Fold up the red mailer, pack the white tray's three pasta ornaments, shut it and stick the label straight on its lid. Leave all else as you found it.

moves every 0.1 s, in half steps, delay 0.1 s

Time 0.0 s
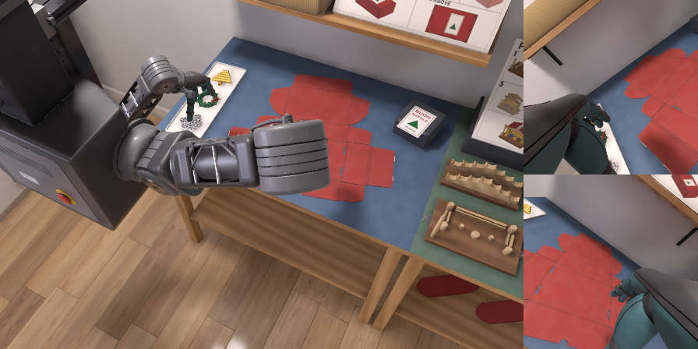C555 R516738425500600500546500589096t515488623i521606624m504606625r487607622e504624341 L443732474501600501454501411096t515512623i521394624m504394625r487393622e365746448

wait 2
R499502504
R498504508500498498500
R499506512502498499500
R498508518503496497500
R497508524503496497500
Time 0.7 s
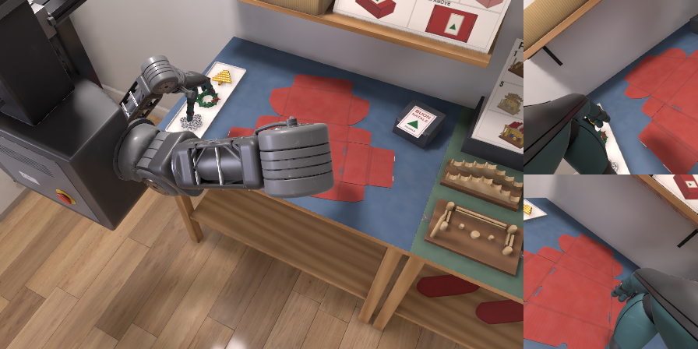C555 R516739427501600501545499589096t515488623i521606624m504606625r487607622e506626341 L443732474501600501454501411096t515512623i521394624m504394625r487393622e365746448

R495510530505496495500e526542496
R494512534505496495500e528552492
R493512537506496493500e530558495
R494510542506496493500e531562499
R494510544508498494500
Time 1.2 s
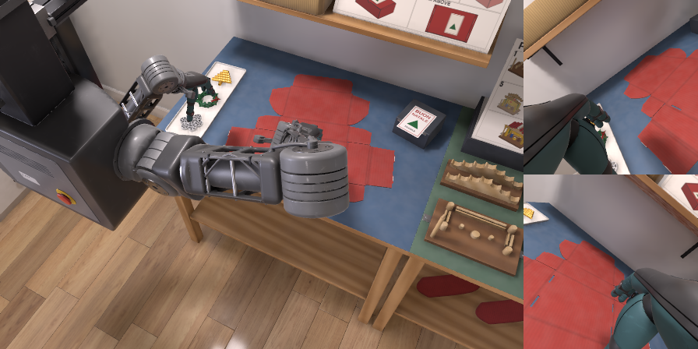C555 R515742436506600506541493591096t515488623i521606624m504606625r487607622e513637341 L443732474501600501454501411096t515512623i521394624m504394625r487393622e365746448

R491510547510500492500
R491510549510500492500
R493506550508502492500
R493504550508504494500
R493504548510506494500
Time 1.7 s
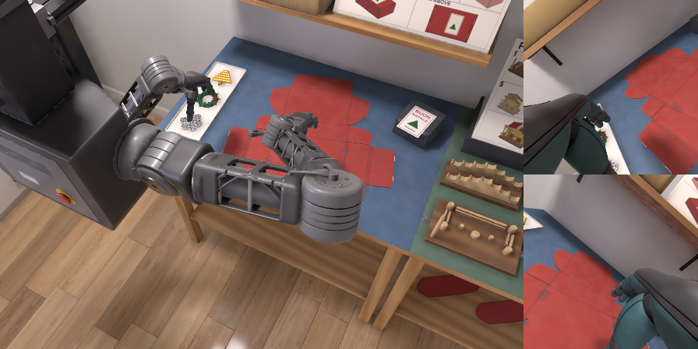C555 R513744449512598513541483590096t515488623i521606624m504606625r487607622e520658342 L443732474501600501454501411096t515512623i521394624m504394625r487393622e365746448

R493502546510508494500
R494500544507510496500
R497502538507512497500
R499502533504514499500e484606517
R498502528502516500500e477608519
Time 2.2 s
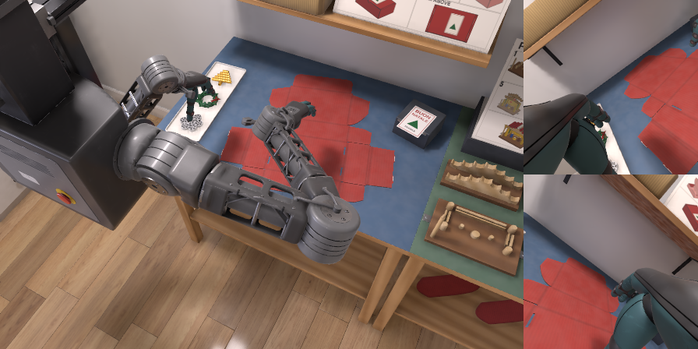C555 R512745460517597519548475584096t515488623i521606624m504606625r487607622e521685345 L443732474501600501454501411096t515512623i521394624m504394625r487393622e365746448

R497508522501518502500e470602522
R498508516500520502500e466596523
R498510510497520505500e460592523
R497512505496520507500e455586525
R496516501494520509500e451578526
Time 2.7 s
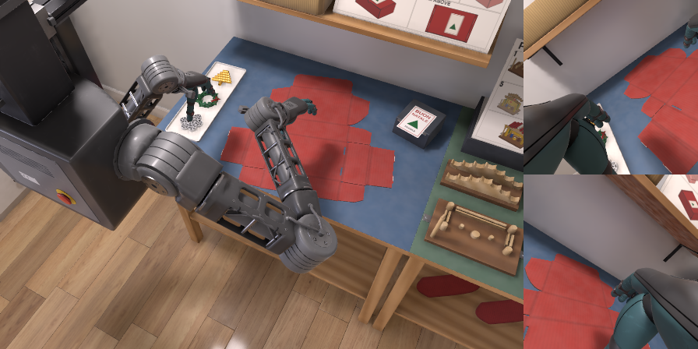C555 R512747465517597515563478574096t515488623i521606624m504606625r487607622e513712350 L443732474501600501454501411096t515512623i521394624m504394625r487393622e365746448

R492518498493518511500e449572525
R491518496491516512500e449564525
R490522491491516512500e447558525
R488520491491514512500e449552523
R484520490491512512500e452544522
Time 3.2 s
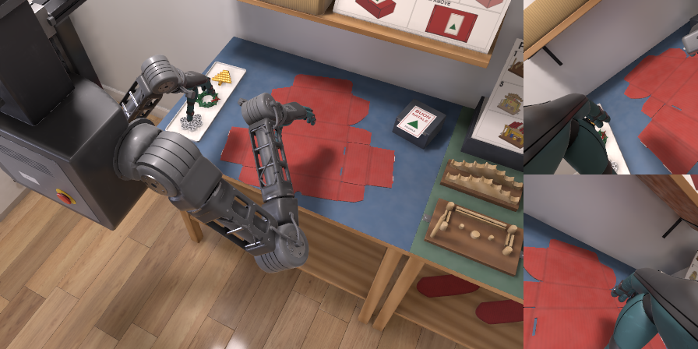C555 R509752463507600506576491564096t515488623i521606624m504606625r487607622e499731357 L443732474501600501454501411096t515512623i521394624m504394625r487393622e365746448

R484518490491512512500e456536521
R486516489491510512500e459530519
R488516491491508510500e463526516
R488514491494506509500e470520514
R489510493494504507500e477516509
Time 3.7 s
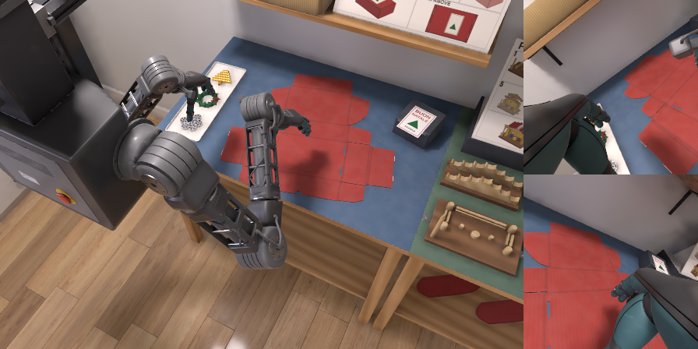C555 R505757460496600497582504557096t515488623i521606624m504606625r487607622e488741362 L443732474501600501454501411096t515512623i521394624m504394625r487393622e365746448

R493506494497504505500e484510509
R496502499497502503500e490506506
R498502500
R500500500500500500500
hold
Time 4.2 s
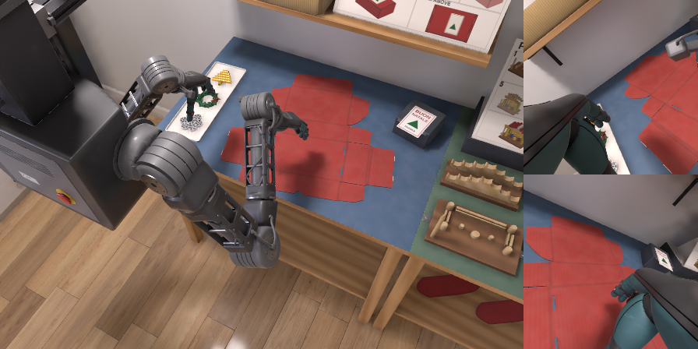C555 R504758459493600495583509555096t515488623i521606624m504606625r487607622e484743364 L443732474501600501454501411096t515512623i521394624m504394625r487393622e365746448

R500500500
hold
L503512503500510500500e488502516
L511528507500524502500e471502536
L518546512497540503500e455498561
L523560516497552505500e444492571
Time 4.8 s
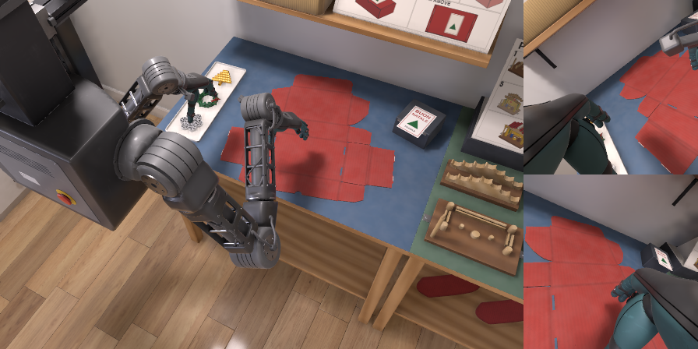C555 R504758459493600495583509555096t515488623i521606624m504606625r487607622e484743364 L444735474500600501446500416096t515512623i521394624m504394625r487393622e362746451

L525570518495560505500e440484583
L527574517495564503500e443470594
L527574518495564503500e453464588
L525570518495560505500e472470559
L522558513495550503500
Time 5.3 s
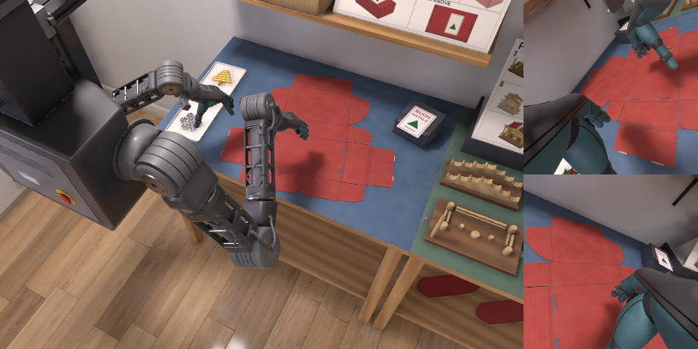C555 R504758459493600495583509555096t515488623i521606624m504606625r487607622e484743364 L451753478494600499411494456096t515512623i521394624m504394625r487393622e349740473

L517546508496538501500
L509528504498522501500
L503510503500508500500
hold
hold
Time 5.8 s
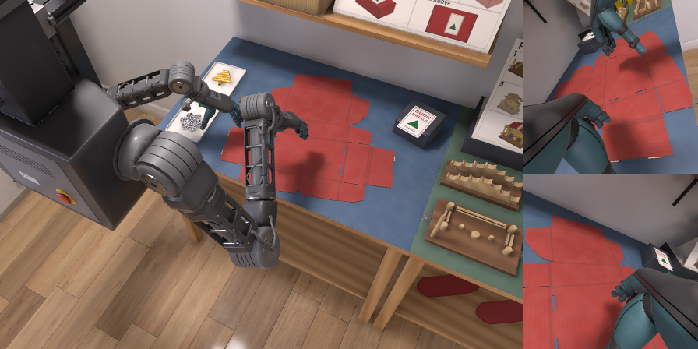C555 R504758459493600495583509555096t515488623i521606624m504606625r487607622e484743364 L454763481491600499402491483096t515512623i521394624m504394625r487393622e348737478

hold
hold
R498500501 L498500501 B500500498
R497500505 B500500497
R496500507500498500500 L495500503 B500501496
R498500510 L495500505500498500500 B500501495
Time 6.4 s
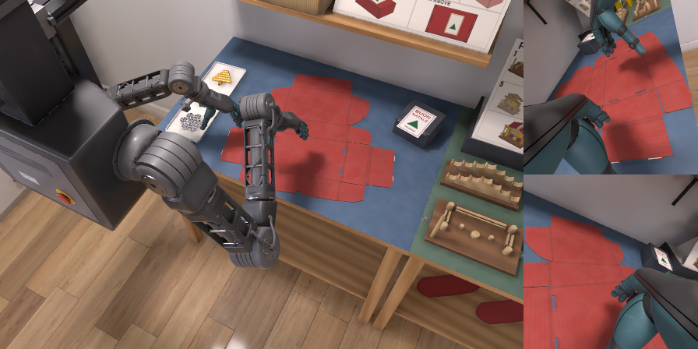C555 R504758459493600495584509554096t515488623i521606624m504606625r487607622e483743364 L454763480491600499402491484096t515512623i521394624m504394625r487393622e348737478

R495500511500496500500 L492500506500496500500 B500501493
R493500511500496500500 L492500506 B500501492
R493500513500496500500 L492500508500496500500 B500501491
R492500517500496500500 L489500510500496500500 B500501489
R492500519500496500500 L488500509500496500500 B500501488
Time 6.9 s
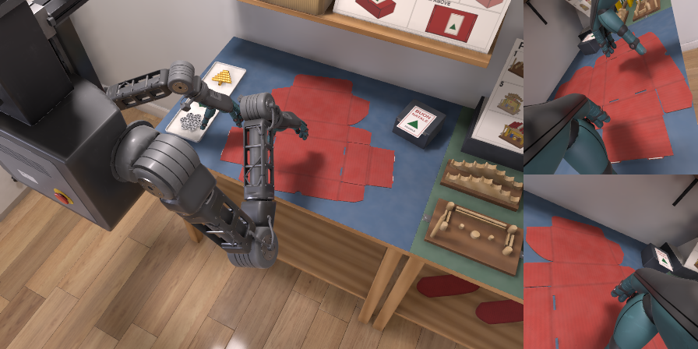C555 R503758459493600495583509555096t515488623i521606624m504606625r487607622e482743364 L454763481492600499402491484096t515512623i521394624m504394625r487393622e347737480

R492500519500494500500 L488500509500494500500 B500502487
R491500521500494500500 L487500511500494500500 B500502486
R491500522500494500500 L485500513500494500500 B500502485
R490498524500494500500 L484500515500494500500 B500502484
R488500526500494500500 L484500515500494500500 B500502483
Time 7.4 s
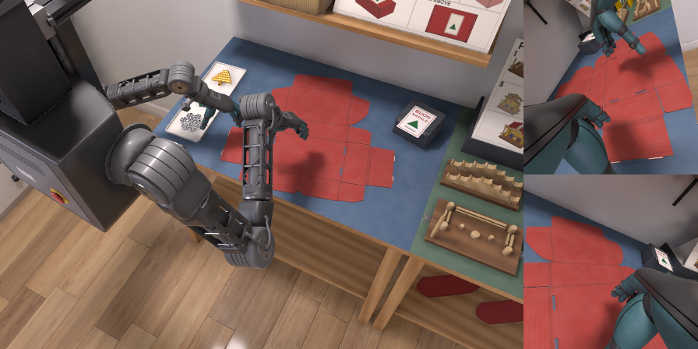C555 R504758459493600495583509555096t515488623i521606624m504606625r487607622e480744364 L454763481492600499402492484096t515512623i521394624m504394625r487393622e348738482

R487500528500492500500 L482500514500492500500 B499502482
R487500530500492500500 L480500516500492502500 B499503482
R485500527500492500500 L480500514500492502500 B500503481
R486500534502492500500 L481500518500492500500 B500503480
R488498534502492500500 L481500520500492500500 B500502479
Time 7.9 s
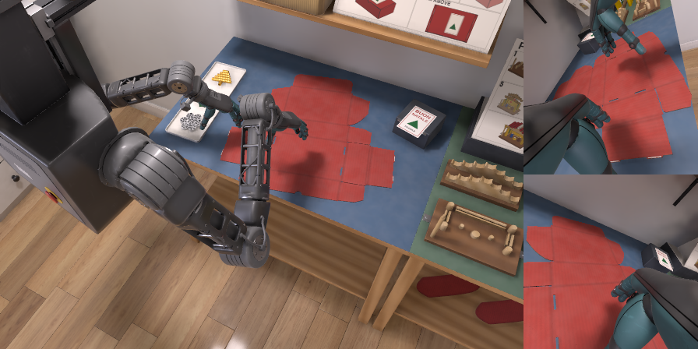C555 R503758459493600495583509555096t515488623i521606624m504606625r487607622e477744365 L454763481491600499402491484096t515512623i521394624m504394625r487393622e348738486

R485500531500492500500 L479500518500492500500 B500503478
R484500533500490500500 L479500518500492500500 B499503477
R486500536500490500500 L477500519500490500500 B499503477
R484500535500490500500 L475500519500490500500 B500503476
R485498538500492500500 L479500522500490500500 B499503476
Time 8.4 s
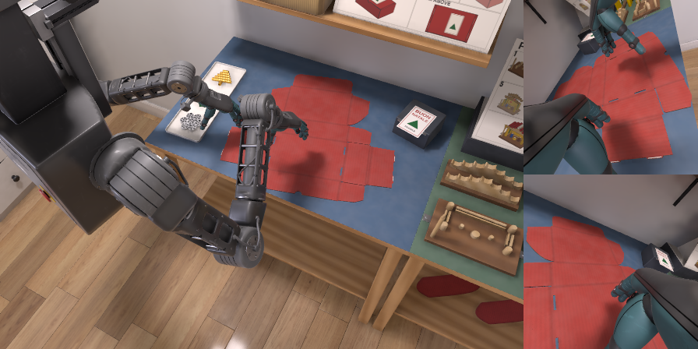C555 R503758459492600495583509555096t515488623i521606624m504606625r487607622e474744365 L454763480491600498402491484096t515512623i521394624m504394625r487393622e348738490

R485500540500492500500 L479500522500490500500 B499503476
R482502535500490500500 L475502519500490500500 B499503476
R483500537500490498500 L476500523500490500500 B499503475
R485498538500490500500e508494527 L477500521500490500500 B499503475
R485498540500490500500 L477500521500490500500 B499503475
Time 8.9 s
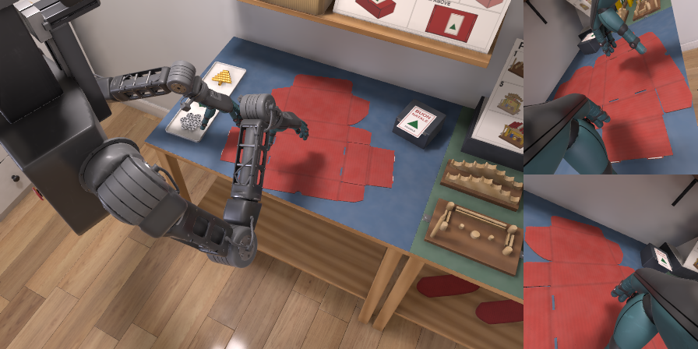C555 R504758459493600495583509554096t515488623i521606624m504606625r487607622e469743366 L454763480491600498402491484096t515512623i521394624m504394625r487393622e349738495

R485500540500490500500 L479498522500490500500 B499504475
R483500539500490500500 L476500523500490500500 B499504475
R482500541500490500500 L476500523500492500500 B498503475
R483500539500490500500 L477500521500492500500 B498503475
R486500536500490500500 L477500517500490500500 B499503475
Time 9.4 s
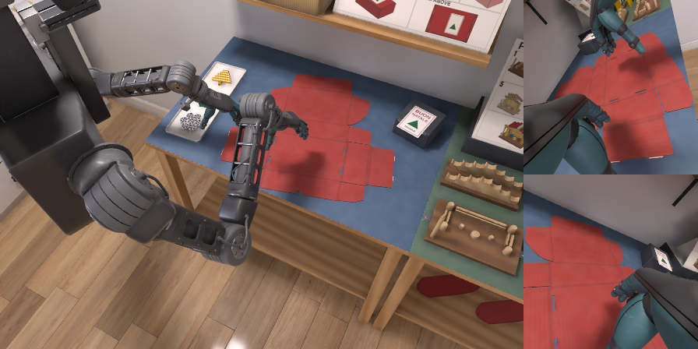C555 R503758459493600495583509554096t515488623i521606624m504606625r487607622e466742366 L454763481492600499402491484096t515512623i521394624m504394625r487393622e350737500

R485500538502490500500 L478500524500490500500 B499503476
R485498540502490500500 L480500524500490500500 B499503476
R485500538500492500500 L479500520500490500500 B499503476
R486500536500492500500 L479500522500492500500 B498502477
R486500536500490500500 L480500522500492500500 B498502478
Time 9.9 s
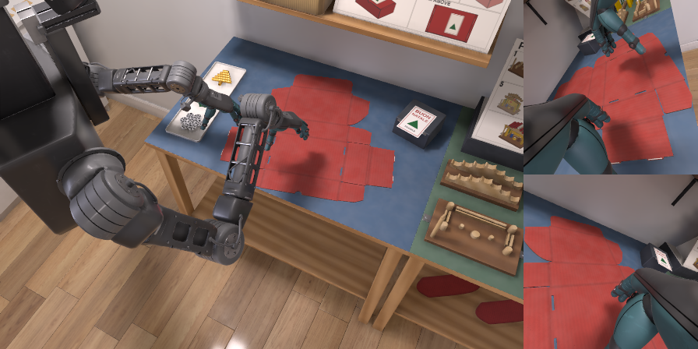C555 R504758459492600495584509554096t515488623i521606624m504606625r487607622e462740367 L455763480492600498402492484096t515512623i521394624m504394625r487393622e351736506

R486500534500490500500 L479500518500492500500 B499503479
R488498534500492498500 L481500520502492500500 B499503479
R488498534500492498500 L483500521502492500500 B499502480
R487502530500492500500 L482500516500492500500 B499502480
R489500528500494500500 L484500517500492500500 B498502481
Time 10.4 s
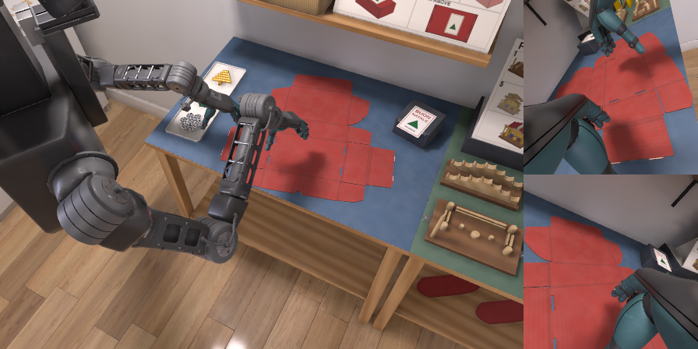C555 R504758459493600495583508555096t515488623i521606624m504606625r487607622e458739367 L455763480492600499402492485096t515512623i521394624m504394625r487393622e352734510

R489500528500494500500 L485500519500492502500 B498502482
R487500528500494500500 L484500515500494502500 B499502484
R492500527500494500500 L486500515500494500500e483488512 B499501485
R495498523500494500500 L489500514500494498500 B499501485
R491500521500494500500 L487500511500494500500 B499501486
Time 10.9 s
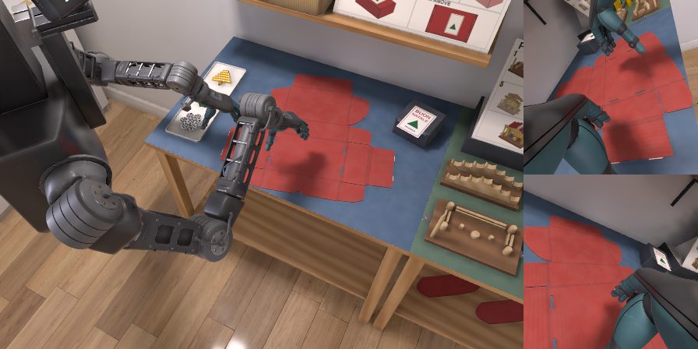C555 R504758458493600495584509554096t515488623i521606624m504606625r487607622e455737368 L455763480491600499402491484096t515512623i521394624m504394625r487393622e353732514

R491500521500494500500 L489500512 B499501488
R494500519500496500500 L489500510500496500500 B499501489
R496500516500496500500 L491500510500496500500 B499501490
R495500513 L491500510500496500500 B499501491
R495500511500498500500 L494500509 B500501492
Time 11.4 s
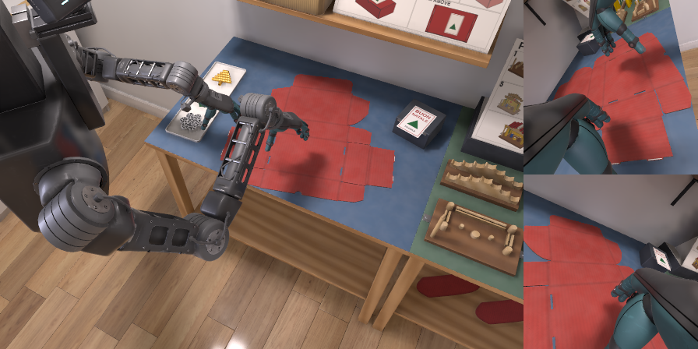C555 R504758458493600495584509554096t515488623i521606624m504606625r487607622e453736368 L455763480491600499402491485096t515512623i521394624m504394625r487393622e354730517

R497500512500498500500 L494500507500498500500 B500501494
R500500510 L497500505500498500500 B499501495
R497500505500498500500 L498500501500498500500 B499500496
L498500501
R500498502 B500500499
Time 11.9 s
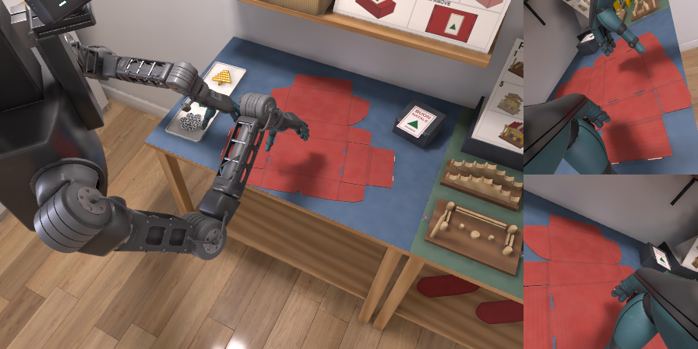C555 R504758458493600495584509554096t515488623i521606624m504606625r487607622e451735368 L455763480491600499402491485096t515512623i521394624m504394625r487393622e355729518

hold
R500500502 L498500501
hold
hold
hold
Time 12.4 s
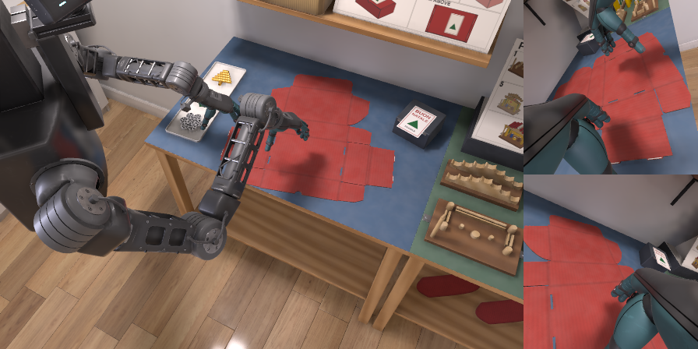C555 R504758458493600495584509554096t515488623i521606624m504606625r487607622e451735368 L455763480491600499402491485096t515512623i521394624m504394625r487393622e355729519

R500502500 L500502500
R500514500e500514500 L500514500e500514500
R500530500e500530500 L500530500e500532500
R500544500e500542500 L500544500e500542500
R500548500e498544500 L500548500e498544500
R500546500e498544500 L500546500e498542500
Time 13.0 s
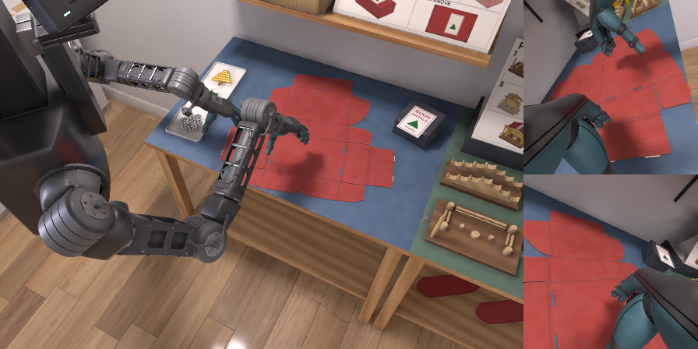C555 R504764458493600495584509554096t515488623i521606624m504606625r487607622e451741368 L455769480491600499402491485096t515512623i521394624m504394625r487393622e355735519

R500536500e502540500 L500536500e502540500
R500518500e504526501 L500520500e501528502
L500504500
hold
hold
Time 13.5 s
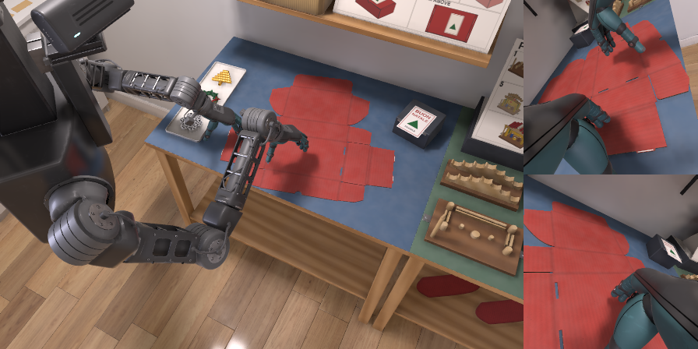C555 R504771458493600495584509554096t515488623i521606624m504606625r487607622e452749368 L455777480491600499402491485096t515512623i521394624m504394625r487393622e355743519

hold
hold
Lt507496502i501496498m500498500
Lt532476502i504483492m500487498r499495499
Lt554443489i508473484m501473492r496482492
Lt547416468i511467476m501462482r493473486
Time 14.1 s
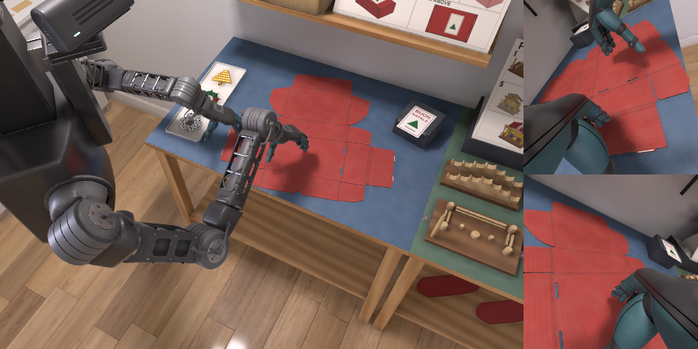C555 R504771458493600495584509554096t515488623i521606624m504606625r487607622e451749368 L455777480491600499402491485096t526506625i522391623m504390625r487392621e355743519

Lt523425463i509474476m502465477r492469478
Lt501453473m501477480r494479482
Lt495481488r496487486
Lt495493497i501498497r498494493
Lt497497498
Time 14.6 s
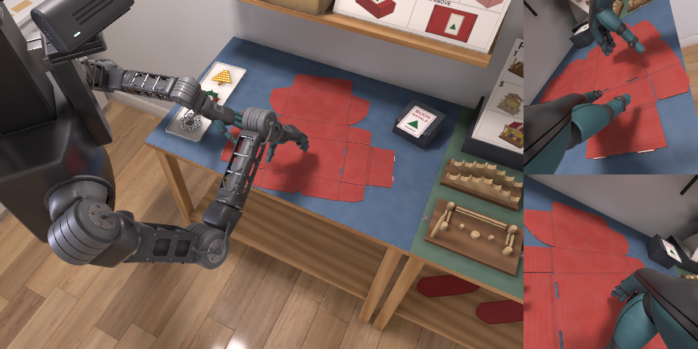C555 R504771458493600495584509554096t515488623i521606624m504606625r487607622e451749368 L455777480491600499402491485051t571415588i534354594m506344599r478355597e355743519

Rt507504502i501504498m500501500
Rt532524502i504517492m500512498r499505498
Rt554557489i508527484m501530490r496519492
Rt547584468i511533475m501541480r493532482
Rt524575463i509526476m502535477r492531478
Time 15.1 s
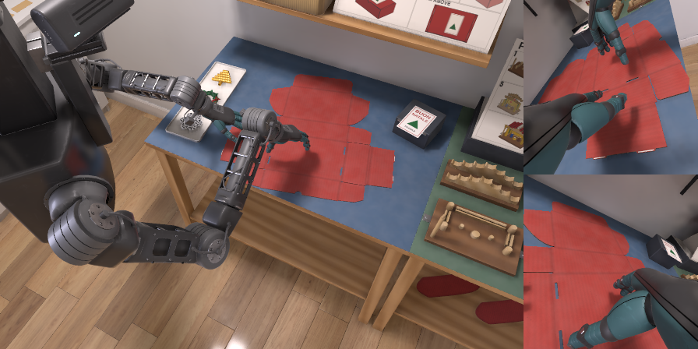C555 R504772458493600495584509554095t547510625i525620618m504620623r486614619e451749368 L454777480491600499402491485048t568412586i534355595m506343598r477352594e355743519

Rt501548472r493521481
Rt494518489m501509490r496511488
Rt495507497
Rt497503499
R500514500e504500493 L500510500
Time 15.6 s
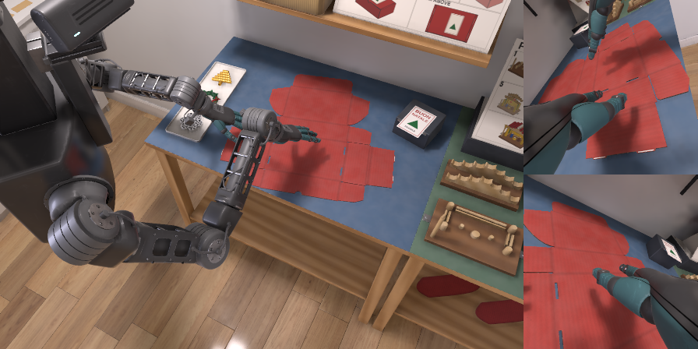C555 R504771458493600495584509554050t570586588i534646594m506657598r477648593e451749368 L454777480491600499402491485048t568412586i534355595m506343598r477352594e355743519

R500532498t499501499e512498482 L502524499
R503552497500498500500e519494472 L503538497500498500500
R505566497e517496473 L501546496
R505564497e504502482 L500544498
R500552500 L500536500
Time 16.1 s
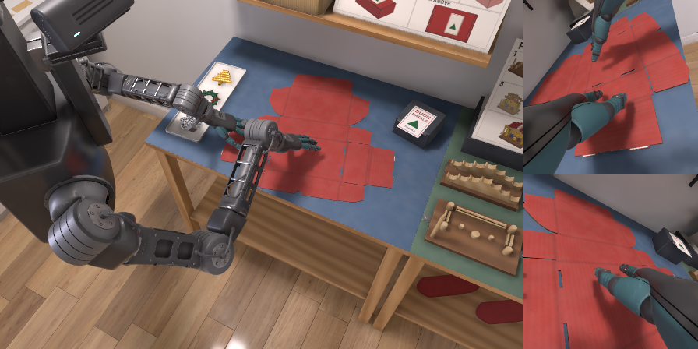C555 R505783457493600495583509555049t568588587i534646593m506657598r477648593e455748364 L455785479491600499402491484048t568412586i534355595m506343598r477352594e354744517

R500538500 L500528500
R500530500 L498526500m500500501
R495524485 L500524502i500498497
R486518464m500497505 L501518506m500504506
R477514448i500499501m500495507 L503514507i500500499m500505507
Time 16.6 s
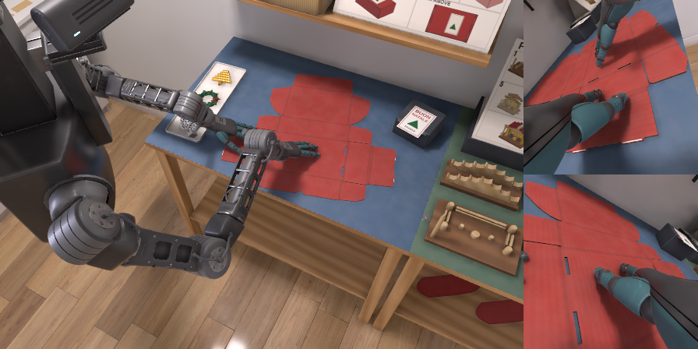C555 R504790457495600497583506555052t568588587i534647591m507661591r477649592e453750361 L456790480495600499401495484051t568412586i535354593m506339592r477351593e351745515

R472512436m499494510r500498502 L504512507m499506508
R464512434i500498503m498492511 L505512505m498506508
R456512434m498492512r500498503e469522446 L505514505i499499498m498506509r500501501
R450514433i499498502m498492511e465520447 L504514501
R448514432m498491511 L503514497i499498497m497507509
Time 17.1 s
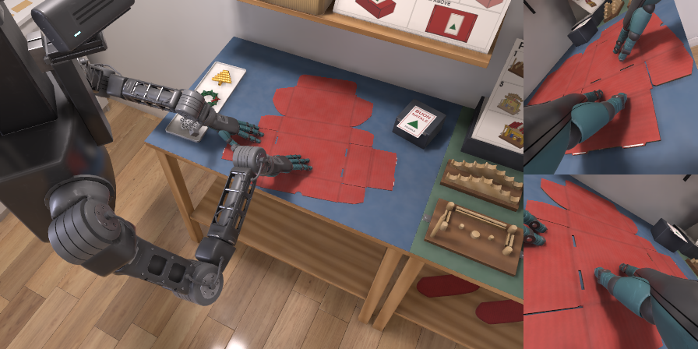C555 R496790442496600498583505555051t568588587i535647593m507660593r477649593e448755347 L458790481497600500401497485050t568412586i535355594m507341594r477352593e352745516

R446514432m497490513r499498502 L507512489i499498496m497507510
R446514434m497489514r499498503 L510510484i499498496r500501500
R453512444m498489514 L518510486i500498495m498508510r499500500
R468512462m499488515 L528512496i501497494r500499500
R483512477m499487516 L522512503i501497493m499509511
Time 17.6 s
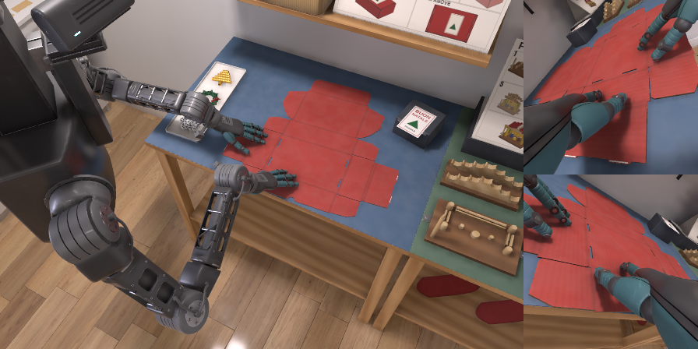C555 R485790428497600497583504555050t568588587i534646592m505660593r477648593e440758331 L462789479496600500401496484050t568412586i533354594m504341595r477352593e356748513

Ri500498503m500486516r500498502 L507512504i501496492m500509511
Rm500486516 Li501499498
Rm500486516 Li501501501m499509510
Rm500486516 Lm499509511
R495504495i500499501m500485517 L494514499
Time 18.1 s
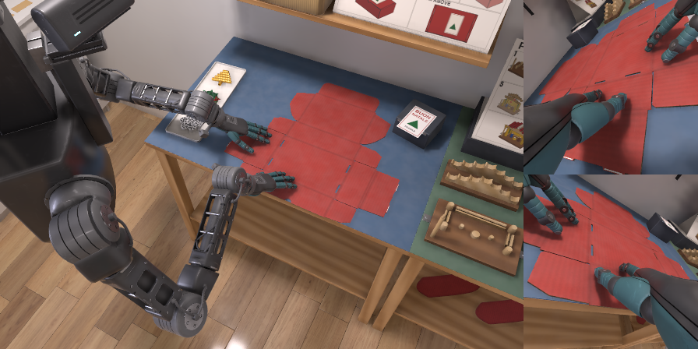C555 R485790427497600497583504555049t568588587i534645594m505659595r477647594e439758329 L465789479497600500401497485049t568412586i534355594m506343597r477353595e359748513

R498490500i500500501
R501474502m500485517r500501500 Li500497496
R504462501496500507500i500501499m501487513r500501499
R525466514497492505500i500501499m501493507r500501499 Li500498497
R557480536497484503500m501504496r500501499 Li500501500
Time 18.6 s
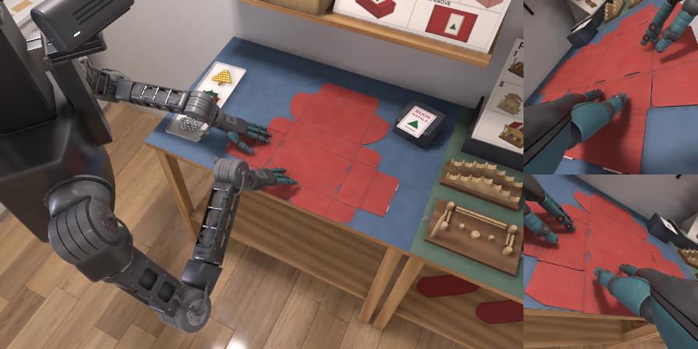C555 R485785428494600496583507555043t568588587i534645594m505646610r477647594e441757332 L465789479497600500401497484050t568412586i534354593m506342597r477353595e359748513

R580492553500478502500m500511488 Lm499510512r500499498
R589498560500474500500m500511488
R591500560500472500500m500508491 Li500498497
R591502560500472500500
R591502560502472499500 Li500497496r500497496
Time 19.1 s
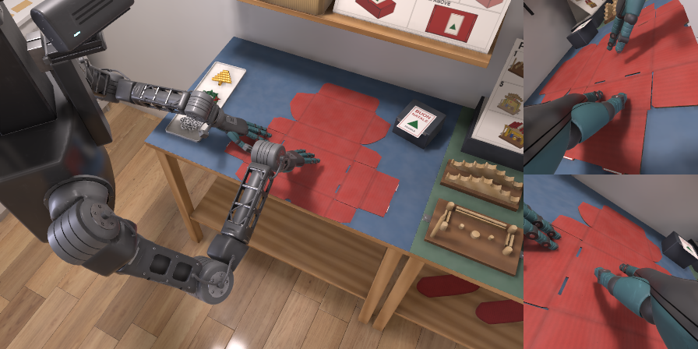C555 R508782443493600493568510573049t568588587i534646593m506657598r477648593e455750347 L465789479497600500401497484048t568412586i534356595m505343597r477354596e359748513

R591502560502472499500 Li500497495m500510511
R587502557500474498500 Li500498496r499497495
R584504554500476498500 Li500499499m500510512r500499498
R565514540500482498500 Lr500500499
R536530521500490498500
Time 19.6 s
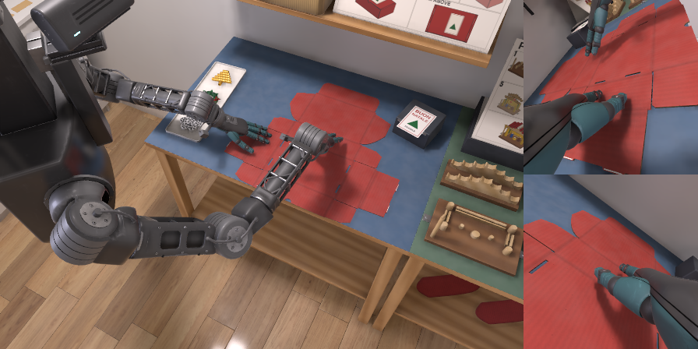C555 R531783459495600492549509587049t568588587i534646593m506657597r477648593e467735368 L465789479497600500401497484049t568412586i534355594m506342597r477353595e359748513

R513542507500496498500
R504544501 Lm499510511r499497495
R492534492500502500500 L489514502497502512500r499496494
R472526477498510501500m500497504 L476516505497510512500
R453522464495516503500m500495507 L464516506497514512500r500498497
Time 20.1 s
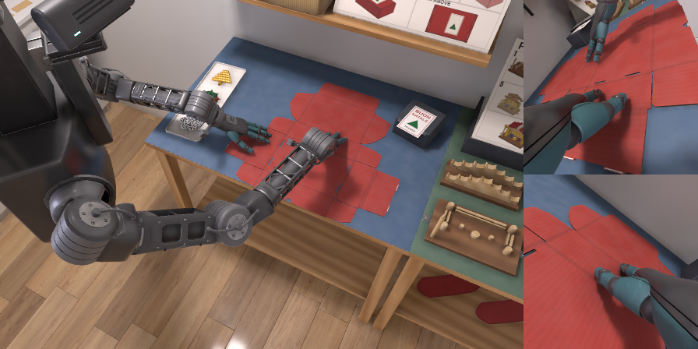C555 R534790460497600495548506588052t568588587i534647591m506661591r477649592e467731374 L465789480497600500401497486049t568412586i534354593m505343597r477353595e359748513

R441518455495518505500m500494509 L455514506497516512500r500499499
R439518453495520505500i500498503m500493510r501498502e481542442 L456512504497518512500m500512514
R441516455493520504500i500497503m500491512r501498503 L457510507497520512500r500498498
R441516455492522506500i500497504m500490513r501497503 L463510510500522510500r500500499
R437516453492524506500m500490513r501498503 L468510513500524510500m502513514
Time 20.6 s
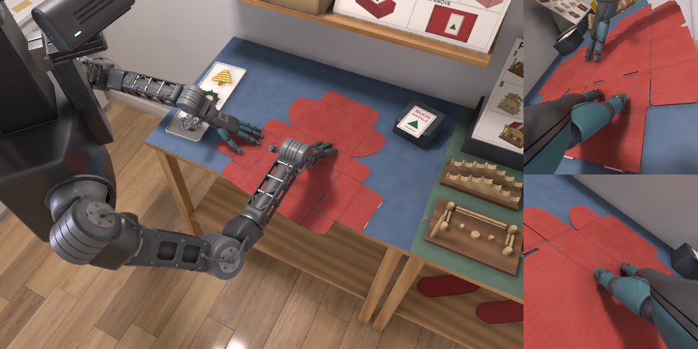C555 R521790452497600496562504578051t568588587i534647592m506661592r477649592e461744359 L457789482496600501400496503050t568412586i534354593m504342596r477352594e352741520

R439518453492526506500i500497503m500490513r501498503 L474508516498526510500m502513514
R443518454494528507500i500497503m500489514 L479508520500528510500
R455516465494522507500m500488515 L484510515500522510500
R473516475492512508500i500498503m499488515r500498502 L487512505m502511512
Rm499487515 Lm502510512
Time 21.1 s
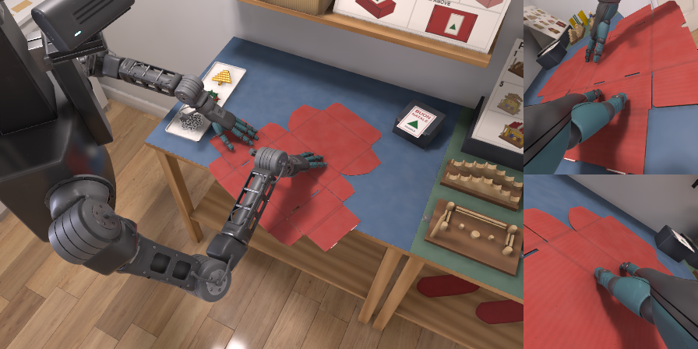C555 R510790444497600498576504565050t568588587i534646593m506660594r478648593e453752348 L454788487496600502403495523049t568412586i534354593m505344599r477355597e349733527

Rm499487516r499498502 Lm503510512
R489518487m498486516
R490518483494506507500i499499502m498486516 L500514502500504508500m502510511
R489514475494512507500m498485517 L515514514502510509500
R491512467492518508500m498485517 L528516521502516511500m501509509
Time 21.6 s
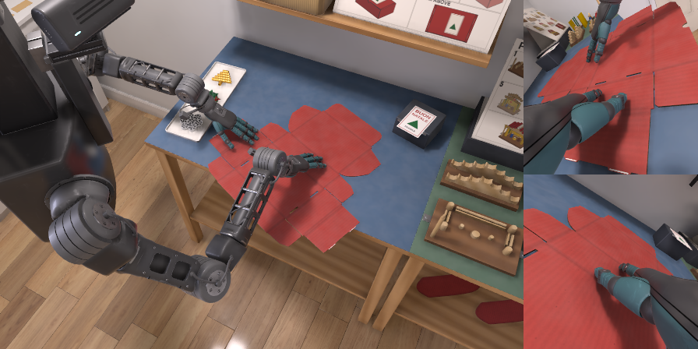C555 R510790443497600498578504562049t568588587i535645594m507659595r477647594e452752348 L455788488497600501403496525048t568412586i534354593m508345600r477355597e349732527

R494514466492520508500m498485517 L539516526501518513500m498508508
R494514466494522509500i499500500 L547514525501518513500m497507508
R490516465494522509500m498485517r500501500 L550514524502516511500m496506508
R488516464494522509500m498485517r500501499 L551514520504516511500m494506507
R485514466494522509500i500500499m499484517r500501499 L551514518504516511500m493505507
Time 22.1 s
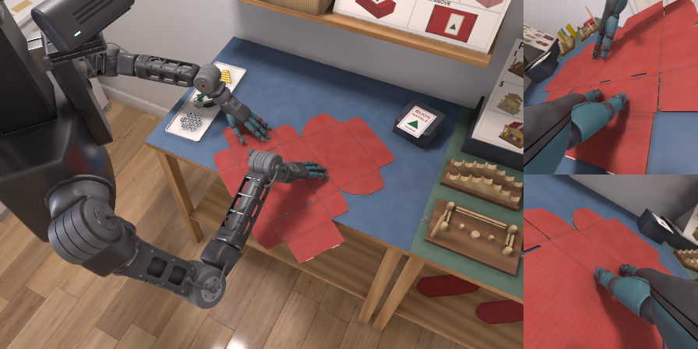C555 R509790436496600498588504548049t568588587i534645594m505658596r477647594e450754345 L467789495497600502409497541048t568412586i534354593m513345600r477355597e358734527

R485514468496520509500i500501499 L555514513504516511500m492505507
R484516470496520509500i501501499m500484517 L557514511504516511500m491505506
R484516470494520509500 L558512507504518511500m491506507
R484516470496522509500m500484517 L559512503504518511500m490504505
R484516472496522509500 L560514499506516512500m489502503
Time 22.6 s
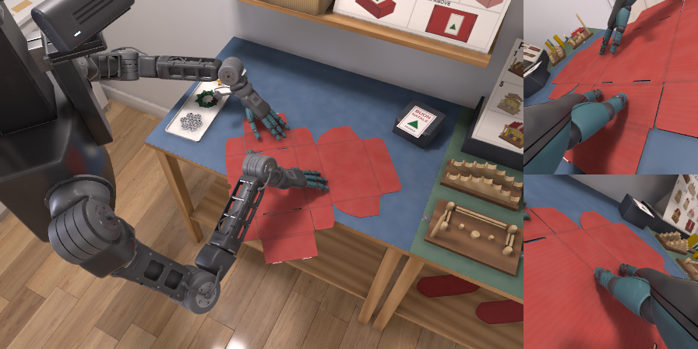C555 R508790431496600499595504532049t568588587i534646593m505657597r477648594e446756343 L483788499498600502417497556048t568412586i534354593m510345601r477355597e375737524

R482514471496520509500 L561516496506516510500m489502501
R482514473496520509500 L559516493506516510500m490502502
R481514475498522510500 L560512491506516510500m493504503
R479514477498522510500m499484516e491504502 L560512489506516510500m495503502r500497496
R478516479498522510500 L561512485504516509500m496503502
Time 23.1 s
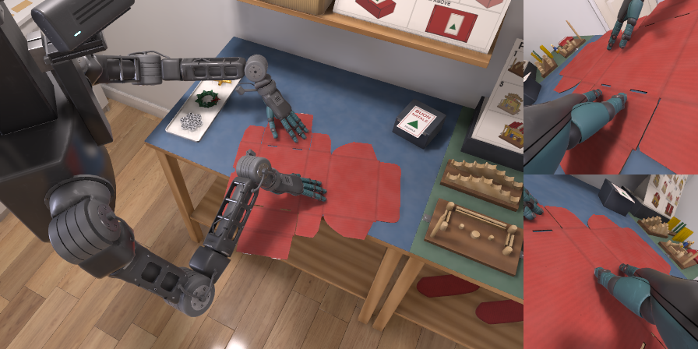C555 R506789426496600500599504514049t568588587i535646593m507657598r477648594e442758342 L500789499498600504427496568049t568412586i534354593m502344598r477355597e394736516

R478516480498520510500 L557514483504516509500m497502501
R477516482498520510500 L552514481506516508500m498501500
R479514485498516510500m497485516 L535512483506512508500m498500499r500499498
L511512488m499499498
Rm496486515 L497512493m500499497
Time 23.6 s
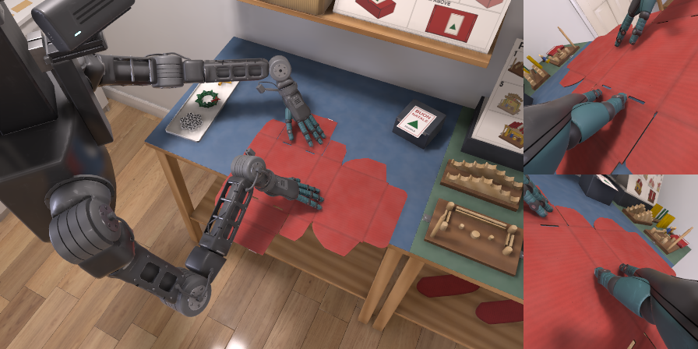C555 R503789423496600501600504500048t568588587i535646593m507656598r477648594e440759342 L514789497498600504437495577049t568412586i534354593m501343597r477353595e414730506

Lm501499497r500497496
Lm501499497r500496495
R489514487m496486515 L490512491m502498496
R488516481500500510500 L485514484m503498496r500500499
R488516473 L481514477505498505500r500501502
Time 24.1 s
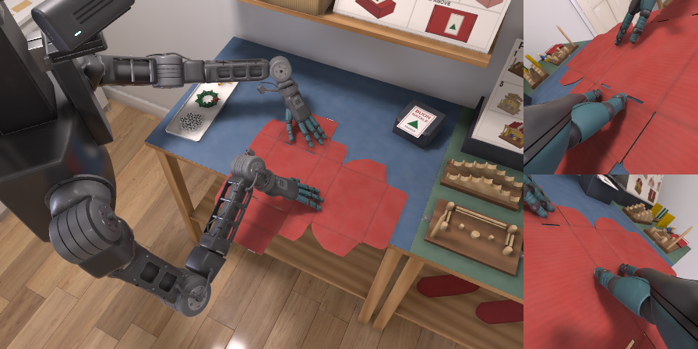C555 R503789423496600500600504500049t568588587i535646593m507657598r477648594e440759342 L514789496497600505436494577051t568412586i534353593m500340593r477350591e414730505

R488516471498500510500m495486515 L477512474m504499498
R490516473 L478510479503500505500i501501501m505500498
R491516484500502510500 L485510486m506500498
Rm494486515 Li501502502m506500499r500502502
Lm507500499r500502503
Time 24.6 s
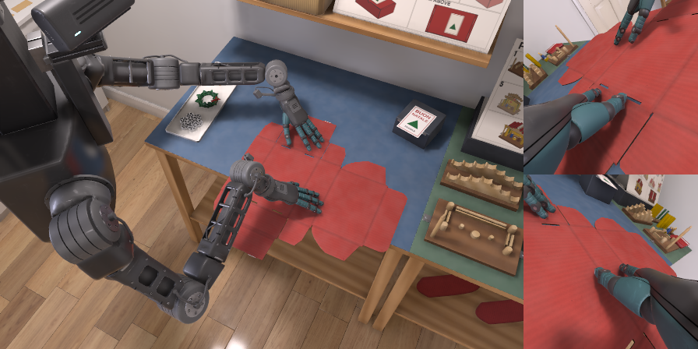C555 R503789419496600500600504502049t568588587i535646593m507657598r477648594e439759338 L511790493497600505435494575052t568412586i534353592m501339591r477351592e410733507

R490516489m494487514 Li501502503m508500499
R494508492 L495502497m508500499
R499496496 L499490498r500502503
R502480499m494488513 L501474496503502505500i501502503m504500499
R503464497m495490510 L501458494503498503500i501501501m501500498r500501501
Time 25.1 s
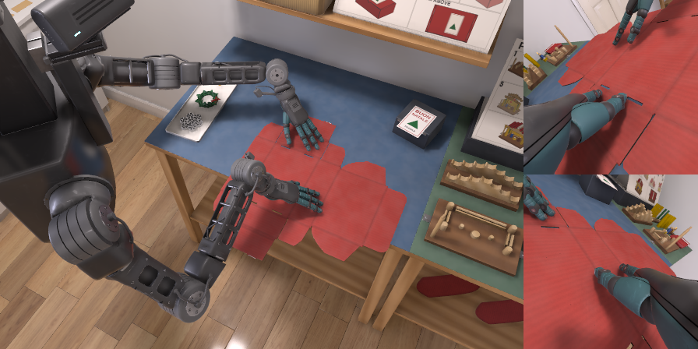C555 R503788419495600500600505502047t568588587i535646593m504653603r477648594e440759339 L512788492496600506435493576050t568412586i535355594m510341594r477353594e411732507

R503468480505490505500m497495505 L491460477500490502500i500499499m497501502r500499499
R504488449515472499500m502506494 L473480449496476499500m495501502
R501510416520456492500m504511488e471482358 L453500419493464496500
R497522397525444489500m505510489 L441506402491456496500
R498524395527438488500 L443504402491454496500
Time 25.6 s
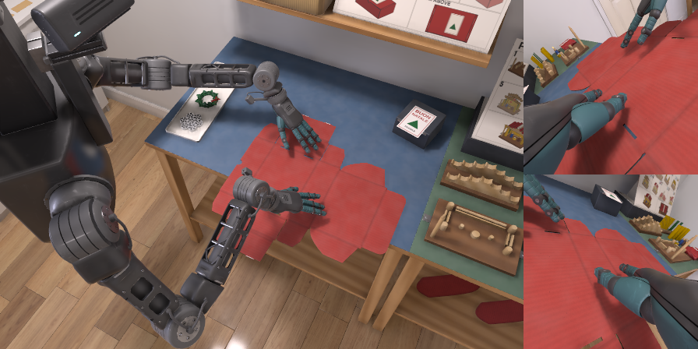C555 R504784407496599509597502526047t568588587i535646593m504653603r477648594e438757324 L505782479496600502421496561049t568412586i535354593m506342597r477353594e403736510

R501524400529440488500 L448502408491454496500
R504520413527448490500m500501499 L453502419493460496500
R505514433520462492500 L463502438495470497500
R505510452514472493500 L475502455495478497500
R503510462512476494500 L479502466496482499500e485516486
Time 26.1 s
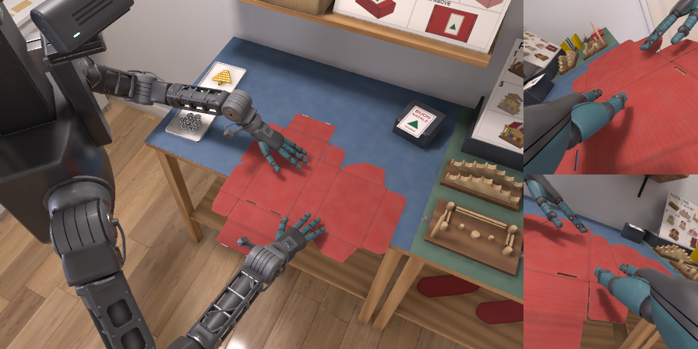C555 R504789386496596529574483566049t568588587i535646593m506657598r477648594e434734287 L493783458501600494405503530049t568412586i535354593m506342597r477352594e389747508

R501512459511476496500 L478502464496482499500
R502512455511476496500e505464481 L478504462496482499500
R503512453512476494500e483500492 L478504462497482497500
R501512459513474495500e469530503 L478504464499484498500
R499512461513472495500e464546514 L478506464498484500500
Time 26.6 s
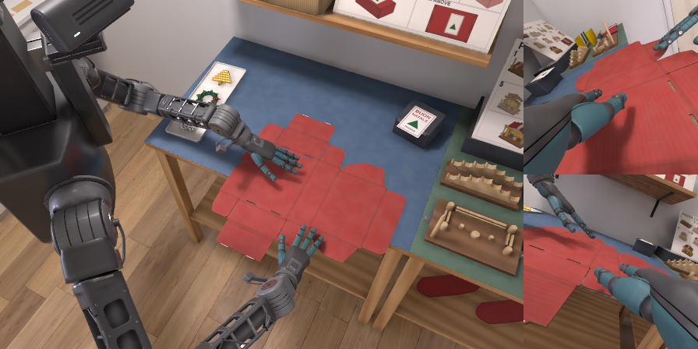C555 R505791375494593537556473578049t568588587i535646593m505657598r477648594e435723280 L487783448504599491401505513049t568412586i535354593m506342597r477352594e384752502

R502510457513472495500e471544520 L480506464496482499500
R503526441516466493500 L484520474496486499500
R505548427519456490500 L491540484
R504572448516462491500 L497548495500498500500
R505590487509480496500 L500548502
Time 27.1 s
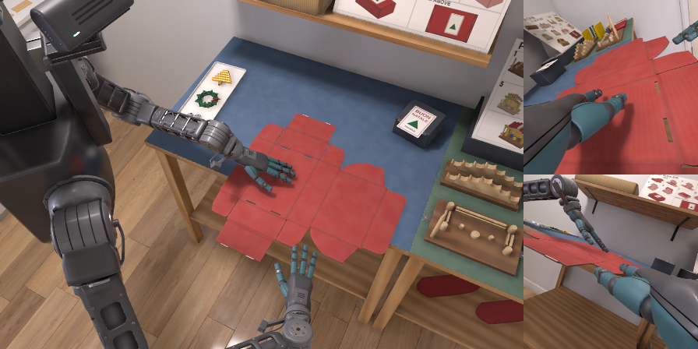C555 R505798361487588547531459586049t568588587i535646593m505657598r477648594e430736287 L483788441506599489400506502049t568412586i535354593m506342597r477352594e380757496

R515574534 L500532502
R528540572 L495522503m500502503
R541512590 Lm499504505
R540500593 L498512501501500506500m499505507r499504505
R534498582499500498500e539508546
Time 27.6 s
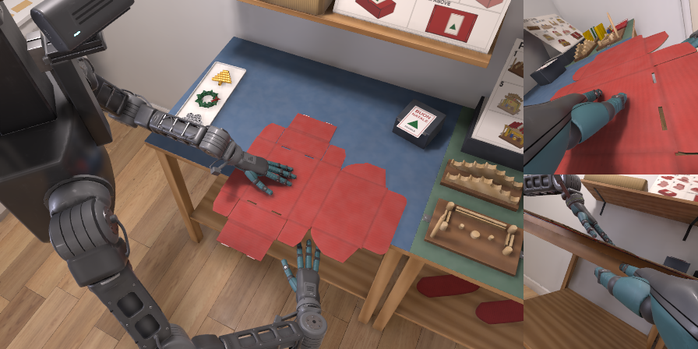C555 R512812374484586549523455586049t568588587i535646593m505657598r477648594e439747304 L483793441510599490401510502051t568412586i535354593m507340593r478349590e377758495

R526498566 Lm498506508r499504505
R518498539 Lm498506508r499504505
R505500515 Lm498506508r499504505
Lm498506508r499504504
Lm498506508
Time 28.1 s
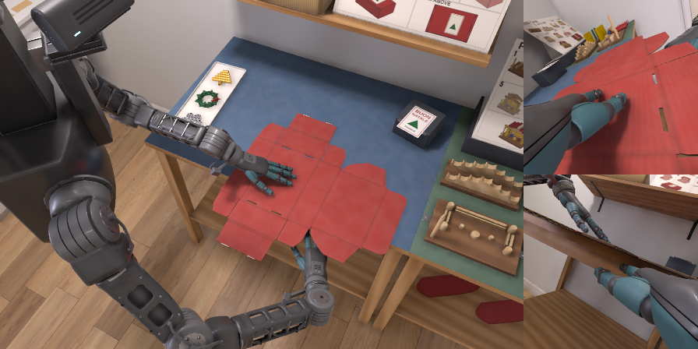C555 R517812386485586549522455586049t568588587i535646593m505657598r477648594e446748313 L484793441511599490401511502050t568412586i535354593m506342596r477352593e377758495

Lr499504503
Lm498506508r499503502
Lm498507508r499502501
R497500497 Lr499501500
Lr499501499
Lr499500498
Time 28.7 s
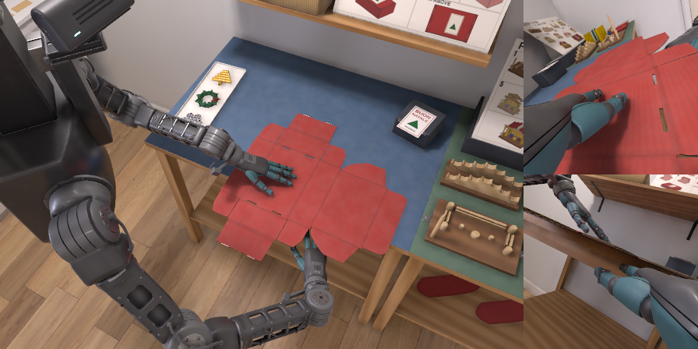C555 R517812385485586549522455586049t568588587i535646593m505657598r477648594e445748313 L484793441511599490401511502049t568412586i535354593m506342596r477352593e377758495

Lm499507509r499499497
Lr499499497
R498496500 Lm499508510r499499496
R502478500499498496500 Lm499509511r499499496
R510462500496496489500 Lr499499496
R515452506496492483500 Lm499510512r499499495
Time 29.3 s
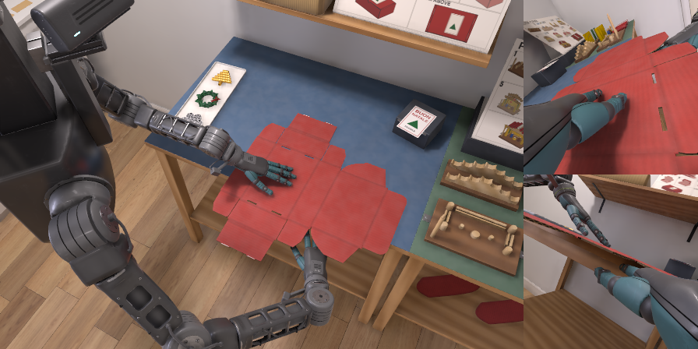C555 R517810386486586549521455587049t568588587i535646593m505657598r477648594e445748312 L484793441510599490401511502050t568412586i535354593m506341595r477350591e377758495

R520448513494486480500 Lr499498495
R525446524493480478500 L496516501499500506500m499511513r499499496
R525444533491476475500i500502497 L496518501498500501500m499512515r500501503
R522444540489472475500 L494524499498500500500r501504507
R514446546487468476500i501504494 L493526496500502500500t500500501m500513516r501503507
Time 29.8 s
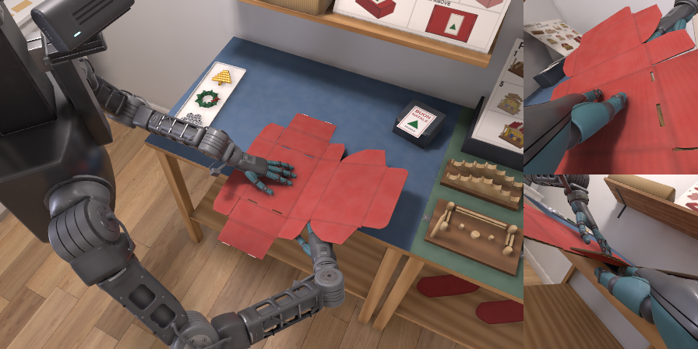C555 R524796390498591540497460591047t568588587i533642599m505657598r477648594e450744311 L484793441514598489401515501050t568412586i535354593m504341594r476349588e376758495

R500448553486466482500i502507490 L495528497500502500500t500500501
R485452556482466490500i502510486m501501498 L495528497500502500500m502513515r502502504
R467462554470474497500 L495526495500502502500m504513514r502502504
R452476546463482502500i503512483e533474516 L495524495499504504500t501501501r502503504
R451492536463490502500i504511481m500502497e526478512 L495522495500504508500t501502501
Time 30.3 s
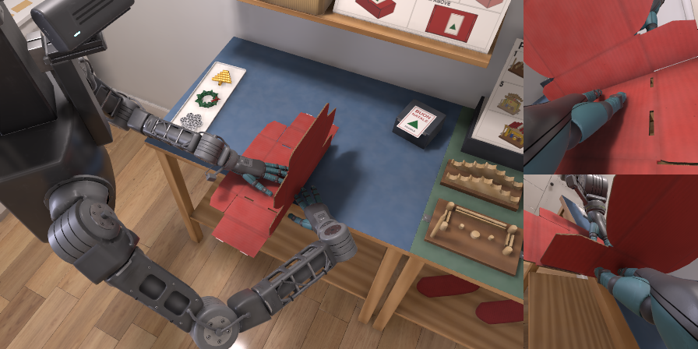C555 R522785401500598520468481593045t568588587i532642599m506655601r477648594e461738317 L485796440524596488403525501047t568411586i535354593m501344598r476351592e371759494

R460502522469496499500i505509484 Lm506511512
R475504509484498500500i505505488 L491520494t500502502m507511512r501502503
R487504501494498501500i504503491 Lt500502502m507510512
Ri504502492 Lm508510511
Ri504502494m501503495 Lt500503503m509510511
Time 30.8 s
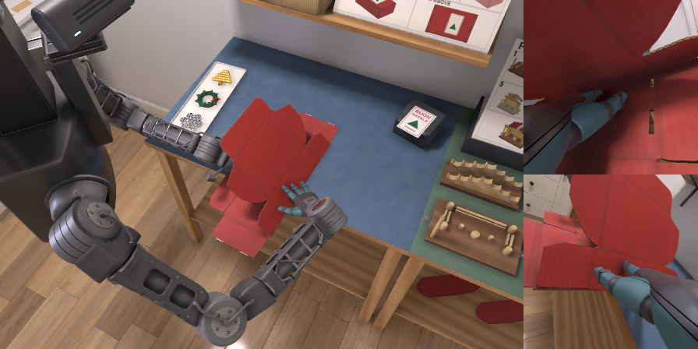C555 R516784405500600503466497594050t568588587i534651586m505655601r477648594e465734319 L485796440525596488403526501048t569411585i535354593m502343598r477351592e370760493

Ri503500497m501504494 Lm509509510r501503504
R497504497502498500500i501498502m502504494 Lm509509510
R506502491512500501500i499498505m502504493 L491522494m509509509
R518504484522502501500i498497507m502504492 Lm509508508
R531508472529504500500i498497508m501503496 Lt499501503m509508507
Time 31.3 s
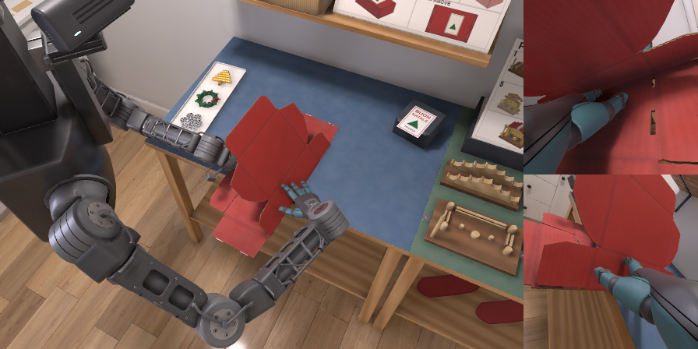C555 R517784404499599510467490594051t568588587i537652583m506656599r477648594e464735318 L485796440526596488403526501048t570413586i535354593m504345600r478352594e370760493

R534512467533508499500i498494510m500501498 Lm509507506r499502502
R530516466527512500500i498494509 L492518492502504517500m510506505
R521518464518514502500i499495507m499499501 L489514493503504521500m509505503
R512514456512514503500 L489510493503506523500t501504503m509504502
R506510446508512502500i501501499 L491508494503506523500t498502502m506504502r499502503
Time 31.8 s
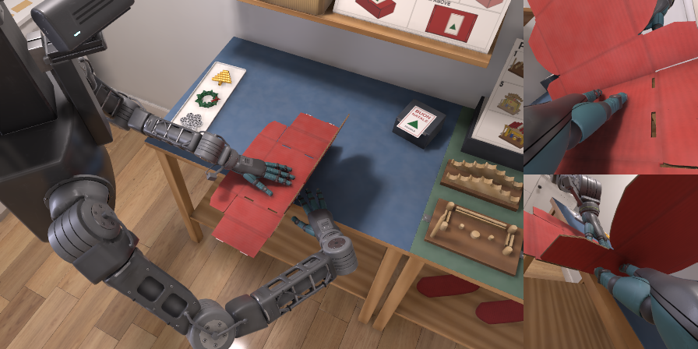C555 R525787398500595532475469592048t568588587i533644595m506657597r477648594e459739315 L484795440523597488403523500048t569412587i535354593m508344598r478352593e371759493

R504506439504508501500i501502497 L491504494503504521500t499502502m504504503r499503504
R503504441501506502500 L491502496504504519500t500502502m504506507r500504505
R504502446501504502500 L495502497502504519500m503507508r501505506
R502500457 L495504497500502516500m502507509r501505507
R500502475500502500500 L493508496t501499498m501507509
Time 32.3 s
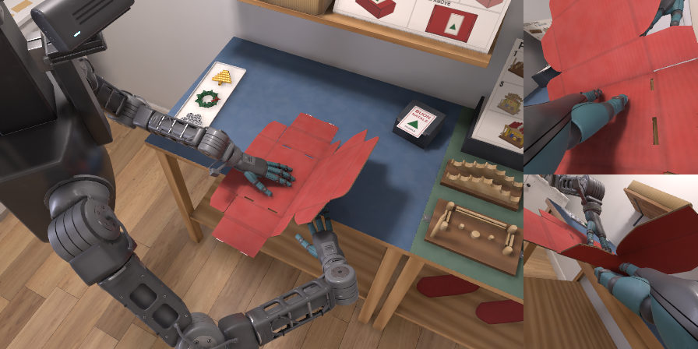C555 R527788384501593537482464592048t568588587i534646593m505657598r477648594e455738308 L483793440512599489401512502050t568414589i535354593m512343596r476351591e376758494

Lm498507509r501505507
Lm500507509r502505507
R498500500 Lt500499499m499506509
Rt501499501i500500501 Lm498506508
Rt506486508i497494508m500497504r500499501 Lm497505507
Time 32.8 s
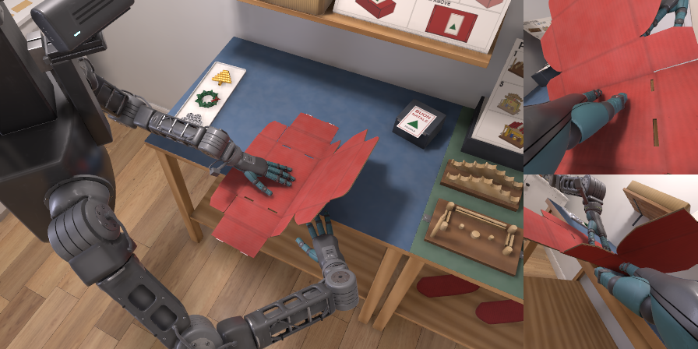C555 R527788381502593537483464592049t568588587i534646593m505657598r477648594e454738307 L483793440511599489401511502049t569413587i535354593m511343597r476352593e377758494

Rt500455527i492481520m499484516r503493509 Lr503505506
Rt474425536i489472524m499469522r506484516 Lm496503504r503504506
Rt447418527i490472520m499461520r509473521 Lm495503505
Rt452442511i494480511m499467512r507473517 Lm495503504
Rt467469499i498486507m499480505r504480511 Lm494504505
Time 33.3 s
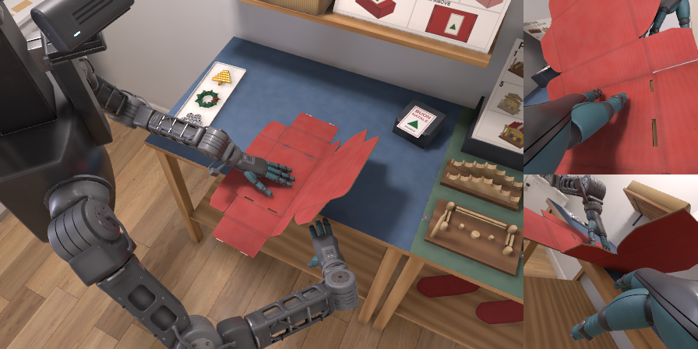C555 R527788381502593537483464592089t549519624i524619618m505626620r483631610e454738307 L483792440511599489401511502049t568412587i535354593m509343598r476352594e377758494

Ri499493503m500491502r502486506 Lm494505506r504505506
Rt493496499 Lm494505506
R497500497500498498500t497500500i500498501m500498500r501494501 Lm493505506
R492500498505490489500
R486502497507482477500t500503501i500496502r500496500
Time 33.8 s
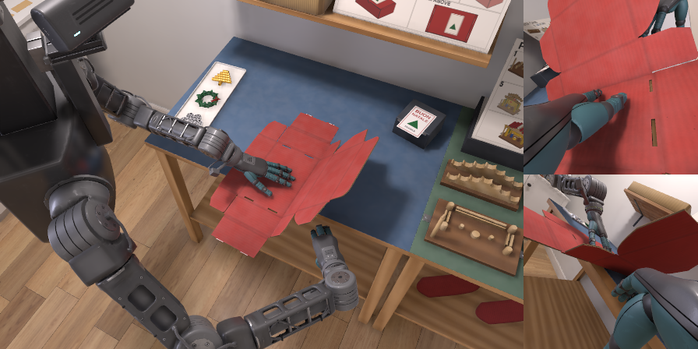C555 R527788380503593537481464591096t515488623i521606624m504606625r488606622e454738306 L483793439511599489401511503049t568412587i535354593m507343597r476352593e377758494

R482502496512474464500t500507502i500493502m500499500 Lm493505506r505504506
R479500495515468454500t500504501i500495501m500495500r500496500e479506483
R478504499516464448500t500511503i500494502r500497500e477508484 L496512501500500510500m493506507
R479506501519464445500t500499499i500501499m500498500e476512490 L496512501r504505507
R480508508519466445500t500503500i500499500m500498500r500496500
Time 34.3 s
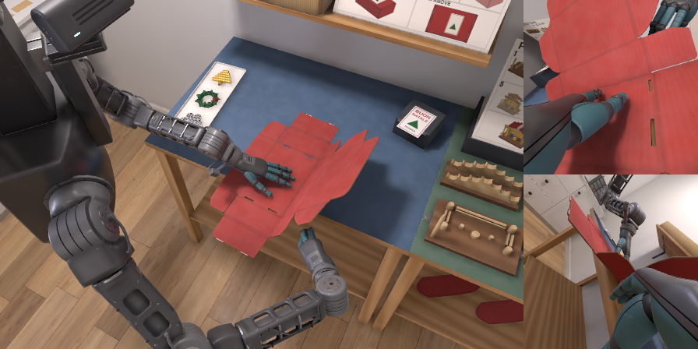C555 R523788380525582552444469577088t515497626i521598626m504601625r488601622e449740303 L483792439511599490401511503049t568412587i535354593m506343597r477352593e377758494

R483510510517470444500t500514502i500492501m500495501r500495500
R485512513517472446500t500503499i500497499m500495500
R487510511516476450500i500499499m500495500r500496500 Lm493506507
R489510510513482460500i500501499m500496500
R486504507509488471500t500500499i500497500m500495500r500496500
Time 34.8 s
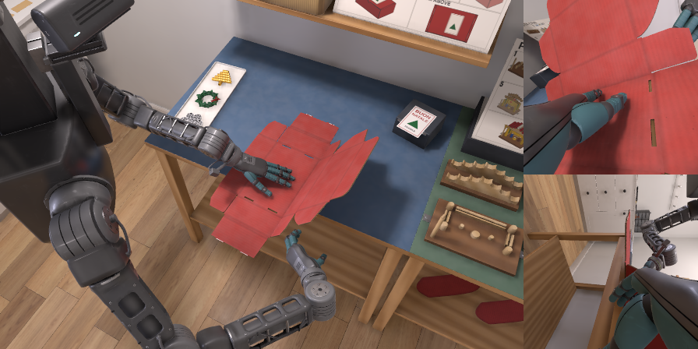C555 R520790384543555572417493555079t515501625i521595625m504595625r488595622e442744303 L483792439511599490401511503049t568412587i535354593m506343597r477352594e377758494

R475490509504494484500t500512501i500492501 Lr504505505
R463480508t500502500i500500499m500499500r500499500
R455476510t500506500i500499500m500498500r500497500
R452474511502500500500t500515499i500493500m500494500r500494500 Lr503504505
R455474518504500499500t502532496i499482500m500489499e474492478 Lr503505507
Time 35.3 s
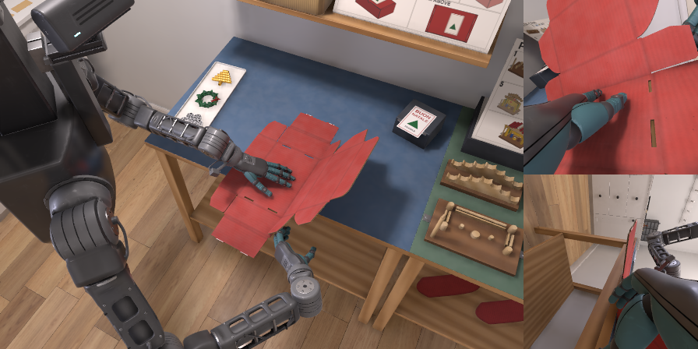C555 R511785386545549575414501552069t515507625i521591625m504591625r488591622e436745299 L483792439511599490401511503049t568412587i535354593m505343597r478353593e377758494

R461476528507500497500t502533493i499479498m500487498r500495500e479496485
R468476534509500496500t499491500i500500499m500497500r499496500 Lm495506507r502504506
R474478541512500494500t498477503i501509500m500502501r499499500
R487482548512498493500 Lr502504505
R500488551512500493500t500491500i500503500m500501500r499500500
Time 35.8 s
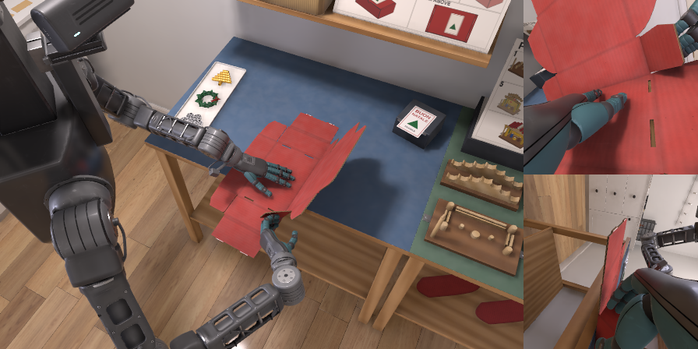C555 R503779395547541578414500552051t515516624i521582625m504582625r488582622e430745297 L483792439511599490401511503049t568412587i535354593m505343597r478352594e377758494

R511494550512500493500t500498500 Lr502504505
R510502543512500494500t500504500i500499500r500498500
R507502532507500496500t501511499i500496500m500498500 Lm496506508r501504505
R502504519505502497500t501520497i500490499m500495499r500496500
R499502512t502532492i500482498m500490499
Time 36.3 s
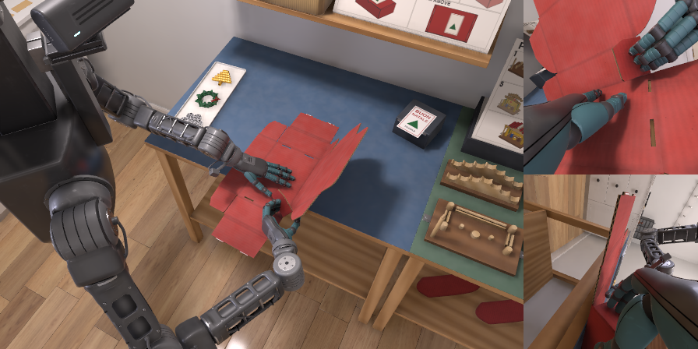C555 R505778406549532581414500551052t515515624i521582625m504582625r487581622e431751305 L483792439511599490401511503049t568412587i535354593m505343597r478352594e377758494

R497502512t502531491i500481497m500489498r500494500
R498502510t502523492i500483497m500489499r500494500
R493504511t501510498i500490498r500491500 Lm497506507
R491504510t501499502i500495499r500491500 Lr501503504
R494502509t501496503i500496500m500498501r500492500 Lm497504506
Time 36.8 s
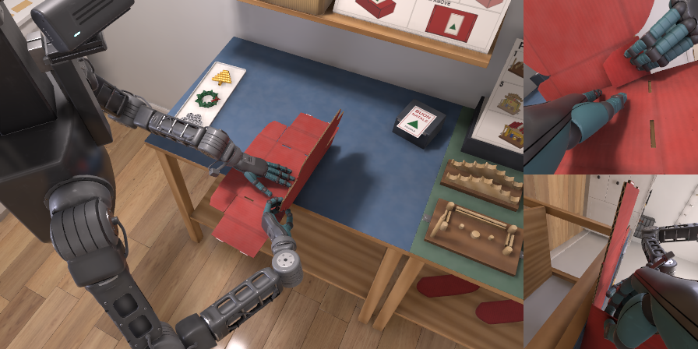C555 R504778409550530581415500552006t516544619i521564623m504567623r487571622e431752307 L483792439511599490401511503048t568412587i535354593m505344598r477353594e377758494

R496502509500500498500t500496502i500499500r500495500 Lm497503504
R495502511t500502499i500498500m500498500r500497500
R495502511502500500500t500507498m500498500 Lm497505506
R497502512t501515494i500495499m500496499 Lm498506507
R497502512t503526487i499488496m500493498 Lr501503505
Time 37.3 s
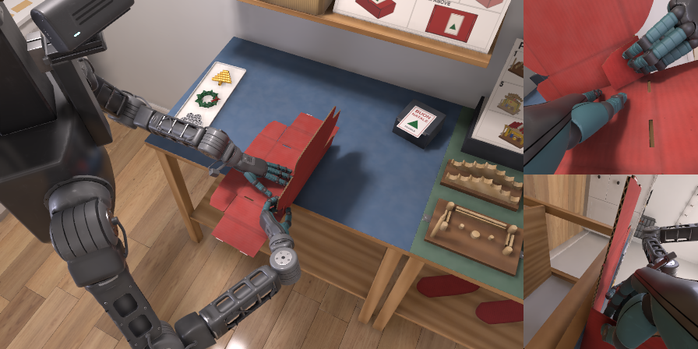C555 R503779410550530582415500552009t516539621i521561623m504564624r487564622e430753308 L483793439511599490401511503049t568412587i535354593m504342597r477352593e377758494

R497502514t505529484i499484494m500492497
R497502512t504524486i499484493 Lm499506507
R499502512t505525485i499481492m501490496r501492497 Lr502503504
R499502514t505526485i499480492m501489496 Lm500506507r502502503
R499502514 Lm501506507r503503504
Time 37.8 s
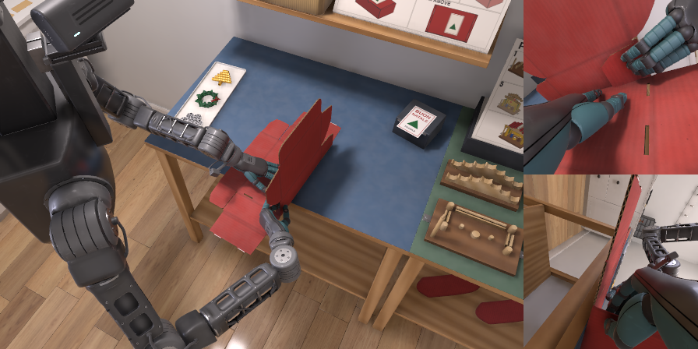C555 R503779412549530582414500552000t515546619i520560623m504561623r488562621e431753309 L483792440511599490401511502049t568412587i535354593m503343597r475352593e377758494

Rm500491497r500496499 Lm503506508
Rt505527484 Lr504503504
Lm504506508r505503503
Lm505506508r505502503
Lm506506508r505502502
Lr505502502
R503502507500500500500 L493514494500502510500m506506507r504502501
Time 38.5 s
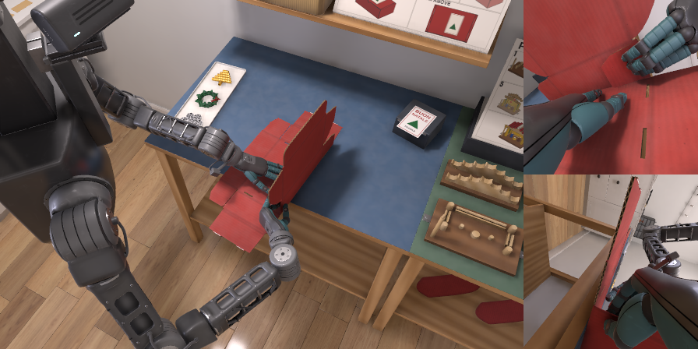C555 R503779413549530582414500552000t515545620i519559623m504560623r487560621e431754309 L483792440511599490401511501049t568412587i535354593m503343597r476353594e377758494

R507502504500492500500 L491514484500496510500m506506507r504501499
R513502499500486500500 L491514475500490510500r503500498
R517502496500484500500 L492514472500488510500m505507508r502500498
R517502496500486500500t505528484i501477490m501489495r500497499 L493512476498490510500m506508509
Rt504527485r501497499 L493510484498496508500m506509511r499500500
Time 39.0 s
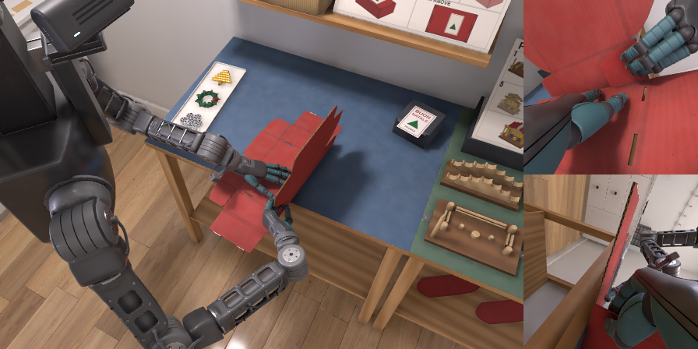C555 R504779412542530586410500544000t516547619i518561624m504560623r488558620e435753311 L483793437511599491401510492050t568412586i535354593m505341595r480351590e377760489

R506502501 Lm506510512
Rt500526485i494477490m500492496r500498500 Lm505510512r498501502
R506510499499502498500t499525485i493478491m500492497 Lm505511513r498501503
Rt499524487i496476490m500492497 Lm505511514r498502505
L493510496500502508500m505512514r499505507
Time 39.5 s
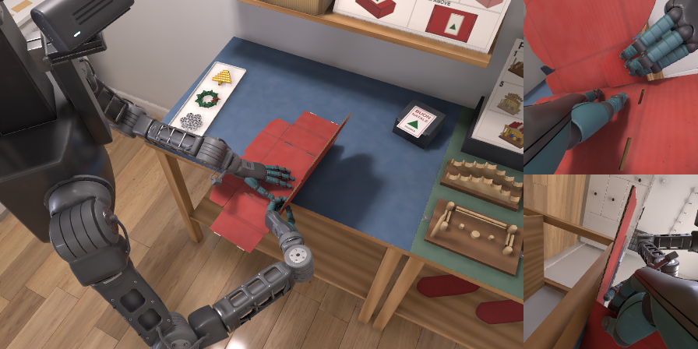C555 R505779411539530587409500541000t518547620i518562625m504558623r488555620e437752312 L483793435511599490401510489050t568412586i535354593m506341595r478350590e377761487

Rt500522488m500493497r500498500 Lm505512514
Rt500521488i501477490m500494497r500499500 Lr499504505
R501502504t499514493i501485494m500496498
R494502507500508500500t500503499i499496499m500499500r500501500e494500492
R490502508498514500500t499499500i498501500m500502500r500503500
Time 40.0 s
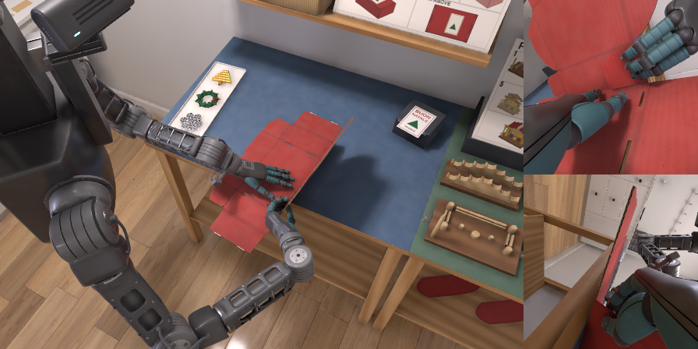C555 R505778412538529588408500540000t519547620i523562625m504558623r488554620e437752312 L483792435512599491401511489049t568412586i535354593m506343598r477353594e377761487

R485500511500514500500t499498500i499502500m500502500r500503500 Lr499502502
R485498513500514500500t500500499i499502500 Lm504510511r499502501
R484498509500512500500t500499499i499503500m500503500r500503500 Lr499502501
R485496503500510500500t498491501i499506500m500508501r500507500 Lr499502500
R486494499500508500500t497487501i501503500m500508501r500509501 Lm503509510r499501499
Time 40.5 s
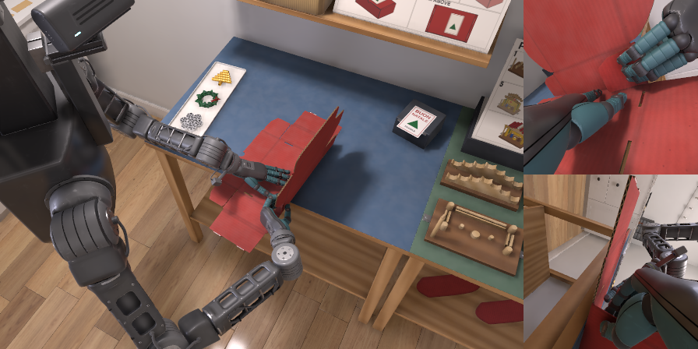C555 R503778413549530582414500551008t519540622i519564625m504561623r488558620e432753309 L483792435512599491401511489048t568412586i535354593m507344598r477353595e377761487

R488494491t496484502i501504500m500508501r500511501 Lr499501499
R491496484498500501500t496485501m500503501r500510501
R492496480498498501500t497488501i501505500m500504501r500508501 Lm502510511
R492496480498496501500t499497500r500504501 Lr500501502
R493498478495496503500t500499500i501505500m500505500r500503500 Lm502510512r500501503
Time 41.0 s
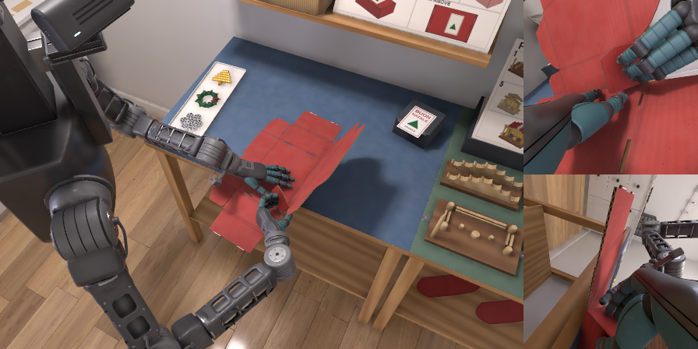C555 R501777411551531580415500553036t515519624i520570625m504570625r488573621e429752305 L483792435511599491401510489049t568412586i535354593m507342597r477352592e377761487

R494496474495498503500r500502500 Lr500502504
R490492465497498503500m500503500r500502500 Lm502511513
R480488446i500501500 Lr500503504
R474482436497504503500 L495510497m501511512
R469472448494514515500 L499496498
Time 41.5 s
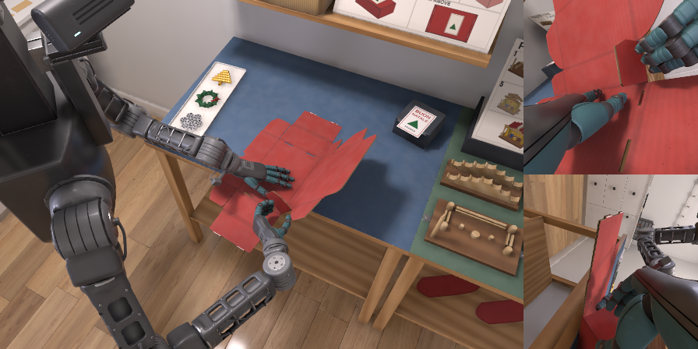C555 R498775402548534581414500551042t514518624i521575625m504576625r488576622e427748299 L483792435511599491401510489049t568412586i535354593m507343597r477352593e377761487

R469462472491524529500t501501500r500497500e478454444 L502482499
R474458504487532538500t501511499i500494499m500497499e511442445 L502472500
R481458528484538543500t500502500i500499500m500499500e537438457 L500466500m501505506r500499498e517494508
R485458538486538544500t501512498i500493499m500496499r500497500e555436468 L490472500500498500500m500498499r500498498e500496508
R486460536489534540500t500501500i500499500m500499500e560440479 L469488503499490494500m499492491
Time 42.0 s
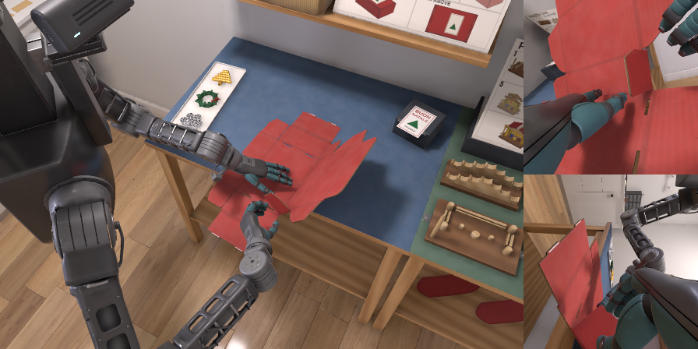C555 R491767396553552567427487568036t515523624i521573625m504574625r488574622e426735284 L483788435508599490401507489044t568412586i535354593m507352608r477354596e380760487

R485466531489532539500t501516496i500491498m500495499e548466497 L451504501500486492500m498492491r500499499
R485468531489532539500t500497501i500501501m500500501r500497500e526514522 L441510499500484490500m498494493
R495474548488536544500t499496502i500501501m500499501e519568562 L428514502501480486500
R509480568484542550500t500499501i500501501m500499500e537590599 L409518503502474482500m500499499
R521490587482546551500t501516496i500491498m500494499r500497500e558584629 L393520502503470478500
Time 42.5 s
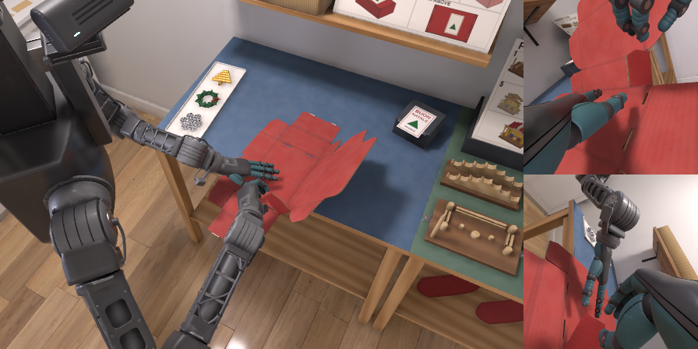C555 R488758406544580540464475590027t515528623i521569625m504572625r488569622e437733288 L470787435518598492404516476049t568412586i535354593m505343598r477354596e366762487

R534504600481548553500t500502500i500496500m500495500r500497500e570568652 L383522500502468476500
R540520604482544549500t499499502i500498501m500496501r500495500e561548654 L377524498502466474500
R535540596487536540500i500499502m500496501 L375526500502464474500e386468488
R526562574491524529500t500500501i500496500m500495500r500496500 L382534497502466476500e410468489
R516578547495512513500t501507498i500495499m500497499 L396550496503472480500e437474487
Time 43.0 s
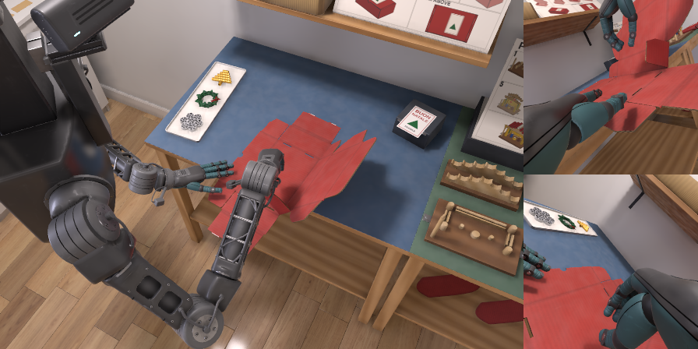C555 R495761431513598514512484598019t515531624i521565626m504565626r488564622e451749325 L440792435541591502422536450049t568412586i535354593m506343598r477354596e333758484

R511584525499504504500t500502500i500497500m500497500r500498500 L428568493504480484500e467488484
R505578515t500505499i500497500m500499500 L469582491502490492500e499506479
R504562509t500509497i500494498m500497499r500499500 L513574487500496498500
R503546505t500498500i500501500m500499500 L552542477
R502530500i500502500 L569514469
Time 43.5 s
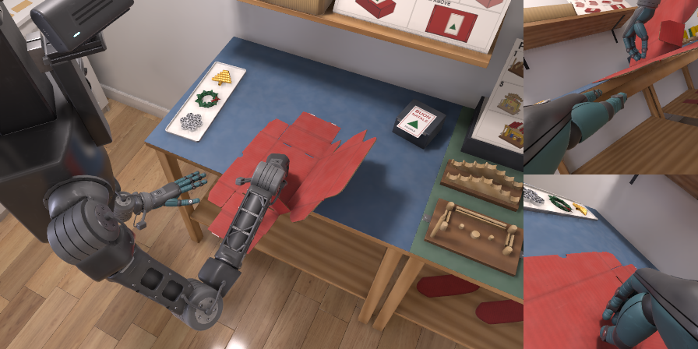C555 R497781439507599511518487597006t515538623i521558625m504561625r488561622e449753333 L426810433550586510435546439049t568412586i535354593m506343598r477354596e327756479

Rt499492503 L564502470
Rt498491503 L543500481
Rt497489503 L518498492
Rt497488504 L502498499
Rt497487504
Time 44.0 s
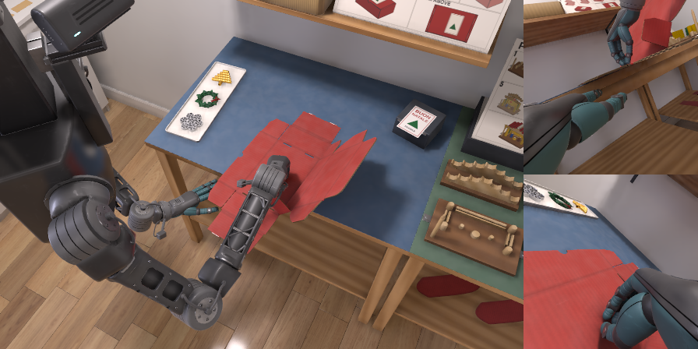C555 R498783440508599512518486597005t517540622i521560625m504560625r488561622e448754333 L439811428550586511435545439049t568412586i535354593m506343598r477354596e336761471

Rt497486504
R499520494t497485503
Rt497484503
Rt496483503 L497500497
Rt496483503
Rt496482503
Rt496481503
Rt495481503
Rt495480503
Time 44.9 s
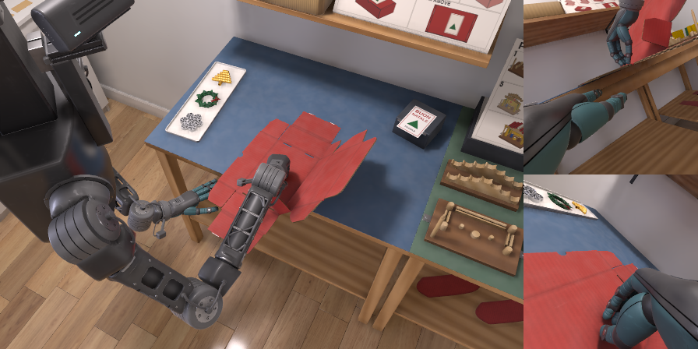C555 R498782440508599513518486597008t516537624i521560625m504560625r488561622e448754334 L439811428550586511435545439049t568412586i535354593m506343598r477354596e335761471

Rt495480503 L493486503501502502500
Rt495479503 L488468507505504505500
Rt495478503 L488456516510508511500
L493452521513512515500
Rt495478503 L504448528516518518500r500497496e499492539
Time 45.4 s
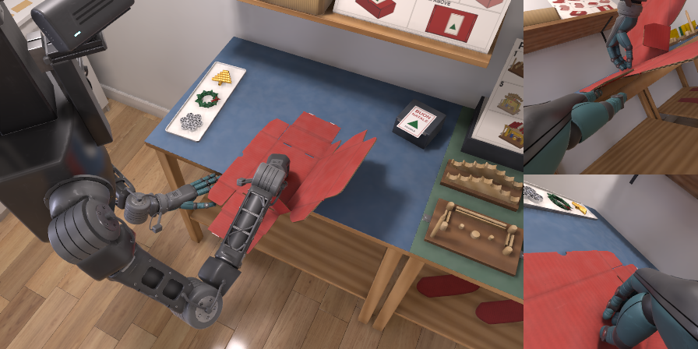C555 R497782441508599513518486597009t516536624i521560625m504560625r488561622e448754334 L437805430547587512431545443049t568412586i535354594m506343598r477354596e333760473

Rt495477503 L516442539518522519500i500498498e510494547
Rt496475503 L532438548520526519500i500497495r497492489
Rt499474503 L549436553518532519500i499494492r495489486
L553442529507536522500i500492489r499498497
Rt506480502 L556448505498536526500i501490486r500500499
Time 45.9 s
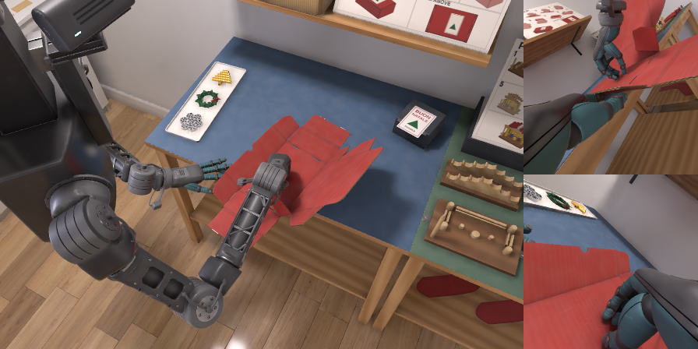C555 R498782441509599513518486597016t507529625i521560625m504560625r488561622e449754334 L441791441531593518411536470046t568412586i533360601m506343598r476352593e335758485

Rt509484502 L558462487489528530500i502490485e582516509
Rt513486502 L562476473482518533500i504490484e592524484
Rt515490502 L553492467480510534500i505491486
Rt516493502 L538502468485506531500i506493486
Rt516496502 L520506478491504521500i506495489
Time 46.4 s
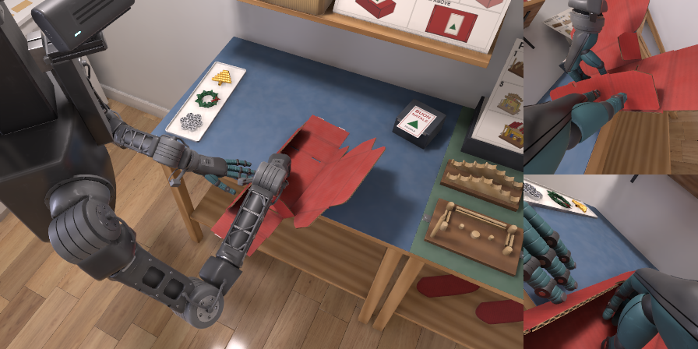C555 R499782440509599512518487598022t508523625i521560625m504560625r488561622e449753334 L454785436506600502401506485050t568412586i531352590m506343598r477352593e354763485

Rt515498502 Li506498493
Rt507508499i500499500m500498499 Li507499495
Rt504521495i500493498m500496498 L499504496500502502500i507499495
Rt502525492i500491497m500495498 L491500504503502495500i508499495
Rt502520494m500496499r500493500 L478498513510500484500i509499495
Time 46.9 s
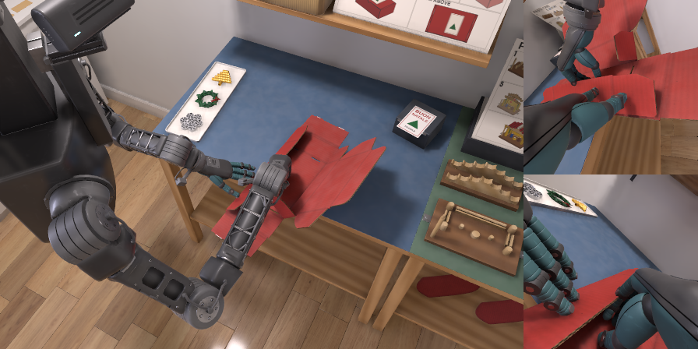C555 R499782439508599511519488597010t515533624i521558624m504558624r488561622e449753334 L456785435502600500401502485051t568412586i531350587m506343597r477352593e359764482

Rt501508498i500495499 L460500523517498473500i507500496
Rt501500500i500499500m500501500r500501500 L449504525518494467500
Rt501498501i500500501m500502501 L448512519515490471500i503499497
Rt500496502i500502501m500503501 L453516510511486478500i501499496
Rt500495502i500503501m500503501 L452514501506486485500i501499496
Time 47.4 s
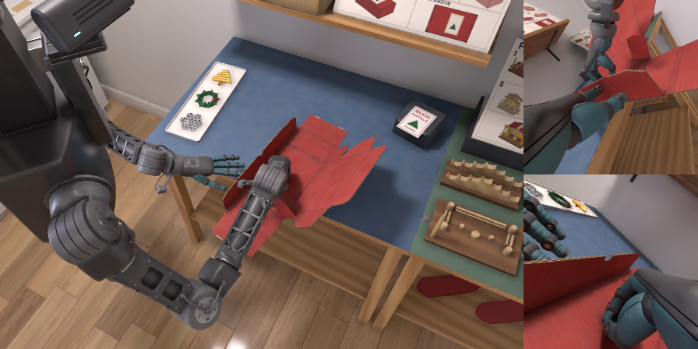C555 R498783440508599512518486597000t515544621i521554623m504556624r488560622e448754333 L446786441526595514406529481050t568412586i540351587m506343597r477352593e343759489

Rt500494503i500504501 L445508498502490492500i496501503e456484504
Rt500492503 L445504498501492496500i495502505e463482508
L451502499500494498500i495502504
Rt501491503i500503501m500501500 L470500497
hold
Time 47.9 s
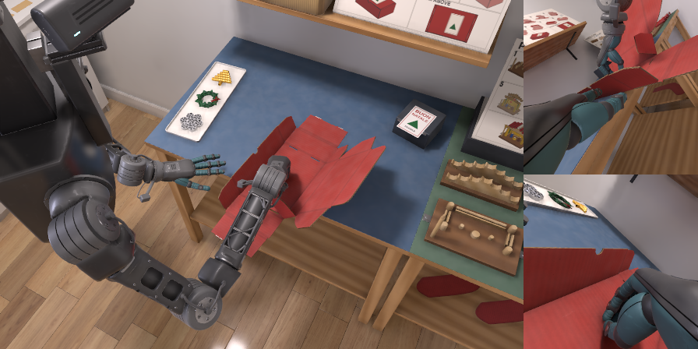C555 R498783440508599513518486597000t515544621i521556624m504559625r488561622e448754333 L433787440531593518410535474049t568412586i535354592m506343597r477352593e331755490

Rt501490503
hold
Ri500503501
Rt501491503
Ri500502501 Lt501502501i499501502r500500501
Lt506520513i496509511m500506507r501501503
Lt496553531i491522522m499517516r504510512
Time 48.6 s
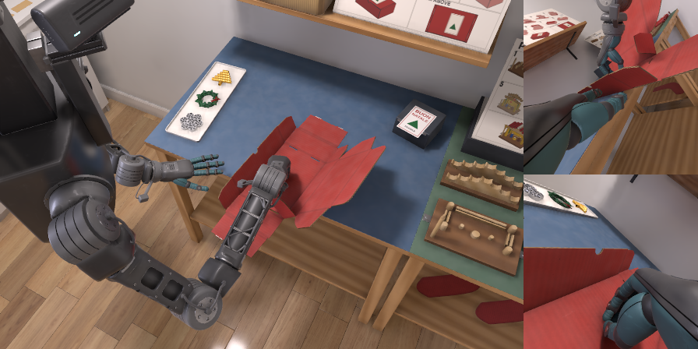C555 R498783440508599513518486597000t515543621i521556624m504560625r488561622e448754333 L433787440531593518410535474049t569412587i534354593m506343597r477352593e330754490

Lt466581536i489531525m498534522r507522520
Lt446578523i491530519m498535518r508528521
Lt455550508m499530511r507526515
Lt472524498i498510505m500518505r504517508
Lt490510497m500510502r502511504
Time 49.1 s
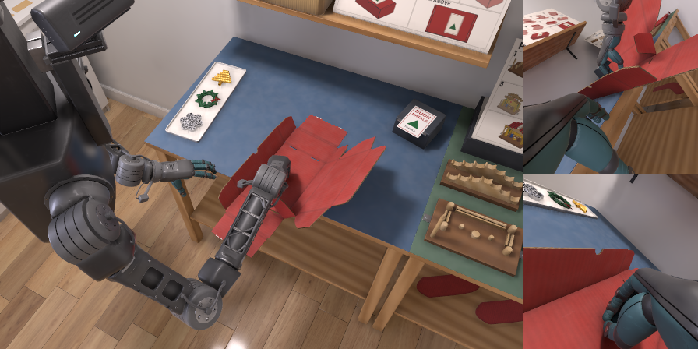C555 R498783440508599513518486597000t515543621i521556624m504560625r488561622e448754333 L433787440531593518410535474096t523506625i521392623m504387624r486385619e330754490

Lt494504498r501506501
L498500500502500499500t498500500i500502501m500503500r500505500
Ri500503501 L500498498511510498500
L505496495519522498500t500496501i500504501m500501500r500504500
L512492494531534497500t500498501i500503501m500503500
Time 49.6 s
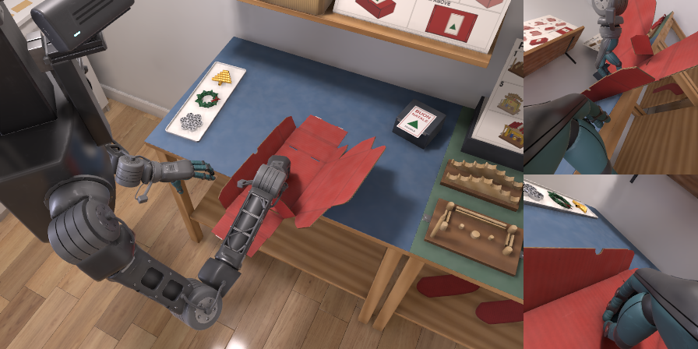C555 R498783440508599513518486597000t515543621i521556624m504560625r488561622e448754333 L434786440533592521409537480096t515511624i521395624m504395625r487395621e330754490

L513490495542542495500t500496501i500504501m500506501r500505500
L515488495549546493500t500496501m500501501
L516490493551546493500t500487502i500507501m500502500r500505500
L516492491553546494500t500496500i500504500m500504500
L516496493555544492500t500498499i500503499m500504499r500505500e535490537
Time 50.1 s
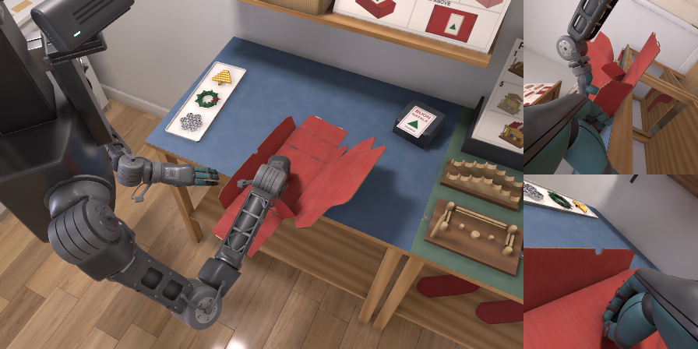C555 R498783440508599513518486597000t515543621i521556624m504560625r488561622e448754333 L439783440550576541414538533085t515501626i521403626m504399626r488401621e337752500

L515500495558542491500t500501499i500502499m500504500e535490535
L516504493558540491500t499498500i500503500m500505500r500505500e532490530
L516508493556538490500t499496500i500504500m500505500
L517510496554536490500t500496500i500505500m500505500r500504500
L513510497545528492500i500503500m500505500
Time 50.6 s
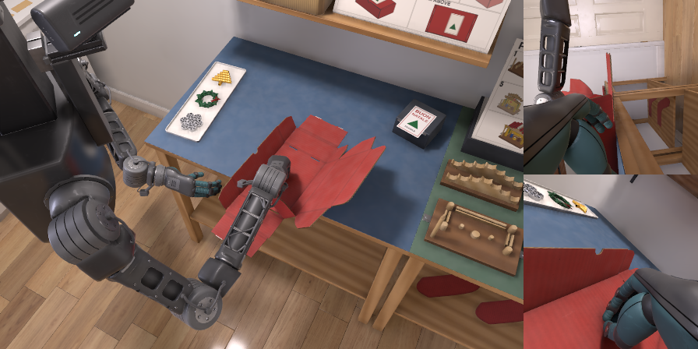C555 R498783440508599513518486597000t515543621i521556624m504560625r488561622e448754333 L444782439573545551437514577076t515498625i521408626m504406625r488408621e345750508

L512508494532520495500t500492500i500505500r500504500
L516498485515516497500t501476499i500513500m500508500
L522490476504514499500t500497500i500505500m500505500r500505500
L528484469500514500500t500498500i500503500m500503500
L532484470500512500500t499506500m500504500r500505500
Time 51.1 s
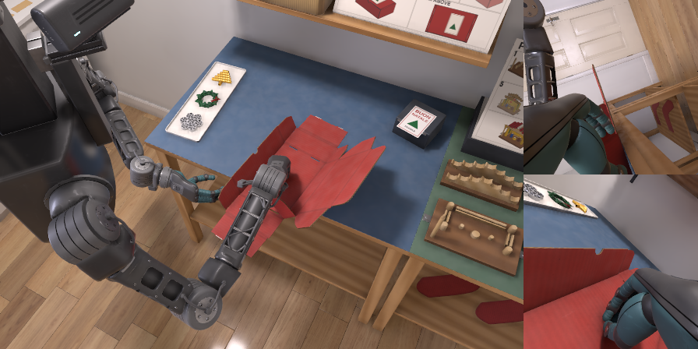C555 R498783440508599513518486597000t515543621i521556624m504560625r488561622e448754333 L450782435583532545452500588053t515485625i521418626m504415625r488414621e351749510

L533484475500510500500i500501500r500504500
L534486479498508500500t500499500i500503500m500505500r500504500
L538486488498502500500t501492499i500505500m500501500
L542486495500496498500t501480497i500511499m500504499
L542490504502484499500t502473494i500515497m500508498e533518475
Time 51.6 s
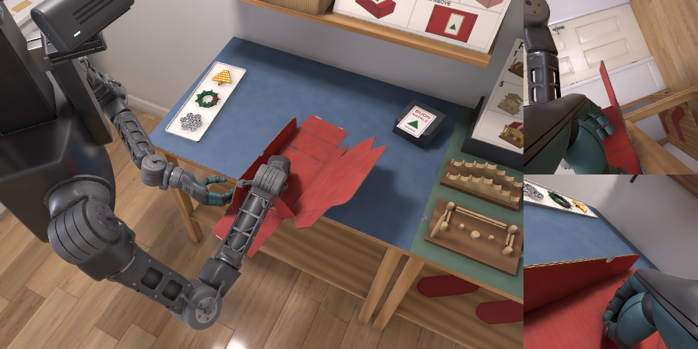C555 R498783440508599513518486597000t515543621i520556624m504560625r488561622e448754333 L460778429586531540458500591048t515483624i521422626m504419625r488421621e359752508

L540492513500472498500t499505500i500498500m500502500r499500501
L533498516500466498500t499515502
L525502516500464500500t499515503i500493501m500498502r499502501
L519504515502470500500i500496501
L517504514502480500500t500497500i500500501m500502501r500505500
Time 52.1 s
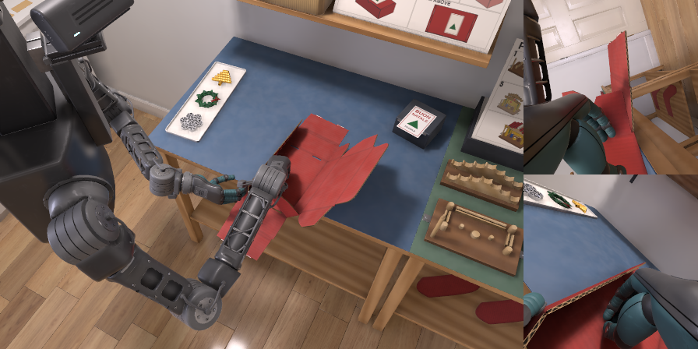C555 R498783440508599513518486597002t514543621i520559625m504560625r488561622e448754333 L467776432574530560437501578042t515482624i521427624m504425624r487422622e364758497

L514504511502486500500t501491499i500502500m499500500
L511506507500486500500t501482497i500508499m500503499r500505500
L509506504500486500500t502471491i500515496m500506498
L511504507502488500500t503471489i500517495m500508498r500505500
L511504507502488500500t503475489i499516495m500509499
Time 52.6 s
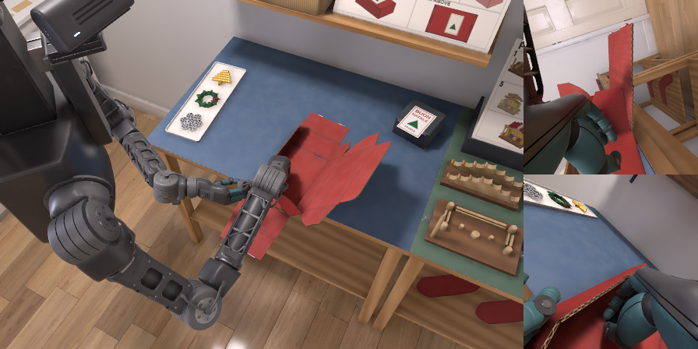C555 R498783440508599513518486597003t514542621i520560625m504560625r488561622e448754333 L470777433568530567429501571008t516459619i521438623m504433622r487429622e366761490

Rt501493502 L509504504500488500500t501490496i499508498r500506500
L506504501500490502500t500500502i500505500m500500502
R493516494498500501500t502494502 L505506503501490502500t500506504i500503500m500498502r500506500
Rt502496502i500498499m500499500 L507506504502490500500t499512506i501499502m500496503
Rt502497501i500497499 L509506504500490500500t499513505i500497502r500505500
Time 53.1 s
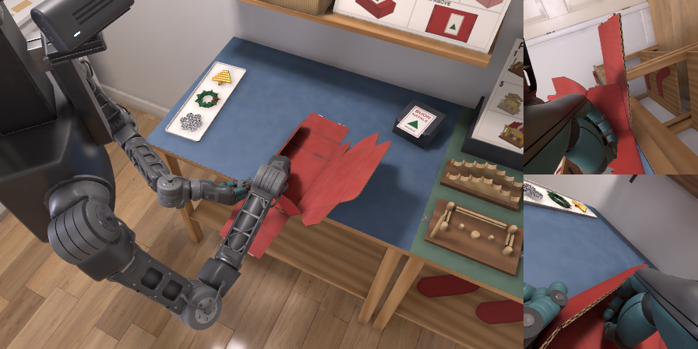C555 R498783440508599513519486597003t514542621i520560625m504560625r488561622e448754333 L471777433562529572424501565000t517453619i521442623m504442622r487436622e368763486

L511508507501490502500t499504502i500500501m500497502
L512508509501488502500t501487495i500509497m500501500r500505500
L512508509501488502500t503473488i499516494m500504499
Rt501498502i501495499 L512510509501490502500t505468482i499519491m501506498
Rt501498501m500499500 L510508509501492502500t504475485i499516492
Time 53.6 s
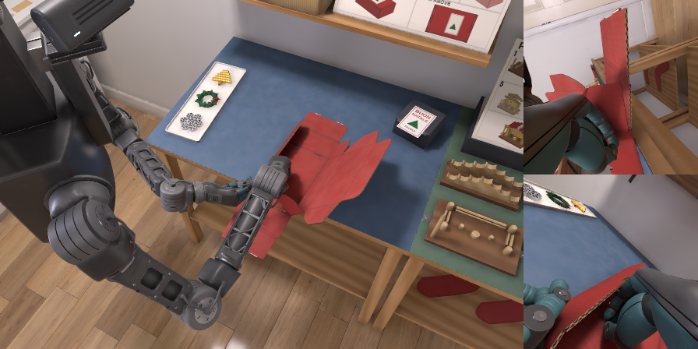C555 R498783440508599513519486597003t514542621i520561625m504559625r488561622e448754333 L473777433558529576420501560000t515452619i520445623m504447622r487443622e369764482

Lt504483491i500513495m500502500
Rt501496502i500495499 Lt502492496i499508498m500500501
R491516496t501495502i500496499m500501500 Lt501499499i501504499m500498502
Rt501494502i500497499 Lt500506502i500499501m500496502
Rt501493502 L503506507t499513504i500495503m500495504
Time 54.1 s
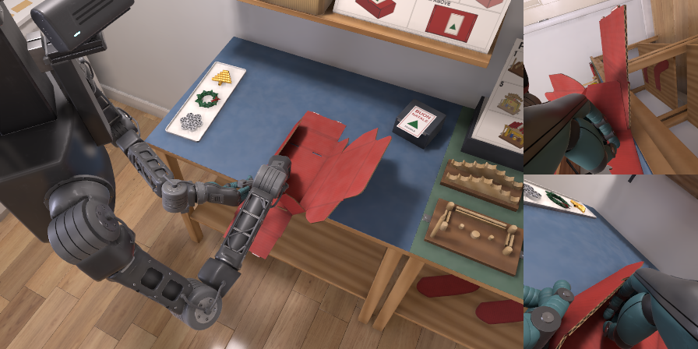C555 R498783440508599513519486597002t515543621i521561626m504558625r488561622e448754333 L473777433557529577419501559000t515453620i521446624m504448623r487443622e370764481

Rt501492502i500498499 L501506504t499514504i500491503m500491504r500497500
Rm500501501 L495504495m500490503
L487502485t500508501i500490500m500487502r500495500
Rt501496502i500497499m500499500 L479502475t501504501i500490500m500487502
Rt501499501i500496499m500498499 L474500471t501505500i499489499m500485501r500495500
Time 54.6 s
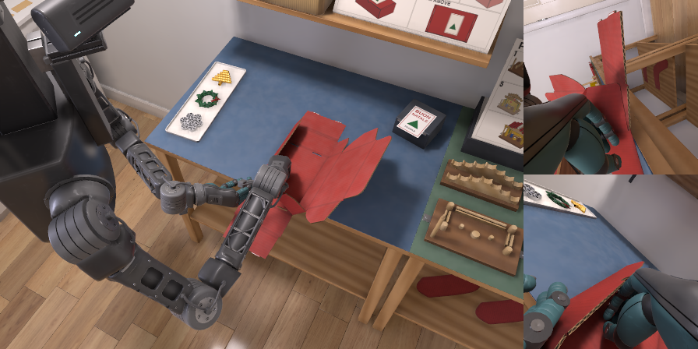C555 R498783440508599513519486597003t514542621i520560625m504560625r488561622e448754333 L472777432556529578419501558014t514469624i521439626m504441625r487439622e369764480

L471500475t501503500i499492499m500487501e494502490
L467500482t500505500m500488500r500494500
Rt502497502i500497500 L462502487t500503500i501500500m501491500
Rt501495502i500498500m500501500 L458502488t500505500i501499500m501491499r500494500
Rt501494502i501500500 L459502491m501494500
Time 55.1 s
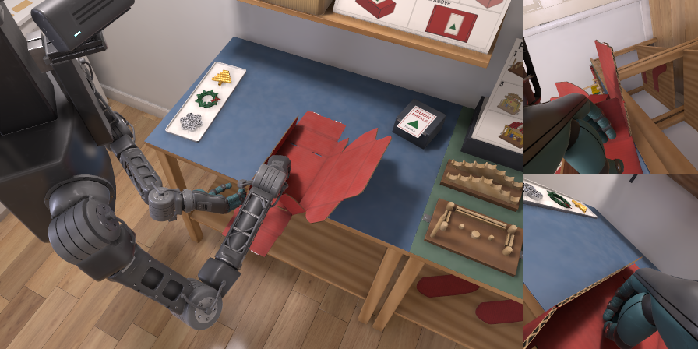C555 R498783440508599513518486597000t514543621i520558625m504558624r488561622e448754333 L464777427556529578419500558032t514474624i521430625m504425625r487432622e366765477

Rt501493502 L459500492t501505501i500496501m500494500r500495500
Rt501492502 L459500491i500497500m500497500
Rt501492503m500501501 L459502492t500505500i500495500m499497500r500495500
L459502491t500504500m499503500
Rt501495502 L459500491t500506500i500495500m499501500r500494500
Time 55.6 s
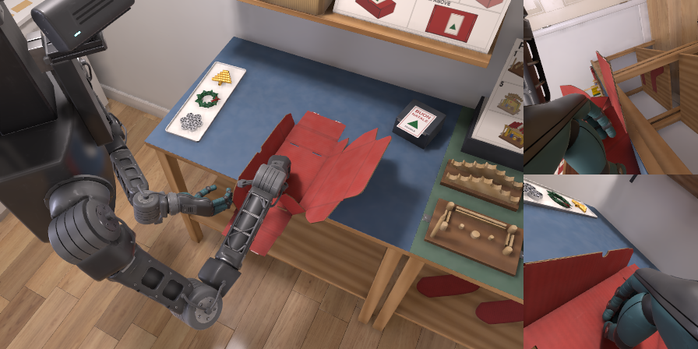C555 R498783440508599513518486597001t514542621i521558624m504559625r488561622e448754333 L453777425556529578419500558044t515481624i521425625m504419625r487425622e360765478

Rt501494502 L459500491m500501500
Rt501493502 L463502491
Rt501492503 L477502495
Ri500501501
L496500499
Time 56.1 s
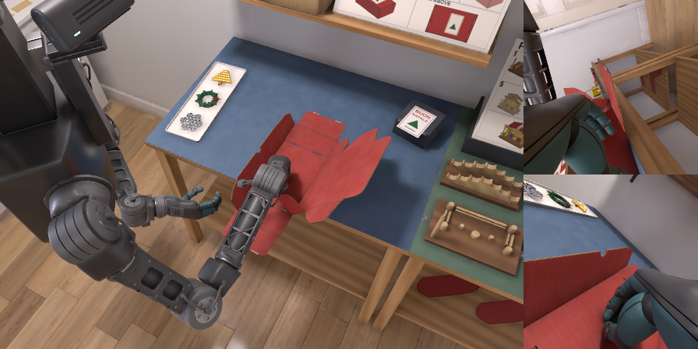C555 R498783440508599513518486597002t514542621i521558624m504560625r488561622e448754333 L446777423556529578419500558050t515486625i521421625m504420625r487420622e355764478

hold
L498502501t500502500i500497500m500498500r500498500
Rt501492503 L502506511500508500500e505494530
L505512522500518500500t500505500i500495500m500496500r500495500
Rt501491503 L507514530500522500500
L507514530500522500500t500506500i500495500m500495500r500495500
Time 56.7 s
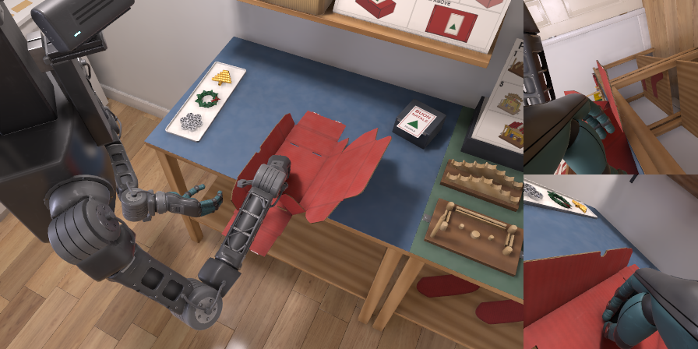C555 R498783440508599513518486597002t514542622i521558625m504560625r488561622e448754334 L447779426562529573424500565057t515489625i521417625m504417625r487416622e355763484

Ri500502500 L508514528500522500500t500504500
L508514528500522500500t500505500i500495500m500495500r500495500
L507514530500522500500
L511514525500522500500t501500500i500501500m500500501r500500499
L517502506500518500500t500498500i500502500m500502500
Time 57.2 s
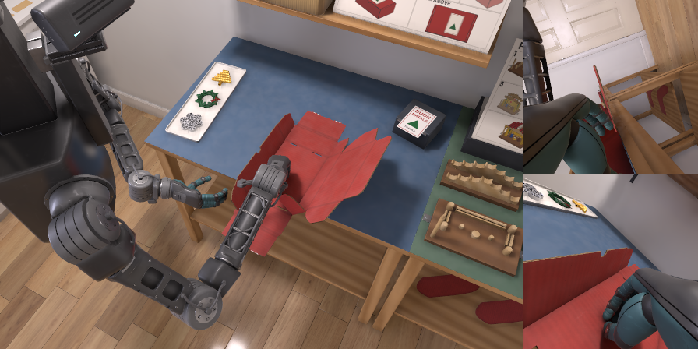C555 R498783440508599512518486597002t514542621i521559625m504560625r488561622e448754333 L450782433574529560437500578069t515495625i521411625m504411625r487410622e355756501

L524490483500514500500t500496500i500505500m500504500r500504500
Rt502491503 L531484472500512500500t500500499i500501500m500500499r500503500
Rt502489504 L533486473500512500500t500492500i500506500m500503500r500505500
Rt502487504 L534486479500510500500t500497500i500504500m500504500
Rt503485504 L534486485498508501500t500493500i500504500m500503500r500505500e537500500
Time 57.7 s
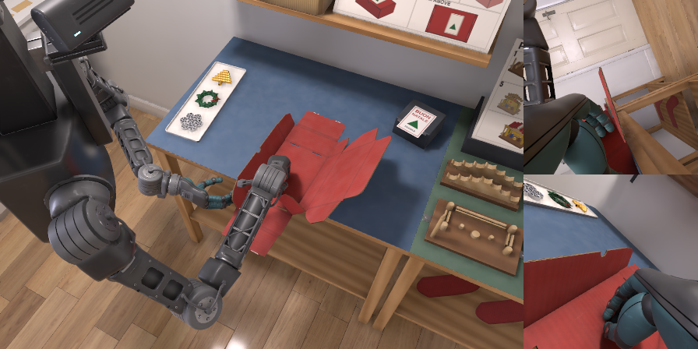C555 R498783440508599512518486597003t514542622i521560625m504560625r488561622e448754334 L458780429583529549449500586059t515490624i521417625m504415625r487417621e360755504

Rt503483504 L539486491t501479497i499512499m500507499
Rt504482505 L542488497500496500500t503464491i499520497m500511498
Rt504481505 L541490508500484500500t503466490i499521496m500513498
Rt504480504 L536492514500472500500t499515502i501492501m500499501
Rt504479504 L525498516500466500500
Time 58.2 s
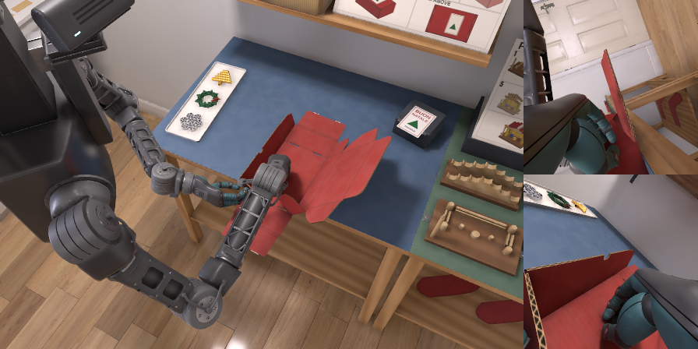C555 R498782440509599513518486597005t514540623i521560625m504560625r488561622e448754334 L469776429580529553445500583006t518455617i520439622m504428623r488421621e369756501

Rt504478504 L516502512500466500500t498525507i501488503m500496502r500503500
Rt504477504 L513504515500472500500t497518504r500504500
Rt504477504 L507504506500482500500t499501501i500504500m500504500r500505500
L504504501500486500500t500491499m500501500r500504500
Rt503480503 L503502497500490502500t501482497i500506498m500503499r500505500
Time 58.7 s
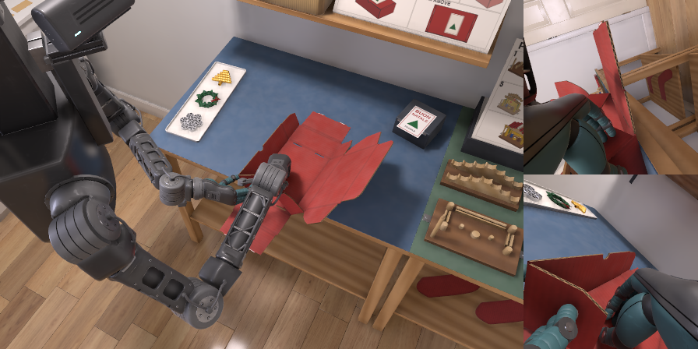C555 R498782440509599513518486597012t516533624i521560625m504560625r488561622e449754334 L473776433565529570426500568042t515483625i521426626m504425625r487425621e371761489

L503502497500492502500t502472492i499513497m500506498
Rt503482502 L502502499500490500500t502473491i499514496m500508498r500503500
Rt502484502 L503504497500490500500t504466485i499518495m500511497
Rt502486502 L504504493500492500500t504473486i500516494m500510497
Rt502488501 L504504493500492500500t505476488i500518494m500509498r500504500
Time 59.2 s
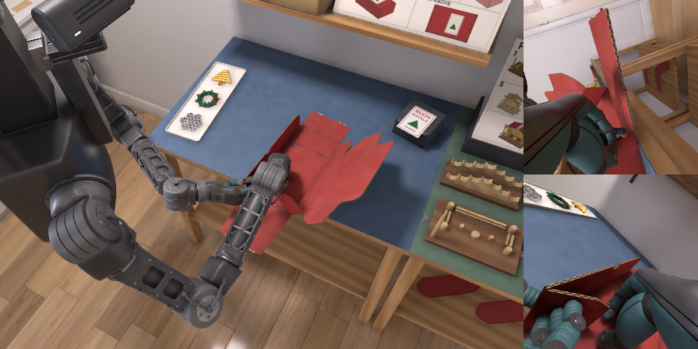C555 R498781441508599512518487597016t516529625i521560625m504560625r488561622e449753334 L475777434558529576420500561003t515455618i520439623m504435622r487430621e373763483

Rt502489501 L502504492500492500500t505481490i499519492m500509498r500507500
Rt502490501 L501504494500492502500t505480490i499520492
Rt502490502 L505504497500492502500t506477488m501510497r501506498
Rt501490502 L506506499500492500500t507475487i500520492m501510497r501506498
L506508501500492500500t507473485
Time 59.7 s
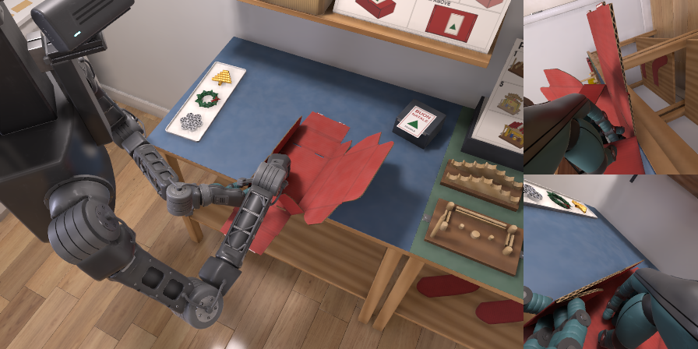C555 R498782440508599512518487597015t515530625i521560625m504560625r488561622e449753334 L476777433552529580416500555000t514455620i523444622m504439623r488435621e375764479

Rt502491502 L507510504500494500500i497517492r500504499
L509510506500494500500t507471484e513498497
Rt502491502 Lt507469482i495513493r500505499e511498498
L508510508500498502500i492510495m500507497
Rt503491502
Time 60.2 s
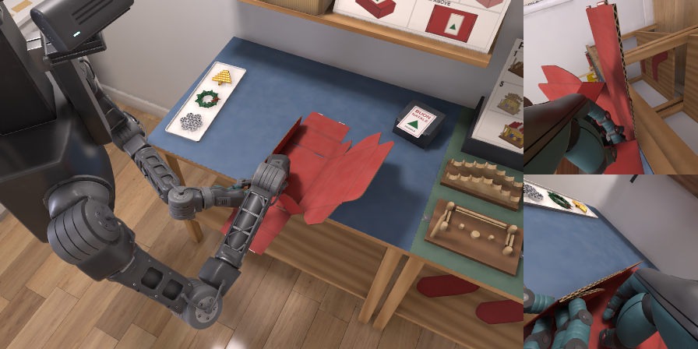C555 R498782440508599512518487597013t514532625i521560625m504560625r488561622e449753334 L476777432549529582414501551000t512457620i524446622m504440623r488437621e377764476

Li498514493r501505498
hold
hold
Rt505491502 Li501516492r500504499
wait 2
Lt511472484i502514494m500506498
Rt506490502 L506500510500504500500t510477489i502510496m500504499r500503499
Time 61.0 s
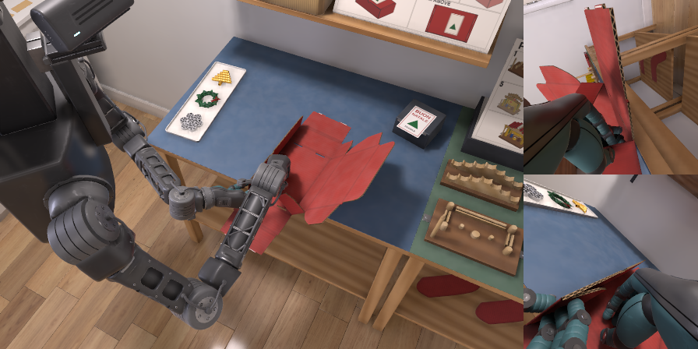C555 R498782440509599512518487597012t514533624i521560625m504560625r488561622e449753334 L477778432548530582414500551000t510456620i519445622m504441623r488437621e377764476

L506500512500512500500t508484493i500507497m500502499r500502500
L503500515502514500500t502494498i498503499m500501500r500501500
R495520497 L503498515502514500500t499500500i498500500m500499500r500499500
R496506499t507490503 L503498515500514500500t499503500i499498500m500498500r500497500
R496488501 L501496513500516498500t499500499i499500499m500499499r500499500
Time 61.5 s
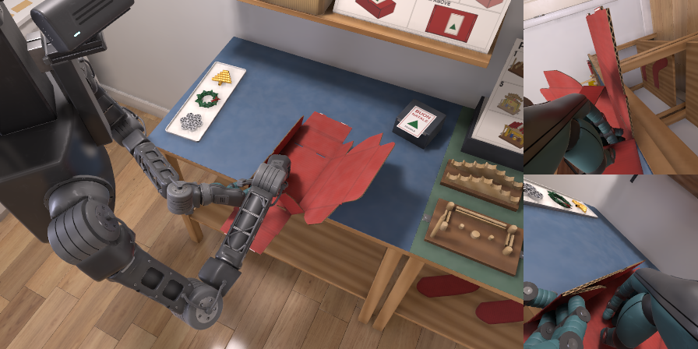C555 R498782440509599512518487597011t514534624i521560625m504560625r488561622e449753334 L476778433555529578418500557000t510457620i520444623m504440623r488437621e375763482

R497470503 L497496505500518498500t499501500i499498500m500497500r500497500
R502454500t500498500i500502501m500502500r500502500 L493498496500522500500t500507500i499494500m500493500r500494500
R511440490t496505498i500502500 L491498494500524500500t503514502i500488501m500493501
R515432479t495505498i500503500m500504500r500503500 L491498494500526500500t505516503i501486502m500495502
R513426460500496500500 L489498493500524502500t505514503i502486502m500494502r500496500
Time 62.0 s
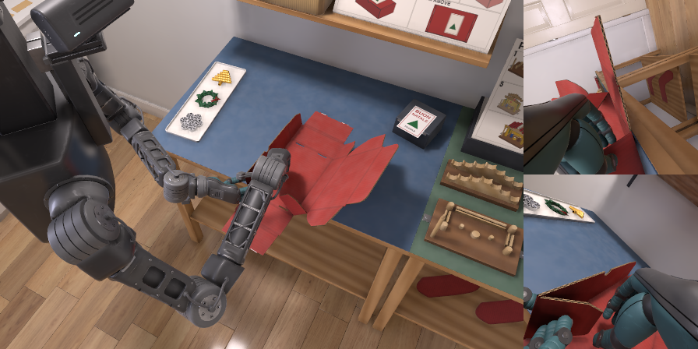C555 R498773439508599512518487597020t519526626i521561626m504561625r488562622e452751334 L476777434569529566431500572018t510467622i519436623m504433623r488430621e372760492

R503426443501488502500t498500499i500503500m500503500r500503500 L487498493500522502500t502509501i502493501m500493501r500495500
R477440423506474501500 L481496485498518500500i501499500
R451456409512462501500t499497500i500503500m500503500r500503500 L472494477498514500500t500502500i500501500m500496500r500497500e494492517
R442470396523454499500e452490397 L455490463
R450482390532450495500t500497500i500503500m500503500r500503500e432492396 L446478457500502502500
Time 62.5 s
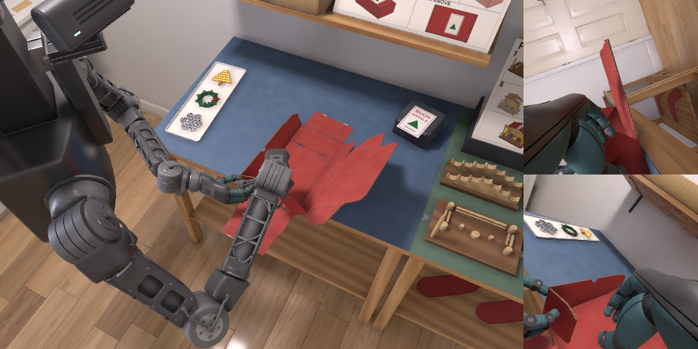C555 R495755423505598518501482598022t515528624i521565625m504565625r488566622e453746319 L472776430580530552445500584042t514482624i521424625m504425625r487424621e370756500

R473504385544452486500e411496405 L463448483493496511500
R499522383554458480500t500497500i500503500m500503500r500503500e399506429 L491420521485490519500t501498500r500501500
R516532389562470471500e391524464 L523406552480488524500t500499500m500501500
R522536396568482462500t500497500i500503500m500503500r500503500e393538500 L540402565480488526500i501501500
R539536421568498454500 L556402560480488526500
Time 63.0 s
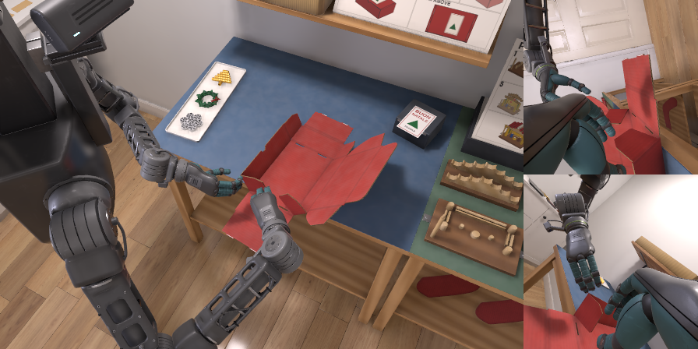C555 R490755394506581558459449575030t515524625i521569625m504570625r488570622e430747299 L466760430573544552442501581042t515481624i520424625m504424625r488424621e371756500

R562534453567510450500t500498500i500502500r500502500 L571402549480488524500t500499500i500502500m500501500r500501500
R570528479559520450500m500501500 L582402546480490522500t501495500
R565522493547526456500t500499500i500501500 L587404543482490523500t500499500m500501500r500501500
R548520499533524465500 L586404526482490525500t500496500i500502500
R533514499522518474500 L588404502480490524500t500501500i500501500m500501500r500501500e632426469
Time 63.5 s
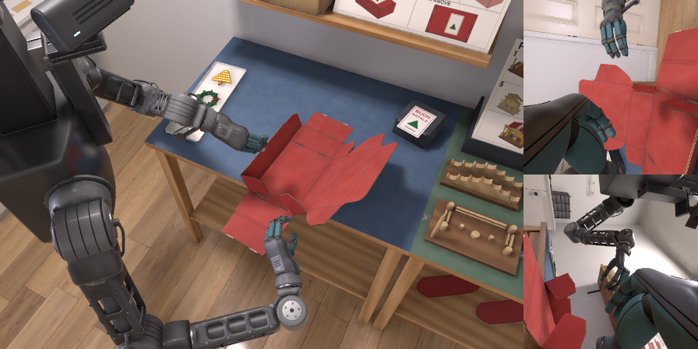C555 R505760383539528588438438547035t515522624i521572625m504572626r488572622e418759315 L484735444555568548433501574037t515478624i521426625m504426625r488425621e396750498

R519508498511512486500 L584404472480490522500e632390488
L577408450480490522500t500501500m500501500r500501500e623366494
R500502500 L572418430483490521500e605358483
L570430420483492519500e584360472
R500500498500500500500 L574456419489494512500e560386461
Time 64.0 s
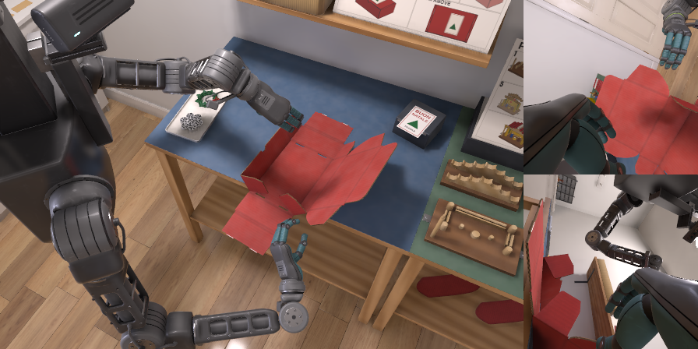C555 R510762383549513586434441547035t515522624i521572625m504572626r488572622e418762321 L505711435534585539426498568037t515479624i521427625m504427625r488427621e429720492

L577486423493496504500e544420444
L568504436496498501500e530438451
L553510451e520444468
L533510473e509464486
Le503490497
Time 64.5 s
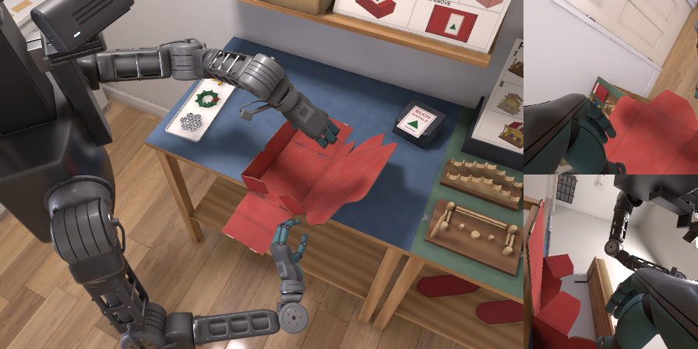C555 R510762382550513586434441547035t515522624i521572625m504572626r488572622e418762321 L523706417526590535424496565037t515479624i521427625m504427625r488427621e441697480

hold
hold
hold
hold
L502500500
R502500500 L504500501
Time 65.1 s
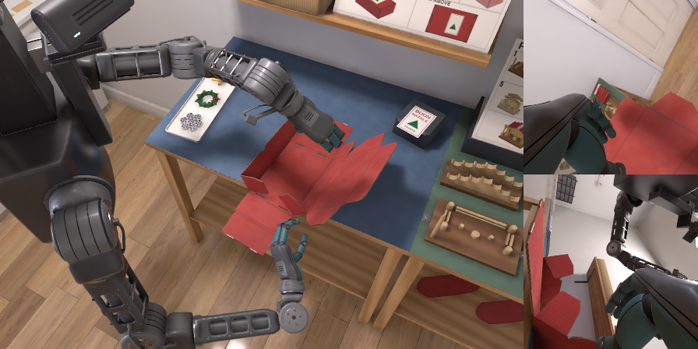C555 R510762382549513586434441547035t515522624i521572625m504572626r488572622e418762321 L524707416527590535424497565037t515479624i521427625m504427625r488427621e441695480

hold
hold
hold
R519504517501498502500t500501500i500499500m500499500r500499500
R538506531503498505500t500504500i500496500m500496500r500496500
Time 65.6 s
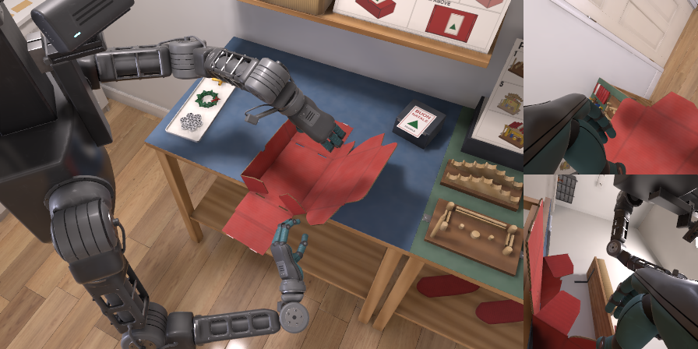C555 R511762382549513586434441547035t515522624i521572625m504572626r488572622e418762321 L525707416527590535424497565037t515479624i521427625m504427625r488427621e441695480

R545504545t501510498i500495499m500497499 L501500502
R537506552t500504500i500496500m500495500r500495500
R529508552t500506499i500497500m500498500e535494525
R527508551t501515496i499491498m500495499r500496500
R528506548t500500501i500499500m500499500
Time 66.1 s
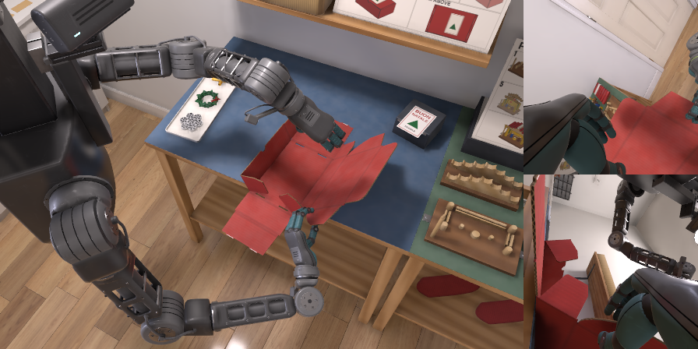C555 R520763394548513587435438545023t515529624i521567625m504567625r488567622e429761329 L525707416527590535424497565037t515479624i521427625m504427625r488427621e441695480

R525504545t501509498i500494499m500495499r500495500
R515502526t499496502i500500501m500497500r500495500
Rt500500501i500498501m500496500r500494500
Rt499493502i500499501m500497501r500494500
R498500500i500497501m500496501r500494500
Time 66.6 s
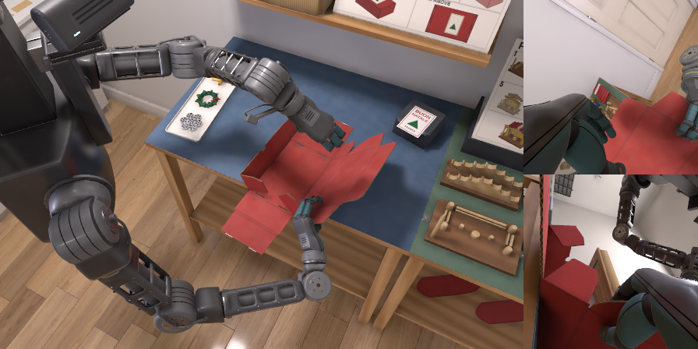C555 R525764403548513587435438545011t516536623i521561625m504562625r488561622e435760334 L525707416527590535424497565037t515479624i521427625m504427625r488427621e441695480

Ri500495500m500495500r500494500
Ri500495500m500495500r500495499
Ri500494500m500494500
Ri500494500m500495500
Rt501507499i500496499m500498499r500499500
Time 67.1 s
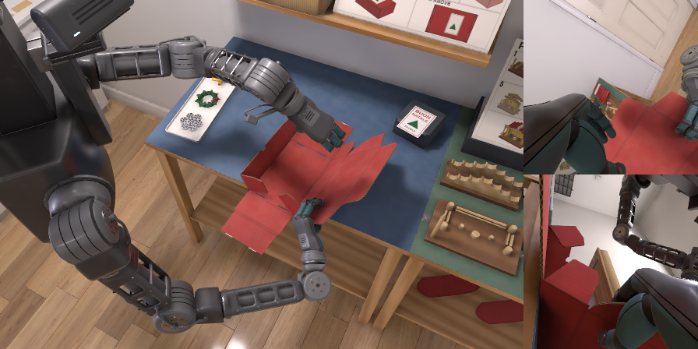C555 R525764403549513586435439545010t515530625i521556626m504555626r487552621e434760334 L525707416527590535424497565037t515479624i521427625m504427625r488427621e441695480

Rt502525492i499488495m501494497
Rt500506500i500498500m500498500
Rt500504499i500497499m500499500r500496500
Rt502519492i499486493m500494497
Rt505536480i498478487m501490493
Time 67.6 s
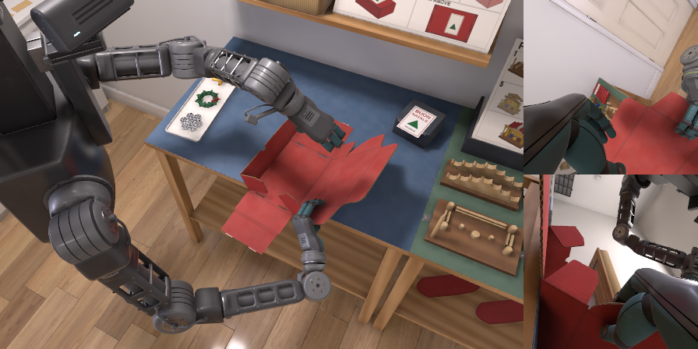C555 R525765403549513586435438545000t515536624i521551626m504551625r487551622e434760334 L525707416527590535424497565037t515479624i521427625m504427625r488427621e441695480

Rt506540476i498476486m501489493r502493497
Rt506540476i497475486m501489494r502492496
Rt505539477
Rr501494497
Ri497474485
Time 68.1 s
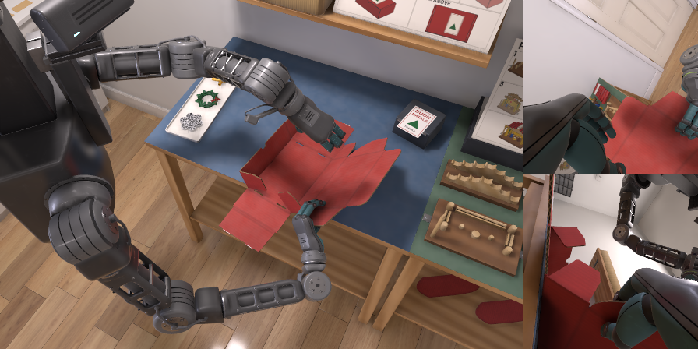C555 R525765403549513586435439545000t516538623i521550625m502549624r488547621e434760334 L525707416527590535424497565037t515479624i521427625m504427625r488427621e441695480

R498498500499500498500
R490492506493500488500
R478486513483500476500
R468482521476500464500
R459480527469500456500
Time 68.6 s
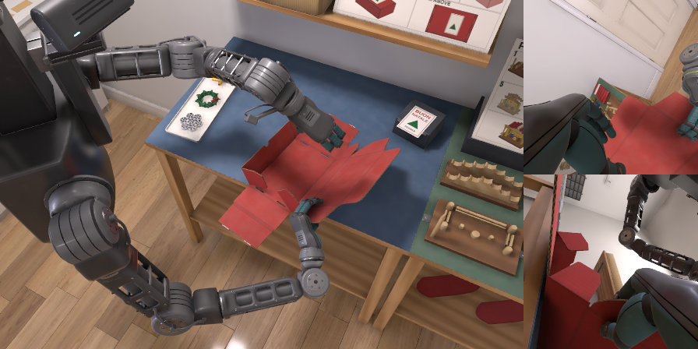C555 R523763404550514586430448549000t516538623i521550625m502548623r488546621e433761332 L525707416527590535424497565037t515479624i521427625m504427625r488427621e441695480

R454482530468500452500
R454488530468500452500
R461494526473500459500t504539477i497473484r500497499
R469496519481498469500
R483498510490498483500
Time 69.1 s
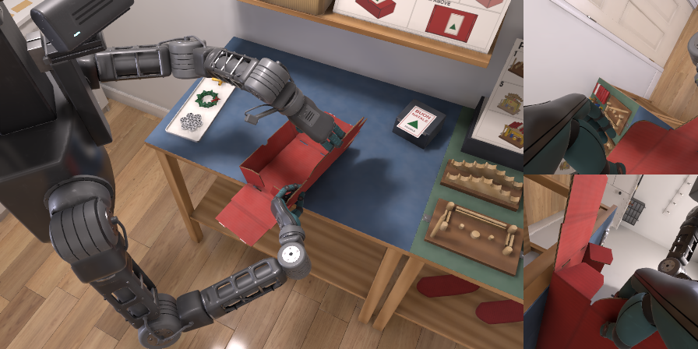C555 R512759412556515581418496557000t516538623i521551625m502548623r488546621e425761325 L525707416527590535424497565037t515479624i521427625m504427625r488427621e441695480

hold
R500502500500500498500
hold
hold
L499514506502506499500r500503500e496498518
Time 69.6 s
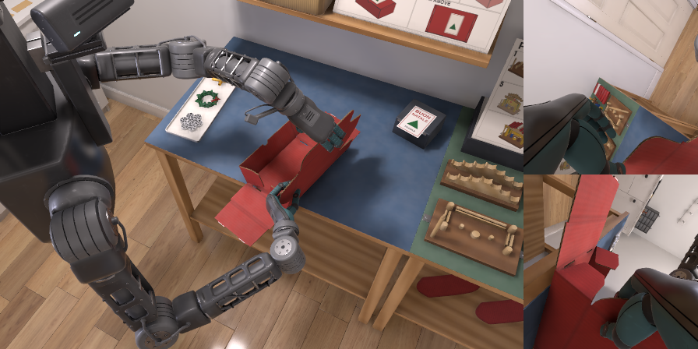C555 R510759413557514581418505557000t516538623i521551625m502548623r487545621e424761324 L525707416527590535424497565037t515479624i521427625m504427625r488427621e441695480

L499530512505510497500t501492499i500504500m500502500r500505500e493498529
L498538516505512495500t500495500m500504500r500504500e490508533
Rt503539477i497472483 L497540514505514495500t500496500i500505500m500504500r500505500
L497540514505514495500t499498500i500504500m500504500
L499534514505512497500m500504500
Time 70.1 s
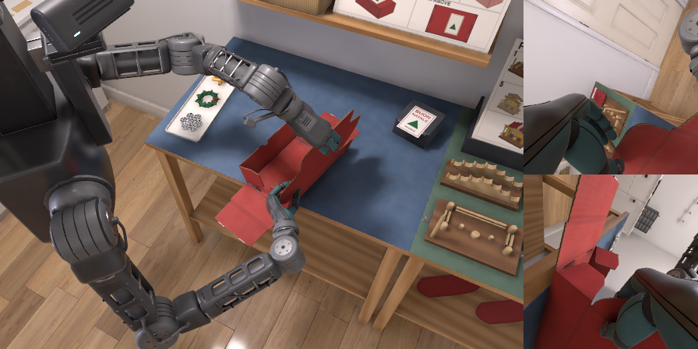C555 R510759413557515581418505557000t516538623i521550625m502548623r487545621e424761324 L525713418532588536429497571029t515474624i521431625m504430625r488431621e439697486

L500522510t501490498i500505499m500502500
Lt500499500i500501500m500502500
Lt501492498i500505499m500502500
Lt499500501i500503500m500504500r500504500
Rt502538477 Lm500504500
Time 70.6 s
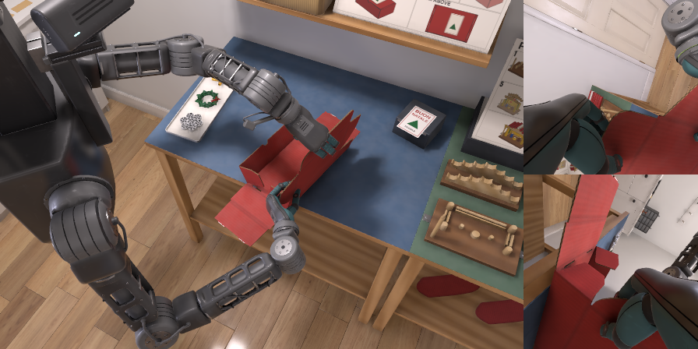C555 R510759413557515581418505557000t516538623i521550625m502548623r487545621e424761324 L525719421536586536434496575019t515469623i521436625m504434625r488434621e437700489

Lt499500502i500502501m500504501r500505500
Lt500497501i500503501m500504501r500505500
Lt500496500i500504500m500505500
Lt500494500i500506500m500506500r500505500
Lt500494500i500506500m500506500r500505500
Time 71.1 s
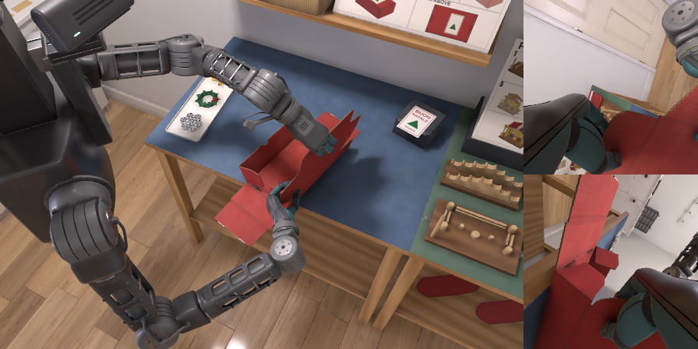C555 R510759413557515581418505557000t516538623i521551625m502548624r487545621e424761324 L525719421536586536434496575009t515465625i521441626m504441626r488441621e437700489

Lt500495500i500505500m500506500r500505500
Lt501494498i500504499m500502499r500507500
R498500501 Lt503478490i499512494m500505496r500505500
Lt505463479i499520489m501509494r501505498
Rt501538478i497471483m503490494 Lt506458473i498523486m501511493r501508496
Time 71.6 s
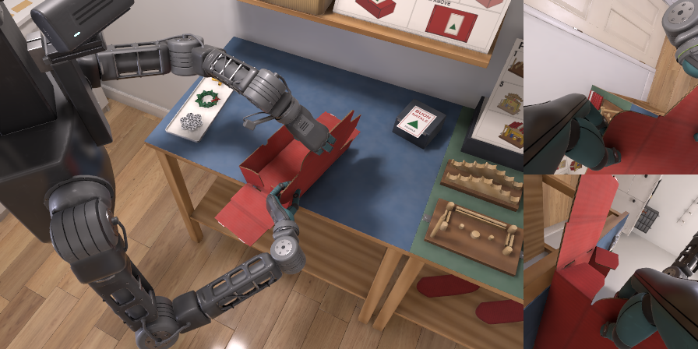C555 R510759413557515581418505557000t516538623i521551625m502548623r487545621e424761324 L525719421536586536434496575000t515461625i521447625m504447625r487448622e437700489

Lt506460474i499523487m501511494
Lt506460475i499524487
R500500498500498500500 L500498498r502508496
R506500493500492500500 L503498495500492498500
R511502486498486500500 L506498493500486498500
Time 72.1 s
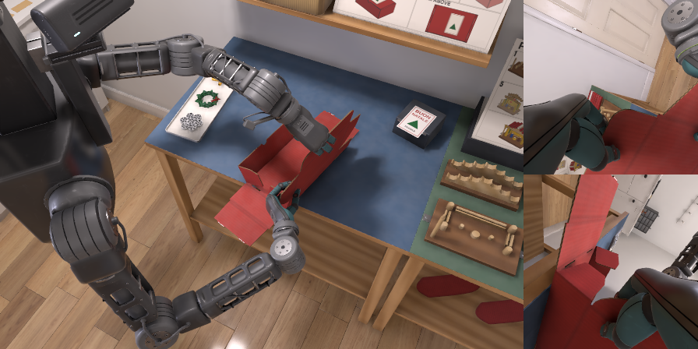C555 R509759413557515581418505557000t516538623i521551625m503548624r487545621e425761324 L525719421536586536434496575000t516459624i521447625m505447624r487448622e437700489

R514502483499484498500 L508498492500482500500
R514500483500482498500 L508498492500482500500
R512500484500482500500 L506498491500482500500
R514500485500482500500t500538478i497470482r501498499 L506498493500480498500
R513502487500482500500 L506500493499482498500e506488485
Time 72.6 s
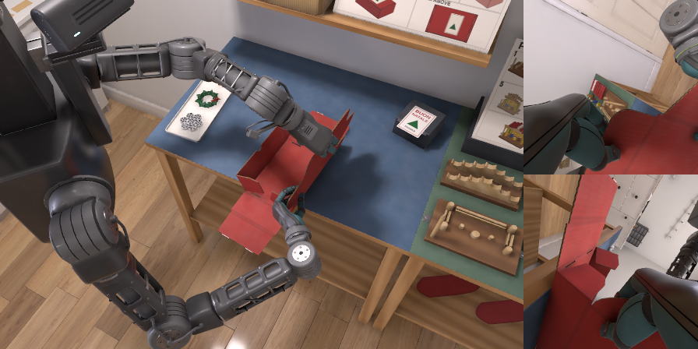C555 R512759409544515589410505543000t516538623i521551625m503548624r487545621e433758324 L526719419530586541424496565000t516459624i521447625m505447624r487448622e440698484

R511500486498484500500 L505500495498484500500e505484489
R506500493 L502498499500490500500
hold
L500500500500498500500
hold
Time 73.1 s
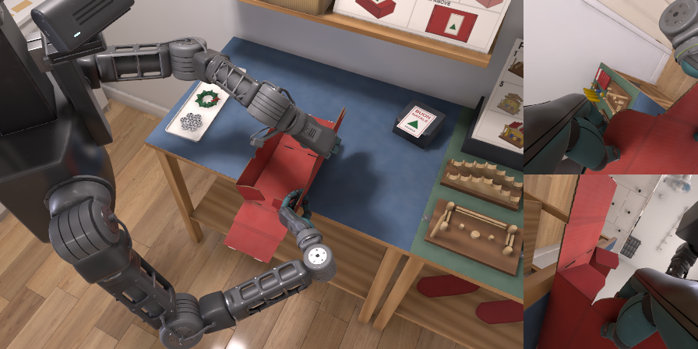C555 R514759407534515593406505534000t516538623i521551625m503548624r488545621e440756324 L527719418526586544417496556000t516459624i521447625m505447624r487448622e441696480

hold
R500500498t499529486i498476487m502492495r500499499
Rt499511497i499492497m501498499r500499500 Lt505460475m500510495r502509495
R499500498t500499500i500501500m500501500r500501500
R499500498
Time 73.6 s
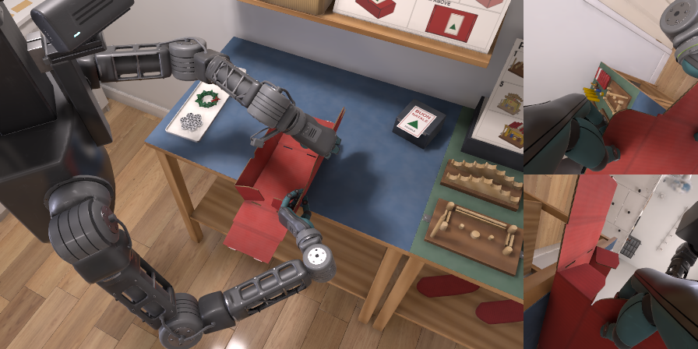C555 R514759407534515593406505534000t516538623i521551625m503548624r488545621e440756324 L527719418526586545417496556000t516459624i521447625m505447624r487448622e441696480

R499500496t500498499i500503500m499503500r500503500 Lr501508496
R498500491t500501499i500501500m500501500r500502500
R492496480t500494499i500512500m499511500r500513501
R488494464t500493501i500509500m500511501r500510500
R482492446t499488501i500512500m500515501r500513500 Lt504461476
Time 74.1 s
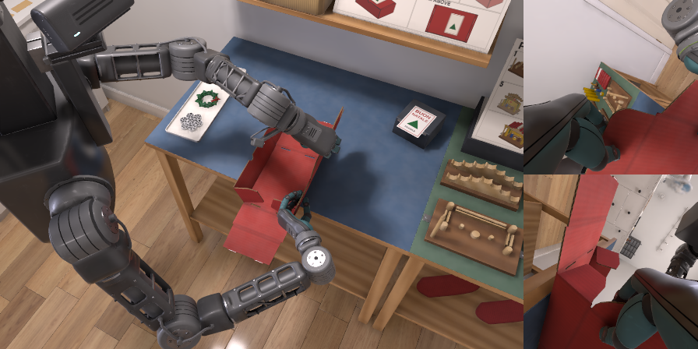C555 R513759405534515593406505534005t516534623i521555626m502552624r488550621e439756322 L527719418526586544417496555000t516459624i521447625m504448624r488449621e441696480

R477490433501500502500t499494501i500506500m501509501r500510500e472492454
R476494429502502509500t500496501i500507500m501508501r500511500
R477502431502504517500t500499500m501505501r500509501 L498500501498500500500
R482514445504510536500t500497500i500505500m501505500r500508500 L485498521489500502500
R486526454505514557500i500504500m501504500 L472496541481500504500
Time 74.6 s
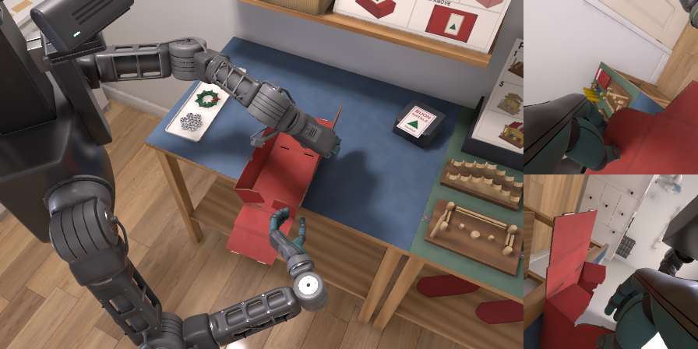C555 R508757389535516592406501535029t515524625i521568626m503568625r488567621e431755312 L527719418526586544417496555000t516459624i521447625m504448624r488449621e441696481

R488538454508518574500t500495500i500505500m500505500r500505500 L461498546485500505500
R489544448508522582500t500496500i500504500m500505500r500504500 L455502535493500503500
R490552444507524584500t500495500i500504500m500505500r500505500e459502482 L469506517498500500500i498526486m501508496r500504498
R489562448508522582500t500495500i500504500m500504500r500505500e462500485
R495582460506518571500i500504500m500503500e476504498
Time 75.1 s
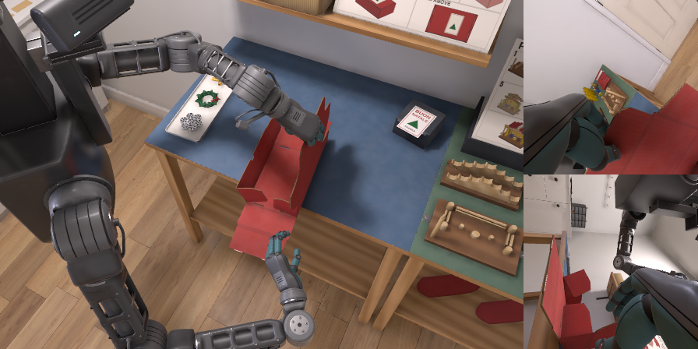C555 R505767375534533588430447547041t515519624i521575626m504575625r488575621e420756308 L518718426525590535417501556000t516459624i521446625m504449624r489452620e435701494

R498598473506516561500t500496500i500504500m500504500r500503500e491508510
R499606479504514552500r500502500e504508517
R499608479503514550500t500497500i500503500m500503500r500503500e512508521
R494606480503514550500e515508524
R484598488504512546500t500497500i500503500m500503500r500503500e509508523
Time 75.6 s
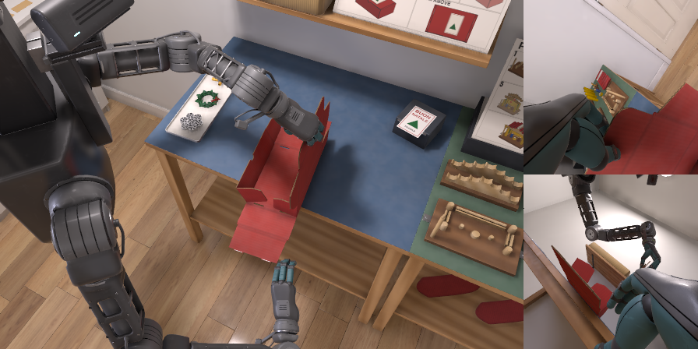C555 R503791365524546586481416550052t515513624i521580626m504581625r488581621e419757311 L518718426525590535417501556000t516459624i521446625m505449624r488452620e435701494

R450564511501508531500m500502500e467510511
R418528536499504514500t500497500i500502500m500503500r500503500e418510497 Lt503461476m500507497
R399506546499502504500r500502500
R401496547i500502500r500502500
R421492539
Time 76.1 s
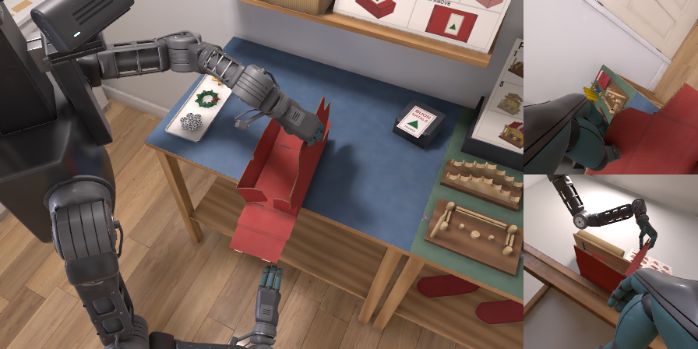C555 R488809369517550585510413549060t515509624i521584626m504585625r488585621e407760313 L518718426525590535417501556000t516459624i521446625m504449624r488452620e435701494

R442494530
R467498517
hold
hold
hold
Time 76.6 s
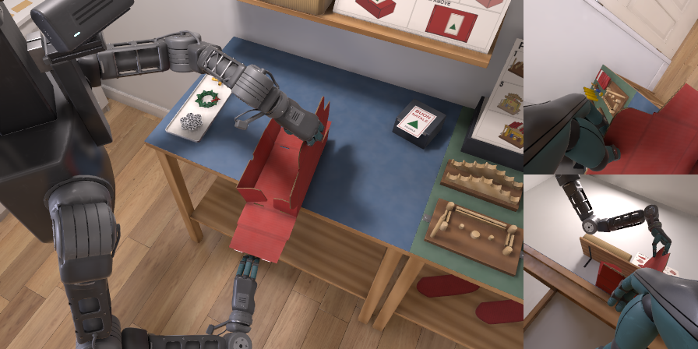C555 R474808376517550585510413549061t515509624i521585626m504585625r488586621e394759314 L518718427525590535417501556000t516459624i521446625m504449624r488452620e435701494

R513482495500494500500 Lt502461476i498527485
R529462488500488500500
R536442488500486500500e534488467
R531430491500488500500
R517420498498494500500
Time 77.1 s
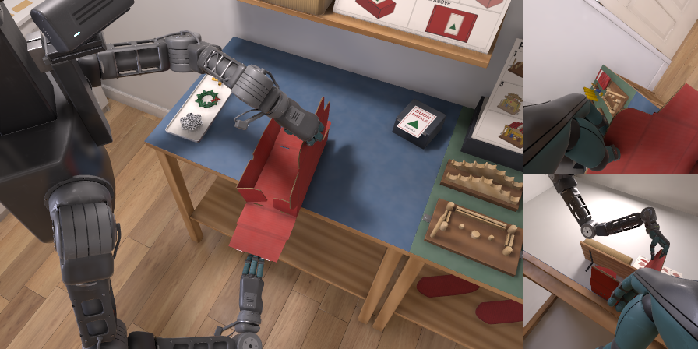C555 R479801374511550586507413550061t515509624i521585626m504585625r488586621e399758310 L518718426525590535417501556000t516459624i521446625m504449624r488452620e435701494

R508412508498498501500
R507412522496500501500m500501500
R515414534496500501500e501486478
R518420545496500501500e515490481
R521424552494500501500e524494485
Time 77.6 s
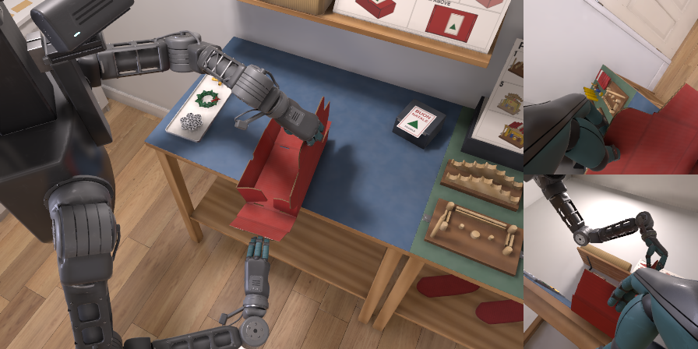C555 R483778378508553584506415553061t515509624i521585626m504585625r488586621e399753302 L518718427525590535417501556000t516459624i521446625m504449624r488452620e435701494

R523434561494500501500m500502500e535498492
R525444567492502500500e546498496
R528456572488504499500
R526468574485508501500
R524482573483512502500m500499500
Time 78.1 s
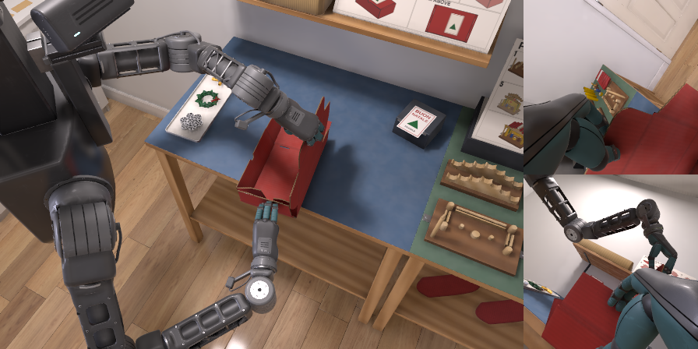C555 R490762395509560579507420560062t515509624i521585626m504586625r488585621e409752300 L518718426525590535417501556000t516459624i521446625m504449624r488452620e435701494

R520494572481516504500t500499500
R516508565483520504500r500501500
R511524558485524503500t501501500 Lt501461476i498528484m500506497r501503499
R506536546483524504500t501500500i500499500r500499500
R504538538478518507500t500503500i500497500m500499501r500497500 L502506499500500502500
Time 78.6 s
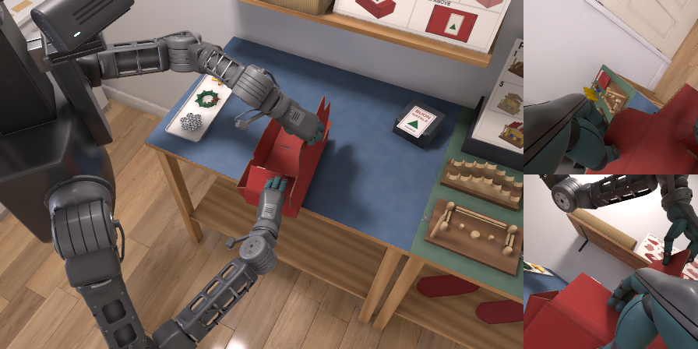C555 R495762412518572567520431569061t515508624i521585626m504584625r488586621e422750300 L518718427525590535417501556000t516459624i521446625m504449624r488452620e435701494

R503530523471510510500t500507500m500498500 L514506493502500509500
R503522513469504511500t501517499i500492500m500495500 L527506490507500516500
R501516504477502509500t501524497i500488499m500493500 L534508485510500519500
R500512500491500504500t500496500i500501500m500500501 L532508487508500518500
Rt500494500 L518508492506500512500
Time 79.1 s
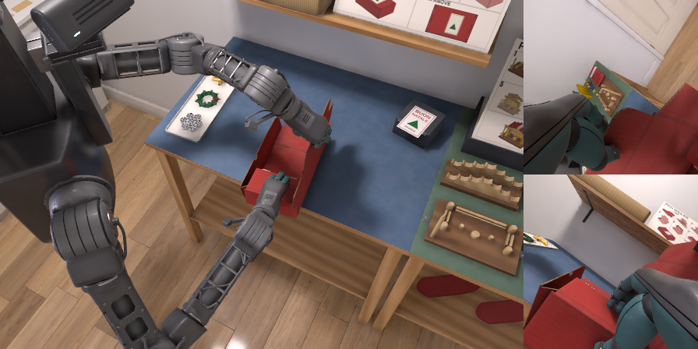C555 R496768417519586548531448580051t515516625i521581626m504583625r488583621e428752304 L522718425517591539417491555000t515459624i521446625m503449624r488451620e439697486

Rt500492500m500500501
Rt500496500 L500506500
Rt500499500i500501499 L500506500
Rt500501500 Lt500469484i499522489m501504499r500502499
L500504500t499489496i500508497m500502500r500501500
Rt500501500 L500502500t500501500i500499500m500499500r500499500
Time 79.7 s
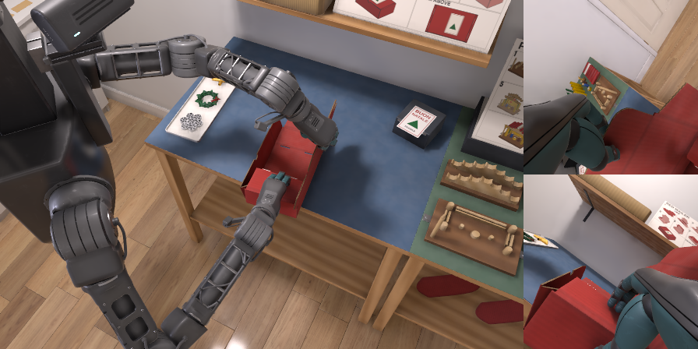C555 R496768417519585549530448580058t515510625i521583625m504583625r488583621e428752304 L525718424513590541418486555000t515459624i520446625m504448624r488451620e440695482

Ri500500501 L500500500t500503500i501497500m500497499r500497500
L498496500t500499500i500500499m500500499r500499500
Rm499499502 L499488496t500501500i500499500m500498500r500498500e502484499
Ri500499500e506498499 L499478494t500505500i500494500m499493501r500491500e502468500
L497460487t500508499i500492500m500491501r500490501e502450500
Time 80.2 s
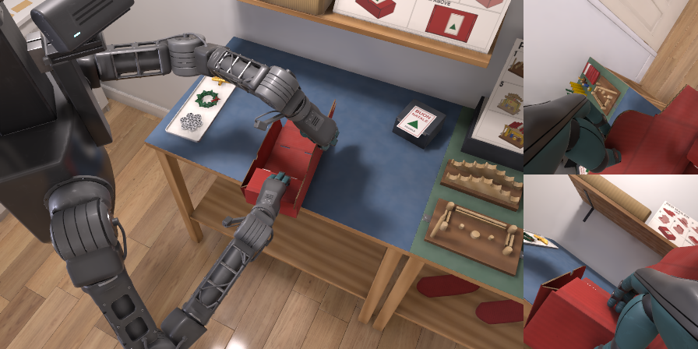C555 R496768417519585549530448580058t515510625i521583626m504583625r488583621e428752304 L525717423512590541418486555003t515462624i521444625m503446624r488449620e441693482

Re504498501 L493444484t500506500i500495500m500494501r500491501e503436497
L482438488498500500500t500505500i500496500m501495500r500493501e500450502
L467444501495498497500m501497500e492472525
Rm500499500 L439470533491496494500
L415500565487494493500
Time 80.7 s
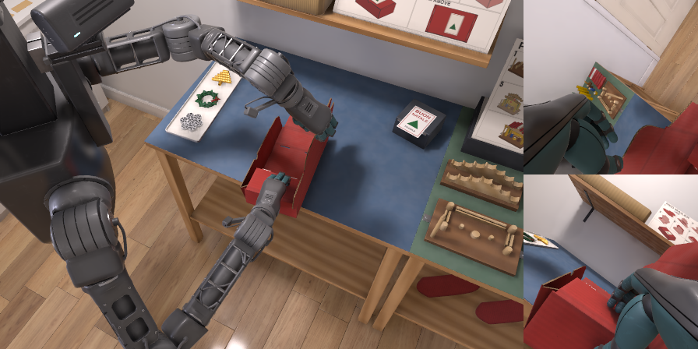C555 R496768417519585549530448580058t515510625i521583626m504583626r488583621e428751303 L521704421513591540417488555019t515470624i521436625m504437625r488436621e441681483

L403520580483492492500
L402528578482492490500t500499500i500499500m500499500
L406548570478492489500t500495499i500502500m500501500
L414568562476490486500t499500500i500499500m500499500r500501500
L422588552476488486500t500496499i500502499m500501500e399570583
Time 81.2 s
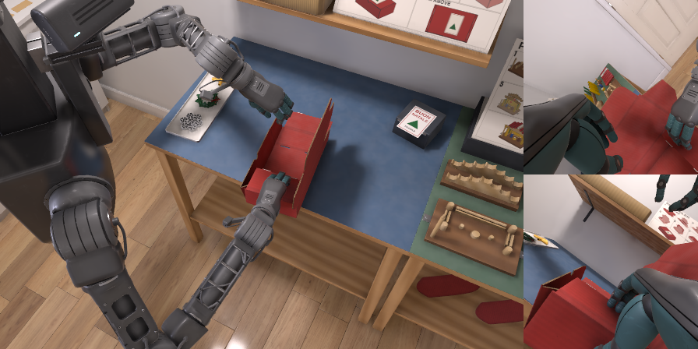C555 R496768417519585549530448580057t515510625i521583626m504583625r488583621e428751303 L494711440522595524413507550017t515468624i521436625m504436625r488435621e424694514

L431600541475488486500t500503500i500499500m500499500e389570571
L436608536473490485500t500496499i500503500m500501500e380570558
L437610535475490484500t500501501i500501501e372564548
R500510500m500498501 L438608535475488484500t500494499i500502499e366552537
L438606535473488483500t500503501i500499500m500499500r500501500
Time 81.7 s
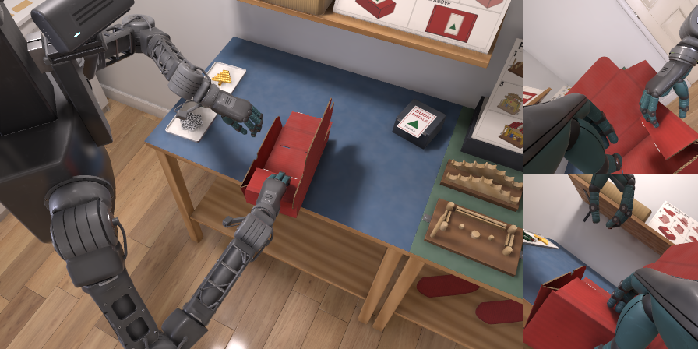C555 R496768417519585549530448580058t515510625i521583626m504583625r488583621e428751303 L477738450534594504412531536016t515467624i521437625m504436625r488436621e393713532

L443608532475490486500t500496499i500503499m500501500
L450608528478492487500t500503501i500500501
L476602515486494491500t500496499i500501500
Rm500499500 L501594502493496494500t501489497i500504499m500503499
L520576494497498497500t500502501i500499501m500500501e505540479
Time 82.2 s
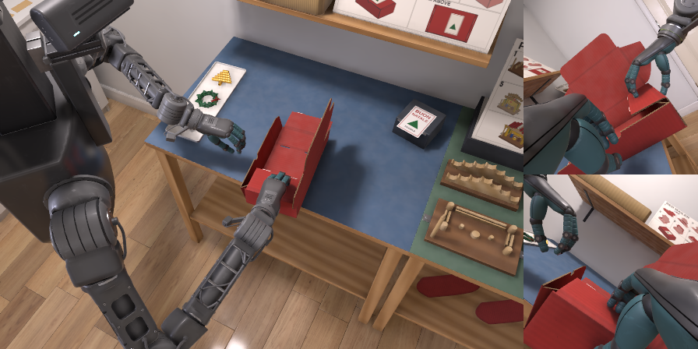C555 R496768418519585549530448580057t515510625i521583626m504583625r488583621e428751304 L466766455545589489414546522012t515465623i521439625m504437625r488437621e363722534

L520558492i500498501m500500501
L513530497
Rm500498501
L500500502
Lt500501500
hold
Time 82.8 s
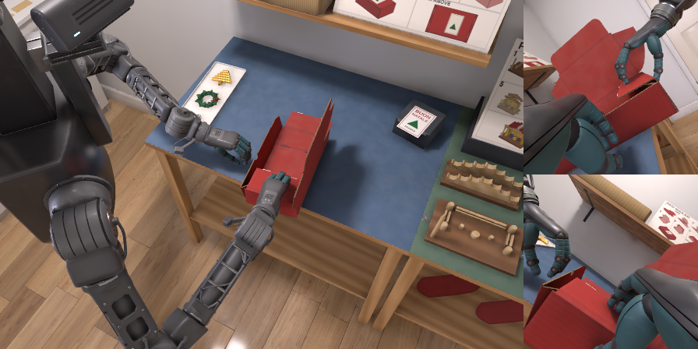C555 R496768418519585548530448580057t515510625i521583625m504583625r488583621e428751304 L469776454546588489414547521015t515468625i521437626m504438626r488437621e364729530

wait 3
L498498500
hold
hold
L500500502
L506498499
L516496493
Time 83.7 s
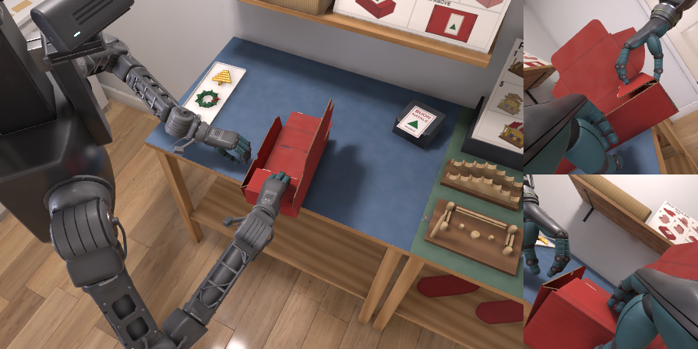C555 R496768418519585549530448580057t515510625i521583625m504583625r488583621e428751304 L469776454545588489414547521016t515469625i521437626m504438626r488437621e364729530

L525494489
L527494490
L527492492
L525492491
L521494490m500498500
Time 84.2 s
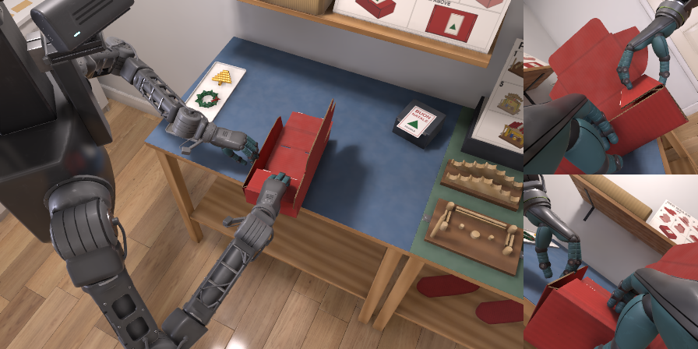C555 R496769418518586548530449580057t515510625i521583625m504583626r488583621e428751304 L476774452545588489414547521015t515469625i521437626m504439625r488437621e370731529

hold
L500488498
L495468503m499497501
Rm501498500 L512452509502502509500t500499500i500501500m500499501
L543450516507506524500m500501500
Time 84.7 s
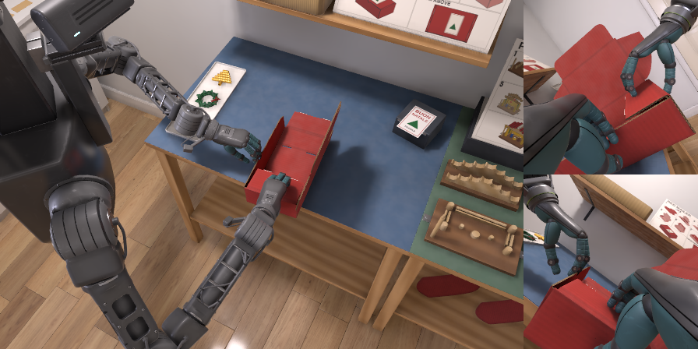C555 R496769417518586548531449580058t515510625i521583625m504583626r488583621e428751304 L477769451545589489414546521016t515469625i521438625m504437625r488437621e373731528

L573460513509508531500r499501500e601442507
L590482502508506528500e608456486
L584514491505504522500m500501500r500501500
L568546481
Rm499498499 L547568482
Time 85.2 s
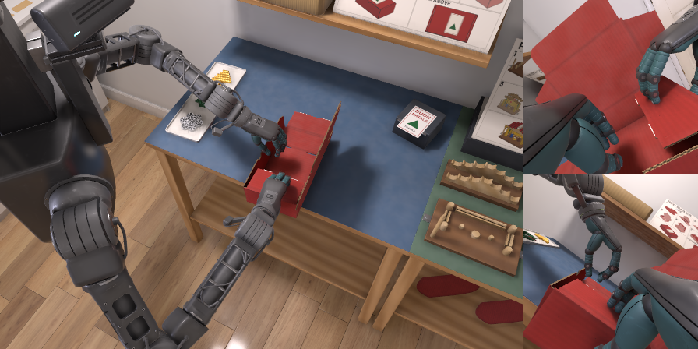C555 R496769418518586548530449580057t515510625i521583625m505583626r488583621e428751304 L496766452523597493407524528014t515468624i521439626m504438625r487438621e395720527

L525576489
Rm499497499 L509570496
L502552499
L500532498
hold
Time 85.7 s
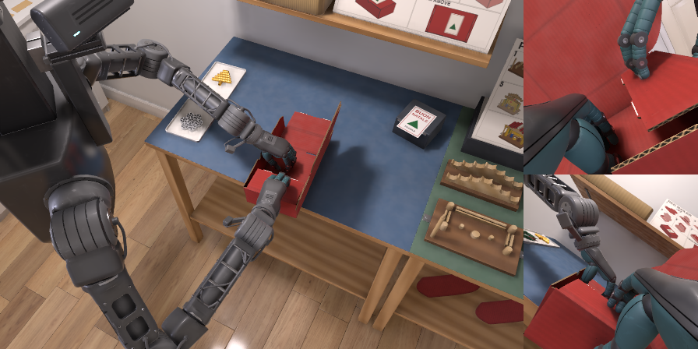C555 R496769418518586548530449580057t515510625i521583625m504583625r488583621e428751304 L502781450523597493407524528014t515467624i521439626m504439625r488438621e400728520

hold
Lt500503501
hold
R500504500493502503500t500502500i500499500m500499500r500494500 Lt500504501
R499510504481504504500t500508500i500496500m500498500
R500516508470506505500 Lt500505501
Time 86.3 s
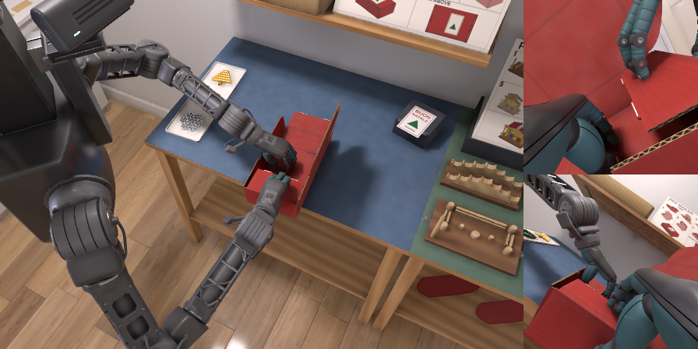C555 R496769418518588545532452582056t515511625i521582625m504583625r488580621e429751304 L502781450524597493407525528012t515466624i521439626m504439625r488438621e400728520

R502520511468508507500
R500520508472506506500
R499518504483504504500 Lt500505502
hold
Lt500505502
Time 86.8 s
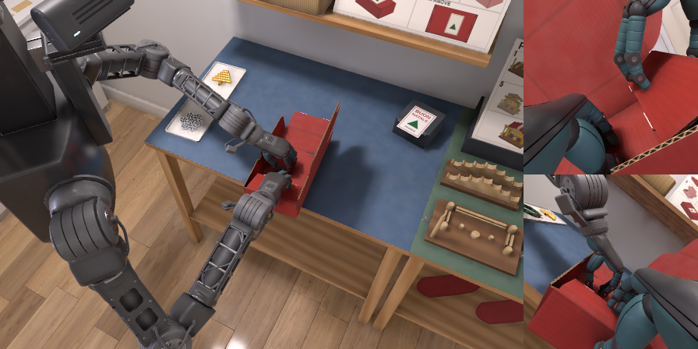C555 R497771419517595527537469588051t515515625i521581625m504582624r488577621e433754312 L502781450524597493407525528013t515467624i521439626m504439625r488438621e400728520

L496516501t500506502
R498516500493500503500
R496522499485502501500
R496524501476502498500t501506499i500495500m500496500r500497500
R496530499472502498500 Lt500507501
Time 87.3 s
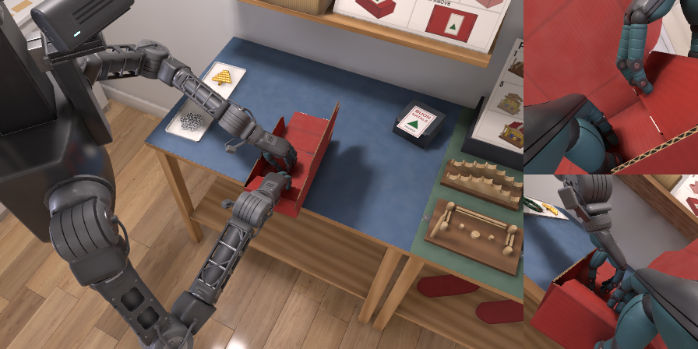C555 R496773419517596521538474589049t515516625i521580625m504581625r488577621e433754313 L502781450524597493407525528013t515467625i521439626m504439625r488438621e400728520

R498522500475502494500t500506499i500495500m500496500r500496500
R497522497475502492500t500506499i500496499m500497500r500497500
R497522495479502493500i500495499m500497500r500497500
R497518495483502494500t500505500i500495500m500497500r500497500
R497512493487502495500t500506499i500495500m500497500 Lt500508502
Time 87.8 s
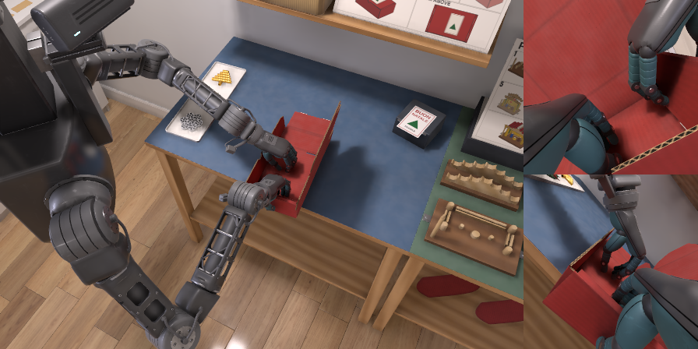C555 R496779418523597499538491592038t515522623i521574625m504575625r488572621e436755318 L502781450524597493407525528013t515467624i521439626m504439625r488438621e400728520

R497506493493500496500t500507499i500495500m500497500r500498500
R496504493495500497500t500508499i500493499m500496500r500497500
R496502493495500497500t500508499i500492499
R497500495495500497500t501508499i500491499m500496500r500497500 Lt500508501
R497498495497500497500t501509498i500490498m500496499r500497500
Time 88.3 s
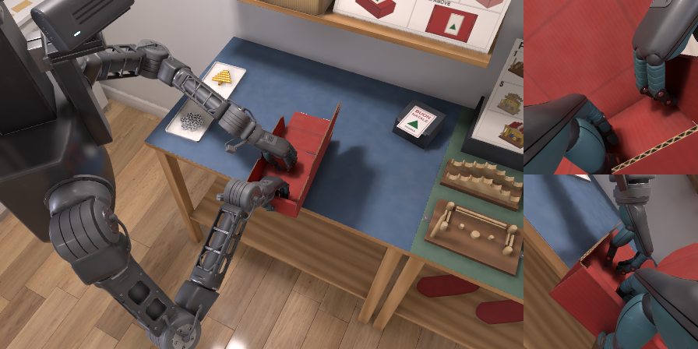C555 R496780416527596493539496592027t515528623i521571625m504571625r488568621e437755319 L502781450524597493407525528013t515467624i521439626m504439625r488438621e400728520

R497498495497500497500t501510498i500490498m500496499 Lt499509502
R497498495497500497500t501512497i499490498m500496499r500497500 Lt499509502
R497496495497500497500t501511497i499490498m500496500
Rt501512496i499490497m500496499r500497500
Rt500513496i500489497m500495499r500497500
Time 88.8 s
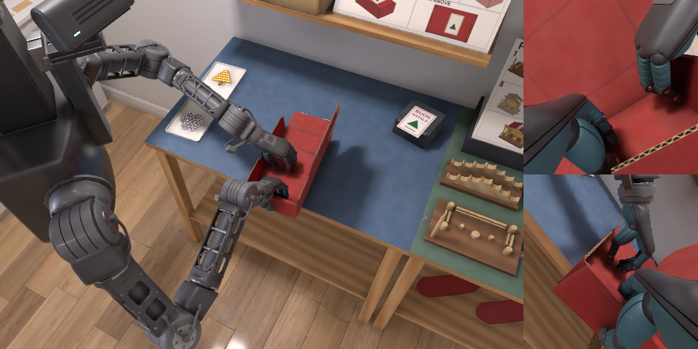C555 R495779415529595490539498592017t516534623i521565625m504565624r488564621e437755319 L502781450524597493407525528013t515467624i521439626m504439625r488438621e400728520

Rt500514496i500489497m500495499 Lt500510502
Rt500515495i500489497
Rt501516495i499488497m500495499r500498500 Lt500510502
Rt501518493i499488496m500495498r500497500
Rt501519493i499487496m500494498
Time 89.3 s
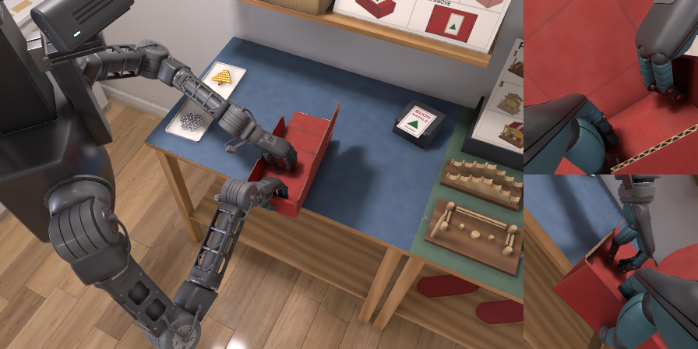C555 R495779415529595490539498592011t516535623i521561624m504561624r488561622e437755319 L502781450524597493407525528013t515467624i521439626m504439625r488438621e400728520

Rt501521492i499487495r500496499
Rt501522491i499486495m501494498r500496498
Rt502523491i500485495m501493498r500496498 Lt500511502
Rt502525490
Rm500493497
Rt500512496i499493498m500497499r500499500
Rt499500500i499500500m500501500r500501500
Rt500498500i499502500m500502500r500502500
hold
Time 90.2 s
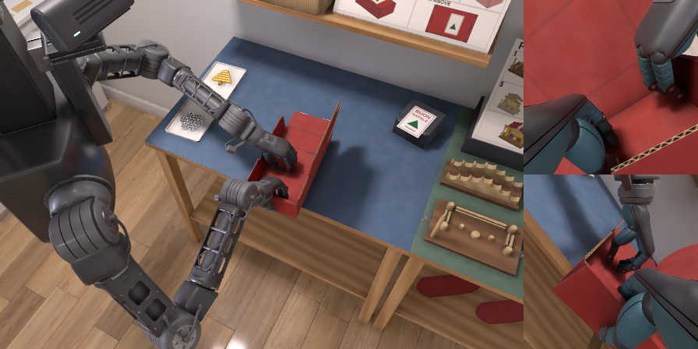C555 R495779415529595490539498592013t516533624i521562625m504561625r487560621e437755319 L502781450524597493407525528014t515467624i521439626m504439625r488438621e400728520

Lt500511502
hold
R497502497495500495500t499502499i500498499m500499499
R494502499491500486500t499503499
R494502501483498476500i499497499
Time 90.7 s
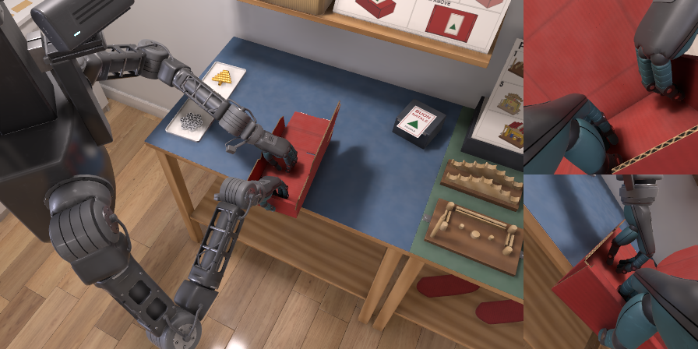C555 R495779415532594488538499592017t516532624i521564625m504563625r487562621e437755319 L502781450524597493407525528014t515468624i521439626m504439625r488438621e400728520

R494502501475498465500t499503499i499497499
R493502503472498461500m500498499 Lt499511502
R491504502471498458500i500496499
R494502501474498463500t500503499m500499500
R494502501480498473500t499501500i501499500m500502502
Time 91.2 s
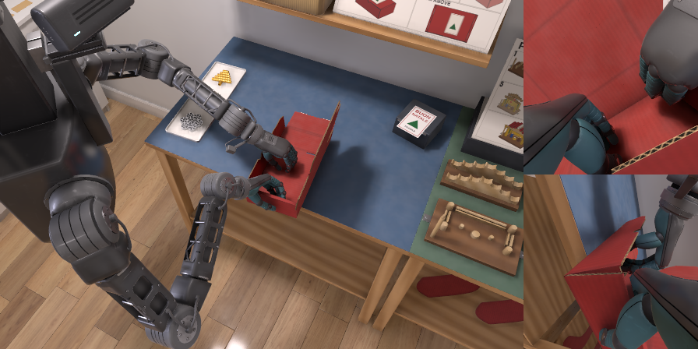C555 R495779415558576471538507592015t515532623i520564625m504562624r487562621e436757322 L502781450524597493407525528014t515468624i521439626m504439625r488438621e400728520

R496502499488500483500t499497501i501501500m500498502r500496500
R498500500496500493500i500501500m500497501
Ri500501500m500495500r500496500
R499502498t501507498i500496499m500497498r500499500
Rt503523492i500487496m500493496
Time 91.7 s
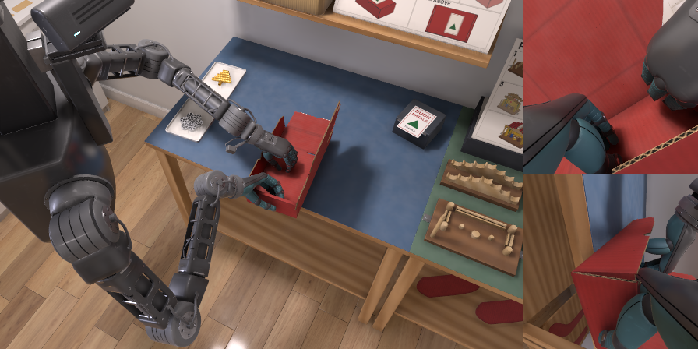C555 R495778416568564465538510592018t515530624i521565625m504561626r487557621e436758324 L502781450524597493407525528014t515468624i521439626m504439625r488438621e400728520

Rt505537482i499479492m500489494
Rt504531486i499484494m500491496
Rt504529486 Lt500510502
Rt505531484i499485494m501491496
Rt505535480i499483492m501490495
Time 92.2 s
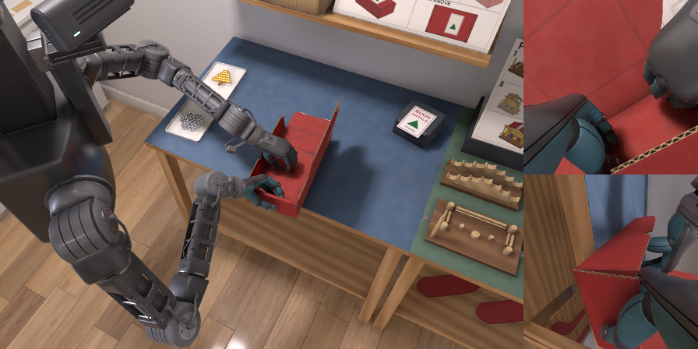C555 R495779415567564464539511591005t515537622i521558623m504557624r487558621e435757324 L502781450524597493407525528014t514468624i521439626m504439625r488438621e400728520

hold
Rt506537479i500482492m501488495r500497500
Lt501510502
Rr500498500
Rt506537479
R497504503t504531485i502487495m500492497
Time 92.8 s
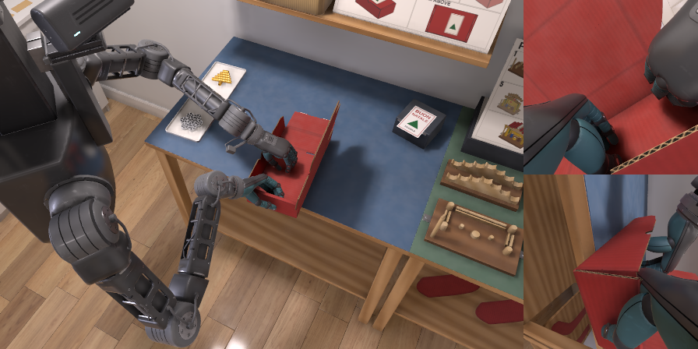C555 R495779415567564464539511591003t515538622i518556623m505556624r487556622e435758324 L502781450524597493407525528014t514468624i521439626m504439625r488438621e400728520

R497514503t503524490i503491497m500495498 Lt501509503
R497518503t502519492i503494498
Rt502517494i501497499m500497498 Lt502509502
Rt503515495m500498499
Rt503513496i500498499
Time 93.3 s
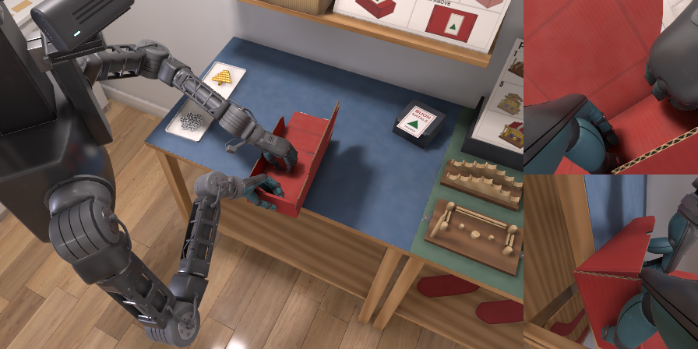C555 R495779415567565464539510592005t513536623i521556623m505555624r487555622e435758324 L503781450524597493407525528014t515468625i521439626m504439625r488438621e400728520

Rt503512497i500499500m500499500
Rt503511497
hold
R498516500t503511497
R498524500i501500500 Lt501509501
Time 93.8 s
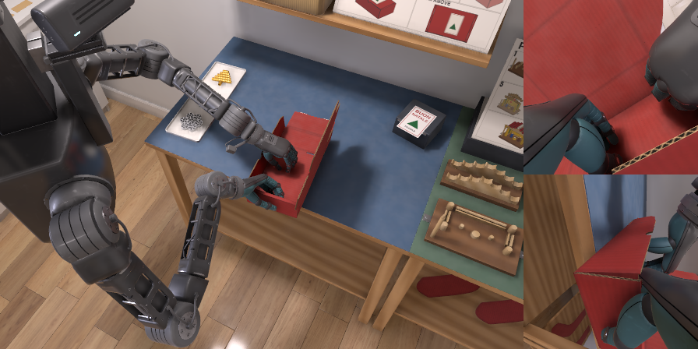C555 R495780415567565465539510592006t513535624i520556624m504555624r487555622e435758324 L502781450524597493407525528014t515468625i521439626m504439625r488438621e400728520

R498530500
R497532497t503511497
R497532497i499500500
hold
hold
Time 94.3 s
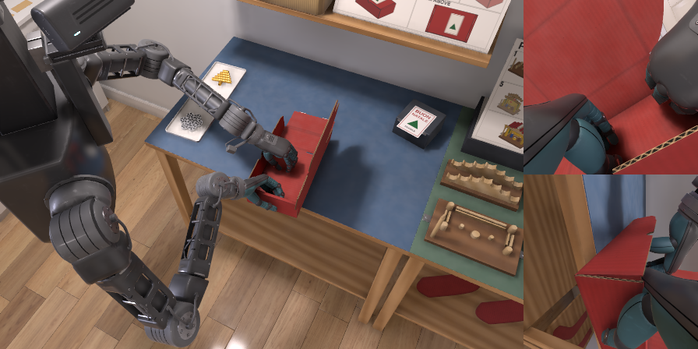C555 R495781416566567466539509592008t511533624i521556624m505555624r487555622e435758324 L503781450524597493407525528015t515469624i521439626m504439625r488438621e400728520

R497528495 Lt501507501
hold
Rt505515495i500498499
R497530495t506522492i500495498m500498499
R497532495t506523492i500495498 Lt502507502
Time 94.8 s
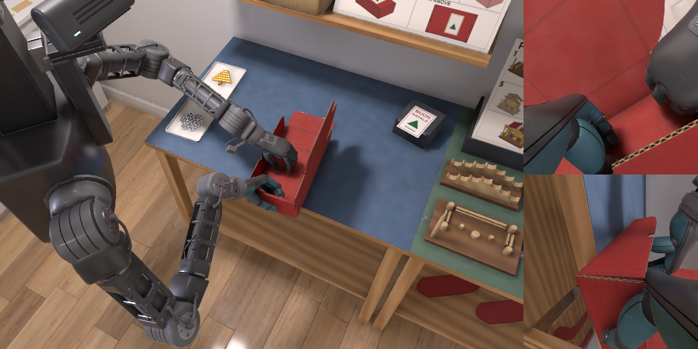C555 R495781416565567466539509592008t511533624i520556623m505554624r487555622e435758324 L503781450524597493407525528015t515468624i521439626m504439625r488438621e400728520

R497524495t506524491i500495498m500496498r500499500 Lt502506502
R497514495m500497499
R497504495
R497500497t506523492 Lt501506502
R499500498t505522492i500494498m500496498 Lt501506502
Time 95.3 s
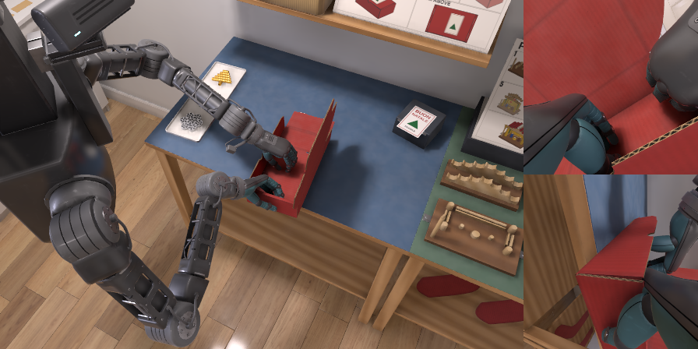C555 R495781415565567464539511591005t512535624i521555623m504554624r487554621e435758324 L502781450524597493407525528014t516467624i521439626m504439625r488438621e400728520

Rt504521492
R496502499t503521492
hold
Rt502521492i499493497
R496504499 L494518499e500498498
Re497486493 Le499494496
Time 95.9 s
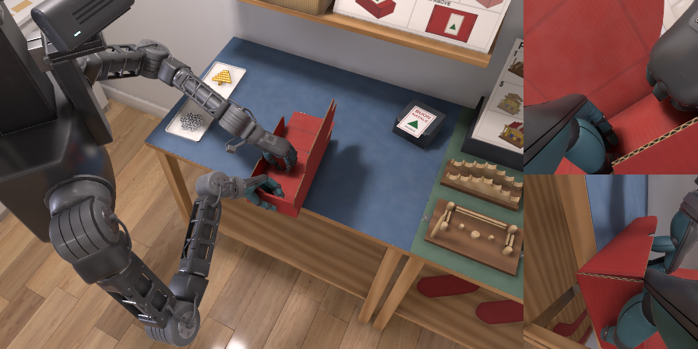C555 R495780415566566464539511591005t514535624i521556623m504555624r487554622e435758324 L502781450524597493407525528014t515467624i521439626m504439625r488438621e400728520

Re494476492 Le496492491
Re492470492 Lt501506502e494490488
Re491466494 Le495486487
Re491464494 Lt500506502e493486486
Rt501520492m500495497e491464496 Le493486484
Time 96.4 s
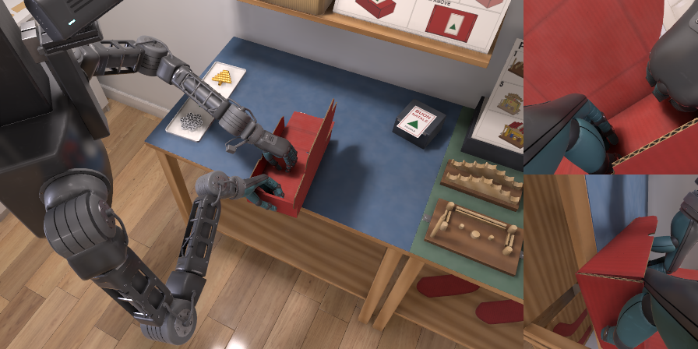C555 R495780415566566464539511591005t514535624i520555623m504555624r487554622e434752323 L502781450524597493407525528014t515467625i521439626m504439625r488438621e400723518

Re493468496 Le493488486
R498502500e493472496 Le495490487
Re495480497 L494518501t500507501e494494488
Le496500493
Rt500518493i500494498m501496498 Lt500507500
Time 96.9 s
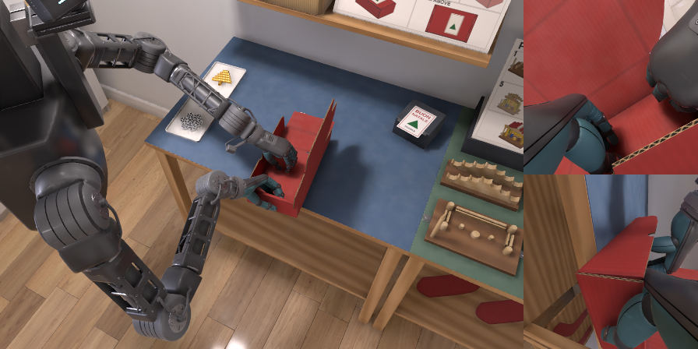C555 R495780415566566464539511591005t513535624i520555623m504554624r487554622e432744324 L502781450524597493407525528014t515467625i521439626m504439625r488438621e400718516

Rt500520492i500493498m501495498
hold
hold
hold
R497502497 L494516499
R497502495 L495516497 B500500502
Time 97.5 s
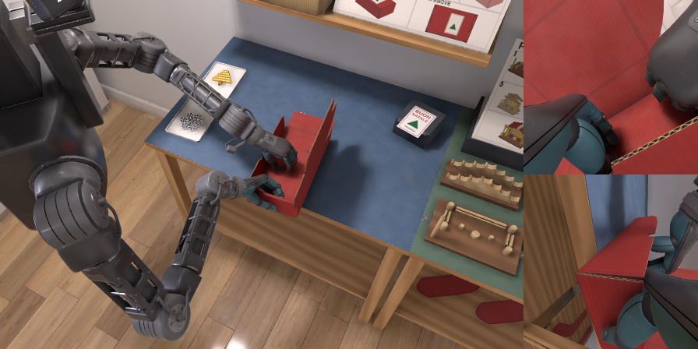C555 R495780415566566464539511591005t513535624i521555624m505554624r487554622e432744323 L502781450524597493407525528014t515468624i521439626m504439625r488438621e399718516

R498502491 L496516491500502500500t501506502 B500501504
R499502487499500496500 L499516487 B500501506
R499502485499502496500 L501516486500502502500 B500500508
R501502480499502496500 L503516480500504502500 B499500510
R502502476499502496500 L503516476502506500500t501505502 B499501512
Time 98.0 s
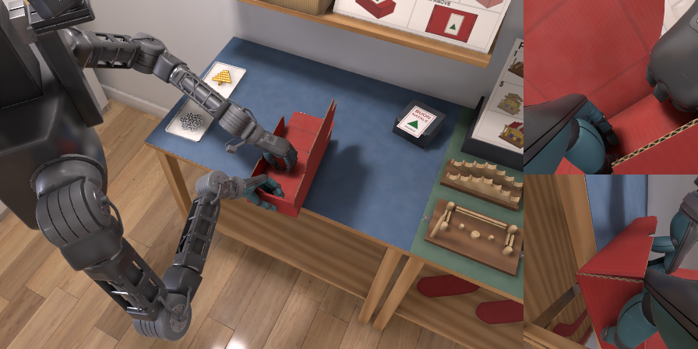C555 R495780415566566464539511591005t513535624i521555624m505554624r487554622e433743323 L503781450523597493407524528014t515468624i521439626m504439625r488438621e399718515

R502502472499504496500t499520492 L504516472500506500500 B500501514
R503502470499504496500 L507516469500506500500 B499501515
R504502466499504496500 L508516465500506500500 B499501517
R502502464499506496500 L509518461500506500500 B499501519
R505502460499506496500 L511518460500508500500 B499501520
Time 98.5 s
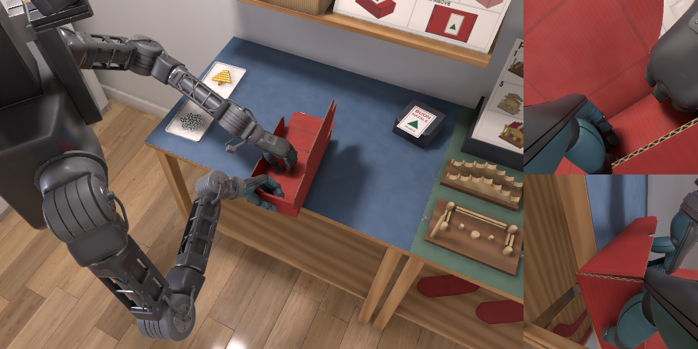C555 R495780415566566464539511591005t513535624i521555624m505554624r487554622e435742322 L502781450523597493407524528014t515467625i521439626m504439625r488438621e398718513

R504502458499506496500 L510518457500510500500 B499502521
R504502456499508496500 L512518456500510500500 B499502522
R505502454499508496500 L513518454500508500500 B499501523
R505502454499508496500 L513518452500508500500 B499501523
R505502452499508496500 L514518450500510500500e532498470 B499502524
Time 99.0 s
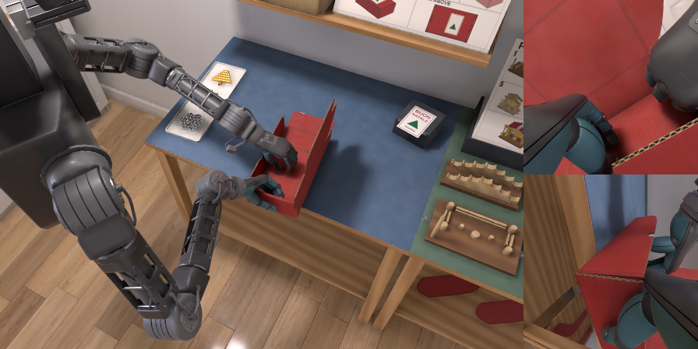C555 R495780415566566464539510591005t513535624i521555624m505554624r487554622e439740322 L502781450523597493407524528014t515468625i521439626m504439625r488438621e395718509

R505504452497508495500 L514518450500510500500e532496470 B499502524
R505504452497508495500 L513518452500510500500 B499502524
R505504452499508496500 L511518451500510500500 B499502524
R505504452499508496500 L511518451500508500500 B499501524
R505504454499506496500t498520493i500493497e503482468 L511518451500508500500 B499501523
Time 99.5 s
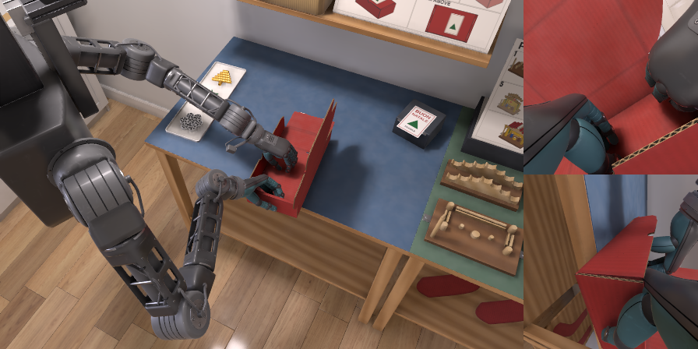C555 R495780415566566464539510591005t513535624i521555624m505554624r487554622e444737321 L502781450523597493407524529014t515467625i521439626m504439625r488438621e394716505

R505504454499506496500e505482470 L513518454500510500500 B499502522
R504504456497506495500e500482471 L512518456500508500500t502505501 B499502521
R504504458497506495500 L509518459498508500500 B500502520
R503504460499506496500 L508518459498508500500 B500501518
R502504464499506496500 L508518465500506500500 B499501517
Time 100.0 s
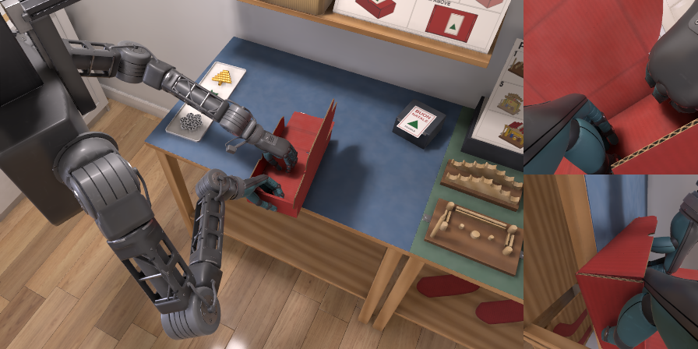C555 R495780415566566464539510591005t512535624i521555624m505554624r487554622e451733321 L503781450523597493407525529014t515468624i521439626m504439625r488438621e392714500

R502504464499504496500 L506518464500506500500t502505501 B499501515
R501504467497504495500 L505516470500506500500 B500501514
R500504471497502495500 L504516472500504500500 B500501512
R502504476 L503516476500504500500 B499501510
R501504480499500496500 L501516480t502504501 B500501507
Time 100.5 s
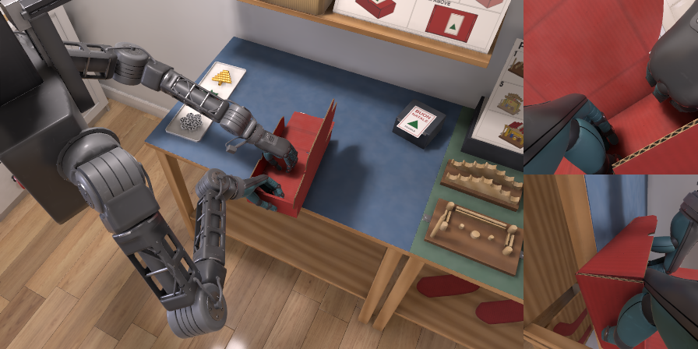C555 R495780415566565464539510591005t512535624i521555624m505555624r487555622e454730321 L503781450523597493407524529015t515468624i521439626m504439625r488438621e391713497

R500504484 L497516485 B500500505
R499504487499500496500 L496516491 B500500504
L494516490
L495516497t502504501
hold
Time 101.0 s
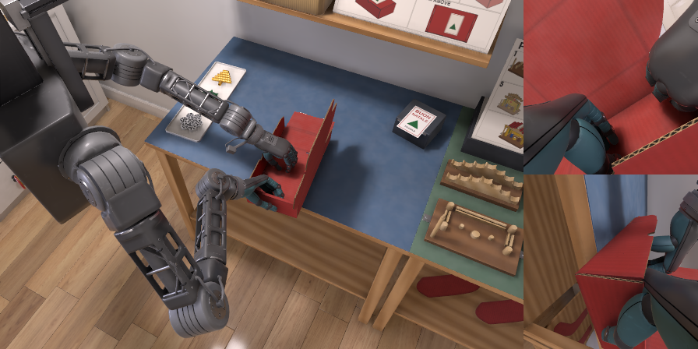C555 R495780415566566464540510591005t512535624i521555624m505555624r487555622e456729321 L503781450524597494407524528014t516468624i521439626m504439625r488438621e390713496

hold
R499500498500500500500 L499482498
L501462496i500499500m500499500r500499500
L500442500t500501501
R500500500t498518492r501497499 L491434504t499501500i500497500m500497500r500497500
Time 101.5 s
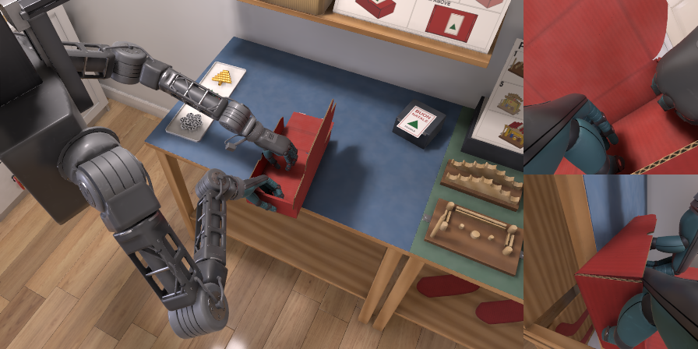C555 R495780415565566464540510591005t512536624i521556624m505555624r487555622e456729321 L502776449523597494407524528018t517471625i521438626m504438625r488438621e391711497

R500496500 L479422510t498500499m500497500r500497500
R502494499499498498500 L462416514496496499500t499502499i500496500m500496500r500496500e469472554
R513494495500486500500 L434432520481484495500
R525498491500472500500t498512496i499496498m500496498r500499500 L408452524464470494500t500502500i500497500m500497500r500497500
R537502482500458500500 L390474524453462491500
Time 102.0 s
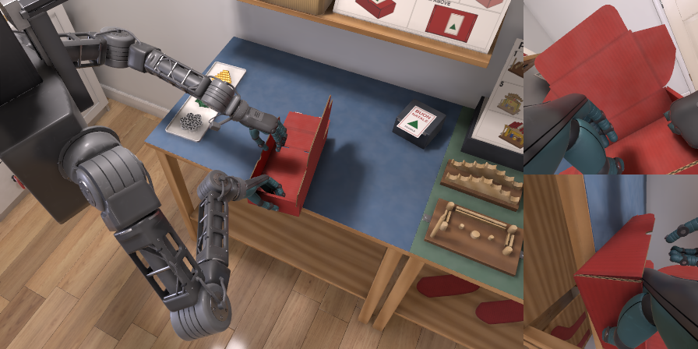C555 R496779415567566467536510593005t512535624i521555624m505555624r488554621e457726320 L494758452526596489406527522024t515473624i521434626m504434625r488434621e382707509

R549500483500448500500 L382482524449458490500t500502500i500497500m500498500r500497500
R558500487500442500500t498514495i500495498 L379488527449456490500t500502500i500498500m500498500r500498500
R561500494500440500500t499516495i500494498r500498499 L381490528449456488500t500503500i500497500m500497500r500497500
R557502503500440500500t499518494i500493498m500495498 L388494531447454488500
R554502508500442500500t499519493i499492497 L404500533449456488500t500503500i500497500m500497500r500497500e351538443
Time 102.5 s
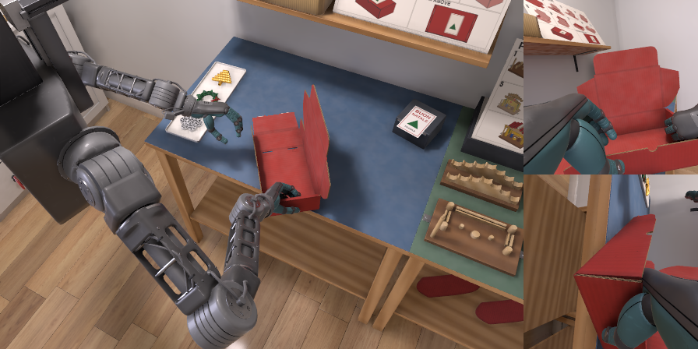C555 R511779413575566505484511598005t512535624i521555623m505555624r488554622e472701310 L461750459547579460413534466030t515476624i521430626m504430625r488429621e340728511

R539500509500458500500t498512496i499496498m500496498r500499500 L447508533463468491500
R524498510502474500500t499514495i499494498 L491514529477480495500t500502500i500499500r500499500
R516500510500480500500t498512496i500495498 L514518528484484496500
R515500508500482500500 L516518526486486497500
R515500508500482500500 L515516526484486496500
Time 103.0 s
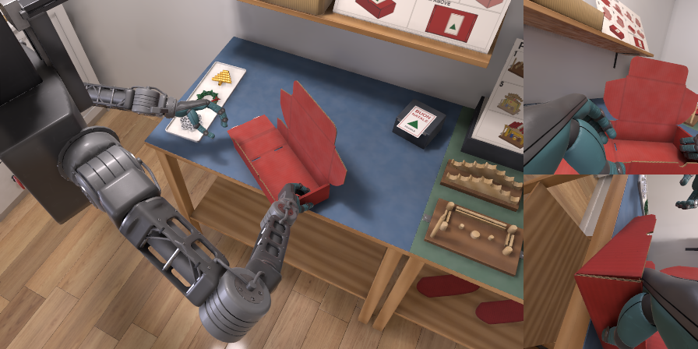C555 R519779417570566528454511588005t512535624i520556624m504555624r488554622e479691312 L454752467562563453426526438035t515478624i521428626m504428625r488427622e318735500

R514502509500482500500 L514514528484486496500
R514498509500482500500 L515516526486486497500t500502500i500499500m500499500r500499500
R515498508500484500500 L515516524488488497500
R515498508500484500500 L515516522488490497500
R512500509500482500500 L517516524489488495500
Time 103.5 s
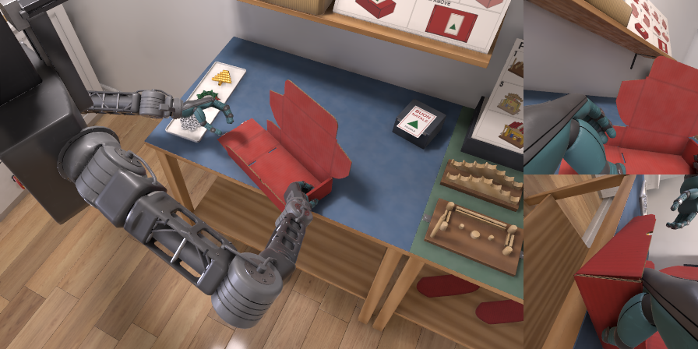C555 R523779419564566539441510580005t511535624i521555623m504555624r488554622e484686317 L458756474569555453435520427038t515480624i521427626m504427625r488426622e319739493

R512500511500482500500 L519514525491488496500
R512502509500484500500 L517514523490490498500
R514500511500484500500 L517514523490490498500
R513500513500482500500e507510514 L520516527488488497500t500501500i500498500m500499500r500499500
R520500521500468500500 L535526545481480494500
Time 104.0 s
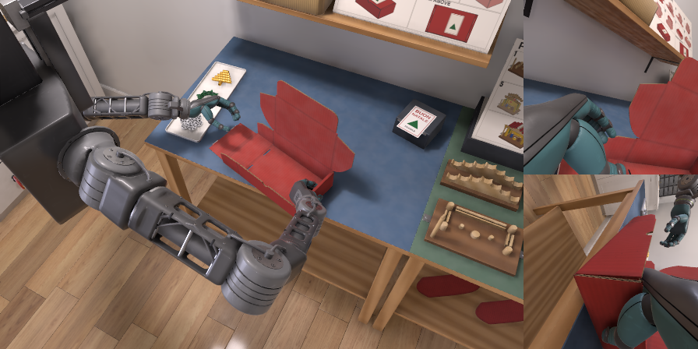C555 R526779422557566549429510569005t511535624i521555623m504555624r488554622e488685322 L463759480576548455443514419038t515480624i521427626m504427625r488426622e322743487

R528502531500452500500 L551536565474472490500t500502500m500498500r500498500e550526446
R531496536500454498500t499513495 L551538563476474490500
R522498530500464500500r500500499 L540528550483480494500
R507506516500480500500 L518518527490488498500
R501512506t499512496r500499500
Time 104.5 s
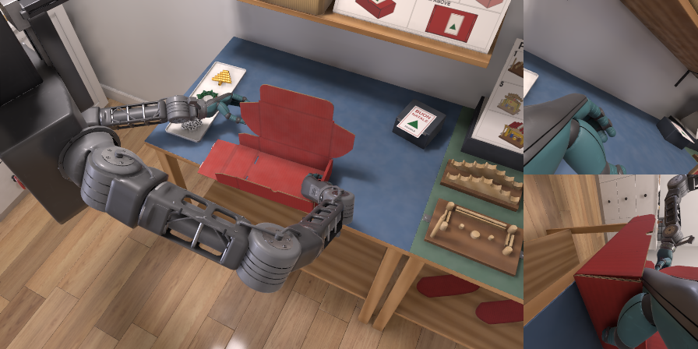C555 R531779430537566566409510541005t512535624i521555623m504555624r487554622e493690333 L474767495586535463461501408042t515482624i521425626m504425626r488424622e333748476

R498510501
R498506500500500500500t499513495r500499500
Rt499516494i500494497
Rt500518494i500493497m500495498
Rt500519493i500492497 L500502500
Rr500499500 L512516494
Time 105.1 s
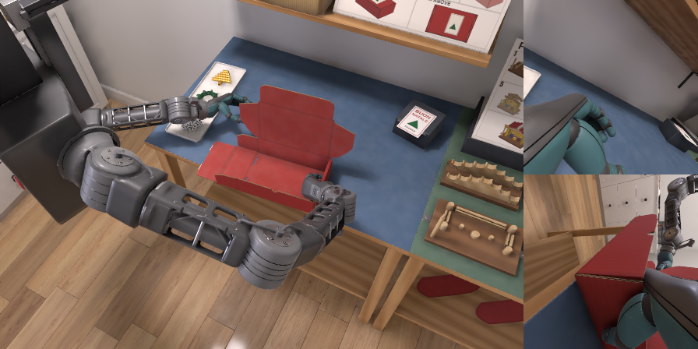C555 R531780431536566566409510540005t512535624i521555623m504555624r487554622e494691335 L475767495587534464462500408042t515482624i521425626m504425626r488424622e334748475

Rt500518493 L524530485498498500500i500499500
L520532468
L505528454t500502500i500498500m500498500r500498500
R498506500 L486518447
L476506445t500502500i500498500m500498500r500498500
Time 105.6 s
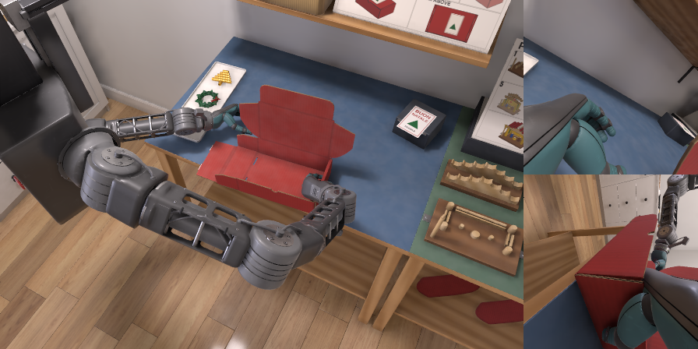C555 R531780431536566566409510540005t512535624i521555623m504555624r487554622e494691335 L478774487587534464462500407044t515483624i521424626m504424626r488423622e338750466

L478500444
L491498440r500499500
L510498441t501502500
L525498444t501500501i500501500m500501500r500502500e524498458
L537500455t501496500i500503500m500502500e532498477
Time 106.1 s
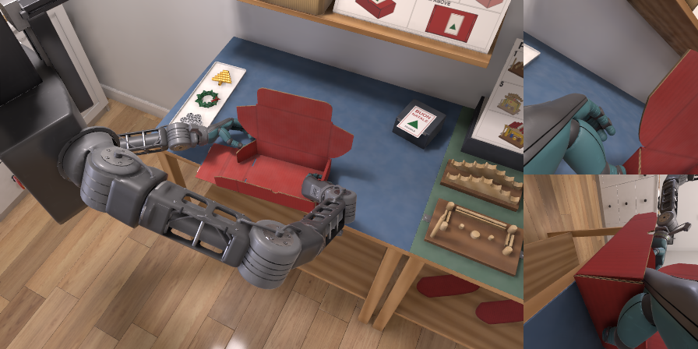C555 R531780431535566566408510539005t511536624i521555623m504555624r487554622e494691335 L476774473587534465463500407045t514482624i521422626m504422626r488422622e336751450

L539500466t501490499i500506499m500504499r500504500e536498486
L534498479t502479495i500513498m500507498r500503500e532496493
L526500487t503476493i499515497m500509498r500505500e525496498
L520500494t503475491i499516496m500510498r500507500e520498503
L517500496t501487496i500511497m500505499e517500506
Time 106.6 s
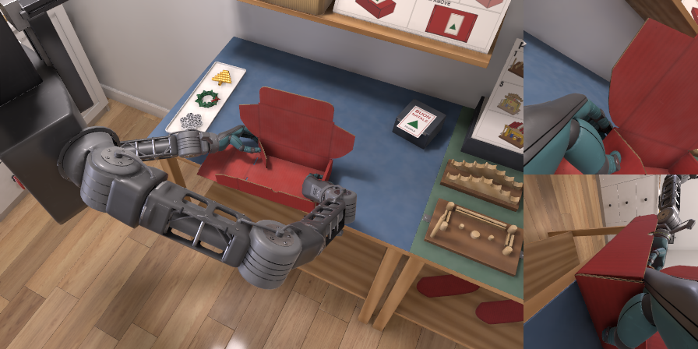C555 R531780431536566566409510540005t511535624i521555623m504554624r487554622e494691335 L485774466587534465463500407014t516461620i521434624m504431624r488428622e344750447

L517500496i500510497m500503499e517498508
L515500497i500509497e515498508
L513500497t500496499i500509497m500501500e512498509
L512500494t501490496i500515495m500507499r500506500e510500511
L512500494t501489496i500516495e510500511
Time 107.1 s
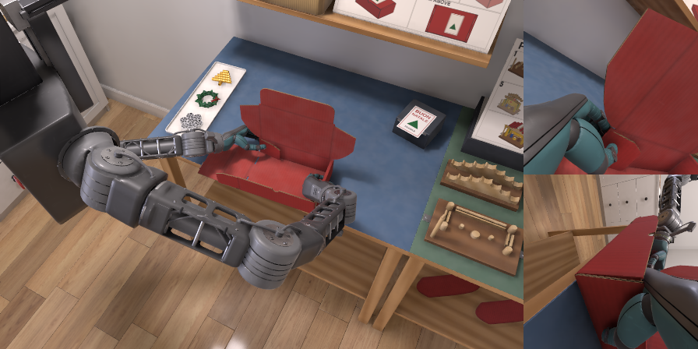C555 R532780430536566565409510540005t512534624i521554623m504554624r487553622e494691335 L488774466587534465463500407002t516454618i521438623m504436623r488432622e347750449

L512500494t501487495i499517495m501508499e510500511
L510500494t502484493i499518494m501508498r500504500e510498511
Rt500520493 L510500492t502482492i499519493m501509497r500506498e510498511
L510500492t503480490i499520492m500510496r501507498e510498511
L512500493t503479489i498521491m500510496e509500512
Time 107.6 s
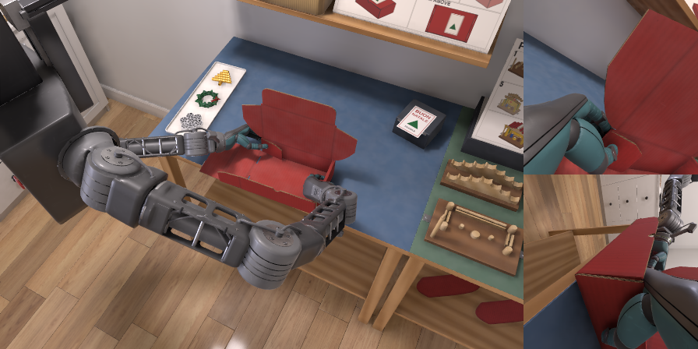C555 R532780430537566565409511541005t512533624i521553623m504553624r487553622e494691335 L489774467587534465463500407000t516455619i522441624m505439624r487438622e349750452

Rm500498499 Lt503478489i499521491m500511496e508500508
Ri499495498
L500502492t504480490i503520492m501510496r500505498e499500506
L493500494t502485493i498515494m500507497r500504498e493500513
L488500497t500494498i497506498m500503499r500501500e489500514
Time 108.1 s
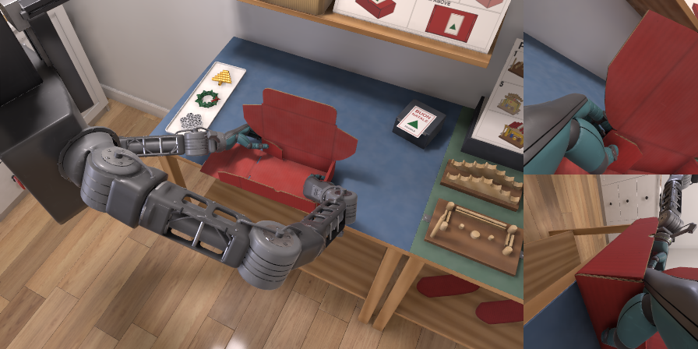C555 R532780430537566565409511541005t512533624i520553623m504553624r487553622e494691335 L489774467587534465463500407000t516456620i524442624m505440624r488439622e349750454

Rt500521492 L485502501t499500500i498499500m499499500r500499500e485502511
Ri500494497m501497498 L477502501500500500500t499501500i499498500m500497500r500497500e478504505
Rt500520493 L467502499t500498499i499500500m500500499r500499500
Rr500499499 L447500488501500502500t500500499i499499500m500498500r500498500
Rt500518494 L428496475t500502499i500497499m500496500r500496500
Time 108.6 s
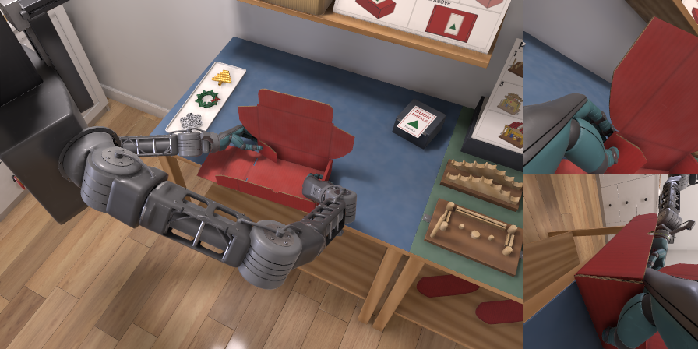C555 R531780431536566566409510540005t511535624i521555623m505555624r487554622e494691335 L484774466587534465463500407005t515458621i521438625m504438624r488437622e343750456

Ri499491497m500494498r501496498 L410494463501500506500t500513502i500493500m500493501r500493500e412500488
L398490454502500509500t500514503i500494499m500494500e402494490
L393484446506500512500t500515503i500494500m500495500r500494500e398486487
L394480443507502516500t500511502i500496501m500496500r500496500
L403480432508502518500t500508502i500497501m500496501r500496500
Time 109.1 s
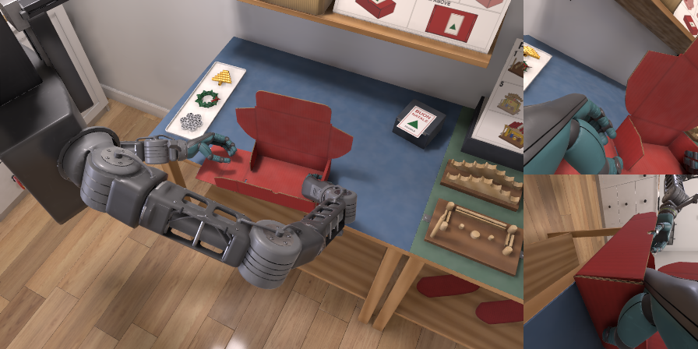C555 R531780431535566566408510539005t511535624i520555623m505555624r488554622e494691335 L458771455584542466463500407029t515473623i521428625m504429625r488429622e320749452

L417484417509500516500t500507501i500498501m500496501r500496500e431476453
L445492401507500514500i500498500
L477500396504500511500
L514510405503500507500
L541516421e547504447
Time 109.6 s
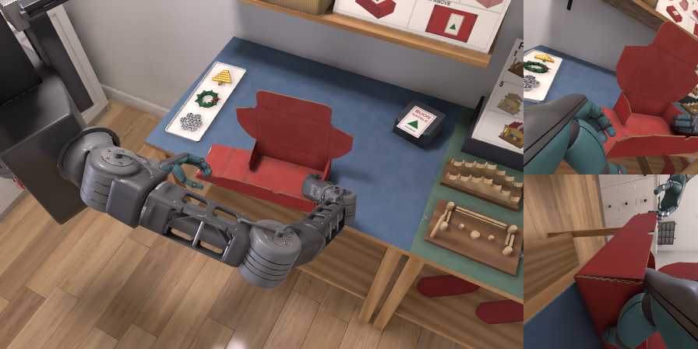C555 R531780431535566566409510539005t511535624i520555623m505555624r488554622e494691335 L443769431578555469463500407041t515481624i521425625m504425626r488424622e306744439

L548516441
Rt502518493r500497499 L541514458500502502500
L520508474
L506502491500500500500
hold
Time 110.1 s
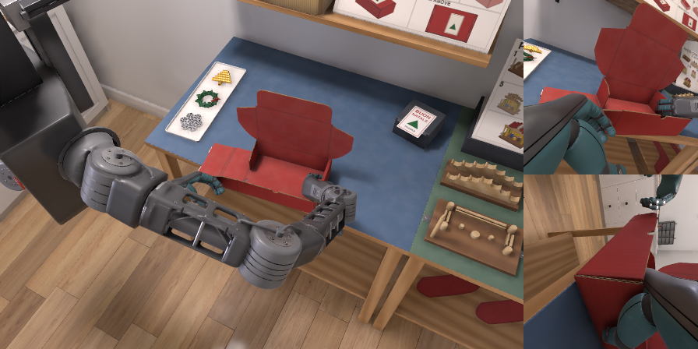C555 R531780431536566566409510539005t511535624i520555623m505555624r487554622e494691335 L452773418577556469462500407042t515481624i521425625m504425626r488424622e317745429

hold
L505500524t500501500i500499500m500498500r500499500
L512500546500498500500t500503500i500498500m500497500r500497500
L517500559500496500500
Rr501499499 L522500556i500498500m500498500
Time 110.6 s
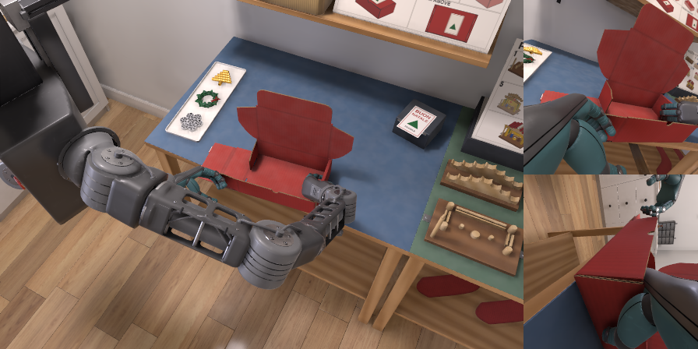C555 R531780431536566566409510539005t511535624i520555623m505554624r487553622e494691335 L454772425577556470464500407045t515483624i521424625m504423626r488423622e318745430

L535500553500498500500e532514530
L545500543t500499500i500501500m500499500r500501500e545514527
L555500529e555514527
L556498513m500501500r500504500e561514537
L551498502t501492499i500502500m500503499e558510542
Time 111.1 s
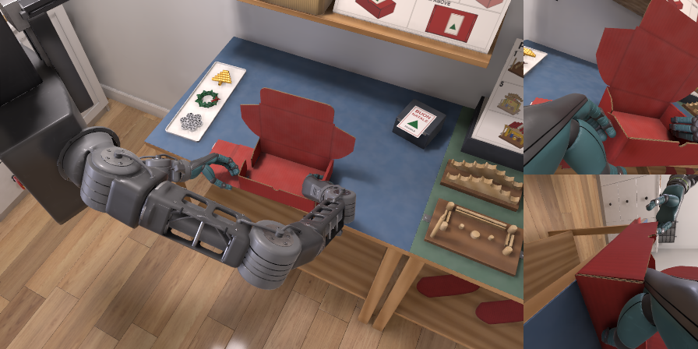C555 R531780431537566565409511540005t511534624i520554623m505553624r488553621e494691335 L464773435578556471465500406044t515483624i521427625m504422626r488422622e327749437

L540500495t501482497i500508499m500506499r500505500e549506538
L529500490t502471493i499516497m500509498e539504526
L521500488t502474491i499515496m500509498r500505500e529502517
L519500490i500513496e526500512
Rt501521493i500493497m500497498 L518500492t504484494i500514496m500508498r500506500e524498512
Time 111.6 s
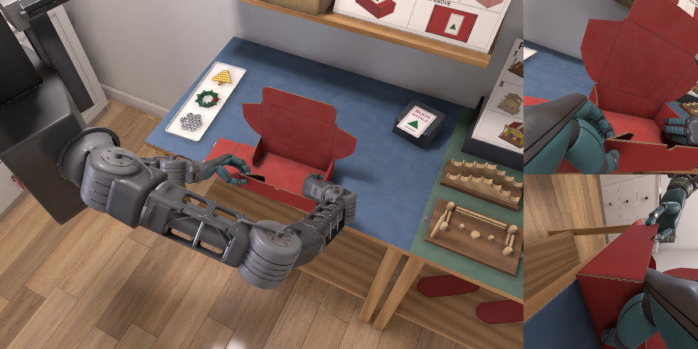C555 R532780431537566565409511541005t512533624i520553623m505553624r488553621e494691335 L474772434578556470465500406009t515460619i520438623m504432623r488429622e339750445

L514500493t503488497i500512497m500507499r500506500e520500511
Ri501494497m500498499 L512500491t503487496i500512496m500506499r500506500e520500513
Rm500499499 L513500489t504484494i499514495m500505499r500506500e520500513
L514498491t505482492i499516494m500505499r500505500e520498513
L514498491t505480491i499517494m500505499e520498513
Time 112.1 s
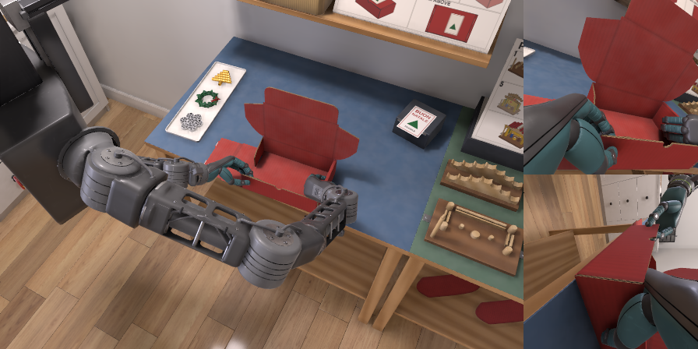C555 R533780430537566565409511541005t511532624i521552623m505552623r488553621e494691335 L476773432578556471465500406001t514457619i520442623m504441622r488438622e343750449

Ri499496498 L512498491t506478490i500518493m501506499r500502500e521498515
Rm500499500 L515498489t506475487r500502500e522498513
L515498489t507473486i502519493m501507498r500502500e520498511
Rt506524492i500498499 L514498491r500502500e517498506
Lt507474487i501518493
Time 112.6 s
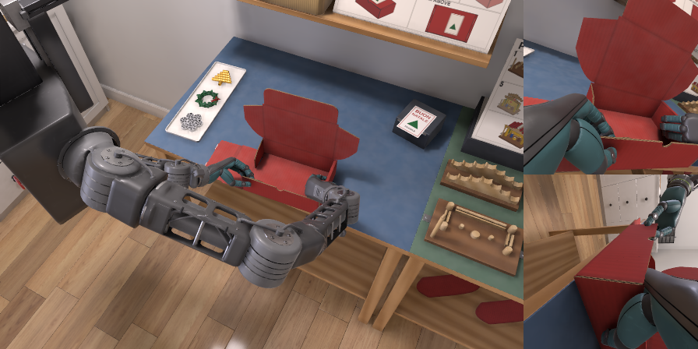C555 R534780430536566565409511540005t511532625i520552622m505552623r488553621e494691336 L477773431578556471466500406000t513457620i522442624m505442623r488442622e346750453

L509496496t505478489i496516493m500505498
L505494497t503484494i496511496m500503499
L500496500t502495498i500504498m500501499
L496496501t501501500i503499500m500499500r500499500
Ri500497499 L493496503t501503500i503497500m500497500r500496500
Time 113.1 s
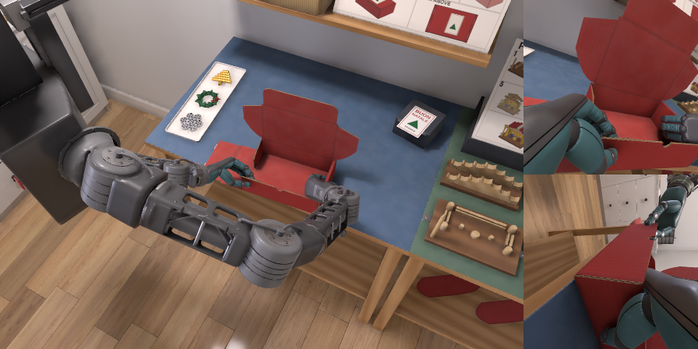C555 R533780430536566566409510539005t512533624i521553623m505553623r488553621e494691336 L476772431578556471465499406002t513459621i523442624m505442623r488442622e345750454

Rt505522492i500496499m500498499 L487496505t501500499i502499500m500499500r500498500
Ri500495498m500497498 L469496509t501501500i501498500m500497500r500497500
R492504500t504520493i499494498m500496498r500499500 L450494511t501505500i500495500m500495500r500491500
R494500499i499493497 L430492510504502501500t501511502i499493500m500493501e437502524
R496494501502498500500 L416492501512506501500t501514503i497492501m500493502r500492500e428498528
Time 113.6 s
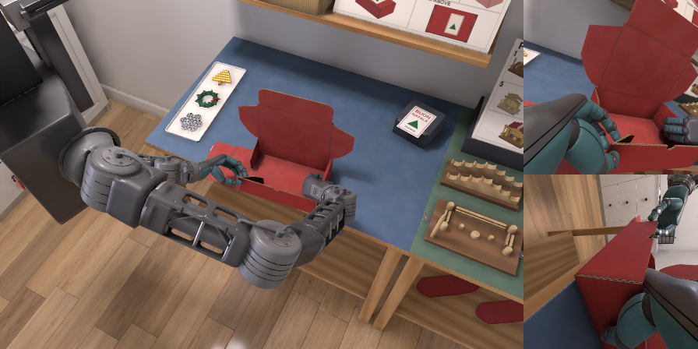C555 R531780431536566566409511540005t513535624i521555623m505554624r488553621e494691335 L470771433578556471465500406011t514463621i526437625m505438623r488437622e339751455

R502492511502488500500t504516494i500495498 L415496470531514501500i497494501m499494502r500495500e433496522
R508494520500476500500t503513496i500497499m500497499 L421502434548522499500t501509502i497494501m499493501r500494500e448494511
R509498525500470498500 L427506417559526495500i498496500e461494507
R507500524500472500500 L429514418563528492500t500505501i499496500m500495500r500496500e469494511
R503506515500484500500t503515495i500495498m500496498 L431534433564530488500t500504500i499496500m500496500r500497500e478494524
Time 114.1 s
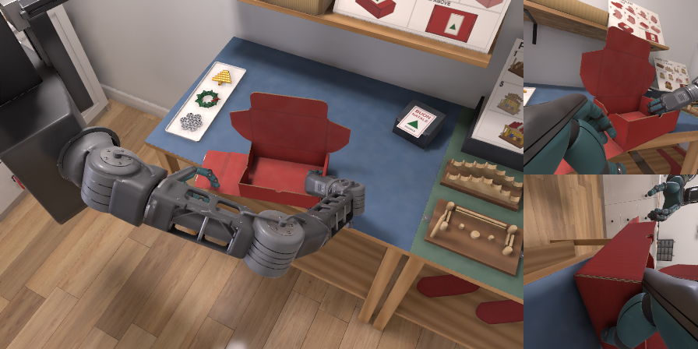C555 R532779435524565572403511523005t513534624i520555623m504554624r488553621e495693341 L446771420574564481450535421038t515480624i522426626m504427625r488425622e323750460

R501512506500494500500t503514495 L439554453563532484500t500504500i500496500m500495500r500496500e491494541
Rt503516494i500494498 L448578478562536480500t500505500i500496500m500495500r500496500
Rt503518493i500494497m500496498r500498499 L455594498561540477500t500505500i500496500m500496500r500496500
Rt503519493i500493497m500495498 L461600509555542476500t500505500i500496500m500496500r500496500
L464594512548540478500t500504500i500496500m500496500r500496500
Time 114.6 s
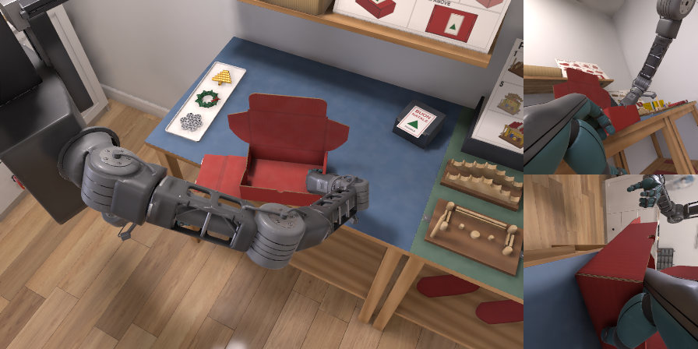C555 R532780437520566572402511518005t513535624i521555623m504554624r488553621e496694346 L432790412581558493443577473051t515486625i521420626m504420625r488420622e322748471

L473576512537532482500
L481554510526524487500
L491528504513514495500
hold
L500500498500500500500
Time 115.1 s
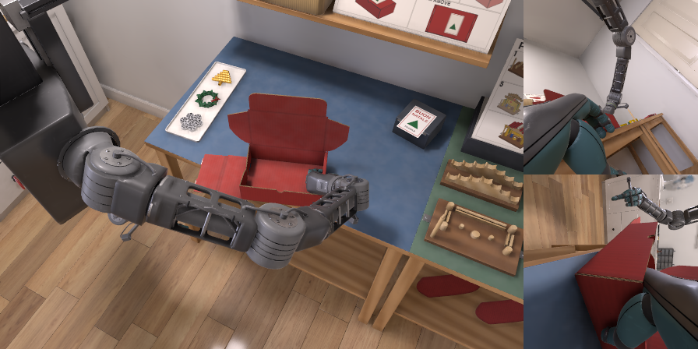C555 R532780437520566572402511518005t513535624i521555623m504554624r488553621e496694346 L426805415586550488451587507058t515489625i521417626m504417625r488417622e330747479

L500500500
hold
L499500504i500499500r500499500
L505500524
L510500547t500501500i500499500m500499500r500499500
L513500575500502500500
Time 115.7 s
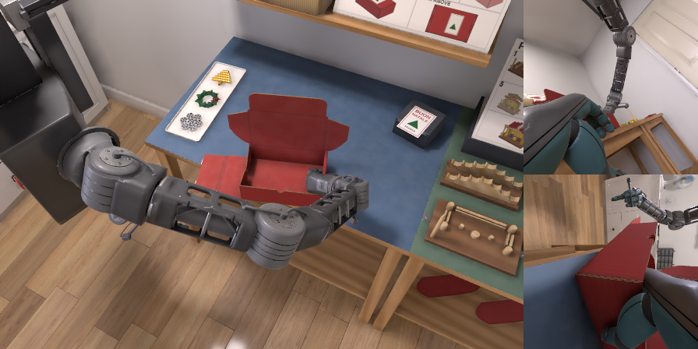C555 R532780437520566572402511518005t513535624i521555623m504554624r488553621e496694346 L427805416586550488451587506058t515490625i521417626m504417625r488416622e330746480

L516500590500504500500t500502500i500499500m500498500r500498500
L517500596
L516494592500502500500
L510470564500502500500
L502444535
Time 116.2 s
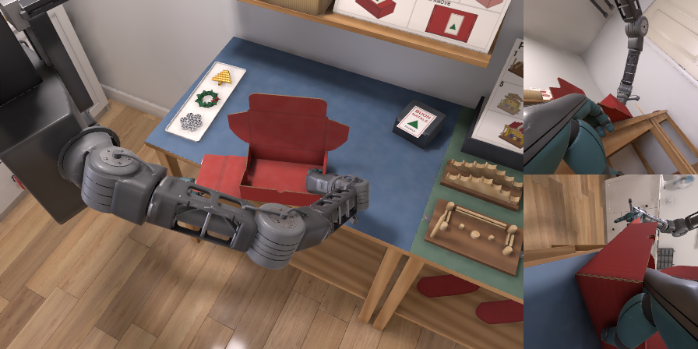C555 R532780437520566572402511518005t513535624i521555623m504554624r488553621e496694346 L430805437586550486451587507061t515491625i521416626m504415625r487414622e331741494

L502426517
L509416514501500502500
L520414513501500504500
Rt502518494i499492497 L530416511501500504500
R496506499 L539420507501500504500
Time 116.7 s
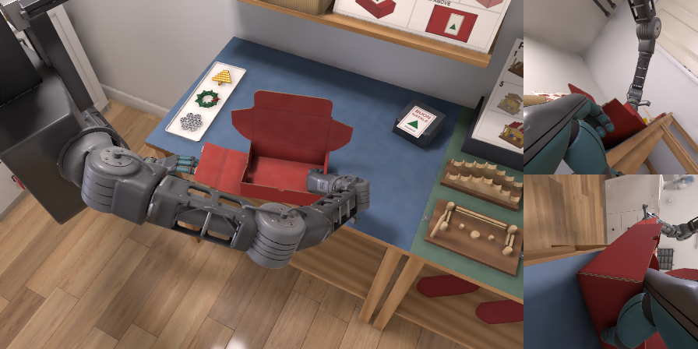C555 R532780437520566572402510518005t513535624i521555623m504554624r488552621e496694347 L433787445585551486449586508061t515491625i521416626m504415625r487414622e324732505

L546424507501500504500
L556432505501500506500
L567442505500500508500
L573450503500500508500
L575458503502500511500e549506499
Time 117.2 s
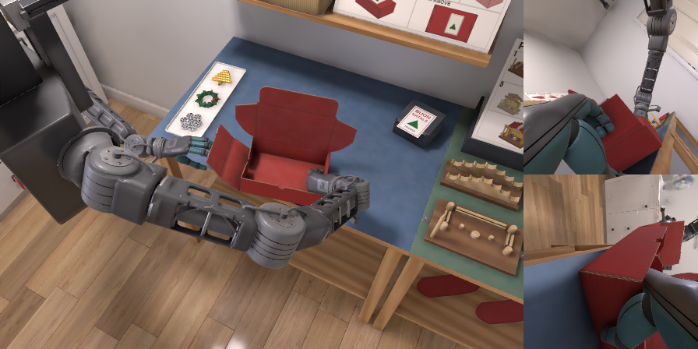C555 R532780437520566572402510518005t513534624i521555623m504553623r488551620e496694347 L447766447581557486444582509061t515491625i521416626m504415625r487414622e325730508

L575468505503500515500e562500506
L575480505502500517500m500499500e573490511
L570494500502500517500i499498500e581482513
L563508494504500517500t500501500i499497500
L555524492502500517500i499496500
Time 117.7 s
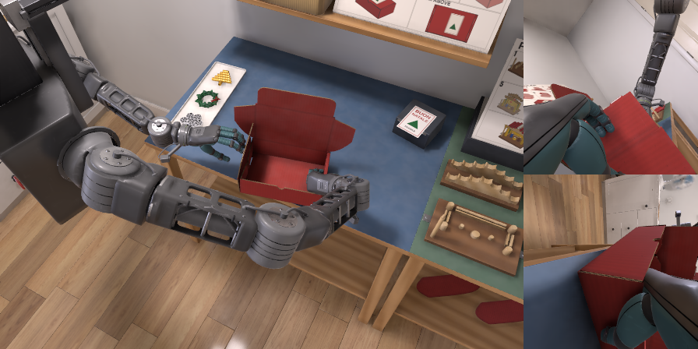C555 R532780437520566572402510518005t513534624i521555623m504553623r488551620e496694347 L467759448573567487434575511061t515492625i521417626m504414625r487414622e343729509

L547536492502498517500t501500500i500499500r500502500
L534538494504498526500t501494500i500504500m500502500
L524534495506500534500t501485499i500510499m500504500r500504500
L515528497509500541500t502471495i500517498m500508499
L509526496512498544500t501473495i500515498m500508499r500506500e592416519
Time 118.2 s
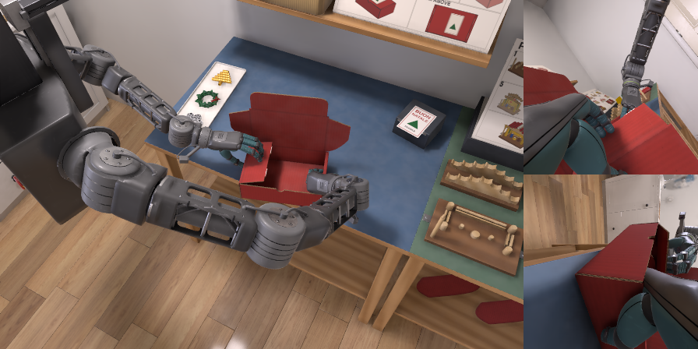C555 R532780437521566572402511518005t512534624i521554623m504553623r488552620e496694347 L478767446558581490420559513056t515488625i521419625m504416625r488416622e361722511

L509524496513496540500t501480496m500507499r500507500
Rt502520493 L509518496513496534500t501491499i500504499m500502500r500507500
L507514497508498520500t501498501i500501500m500499501
Lt501498501i500500501
Li500498501
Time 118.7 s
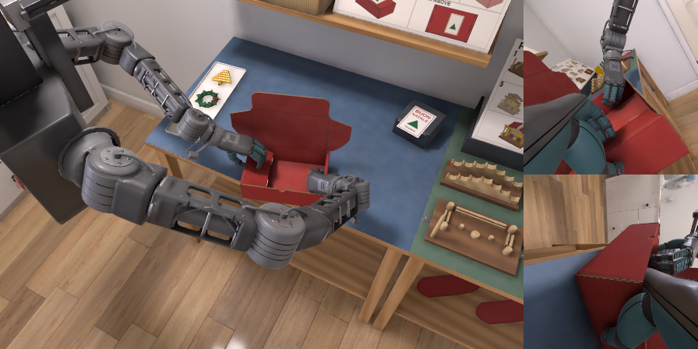C555 R533780437521566572402511519005t512533624i521553623m504553623r488552620e496694347 L478771446530595500406529516037t514478623i521429624m504424624r488425622e380705513

Lt501500500i500496501m500498500
L498510500500500500500i500498500m500499500
L499516498506498508500t500499500i500501500
L497522497513498515500t500501500i500499500m500504500
L497524497516498518500t500493500i500503500m500502500r500503500
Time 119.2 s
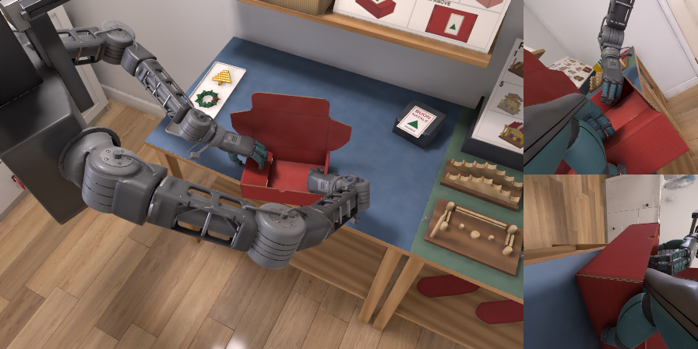C555 R533780437521566572402511519005t512533624i521553623m504553623r488552620e496694347 L478773446528596502405527516042t515481624i521425625m504422625r488426622e381705512

L495524497518496519500e538478476
L492526498518496519500i500504500
L494524501517498514500t501495499i500505500m500501500r500502500
L492520500514498509500t501494499i500506500m500502500r500502500
L492514500511498507500t501494499i500506499m500503500
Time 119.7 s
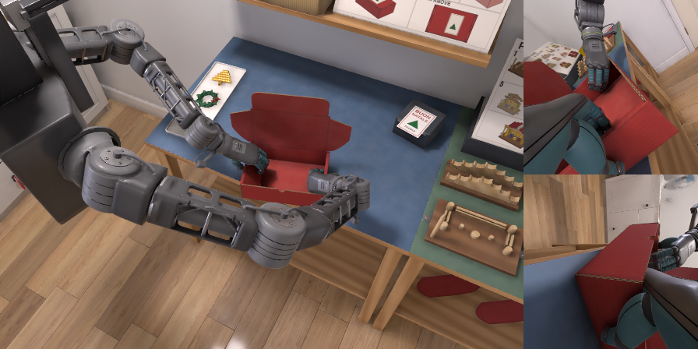C555 R533780437521566572402511518005t512533624i521554623m504553623r488552620e496694347 L478777447513598517402511517036t515476624i521427625m504424625r488428622e390700506

L492508500507500506500t500493499i500506499m500503500r500502500
L492504500505500503500t500492499i500506499m500503500r500502500
L492504500506498501500t500492498i500506499m500503499r500503500
L492502500t500492498i500507499m500503499
Rt501519494 L492500500503500503500t501491498i500509498m500503499r500503500
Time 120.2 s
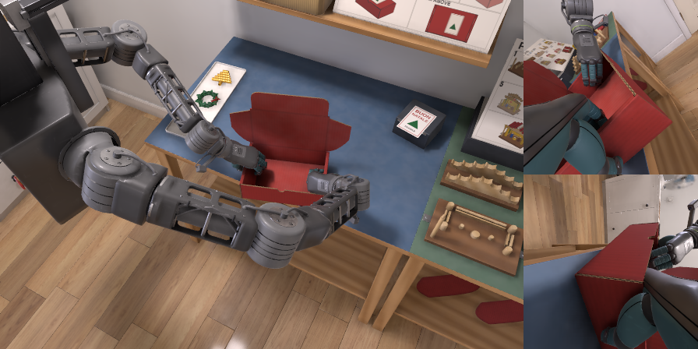C555 R532780437521566572402511518005t512534624i521554623m504553623r488552620e496694347 L476779447509596526401504516025t515470623i521432625m504429625r488432622e393700504

L492500500505500503500t501491498i500510498m500503500
L494500501t501490497i499512497
L494500501504500501500t500488497i499513497m500503500r500505498
Lt500486496i499514496m500504499
Lt500486496
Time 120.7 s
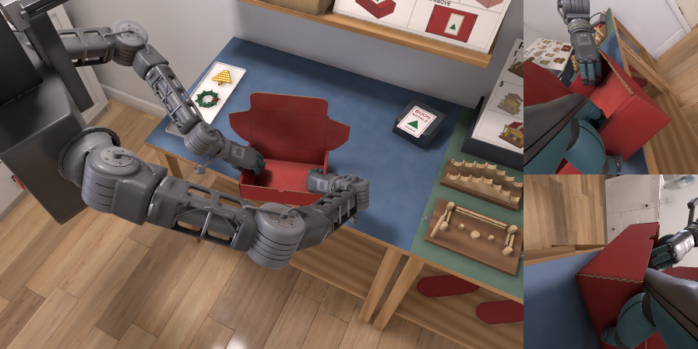C555 R532780437521566572402511518005t512534624i521554623m504553624r488552621e496694347 L475779447507595529401503516022t516469623i521432625m504432624r488434622e393699503

Ri499492496 Lt501484495i500515496m500504499
Lt501483494i500516496m500504499
Lt501482494m500505499
Lt501480493i499517495
hold
Lt501478492i499518494m500505498
hold
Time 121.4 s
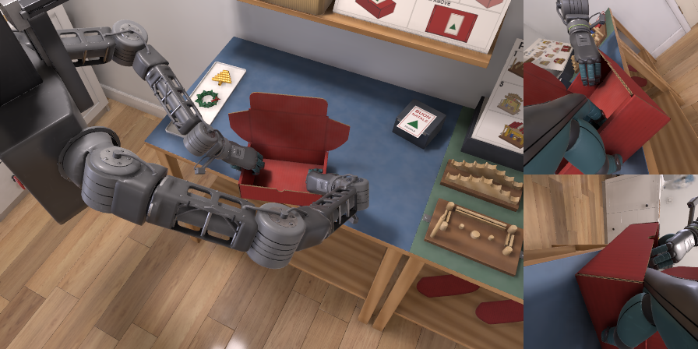C555 R532780437521566572402511518005t512534624i520554623m504553624r488552621e496694347 L475779447507595530401503517019t516468623i521433625m504433624r487436621e393699503

Lt501475490i499521493m501507497
hold
Lt502474489i499521493m501508498r501503499
Lt502473489i500522493
Lt502472488m500507498r500503499
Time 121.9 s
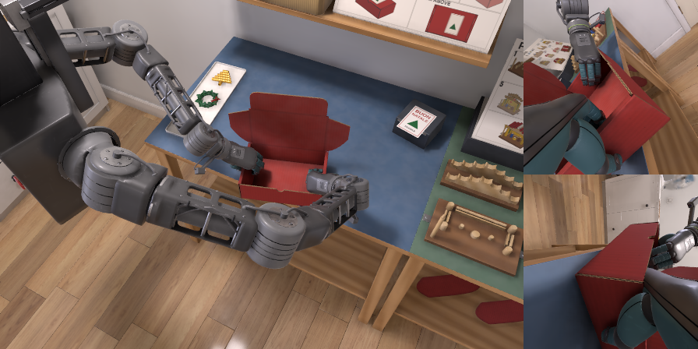C555 R532780437521566572402511518005t512534624i520554623m504553624r488552621e496694347 L475779447507595530401502517017t515467623i520435625m505435624r488436621e393699503

Lt501483494i499512497m500504499r500501500
Lt500498499i499500500m500499500r500499500
Lt500503500i499495500m500496500r500497500
Lt500504500m500496500r500496500
hold
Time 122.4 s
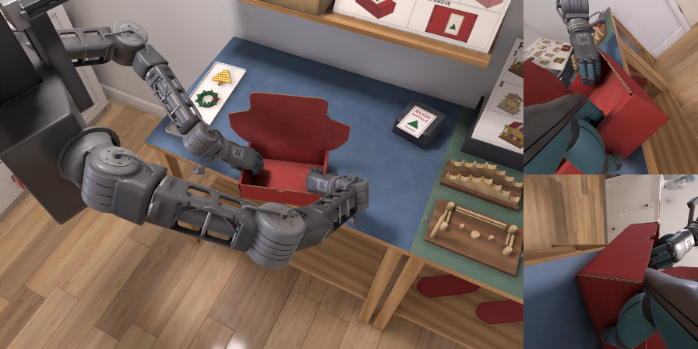C555 R532780437521566572402511518005t512534624i520554623m504553624r488552621e496694347 L474779447507595530401502516018t516468623i521435625m505435624r488436621e393699503

Li499500500m500501500
L498500500504500501500t500503501i500500501m500500501r500498501
L499500498514500501500t500504501i500499500
L501500496526502502500i501499500m500498501e517510471
L503502495539504501500t500503501e516528458
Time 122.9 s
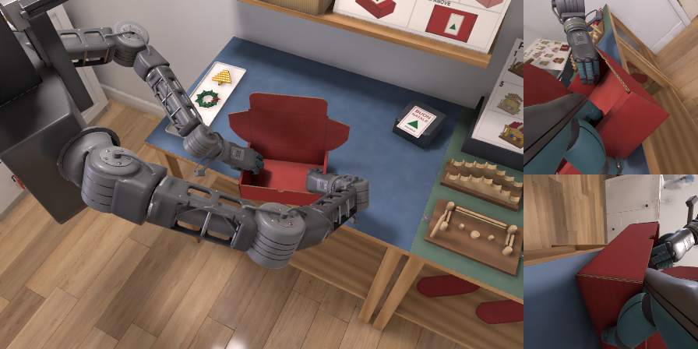C555 R532780437521566572402511518005t512534624i520554623m504553624r488552621e496694347 L474779447507593537401500517024t515472624i520433625m505433625r488432622e395699502

L503504495547502501500e515540446
L501504494551502502500e514544440
L501502494547502503500e509542443
L501502496536502502500e503536453
L500502498526502502500t500494499i500504500m500504500r500505500e499524467
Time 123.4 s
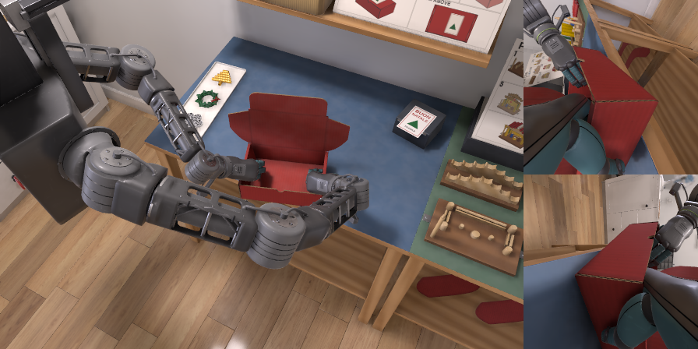C555 R532780437520566572402511518005t512534624i520554623m504553624r488552621e496694347 L475779447506571571402492517027t515475625i521432625m504432625r488432622e398709488

hold
L498502500504500499500t500499500i500499500m500505500r500505500
Rt501517494m501495497 Lm499505500r500505500
Lr500505500
Lt500496499i500503500m500501500r500502500
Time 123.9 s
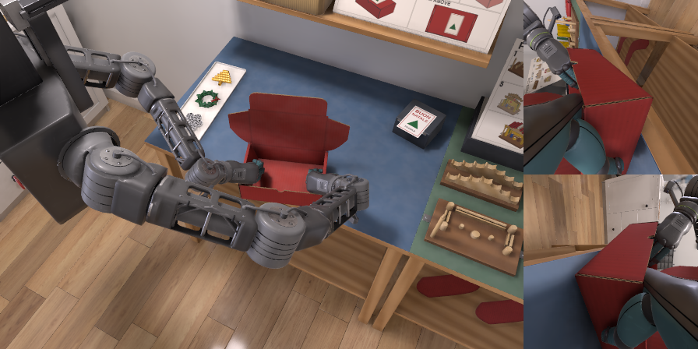C555 R532780437520566572402511518005t512534624i520554623m505553623r488552621e496694347 L476778448507564576402490517023t515472625i521431625m504438625r488439622e398712484

Lt502478493i499513497m501505498
Lt504463484i499521493m501510495
Lt506459479i499523491m500512494
Lt505461479
Lt505463480i499520492m500512495r500502500
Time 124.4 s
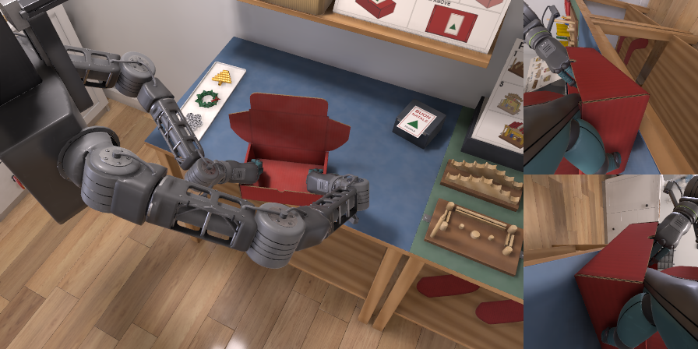C555 R532780436521566572402511518005t512533624i520554622m505553623r488552620e496694347 L475779448506564577402490517005t515463622i521442623m504443623r488440622e398712484

Li499515494r500503500
Lt506465480
Rt502518494m500496499
hold
R494502501t503527489i500488495m500494497r500498499
R494496501t506540479i500481490m500490494r500496498 L505496497e496508499
R496492507502502500500t506541479 L506496508500504500500e486514507
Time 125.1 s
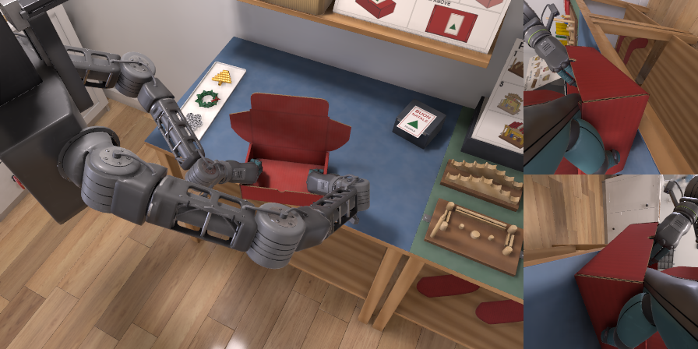C555 R532780436521566572402511518004t512534624i520553622m505553624r488552620e496694346 L475779448506564576402489516003t514462622i519444623m503444623r488443622e398712484

R498494524502506500500t506542478i500480489m500489494 L511496531500508498500e471520526
R502498546502508500500 L515498561500510498500e457524543
R502500560502512500500 L519498585500514498500e450520556
R505498567500516500500 L523498596500516500500
R505498569500516502500 L524500600500518498500
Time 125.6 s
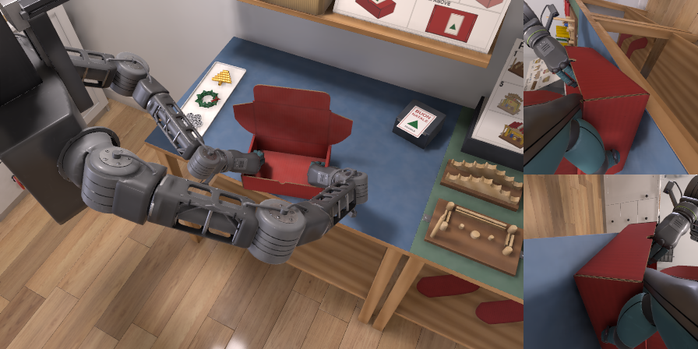C555 R534779444526565571404511525003t512534624i520552622m505552623r487551620e497695350 L477778459511564576403489523003t515462622i519443623m503444623r488443622e390717492

R506500571502516500500 L526500600500518498500t505465480
R504500571502516500500 L524498600500518500500
R502500570502516500500 L524500598500516500500
R504498571500516500500 L526500599500516498500e477468544
R504498571500516500500 L526500599499518498500e480466541
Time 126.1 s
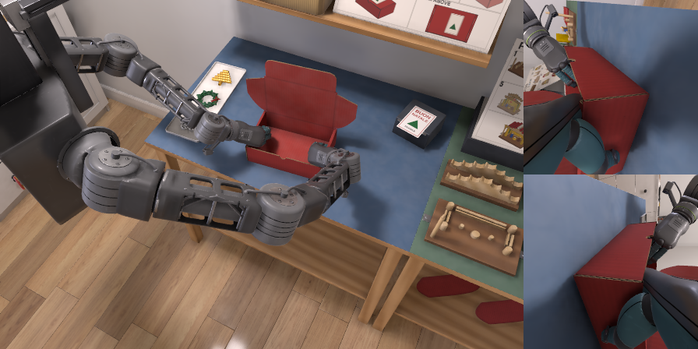C555 R537779461536566566409510539003t512534624i520552622m505552623r487551620e497697361 L483779485522564573408489538003t514462622i519443623m503444623r488443622e381711507

R504498573502516499500 L526500600500518498500e482470533
R500500570502514499500 L523500594500516498500e488474524
R501498560502512500500 L521500579500514500500
R500500545502510500500 L517502557500512500500
R498508524 L510508529
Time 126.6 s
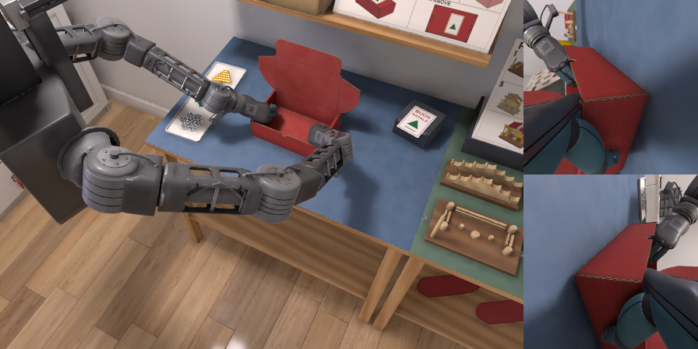C555 R539779478545566560415510552003t512534624i520552622m505552623r487551620e496699375 L489779510533564569414489550003t514462622i519443623m503444623r488443622e377703515

R494512507 L503514505
L501512496
hold
hold
Lt504468483i501514494m502508497
L499512498t503475488i502509496m501505498
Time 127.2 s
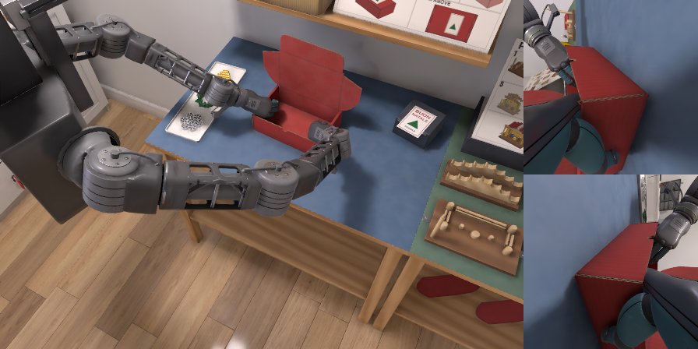C555 R540780481546566559416510554003t512534624i520553622m505552623r487551620e495700378 L491779514534565568415489552003t514462622i519443623m503444623r488443622e378702516

L499522498t502481493i502505498m501504499
L499532496t501485495i501503499
L497536497t504486495m500501499
L496538499t504487496i500501500m500501500
Lt505488496i500499500m500499500
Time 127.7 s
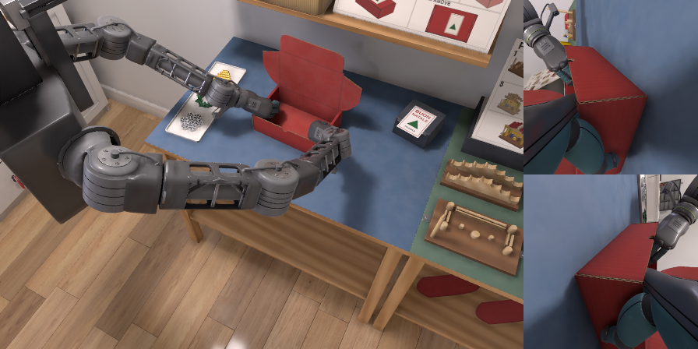C555 R540780481546566559416510554003t512534624i520553622m505552623r487551620e495700378 L491780513534566568415490552005t511465623i521444623m504445623r488443622e378703515

Lt505489497
Lt505489497
Li500499501
hold
L494532501t506481494i500504499m500502500
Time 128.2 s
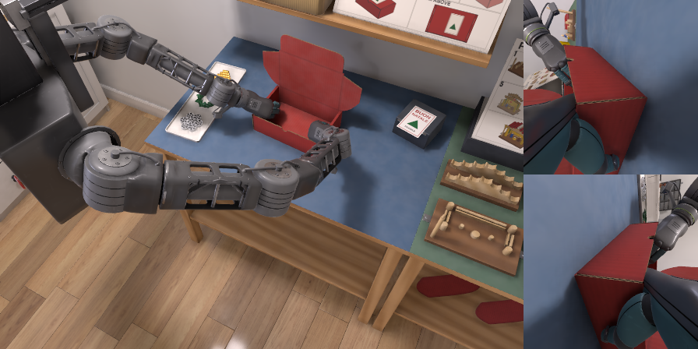C555 R540780481546566559416510554003t512534624i520553622m505552623r487551620e495700378 L492781513533567566415490552008t511467623i521443623m504444623r488443622e379703515

L494534501t506480493i500505498
L492528500t506478492i500506498m500504499r500501500
L492518500
L494508501
L494500499
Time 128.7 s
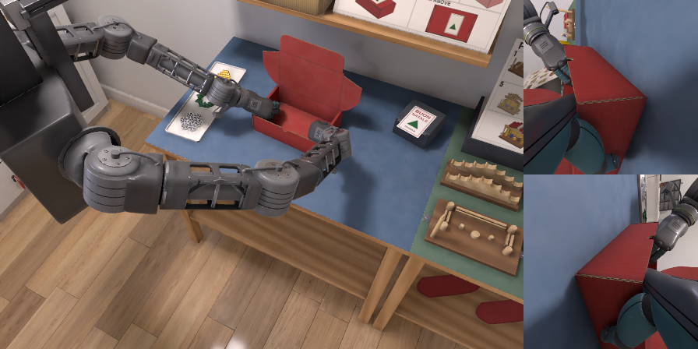C555 R540780481546566559416510554003t512534624i520553622m505552623r487551620e495700378 L491781513532567567415489552005t512465623i521445623m504445624r488444622e379702515

L496500499t505480493
hold
L499502498
Lt503480493
hold
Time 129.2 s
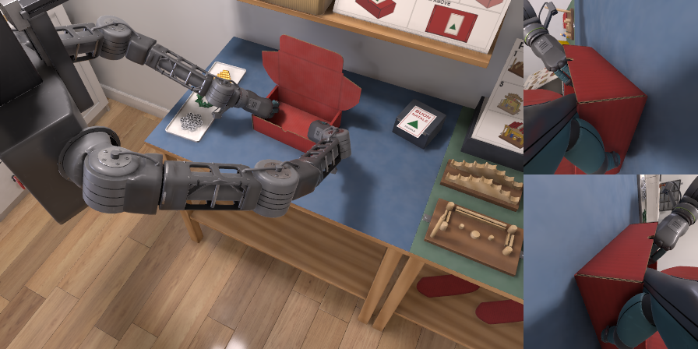C555 R540780481546566559416510554003t512534624i520553622m505552623r487551620e495700378 L491780513533565568415489552005t513465623i521444623m504445624r488444622e378703515

L498504500
B500499500
R493504503 L496504499t502480492 B500498501
R492504500 L494504499 B501497502
R490504500 L494504499 B502496502
R489504502500502500500 L492504500 B501495502
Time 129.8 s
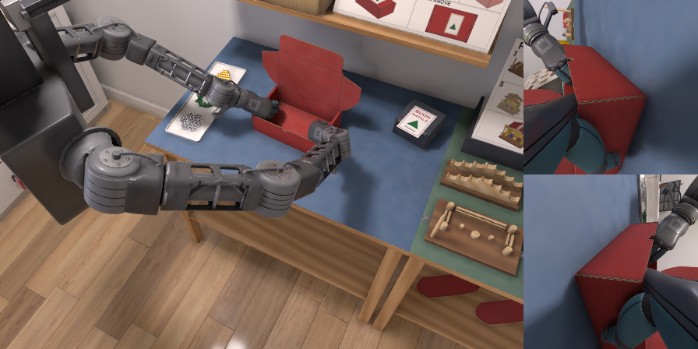C555 R540780481546566559416510554003t512534624i520553622m505552623r487551620e496700378 L491780513533565568415489551005t513464624i521444623m504445624r488444622e378703515

R488504499 L492502500501506496500 B501495503
R486504497 L492504498 B502494503
R488504499502500499500 L492502500503506497500 B503493503
R488504499502502499500 L490502498t501481492 B503492504
R488504499 L492502500 B502492504
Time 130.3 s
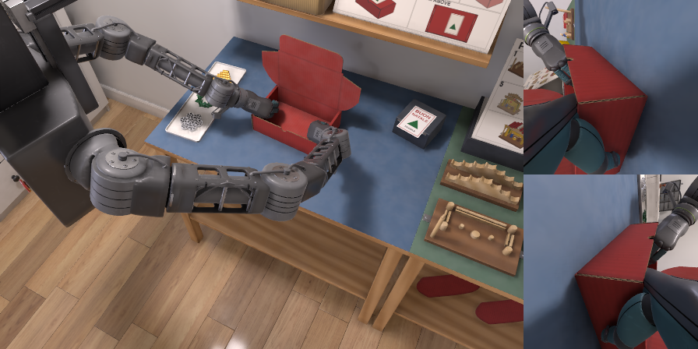C555 R539780481546566559416510554003t512534624i520553622m505552623r487551620e500699375 L491780513533565568415489552005t513464624i521444623m504445624r488444622e378703515

R486504499 L492502500501506496500 B503491504
R484504498500502500500 L490502500 B503490505
R484504498 L490502500503506497500 B503489506
R482504498502502499500 L488502497503506497500t501481493 B504489506
R482504500 L486502499503506497500 B504488506
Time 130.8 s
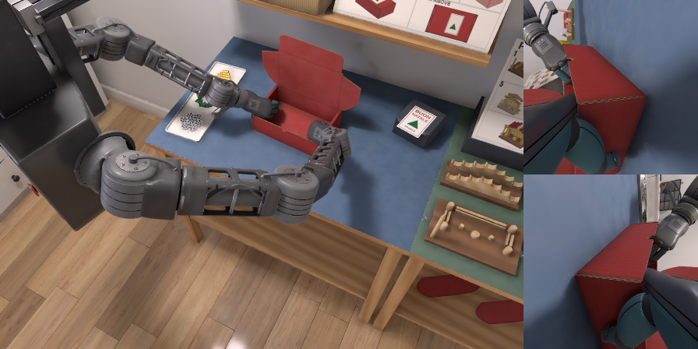C555 R540780481546566559416510554003t512534624i520553622m505552623r487551620e506698373 L491780514533565568415489552005t513464623i521444623m504445624r488444622e378703514

R482504498502502500500t505541478r501496498 L486502499503506497500 B503488506
R480506497 L486504499501506496500 B504487506
R480506497500502500500 L485504501501506496500 B504486506
R480504497500502498500 L485502501503506497500 B504486507
R479504495502502499500 L484502498503508497500e484498509 B504486507
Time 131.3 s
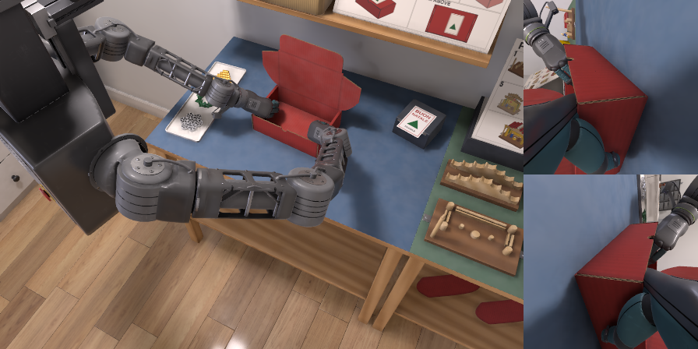C555 R540780481546566559416510554003t512534624i520553622m505552623r488551620e513697370 L491780514533565568415489551005t513465624i521444623m504445624r488444622e378702512

R478504497502502500500 L485502501t500480492 B504485507
R478506497500504500500 L484504500503506497500 B504484508
R478506497 L485504501503508497500 B504484508
R478504497502502499500 L484502500 B505484508
R478504499502502500500 L484502500503506497500 B505484508
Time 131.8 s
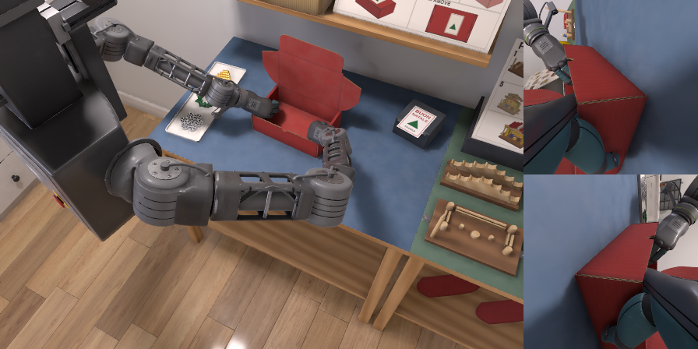C555 R540780481546566559417510554003t512534624i520553622m505552623r488551620e522695368 L491780514533565568415489552005t513465624i521444623m504445624r488444622e378701510

R480504499500502500500 L485502503503508497500 B504483508
R478504499500502498500 L485502503 B503483508
R480504499502504499500 L485502503503506497500 B504483508
R478504499 L484502500501506496500 B504483508
R480504499502502500500 L485502503501508496500 B504483508
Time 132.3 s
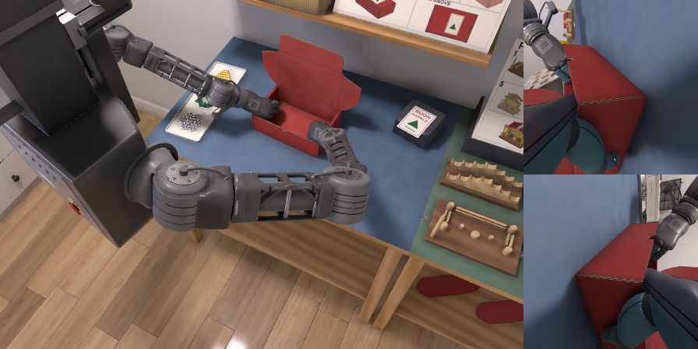C555 R540780481547566559417510554003t512534624i520553622m505552623r488551620e532693368 L491780514533565568415489552005t512465624i521444623m504445624r488444622e378700507

R480504499500502500500 L485502501503508497500 B504483508
R480504499500504498500 L485502503 B503483508
R482504500 L487502503503506497500t500481492 B503483508
R480504499502502500500 L485502501503508497500 B503483508
R482504500502502500500 L487502503503508497500 B503483508
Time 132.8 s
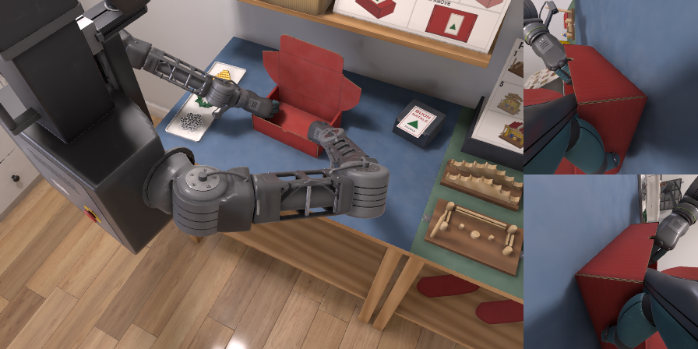C555 R540780481547566559417510554003t512534624i520553622m505552623r488551620e541690370 L491780513533565568415489552005t512465623i521444623m504445624r488444622e379699503

R482504498502504499500 L487502501 B503484508
R484504500 L487502501503506497500t499480493 B503484508
R484504500500502500500 L487502501503508497500t499481493 B503484508
R484504500500502500500 L489502502 B502484507
R485504501502502499500 L489502502503506497500 B502485507
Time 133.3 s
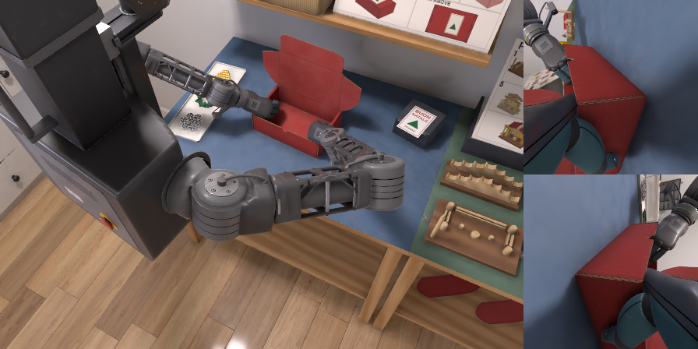C555 R540780481546567559417510554003t512534624i520553622m505552623r488551620e549688372 L491780513533565568415489552005t512465624i521444623m504445624r488444622e379697499

R486504499502502499500 L490502500503506497500 B503486507
R485504501 L489502502503506497500 B502486507
R487504501502502499500 L491502502503506497500 B501487506
R488504499 L491502502 B502487506
R487504501500502500500 L491502502503506497500 B502488506
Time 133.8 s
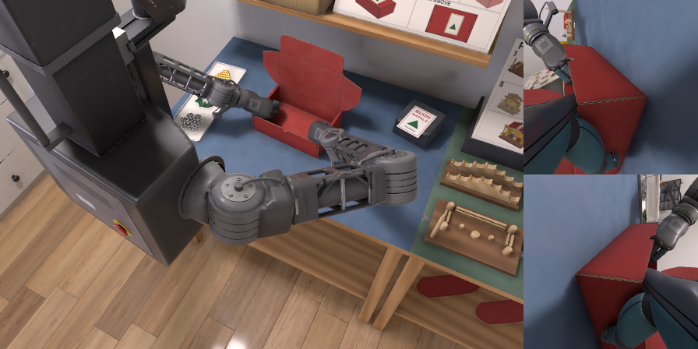C555 R540780481547566559417510554003t512534624i520553622m505552623r488551620e556686374 L492780513534565568415489552005t512465624i521444623m504445624r488444622e380696495

R490504500500502500500 L492502500503506497500 B501488506
R490504500502502499500 L492502500 B501489505
R490504500 L494504501503506497500 B502490505
R492504500 L494502501 B501491504
R492504500500502500500 L494502501 B500492504
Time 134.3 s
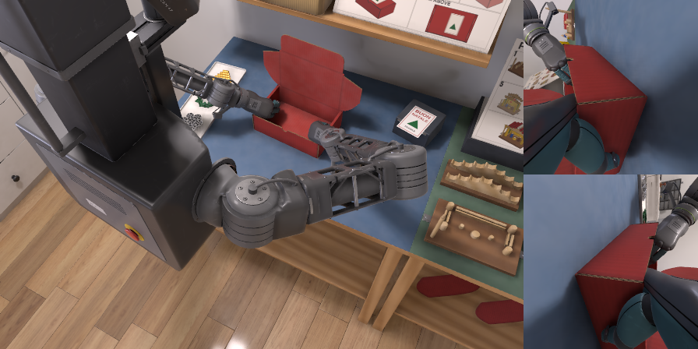C555 R540780481546566559417510554003t512534624i520553622m505552623r488551620e561685376 L492780513534565568415489552005t512465624i521444623m504445624r488444622e381696492

R494504501 L494504499501504496500 B501492504
R494504501 L496504499 B501493503
R494504499502500499500 L496502499503506497500 B501494503
R496504499 L497502497 B501495503
R498504500 L499502498 B500495502
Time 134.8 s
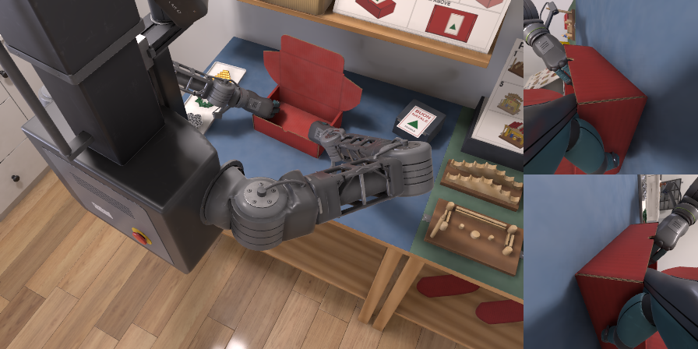C555 R540780481547566559417510554003t512534624i520553622m505552623r488551620e564685378 L492780513534565568415489552005t512465624i521444623m504445624r488444622e381695489

R498504500 L499502498 B500496501
R498504500 B500498501
L501502496 B500499501
R500504498502500500500
Lt499481492
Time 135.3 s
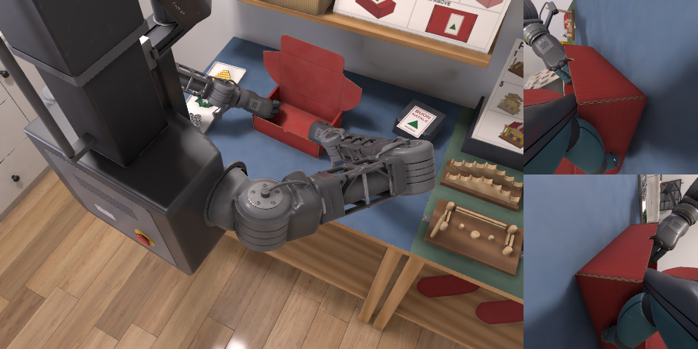C555 R540780481546566559416510554003t512534624i520553622m505552623r488551620e565684378 L492780513534565568415489552005t512465624i521444623m504445624r488444622e381695488

hold
hold
R500500498500500500500 L500500498500500500500
hold
R500500500e502502499 L500498498t499482493m501504498e494508501
Re504502499 Le491510504
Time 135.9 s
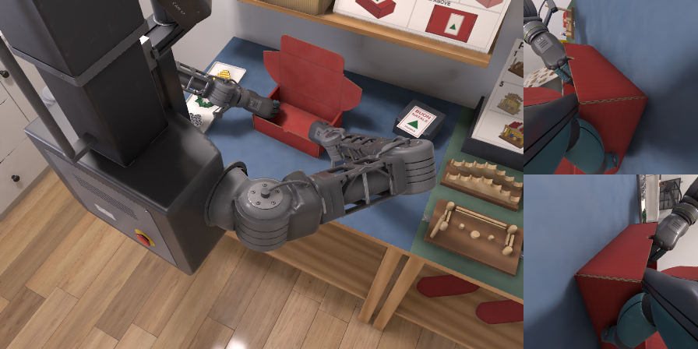C555 R540780481546567558417510554003t512534624i520553622m505552623r488551620e565684378 L492780513532566568415489551005t511464623i521444624m504444624r488444622e382694488

Ri500479488m500488493r501497499e506502499 Le492508506
Re504502499 Le492508506
R500498500e505502497 Le492508506
Re505502497 Le492508506
Re502502499 Le492508506
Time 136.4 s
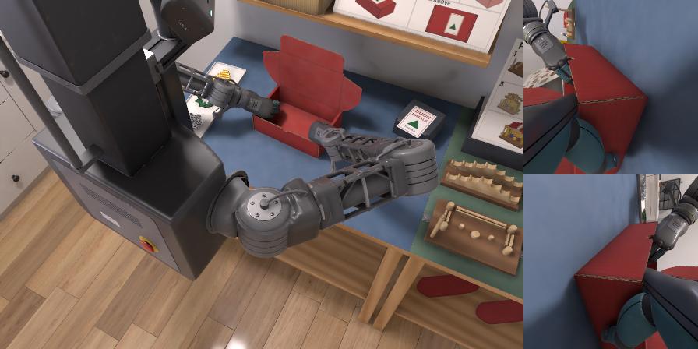C555 R540780481546566559417510554003t512534624i520553622m506552623r488551620e566685378 L492780513533566568415489551005t512464623i521444624m505444624r488444622e381695490

R500500498e502502499 Le495508505
Re500502498 L500500500e495508503
Re500502498 Le495508503
R502502500e500504500 Le495508503
Re500506498 L500502500
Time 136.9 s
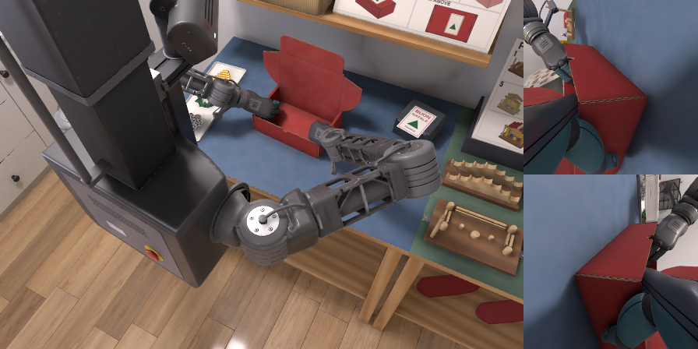C555 R540780480546566559417510554003t512534624i520553622m506552623r488551620e567685378 L492780513533566568415489551005t511464623i521444624m505444624r488444622e380697491

Re500502500 Le496504501
Lt499481493i499508497m500506498r500502500
hold
hold
Lt500480492r500504498
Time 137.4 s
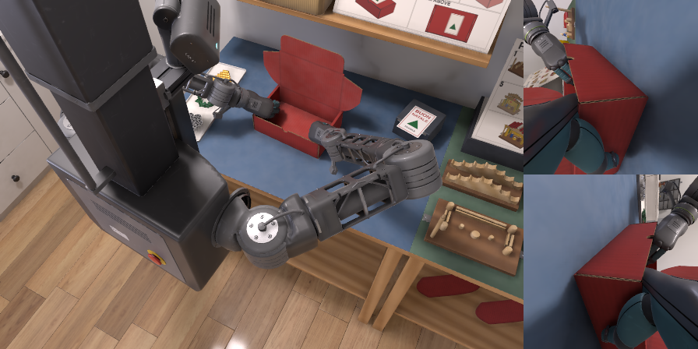C555 R540780480546566559417510554003t512534624i520553622m506552623r488551620e567685378 L492780513533566568415489551005t511464624i520444623m504445624r488445622e380697492

R500502500
Rt503532486i500484492m499491495r500498499
R500500500t501511497i500494498m500497499r500499500 Lr500502499
R500496500t500499500i501501500m501501500r500501500
R502494500t501498500i501502500m501502500r500503500 Lt499481493
R502494500t500500499i501500500m500500499r500501500
R500494500t500499500i500501500m500502500r500502500
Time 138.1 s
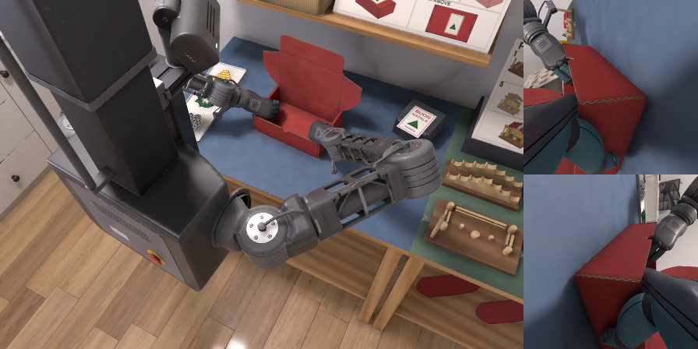C555 R540780480546567559416510554007t512532625i520554623m506554624r488552620e567685378 L492780513533566568415489552005t511464624i520444623m504445624r487446621e380697492

R500492500t500494499i501507500m500507500r500509500
R500490498t501494500i501512501m500510501r500510501
R497486495t502495500i501513502m499509501r500511501
R490472489t502498500i500506502m499506501
R487454485t501497500i500503501m499506501r499507500
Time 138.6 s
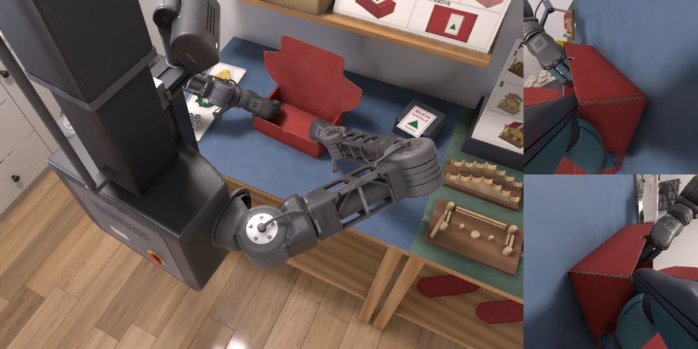C555 R540777480546566559417510554024t513526624i521566624m505564624r488563621e567683377 L492780513533566568415489552005t511464624i520444623m504445624r487445621e380697492

R484442480t501498500
R481434477t500495500i500504500m500506500r500506500
R479428477503500503500m500504500
R476420478509498506500t500495500i500505500m500505500r500505500
R468408480524494514500
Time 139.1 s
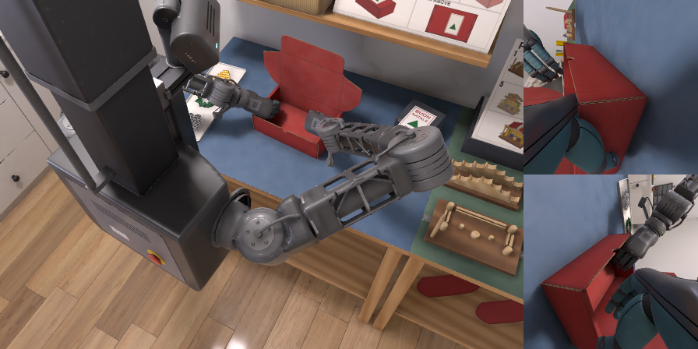C555 R535761475545566560416509554035t514522624i521571625m504572625r488572621e566669371 L492780513533566567415489552005t511464624i520444623m504445624r487445621e380697492

R458398484535492525500t501495500i500505500m500505500r500505500
R456394486543498537500e539592394
R459392491547506546500t500496500i500504500m500504500r500504500e524608413
R469400499545520554500t500497500i500503500m500503500r500503500e513604444
R477412511541530561500t500496500i500504500m500504500r500504500e504588484 Lt499483493i500506498r501501500e494506499
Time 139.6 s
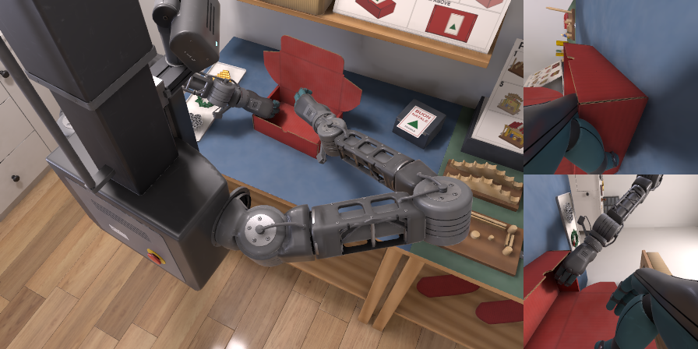C555 R524733471529553579419470550047t515516624i521577625m504578625r488578621e574683348 L492780513533566568415489552005t511464624i520444623m504445624r487445621e380697492

R491434537536540566500e496568536 Lt499481492i500507497m500506497
R506460563530546566500t500496500i500504500m500504500r500504500e490558578
R516476582522552563500e481550607
R519482585517556559500t500497500i500503500m500503500r500503500e470544620 Li500507498
R519486578510556556500e460534620
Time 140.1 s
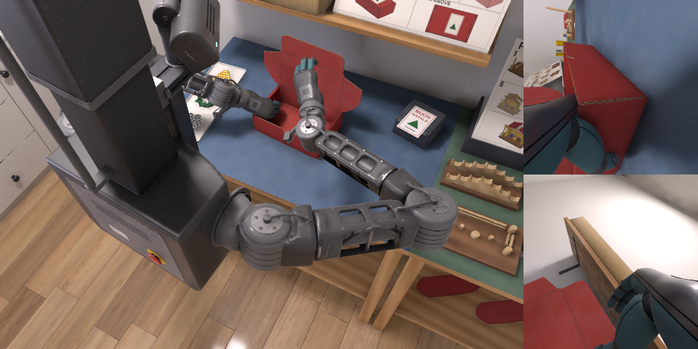C555 R524717483533547582472422556057t515511624i521583625m504583625r488584621e572700359 L492780513533566567415489552005t511464623i521444623m504445624r488445622e380697492

R517488570505552550500t500498500i500502500e451528612
R514492555501542539500m500501500e455520588 L500500500
R509496539502532527500e465514562
R505500522501518515500
Lt499484494i500506498
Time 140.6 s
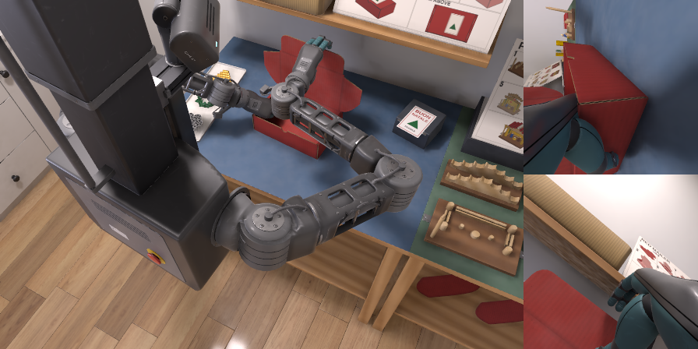C555 R529714499543559568529419551061t515509624i521585625m504585625r488585621e562706384 L492780513533566568415489552005t511464623i521444624m504444624r488445622e380697492

Lt500482493i500507497
hold
Lt500481493
hold
R505508505 Lt498488496i499504499m500505498r500501500
R512524517500502500500
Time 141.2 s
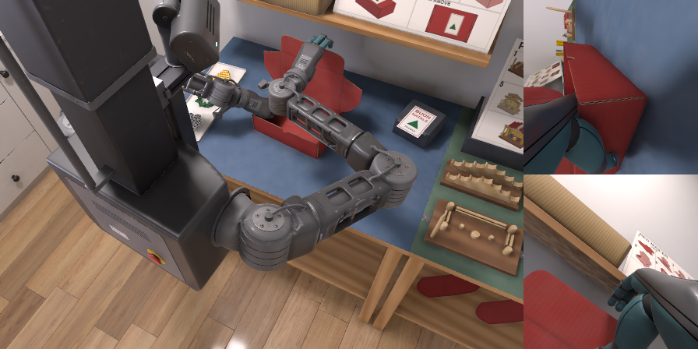C555 R529714500543560567532420551062t515509624i521585625m504585625r488585621e561707386 L492780513533566568415489552005t511464624i521444624m504445624r488445622e380697492

R519534525
R518536527500502500500 Lt499485494i500505498m501505498
R516528520t500503500i500498500m500499500r500498500 Lt500483493i500507497m501506497r500502499
R507514512t501510500i500494500m500498500 Lt500481492i500508497
R503504505t500505500m500495500r500495500 Lt500483494i500506498
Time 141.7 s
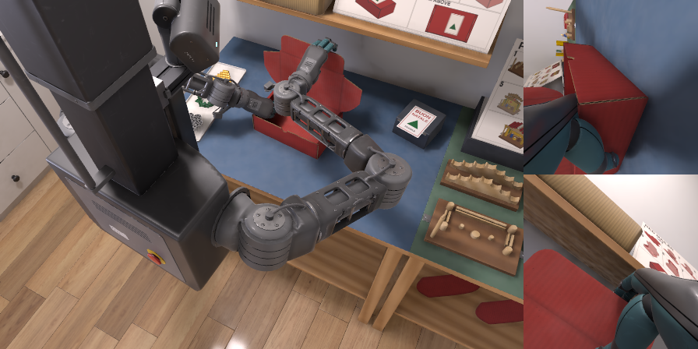C555 R533722506544560566533420550061t515509624i521585625m504585625r488585621e559710388 L492780513533566568415489552005t511464624i521444624m504444624r488445622e380697492

Rm500495500 Lt499487496i500504499m500505499r500501500
R502500500t500505500i500497500m500498500
Rt500499500i500499500m500498500 Lt499486495m500505498
Rt500505500i500497500r500497500 Lt500484494i499506498m501506497
Rt499500500i500498500m500497500 Lt500481493i499507497
Rt500506500i500497500m500499500
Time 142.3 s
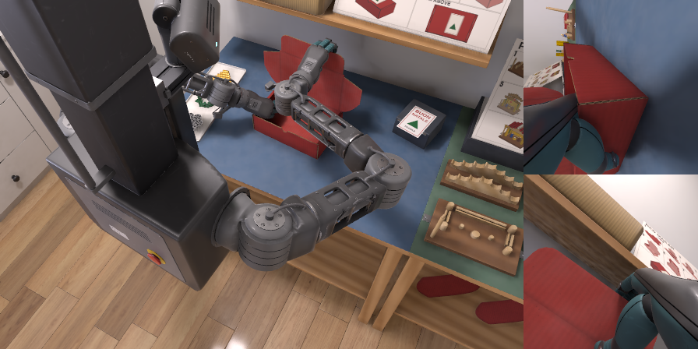C555 R534722506544560567533420550048t515516624i521578625m504580625r488580621e558710388 L492780513533566567415489552005t511464624i521444624m504445624r487445622e380697492

Rt500499500i500499500m500498500 Li500507497
Rt500504500i500497500r500497500 Lt499486495i500504498m500505497
Rt501511498i500493499m500496499 Lt499487496m500505498
R498500500505500497500t501519496i500489498m500495499
R497500497512500493500t500497500i500501500m500498500e500502500 Lt499487495
R496504493522500487500 Li500504499
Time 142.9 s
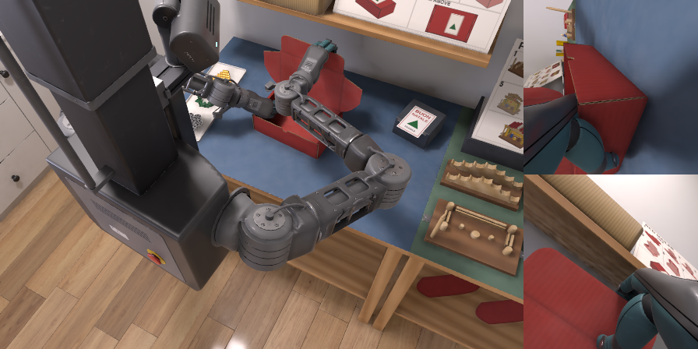C555 R534722506544560567533420550035t515524624i521572625m504576625r488575621e558710388 L492780513533566568415489552005t511464624i521444624m504445624r487445622e380697492

R494506488536500476500t499489502i500506502 Lt499485495i500505499
R491512486546500470500t500491501i500504501m500501501r500501500e487534501 Lt499487496i500504499
R489514487551500467500e479534510 Lt499487495
R491516488548500468500t500492500i500503499m500504500r500504500e476532515
R489522487539498474500
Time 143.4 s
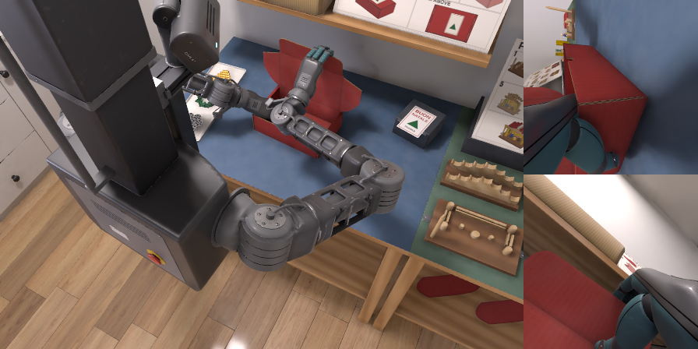C555 R533722504553528580516404524045t515517625i521578626m504575625r488575621e556717388 L492780513533566567415489552005t512464624i521444624m504445625r487445622e380697492

R491524488527498482500t500491500i500503500m500505500r500506500
R491526488517500488500i500501500r500504500
R491528488510500492500t501490500i500502500m500505500r500506500
R491530488503500497500
R490538483495500503500t501492499i500498500m500505499r500504500
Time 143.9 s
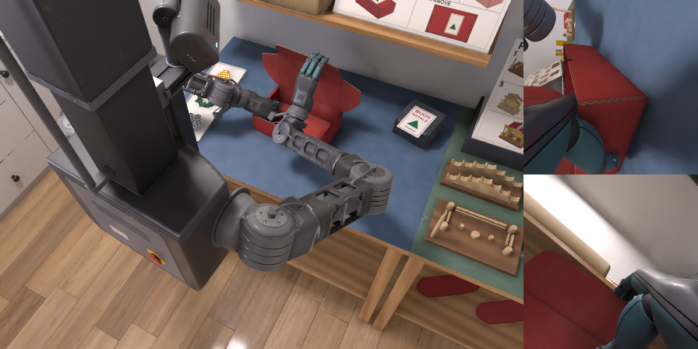C555 R530725500555495583498400496063t515508624i521590625m504582625r487586621e552722390 L492780513533566567415489552005t512465624i521444624m504445625r487445622e380697492

R485546478486500509500t499500500i500493501m500503500
R482552473474502515500t500501500i500493501m500504500r501501500e508510481
R482548473467502519500i500491502e513504478
R487544478464500522500t500501500i500491502e514504476
R491540486466500523500e511504480
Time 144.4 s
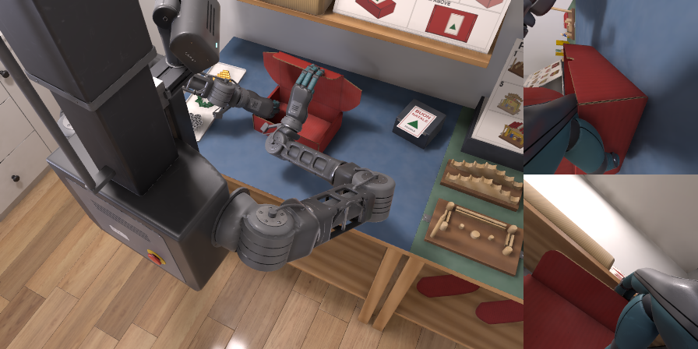C555 R526735495555513583507401511073t515504624i521593624m504591625r488592621e554725386 L492780513533566567415489552005t512465624i521444624m504445625r487445622e380697492

R496532493474500516500i500492501m500497500r500498501e505504487
R499520498486500509500e501502494
Ri500491500m500496500r500498500e500500498
Lm500505497r500499500
Ri500492500m500496500
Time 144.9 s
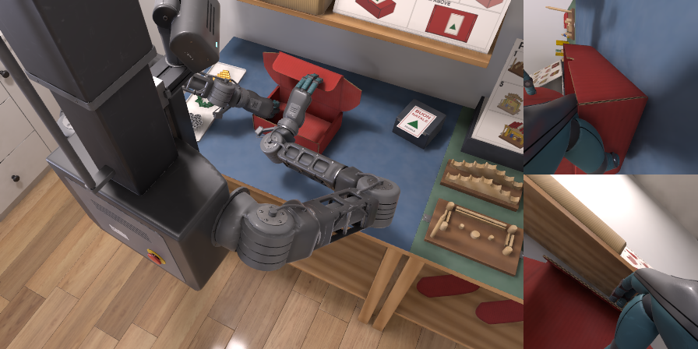C555 R524741492552533579519406528072t515504624i521591626m504591625r488591622e555725383 L492780513533566567415489552005t512465624i521444624m504445625r487445622e380697492

hold
R500504498i500493500 Lt499484495i499505498r500504498
R496488491 Lt501475489i499510495m500508496r501505498
R491470484t500501500i500495500r500496500 Lt502470486i499513494m500509495
R491462475t500507500r500493500 Lt502469486i499514494m501510495
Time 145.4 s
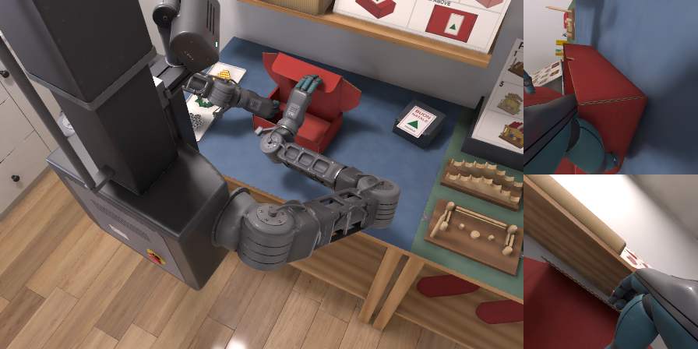C555 R524740492552534579519406528069t515504624i521587625m504588625r488590621e556725383 L492780513533566567415489552005t512464624i521444624m504445624r487446622e380697492

R493464468498502501500t500509500m500499500 Lt501472487i499512495
R500470463490504506500t500510500i500495500m500497500r500495500e519482482 L500498500t500477491i499509497m501508497r500502499
R508476465483504512500t500509500i500494500m500495500r500496500e521478478 L500496500t500484494i500506498m500506497
R524484469468508521500t500509500i500493500m500494500r500495500e525476473 L500494500t500494498i500503499m500503499r500501500
R538492468456510531500t500497500i500501500r500499500e526472469 L500494500t500501500i500500499m500500499r501500500
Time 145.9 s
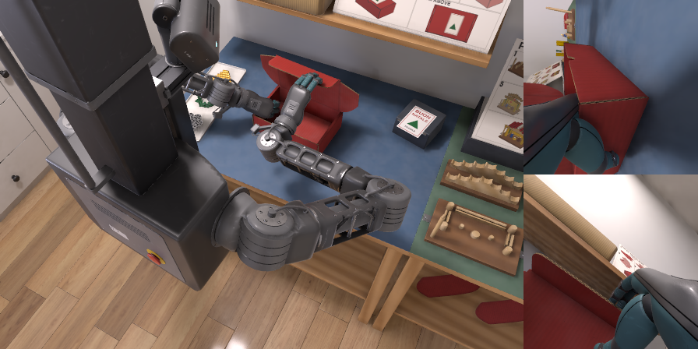C555 R523731483551541575524409534054t515515624i521583625m504585625r488582621e560721378 L492780513533566568415489552005t512464624i521444624m504445624r488446622e380697492

R547496464449508542500t500495500i500499500e530466460 L500494502t500502500i500498500m500497500r500498500
R554500461447502551500t500496500i500498500m500498500r499500500e533460446 L500494502t500499500i500499500m500499500r500499500
R559502460449496560500i499496500m500497500e537456429 L499492498t500501500i500498500m500498500r500498500
R562504461456490568500t500502500i499499500m500499500r500497500 L497490495t500504500i500496500m500496500r500495500
R566510474471484573500t500507500i499496500m500499500r500496500 L494480490t501509500i500490501m500492500r500491499
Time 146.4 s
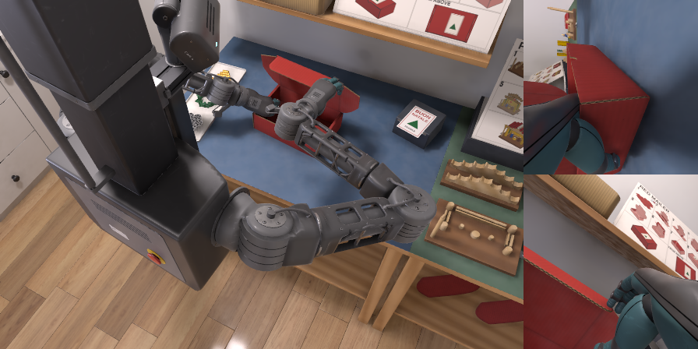C555 R534731474532581548551442563052t515514624i522581625m504581625r487581621e569711365 L492778513533565568415489552009t512466624i521442624m504443624r488444622e379696492

R569512493486482579500t500509499i500495500m500498500 L493464486t502505500i500493501m500495501r500493500
R572514508502484581500t500510499i500494500 L491450484t502506500i500492501m500492501r500490500
R572518519515486577500t500499500m500495500r500498500 L490444483t502503500i500497501r500494500
R570522525528490574500t500502500i500497500m500498500 L486446482t501506500i500495500m500492500r500493500
R569524528539498573500t500497501m500498500r500498500e487550476 L480452487499498498500t501503500i500498500m500496500r500497500
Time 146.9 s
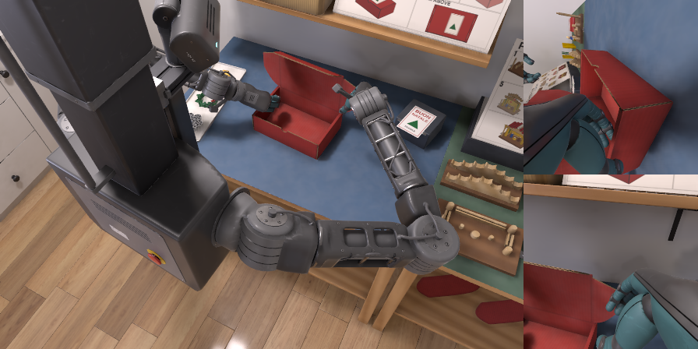C555 R551734471458584535560497580038t515523624i521575625m504577625r487576622e572708345 L490767509534565568415489552028t514475624i521431625m504432625r488431622e376688491

R564524527544506566500t500503500i500497500r500498500e478570487 L473462500497494495500t500506500i500494500m500494500r500494500
R554524525547512556500t500499500i500499500m500498500r500498500e470584497 L465474510496490493500t500503500i500496500m500497500r500496500
R543522520539514544500t500503500i500498500m500499500 L459482519492488492500t500506500i500494500m500494500r500494500
R530518513529512533500t500498500i500501500m500497500 L455490525490486489500t500503500i500497500m500497500r500497500
R517510508518506519500 L457490527490484489500t500506500i500494500m500494500r500495500
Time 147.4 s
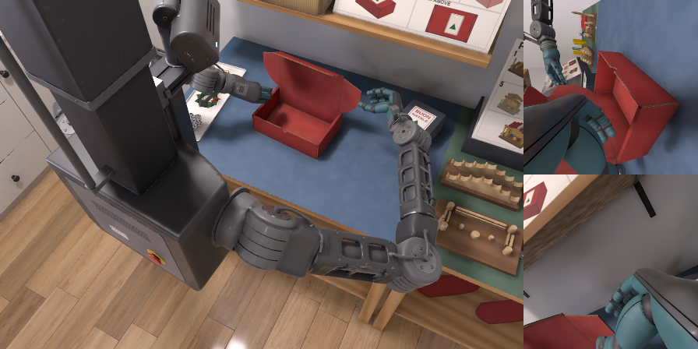C555 R566738478427532561564500577035t515523624i521572625m504574625r487573622e566726343 L482758510532566568412496547041t515481624i521425625m504425625r488424622e365684489

R505506503506502508500i500501500 L457490527488482491500t500503500i500497500m500497500r500497500
L456490529485482492500t501506500i500494500m500494500r500494500
R498500501500500500500 L456492529483480494500t501503500i500497500m500498500r500497500
L455496525481480495500t500507500i500494500m500494500r500494500
L454502522479478495500t500503500i500498500m500498500r500497500
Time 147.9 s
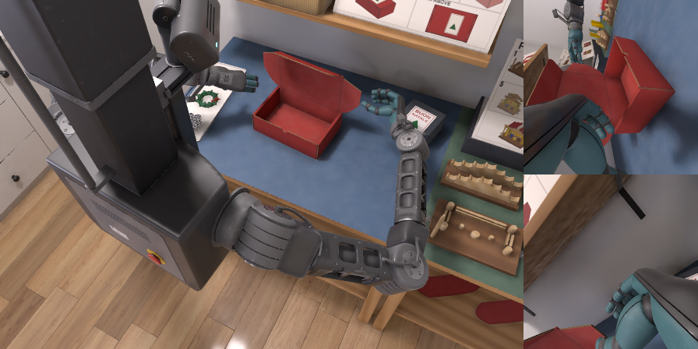C555 R569738480427521565566500575036t515521624i521573625m504572625r487573621e563732344 L470756517527572564405508531055t515488624i521418625m504418625r488417622e352686484

L454508522478478497500t500506500i500494500m500494500r500494500
L454512520476476498500t500503500i500498500m500498500r500498500
L454514520473476500500t500507500i500494500m500494500r500494500
L454514520471476501500t500503500i500498500m500497500r500498500e478504487
L454514520471476501500t500506500i500493500m500493500r500494500e478514487
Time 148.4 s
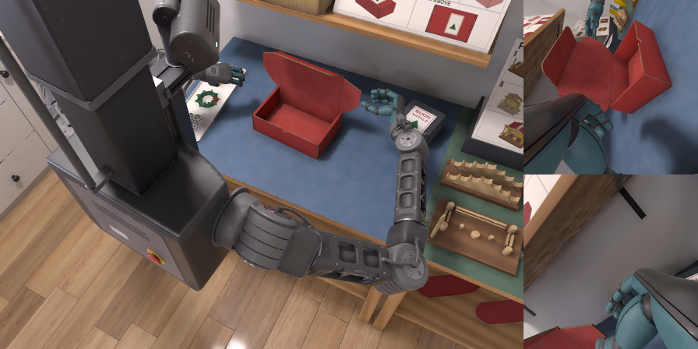C555 R569738480427521565566500575036t515521624i521573625m504572625r487573621e563732344 L457758522517584551401515508068t515495624i521412625m504412625r488411622e345685480

L454514520469476503500t500503500i500497500m500497500r500497500e478514487
L454514522467476503500t500506500i500493500m500494500r500493500e488504491
L454516520467476503500t500503500i500497500m500497500r500497500e493500494
L452516522466476504500t500506500i500494500m500494500r500494500e493496494
L452516522466476504500t500503500i500497500m500497500r500497500
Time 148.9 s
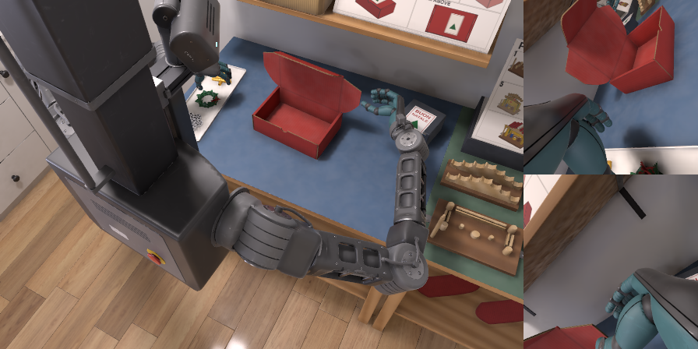C555 R568738480427521565566500575036t515521624i521573625m504572625r487573621e563732344 L445762526507595529402512484082t515502624i521404625m504405625r488404622e340687477

L458512521469478503500t500505500i500495500m500495500r500495500
L463512516470482503500
L477508509481488502500m500497500r500497500
L491504504
R500500498
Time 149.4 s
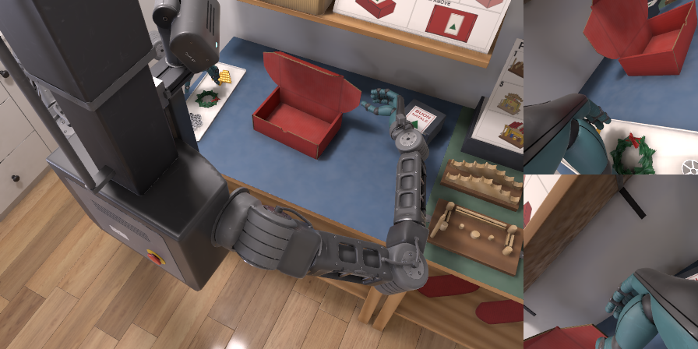C555 R568738480427521565566500575036t515521624i521573625m504572625r487573621e563732344 L434766530501600502407501463095t515508624i521397625m504399625r488398622e340688476

hold
L502500500
L506512501500504502500
L512530503500510502500
L516544504500512502500
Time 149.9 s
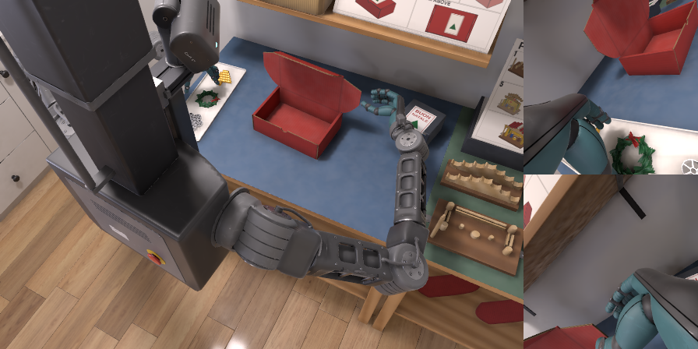C555 R568738479427521565566500575036t515521624i521573625m504572625r487573621e563732344 L434767531500600500407500463096t515508624i521397625m504398625r488397622e340688477

L514550501500510500500
L508550500500506500500
L502544500
L500536502e514504509
L500528500
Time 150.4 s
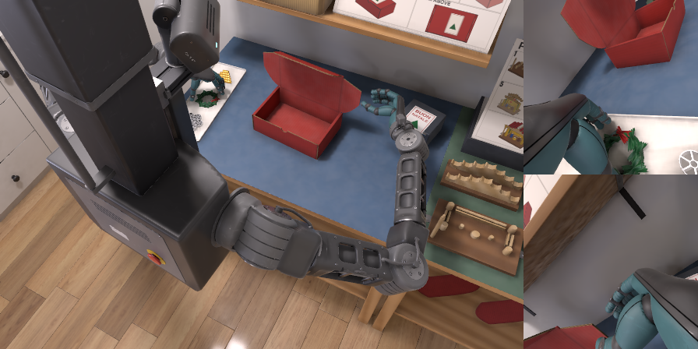C555 R568738479427521565566500575036t515521624i521573625m504572625r487573621e563732344 L436780531500600500405500470096t515508624i521397625m504398625r488397622e346692481

L500514500
L499512498
hold
Lm499498501
hold
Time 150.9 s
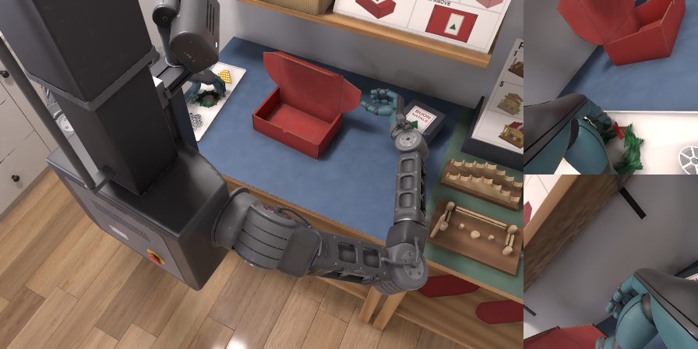C555 R568738480427521565566500575036t515521624i521573625m504572625r487573621e563732344 L437782532501600501405502470095t515509624i521397625m505399625r488397622e347692482

L497506497m498497501
L497502497t500497500i500501500m499503501r500503500
Lt500495500i500503500m499505500r500504500
L500502500t500495500i500504500m500505500r500504500
L498502500t500495500i500505500m500505500r500504500
Lt500495500i500505500m500506500r500504500
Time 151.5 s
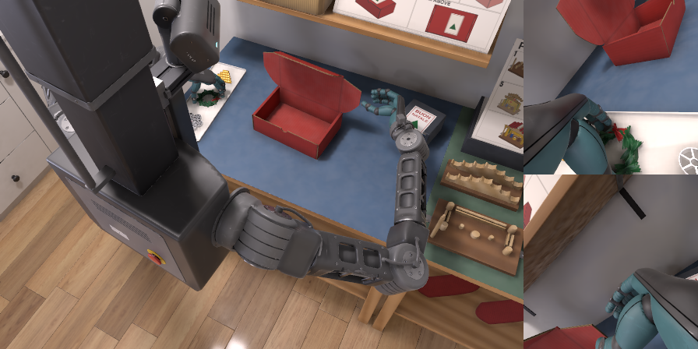C555 R569738480427521565566500575036t515521624i521573625m504572625r487573621e563732344 L437782531501600501405501470088t515504624i521401626m504401625r488401622e348692482

Lt500495500i500504500r500504500
Lt500495500i500504500m500506501r500504500
Lt500495500i500504500m500506501r500504500
Lt500495500i500504500r500504500
Lt500495500i500504500m500505500r500504500
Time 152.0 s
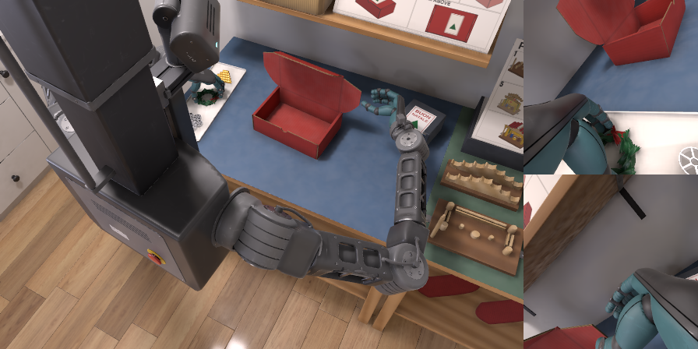C555 R569738480427521565566500575036t515521624i521573625m504572625r487573621e563732344 L437782531500600501405500470075t515497624i521408626m504405625r488407622e348692482

Lt500501500i500499500m500505500r500504500
Lt500497500i500501500m500501500r500504500
Lt500492500i500504500m500501500
Lt500489500i500505500m500501500
Li500505500m500503500
Li500506500m500504500r500502500
Lm500505500
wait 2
L499480498
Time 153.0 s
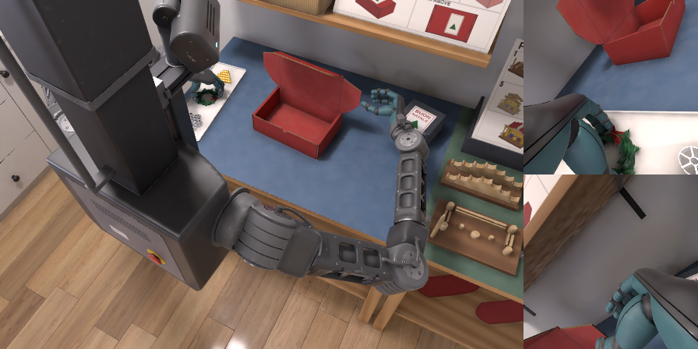C555 R569738480427521565566500575036t515521624i521573625m504572625r487573621e563732344 L436782531500600500405500470070t515494624i521411625m504408625r488413622e348691482

L503456497
L522438493500502500500
L544432486
L576438473500504500500e535472518
L599448463500506500500e557468528
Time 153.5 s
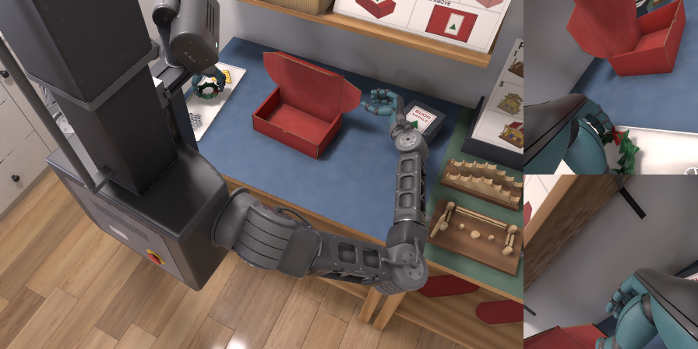C555 R568738480427521565566500575036t515521624i521573625m504572625r487573621e563732344 L441771530500600500404500471069t515494624i521411625m504409625r488414622e347688481

L608456457500506500500e569470530
L609462455500506500500e576474528
L608472451e580476525
L607484447500504500500e584476519
L605492444e589480516
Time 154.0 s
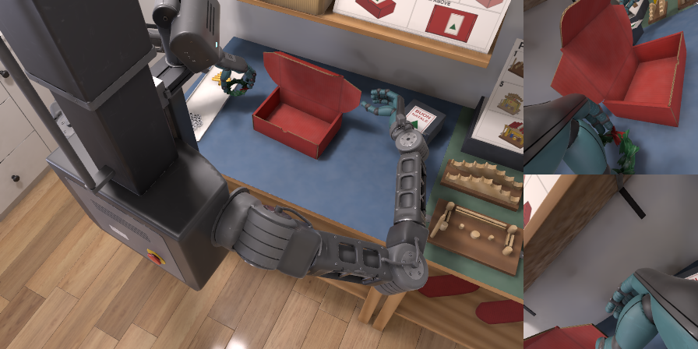C555 R568739480427521565566500575036t515521624i521573625m504572625r487573621e563732344 L469760518499600500403499476068t515493624i521411625m504409625r488414622e365680488

L603500446500502498500t501491500m499502500e589488513
L599504445500502498500e593490507
L593506446500502500500e588494502
L576504456500502500500e574500499
L556504470e550502497
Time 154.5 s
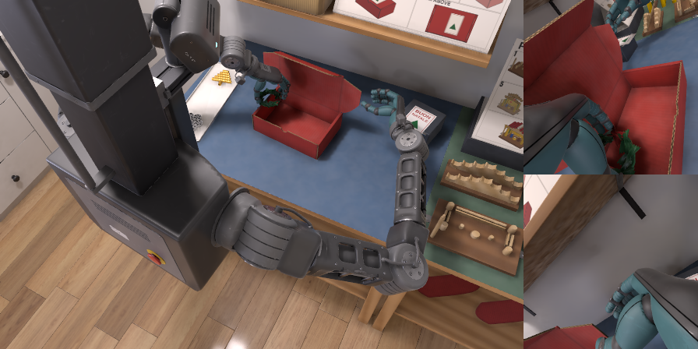C555 R568738480427521565566500575036t515521624i521573625m504572625r487573621e563732344 L496759504499600500402499478068t515493624i521411625m504409625r488414622e389677491

L528502484e525500498
hold
hold
hold
L500520500
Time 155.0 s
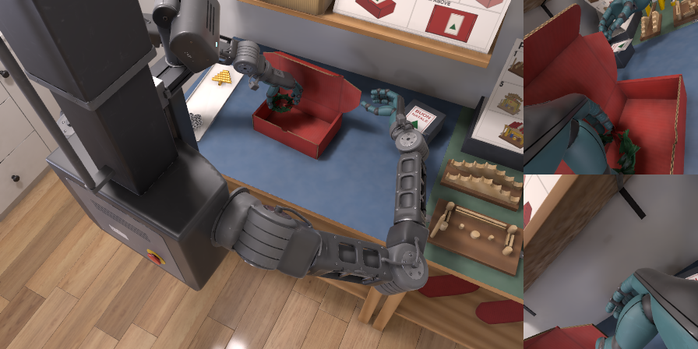C555 R568738480427521565566500575036t515521624i521573625m504572625r487573621e563732344 L503760499499600500402499478068t515493624i521411625m504409625r488414622e397677491

L500544500
L498564500
L498572500e516534502
L498566500e518528500
L500554500
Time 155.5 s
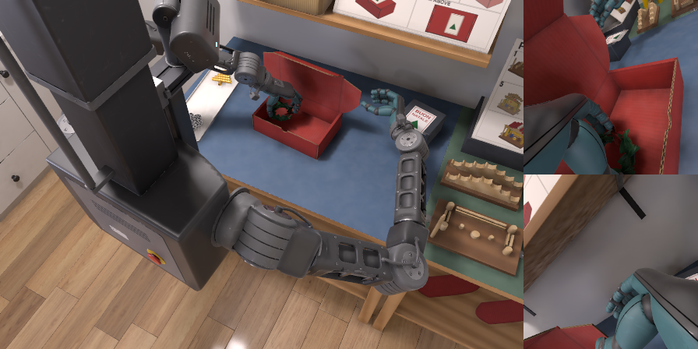C555 R568738479427521565566500575036t515521624i521573625m504572625r487573621e563732344 L503772499499600500402499478068t515493624i521411625m504409625r488414622e399683491

L500544502
L500538500t499491500
L500522500
hold
hold
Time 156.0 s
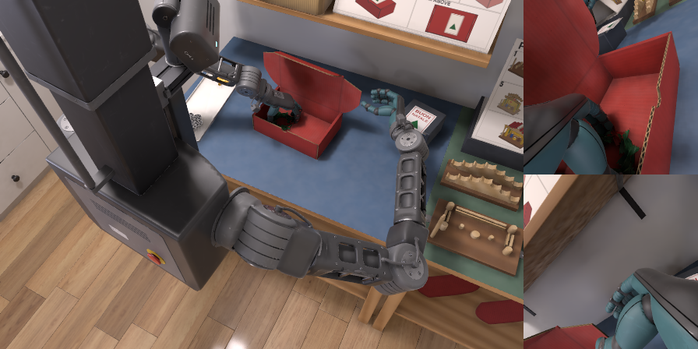C555 R568738480427521565566500575036t515521624i521573625m504572625r487573621e563732344 L503782499500600500402500478068t515493624i521411625m504409625r487414622e402689491

hold
Lt500496500i500502500m500501500
Lt501500500i500501500m500501500
Lt500502500i500498500m500498500r500498500
Lt500504500i500496500m500495500r500495500
Lt500506500i500494500m500494500r500491500
Lt500506500m500494501r500491500
Lt500504500i500496500m500494501r500496500
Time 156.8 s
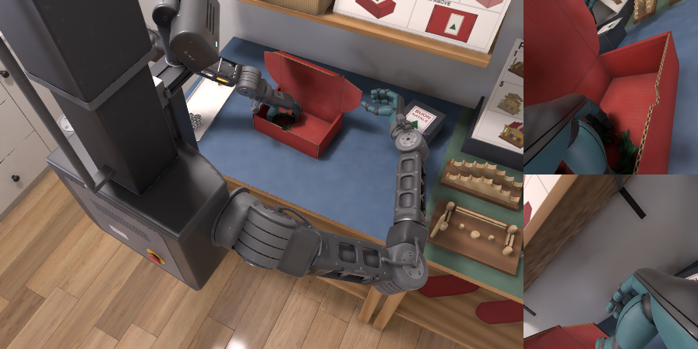C555 R568738480427521565566500575036t515521624i521573625m504572625r487573621e563732344 L503782500500600500402500478075t515498624i521408625m504407624r487409622e402689491

Lt500501500i500499500m500494501
L499492498i500501500r500501500
L499468498i500502500
L502436500m500501500e488458499
L501412502m500505500e484448498
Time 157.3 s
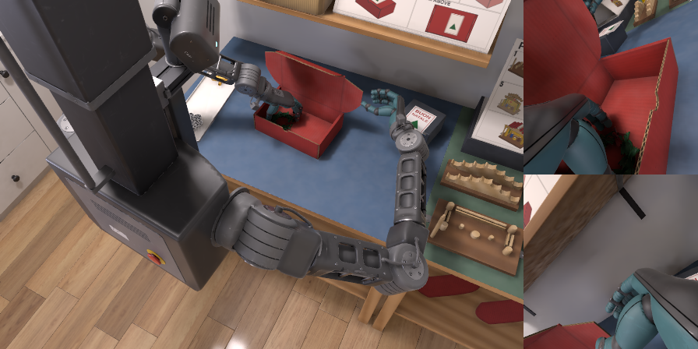C555 R569739479427521565566500575036t515521624i521573625m504572625r487573621e563732344 L503780499500600500402500478083t515501624i521405625m504401625r487405622e401687491

L481410510500494500500m500504500e461450499
L450426528500484500500e436456500
L420452545500474502500t500501500i500499500r500499500e422468498
L399476557500466502500m500499500
L388490556500462500500t500502500i500498500m500498500r500498500
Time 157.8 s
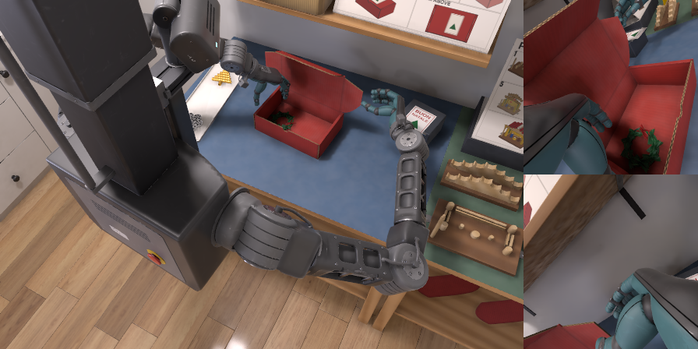C555 R568738480427521565566500575036t515521624i521573625m504572625r487573621e563732344 L491759506499600500406500465082t515502624i521405625m504405625r487404622e388675491

L382498549500458500500
L377504533500456500500t500502500i500498500m500498500r500498500e388528480
L374510514500452500500i500498500e387534472
L375516491500450502500t500502500i500498500m500498500r500498500e392540463
L379520474500450502500e398546454
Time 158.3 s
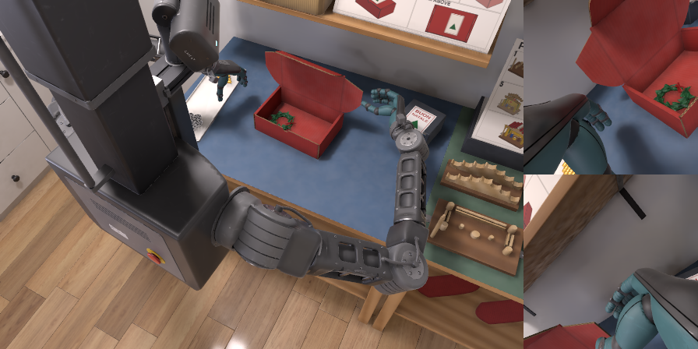C555 R569738480427521565566500575036t515521624i521573625m504572625r487573621e563732344 L458760515500600500429500430087t515504624i521402625m504402625r487402622e358680486

L381522464500452502500t500502500i500498500m500498500r500498500e407538450
L386522461502452500500i500499500e416532446
L401520467502458500500i500499500r500498500
L424518472500468502500
L455508483500480502500
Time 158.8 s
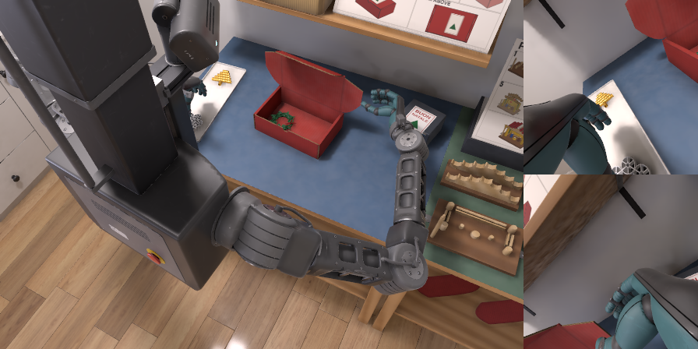C555 R568739479427521565566500575036t515521624i521573625m504572625r487573621e563732344 L429765506500600501464501407092t515506624i521400625m504400625r487399622e334690472

L483504494
hold
hold
hold
hold
L500500500
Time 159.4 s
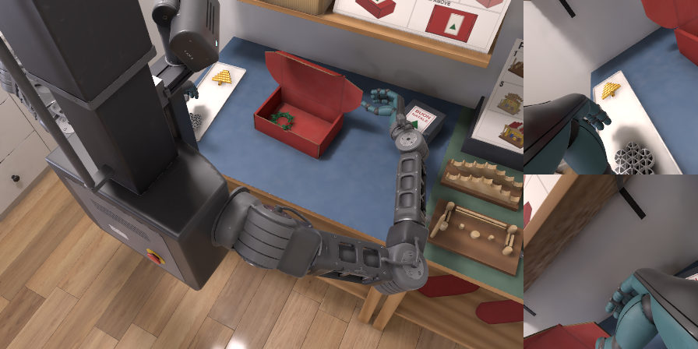C555 R569738479427521565566500575036t515521624i521573625m504572625r487573621e563732344 L425766504499600501470500405092t515506624i521400625m504400625r487399622e330691469

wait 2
L502518499498496500500
L505538497498490500500
L505550497500490500500
L503552497500492498500
L500550498e516516512
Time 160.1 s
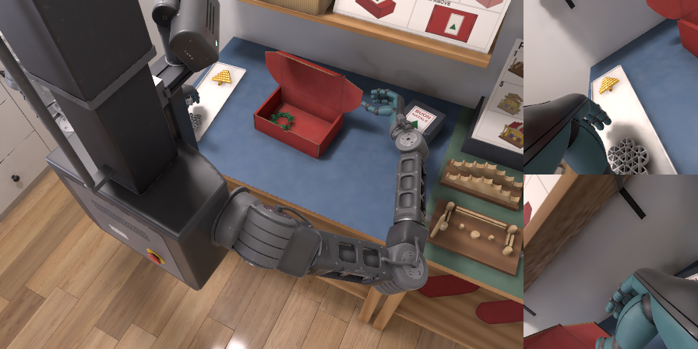C555 R568738480427521565566500575036t515521624i521573625m504572625r487573621e563732344 L426771504500600500474500403092t515506624i521400625m504400625r487399622e334692472

L500544500500498500500e516516512
L502536500e510514509
L500526500e507508506
L499514498
hold
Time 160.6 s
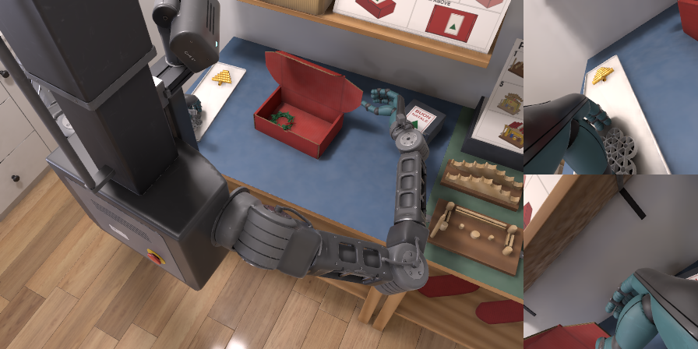C555 R569738480427521565566500575036t515521624i521573625m504572625r487573621e563732344 L426782504500600501477501403091t515507624i521400625m504401625r487399622e337695474

L499512496m500498501
hold
Lm500497501
L497506495
L497504495t500494500i500506500m500506501r500504500
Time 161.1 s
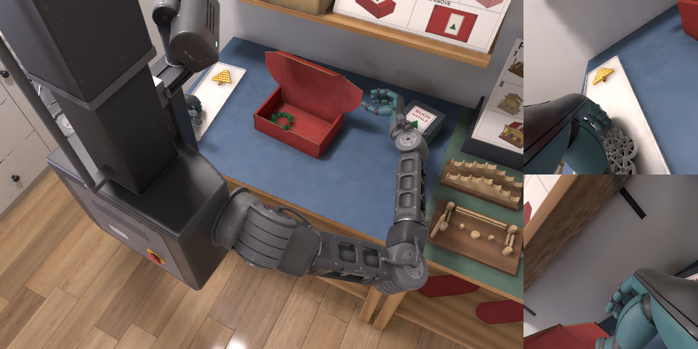C555 R568738480427521565566500575036t515521624i521573625m504572625r487573621e563732344 L426783504500600502477502403091t515507624i521400625m504401625r487399622e338695475

L499504498m500506500
Lt500495500i500506500
Lt500494500i500506500m500506500r500504500
Lt500493500i500506500m500506501r500504500
Lt500493500i500506500m500506501r500504500
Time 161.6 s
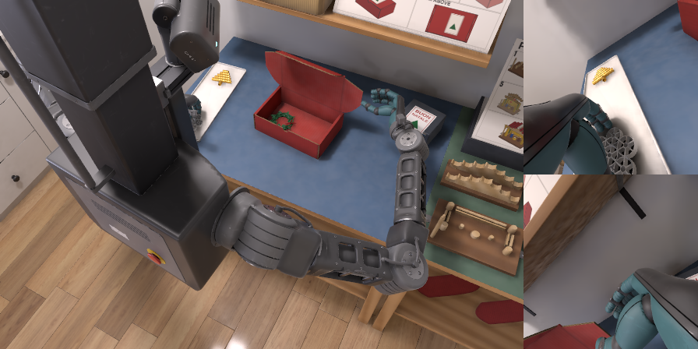C555 R568738480427521565566500575036t515521624i521573625m504572625r487573621e563732344 L426782504500600501477501403079t515501624i521408625m504405624r487404622e337695474

Lt500493500i500506500m500506500r500504500
L499504496t500499500i500501500m500506500r500504500
Lr500504500
Lm500506501r500504500
Lr500504500
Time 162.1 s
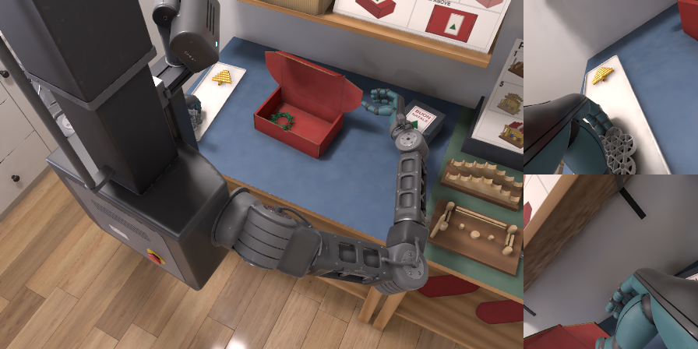C555 R569738480427521565566500575036t515521624i521573625m504572625r487573621e563732344 L426782504500600500477501403072t515497624i521411625m504410625r487411622e337695474

Lr500504500
Lm500505500r500500499
Lm500505500r500499500
Lm500505500
Lm500505500
Lt500494500i500503500m500501500
Lt501489500i500505500m500501500r500501500
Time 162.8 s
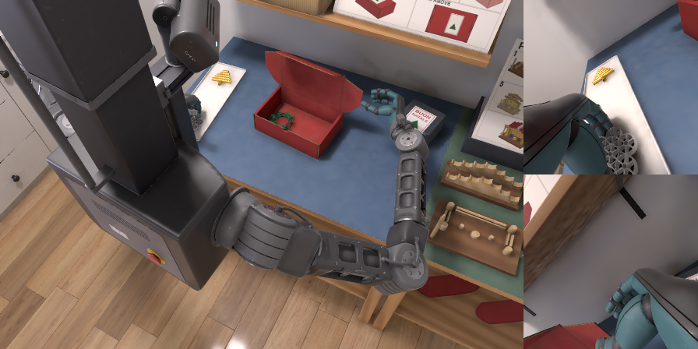C555 R569738480427521565566500575036t515521624i521573625m504572625r487573621e563732344 L426782504500600501477501403069t515497624i521412625m504414625r487412622e337695475

Lt501488500i500506500m500502500
Li500507500m500504500
L499504498i500508500m500505500
Lr500501500
hold
L499500498
L499482498
L502460499498502500500t500490500r500501500
L519442506500510500500t500489500i500507500
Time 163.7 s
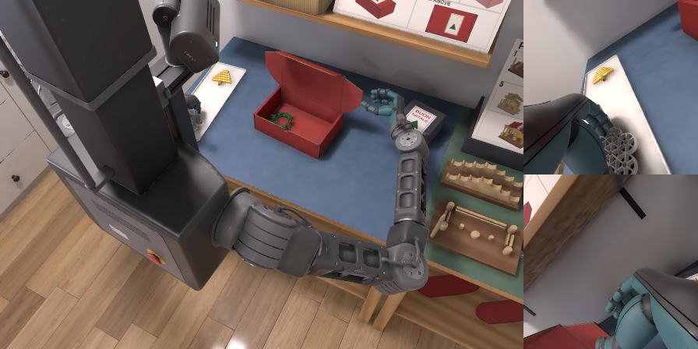C555 R569738480427521565566500575036t515521624i521573625m504572625r487573621e563732344 L426782504500600500477500403066t515495624i521413625m504415625r487413622e337695474

L541438518500522500500
L574446527498538500500
Re500500498 L598456537498552500500e553476539
L610462540500558500500e568474544
L610464540500560500500e574472544
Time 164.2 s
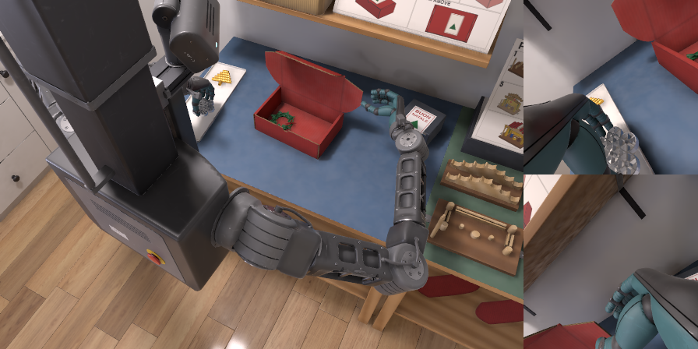C555 R568739479427521565566500575036t515521624i521573625m504572625r487573621e563732344 L440767509500600499452499412063t515493624i521414625m504416625r487414622e342690478

L612468530500558498500e581474539
R500500500 L614472520500552498500e590472537
L613480500500544498500
L611482481500538498500
L606496461500530500500
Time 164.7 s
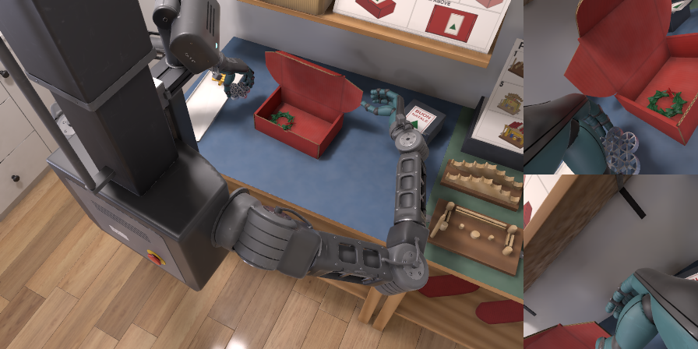C555 R568738480427521565566500575036t515521624i521573625m504572625r487573621e563732344 L471759516500600499416500446063t515493624i521414625m504416625r487414622e364683488

L600500449500522500500e589500515
L598502443500518498500e590496509
L598504443500518498500e585500503
L596504442500518500500e591506498
L596504440500518500500e588510494
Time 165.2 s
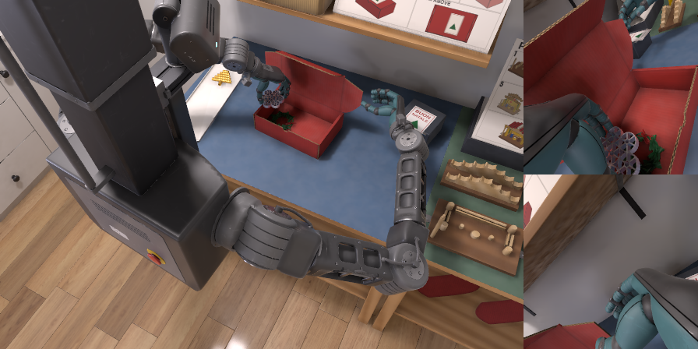C555 R568738480427521565566500575036t515521624i521573625m504572625r487573621e563732344 L498758503500600499406500466063t515493624i521414625m504416625r487414622e389683492

L594502442500516498500e591510488
L588504447500514498500e582512484
L572502457500512500500e568508483
L550502469500510500500
L526500484
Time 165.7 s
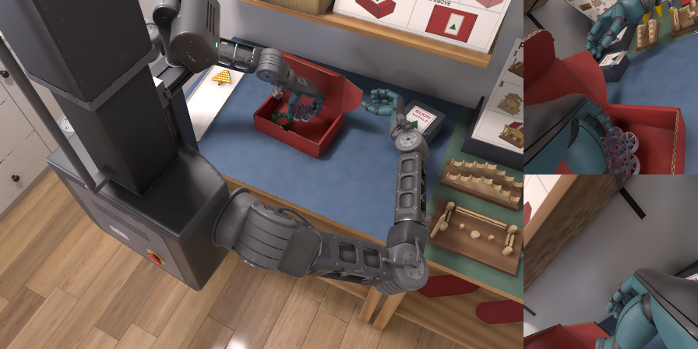C555 R568739480427521565566500575036t515521624i521573625m504572625r487573621e563732344 L521759489500600500402500479063t515493624i521414625m504416625r487414622e411686489

hold
hold
L500500502
hold
L500510500
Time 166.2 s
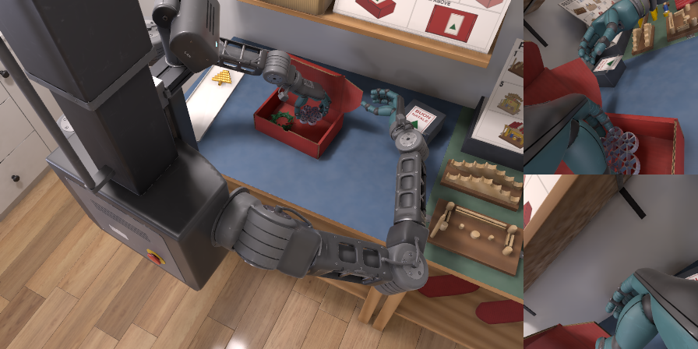C555 R568738480427521565566500575036t515521624i521573625m504572625r487573621e563732344 L525759486500600500402500483063t515493624i521414625m504416625r487414622e415686488

L500530500
L498552500
L499570498
L500572498e512532494
L500562500
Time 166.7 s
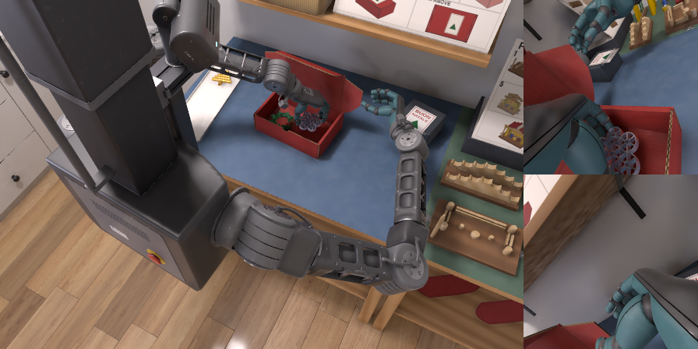C555 R568738480427521565566500575036t515521624i521573625m504572625r487573621e563732344 L525769486500600500402500483063t515493624i521414625m504416625r487414622e416692487

L500548502
L500542502
L500530500
hold
hold
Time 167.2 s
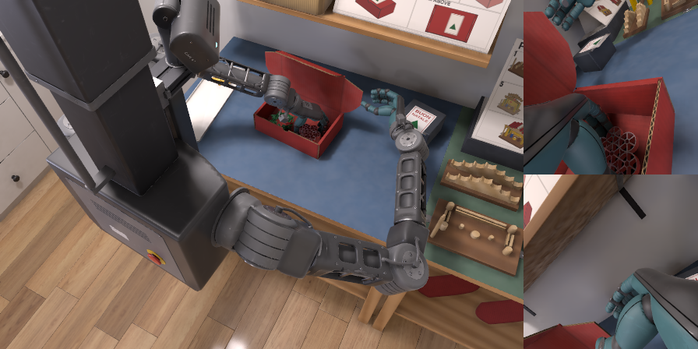C555 R568738480427521565566500575036t515521624i521573625m504572625r487573621e563732344 L525782486500600500402500483063t515493624i521414625m504416625r487414622e418699486

L498502500
hold
Lt500495500i500504500
Lt501500500i500500501m500501500
Lt500502500i500498500m500498500r500498500
Lt500504500i500496500m500495500r500495500
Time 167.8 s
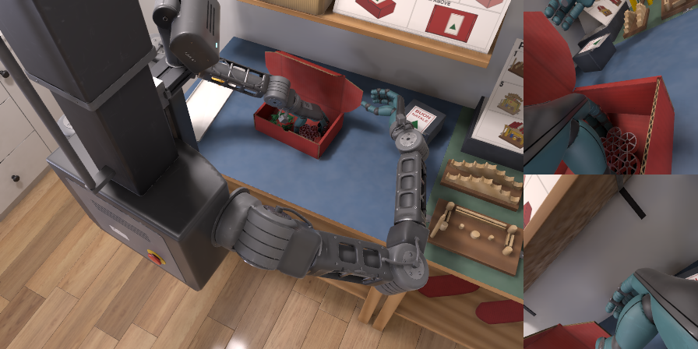C555 R568738480427521565566500575036t515521624i521573625m504572625r487573621e563732344 L525782487500600500402500483065t515494624i521413625m504416625r487414622e418699486

Lt500504500i500495499m500493500r500495500
Li500495500m500493500
Lt500501500m500493501
Li500500501m500494501
L500490500t500499500i500502500
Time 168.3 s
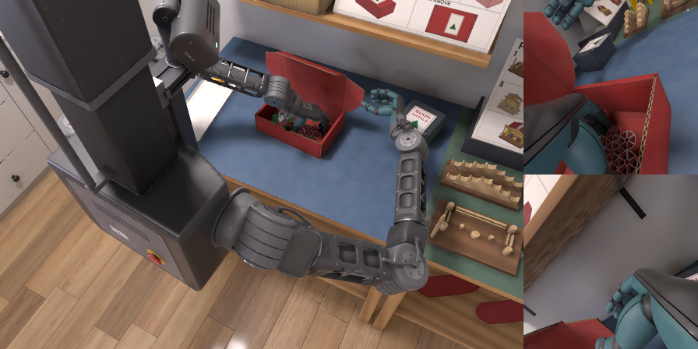C555 R568738480427521565566500575036t515521624i521573625m504572625r487573621e563732344 L525782487500600500402500483075t515498624i521407625m504410625r487409622e418699486

L500468500i500502500m500495501
L502438500m500500501e490464506
L500416500m500503500e488450507
L486414509500498500500i500499500r500499500e473448510
L459426525500492500500
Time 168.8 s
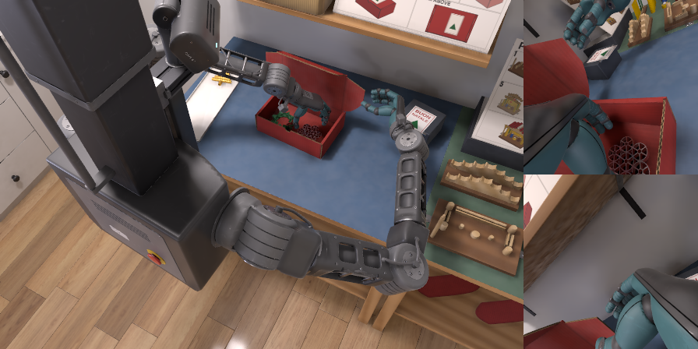C555 R568738480427521565566500575036t515521624i521573625m504572625r487573621e563732344 L525771487500600500402500482075t515498624i521409625m504407626r487409622e416692487

L431448541500486500500t500502500i500498500m500499500r500498500
L407476556500480500500
L397494562500476502500t500502500i500498500m500498500r500497500e402484514
L395498564500476502500r500498500e408484507
L395496564500478500500t500502500i500498500m500498500r500498500e403492502
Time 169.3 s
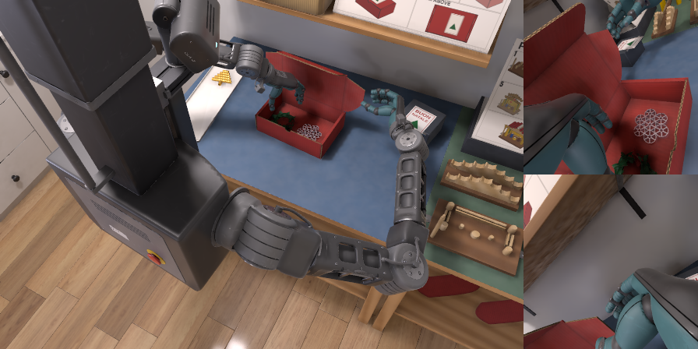C555 R568738480427521565566500575036t515521624i521573625m504572625r487573621e563732344 L503759500500600500406500466078t515499624i521407625m504407625r487406622e396684492

L393498563500478500500m500498500e404494496
L394498566500474502500t500503500i500498500m500497500r500498500
L400500569500472502500i500498500
L406504577500468500500t500503501i500497500m500497500r500497500
L412512586500462500500e449508488
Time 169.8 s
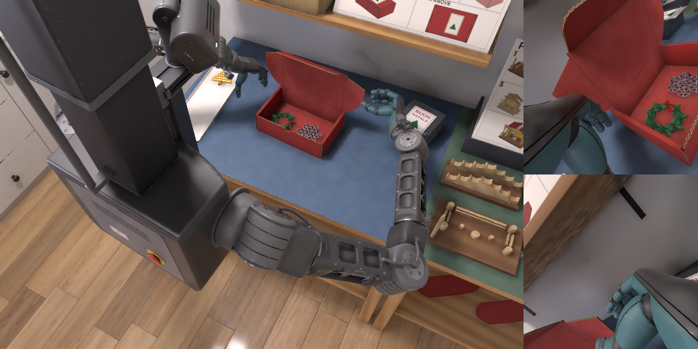C555 R568738480427521565566500575036t515521624i521573625m504572625r487573621e563732344 L478758516500600500415500447083t515503624i521404625m504404625r487404622e371683490

L421516594500456502500t500503500i500497500m500497500r500496500e467502490
L432520599500450502500
L440522601500448500500t500503500i500497500m500497500r500497500
L444522598502448500500
L451520585501456502500t500502500i500498500m500497500r500498500
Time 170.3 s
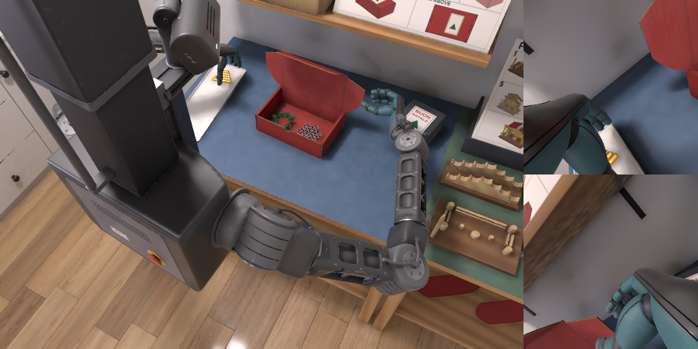C555 R568738480427521565566500575036t515521624i521573625m504572625r487573621e563732344 L456764544501600499448500414093t515508624i521399625m504400626r487399622e363686488

L465516564502466500500e519504506
L478510540500478500500
hold
L497502503
L500500500502500500500
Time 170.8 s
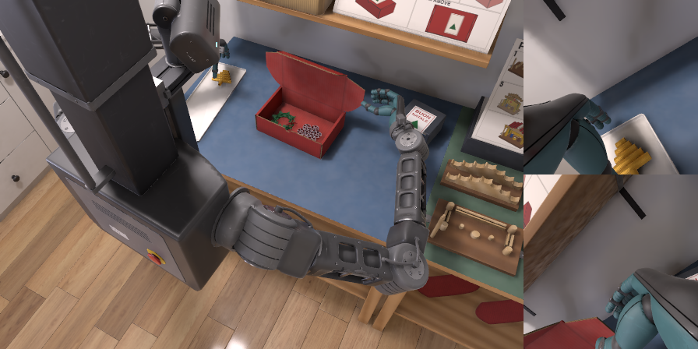C555 R569738480427521565566500575036t515521624i521573625m504572625r487573621e563732344 L449767556500600499468499405096t515509624i521398625m504397626r487398622e366687489

hold
hold
L503524507500492500500
L501550513500484500500
L502564511500484500500
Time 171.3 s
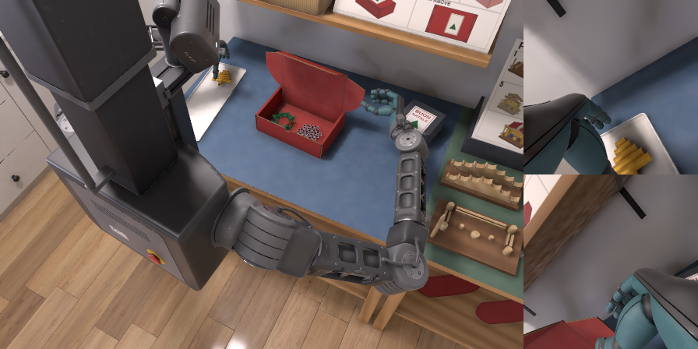C555 R568738480427521565566500575036t515521624i521573625m504572625r487573621e563732344 L449770557500600500473500404096t515509624i521398625m504397626r487398622e367688490

L501560506
L501552502502496500500
L500538500
L500520498e510504502
L499512498
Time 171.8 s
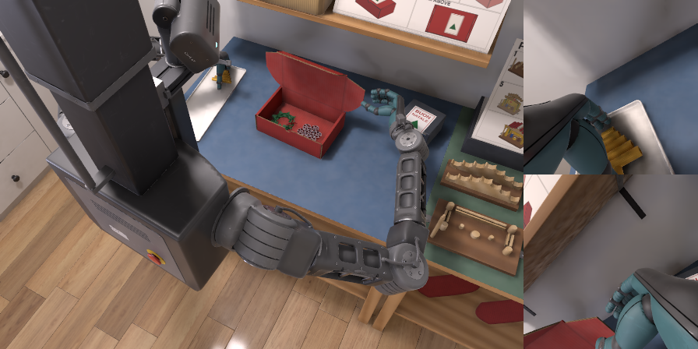C555 R568738480427521565566500575036t515521624i521573625m504572625r487573621e563732344 L449782559500600501479501402096t515509624i521398625m503399625r487398622e373695491

hold
hold
L499506496t501499500
L499502496t501494501i500505500m501505501r501504499
L499500496
Lt500494500i500505500r500504500
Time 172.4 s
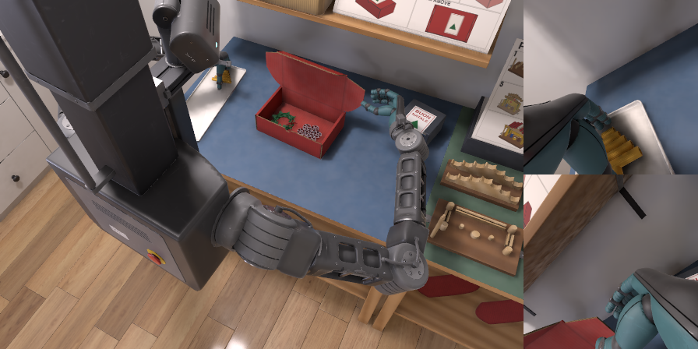C555 R568739480427521565566500575036t515521624i521573625m504572625r487573621e563732344 L449782558500600502479502402094t515508624i521399626m503399625r487399622e373694491

L499502498t500496500i500504500m500505500r500506500
Lt500497500i500505500m500505500
Lt500496500m500505500r500505500
Lt500496500i500504500m500505500r500505500
Lt500496500i500505500m500505500r500505500
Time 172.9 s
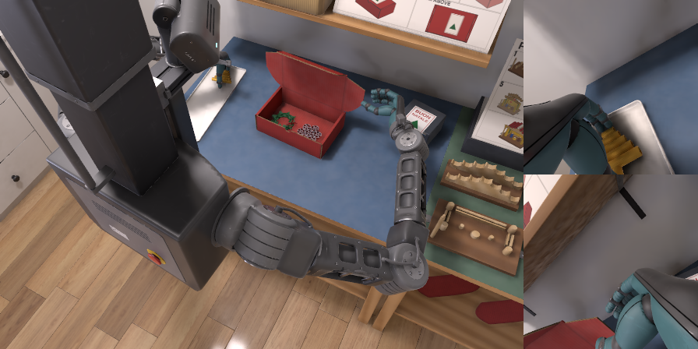C555 R568738480427521565566500575036t515521624i521573625m504572625r487573621e563732344 L449782558500600501479501402081t515501625i521407626m504404625r488406621e373694491

Lt500496500m500505500r500505500
Lt500501500i500499500m500505500r500505500
Lm500505500r500505500
Lm500501500r500505500
Lt500494500i500503500r500499500
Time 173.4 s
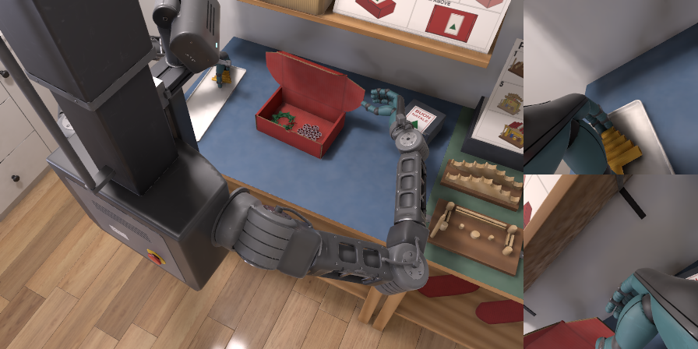C555 R568738480427521565566500575036t515521624i521573625m504572625r487573621e563732344 L449782558500600501478501402076t515500624i521409625m504409625r488415621e373694491

Lt500489500i500506500m500501500
hold
Lt500491500i500506500m500504500r500501500
Lt500491500i500507500m500505500
hold
hold
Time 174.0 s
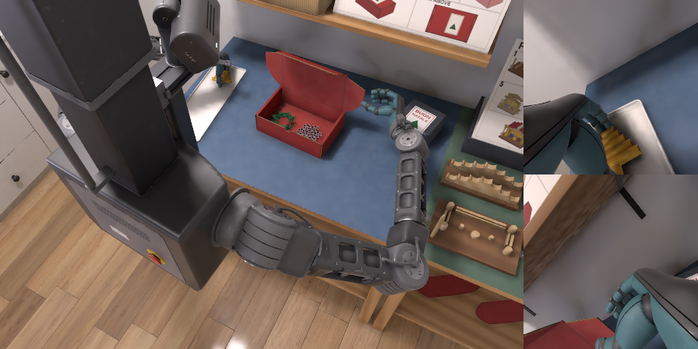C555 R568738480427521565566500575036t515521624i521573625m504572625r487573621e563732344 L449782558500600501479501402072t515496624i521411625m504409625r488415621e373694491

L500480498
L501458496500502500500
L510440484500512500500
L521436462500524500500
L536444432498540500500e471472493
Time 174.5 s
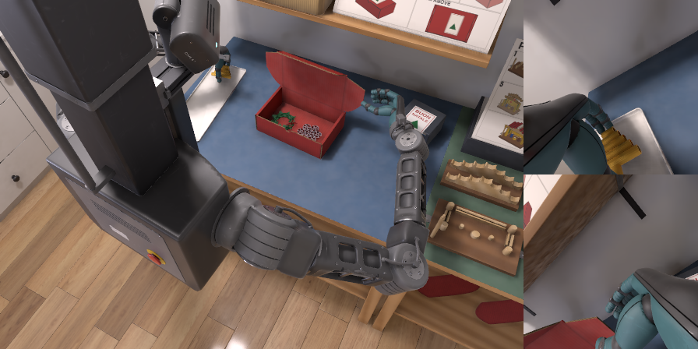C555 R568738480427521565566500575036t515521624i521573625m504572625r487573621e563732344 L450773555500600501472501404071t515496624i521411625m504409625r488416621e370691490

L548458408498554500500e473472492
L554464400500560500500e481478494
L555466398500560500500e487484495
L562466401498558500500e500480498
L569474407498552500500
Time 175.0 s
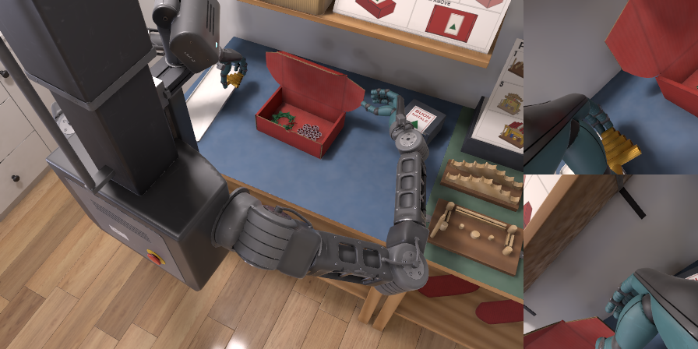C555 R568738479427521565566500575036t515521624i521573625m504572625r487573621e563732344 L462763533500600501433501425071t515496624i521411625m504410625r488416621e364685488

L579482416498544500500
L587486424498538500500
L593496433500532500500e577490514
L598500441500526500500
L598504443500522500500
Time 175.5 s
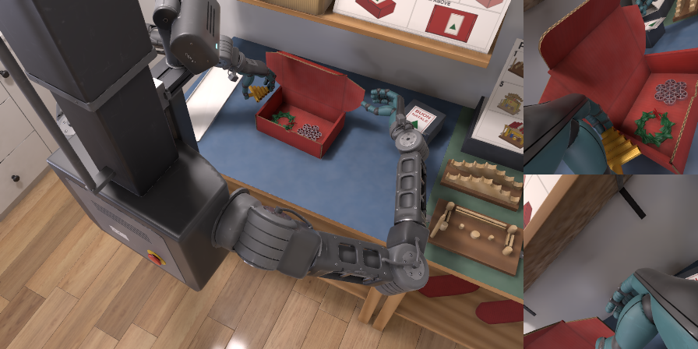C555 R568738480427521565566500575036t515521624i521573625m504572625r487573621e563732344 L486758510500600501409500460071t515496624i521411625m504410625r488416621e376682491

L597506445498520500500
L597504446500520498500e587508498
L589504451500518498500e584506493
L573502459500514500500e572504490
L552504471500510500500
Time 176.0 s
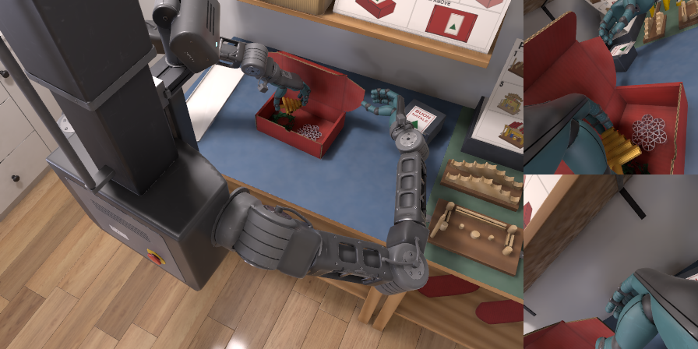C555 R569738480427521565566500575036t515521624i521573625m504572625r487573621e563732344 L512759496500600500403500477071t515496624i521411625m504410625r488416621e400684491

L528502484500506498500
hold
hold
hold
hold
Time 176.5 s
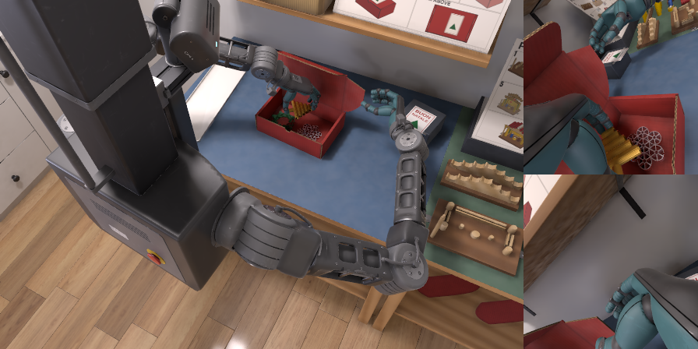C555 R568738480427521565566500575036t515521624i521573625m504572625r487573621e563732344 L517760493500600501402500481071t515496624i521411625m504410625r488416621e406685490

hold
L500518500
L500538500
L500556500
L500562500
L498558500e515526497
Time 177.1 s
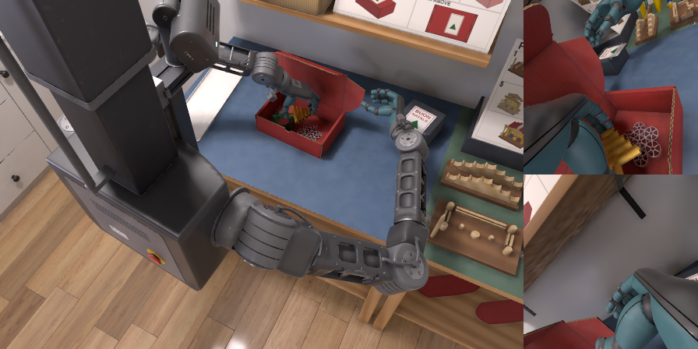C555 R568738480427521565566500575036t515521624i521573625m504572625r487573621e563732344 L517766493500600501402500480071t515496624i521411625m504410625r488416621e407689490

L500548500e511518496
L500538500500500500500
L500534500
L500522500
L500506500
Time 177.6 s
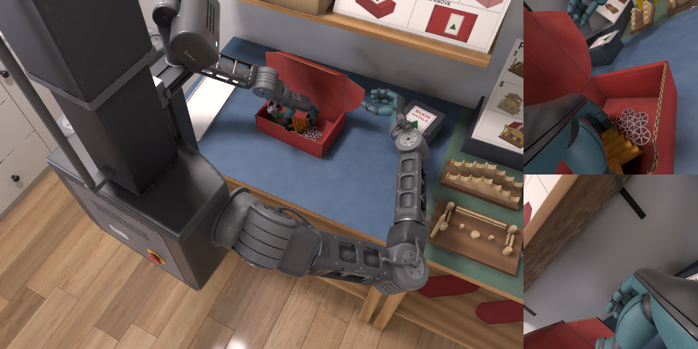C555 R568738480427521565566500575036t515521624i521573625m504572625r487573621e563732344 L517779493500600500402500481071t515496624i521411625m504410625r488416621e410695489

hold
Lt501491500
Lt501493500i499504500m500503500
Lt500498500i500501500m500501500
Lt500501500i500499500m500499500r500499500
Lt500503500i500497500m500497500r500496500
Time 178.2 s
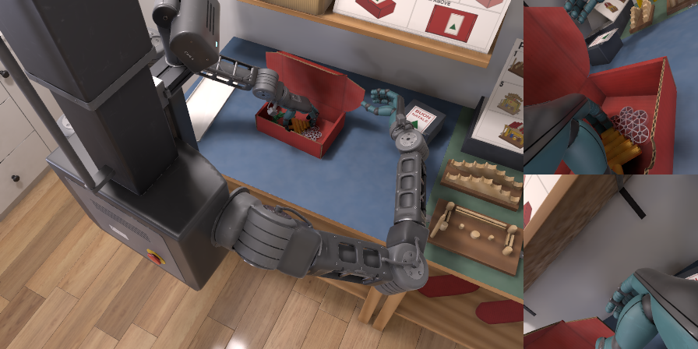C555 R568738480427521565566500575036t515521624i521573625m504572625r487573621e563732344 L517780493500600500402500481072t516497624i521411625m504410625r488416621e410695489

Lt500505500i500495500m500495500r500494500
Lt499504500i500495500m500495500r500490500
Li500497500m500498500
Lt499500500
L500496500t500499500
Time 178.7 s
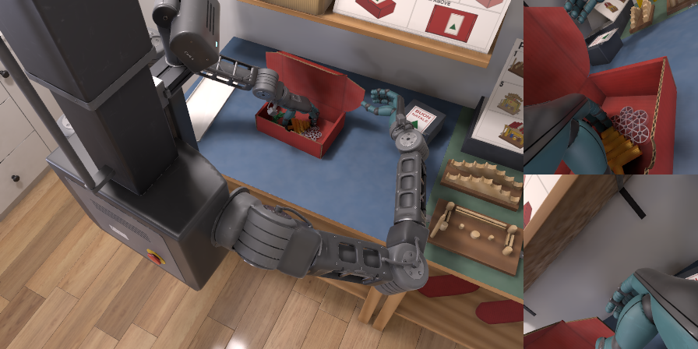C555 R568738480427521565566500575036t515521624i521573625m504572625r487573621e563732344 L517780493500600500402500481083t515502624i521405625m504404625r488406622e410695489

L500476500
L500452500
Re500500498 L498428501e485460505
L490416506495498497500t500497500i500502500m500501500r500502500e476456507
L465422517480496487500t500492501i500505501m500502501
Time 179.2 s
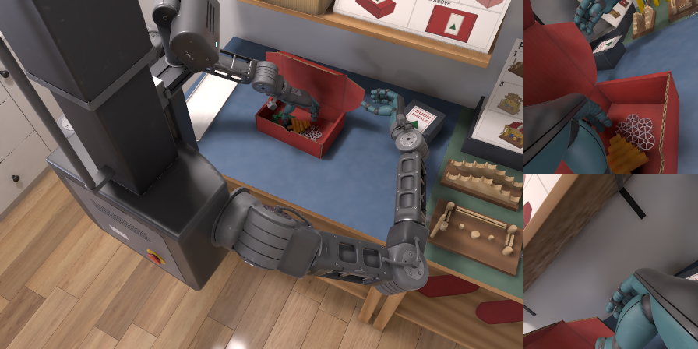C555 R568738479427521565566500575036t515521624i521573625m504572625r487573621e563732344 L517771493500600500402500481082t515501624i521405625m504404625r488405622e408690490

L436440530466492478500t500495500i500505500m500505500r500505500
L413464539455488471500t500491500i500506500m500503500
L407478540452486468500t501482499i500510500m500506499r500506500
L409484540451482470500t500496500i500503500m500502500
L411484545451478470500t500487499i500509500m500507500r500505500
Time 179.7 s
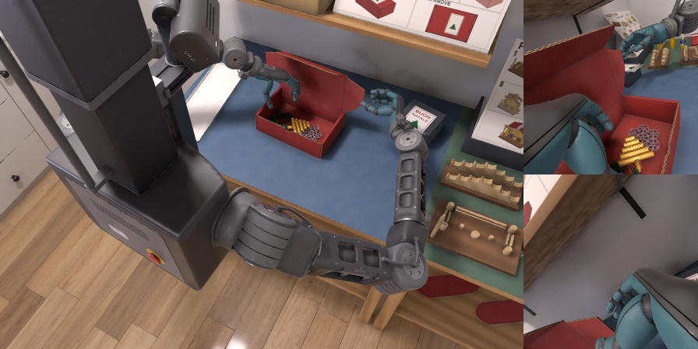C555 R568739480427521565566500575036t515521624i521573625m504572625r487573621e563732344 L501756499522593472405513470063t515489624i521413625m504409625r488410622e380695492

L419484555453476471500t499506500i500500499
L430482564453474471500t500503500i500502500r500505500e433544472
L441480570455472473500t500504500i500501500m500500501e451538474
L448480574455468473500t500499500i500504500m500505500r500505500e465546475
L458480576456466476500t500498500i500503500m500505500e475554474
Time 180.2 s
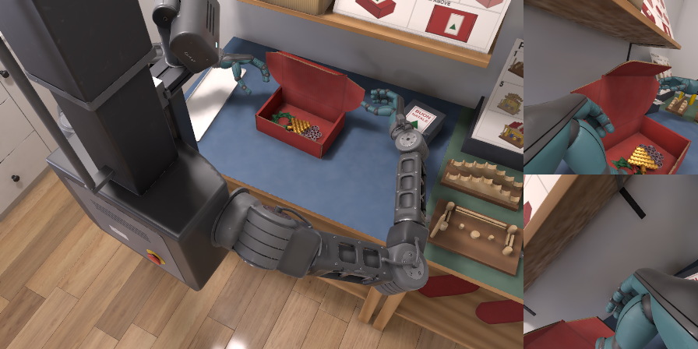C555 R568739480427521565566500575036t515521624i521573625m504572625r487573621e563732344 L481750514554565446420519443055t515487624i521418625m504416625r488417622e358708485

L470480575458464476500t500496500i500504500m500505500r500505500e487554476
L501474568462462479500m500505500e506548485
L529472560465462482500t500492500i500505500m500502500r500504500e520542492
L541474546471468483500t500497500i500503500m500504500e527532498
L535480533478474487500t501487498i500507499m500504499e524520502
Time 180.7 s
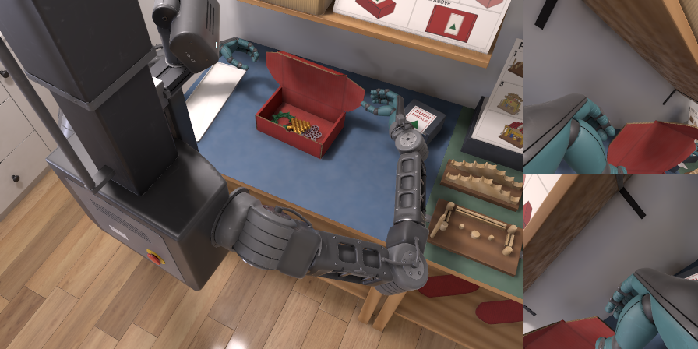C555 R568739480427521565566500575036t515521624i521573625m504572625r487573621e563732344 L479742533582531451447506415044t515482624i521424625m504423625r488423622e357721480

L521486517489486493500t500501500i500500501m500503500e514508501
Li500499500m500501500e504504499
L502500500500498500500
Li500499500
hold
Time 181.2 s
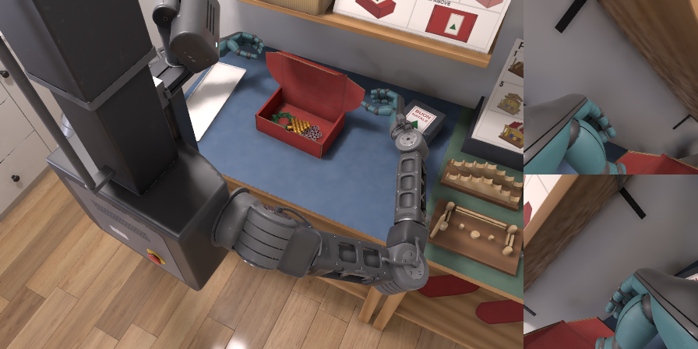C555 R568738480427521565566500575036t515521624i521573625m504572625r487573621e563732344 L484738538589521459458500409039t515480624i521426625m504426625r488425622e360724480

hold
R500498500 L500498500
Re507504497 Le497502503
Re509510498 Le494508507
Re511514496 Le492512506
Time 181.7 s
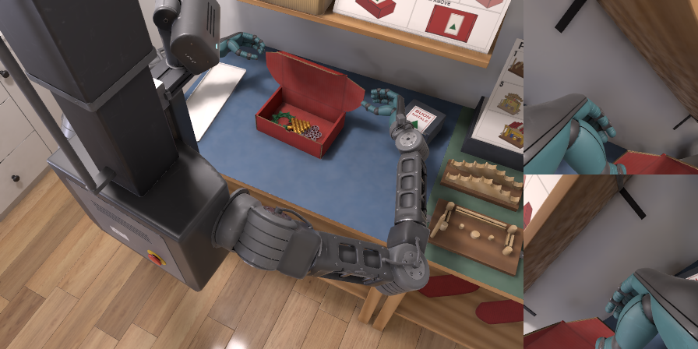C555 R568738480427521565566500575036t515521624i521573625m504572625r487573621e563732343 L484739538589521459458500409040t515480624i521426626m504426625r488425622e360724480

Re511514496 Le492512506
Re511514498 Le494514507
Re509514498 Le494512507
R502502500e506512499 L500500500e497510505
R500502500e504508499 Le497508503
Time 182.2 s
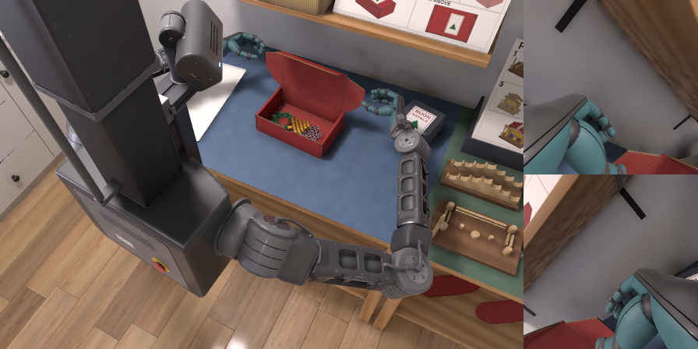C555 R569738480427521565566500575036t515521624i521573625m504572625r487573621e566736343 L484738538589521459458500409040t515480624i521426626m504426625r488425622e358728482

Re502504499
hold
hold
hold
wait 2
Le505518495
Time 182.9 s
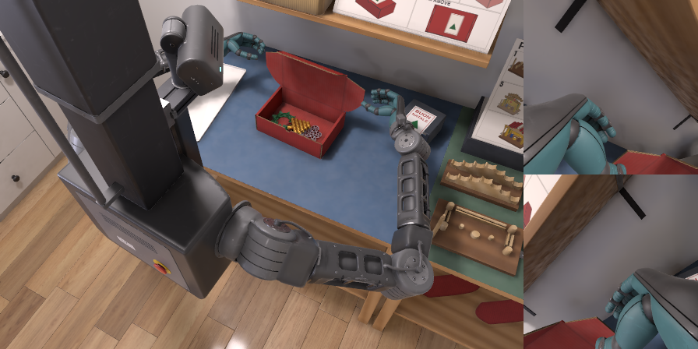C555 R568738479427521565566500575036t515521624i521573625m504572625r487573621e567737343 L484738538589521459458500409040t515480624i521426626m504426625r488425622e358729482

Le509534490
Le509540486
Le511542486
Le514542485
L500502500e518544484
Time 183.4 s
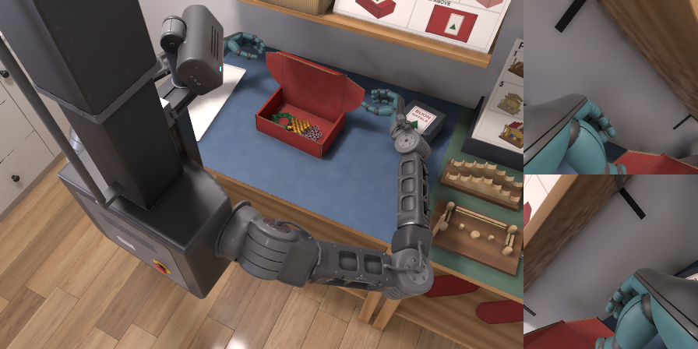C555 R568739479427521565566500575036t515521624i521573625m504572625r487573621e567737343 L484738538589521459458500409040t515480624i521426626m504426625r488425622e360737480

Le521544482
Le525548479
Le522536485
hold
hold
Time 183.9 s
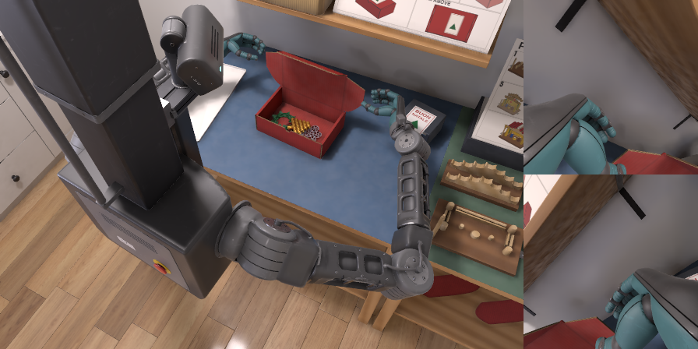C555 R569739479427521565566500575036t515521624i521573625m504572625r487573621e567737343 L484739538589521459458501409040t515481624i521426626m504426625r488425622e366748475

hold
R500502510500502500500t500501500i500499500r500498500 L503502497t500498500i500502500r500503500
R499504520500504500500t500507499i500495499m500498499r500495500 L510504494498498500500t500493499i500505499m500502500r500506500
R492506525500504500500t500504500i500495500m500496500 L516506491t500495500i500505500m500505500r500505500
R485508521t500504500i500495500m500496500r500495500 L523504491i500505500r500505500
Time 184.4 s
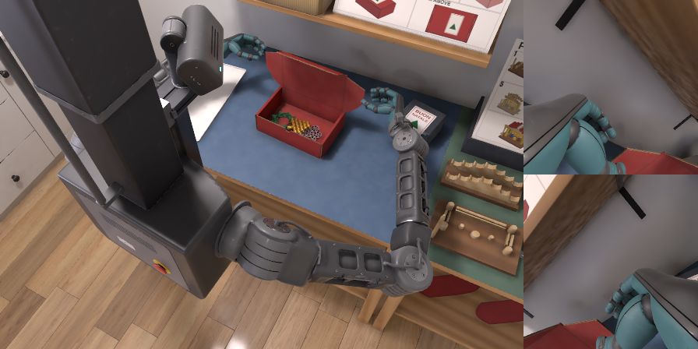C555 R568739482428521566567500574031t515524624i521570625m504571625r487570622e567737344 L485739537589520460459500409034t515477624i521429625m504427625r488429622e366748475

R481506518t500502501i500497501m500496501 L526506487t500498500i500504500m500505500r500504500
R482506516t500503500i500495500m500496500r500495500 L527506488t500497500i500505500m500505500r500505500
R481506518t500503500m500495500 L527506488i500505500r500504500
R479506518t500504500i500495500m500495500r500495500 L527506488t500496500i500504500m500505500r500505500
R481504518t500504500m500495500 L527506488i500504500m500505500r500504500
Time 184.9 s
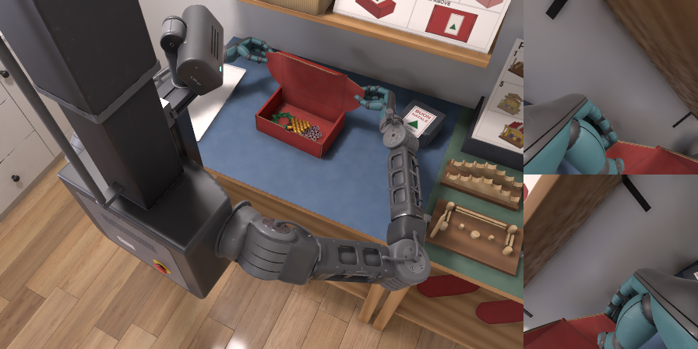C555 R563741487428521566568500573020t515528624i521563625m504564625r487564622e566738349 L492741534589520460459500409023t515473624i521436625m504435625r488435622e369749475

R482506516t500504500i500495500m500495500r500495500 L526508487t500497500i500505500m500505500r500505500
R489504510t500504500i500494500m500495500r500495500 L516506491t500497500i500505500m500505500r500505500
Rt500504500i500494500m500495500r500495500 Lt500497500i500505500m500505500r500505500
R500500500t500504500i500494500m500495500r500495500 Lt500497500i500505500m500505500r500505500
Rt499504500i500494499m500495500r500495500 Lt499497500i500505500m500505500r500505500
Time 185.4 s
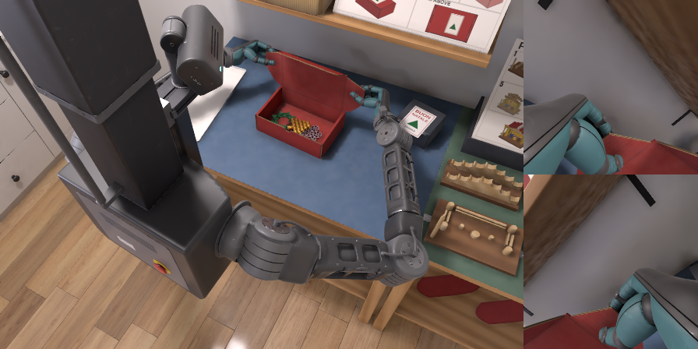C555 R560742490428521567568500573007t516534624i521556626m504557625r487556622e566738351 L497742532589520460459500409011t516468624i521443626m504442625r488443622e372750476

Rt499504500m500495500r500495500 Lt499496500i500506500m500505500r500505500
Rt500504500r500499500 Lt500496500m500505500r500504500
Rt501507498i500496499m500499499r500498499 Lt500496500
Rt502515494i500492497m500497498r501497499 Lt501496499i500503498m500501499
Rt502521491i499488495m500495497r501496498 Lt501489496i499507497m500502498r500503499
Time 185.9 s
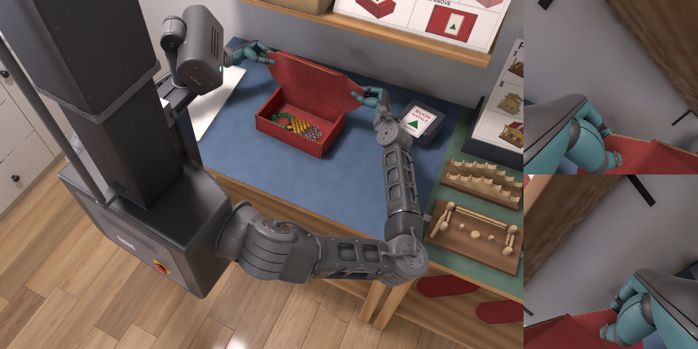C555 R560742490428521567568500573000t515537625i521551625m504553626r487553622e566738351 L497742532589520460459500409001t515465624i521449626m504449626r488448622e372750476

Rm500495497 Lt502481493i499511495m500504497r500504498
Rt502521492i498487495m500494497 Lt502480492i499511495m500505497
Rt502520492 L500500502500498502500i499512495m500505497r501504498
R500502500498508500500 L498500500500492502500
R497502497498512500500t503520492 L497500497500488500500m501505498
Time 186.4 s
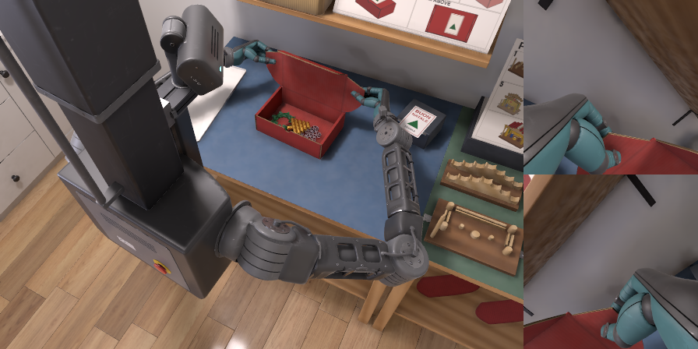C555 R560741490429521567569500573000t515538624i519551626m504552625r488553621e566738351 L497742532590521461460500408000t515463624i520450625m504449624r487449622e372750476

R480498497500508500500e502498492 L497502495500486500500
R477498501502508500500e471562500 L497502493500486502500
R493504496500518500500e453592497 L498502489500484502500
R499506496500524502500e456576494 L503500486500480500500
R497502495500526502500 L506502485500476500500
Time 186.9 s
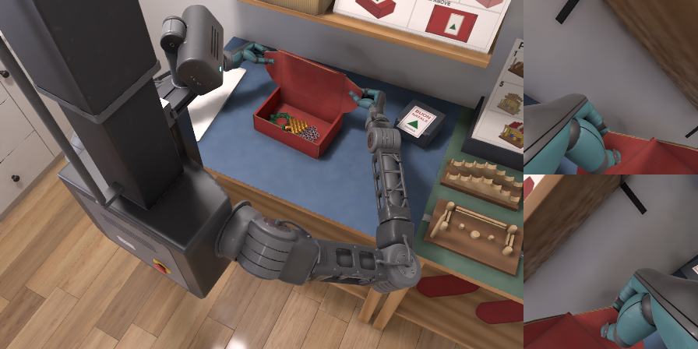C555 R559741490438521576577500563000t515538624i518551626m504552625r488552621e563744349 L496742531594522474473500404000t515462623i520450625m505449625r488449622e367749475

R493500494500526500500 L506502485498474500500
R489500495500528500500 L503502486498474500500
R484500498500530500500e430572519 L501502486500470500500
R480500497500540500500i501486494r500498499e404580531 L502502482500460500500
R479500495501550502500e379586546 L505502477498450500500
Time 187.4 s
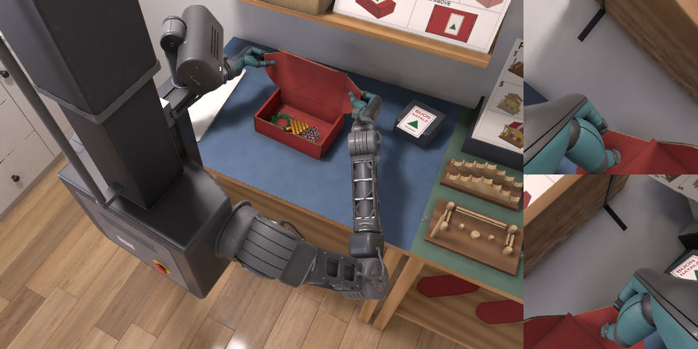C555 R558741488460522589591499541000t514539624i518551626m504552625r488552621e549762350 L496741529598521499498501400000t515462623i520450625m505449625r488448622e374764463

R474500496501556502500 L506504473498444500500e606568395
R471500500500558502500e370554566 L511504472498440500500e600542412
R469500503500560502500e403526564 L517504471498440501500e588520440
R462498505500558500500e438506562 L522504468498442501500t501483493i500514494e578504467
R454500504500548500500i503485493r500499500e469496552 L524504458500450500500e562494490
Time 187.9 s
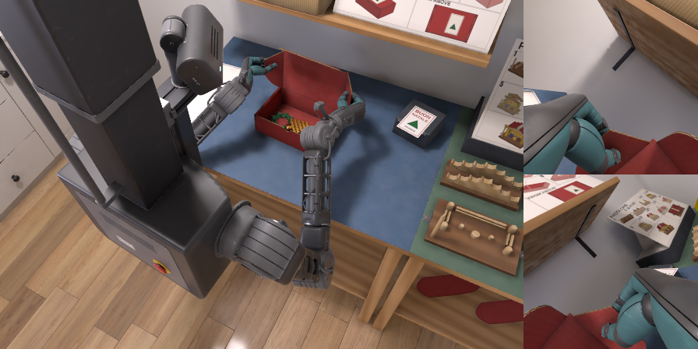C555 R555742487504521598600500496000t514539624i517551625m504552625r487552621e520777364 L496741525588521542543500410000t515462623i520449625m505449625r488448622e398778442

R445504498502530500500e495492532 L525508446500466498500e531492507
R443514489502516500500e518492504 L516514442500484498500i495512495e500492518
R451526474t500520492i496487495m501495498r501498499e532494479 L497526444e468496523
R457536463e524504460 L484536447e451500517
R464548461e502514449 L476550451t500484494i499519492m500508496e449508498
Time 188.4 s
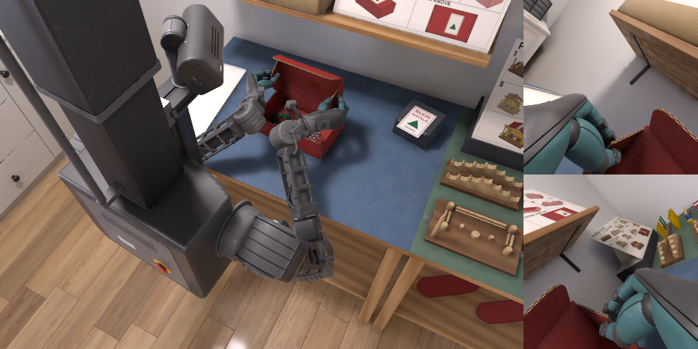C555 R544744483530519593595500469000t516540624i523555627m504554626r488552621e520776368 L497744513573519565566500425000t516461623i519446626m505447626r488450621e402776444

R469552464498494501500t501517493i498482493m501490495e481520448 L475558457e455514483
R474556469 L480560464t499484494i500517493e460514476
R480548479 L487550474i496515494m500506497e470510481
R490526491r499500500 L499528487
R494512501 L505514495t498482493i494515493m500504498
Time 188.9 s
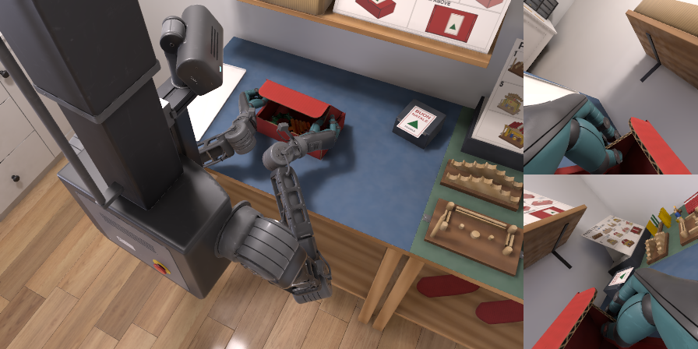C555 R538755474529519594596500470000t515540624i521555627m505554626r488551621e518779356 L491755505574519565566500425000t517463624i523448626m504449625r488451621e390779441

hold
Rt502517493i498482492m499492495r501499500
hold
hold
Ri501480492
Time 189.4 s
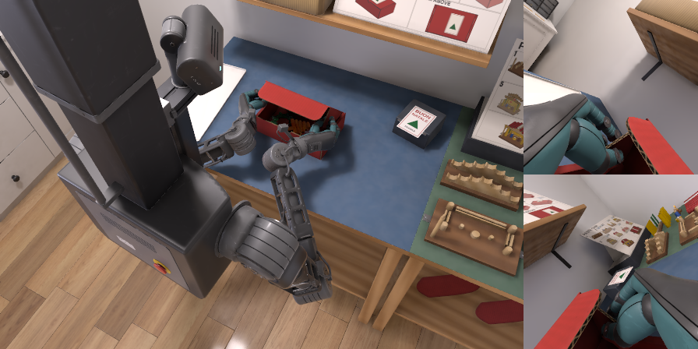C555 R538755474529519594596499471000t515540624i518555626m503553625r488550621e518780355 L491756505574520565566499425000t519463624i527449626m504450624r488452620e389779440

R496506501495496503500t501510496i501487495m501496498 Lt495482493i492515493
R496506499495494503500t500502500i501498500m500499500
R497506497498492501500t500498500i500502500m500502500r500502500 Li492516493
R495506495498490501500t500497500i500503500m500504500r500504500
R497506493498490501500t500500499i500500499m500500499r500501500 Li493517492
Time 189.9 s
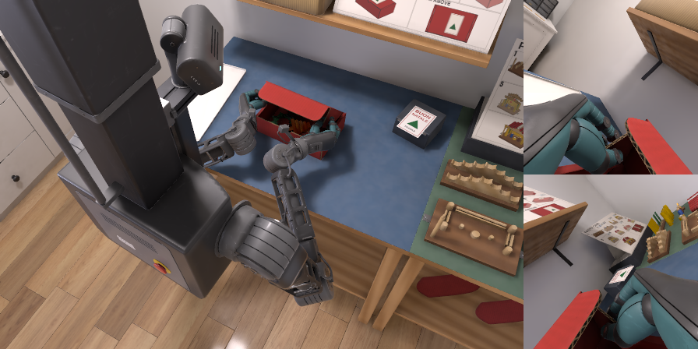C555 R538755474526520594596500473003t515539624i518557627m503555626r488551621e519780354 L491756505574520564566499425000t518463624i526449626m504450625r488451620e390779440

R498504491498492501500t500498500i500502500m500501500r500502500 L503504497500502502500
R497502485498494501500t500492500i499511499m500508500r500510500
R494500474t500488501i501508497m500510500r500512501 L503504497
R492496463t500491500i502510495r499510501
R493492457i503510497m501506500r499508500 L502504499
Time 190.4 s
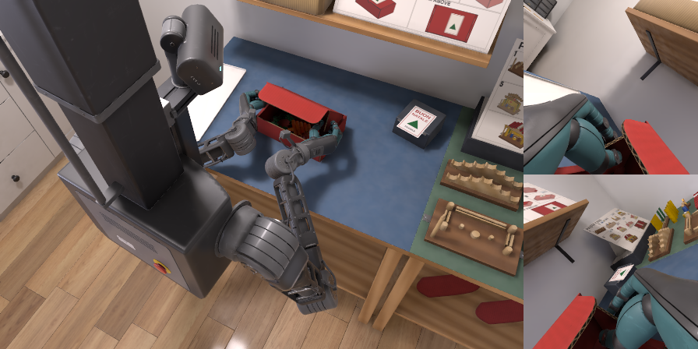C555 R537755469520521596598500479021t514529624i518565625m503564626r488563621e521779348 L491755505574520564565500424000t516463624i523450625m504449625r488451621e389779440

R503486453496498501500t501496500i502506500m501506499r499507500
R518478449487494501500i501501502m501504500e530486460
R532458452473486502500t500495501i500501502m500504500r500505500e541482473
R539426466456476504500i500501501e535486518
R524402493446464502500t500495500i500503500m500504500r500505500e532484583
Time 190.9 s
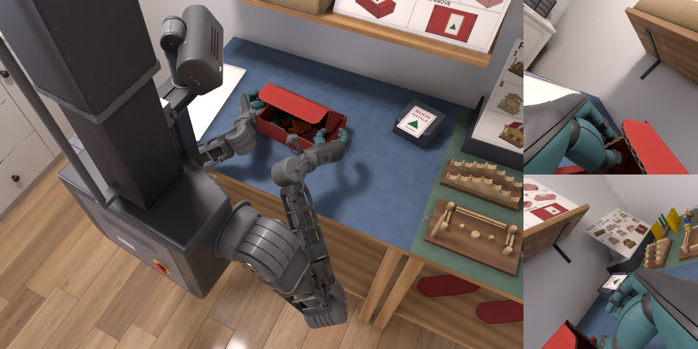C555 R540748457513535593599499486034t515522624i521572626m504571625r487572621e526777339 L491755505574521564565500424000t516463624i523450625m504449625r488451621e390779440

R492402535447454500500t500497500m500503500r500503500e546464638 Lt497482493r500503499
R458418566449448496500t500496500i500504500m500504500r500504500e552442658
R434448581454444493500m500503500e538432646
R418474588457440492500t500496500i500504500m500504500r500504500e519434623
R411492590461434489500e504436606 Lm500503499r501504498
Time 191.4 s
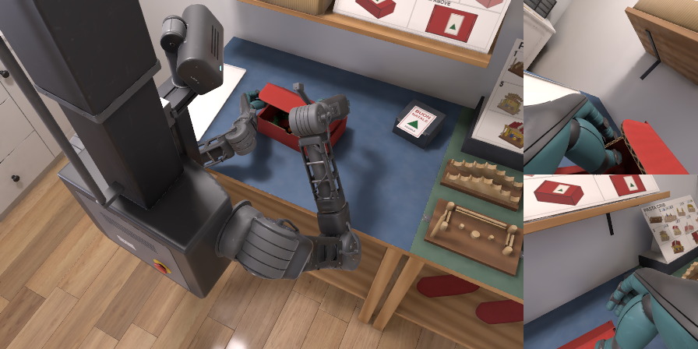C555 R531729469479573565595500532044t515517625i521577625m504577625r487577621e536766371 L492755505574521564565500424000t516463624i523450625m504450625r488451621e390779440

R412502588466432488500t500496500i500503500m500504500r500504500e507434586
R418518579472434487500m500502500e520434562
R429526566478440489500t500497500i500502500m500502500e521440544
R447530549485452492500e516454528
R464524533491468496500e513468515
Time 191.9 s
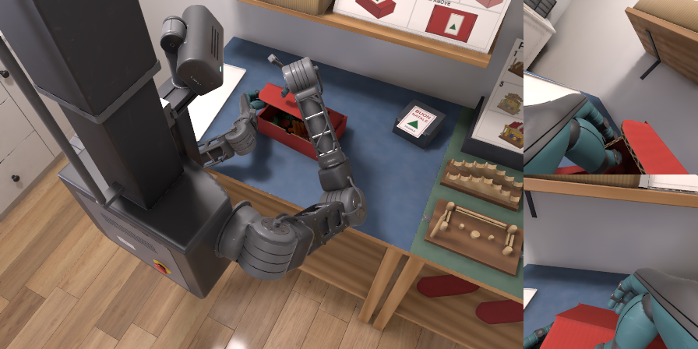C555 R509732488462589523562506579053t515513625i521580625m504581625r487581621e540748393 L492755505574521564565500424000t516463624i523450625m504450625r488451621e390779440

R482516516496484499500e507484506
hold
hold
hold
hold
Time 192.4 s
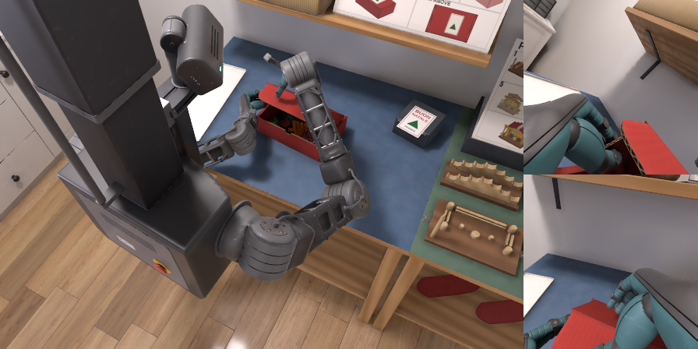C555 R505735491460590516553508585054t515512625i521581625m504581625r487581621e541744395 L491756505574521564565500424000t516463624i523450625m504450625r488451621e390779440

R499510498502504499500
R495518497502506499500 Lt497486495i497512495r501503499
R491524496502506499500 Lt499495499i499504499m500501500r500501500
R493522496502506499500 L499502498t500501500i500499500m500499500r500499500
R497514497 Lt500503500i501497500m500497500r500497500
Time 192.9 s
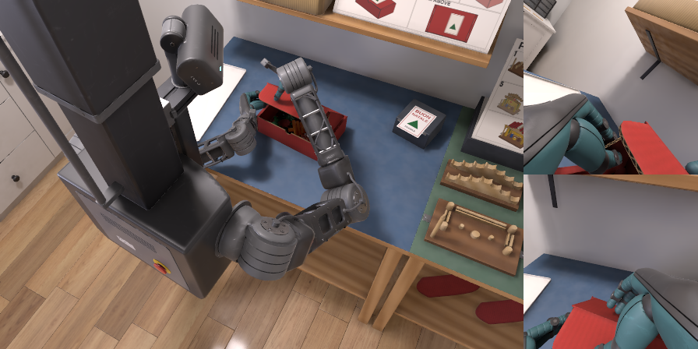C555 R504738490462590519556506583054t515512625i521581625m504581625r487581621e541746394 L491756505574521564565500424000t516464624i522450626m504449625r488451621e390779440

R499506498500502500500 L499500498t500499500i500501500m500501500r500501500
Rt501500500 L499500498t500500499i501497500m500499500r500499500
L495500497t500503500i501493500m500494500r500494500
L488496491t499509499i500484498m500488500r500487500
L481494485t499506500i499489499m500492500r500490500
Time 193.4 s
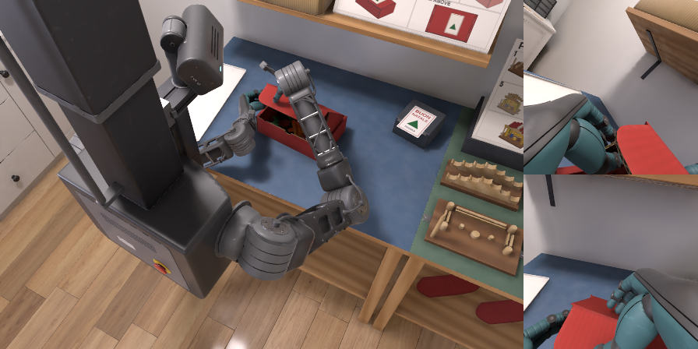C555 R504740490462590520557506582054t515512625i521581625m504581625r487581621e541747393 L490756504574521564565500424007t516468624i523446625m504445625r488447621e389779440

L474492478t499506500i498490500m500490500r500489501
L469492474500500502500i499494501m500492500r500491501
L462488477498504508500t500503500m500493500r500492500e463498500
L460484489496508516500t500502500i499496500m500496500e456492512
L457480508495514532500m500498500e454484530
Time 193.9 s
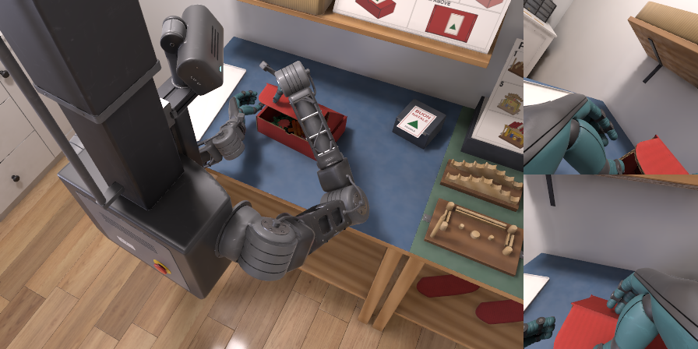C555 R504740490462590520557506582054t516512625i521581625m504581625r487581621e541747393 L482753498575525562564502423029t515475624i522432625m504431625r488431621e382780438

Rt499501499 L457478527493522546500t500502500i499498500m500498500r500498500e455472551
L465480545490532559500e458458574
L478486559489540567500t500503500i500498500m500498500r500497500e467444589
L494496570490544568500e479434592
L507508578491548566500t500503500i500497500m500497500r500498500e490430588
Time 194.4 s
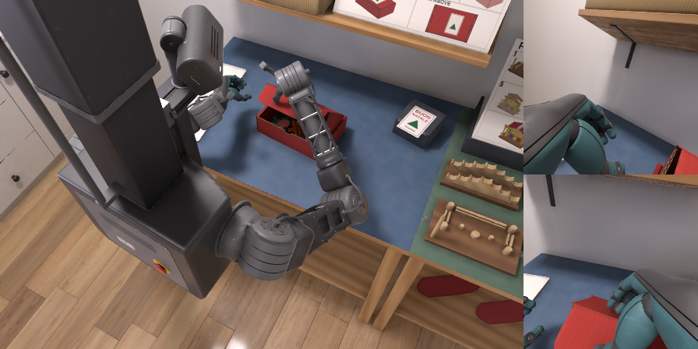C555 R504740490462590520557506582054t515512624i521581625m504581625r487582621e541747393 L473751508566564539535520408034t515478624i521429625m504429625r488428621e371771453

Rt499501501 L521516579492554562500
L533518578493560558500t500502500i500498500m500497500r500498500
L549522573494564552500
L563528566497568549500t500502500i500498500m500498500r500497500
L575532558499572541500
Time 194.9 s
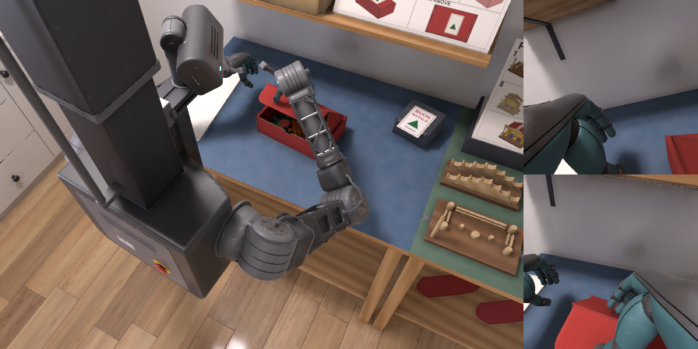C555 R504740490462590520557505582053t515513625i521581625m504581625r487582621e541747393 L480756527533594508472518406040t515481624i521426625m504425625r488425621e374753474

L583534550501576531500t500503500i500497500m500498500r500497500
L580540525506580520500
L575544497509580512500t501503500i500497500m500497500r500498500
L562548465514576503500
L549544448515568495500t500502500r500498500
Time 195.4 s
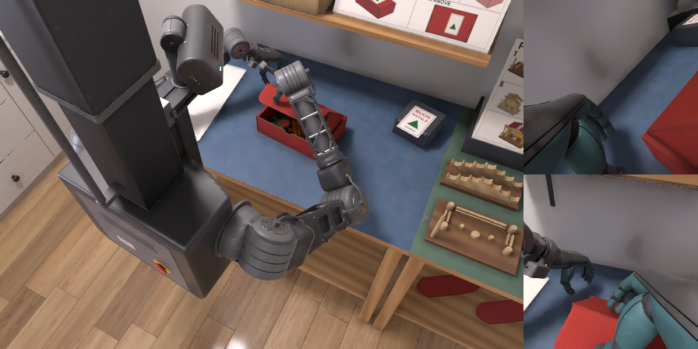C555 R504740490462590520557506582053t515513625i521581625m504581625r487582621e541747393 L499766534512599498415509449047t515484624i521422625m504422625r488421621e393742482

L533538448514552491500
Rt500500499 L523526462510536492500
Rt500499499 L511514480505518495500
hold
hold
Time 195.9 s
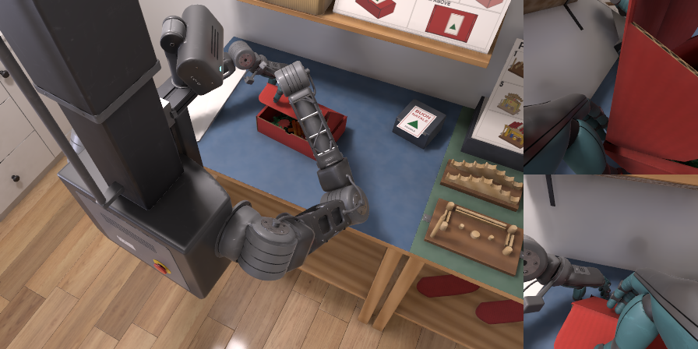C555 R504740490462590520557506582054t515512624i521581625m504581625r487582621e541747393 L506773525517598503403517483049t515485624i521421625m504421625r488420621e396745480

L500500500500500500500
R500502500502500499500 L500500498
R497510495512500493500t500500501 L496500491
R494520490523500483500 L491502484
R491532486537500474500 L493502486
R490540483546500470500
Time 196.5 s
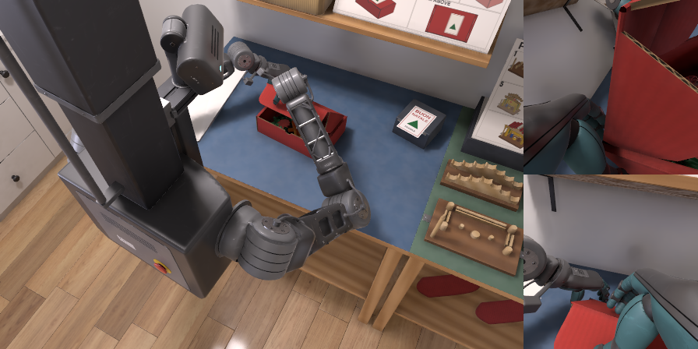C555 R504741490468591528557495582054t515512624i521581625m504581625r487582621e542750389 L505773523517598503403518483050t515485624i521421625m504421625r488420621e394746480

R493546488544500469500
R499548498537500474500
R507546512t498501500
R515540522505498497500
R511538515505500497500t497502500e501506486
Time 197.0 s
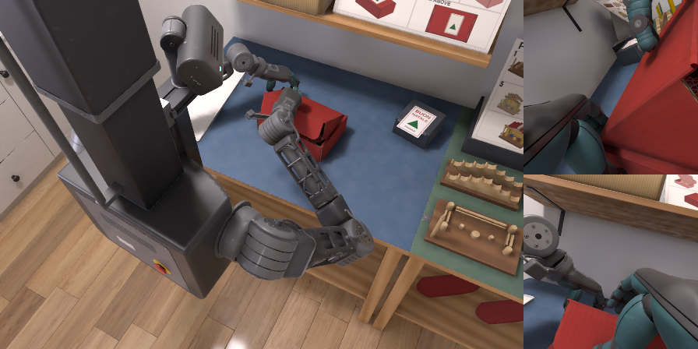C555 R504752489488582556552457574055t516511625i521581625m504581625r487582621e543760374 L505773522517598503403517483050t515485624i521420625m504421625r488420621e394746480

R499540498508502492500t497501500i500503500m500503500r500503500
R486532489496504491500 Li501502500
R482516490479508491500t498499500i500505500m500505500r500505500 Li501503500
R483504494468510497500t498499499 Li502503500
R483502494462508504500t499495499i500505500m500504500r501505500
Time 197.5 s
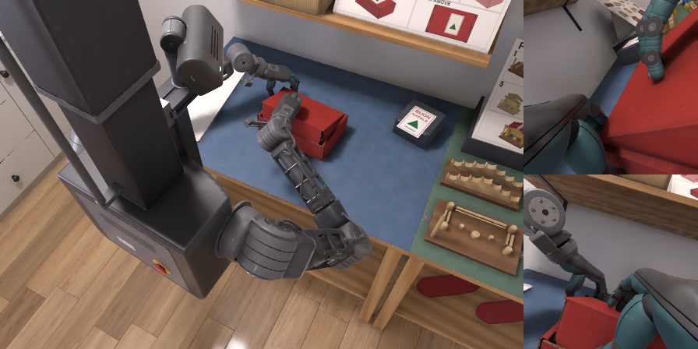C555 R503759489494584553552457574061t514509625i521584625m504586625r487587621e541761374 L505773522517598503403517482050t515486624i520420625m504421625r488420621e394746480

R484504490462504512500t501496500m500503500
R488506489465500519500t502495500i500504500m500503500r501504500
R492510492464500524500i500503500r500502500
R493512494461500528500m500498500
R495518495468500523500m500496500e490488526 L498500500i499500500
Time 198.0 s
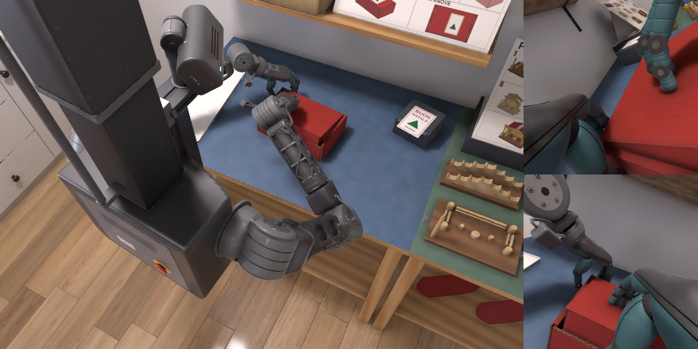C555 R500760486488595527557484581074t515504624i521590626m504595625r488594621e536758385 L505773522517598503403517483049t515486624i522422625m504421625r488420621e394746480

R497518497478500515500m500495500r500499501 Li499499500
R499512498488500507500m500495500r500498501
hold
Rm500499500r499495500
Rm500501500
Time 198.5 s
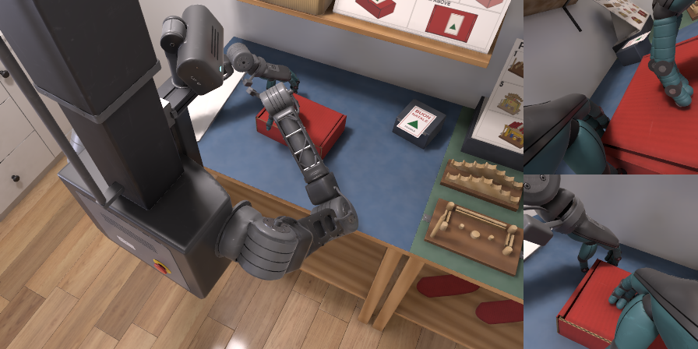C555 R499763485474596507557510581073t515503624i521591626m504591625r488596622e534756389 L505773522517598503403517483050t515486624i521421625m504421625r488420621e394746480

Rr499495500
Rr499496501
R500494500t500504500i500499500m500499500r500496500e506494501 L501490506
R500478500t500510500i500496500m500497500e519476508 L500474518
R511466498502502499500t501520499i500490500m500493500r500496500e527470506 L497452520500502500500t500499500i500501500m500501500r500501500
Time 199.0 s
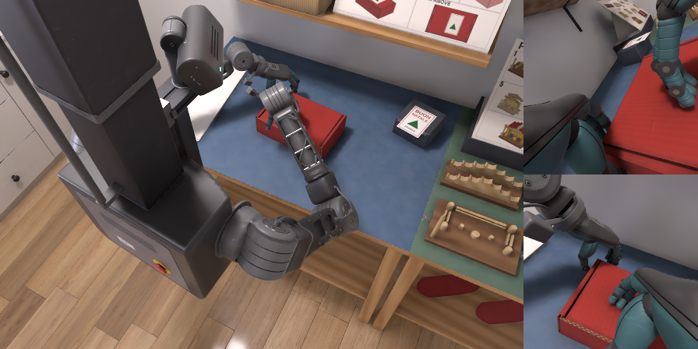C555 R498762485473596506557510581071t515504624i521591625m504591625r487590622e535756390 L505771523517599503403517483050t515486624i521421625m504421625r488420621e394746480

R524464493505504497500t502532496i500482499m500489499r500498500 L494434509500506502500
R545474484508508492500t499500500i500499500m500499500r500496500 L489438493501512504500t500496500i500502500r500504500
R570486473513514487500t499487501i500503500m500500501 L490458481501520506500t501484498i500509499m501504499
R592496466519518482500t499484502i500504500m500499501r500495500 L493476476500526508500t500495500i500505500m500505500r500505500
R605498463521520478500 L498486475500528510500i500503500r500504500
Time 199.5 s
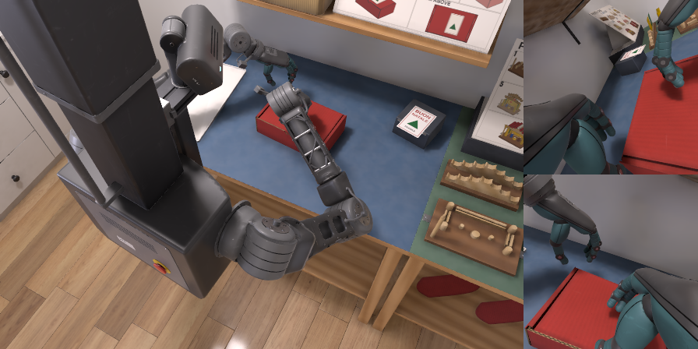C555 R511756481482597516564499577054t515515624i521583625m504585625r487585621e543752386 L503758523514599502401514494037t515477623i521426625m504424625r488423621e396740483

R609498464521520478500t500502500i500496500m500495500r500495500 L497488477500526510500t500501501i500503500m500504500r500504500
R609498464521520478500t500509499i500496500m500498499e544496416 L495490476500526510500t500501500i500501500m501500500r500504500
R609498462521522478500t500505500i500496500m500495500r500496500e540492415 L495490478500526510500t501488498i500507499m500503499r500505500
R609500462521522478500t500511499i500494500m500496500r500497500e534490415 L495490478500526508500t500497500i500503500m500504500
R609500462522522476500t501521496i500487498m500492499r500495500 L498490483501518506500t500498501
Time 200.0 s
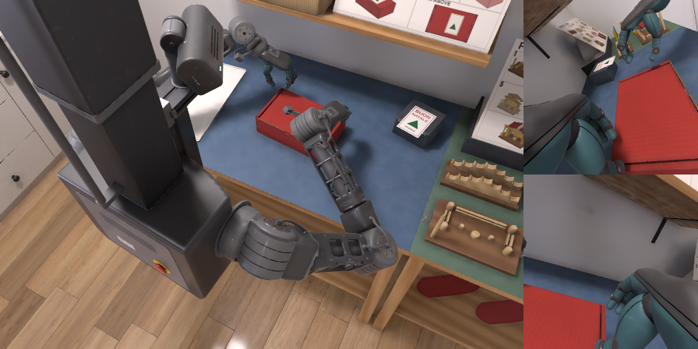C555 R541755472507593537574471560045t515518624i521578625m504578625r487579621e554752364 L501755516505600499402505519028t515473623i521432625m504428625r488430621e400735485

R609498462524522477500t500503500i500497500m500499500 L498496491499508504500i500500501m500503501
R609500464523522479500t501511498i500492499m500494499r500494500 L499500498t501487496i500508498m500503499
R609500464521522478500t499491502i500501501m500497501r500496500e513484433 L500500500500500500500t500499500i500500501m500499500
R607502465521520478500t500496501i500498500m500496500r500495500e511484443 L500500502t500502500i500499500m500501500
R602500466521520478500t500497501m500501500e507488450 Lt499507502m500500501
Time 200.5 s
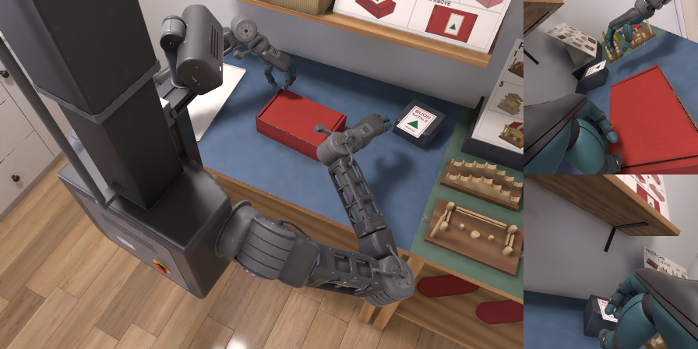C555 R572754462534579551575445536026t515528623i521569625m504571625r488572621e560749344 L501754515503600499403503525020t516468623i521435625m504432625r488432621e402734485

R587500471517518481500t501511498i500494499m500498499r500497500 Li500499500
R565500478513514487500t500501500i500499500m500497500
R542502487508508492500t500507499i500496500
Rt499494502i500502501m500498501 L500500500
Rt500504499i500497500m500499500
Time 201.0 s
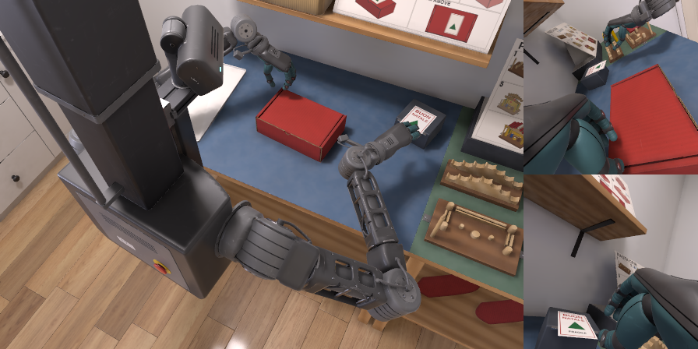C555 R591753456550567555570432520020t516532623i521565625m504568625r488568621e561747335 L501754515503600499403503525026t515474624i521433625m504432625r488432621e402734485

Rt500495501i500502500
hold
R500500500
R502504500502500499500
R512520509510500492500
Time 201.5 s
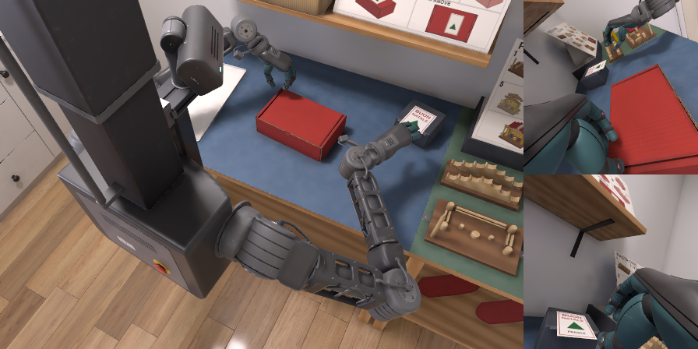C555 R591753456550567555570432519025t515527624i521567625m504567625r488568621e561747335 L501754515503600499403503525026t515474624i521433625m504432625r488432621e402734485

R522540521516500485500
R528554529521500478500
R532558532524500477500t500501500i500501500m500501500r500499500e472538531
R530546532518500484500t499500500i500499500m500500501e482526535
R528524531510500492500t500501500i500501500m500501500
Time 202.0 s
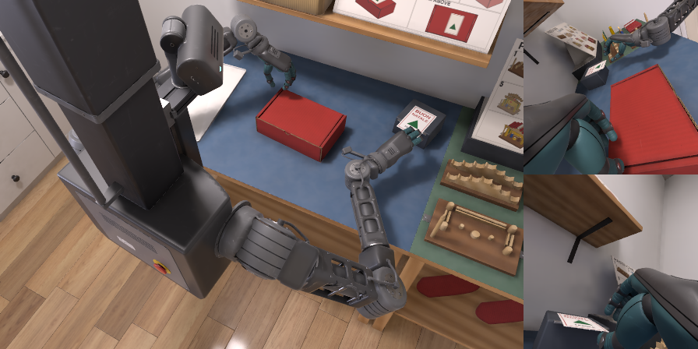C555 R598765463559549565559419507025t515527624i521568625m504568625r488568621e556755339 L501754515503600499403503525026t515474624i521433625m504432625r488432621e402734485

R526508529t500505499i500498500m500499500
R523504524500500498500t500499500i500499500
R513502515t500499500
R503500505m500499500
hold
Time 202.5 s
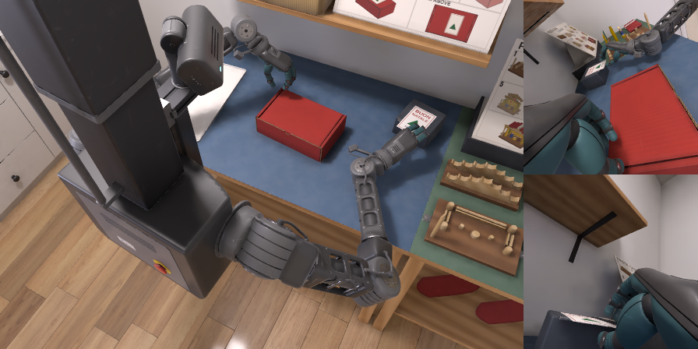C555 R603767469560545566557418505024t515528624i521566625m504567625r488567621e554757346 L501754515503600499403503525026t515474624i521433625m504432625r488432621e402734485

Rt500502500i500497500m500497500r500497500
Rt500505499i500498500m500499500
Rt500502500i500497500m500497500r500497500
Rt500506499m500499500
Rt500498500i500501500m500501500
Rt501506498i500497499m500498499
Rt500501501i500497500m500496500r500497500
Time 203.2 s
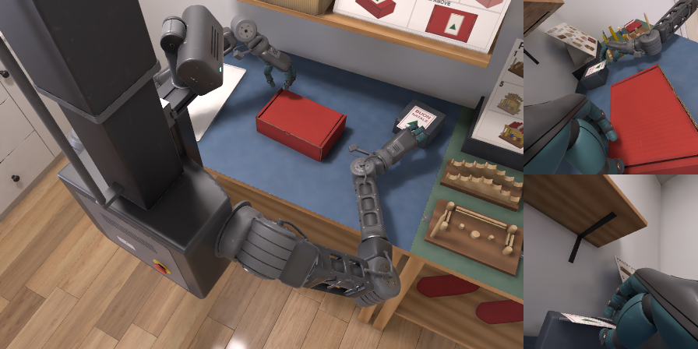C555 R603767469560545566557418505016t515533623i521563625m504564625r488564621e554757346 L501754515503600499403503525026t515474624i521433625m504432625r488432621e402734485

Rt500503500i500498500m500499500
R500502500t501509498i500495499m500498500
Rt500501500i500499500
Rt500507498i500496499m500497499
Rt499497501i500502501m499500500r500496500
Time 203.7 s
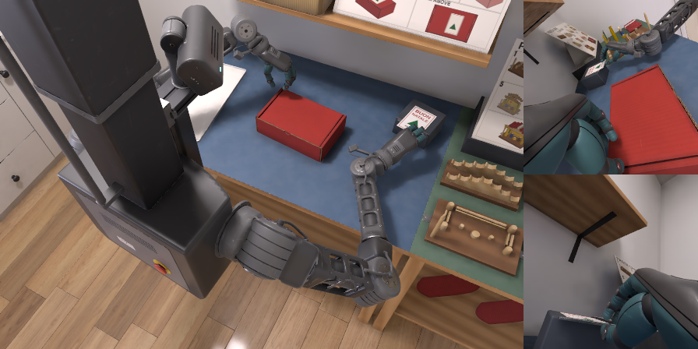C555 R603767469560545566557418505007t516538623i521559624m504562625r488561621e554757346 L501754515503600499403503525026t515474624i521433625m504432625r488432621e402734485

Rt500505498i500497499m500498499
Rt501511496i500494498m500496499
Rt501507497i500496498m500497499
Rt501506498
Rt501507498
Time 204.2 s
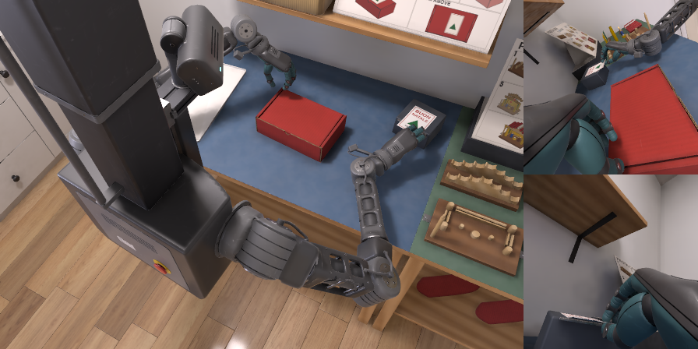C555 R603767469560545566556418505002t516541622i521554623m504562625r488557621e554757346 L501754515503600499403503525026t515474624i521433625m504432625r488432621e402734485

Rt501509497i499498500m500496499
Rt501511496i499497499m501495498
Rt501512495i500496499m501494498
Rr500499500
Rt501512495i500495498m500493497r500498500
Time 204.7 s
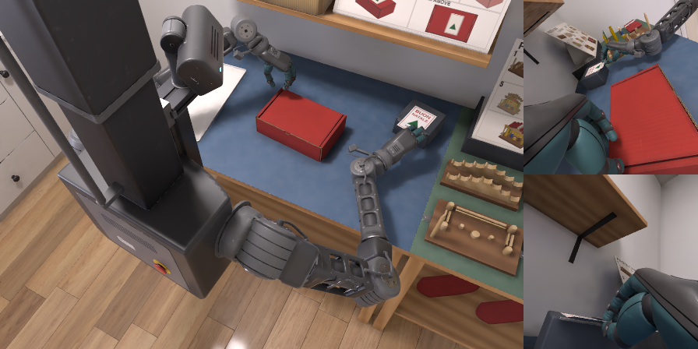C555 R603767469560545566556417505001t516542622i520554623m504562625r488557622e554757346 L501754515503600499403503525026t515474624i521433625m504432625r488432621e402734485

hold
R502502500m500492497
hold
R502500499t502512495i500495499m500492498
R500488498
R497478495
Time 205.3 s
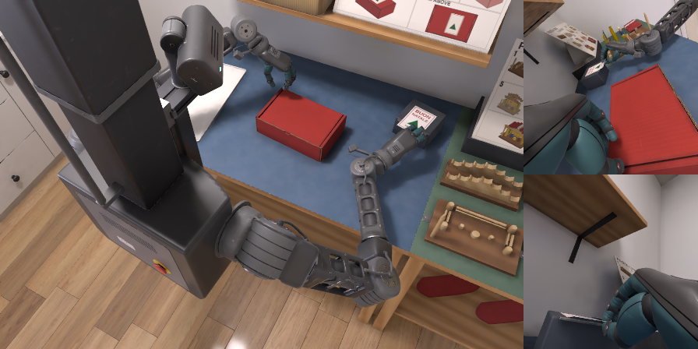C555 R603767469560545566556417505000t516543622i521554623m504562625r488556622e554757346 L501754515503600499403503525026t515474624i521433625m504432625r488432621e402734485

R492468490t502513495i499494498m500492497r500499500
R486462482t501506498i499496498m500498499r500498500
R479454477502500500500i499495498
R470448470502500499500t501506498i500493497m500501501e514480468
R455450473502498499500
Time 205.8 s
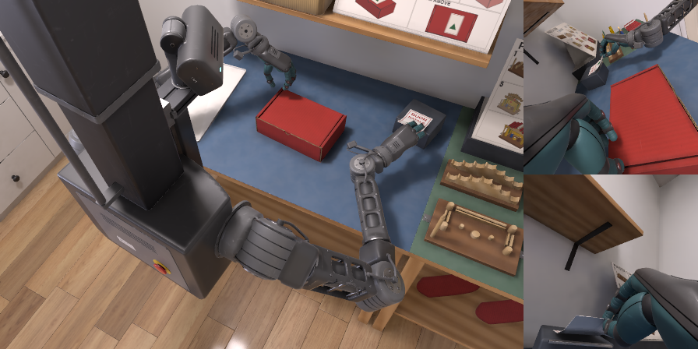C555 R600758466560545566557418504000t516545621i521555624m504556624r488554622e556755342 L501754515503600499403503525026t515474624i521433625m504432625r488432621e402734485

R439456482502498499500i500493498m500498500
R419472502502496499500m500497499r500499500
R405486521502496499500t501507498
R399494530502494499500t502509497i499492497m500497499r500499500e477530536
R396498531503494497500t502510496r500499500e474528539
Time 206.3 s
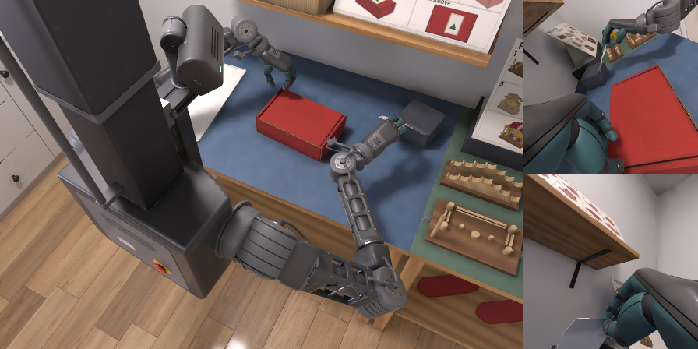C555 R582748464559543569555417504000t516544622i521554624m504555624r487553622e555756340 L501754515503600499403503525026t515474624i521433625m504432625r488432621e402734485

R398498532503494497500i499491496e469530544
R396498531502494499500t502510496i499490496r500499500e464532547
R396500531502494499500t502511496e462532549
R398498532502494499500e460530550
R398498532502494499500e457526552
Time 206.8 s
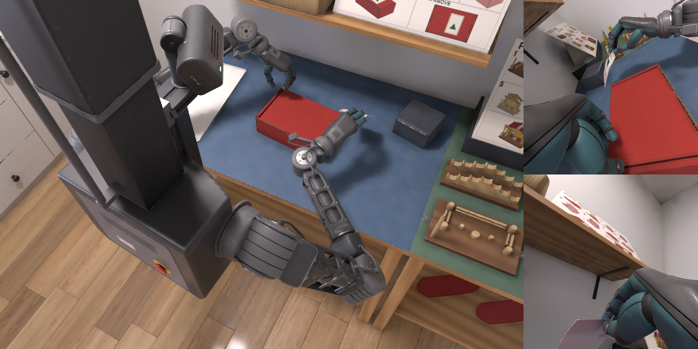C555 R554748472556540572553416505000t515545622i521554624m504555624r487552622e546764352 L501754515503600499403503525026t515474624i521433625m504432625r488432621e402734485

R398498532502494499500t503512495i499488495m500497499r500499500e455522551
R398498532502494499500t503513495e453520551
R403498529502494499500t503513494e452518548
R420498525500494498500t503514494i500487495e460512540
R440498519500496498500e468508530
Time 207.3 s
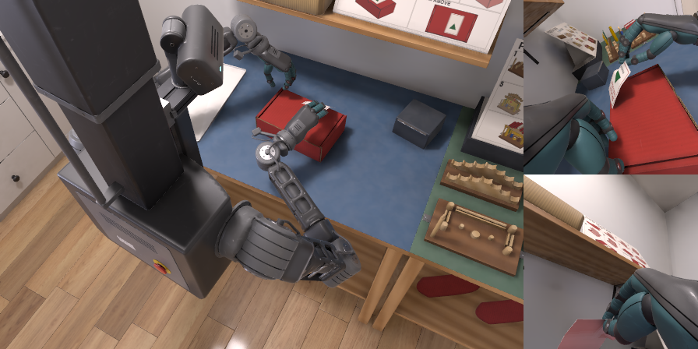C555 R527747481553538576552415506000t515545622i520554624m504554624r487551622e533770366 L501754515503600499403503525026t515474624i521433625m504432625r488432621e402734485

R469500509e484504517
hold
R500500500500498500500
hold
R500502500501502502500
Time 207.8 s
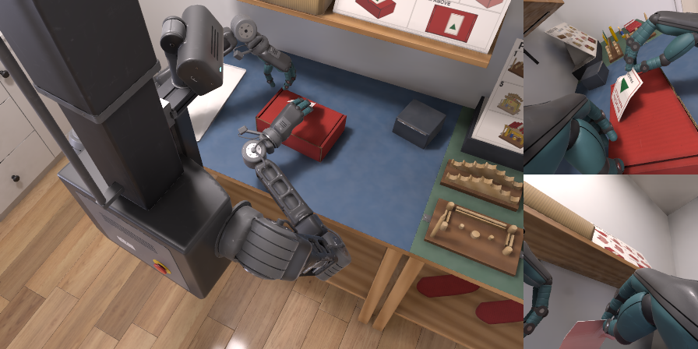C555 R518747483552537577551414507000t515545622i521554625m504554624r487551622e529771370 L501754515503600499403503525026t515474624i521433625m504432625r488432621e402734485

R498510500504508507500 L505500497
R492516498509516514500 L508502494
R488522497512520517500 L512502493
R486528497512520517500i499486494 L514502491
R488530491507514512500 L517502488
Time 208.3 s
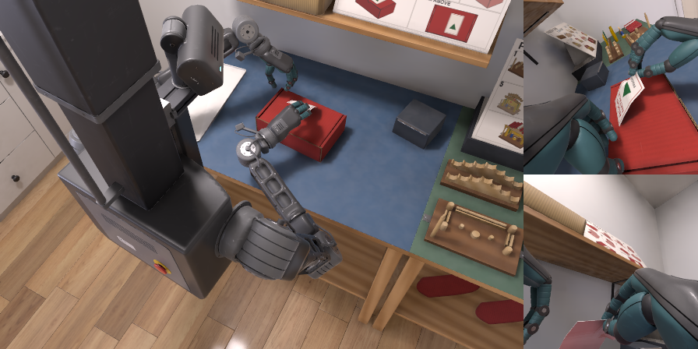C555 R517750483556537574559419496000t515545622i521554625m504554624r487551622e522773372 L502754514503600499403503525026t515474624i521433625m504433625r488432621e403734485

R491530486 L518504486
R493530486 L517504488500498500500
R493530488 L517502490
R492528490 L514500491
R494526492 L510500494
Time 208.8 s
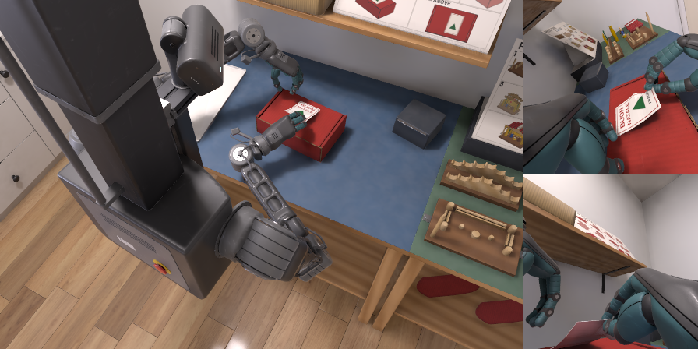C555 R515758479559538572562423490000t515545622i521554625m504554624r487551622e517776371 L507755511502600499403502524026t515474624i521433625m504432625r488432621e406734484

R497516495 L505502497
hold
L500500500
hold
L502500499
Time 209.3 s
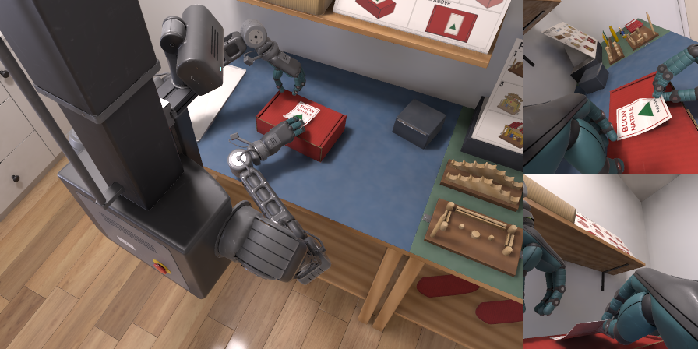C555 R514762478558538572562423490000t515545622i521554625m504555624r487551622e517777369 L508755510503600499403503524026t515474624i521433625m504432625r488432621e407734484

Rt504514494i499485493m500498500 L516506491
L533510483e522496495
Rr501497499 L547514474e530494493
L552516471
L552520471
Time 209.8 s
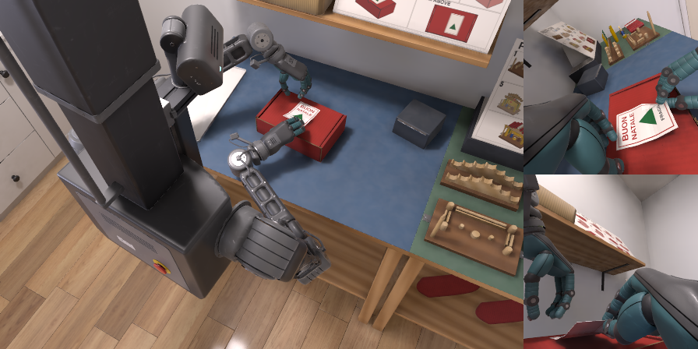C555 R514762478559538572562423490000t515545622i520554625m504554625r488551622e517777369 L514757507503600499403503524026t515474624i521433625m504433625r488432621e411734483

L550520472
L535524481
L516526491
L505526497
Rr500499500 L500522500
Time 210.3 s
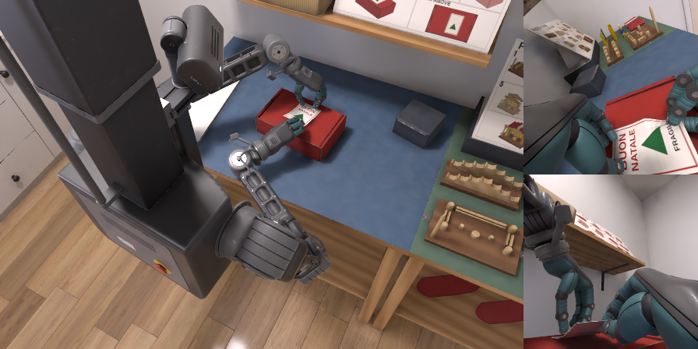C555 R514762478559538572562422490000t515545622i520554625m504554625r488550622e517777369 L525762501502600499403502524026t515474624i521433625m504433625r488432621e419734479

L498516500
hold
Rt505514494r499501500
hold
Rt504511496i500488495
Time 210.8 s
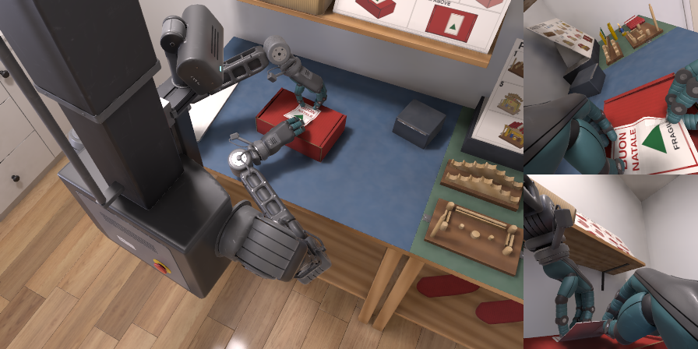C555 R514762479559538572562423490000t515545622i520554625m504554625r488550622e517777369 L525764501502600500403502524026t515474624i521433625m504433625r488432621e419735479

Rt501504499i500496499m500499500r501499500 L499516498
Rt500499500i500501500m500501500r501500500
Rt500497500i500503500m500503500r501503500
Rt500495500i500505500m500505500r500505500
Rt501488501i500509500m500508500r500512500
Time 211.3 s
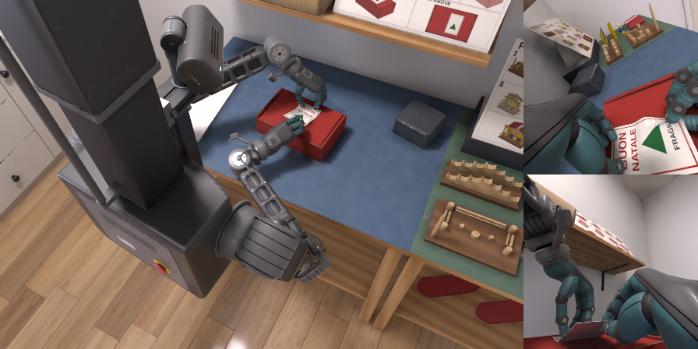C555 R514762479559538572562423490000t514544623i520555625m504555625r488551622e517777369 L525764501502600500403502524026t515474624i521433625m504433625r488432621e420735479

Rt501486502i501506500m500506500r500509500
Rt501486502r500507500 Lt499499501
R497500497t502488501 Li500499500
R494500492t501497501
R490500483t500503500 Lt498499500
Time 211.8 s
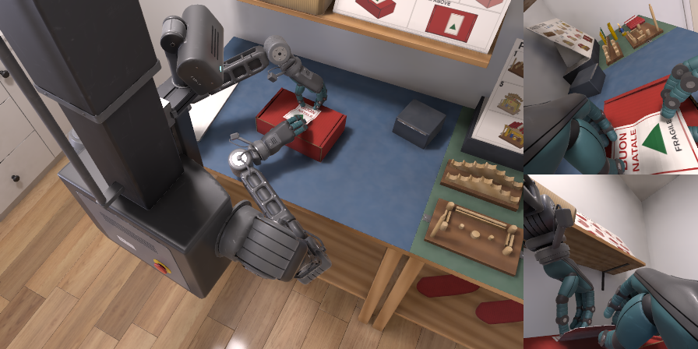C555 R514762479558538572562423490020t515528624i521563625m504563625r488563622e517777369 L525764501502600500403502524026t515474625i521433625m504433625r488432621e420735479

R488500479
R488500479e504500493
R488500481
R488498483
R493500488 Lt498499499
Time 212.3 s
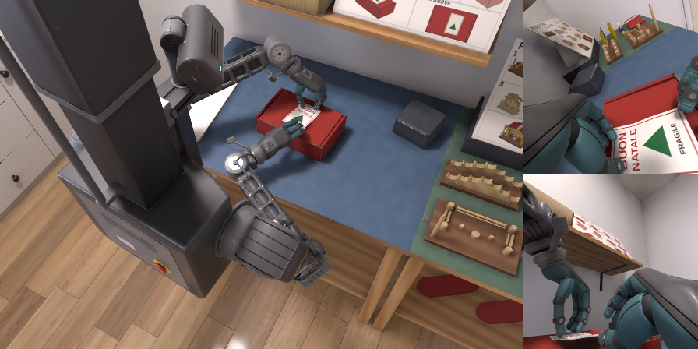C555 R511762475558538572562423490018t515530624i521563625m504563625r488563622e517777367 L525764501502600500403502524026t515474625i521432625m504433625r488432621e420735479

R497500493
hold
hold
hold
hold
Lt500498500i500501500m500501500
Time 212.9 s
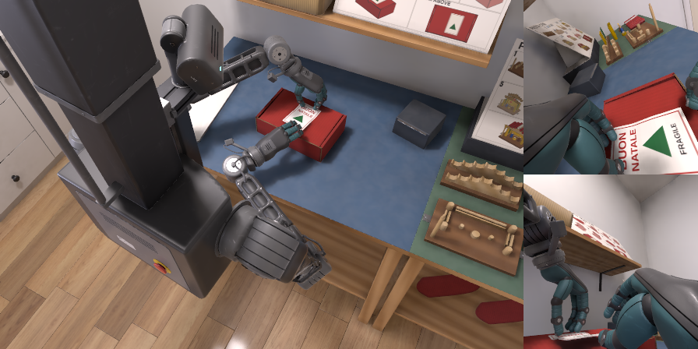C555 R510762473558538572562423490018t515530624i521563625m504563625r488563622e517778366 L525764501502600500403502524026t515474624i521432625m504433625r488432621e420735479

R499500498 Lt501493499i500504499m500502499
Lt501489498i500506499m500503499
Lt500500501i500499500m500499500
Lt499501501
Li500496501
R501496488i500501501 L497506495t499502501
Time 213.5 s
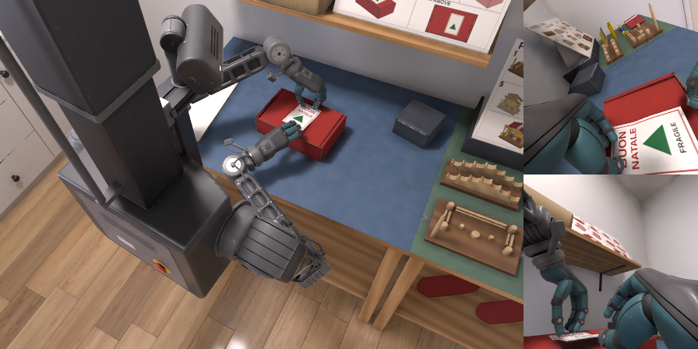C555 R510761473558538572562423490018t515530624i521563625m504563625r488563622e517778366 L525764501502600500403502524024t516473624i521434625m504433625r488432621e419735479

R498488473 L495490495
R500482465t500497500i500503500m500503500r500503500 L491476486
R503480468 L485472474
R506480475t500495500i500505500m500505500r500505500 L479488466t500499499
R505482477 L476508462
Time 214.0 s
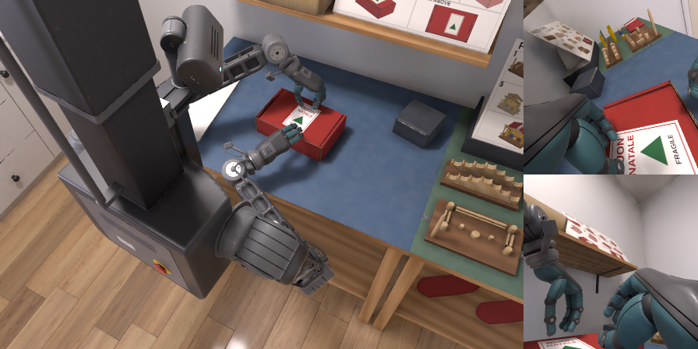C555 R510758467558538572563423490020t515529624i521565625m504564625r488565622e519778362 L524761499502600499403502524027t514475625i521433625m504433625r488432621e417735480

R505482477t500495500i500505500m500505500r500505499 L481524469
R505482477 L490534481
R507482479t500495500i500505500m500505500r500505500 L497528495
R507482479t500496500 L500514500
R507482477t500494500i500505500m500505500r500505500 L498502500
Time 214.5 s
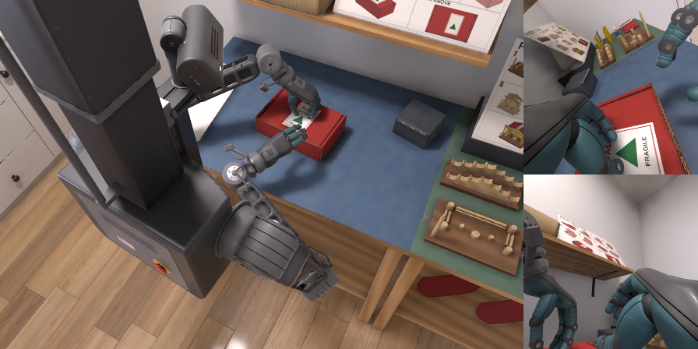C555 R512753460558538572562423490034t515522624i521572625m504571625r488572621e521778358 L520764492503600499403503524026t515474624i521433625m504433625r488432621e412740479

R506482475t500496500 L497486495
R505482477t500495500i500505500m500505500r500505500e514496491 L493472488t500501501
R505480481 L486470480
R506484485 L480486473
L475508467
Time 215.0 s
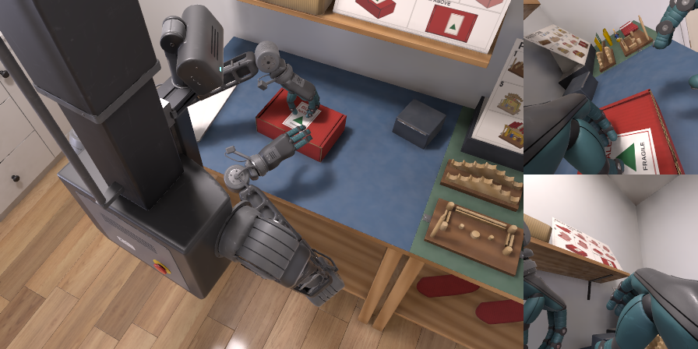C555 R513747454558538572562422490048t515516624i521578625m504578625r488579622e524777355 L518760489503600499403503524026t515474625i521433625m504433625r488432621e410739480

L480526471
L489534485
L497528495
hold
L500502500
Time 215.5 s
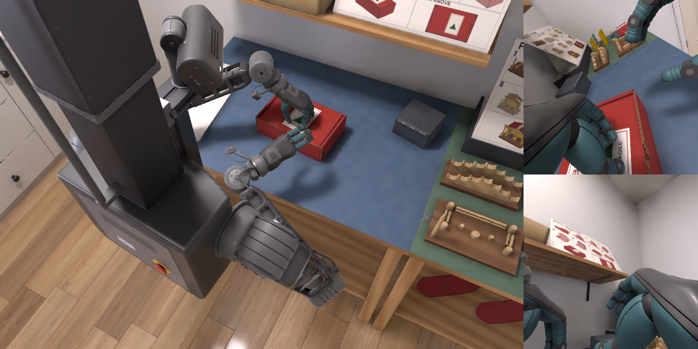C555 R514747453558538572562422490049t515515624i521579625m504579625r488579622e525777354 L514765484503600499403503524027t515474625i521433625m504433625r488432621e405744479

L500484498t499499499
L491462504t499501499i500499500m500499500r500499500
L472448514t500501500e479476518
L451450526t500504500i500496500m500496500r500496500
L433458534
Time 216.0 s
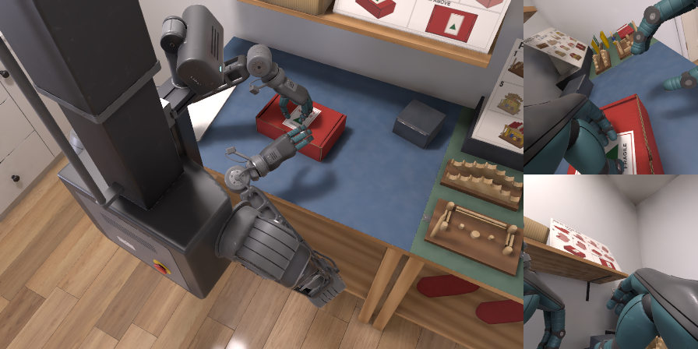C555 R514747453559538572562422490049t515515624i521579625m504579625r488579622e525777354 L511758485503600499403503524028t515474624i521432625m504432625r488431621e404741481

L424466536t500505500i500495500m500495500r500495500
L422468535t500504500
L423468538t500505500i500495500m500495500r500495500
L423468538t500504500
L431470533t500504500i500496500m500496500r500496500
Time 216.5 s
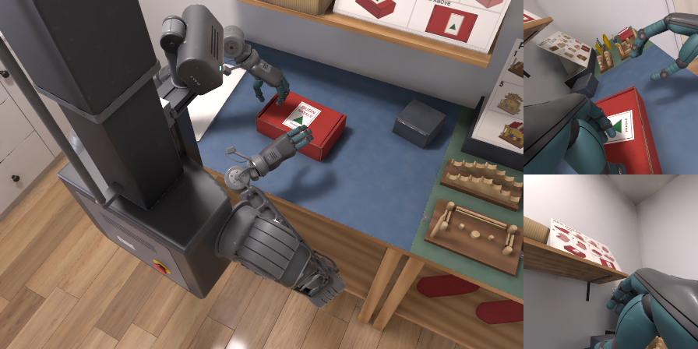C555 R514747453558538572562422490049t515515624i521579625m504579625r488579622e525777354 L494749493503600499403503524038t515480624i521426626m504426625r488425621e388738485

L445476526
L465484517
L484494507
hold
L502500500
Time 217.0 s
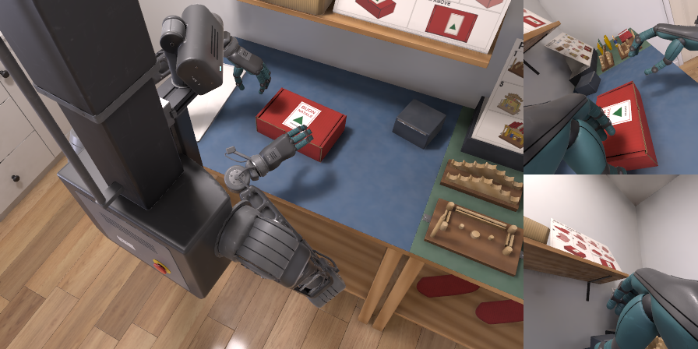C555 R514747453558538572562422490049t515515624i521579625m504579625r488579622e525777354 L479743500503600499403503524047t515484624i521422626m504422625r488421621e379735485

hold
hold
hold
hold
hold
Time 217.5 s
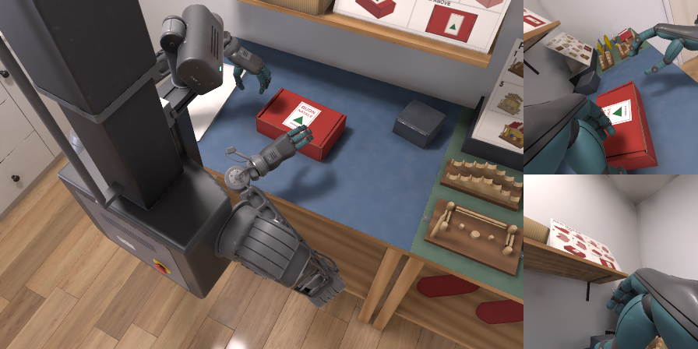C555 R514747453559538572562422490049t515515624i521579625m504579625r488579622e525777354 L479743500502600499403503524047t515484624i521422626m504422625r488421621e379735485

hold
hold
hold
hold
hold
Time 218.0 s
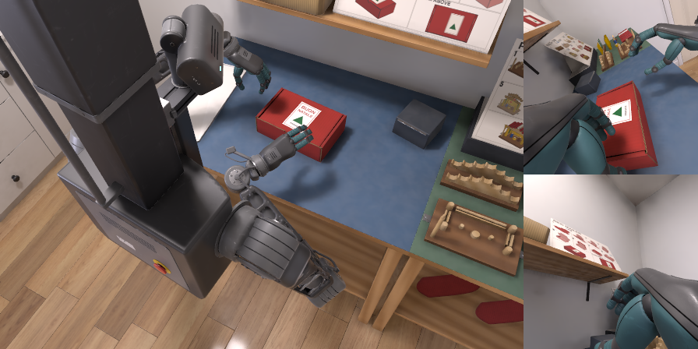C555 R514747453558538572562422490049t515515624i521579625m504579625r488579622e525777354 L479743500502600499403503524047t515484624i521422626m504422625r488421621e379735485

done
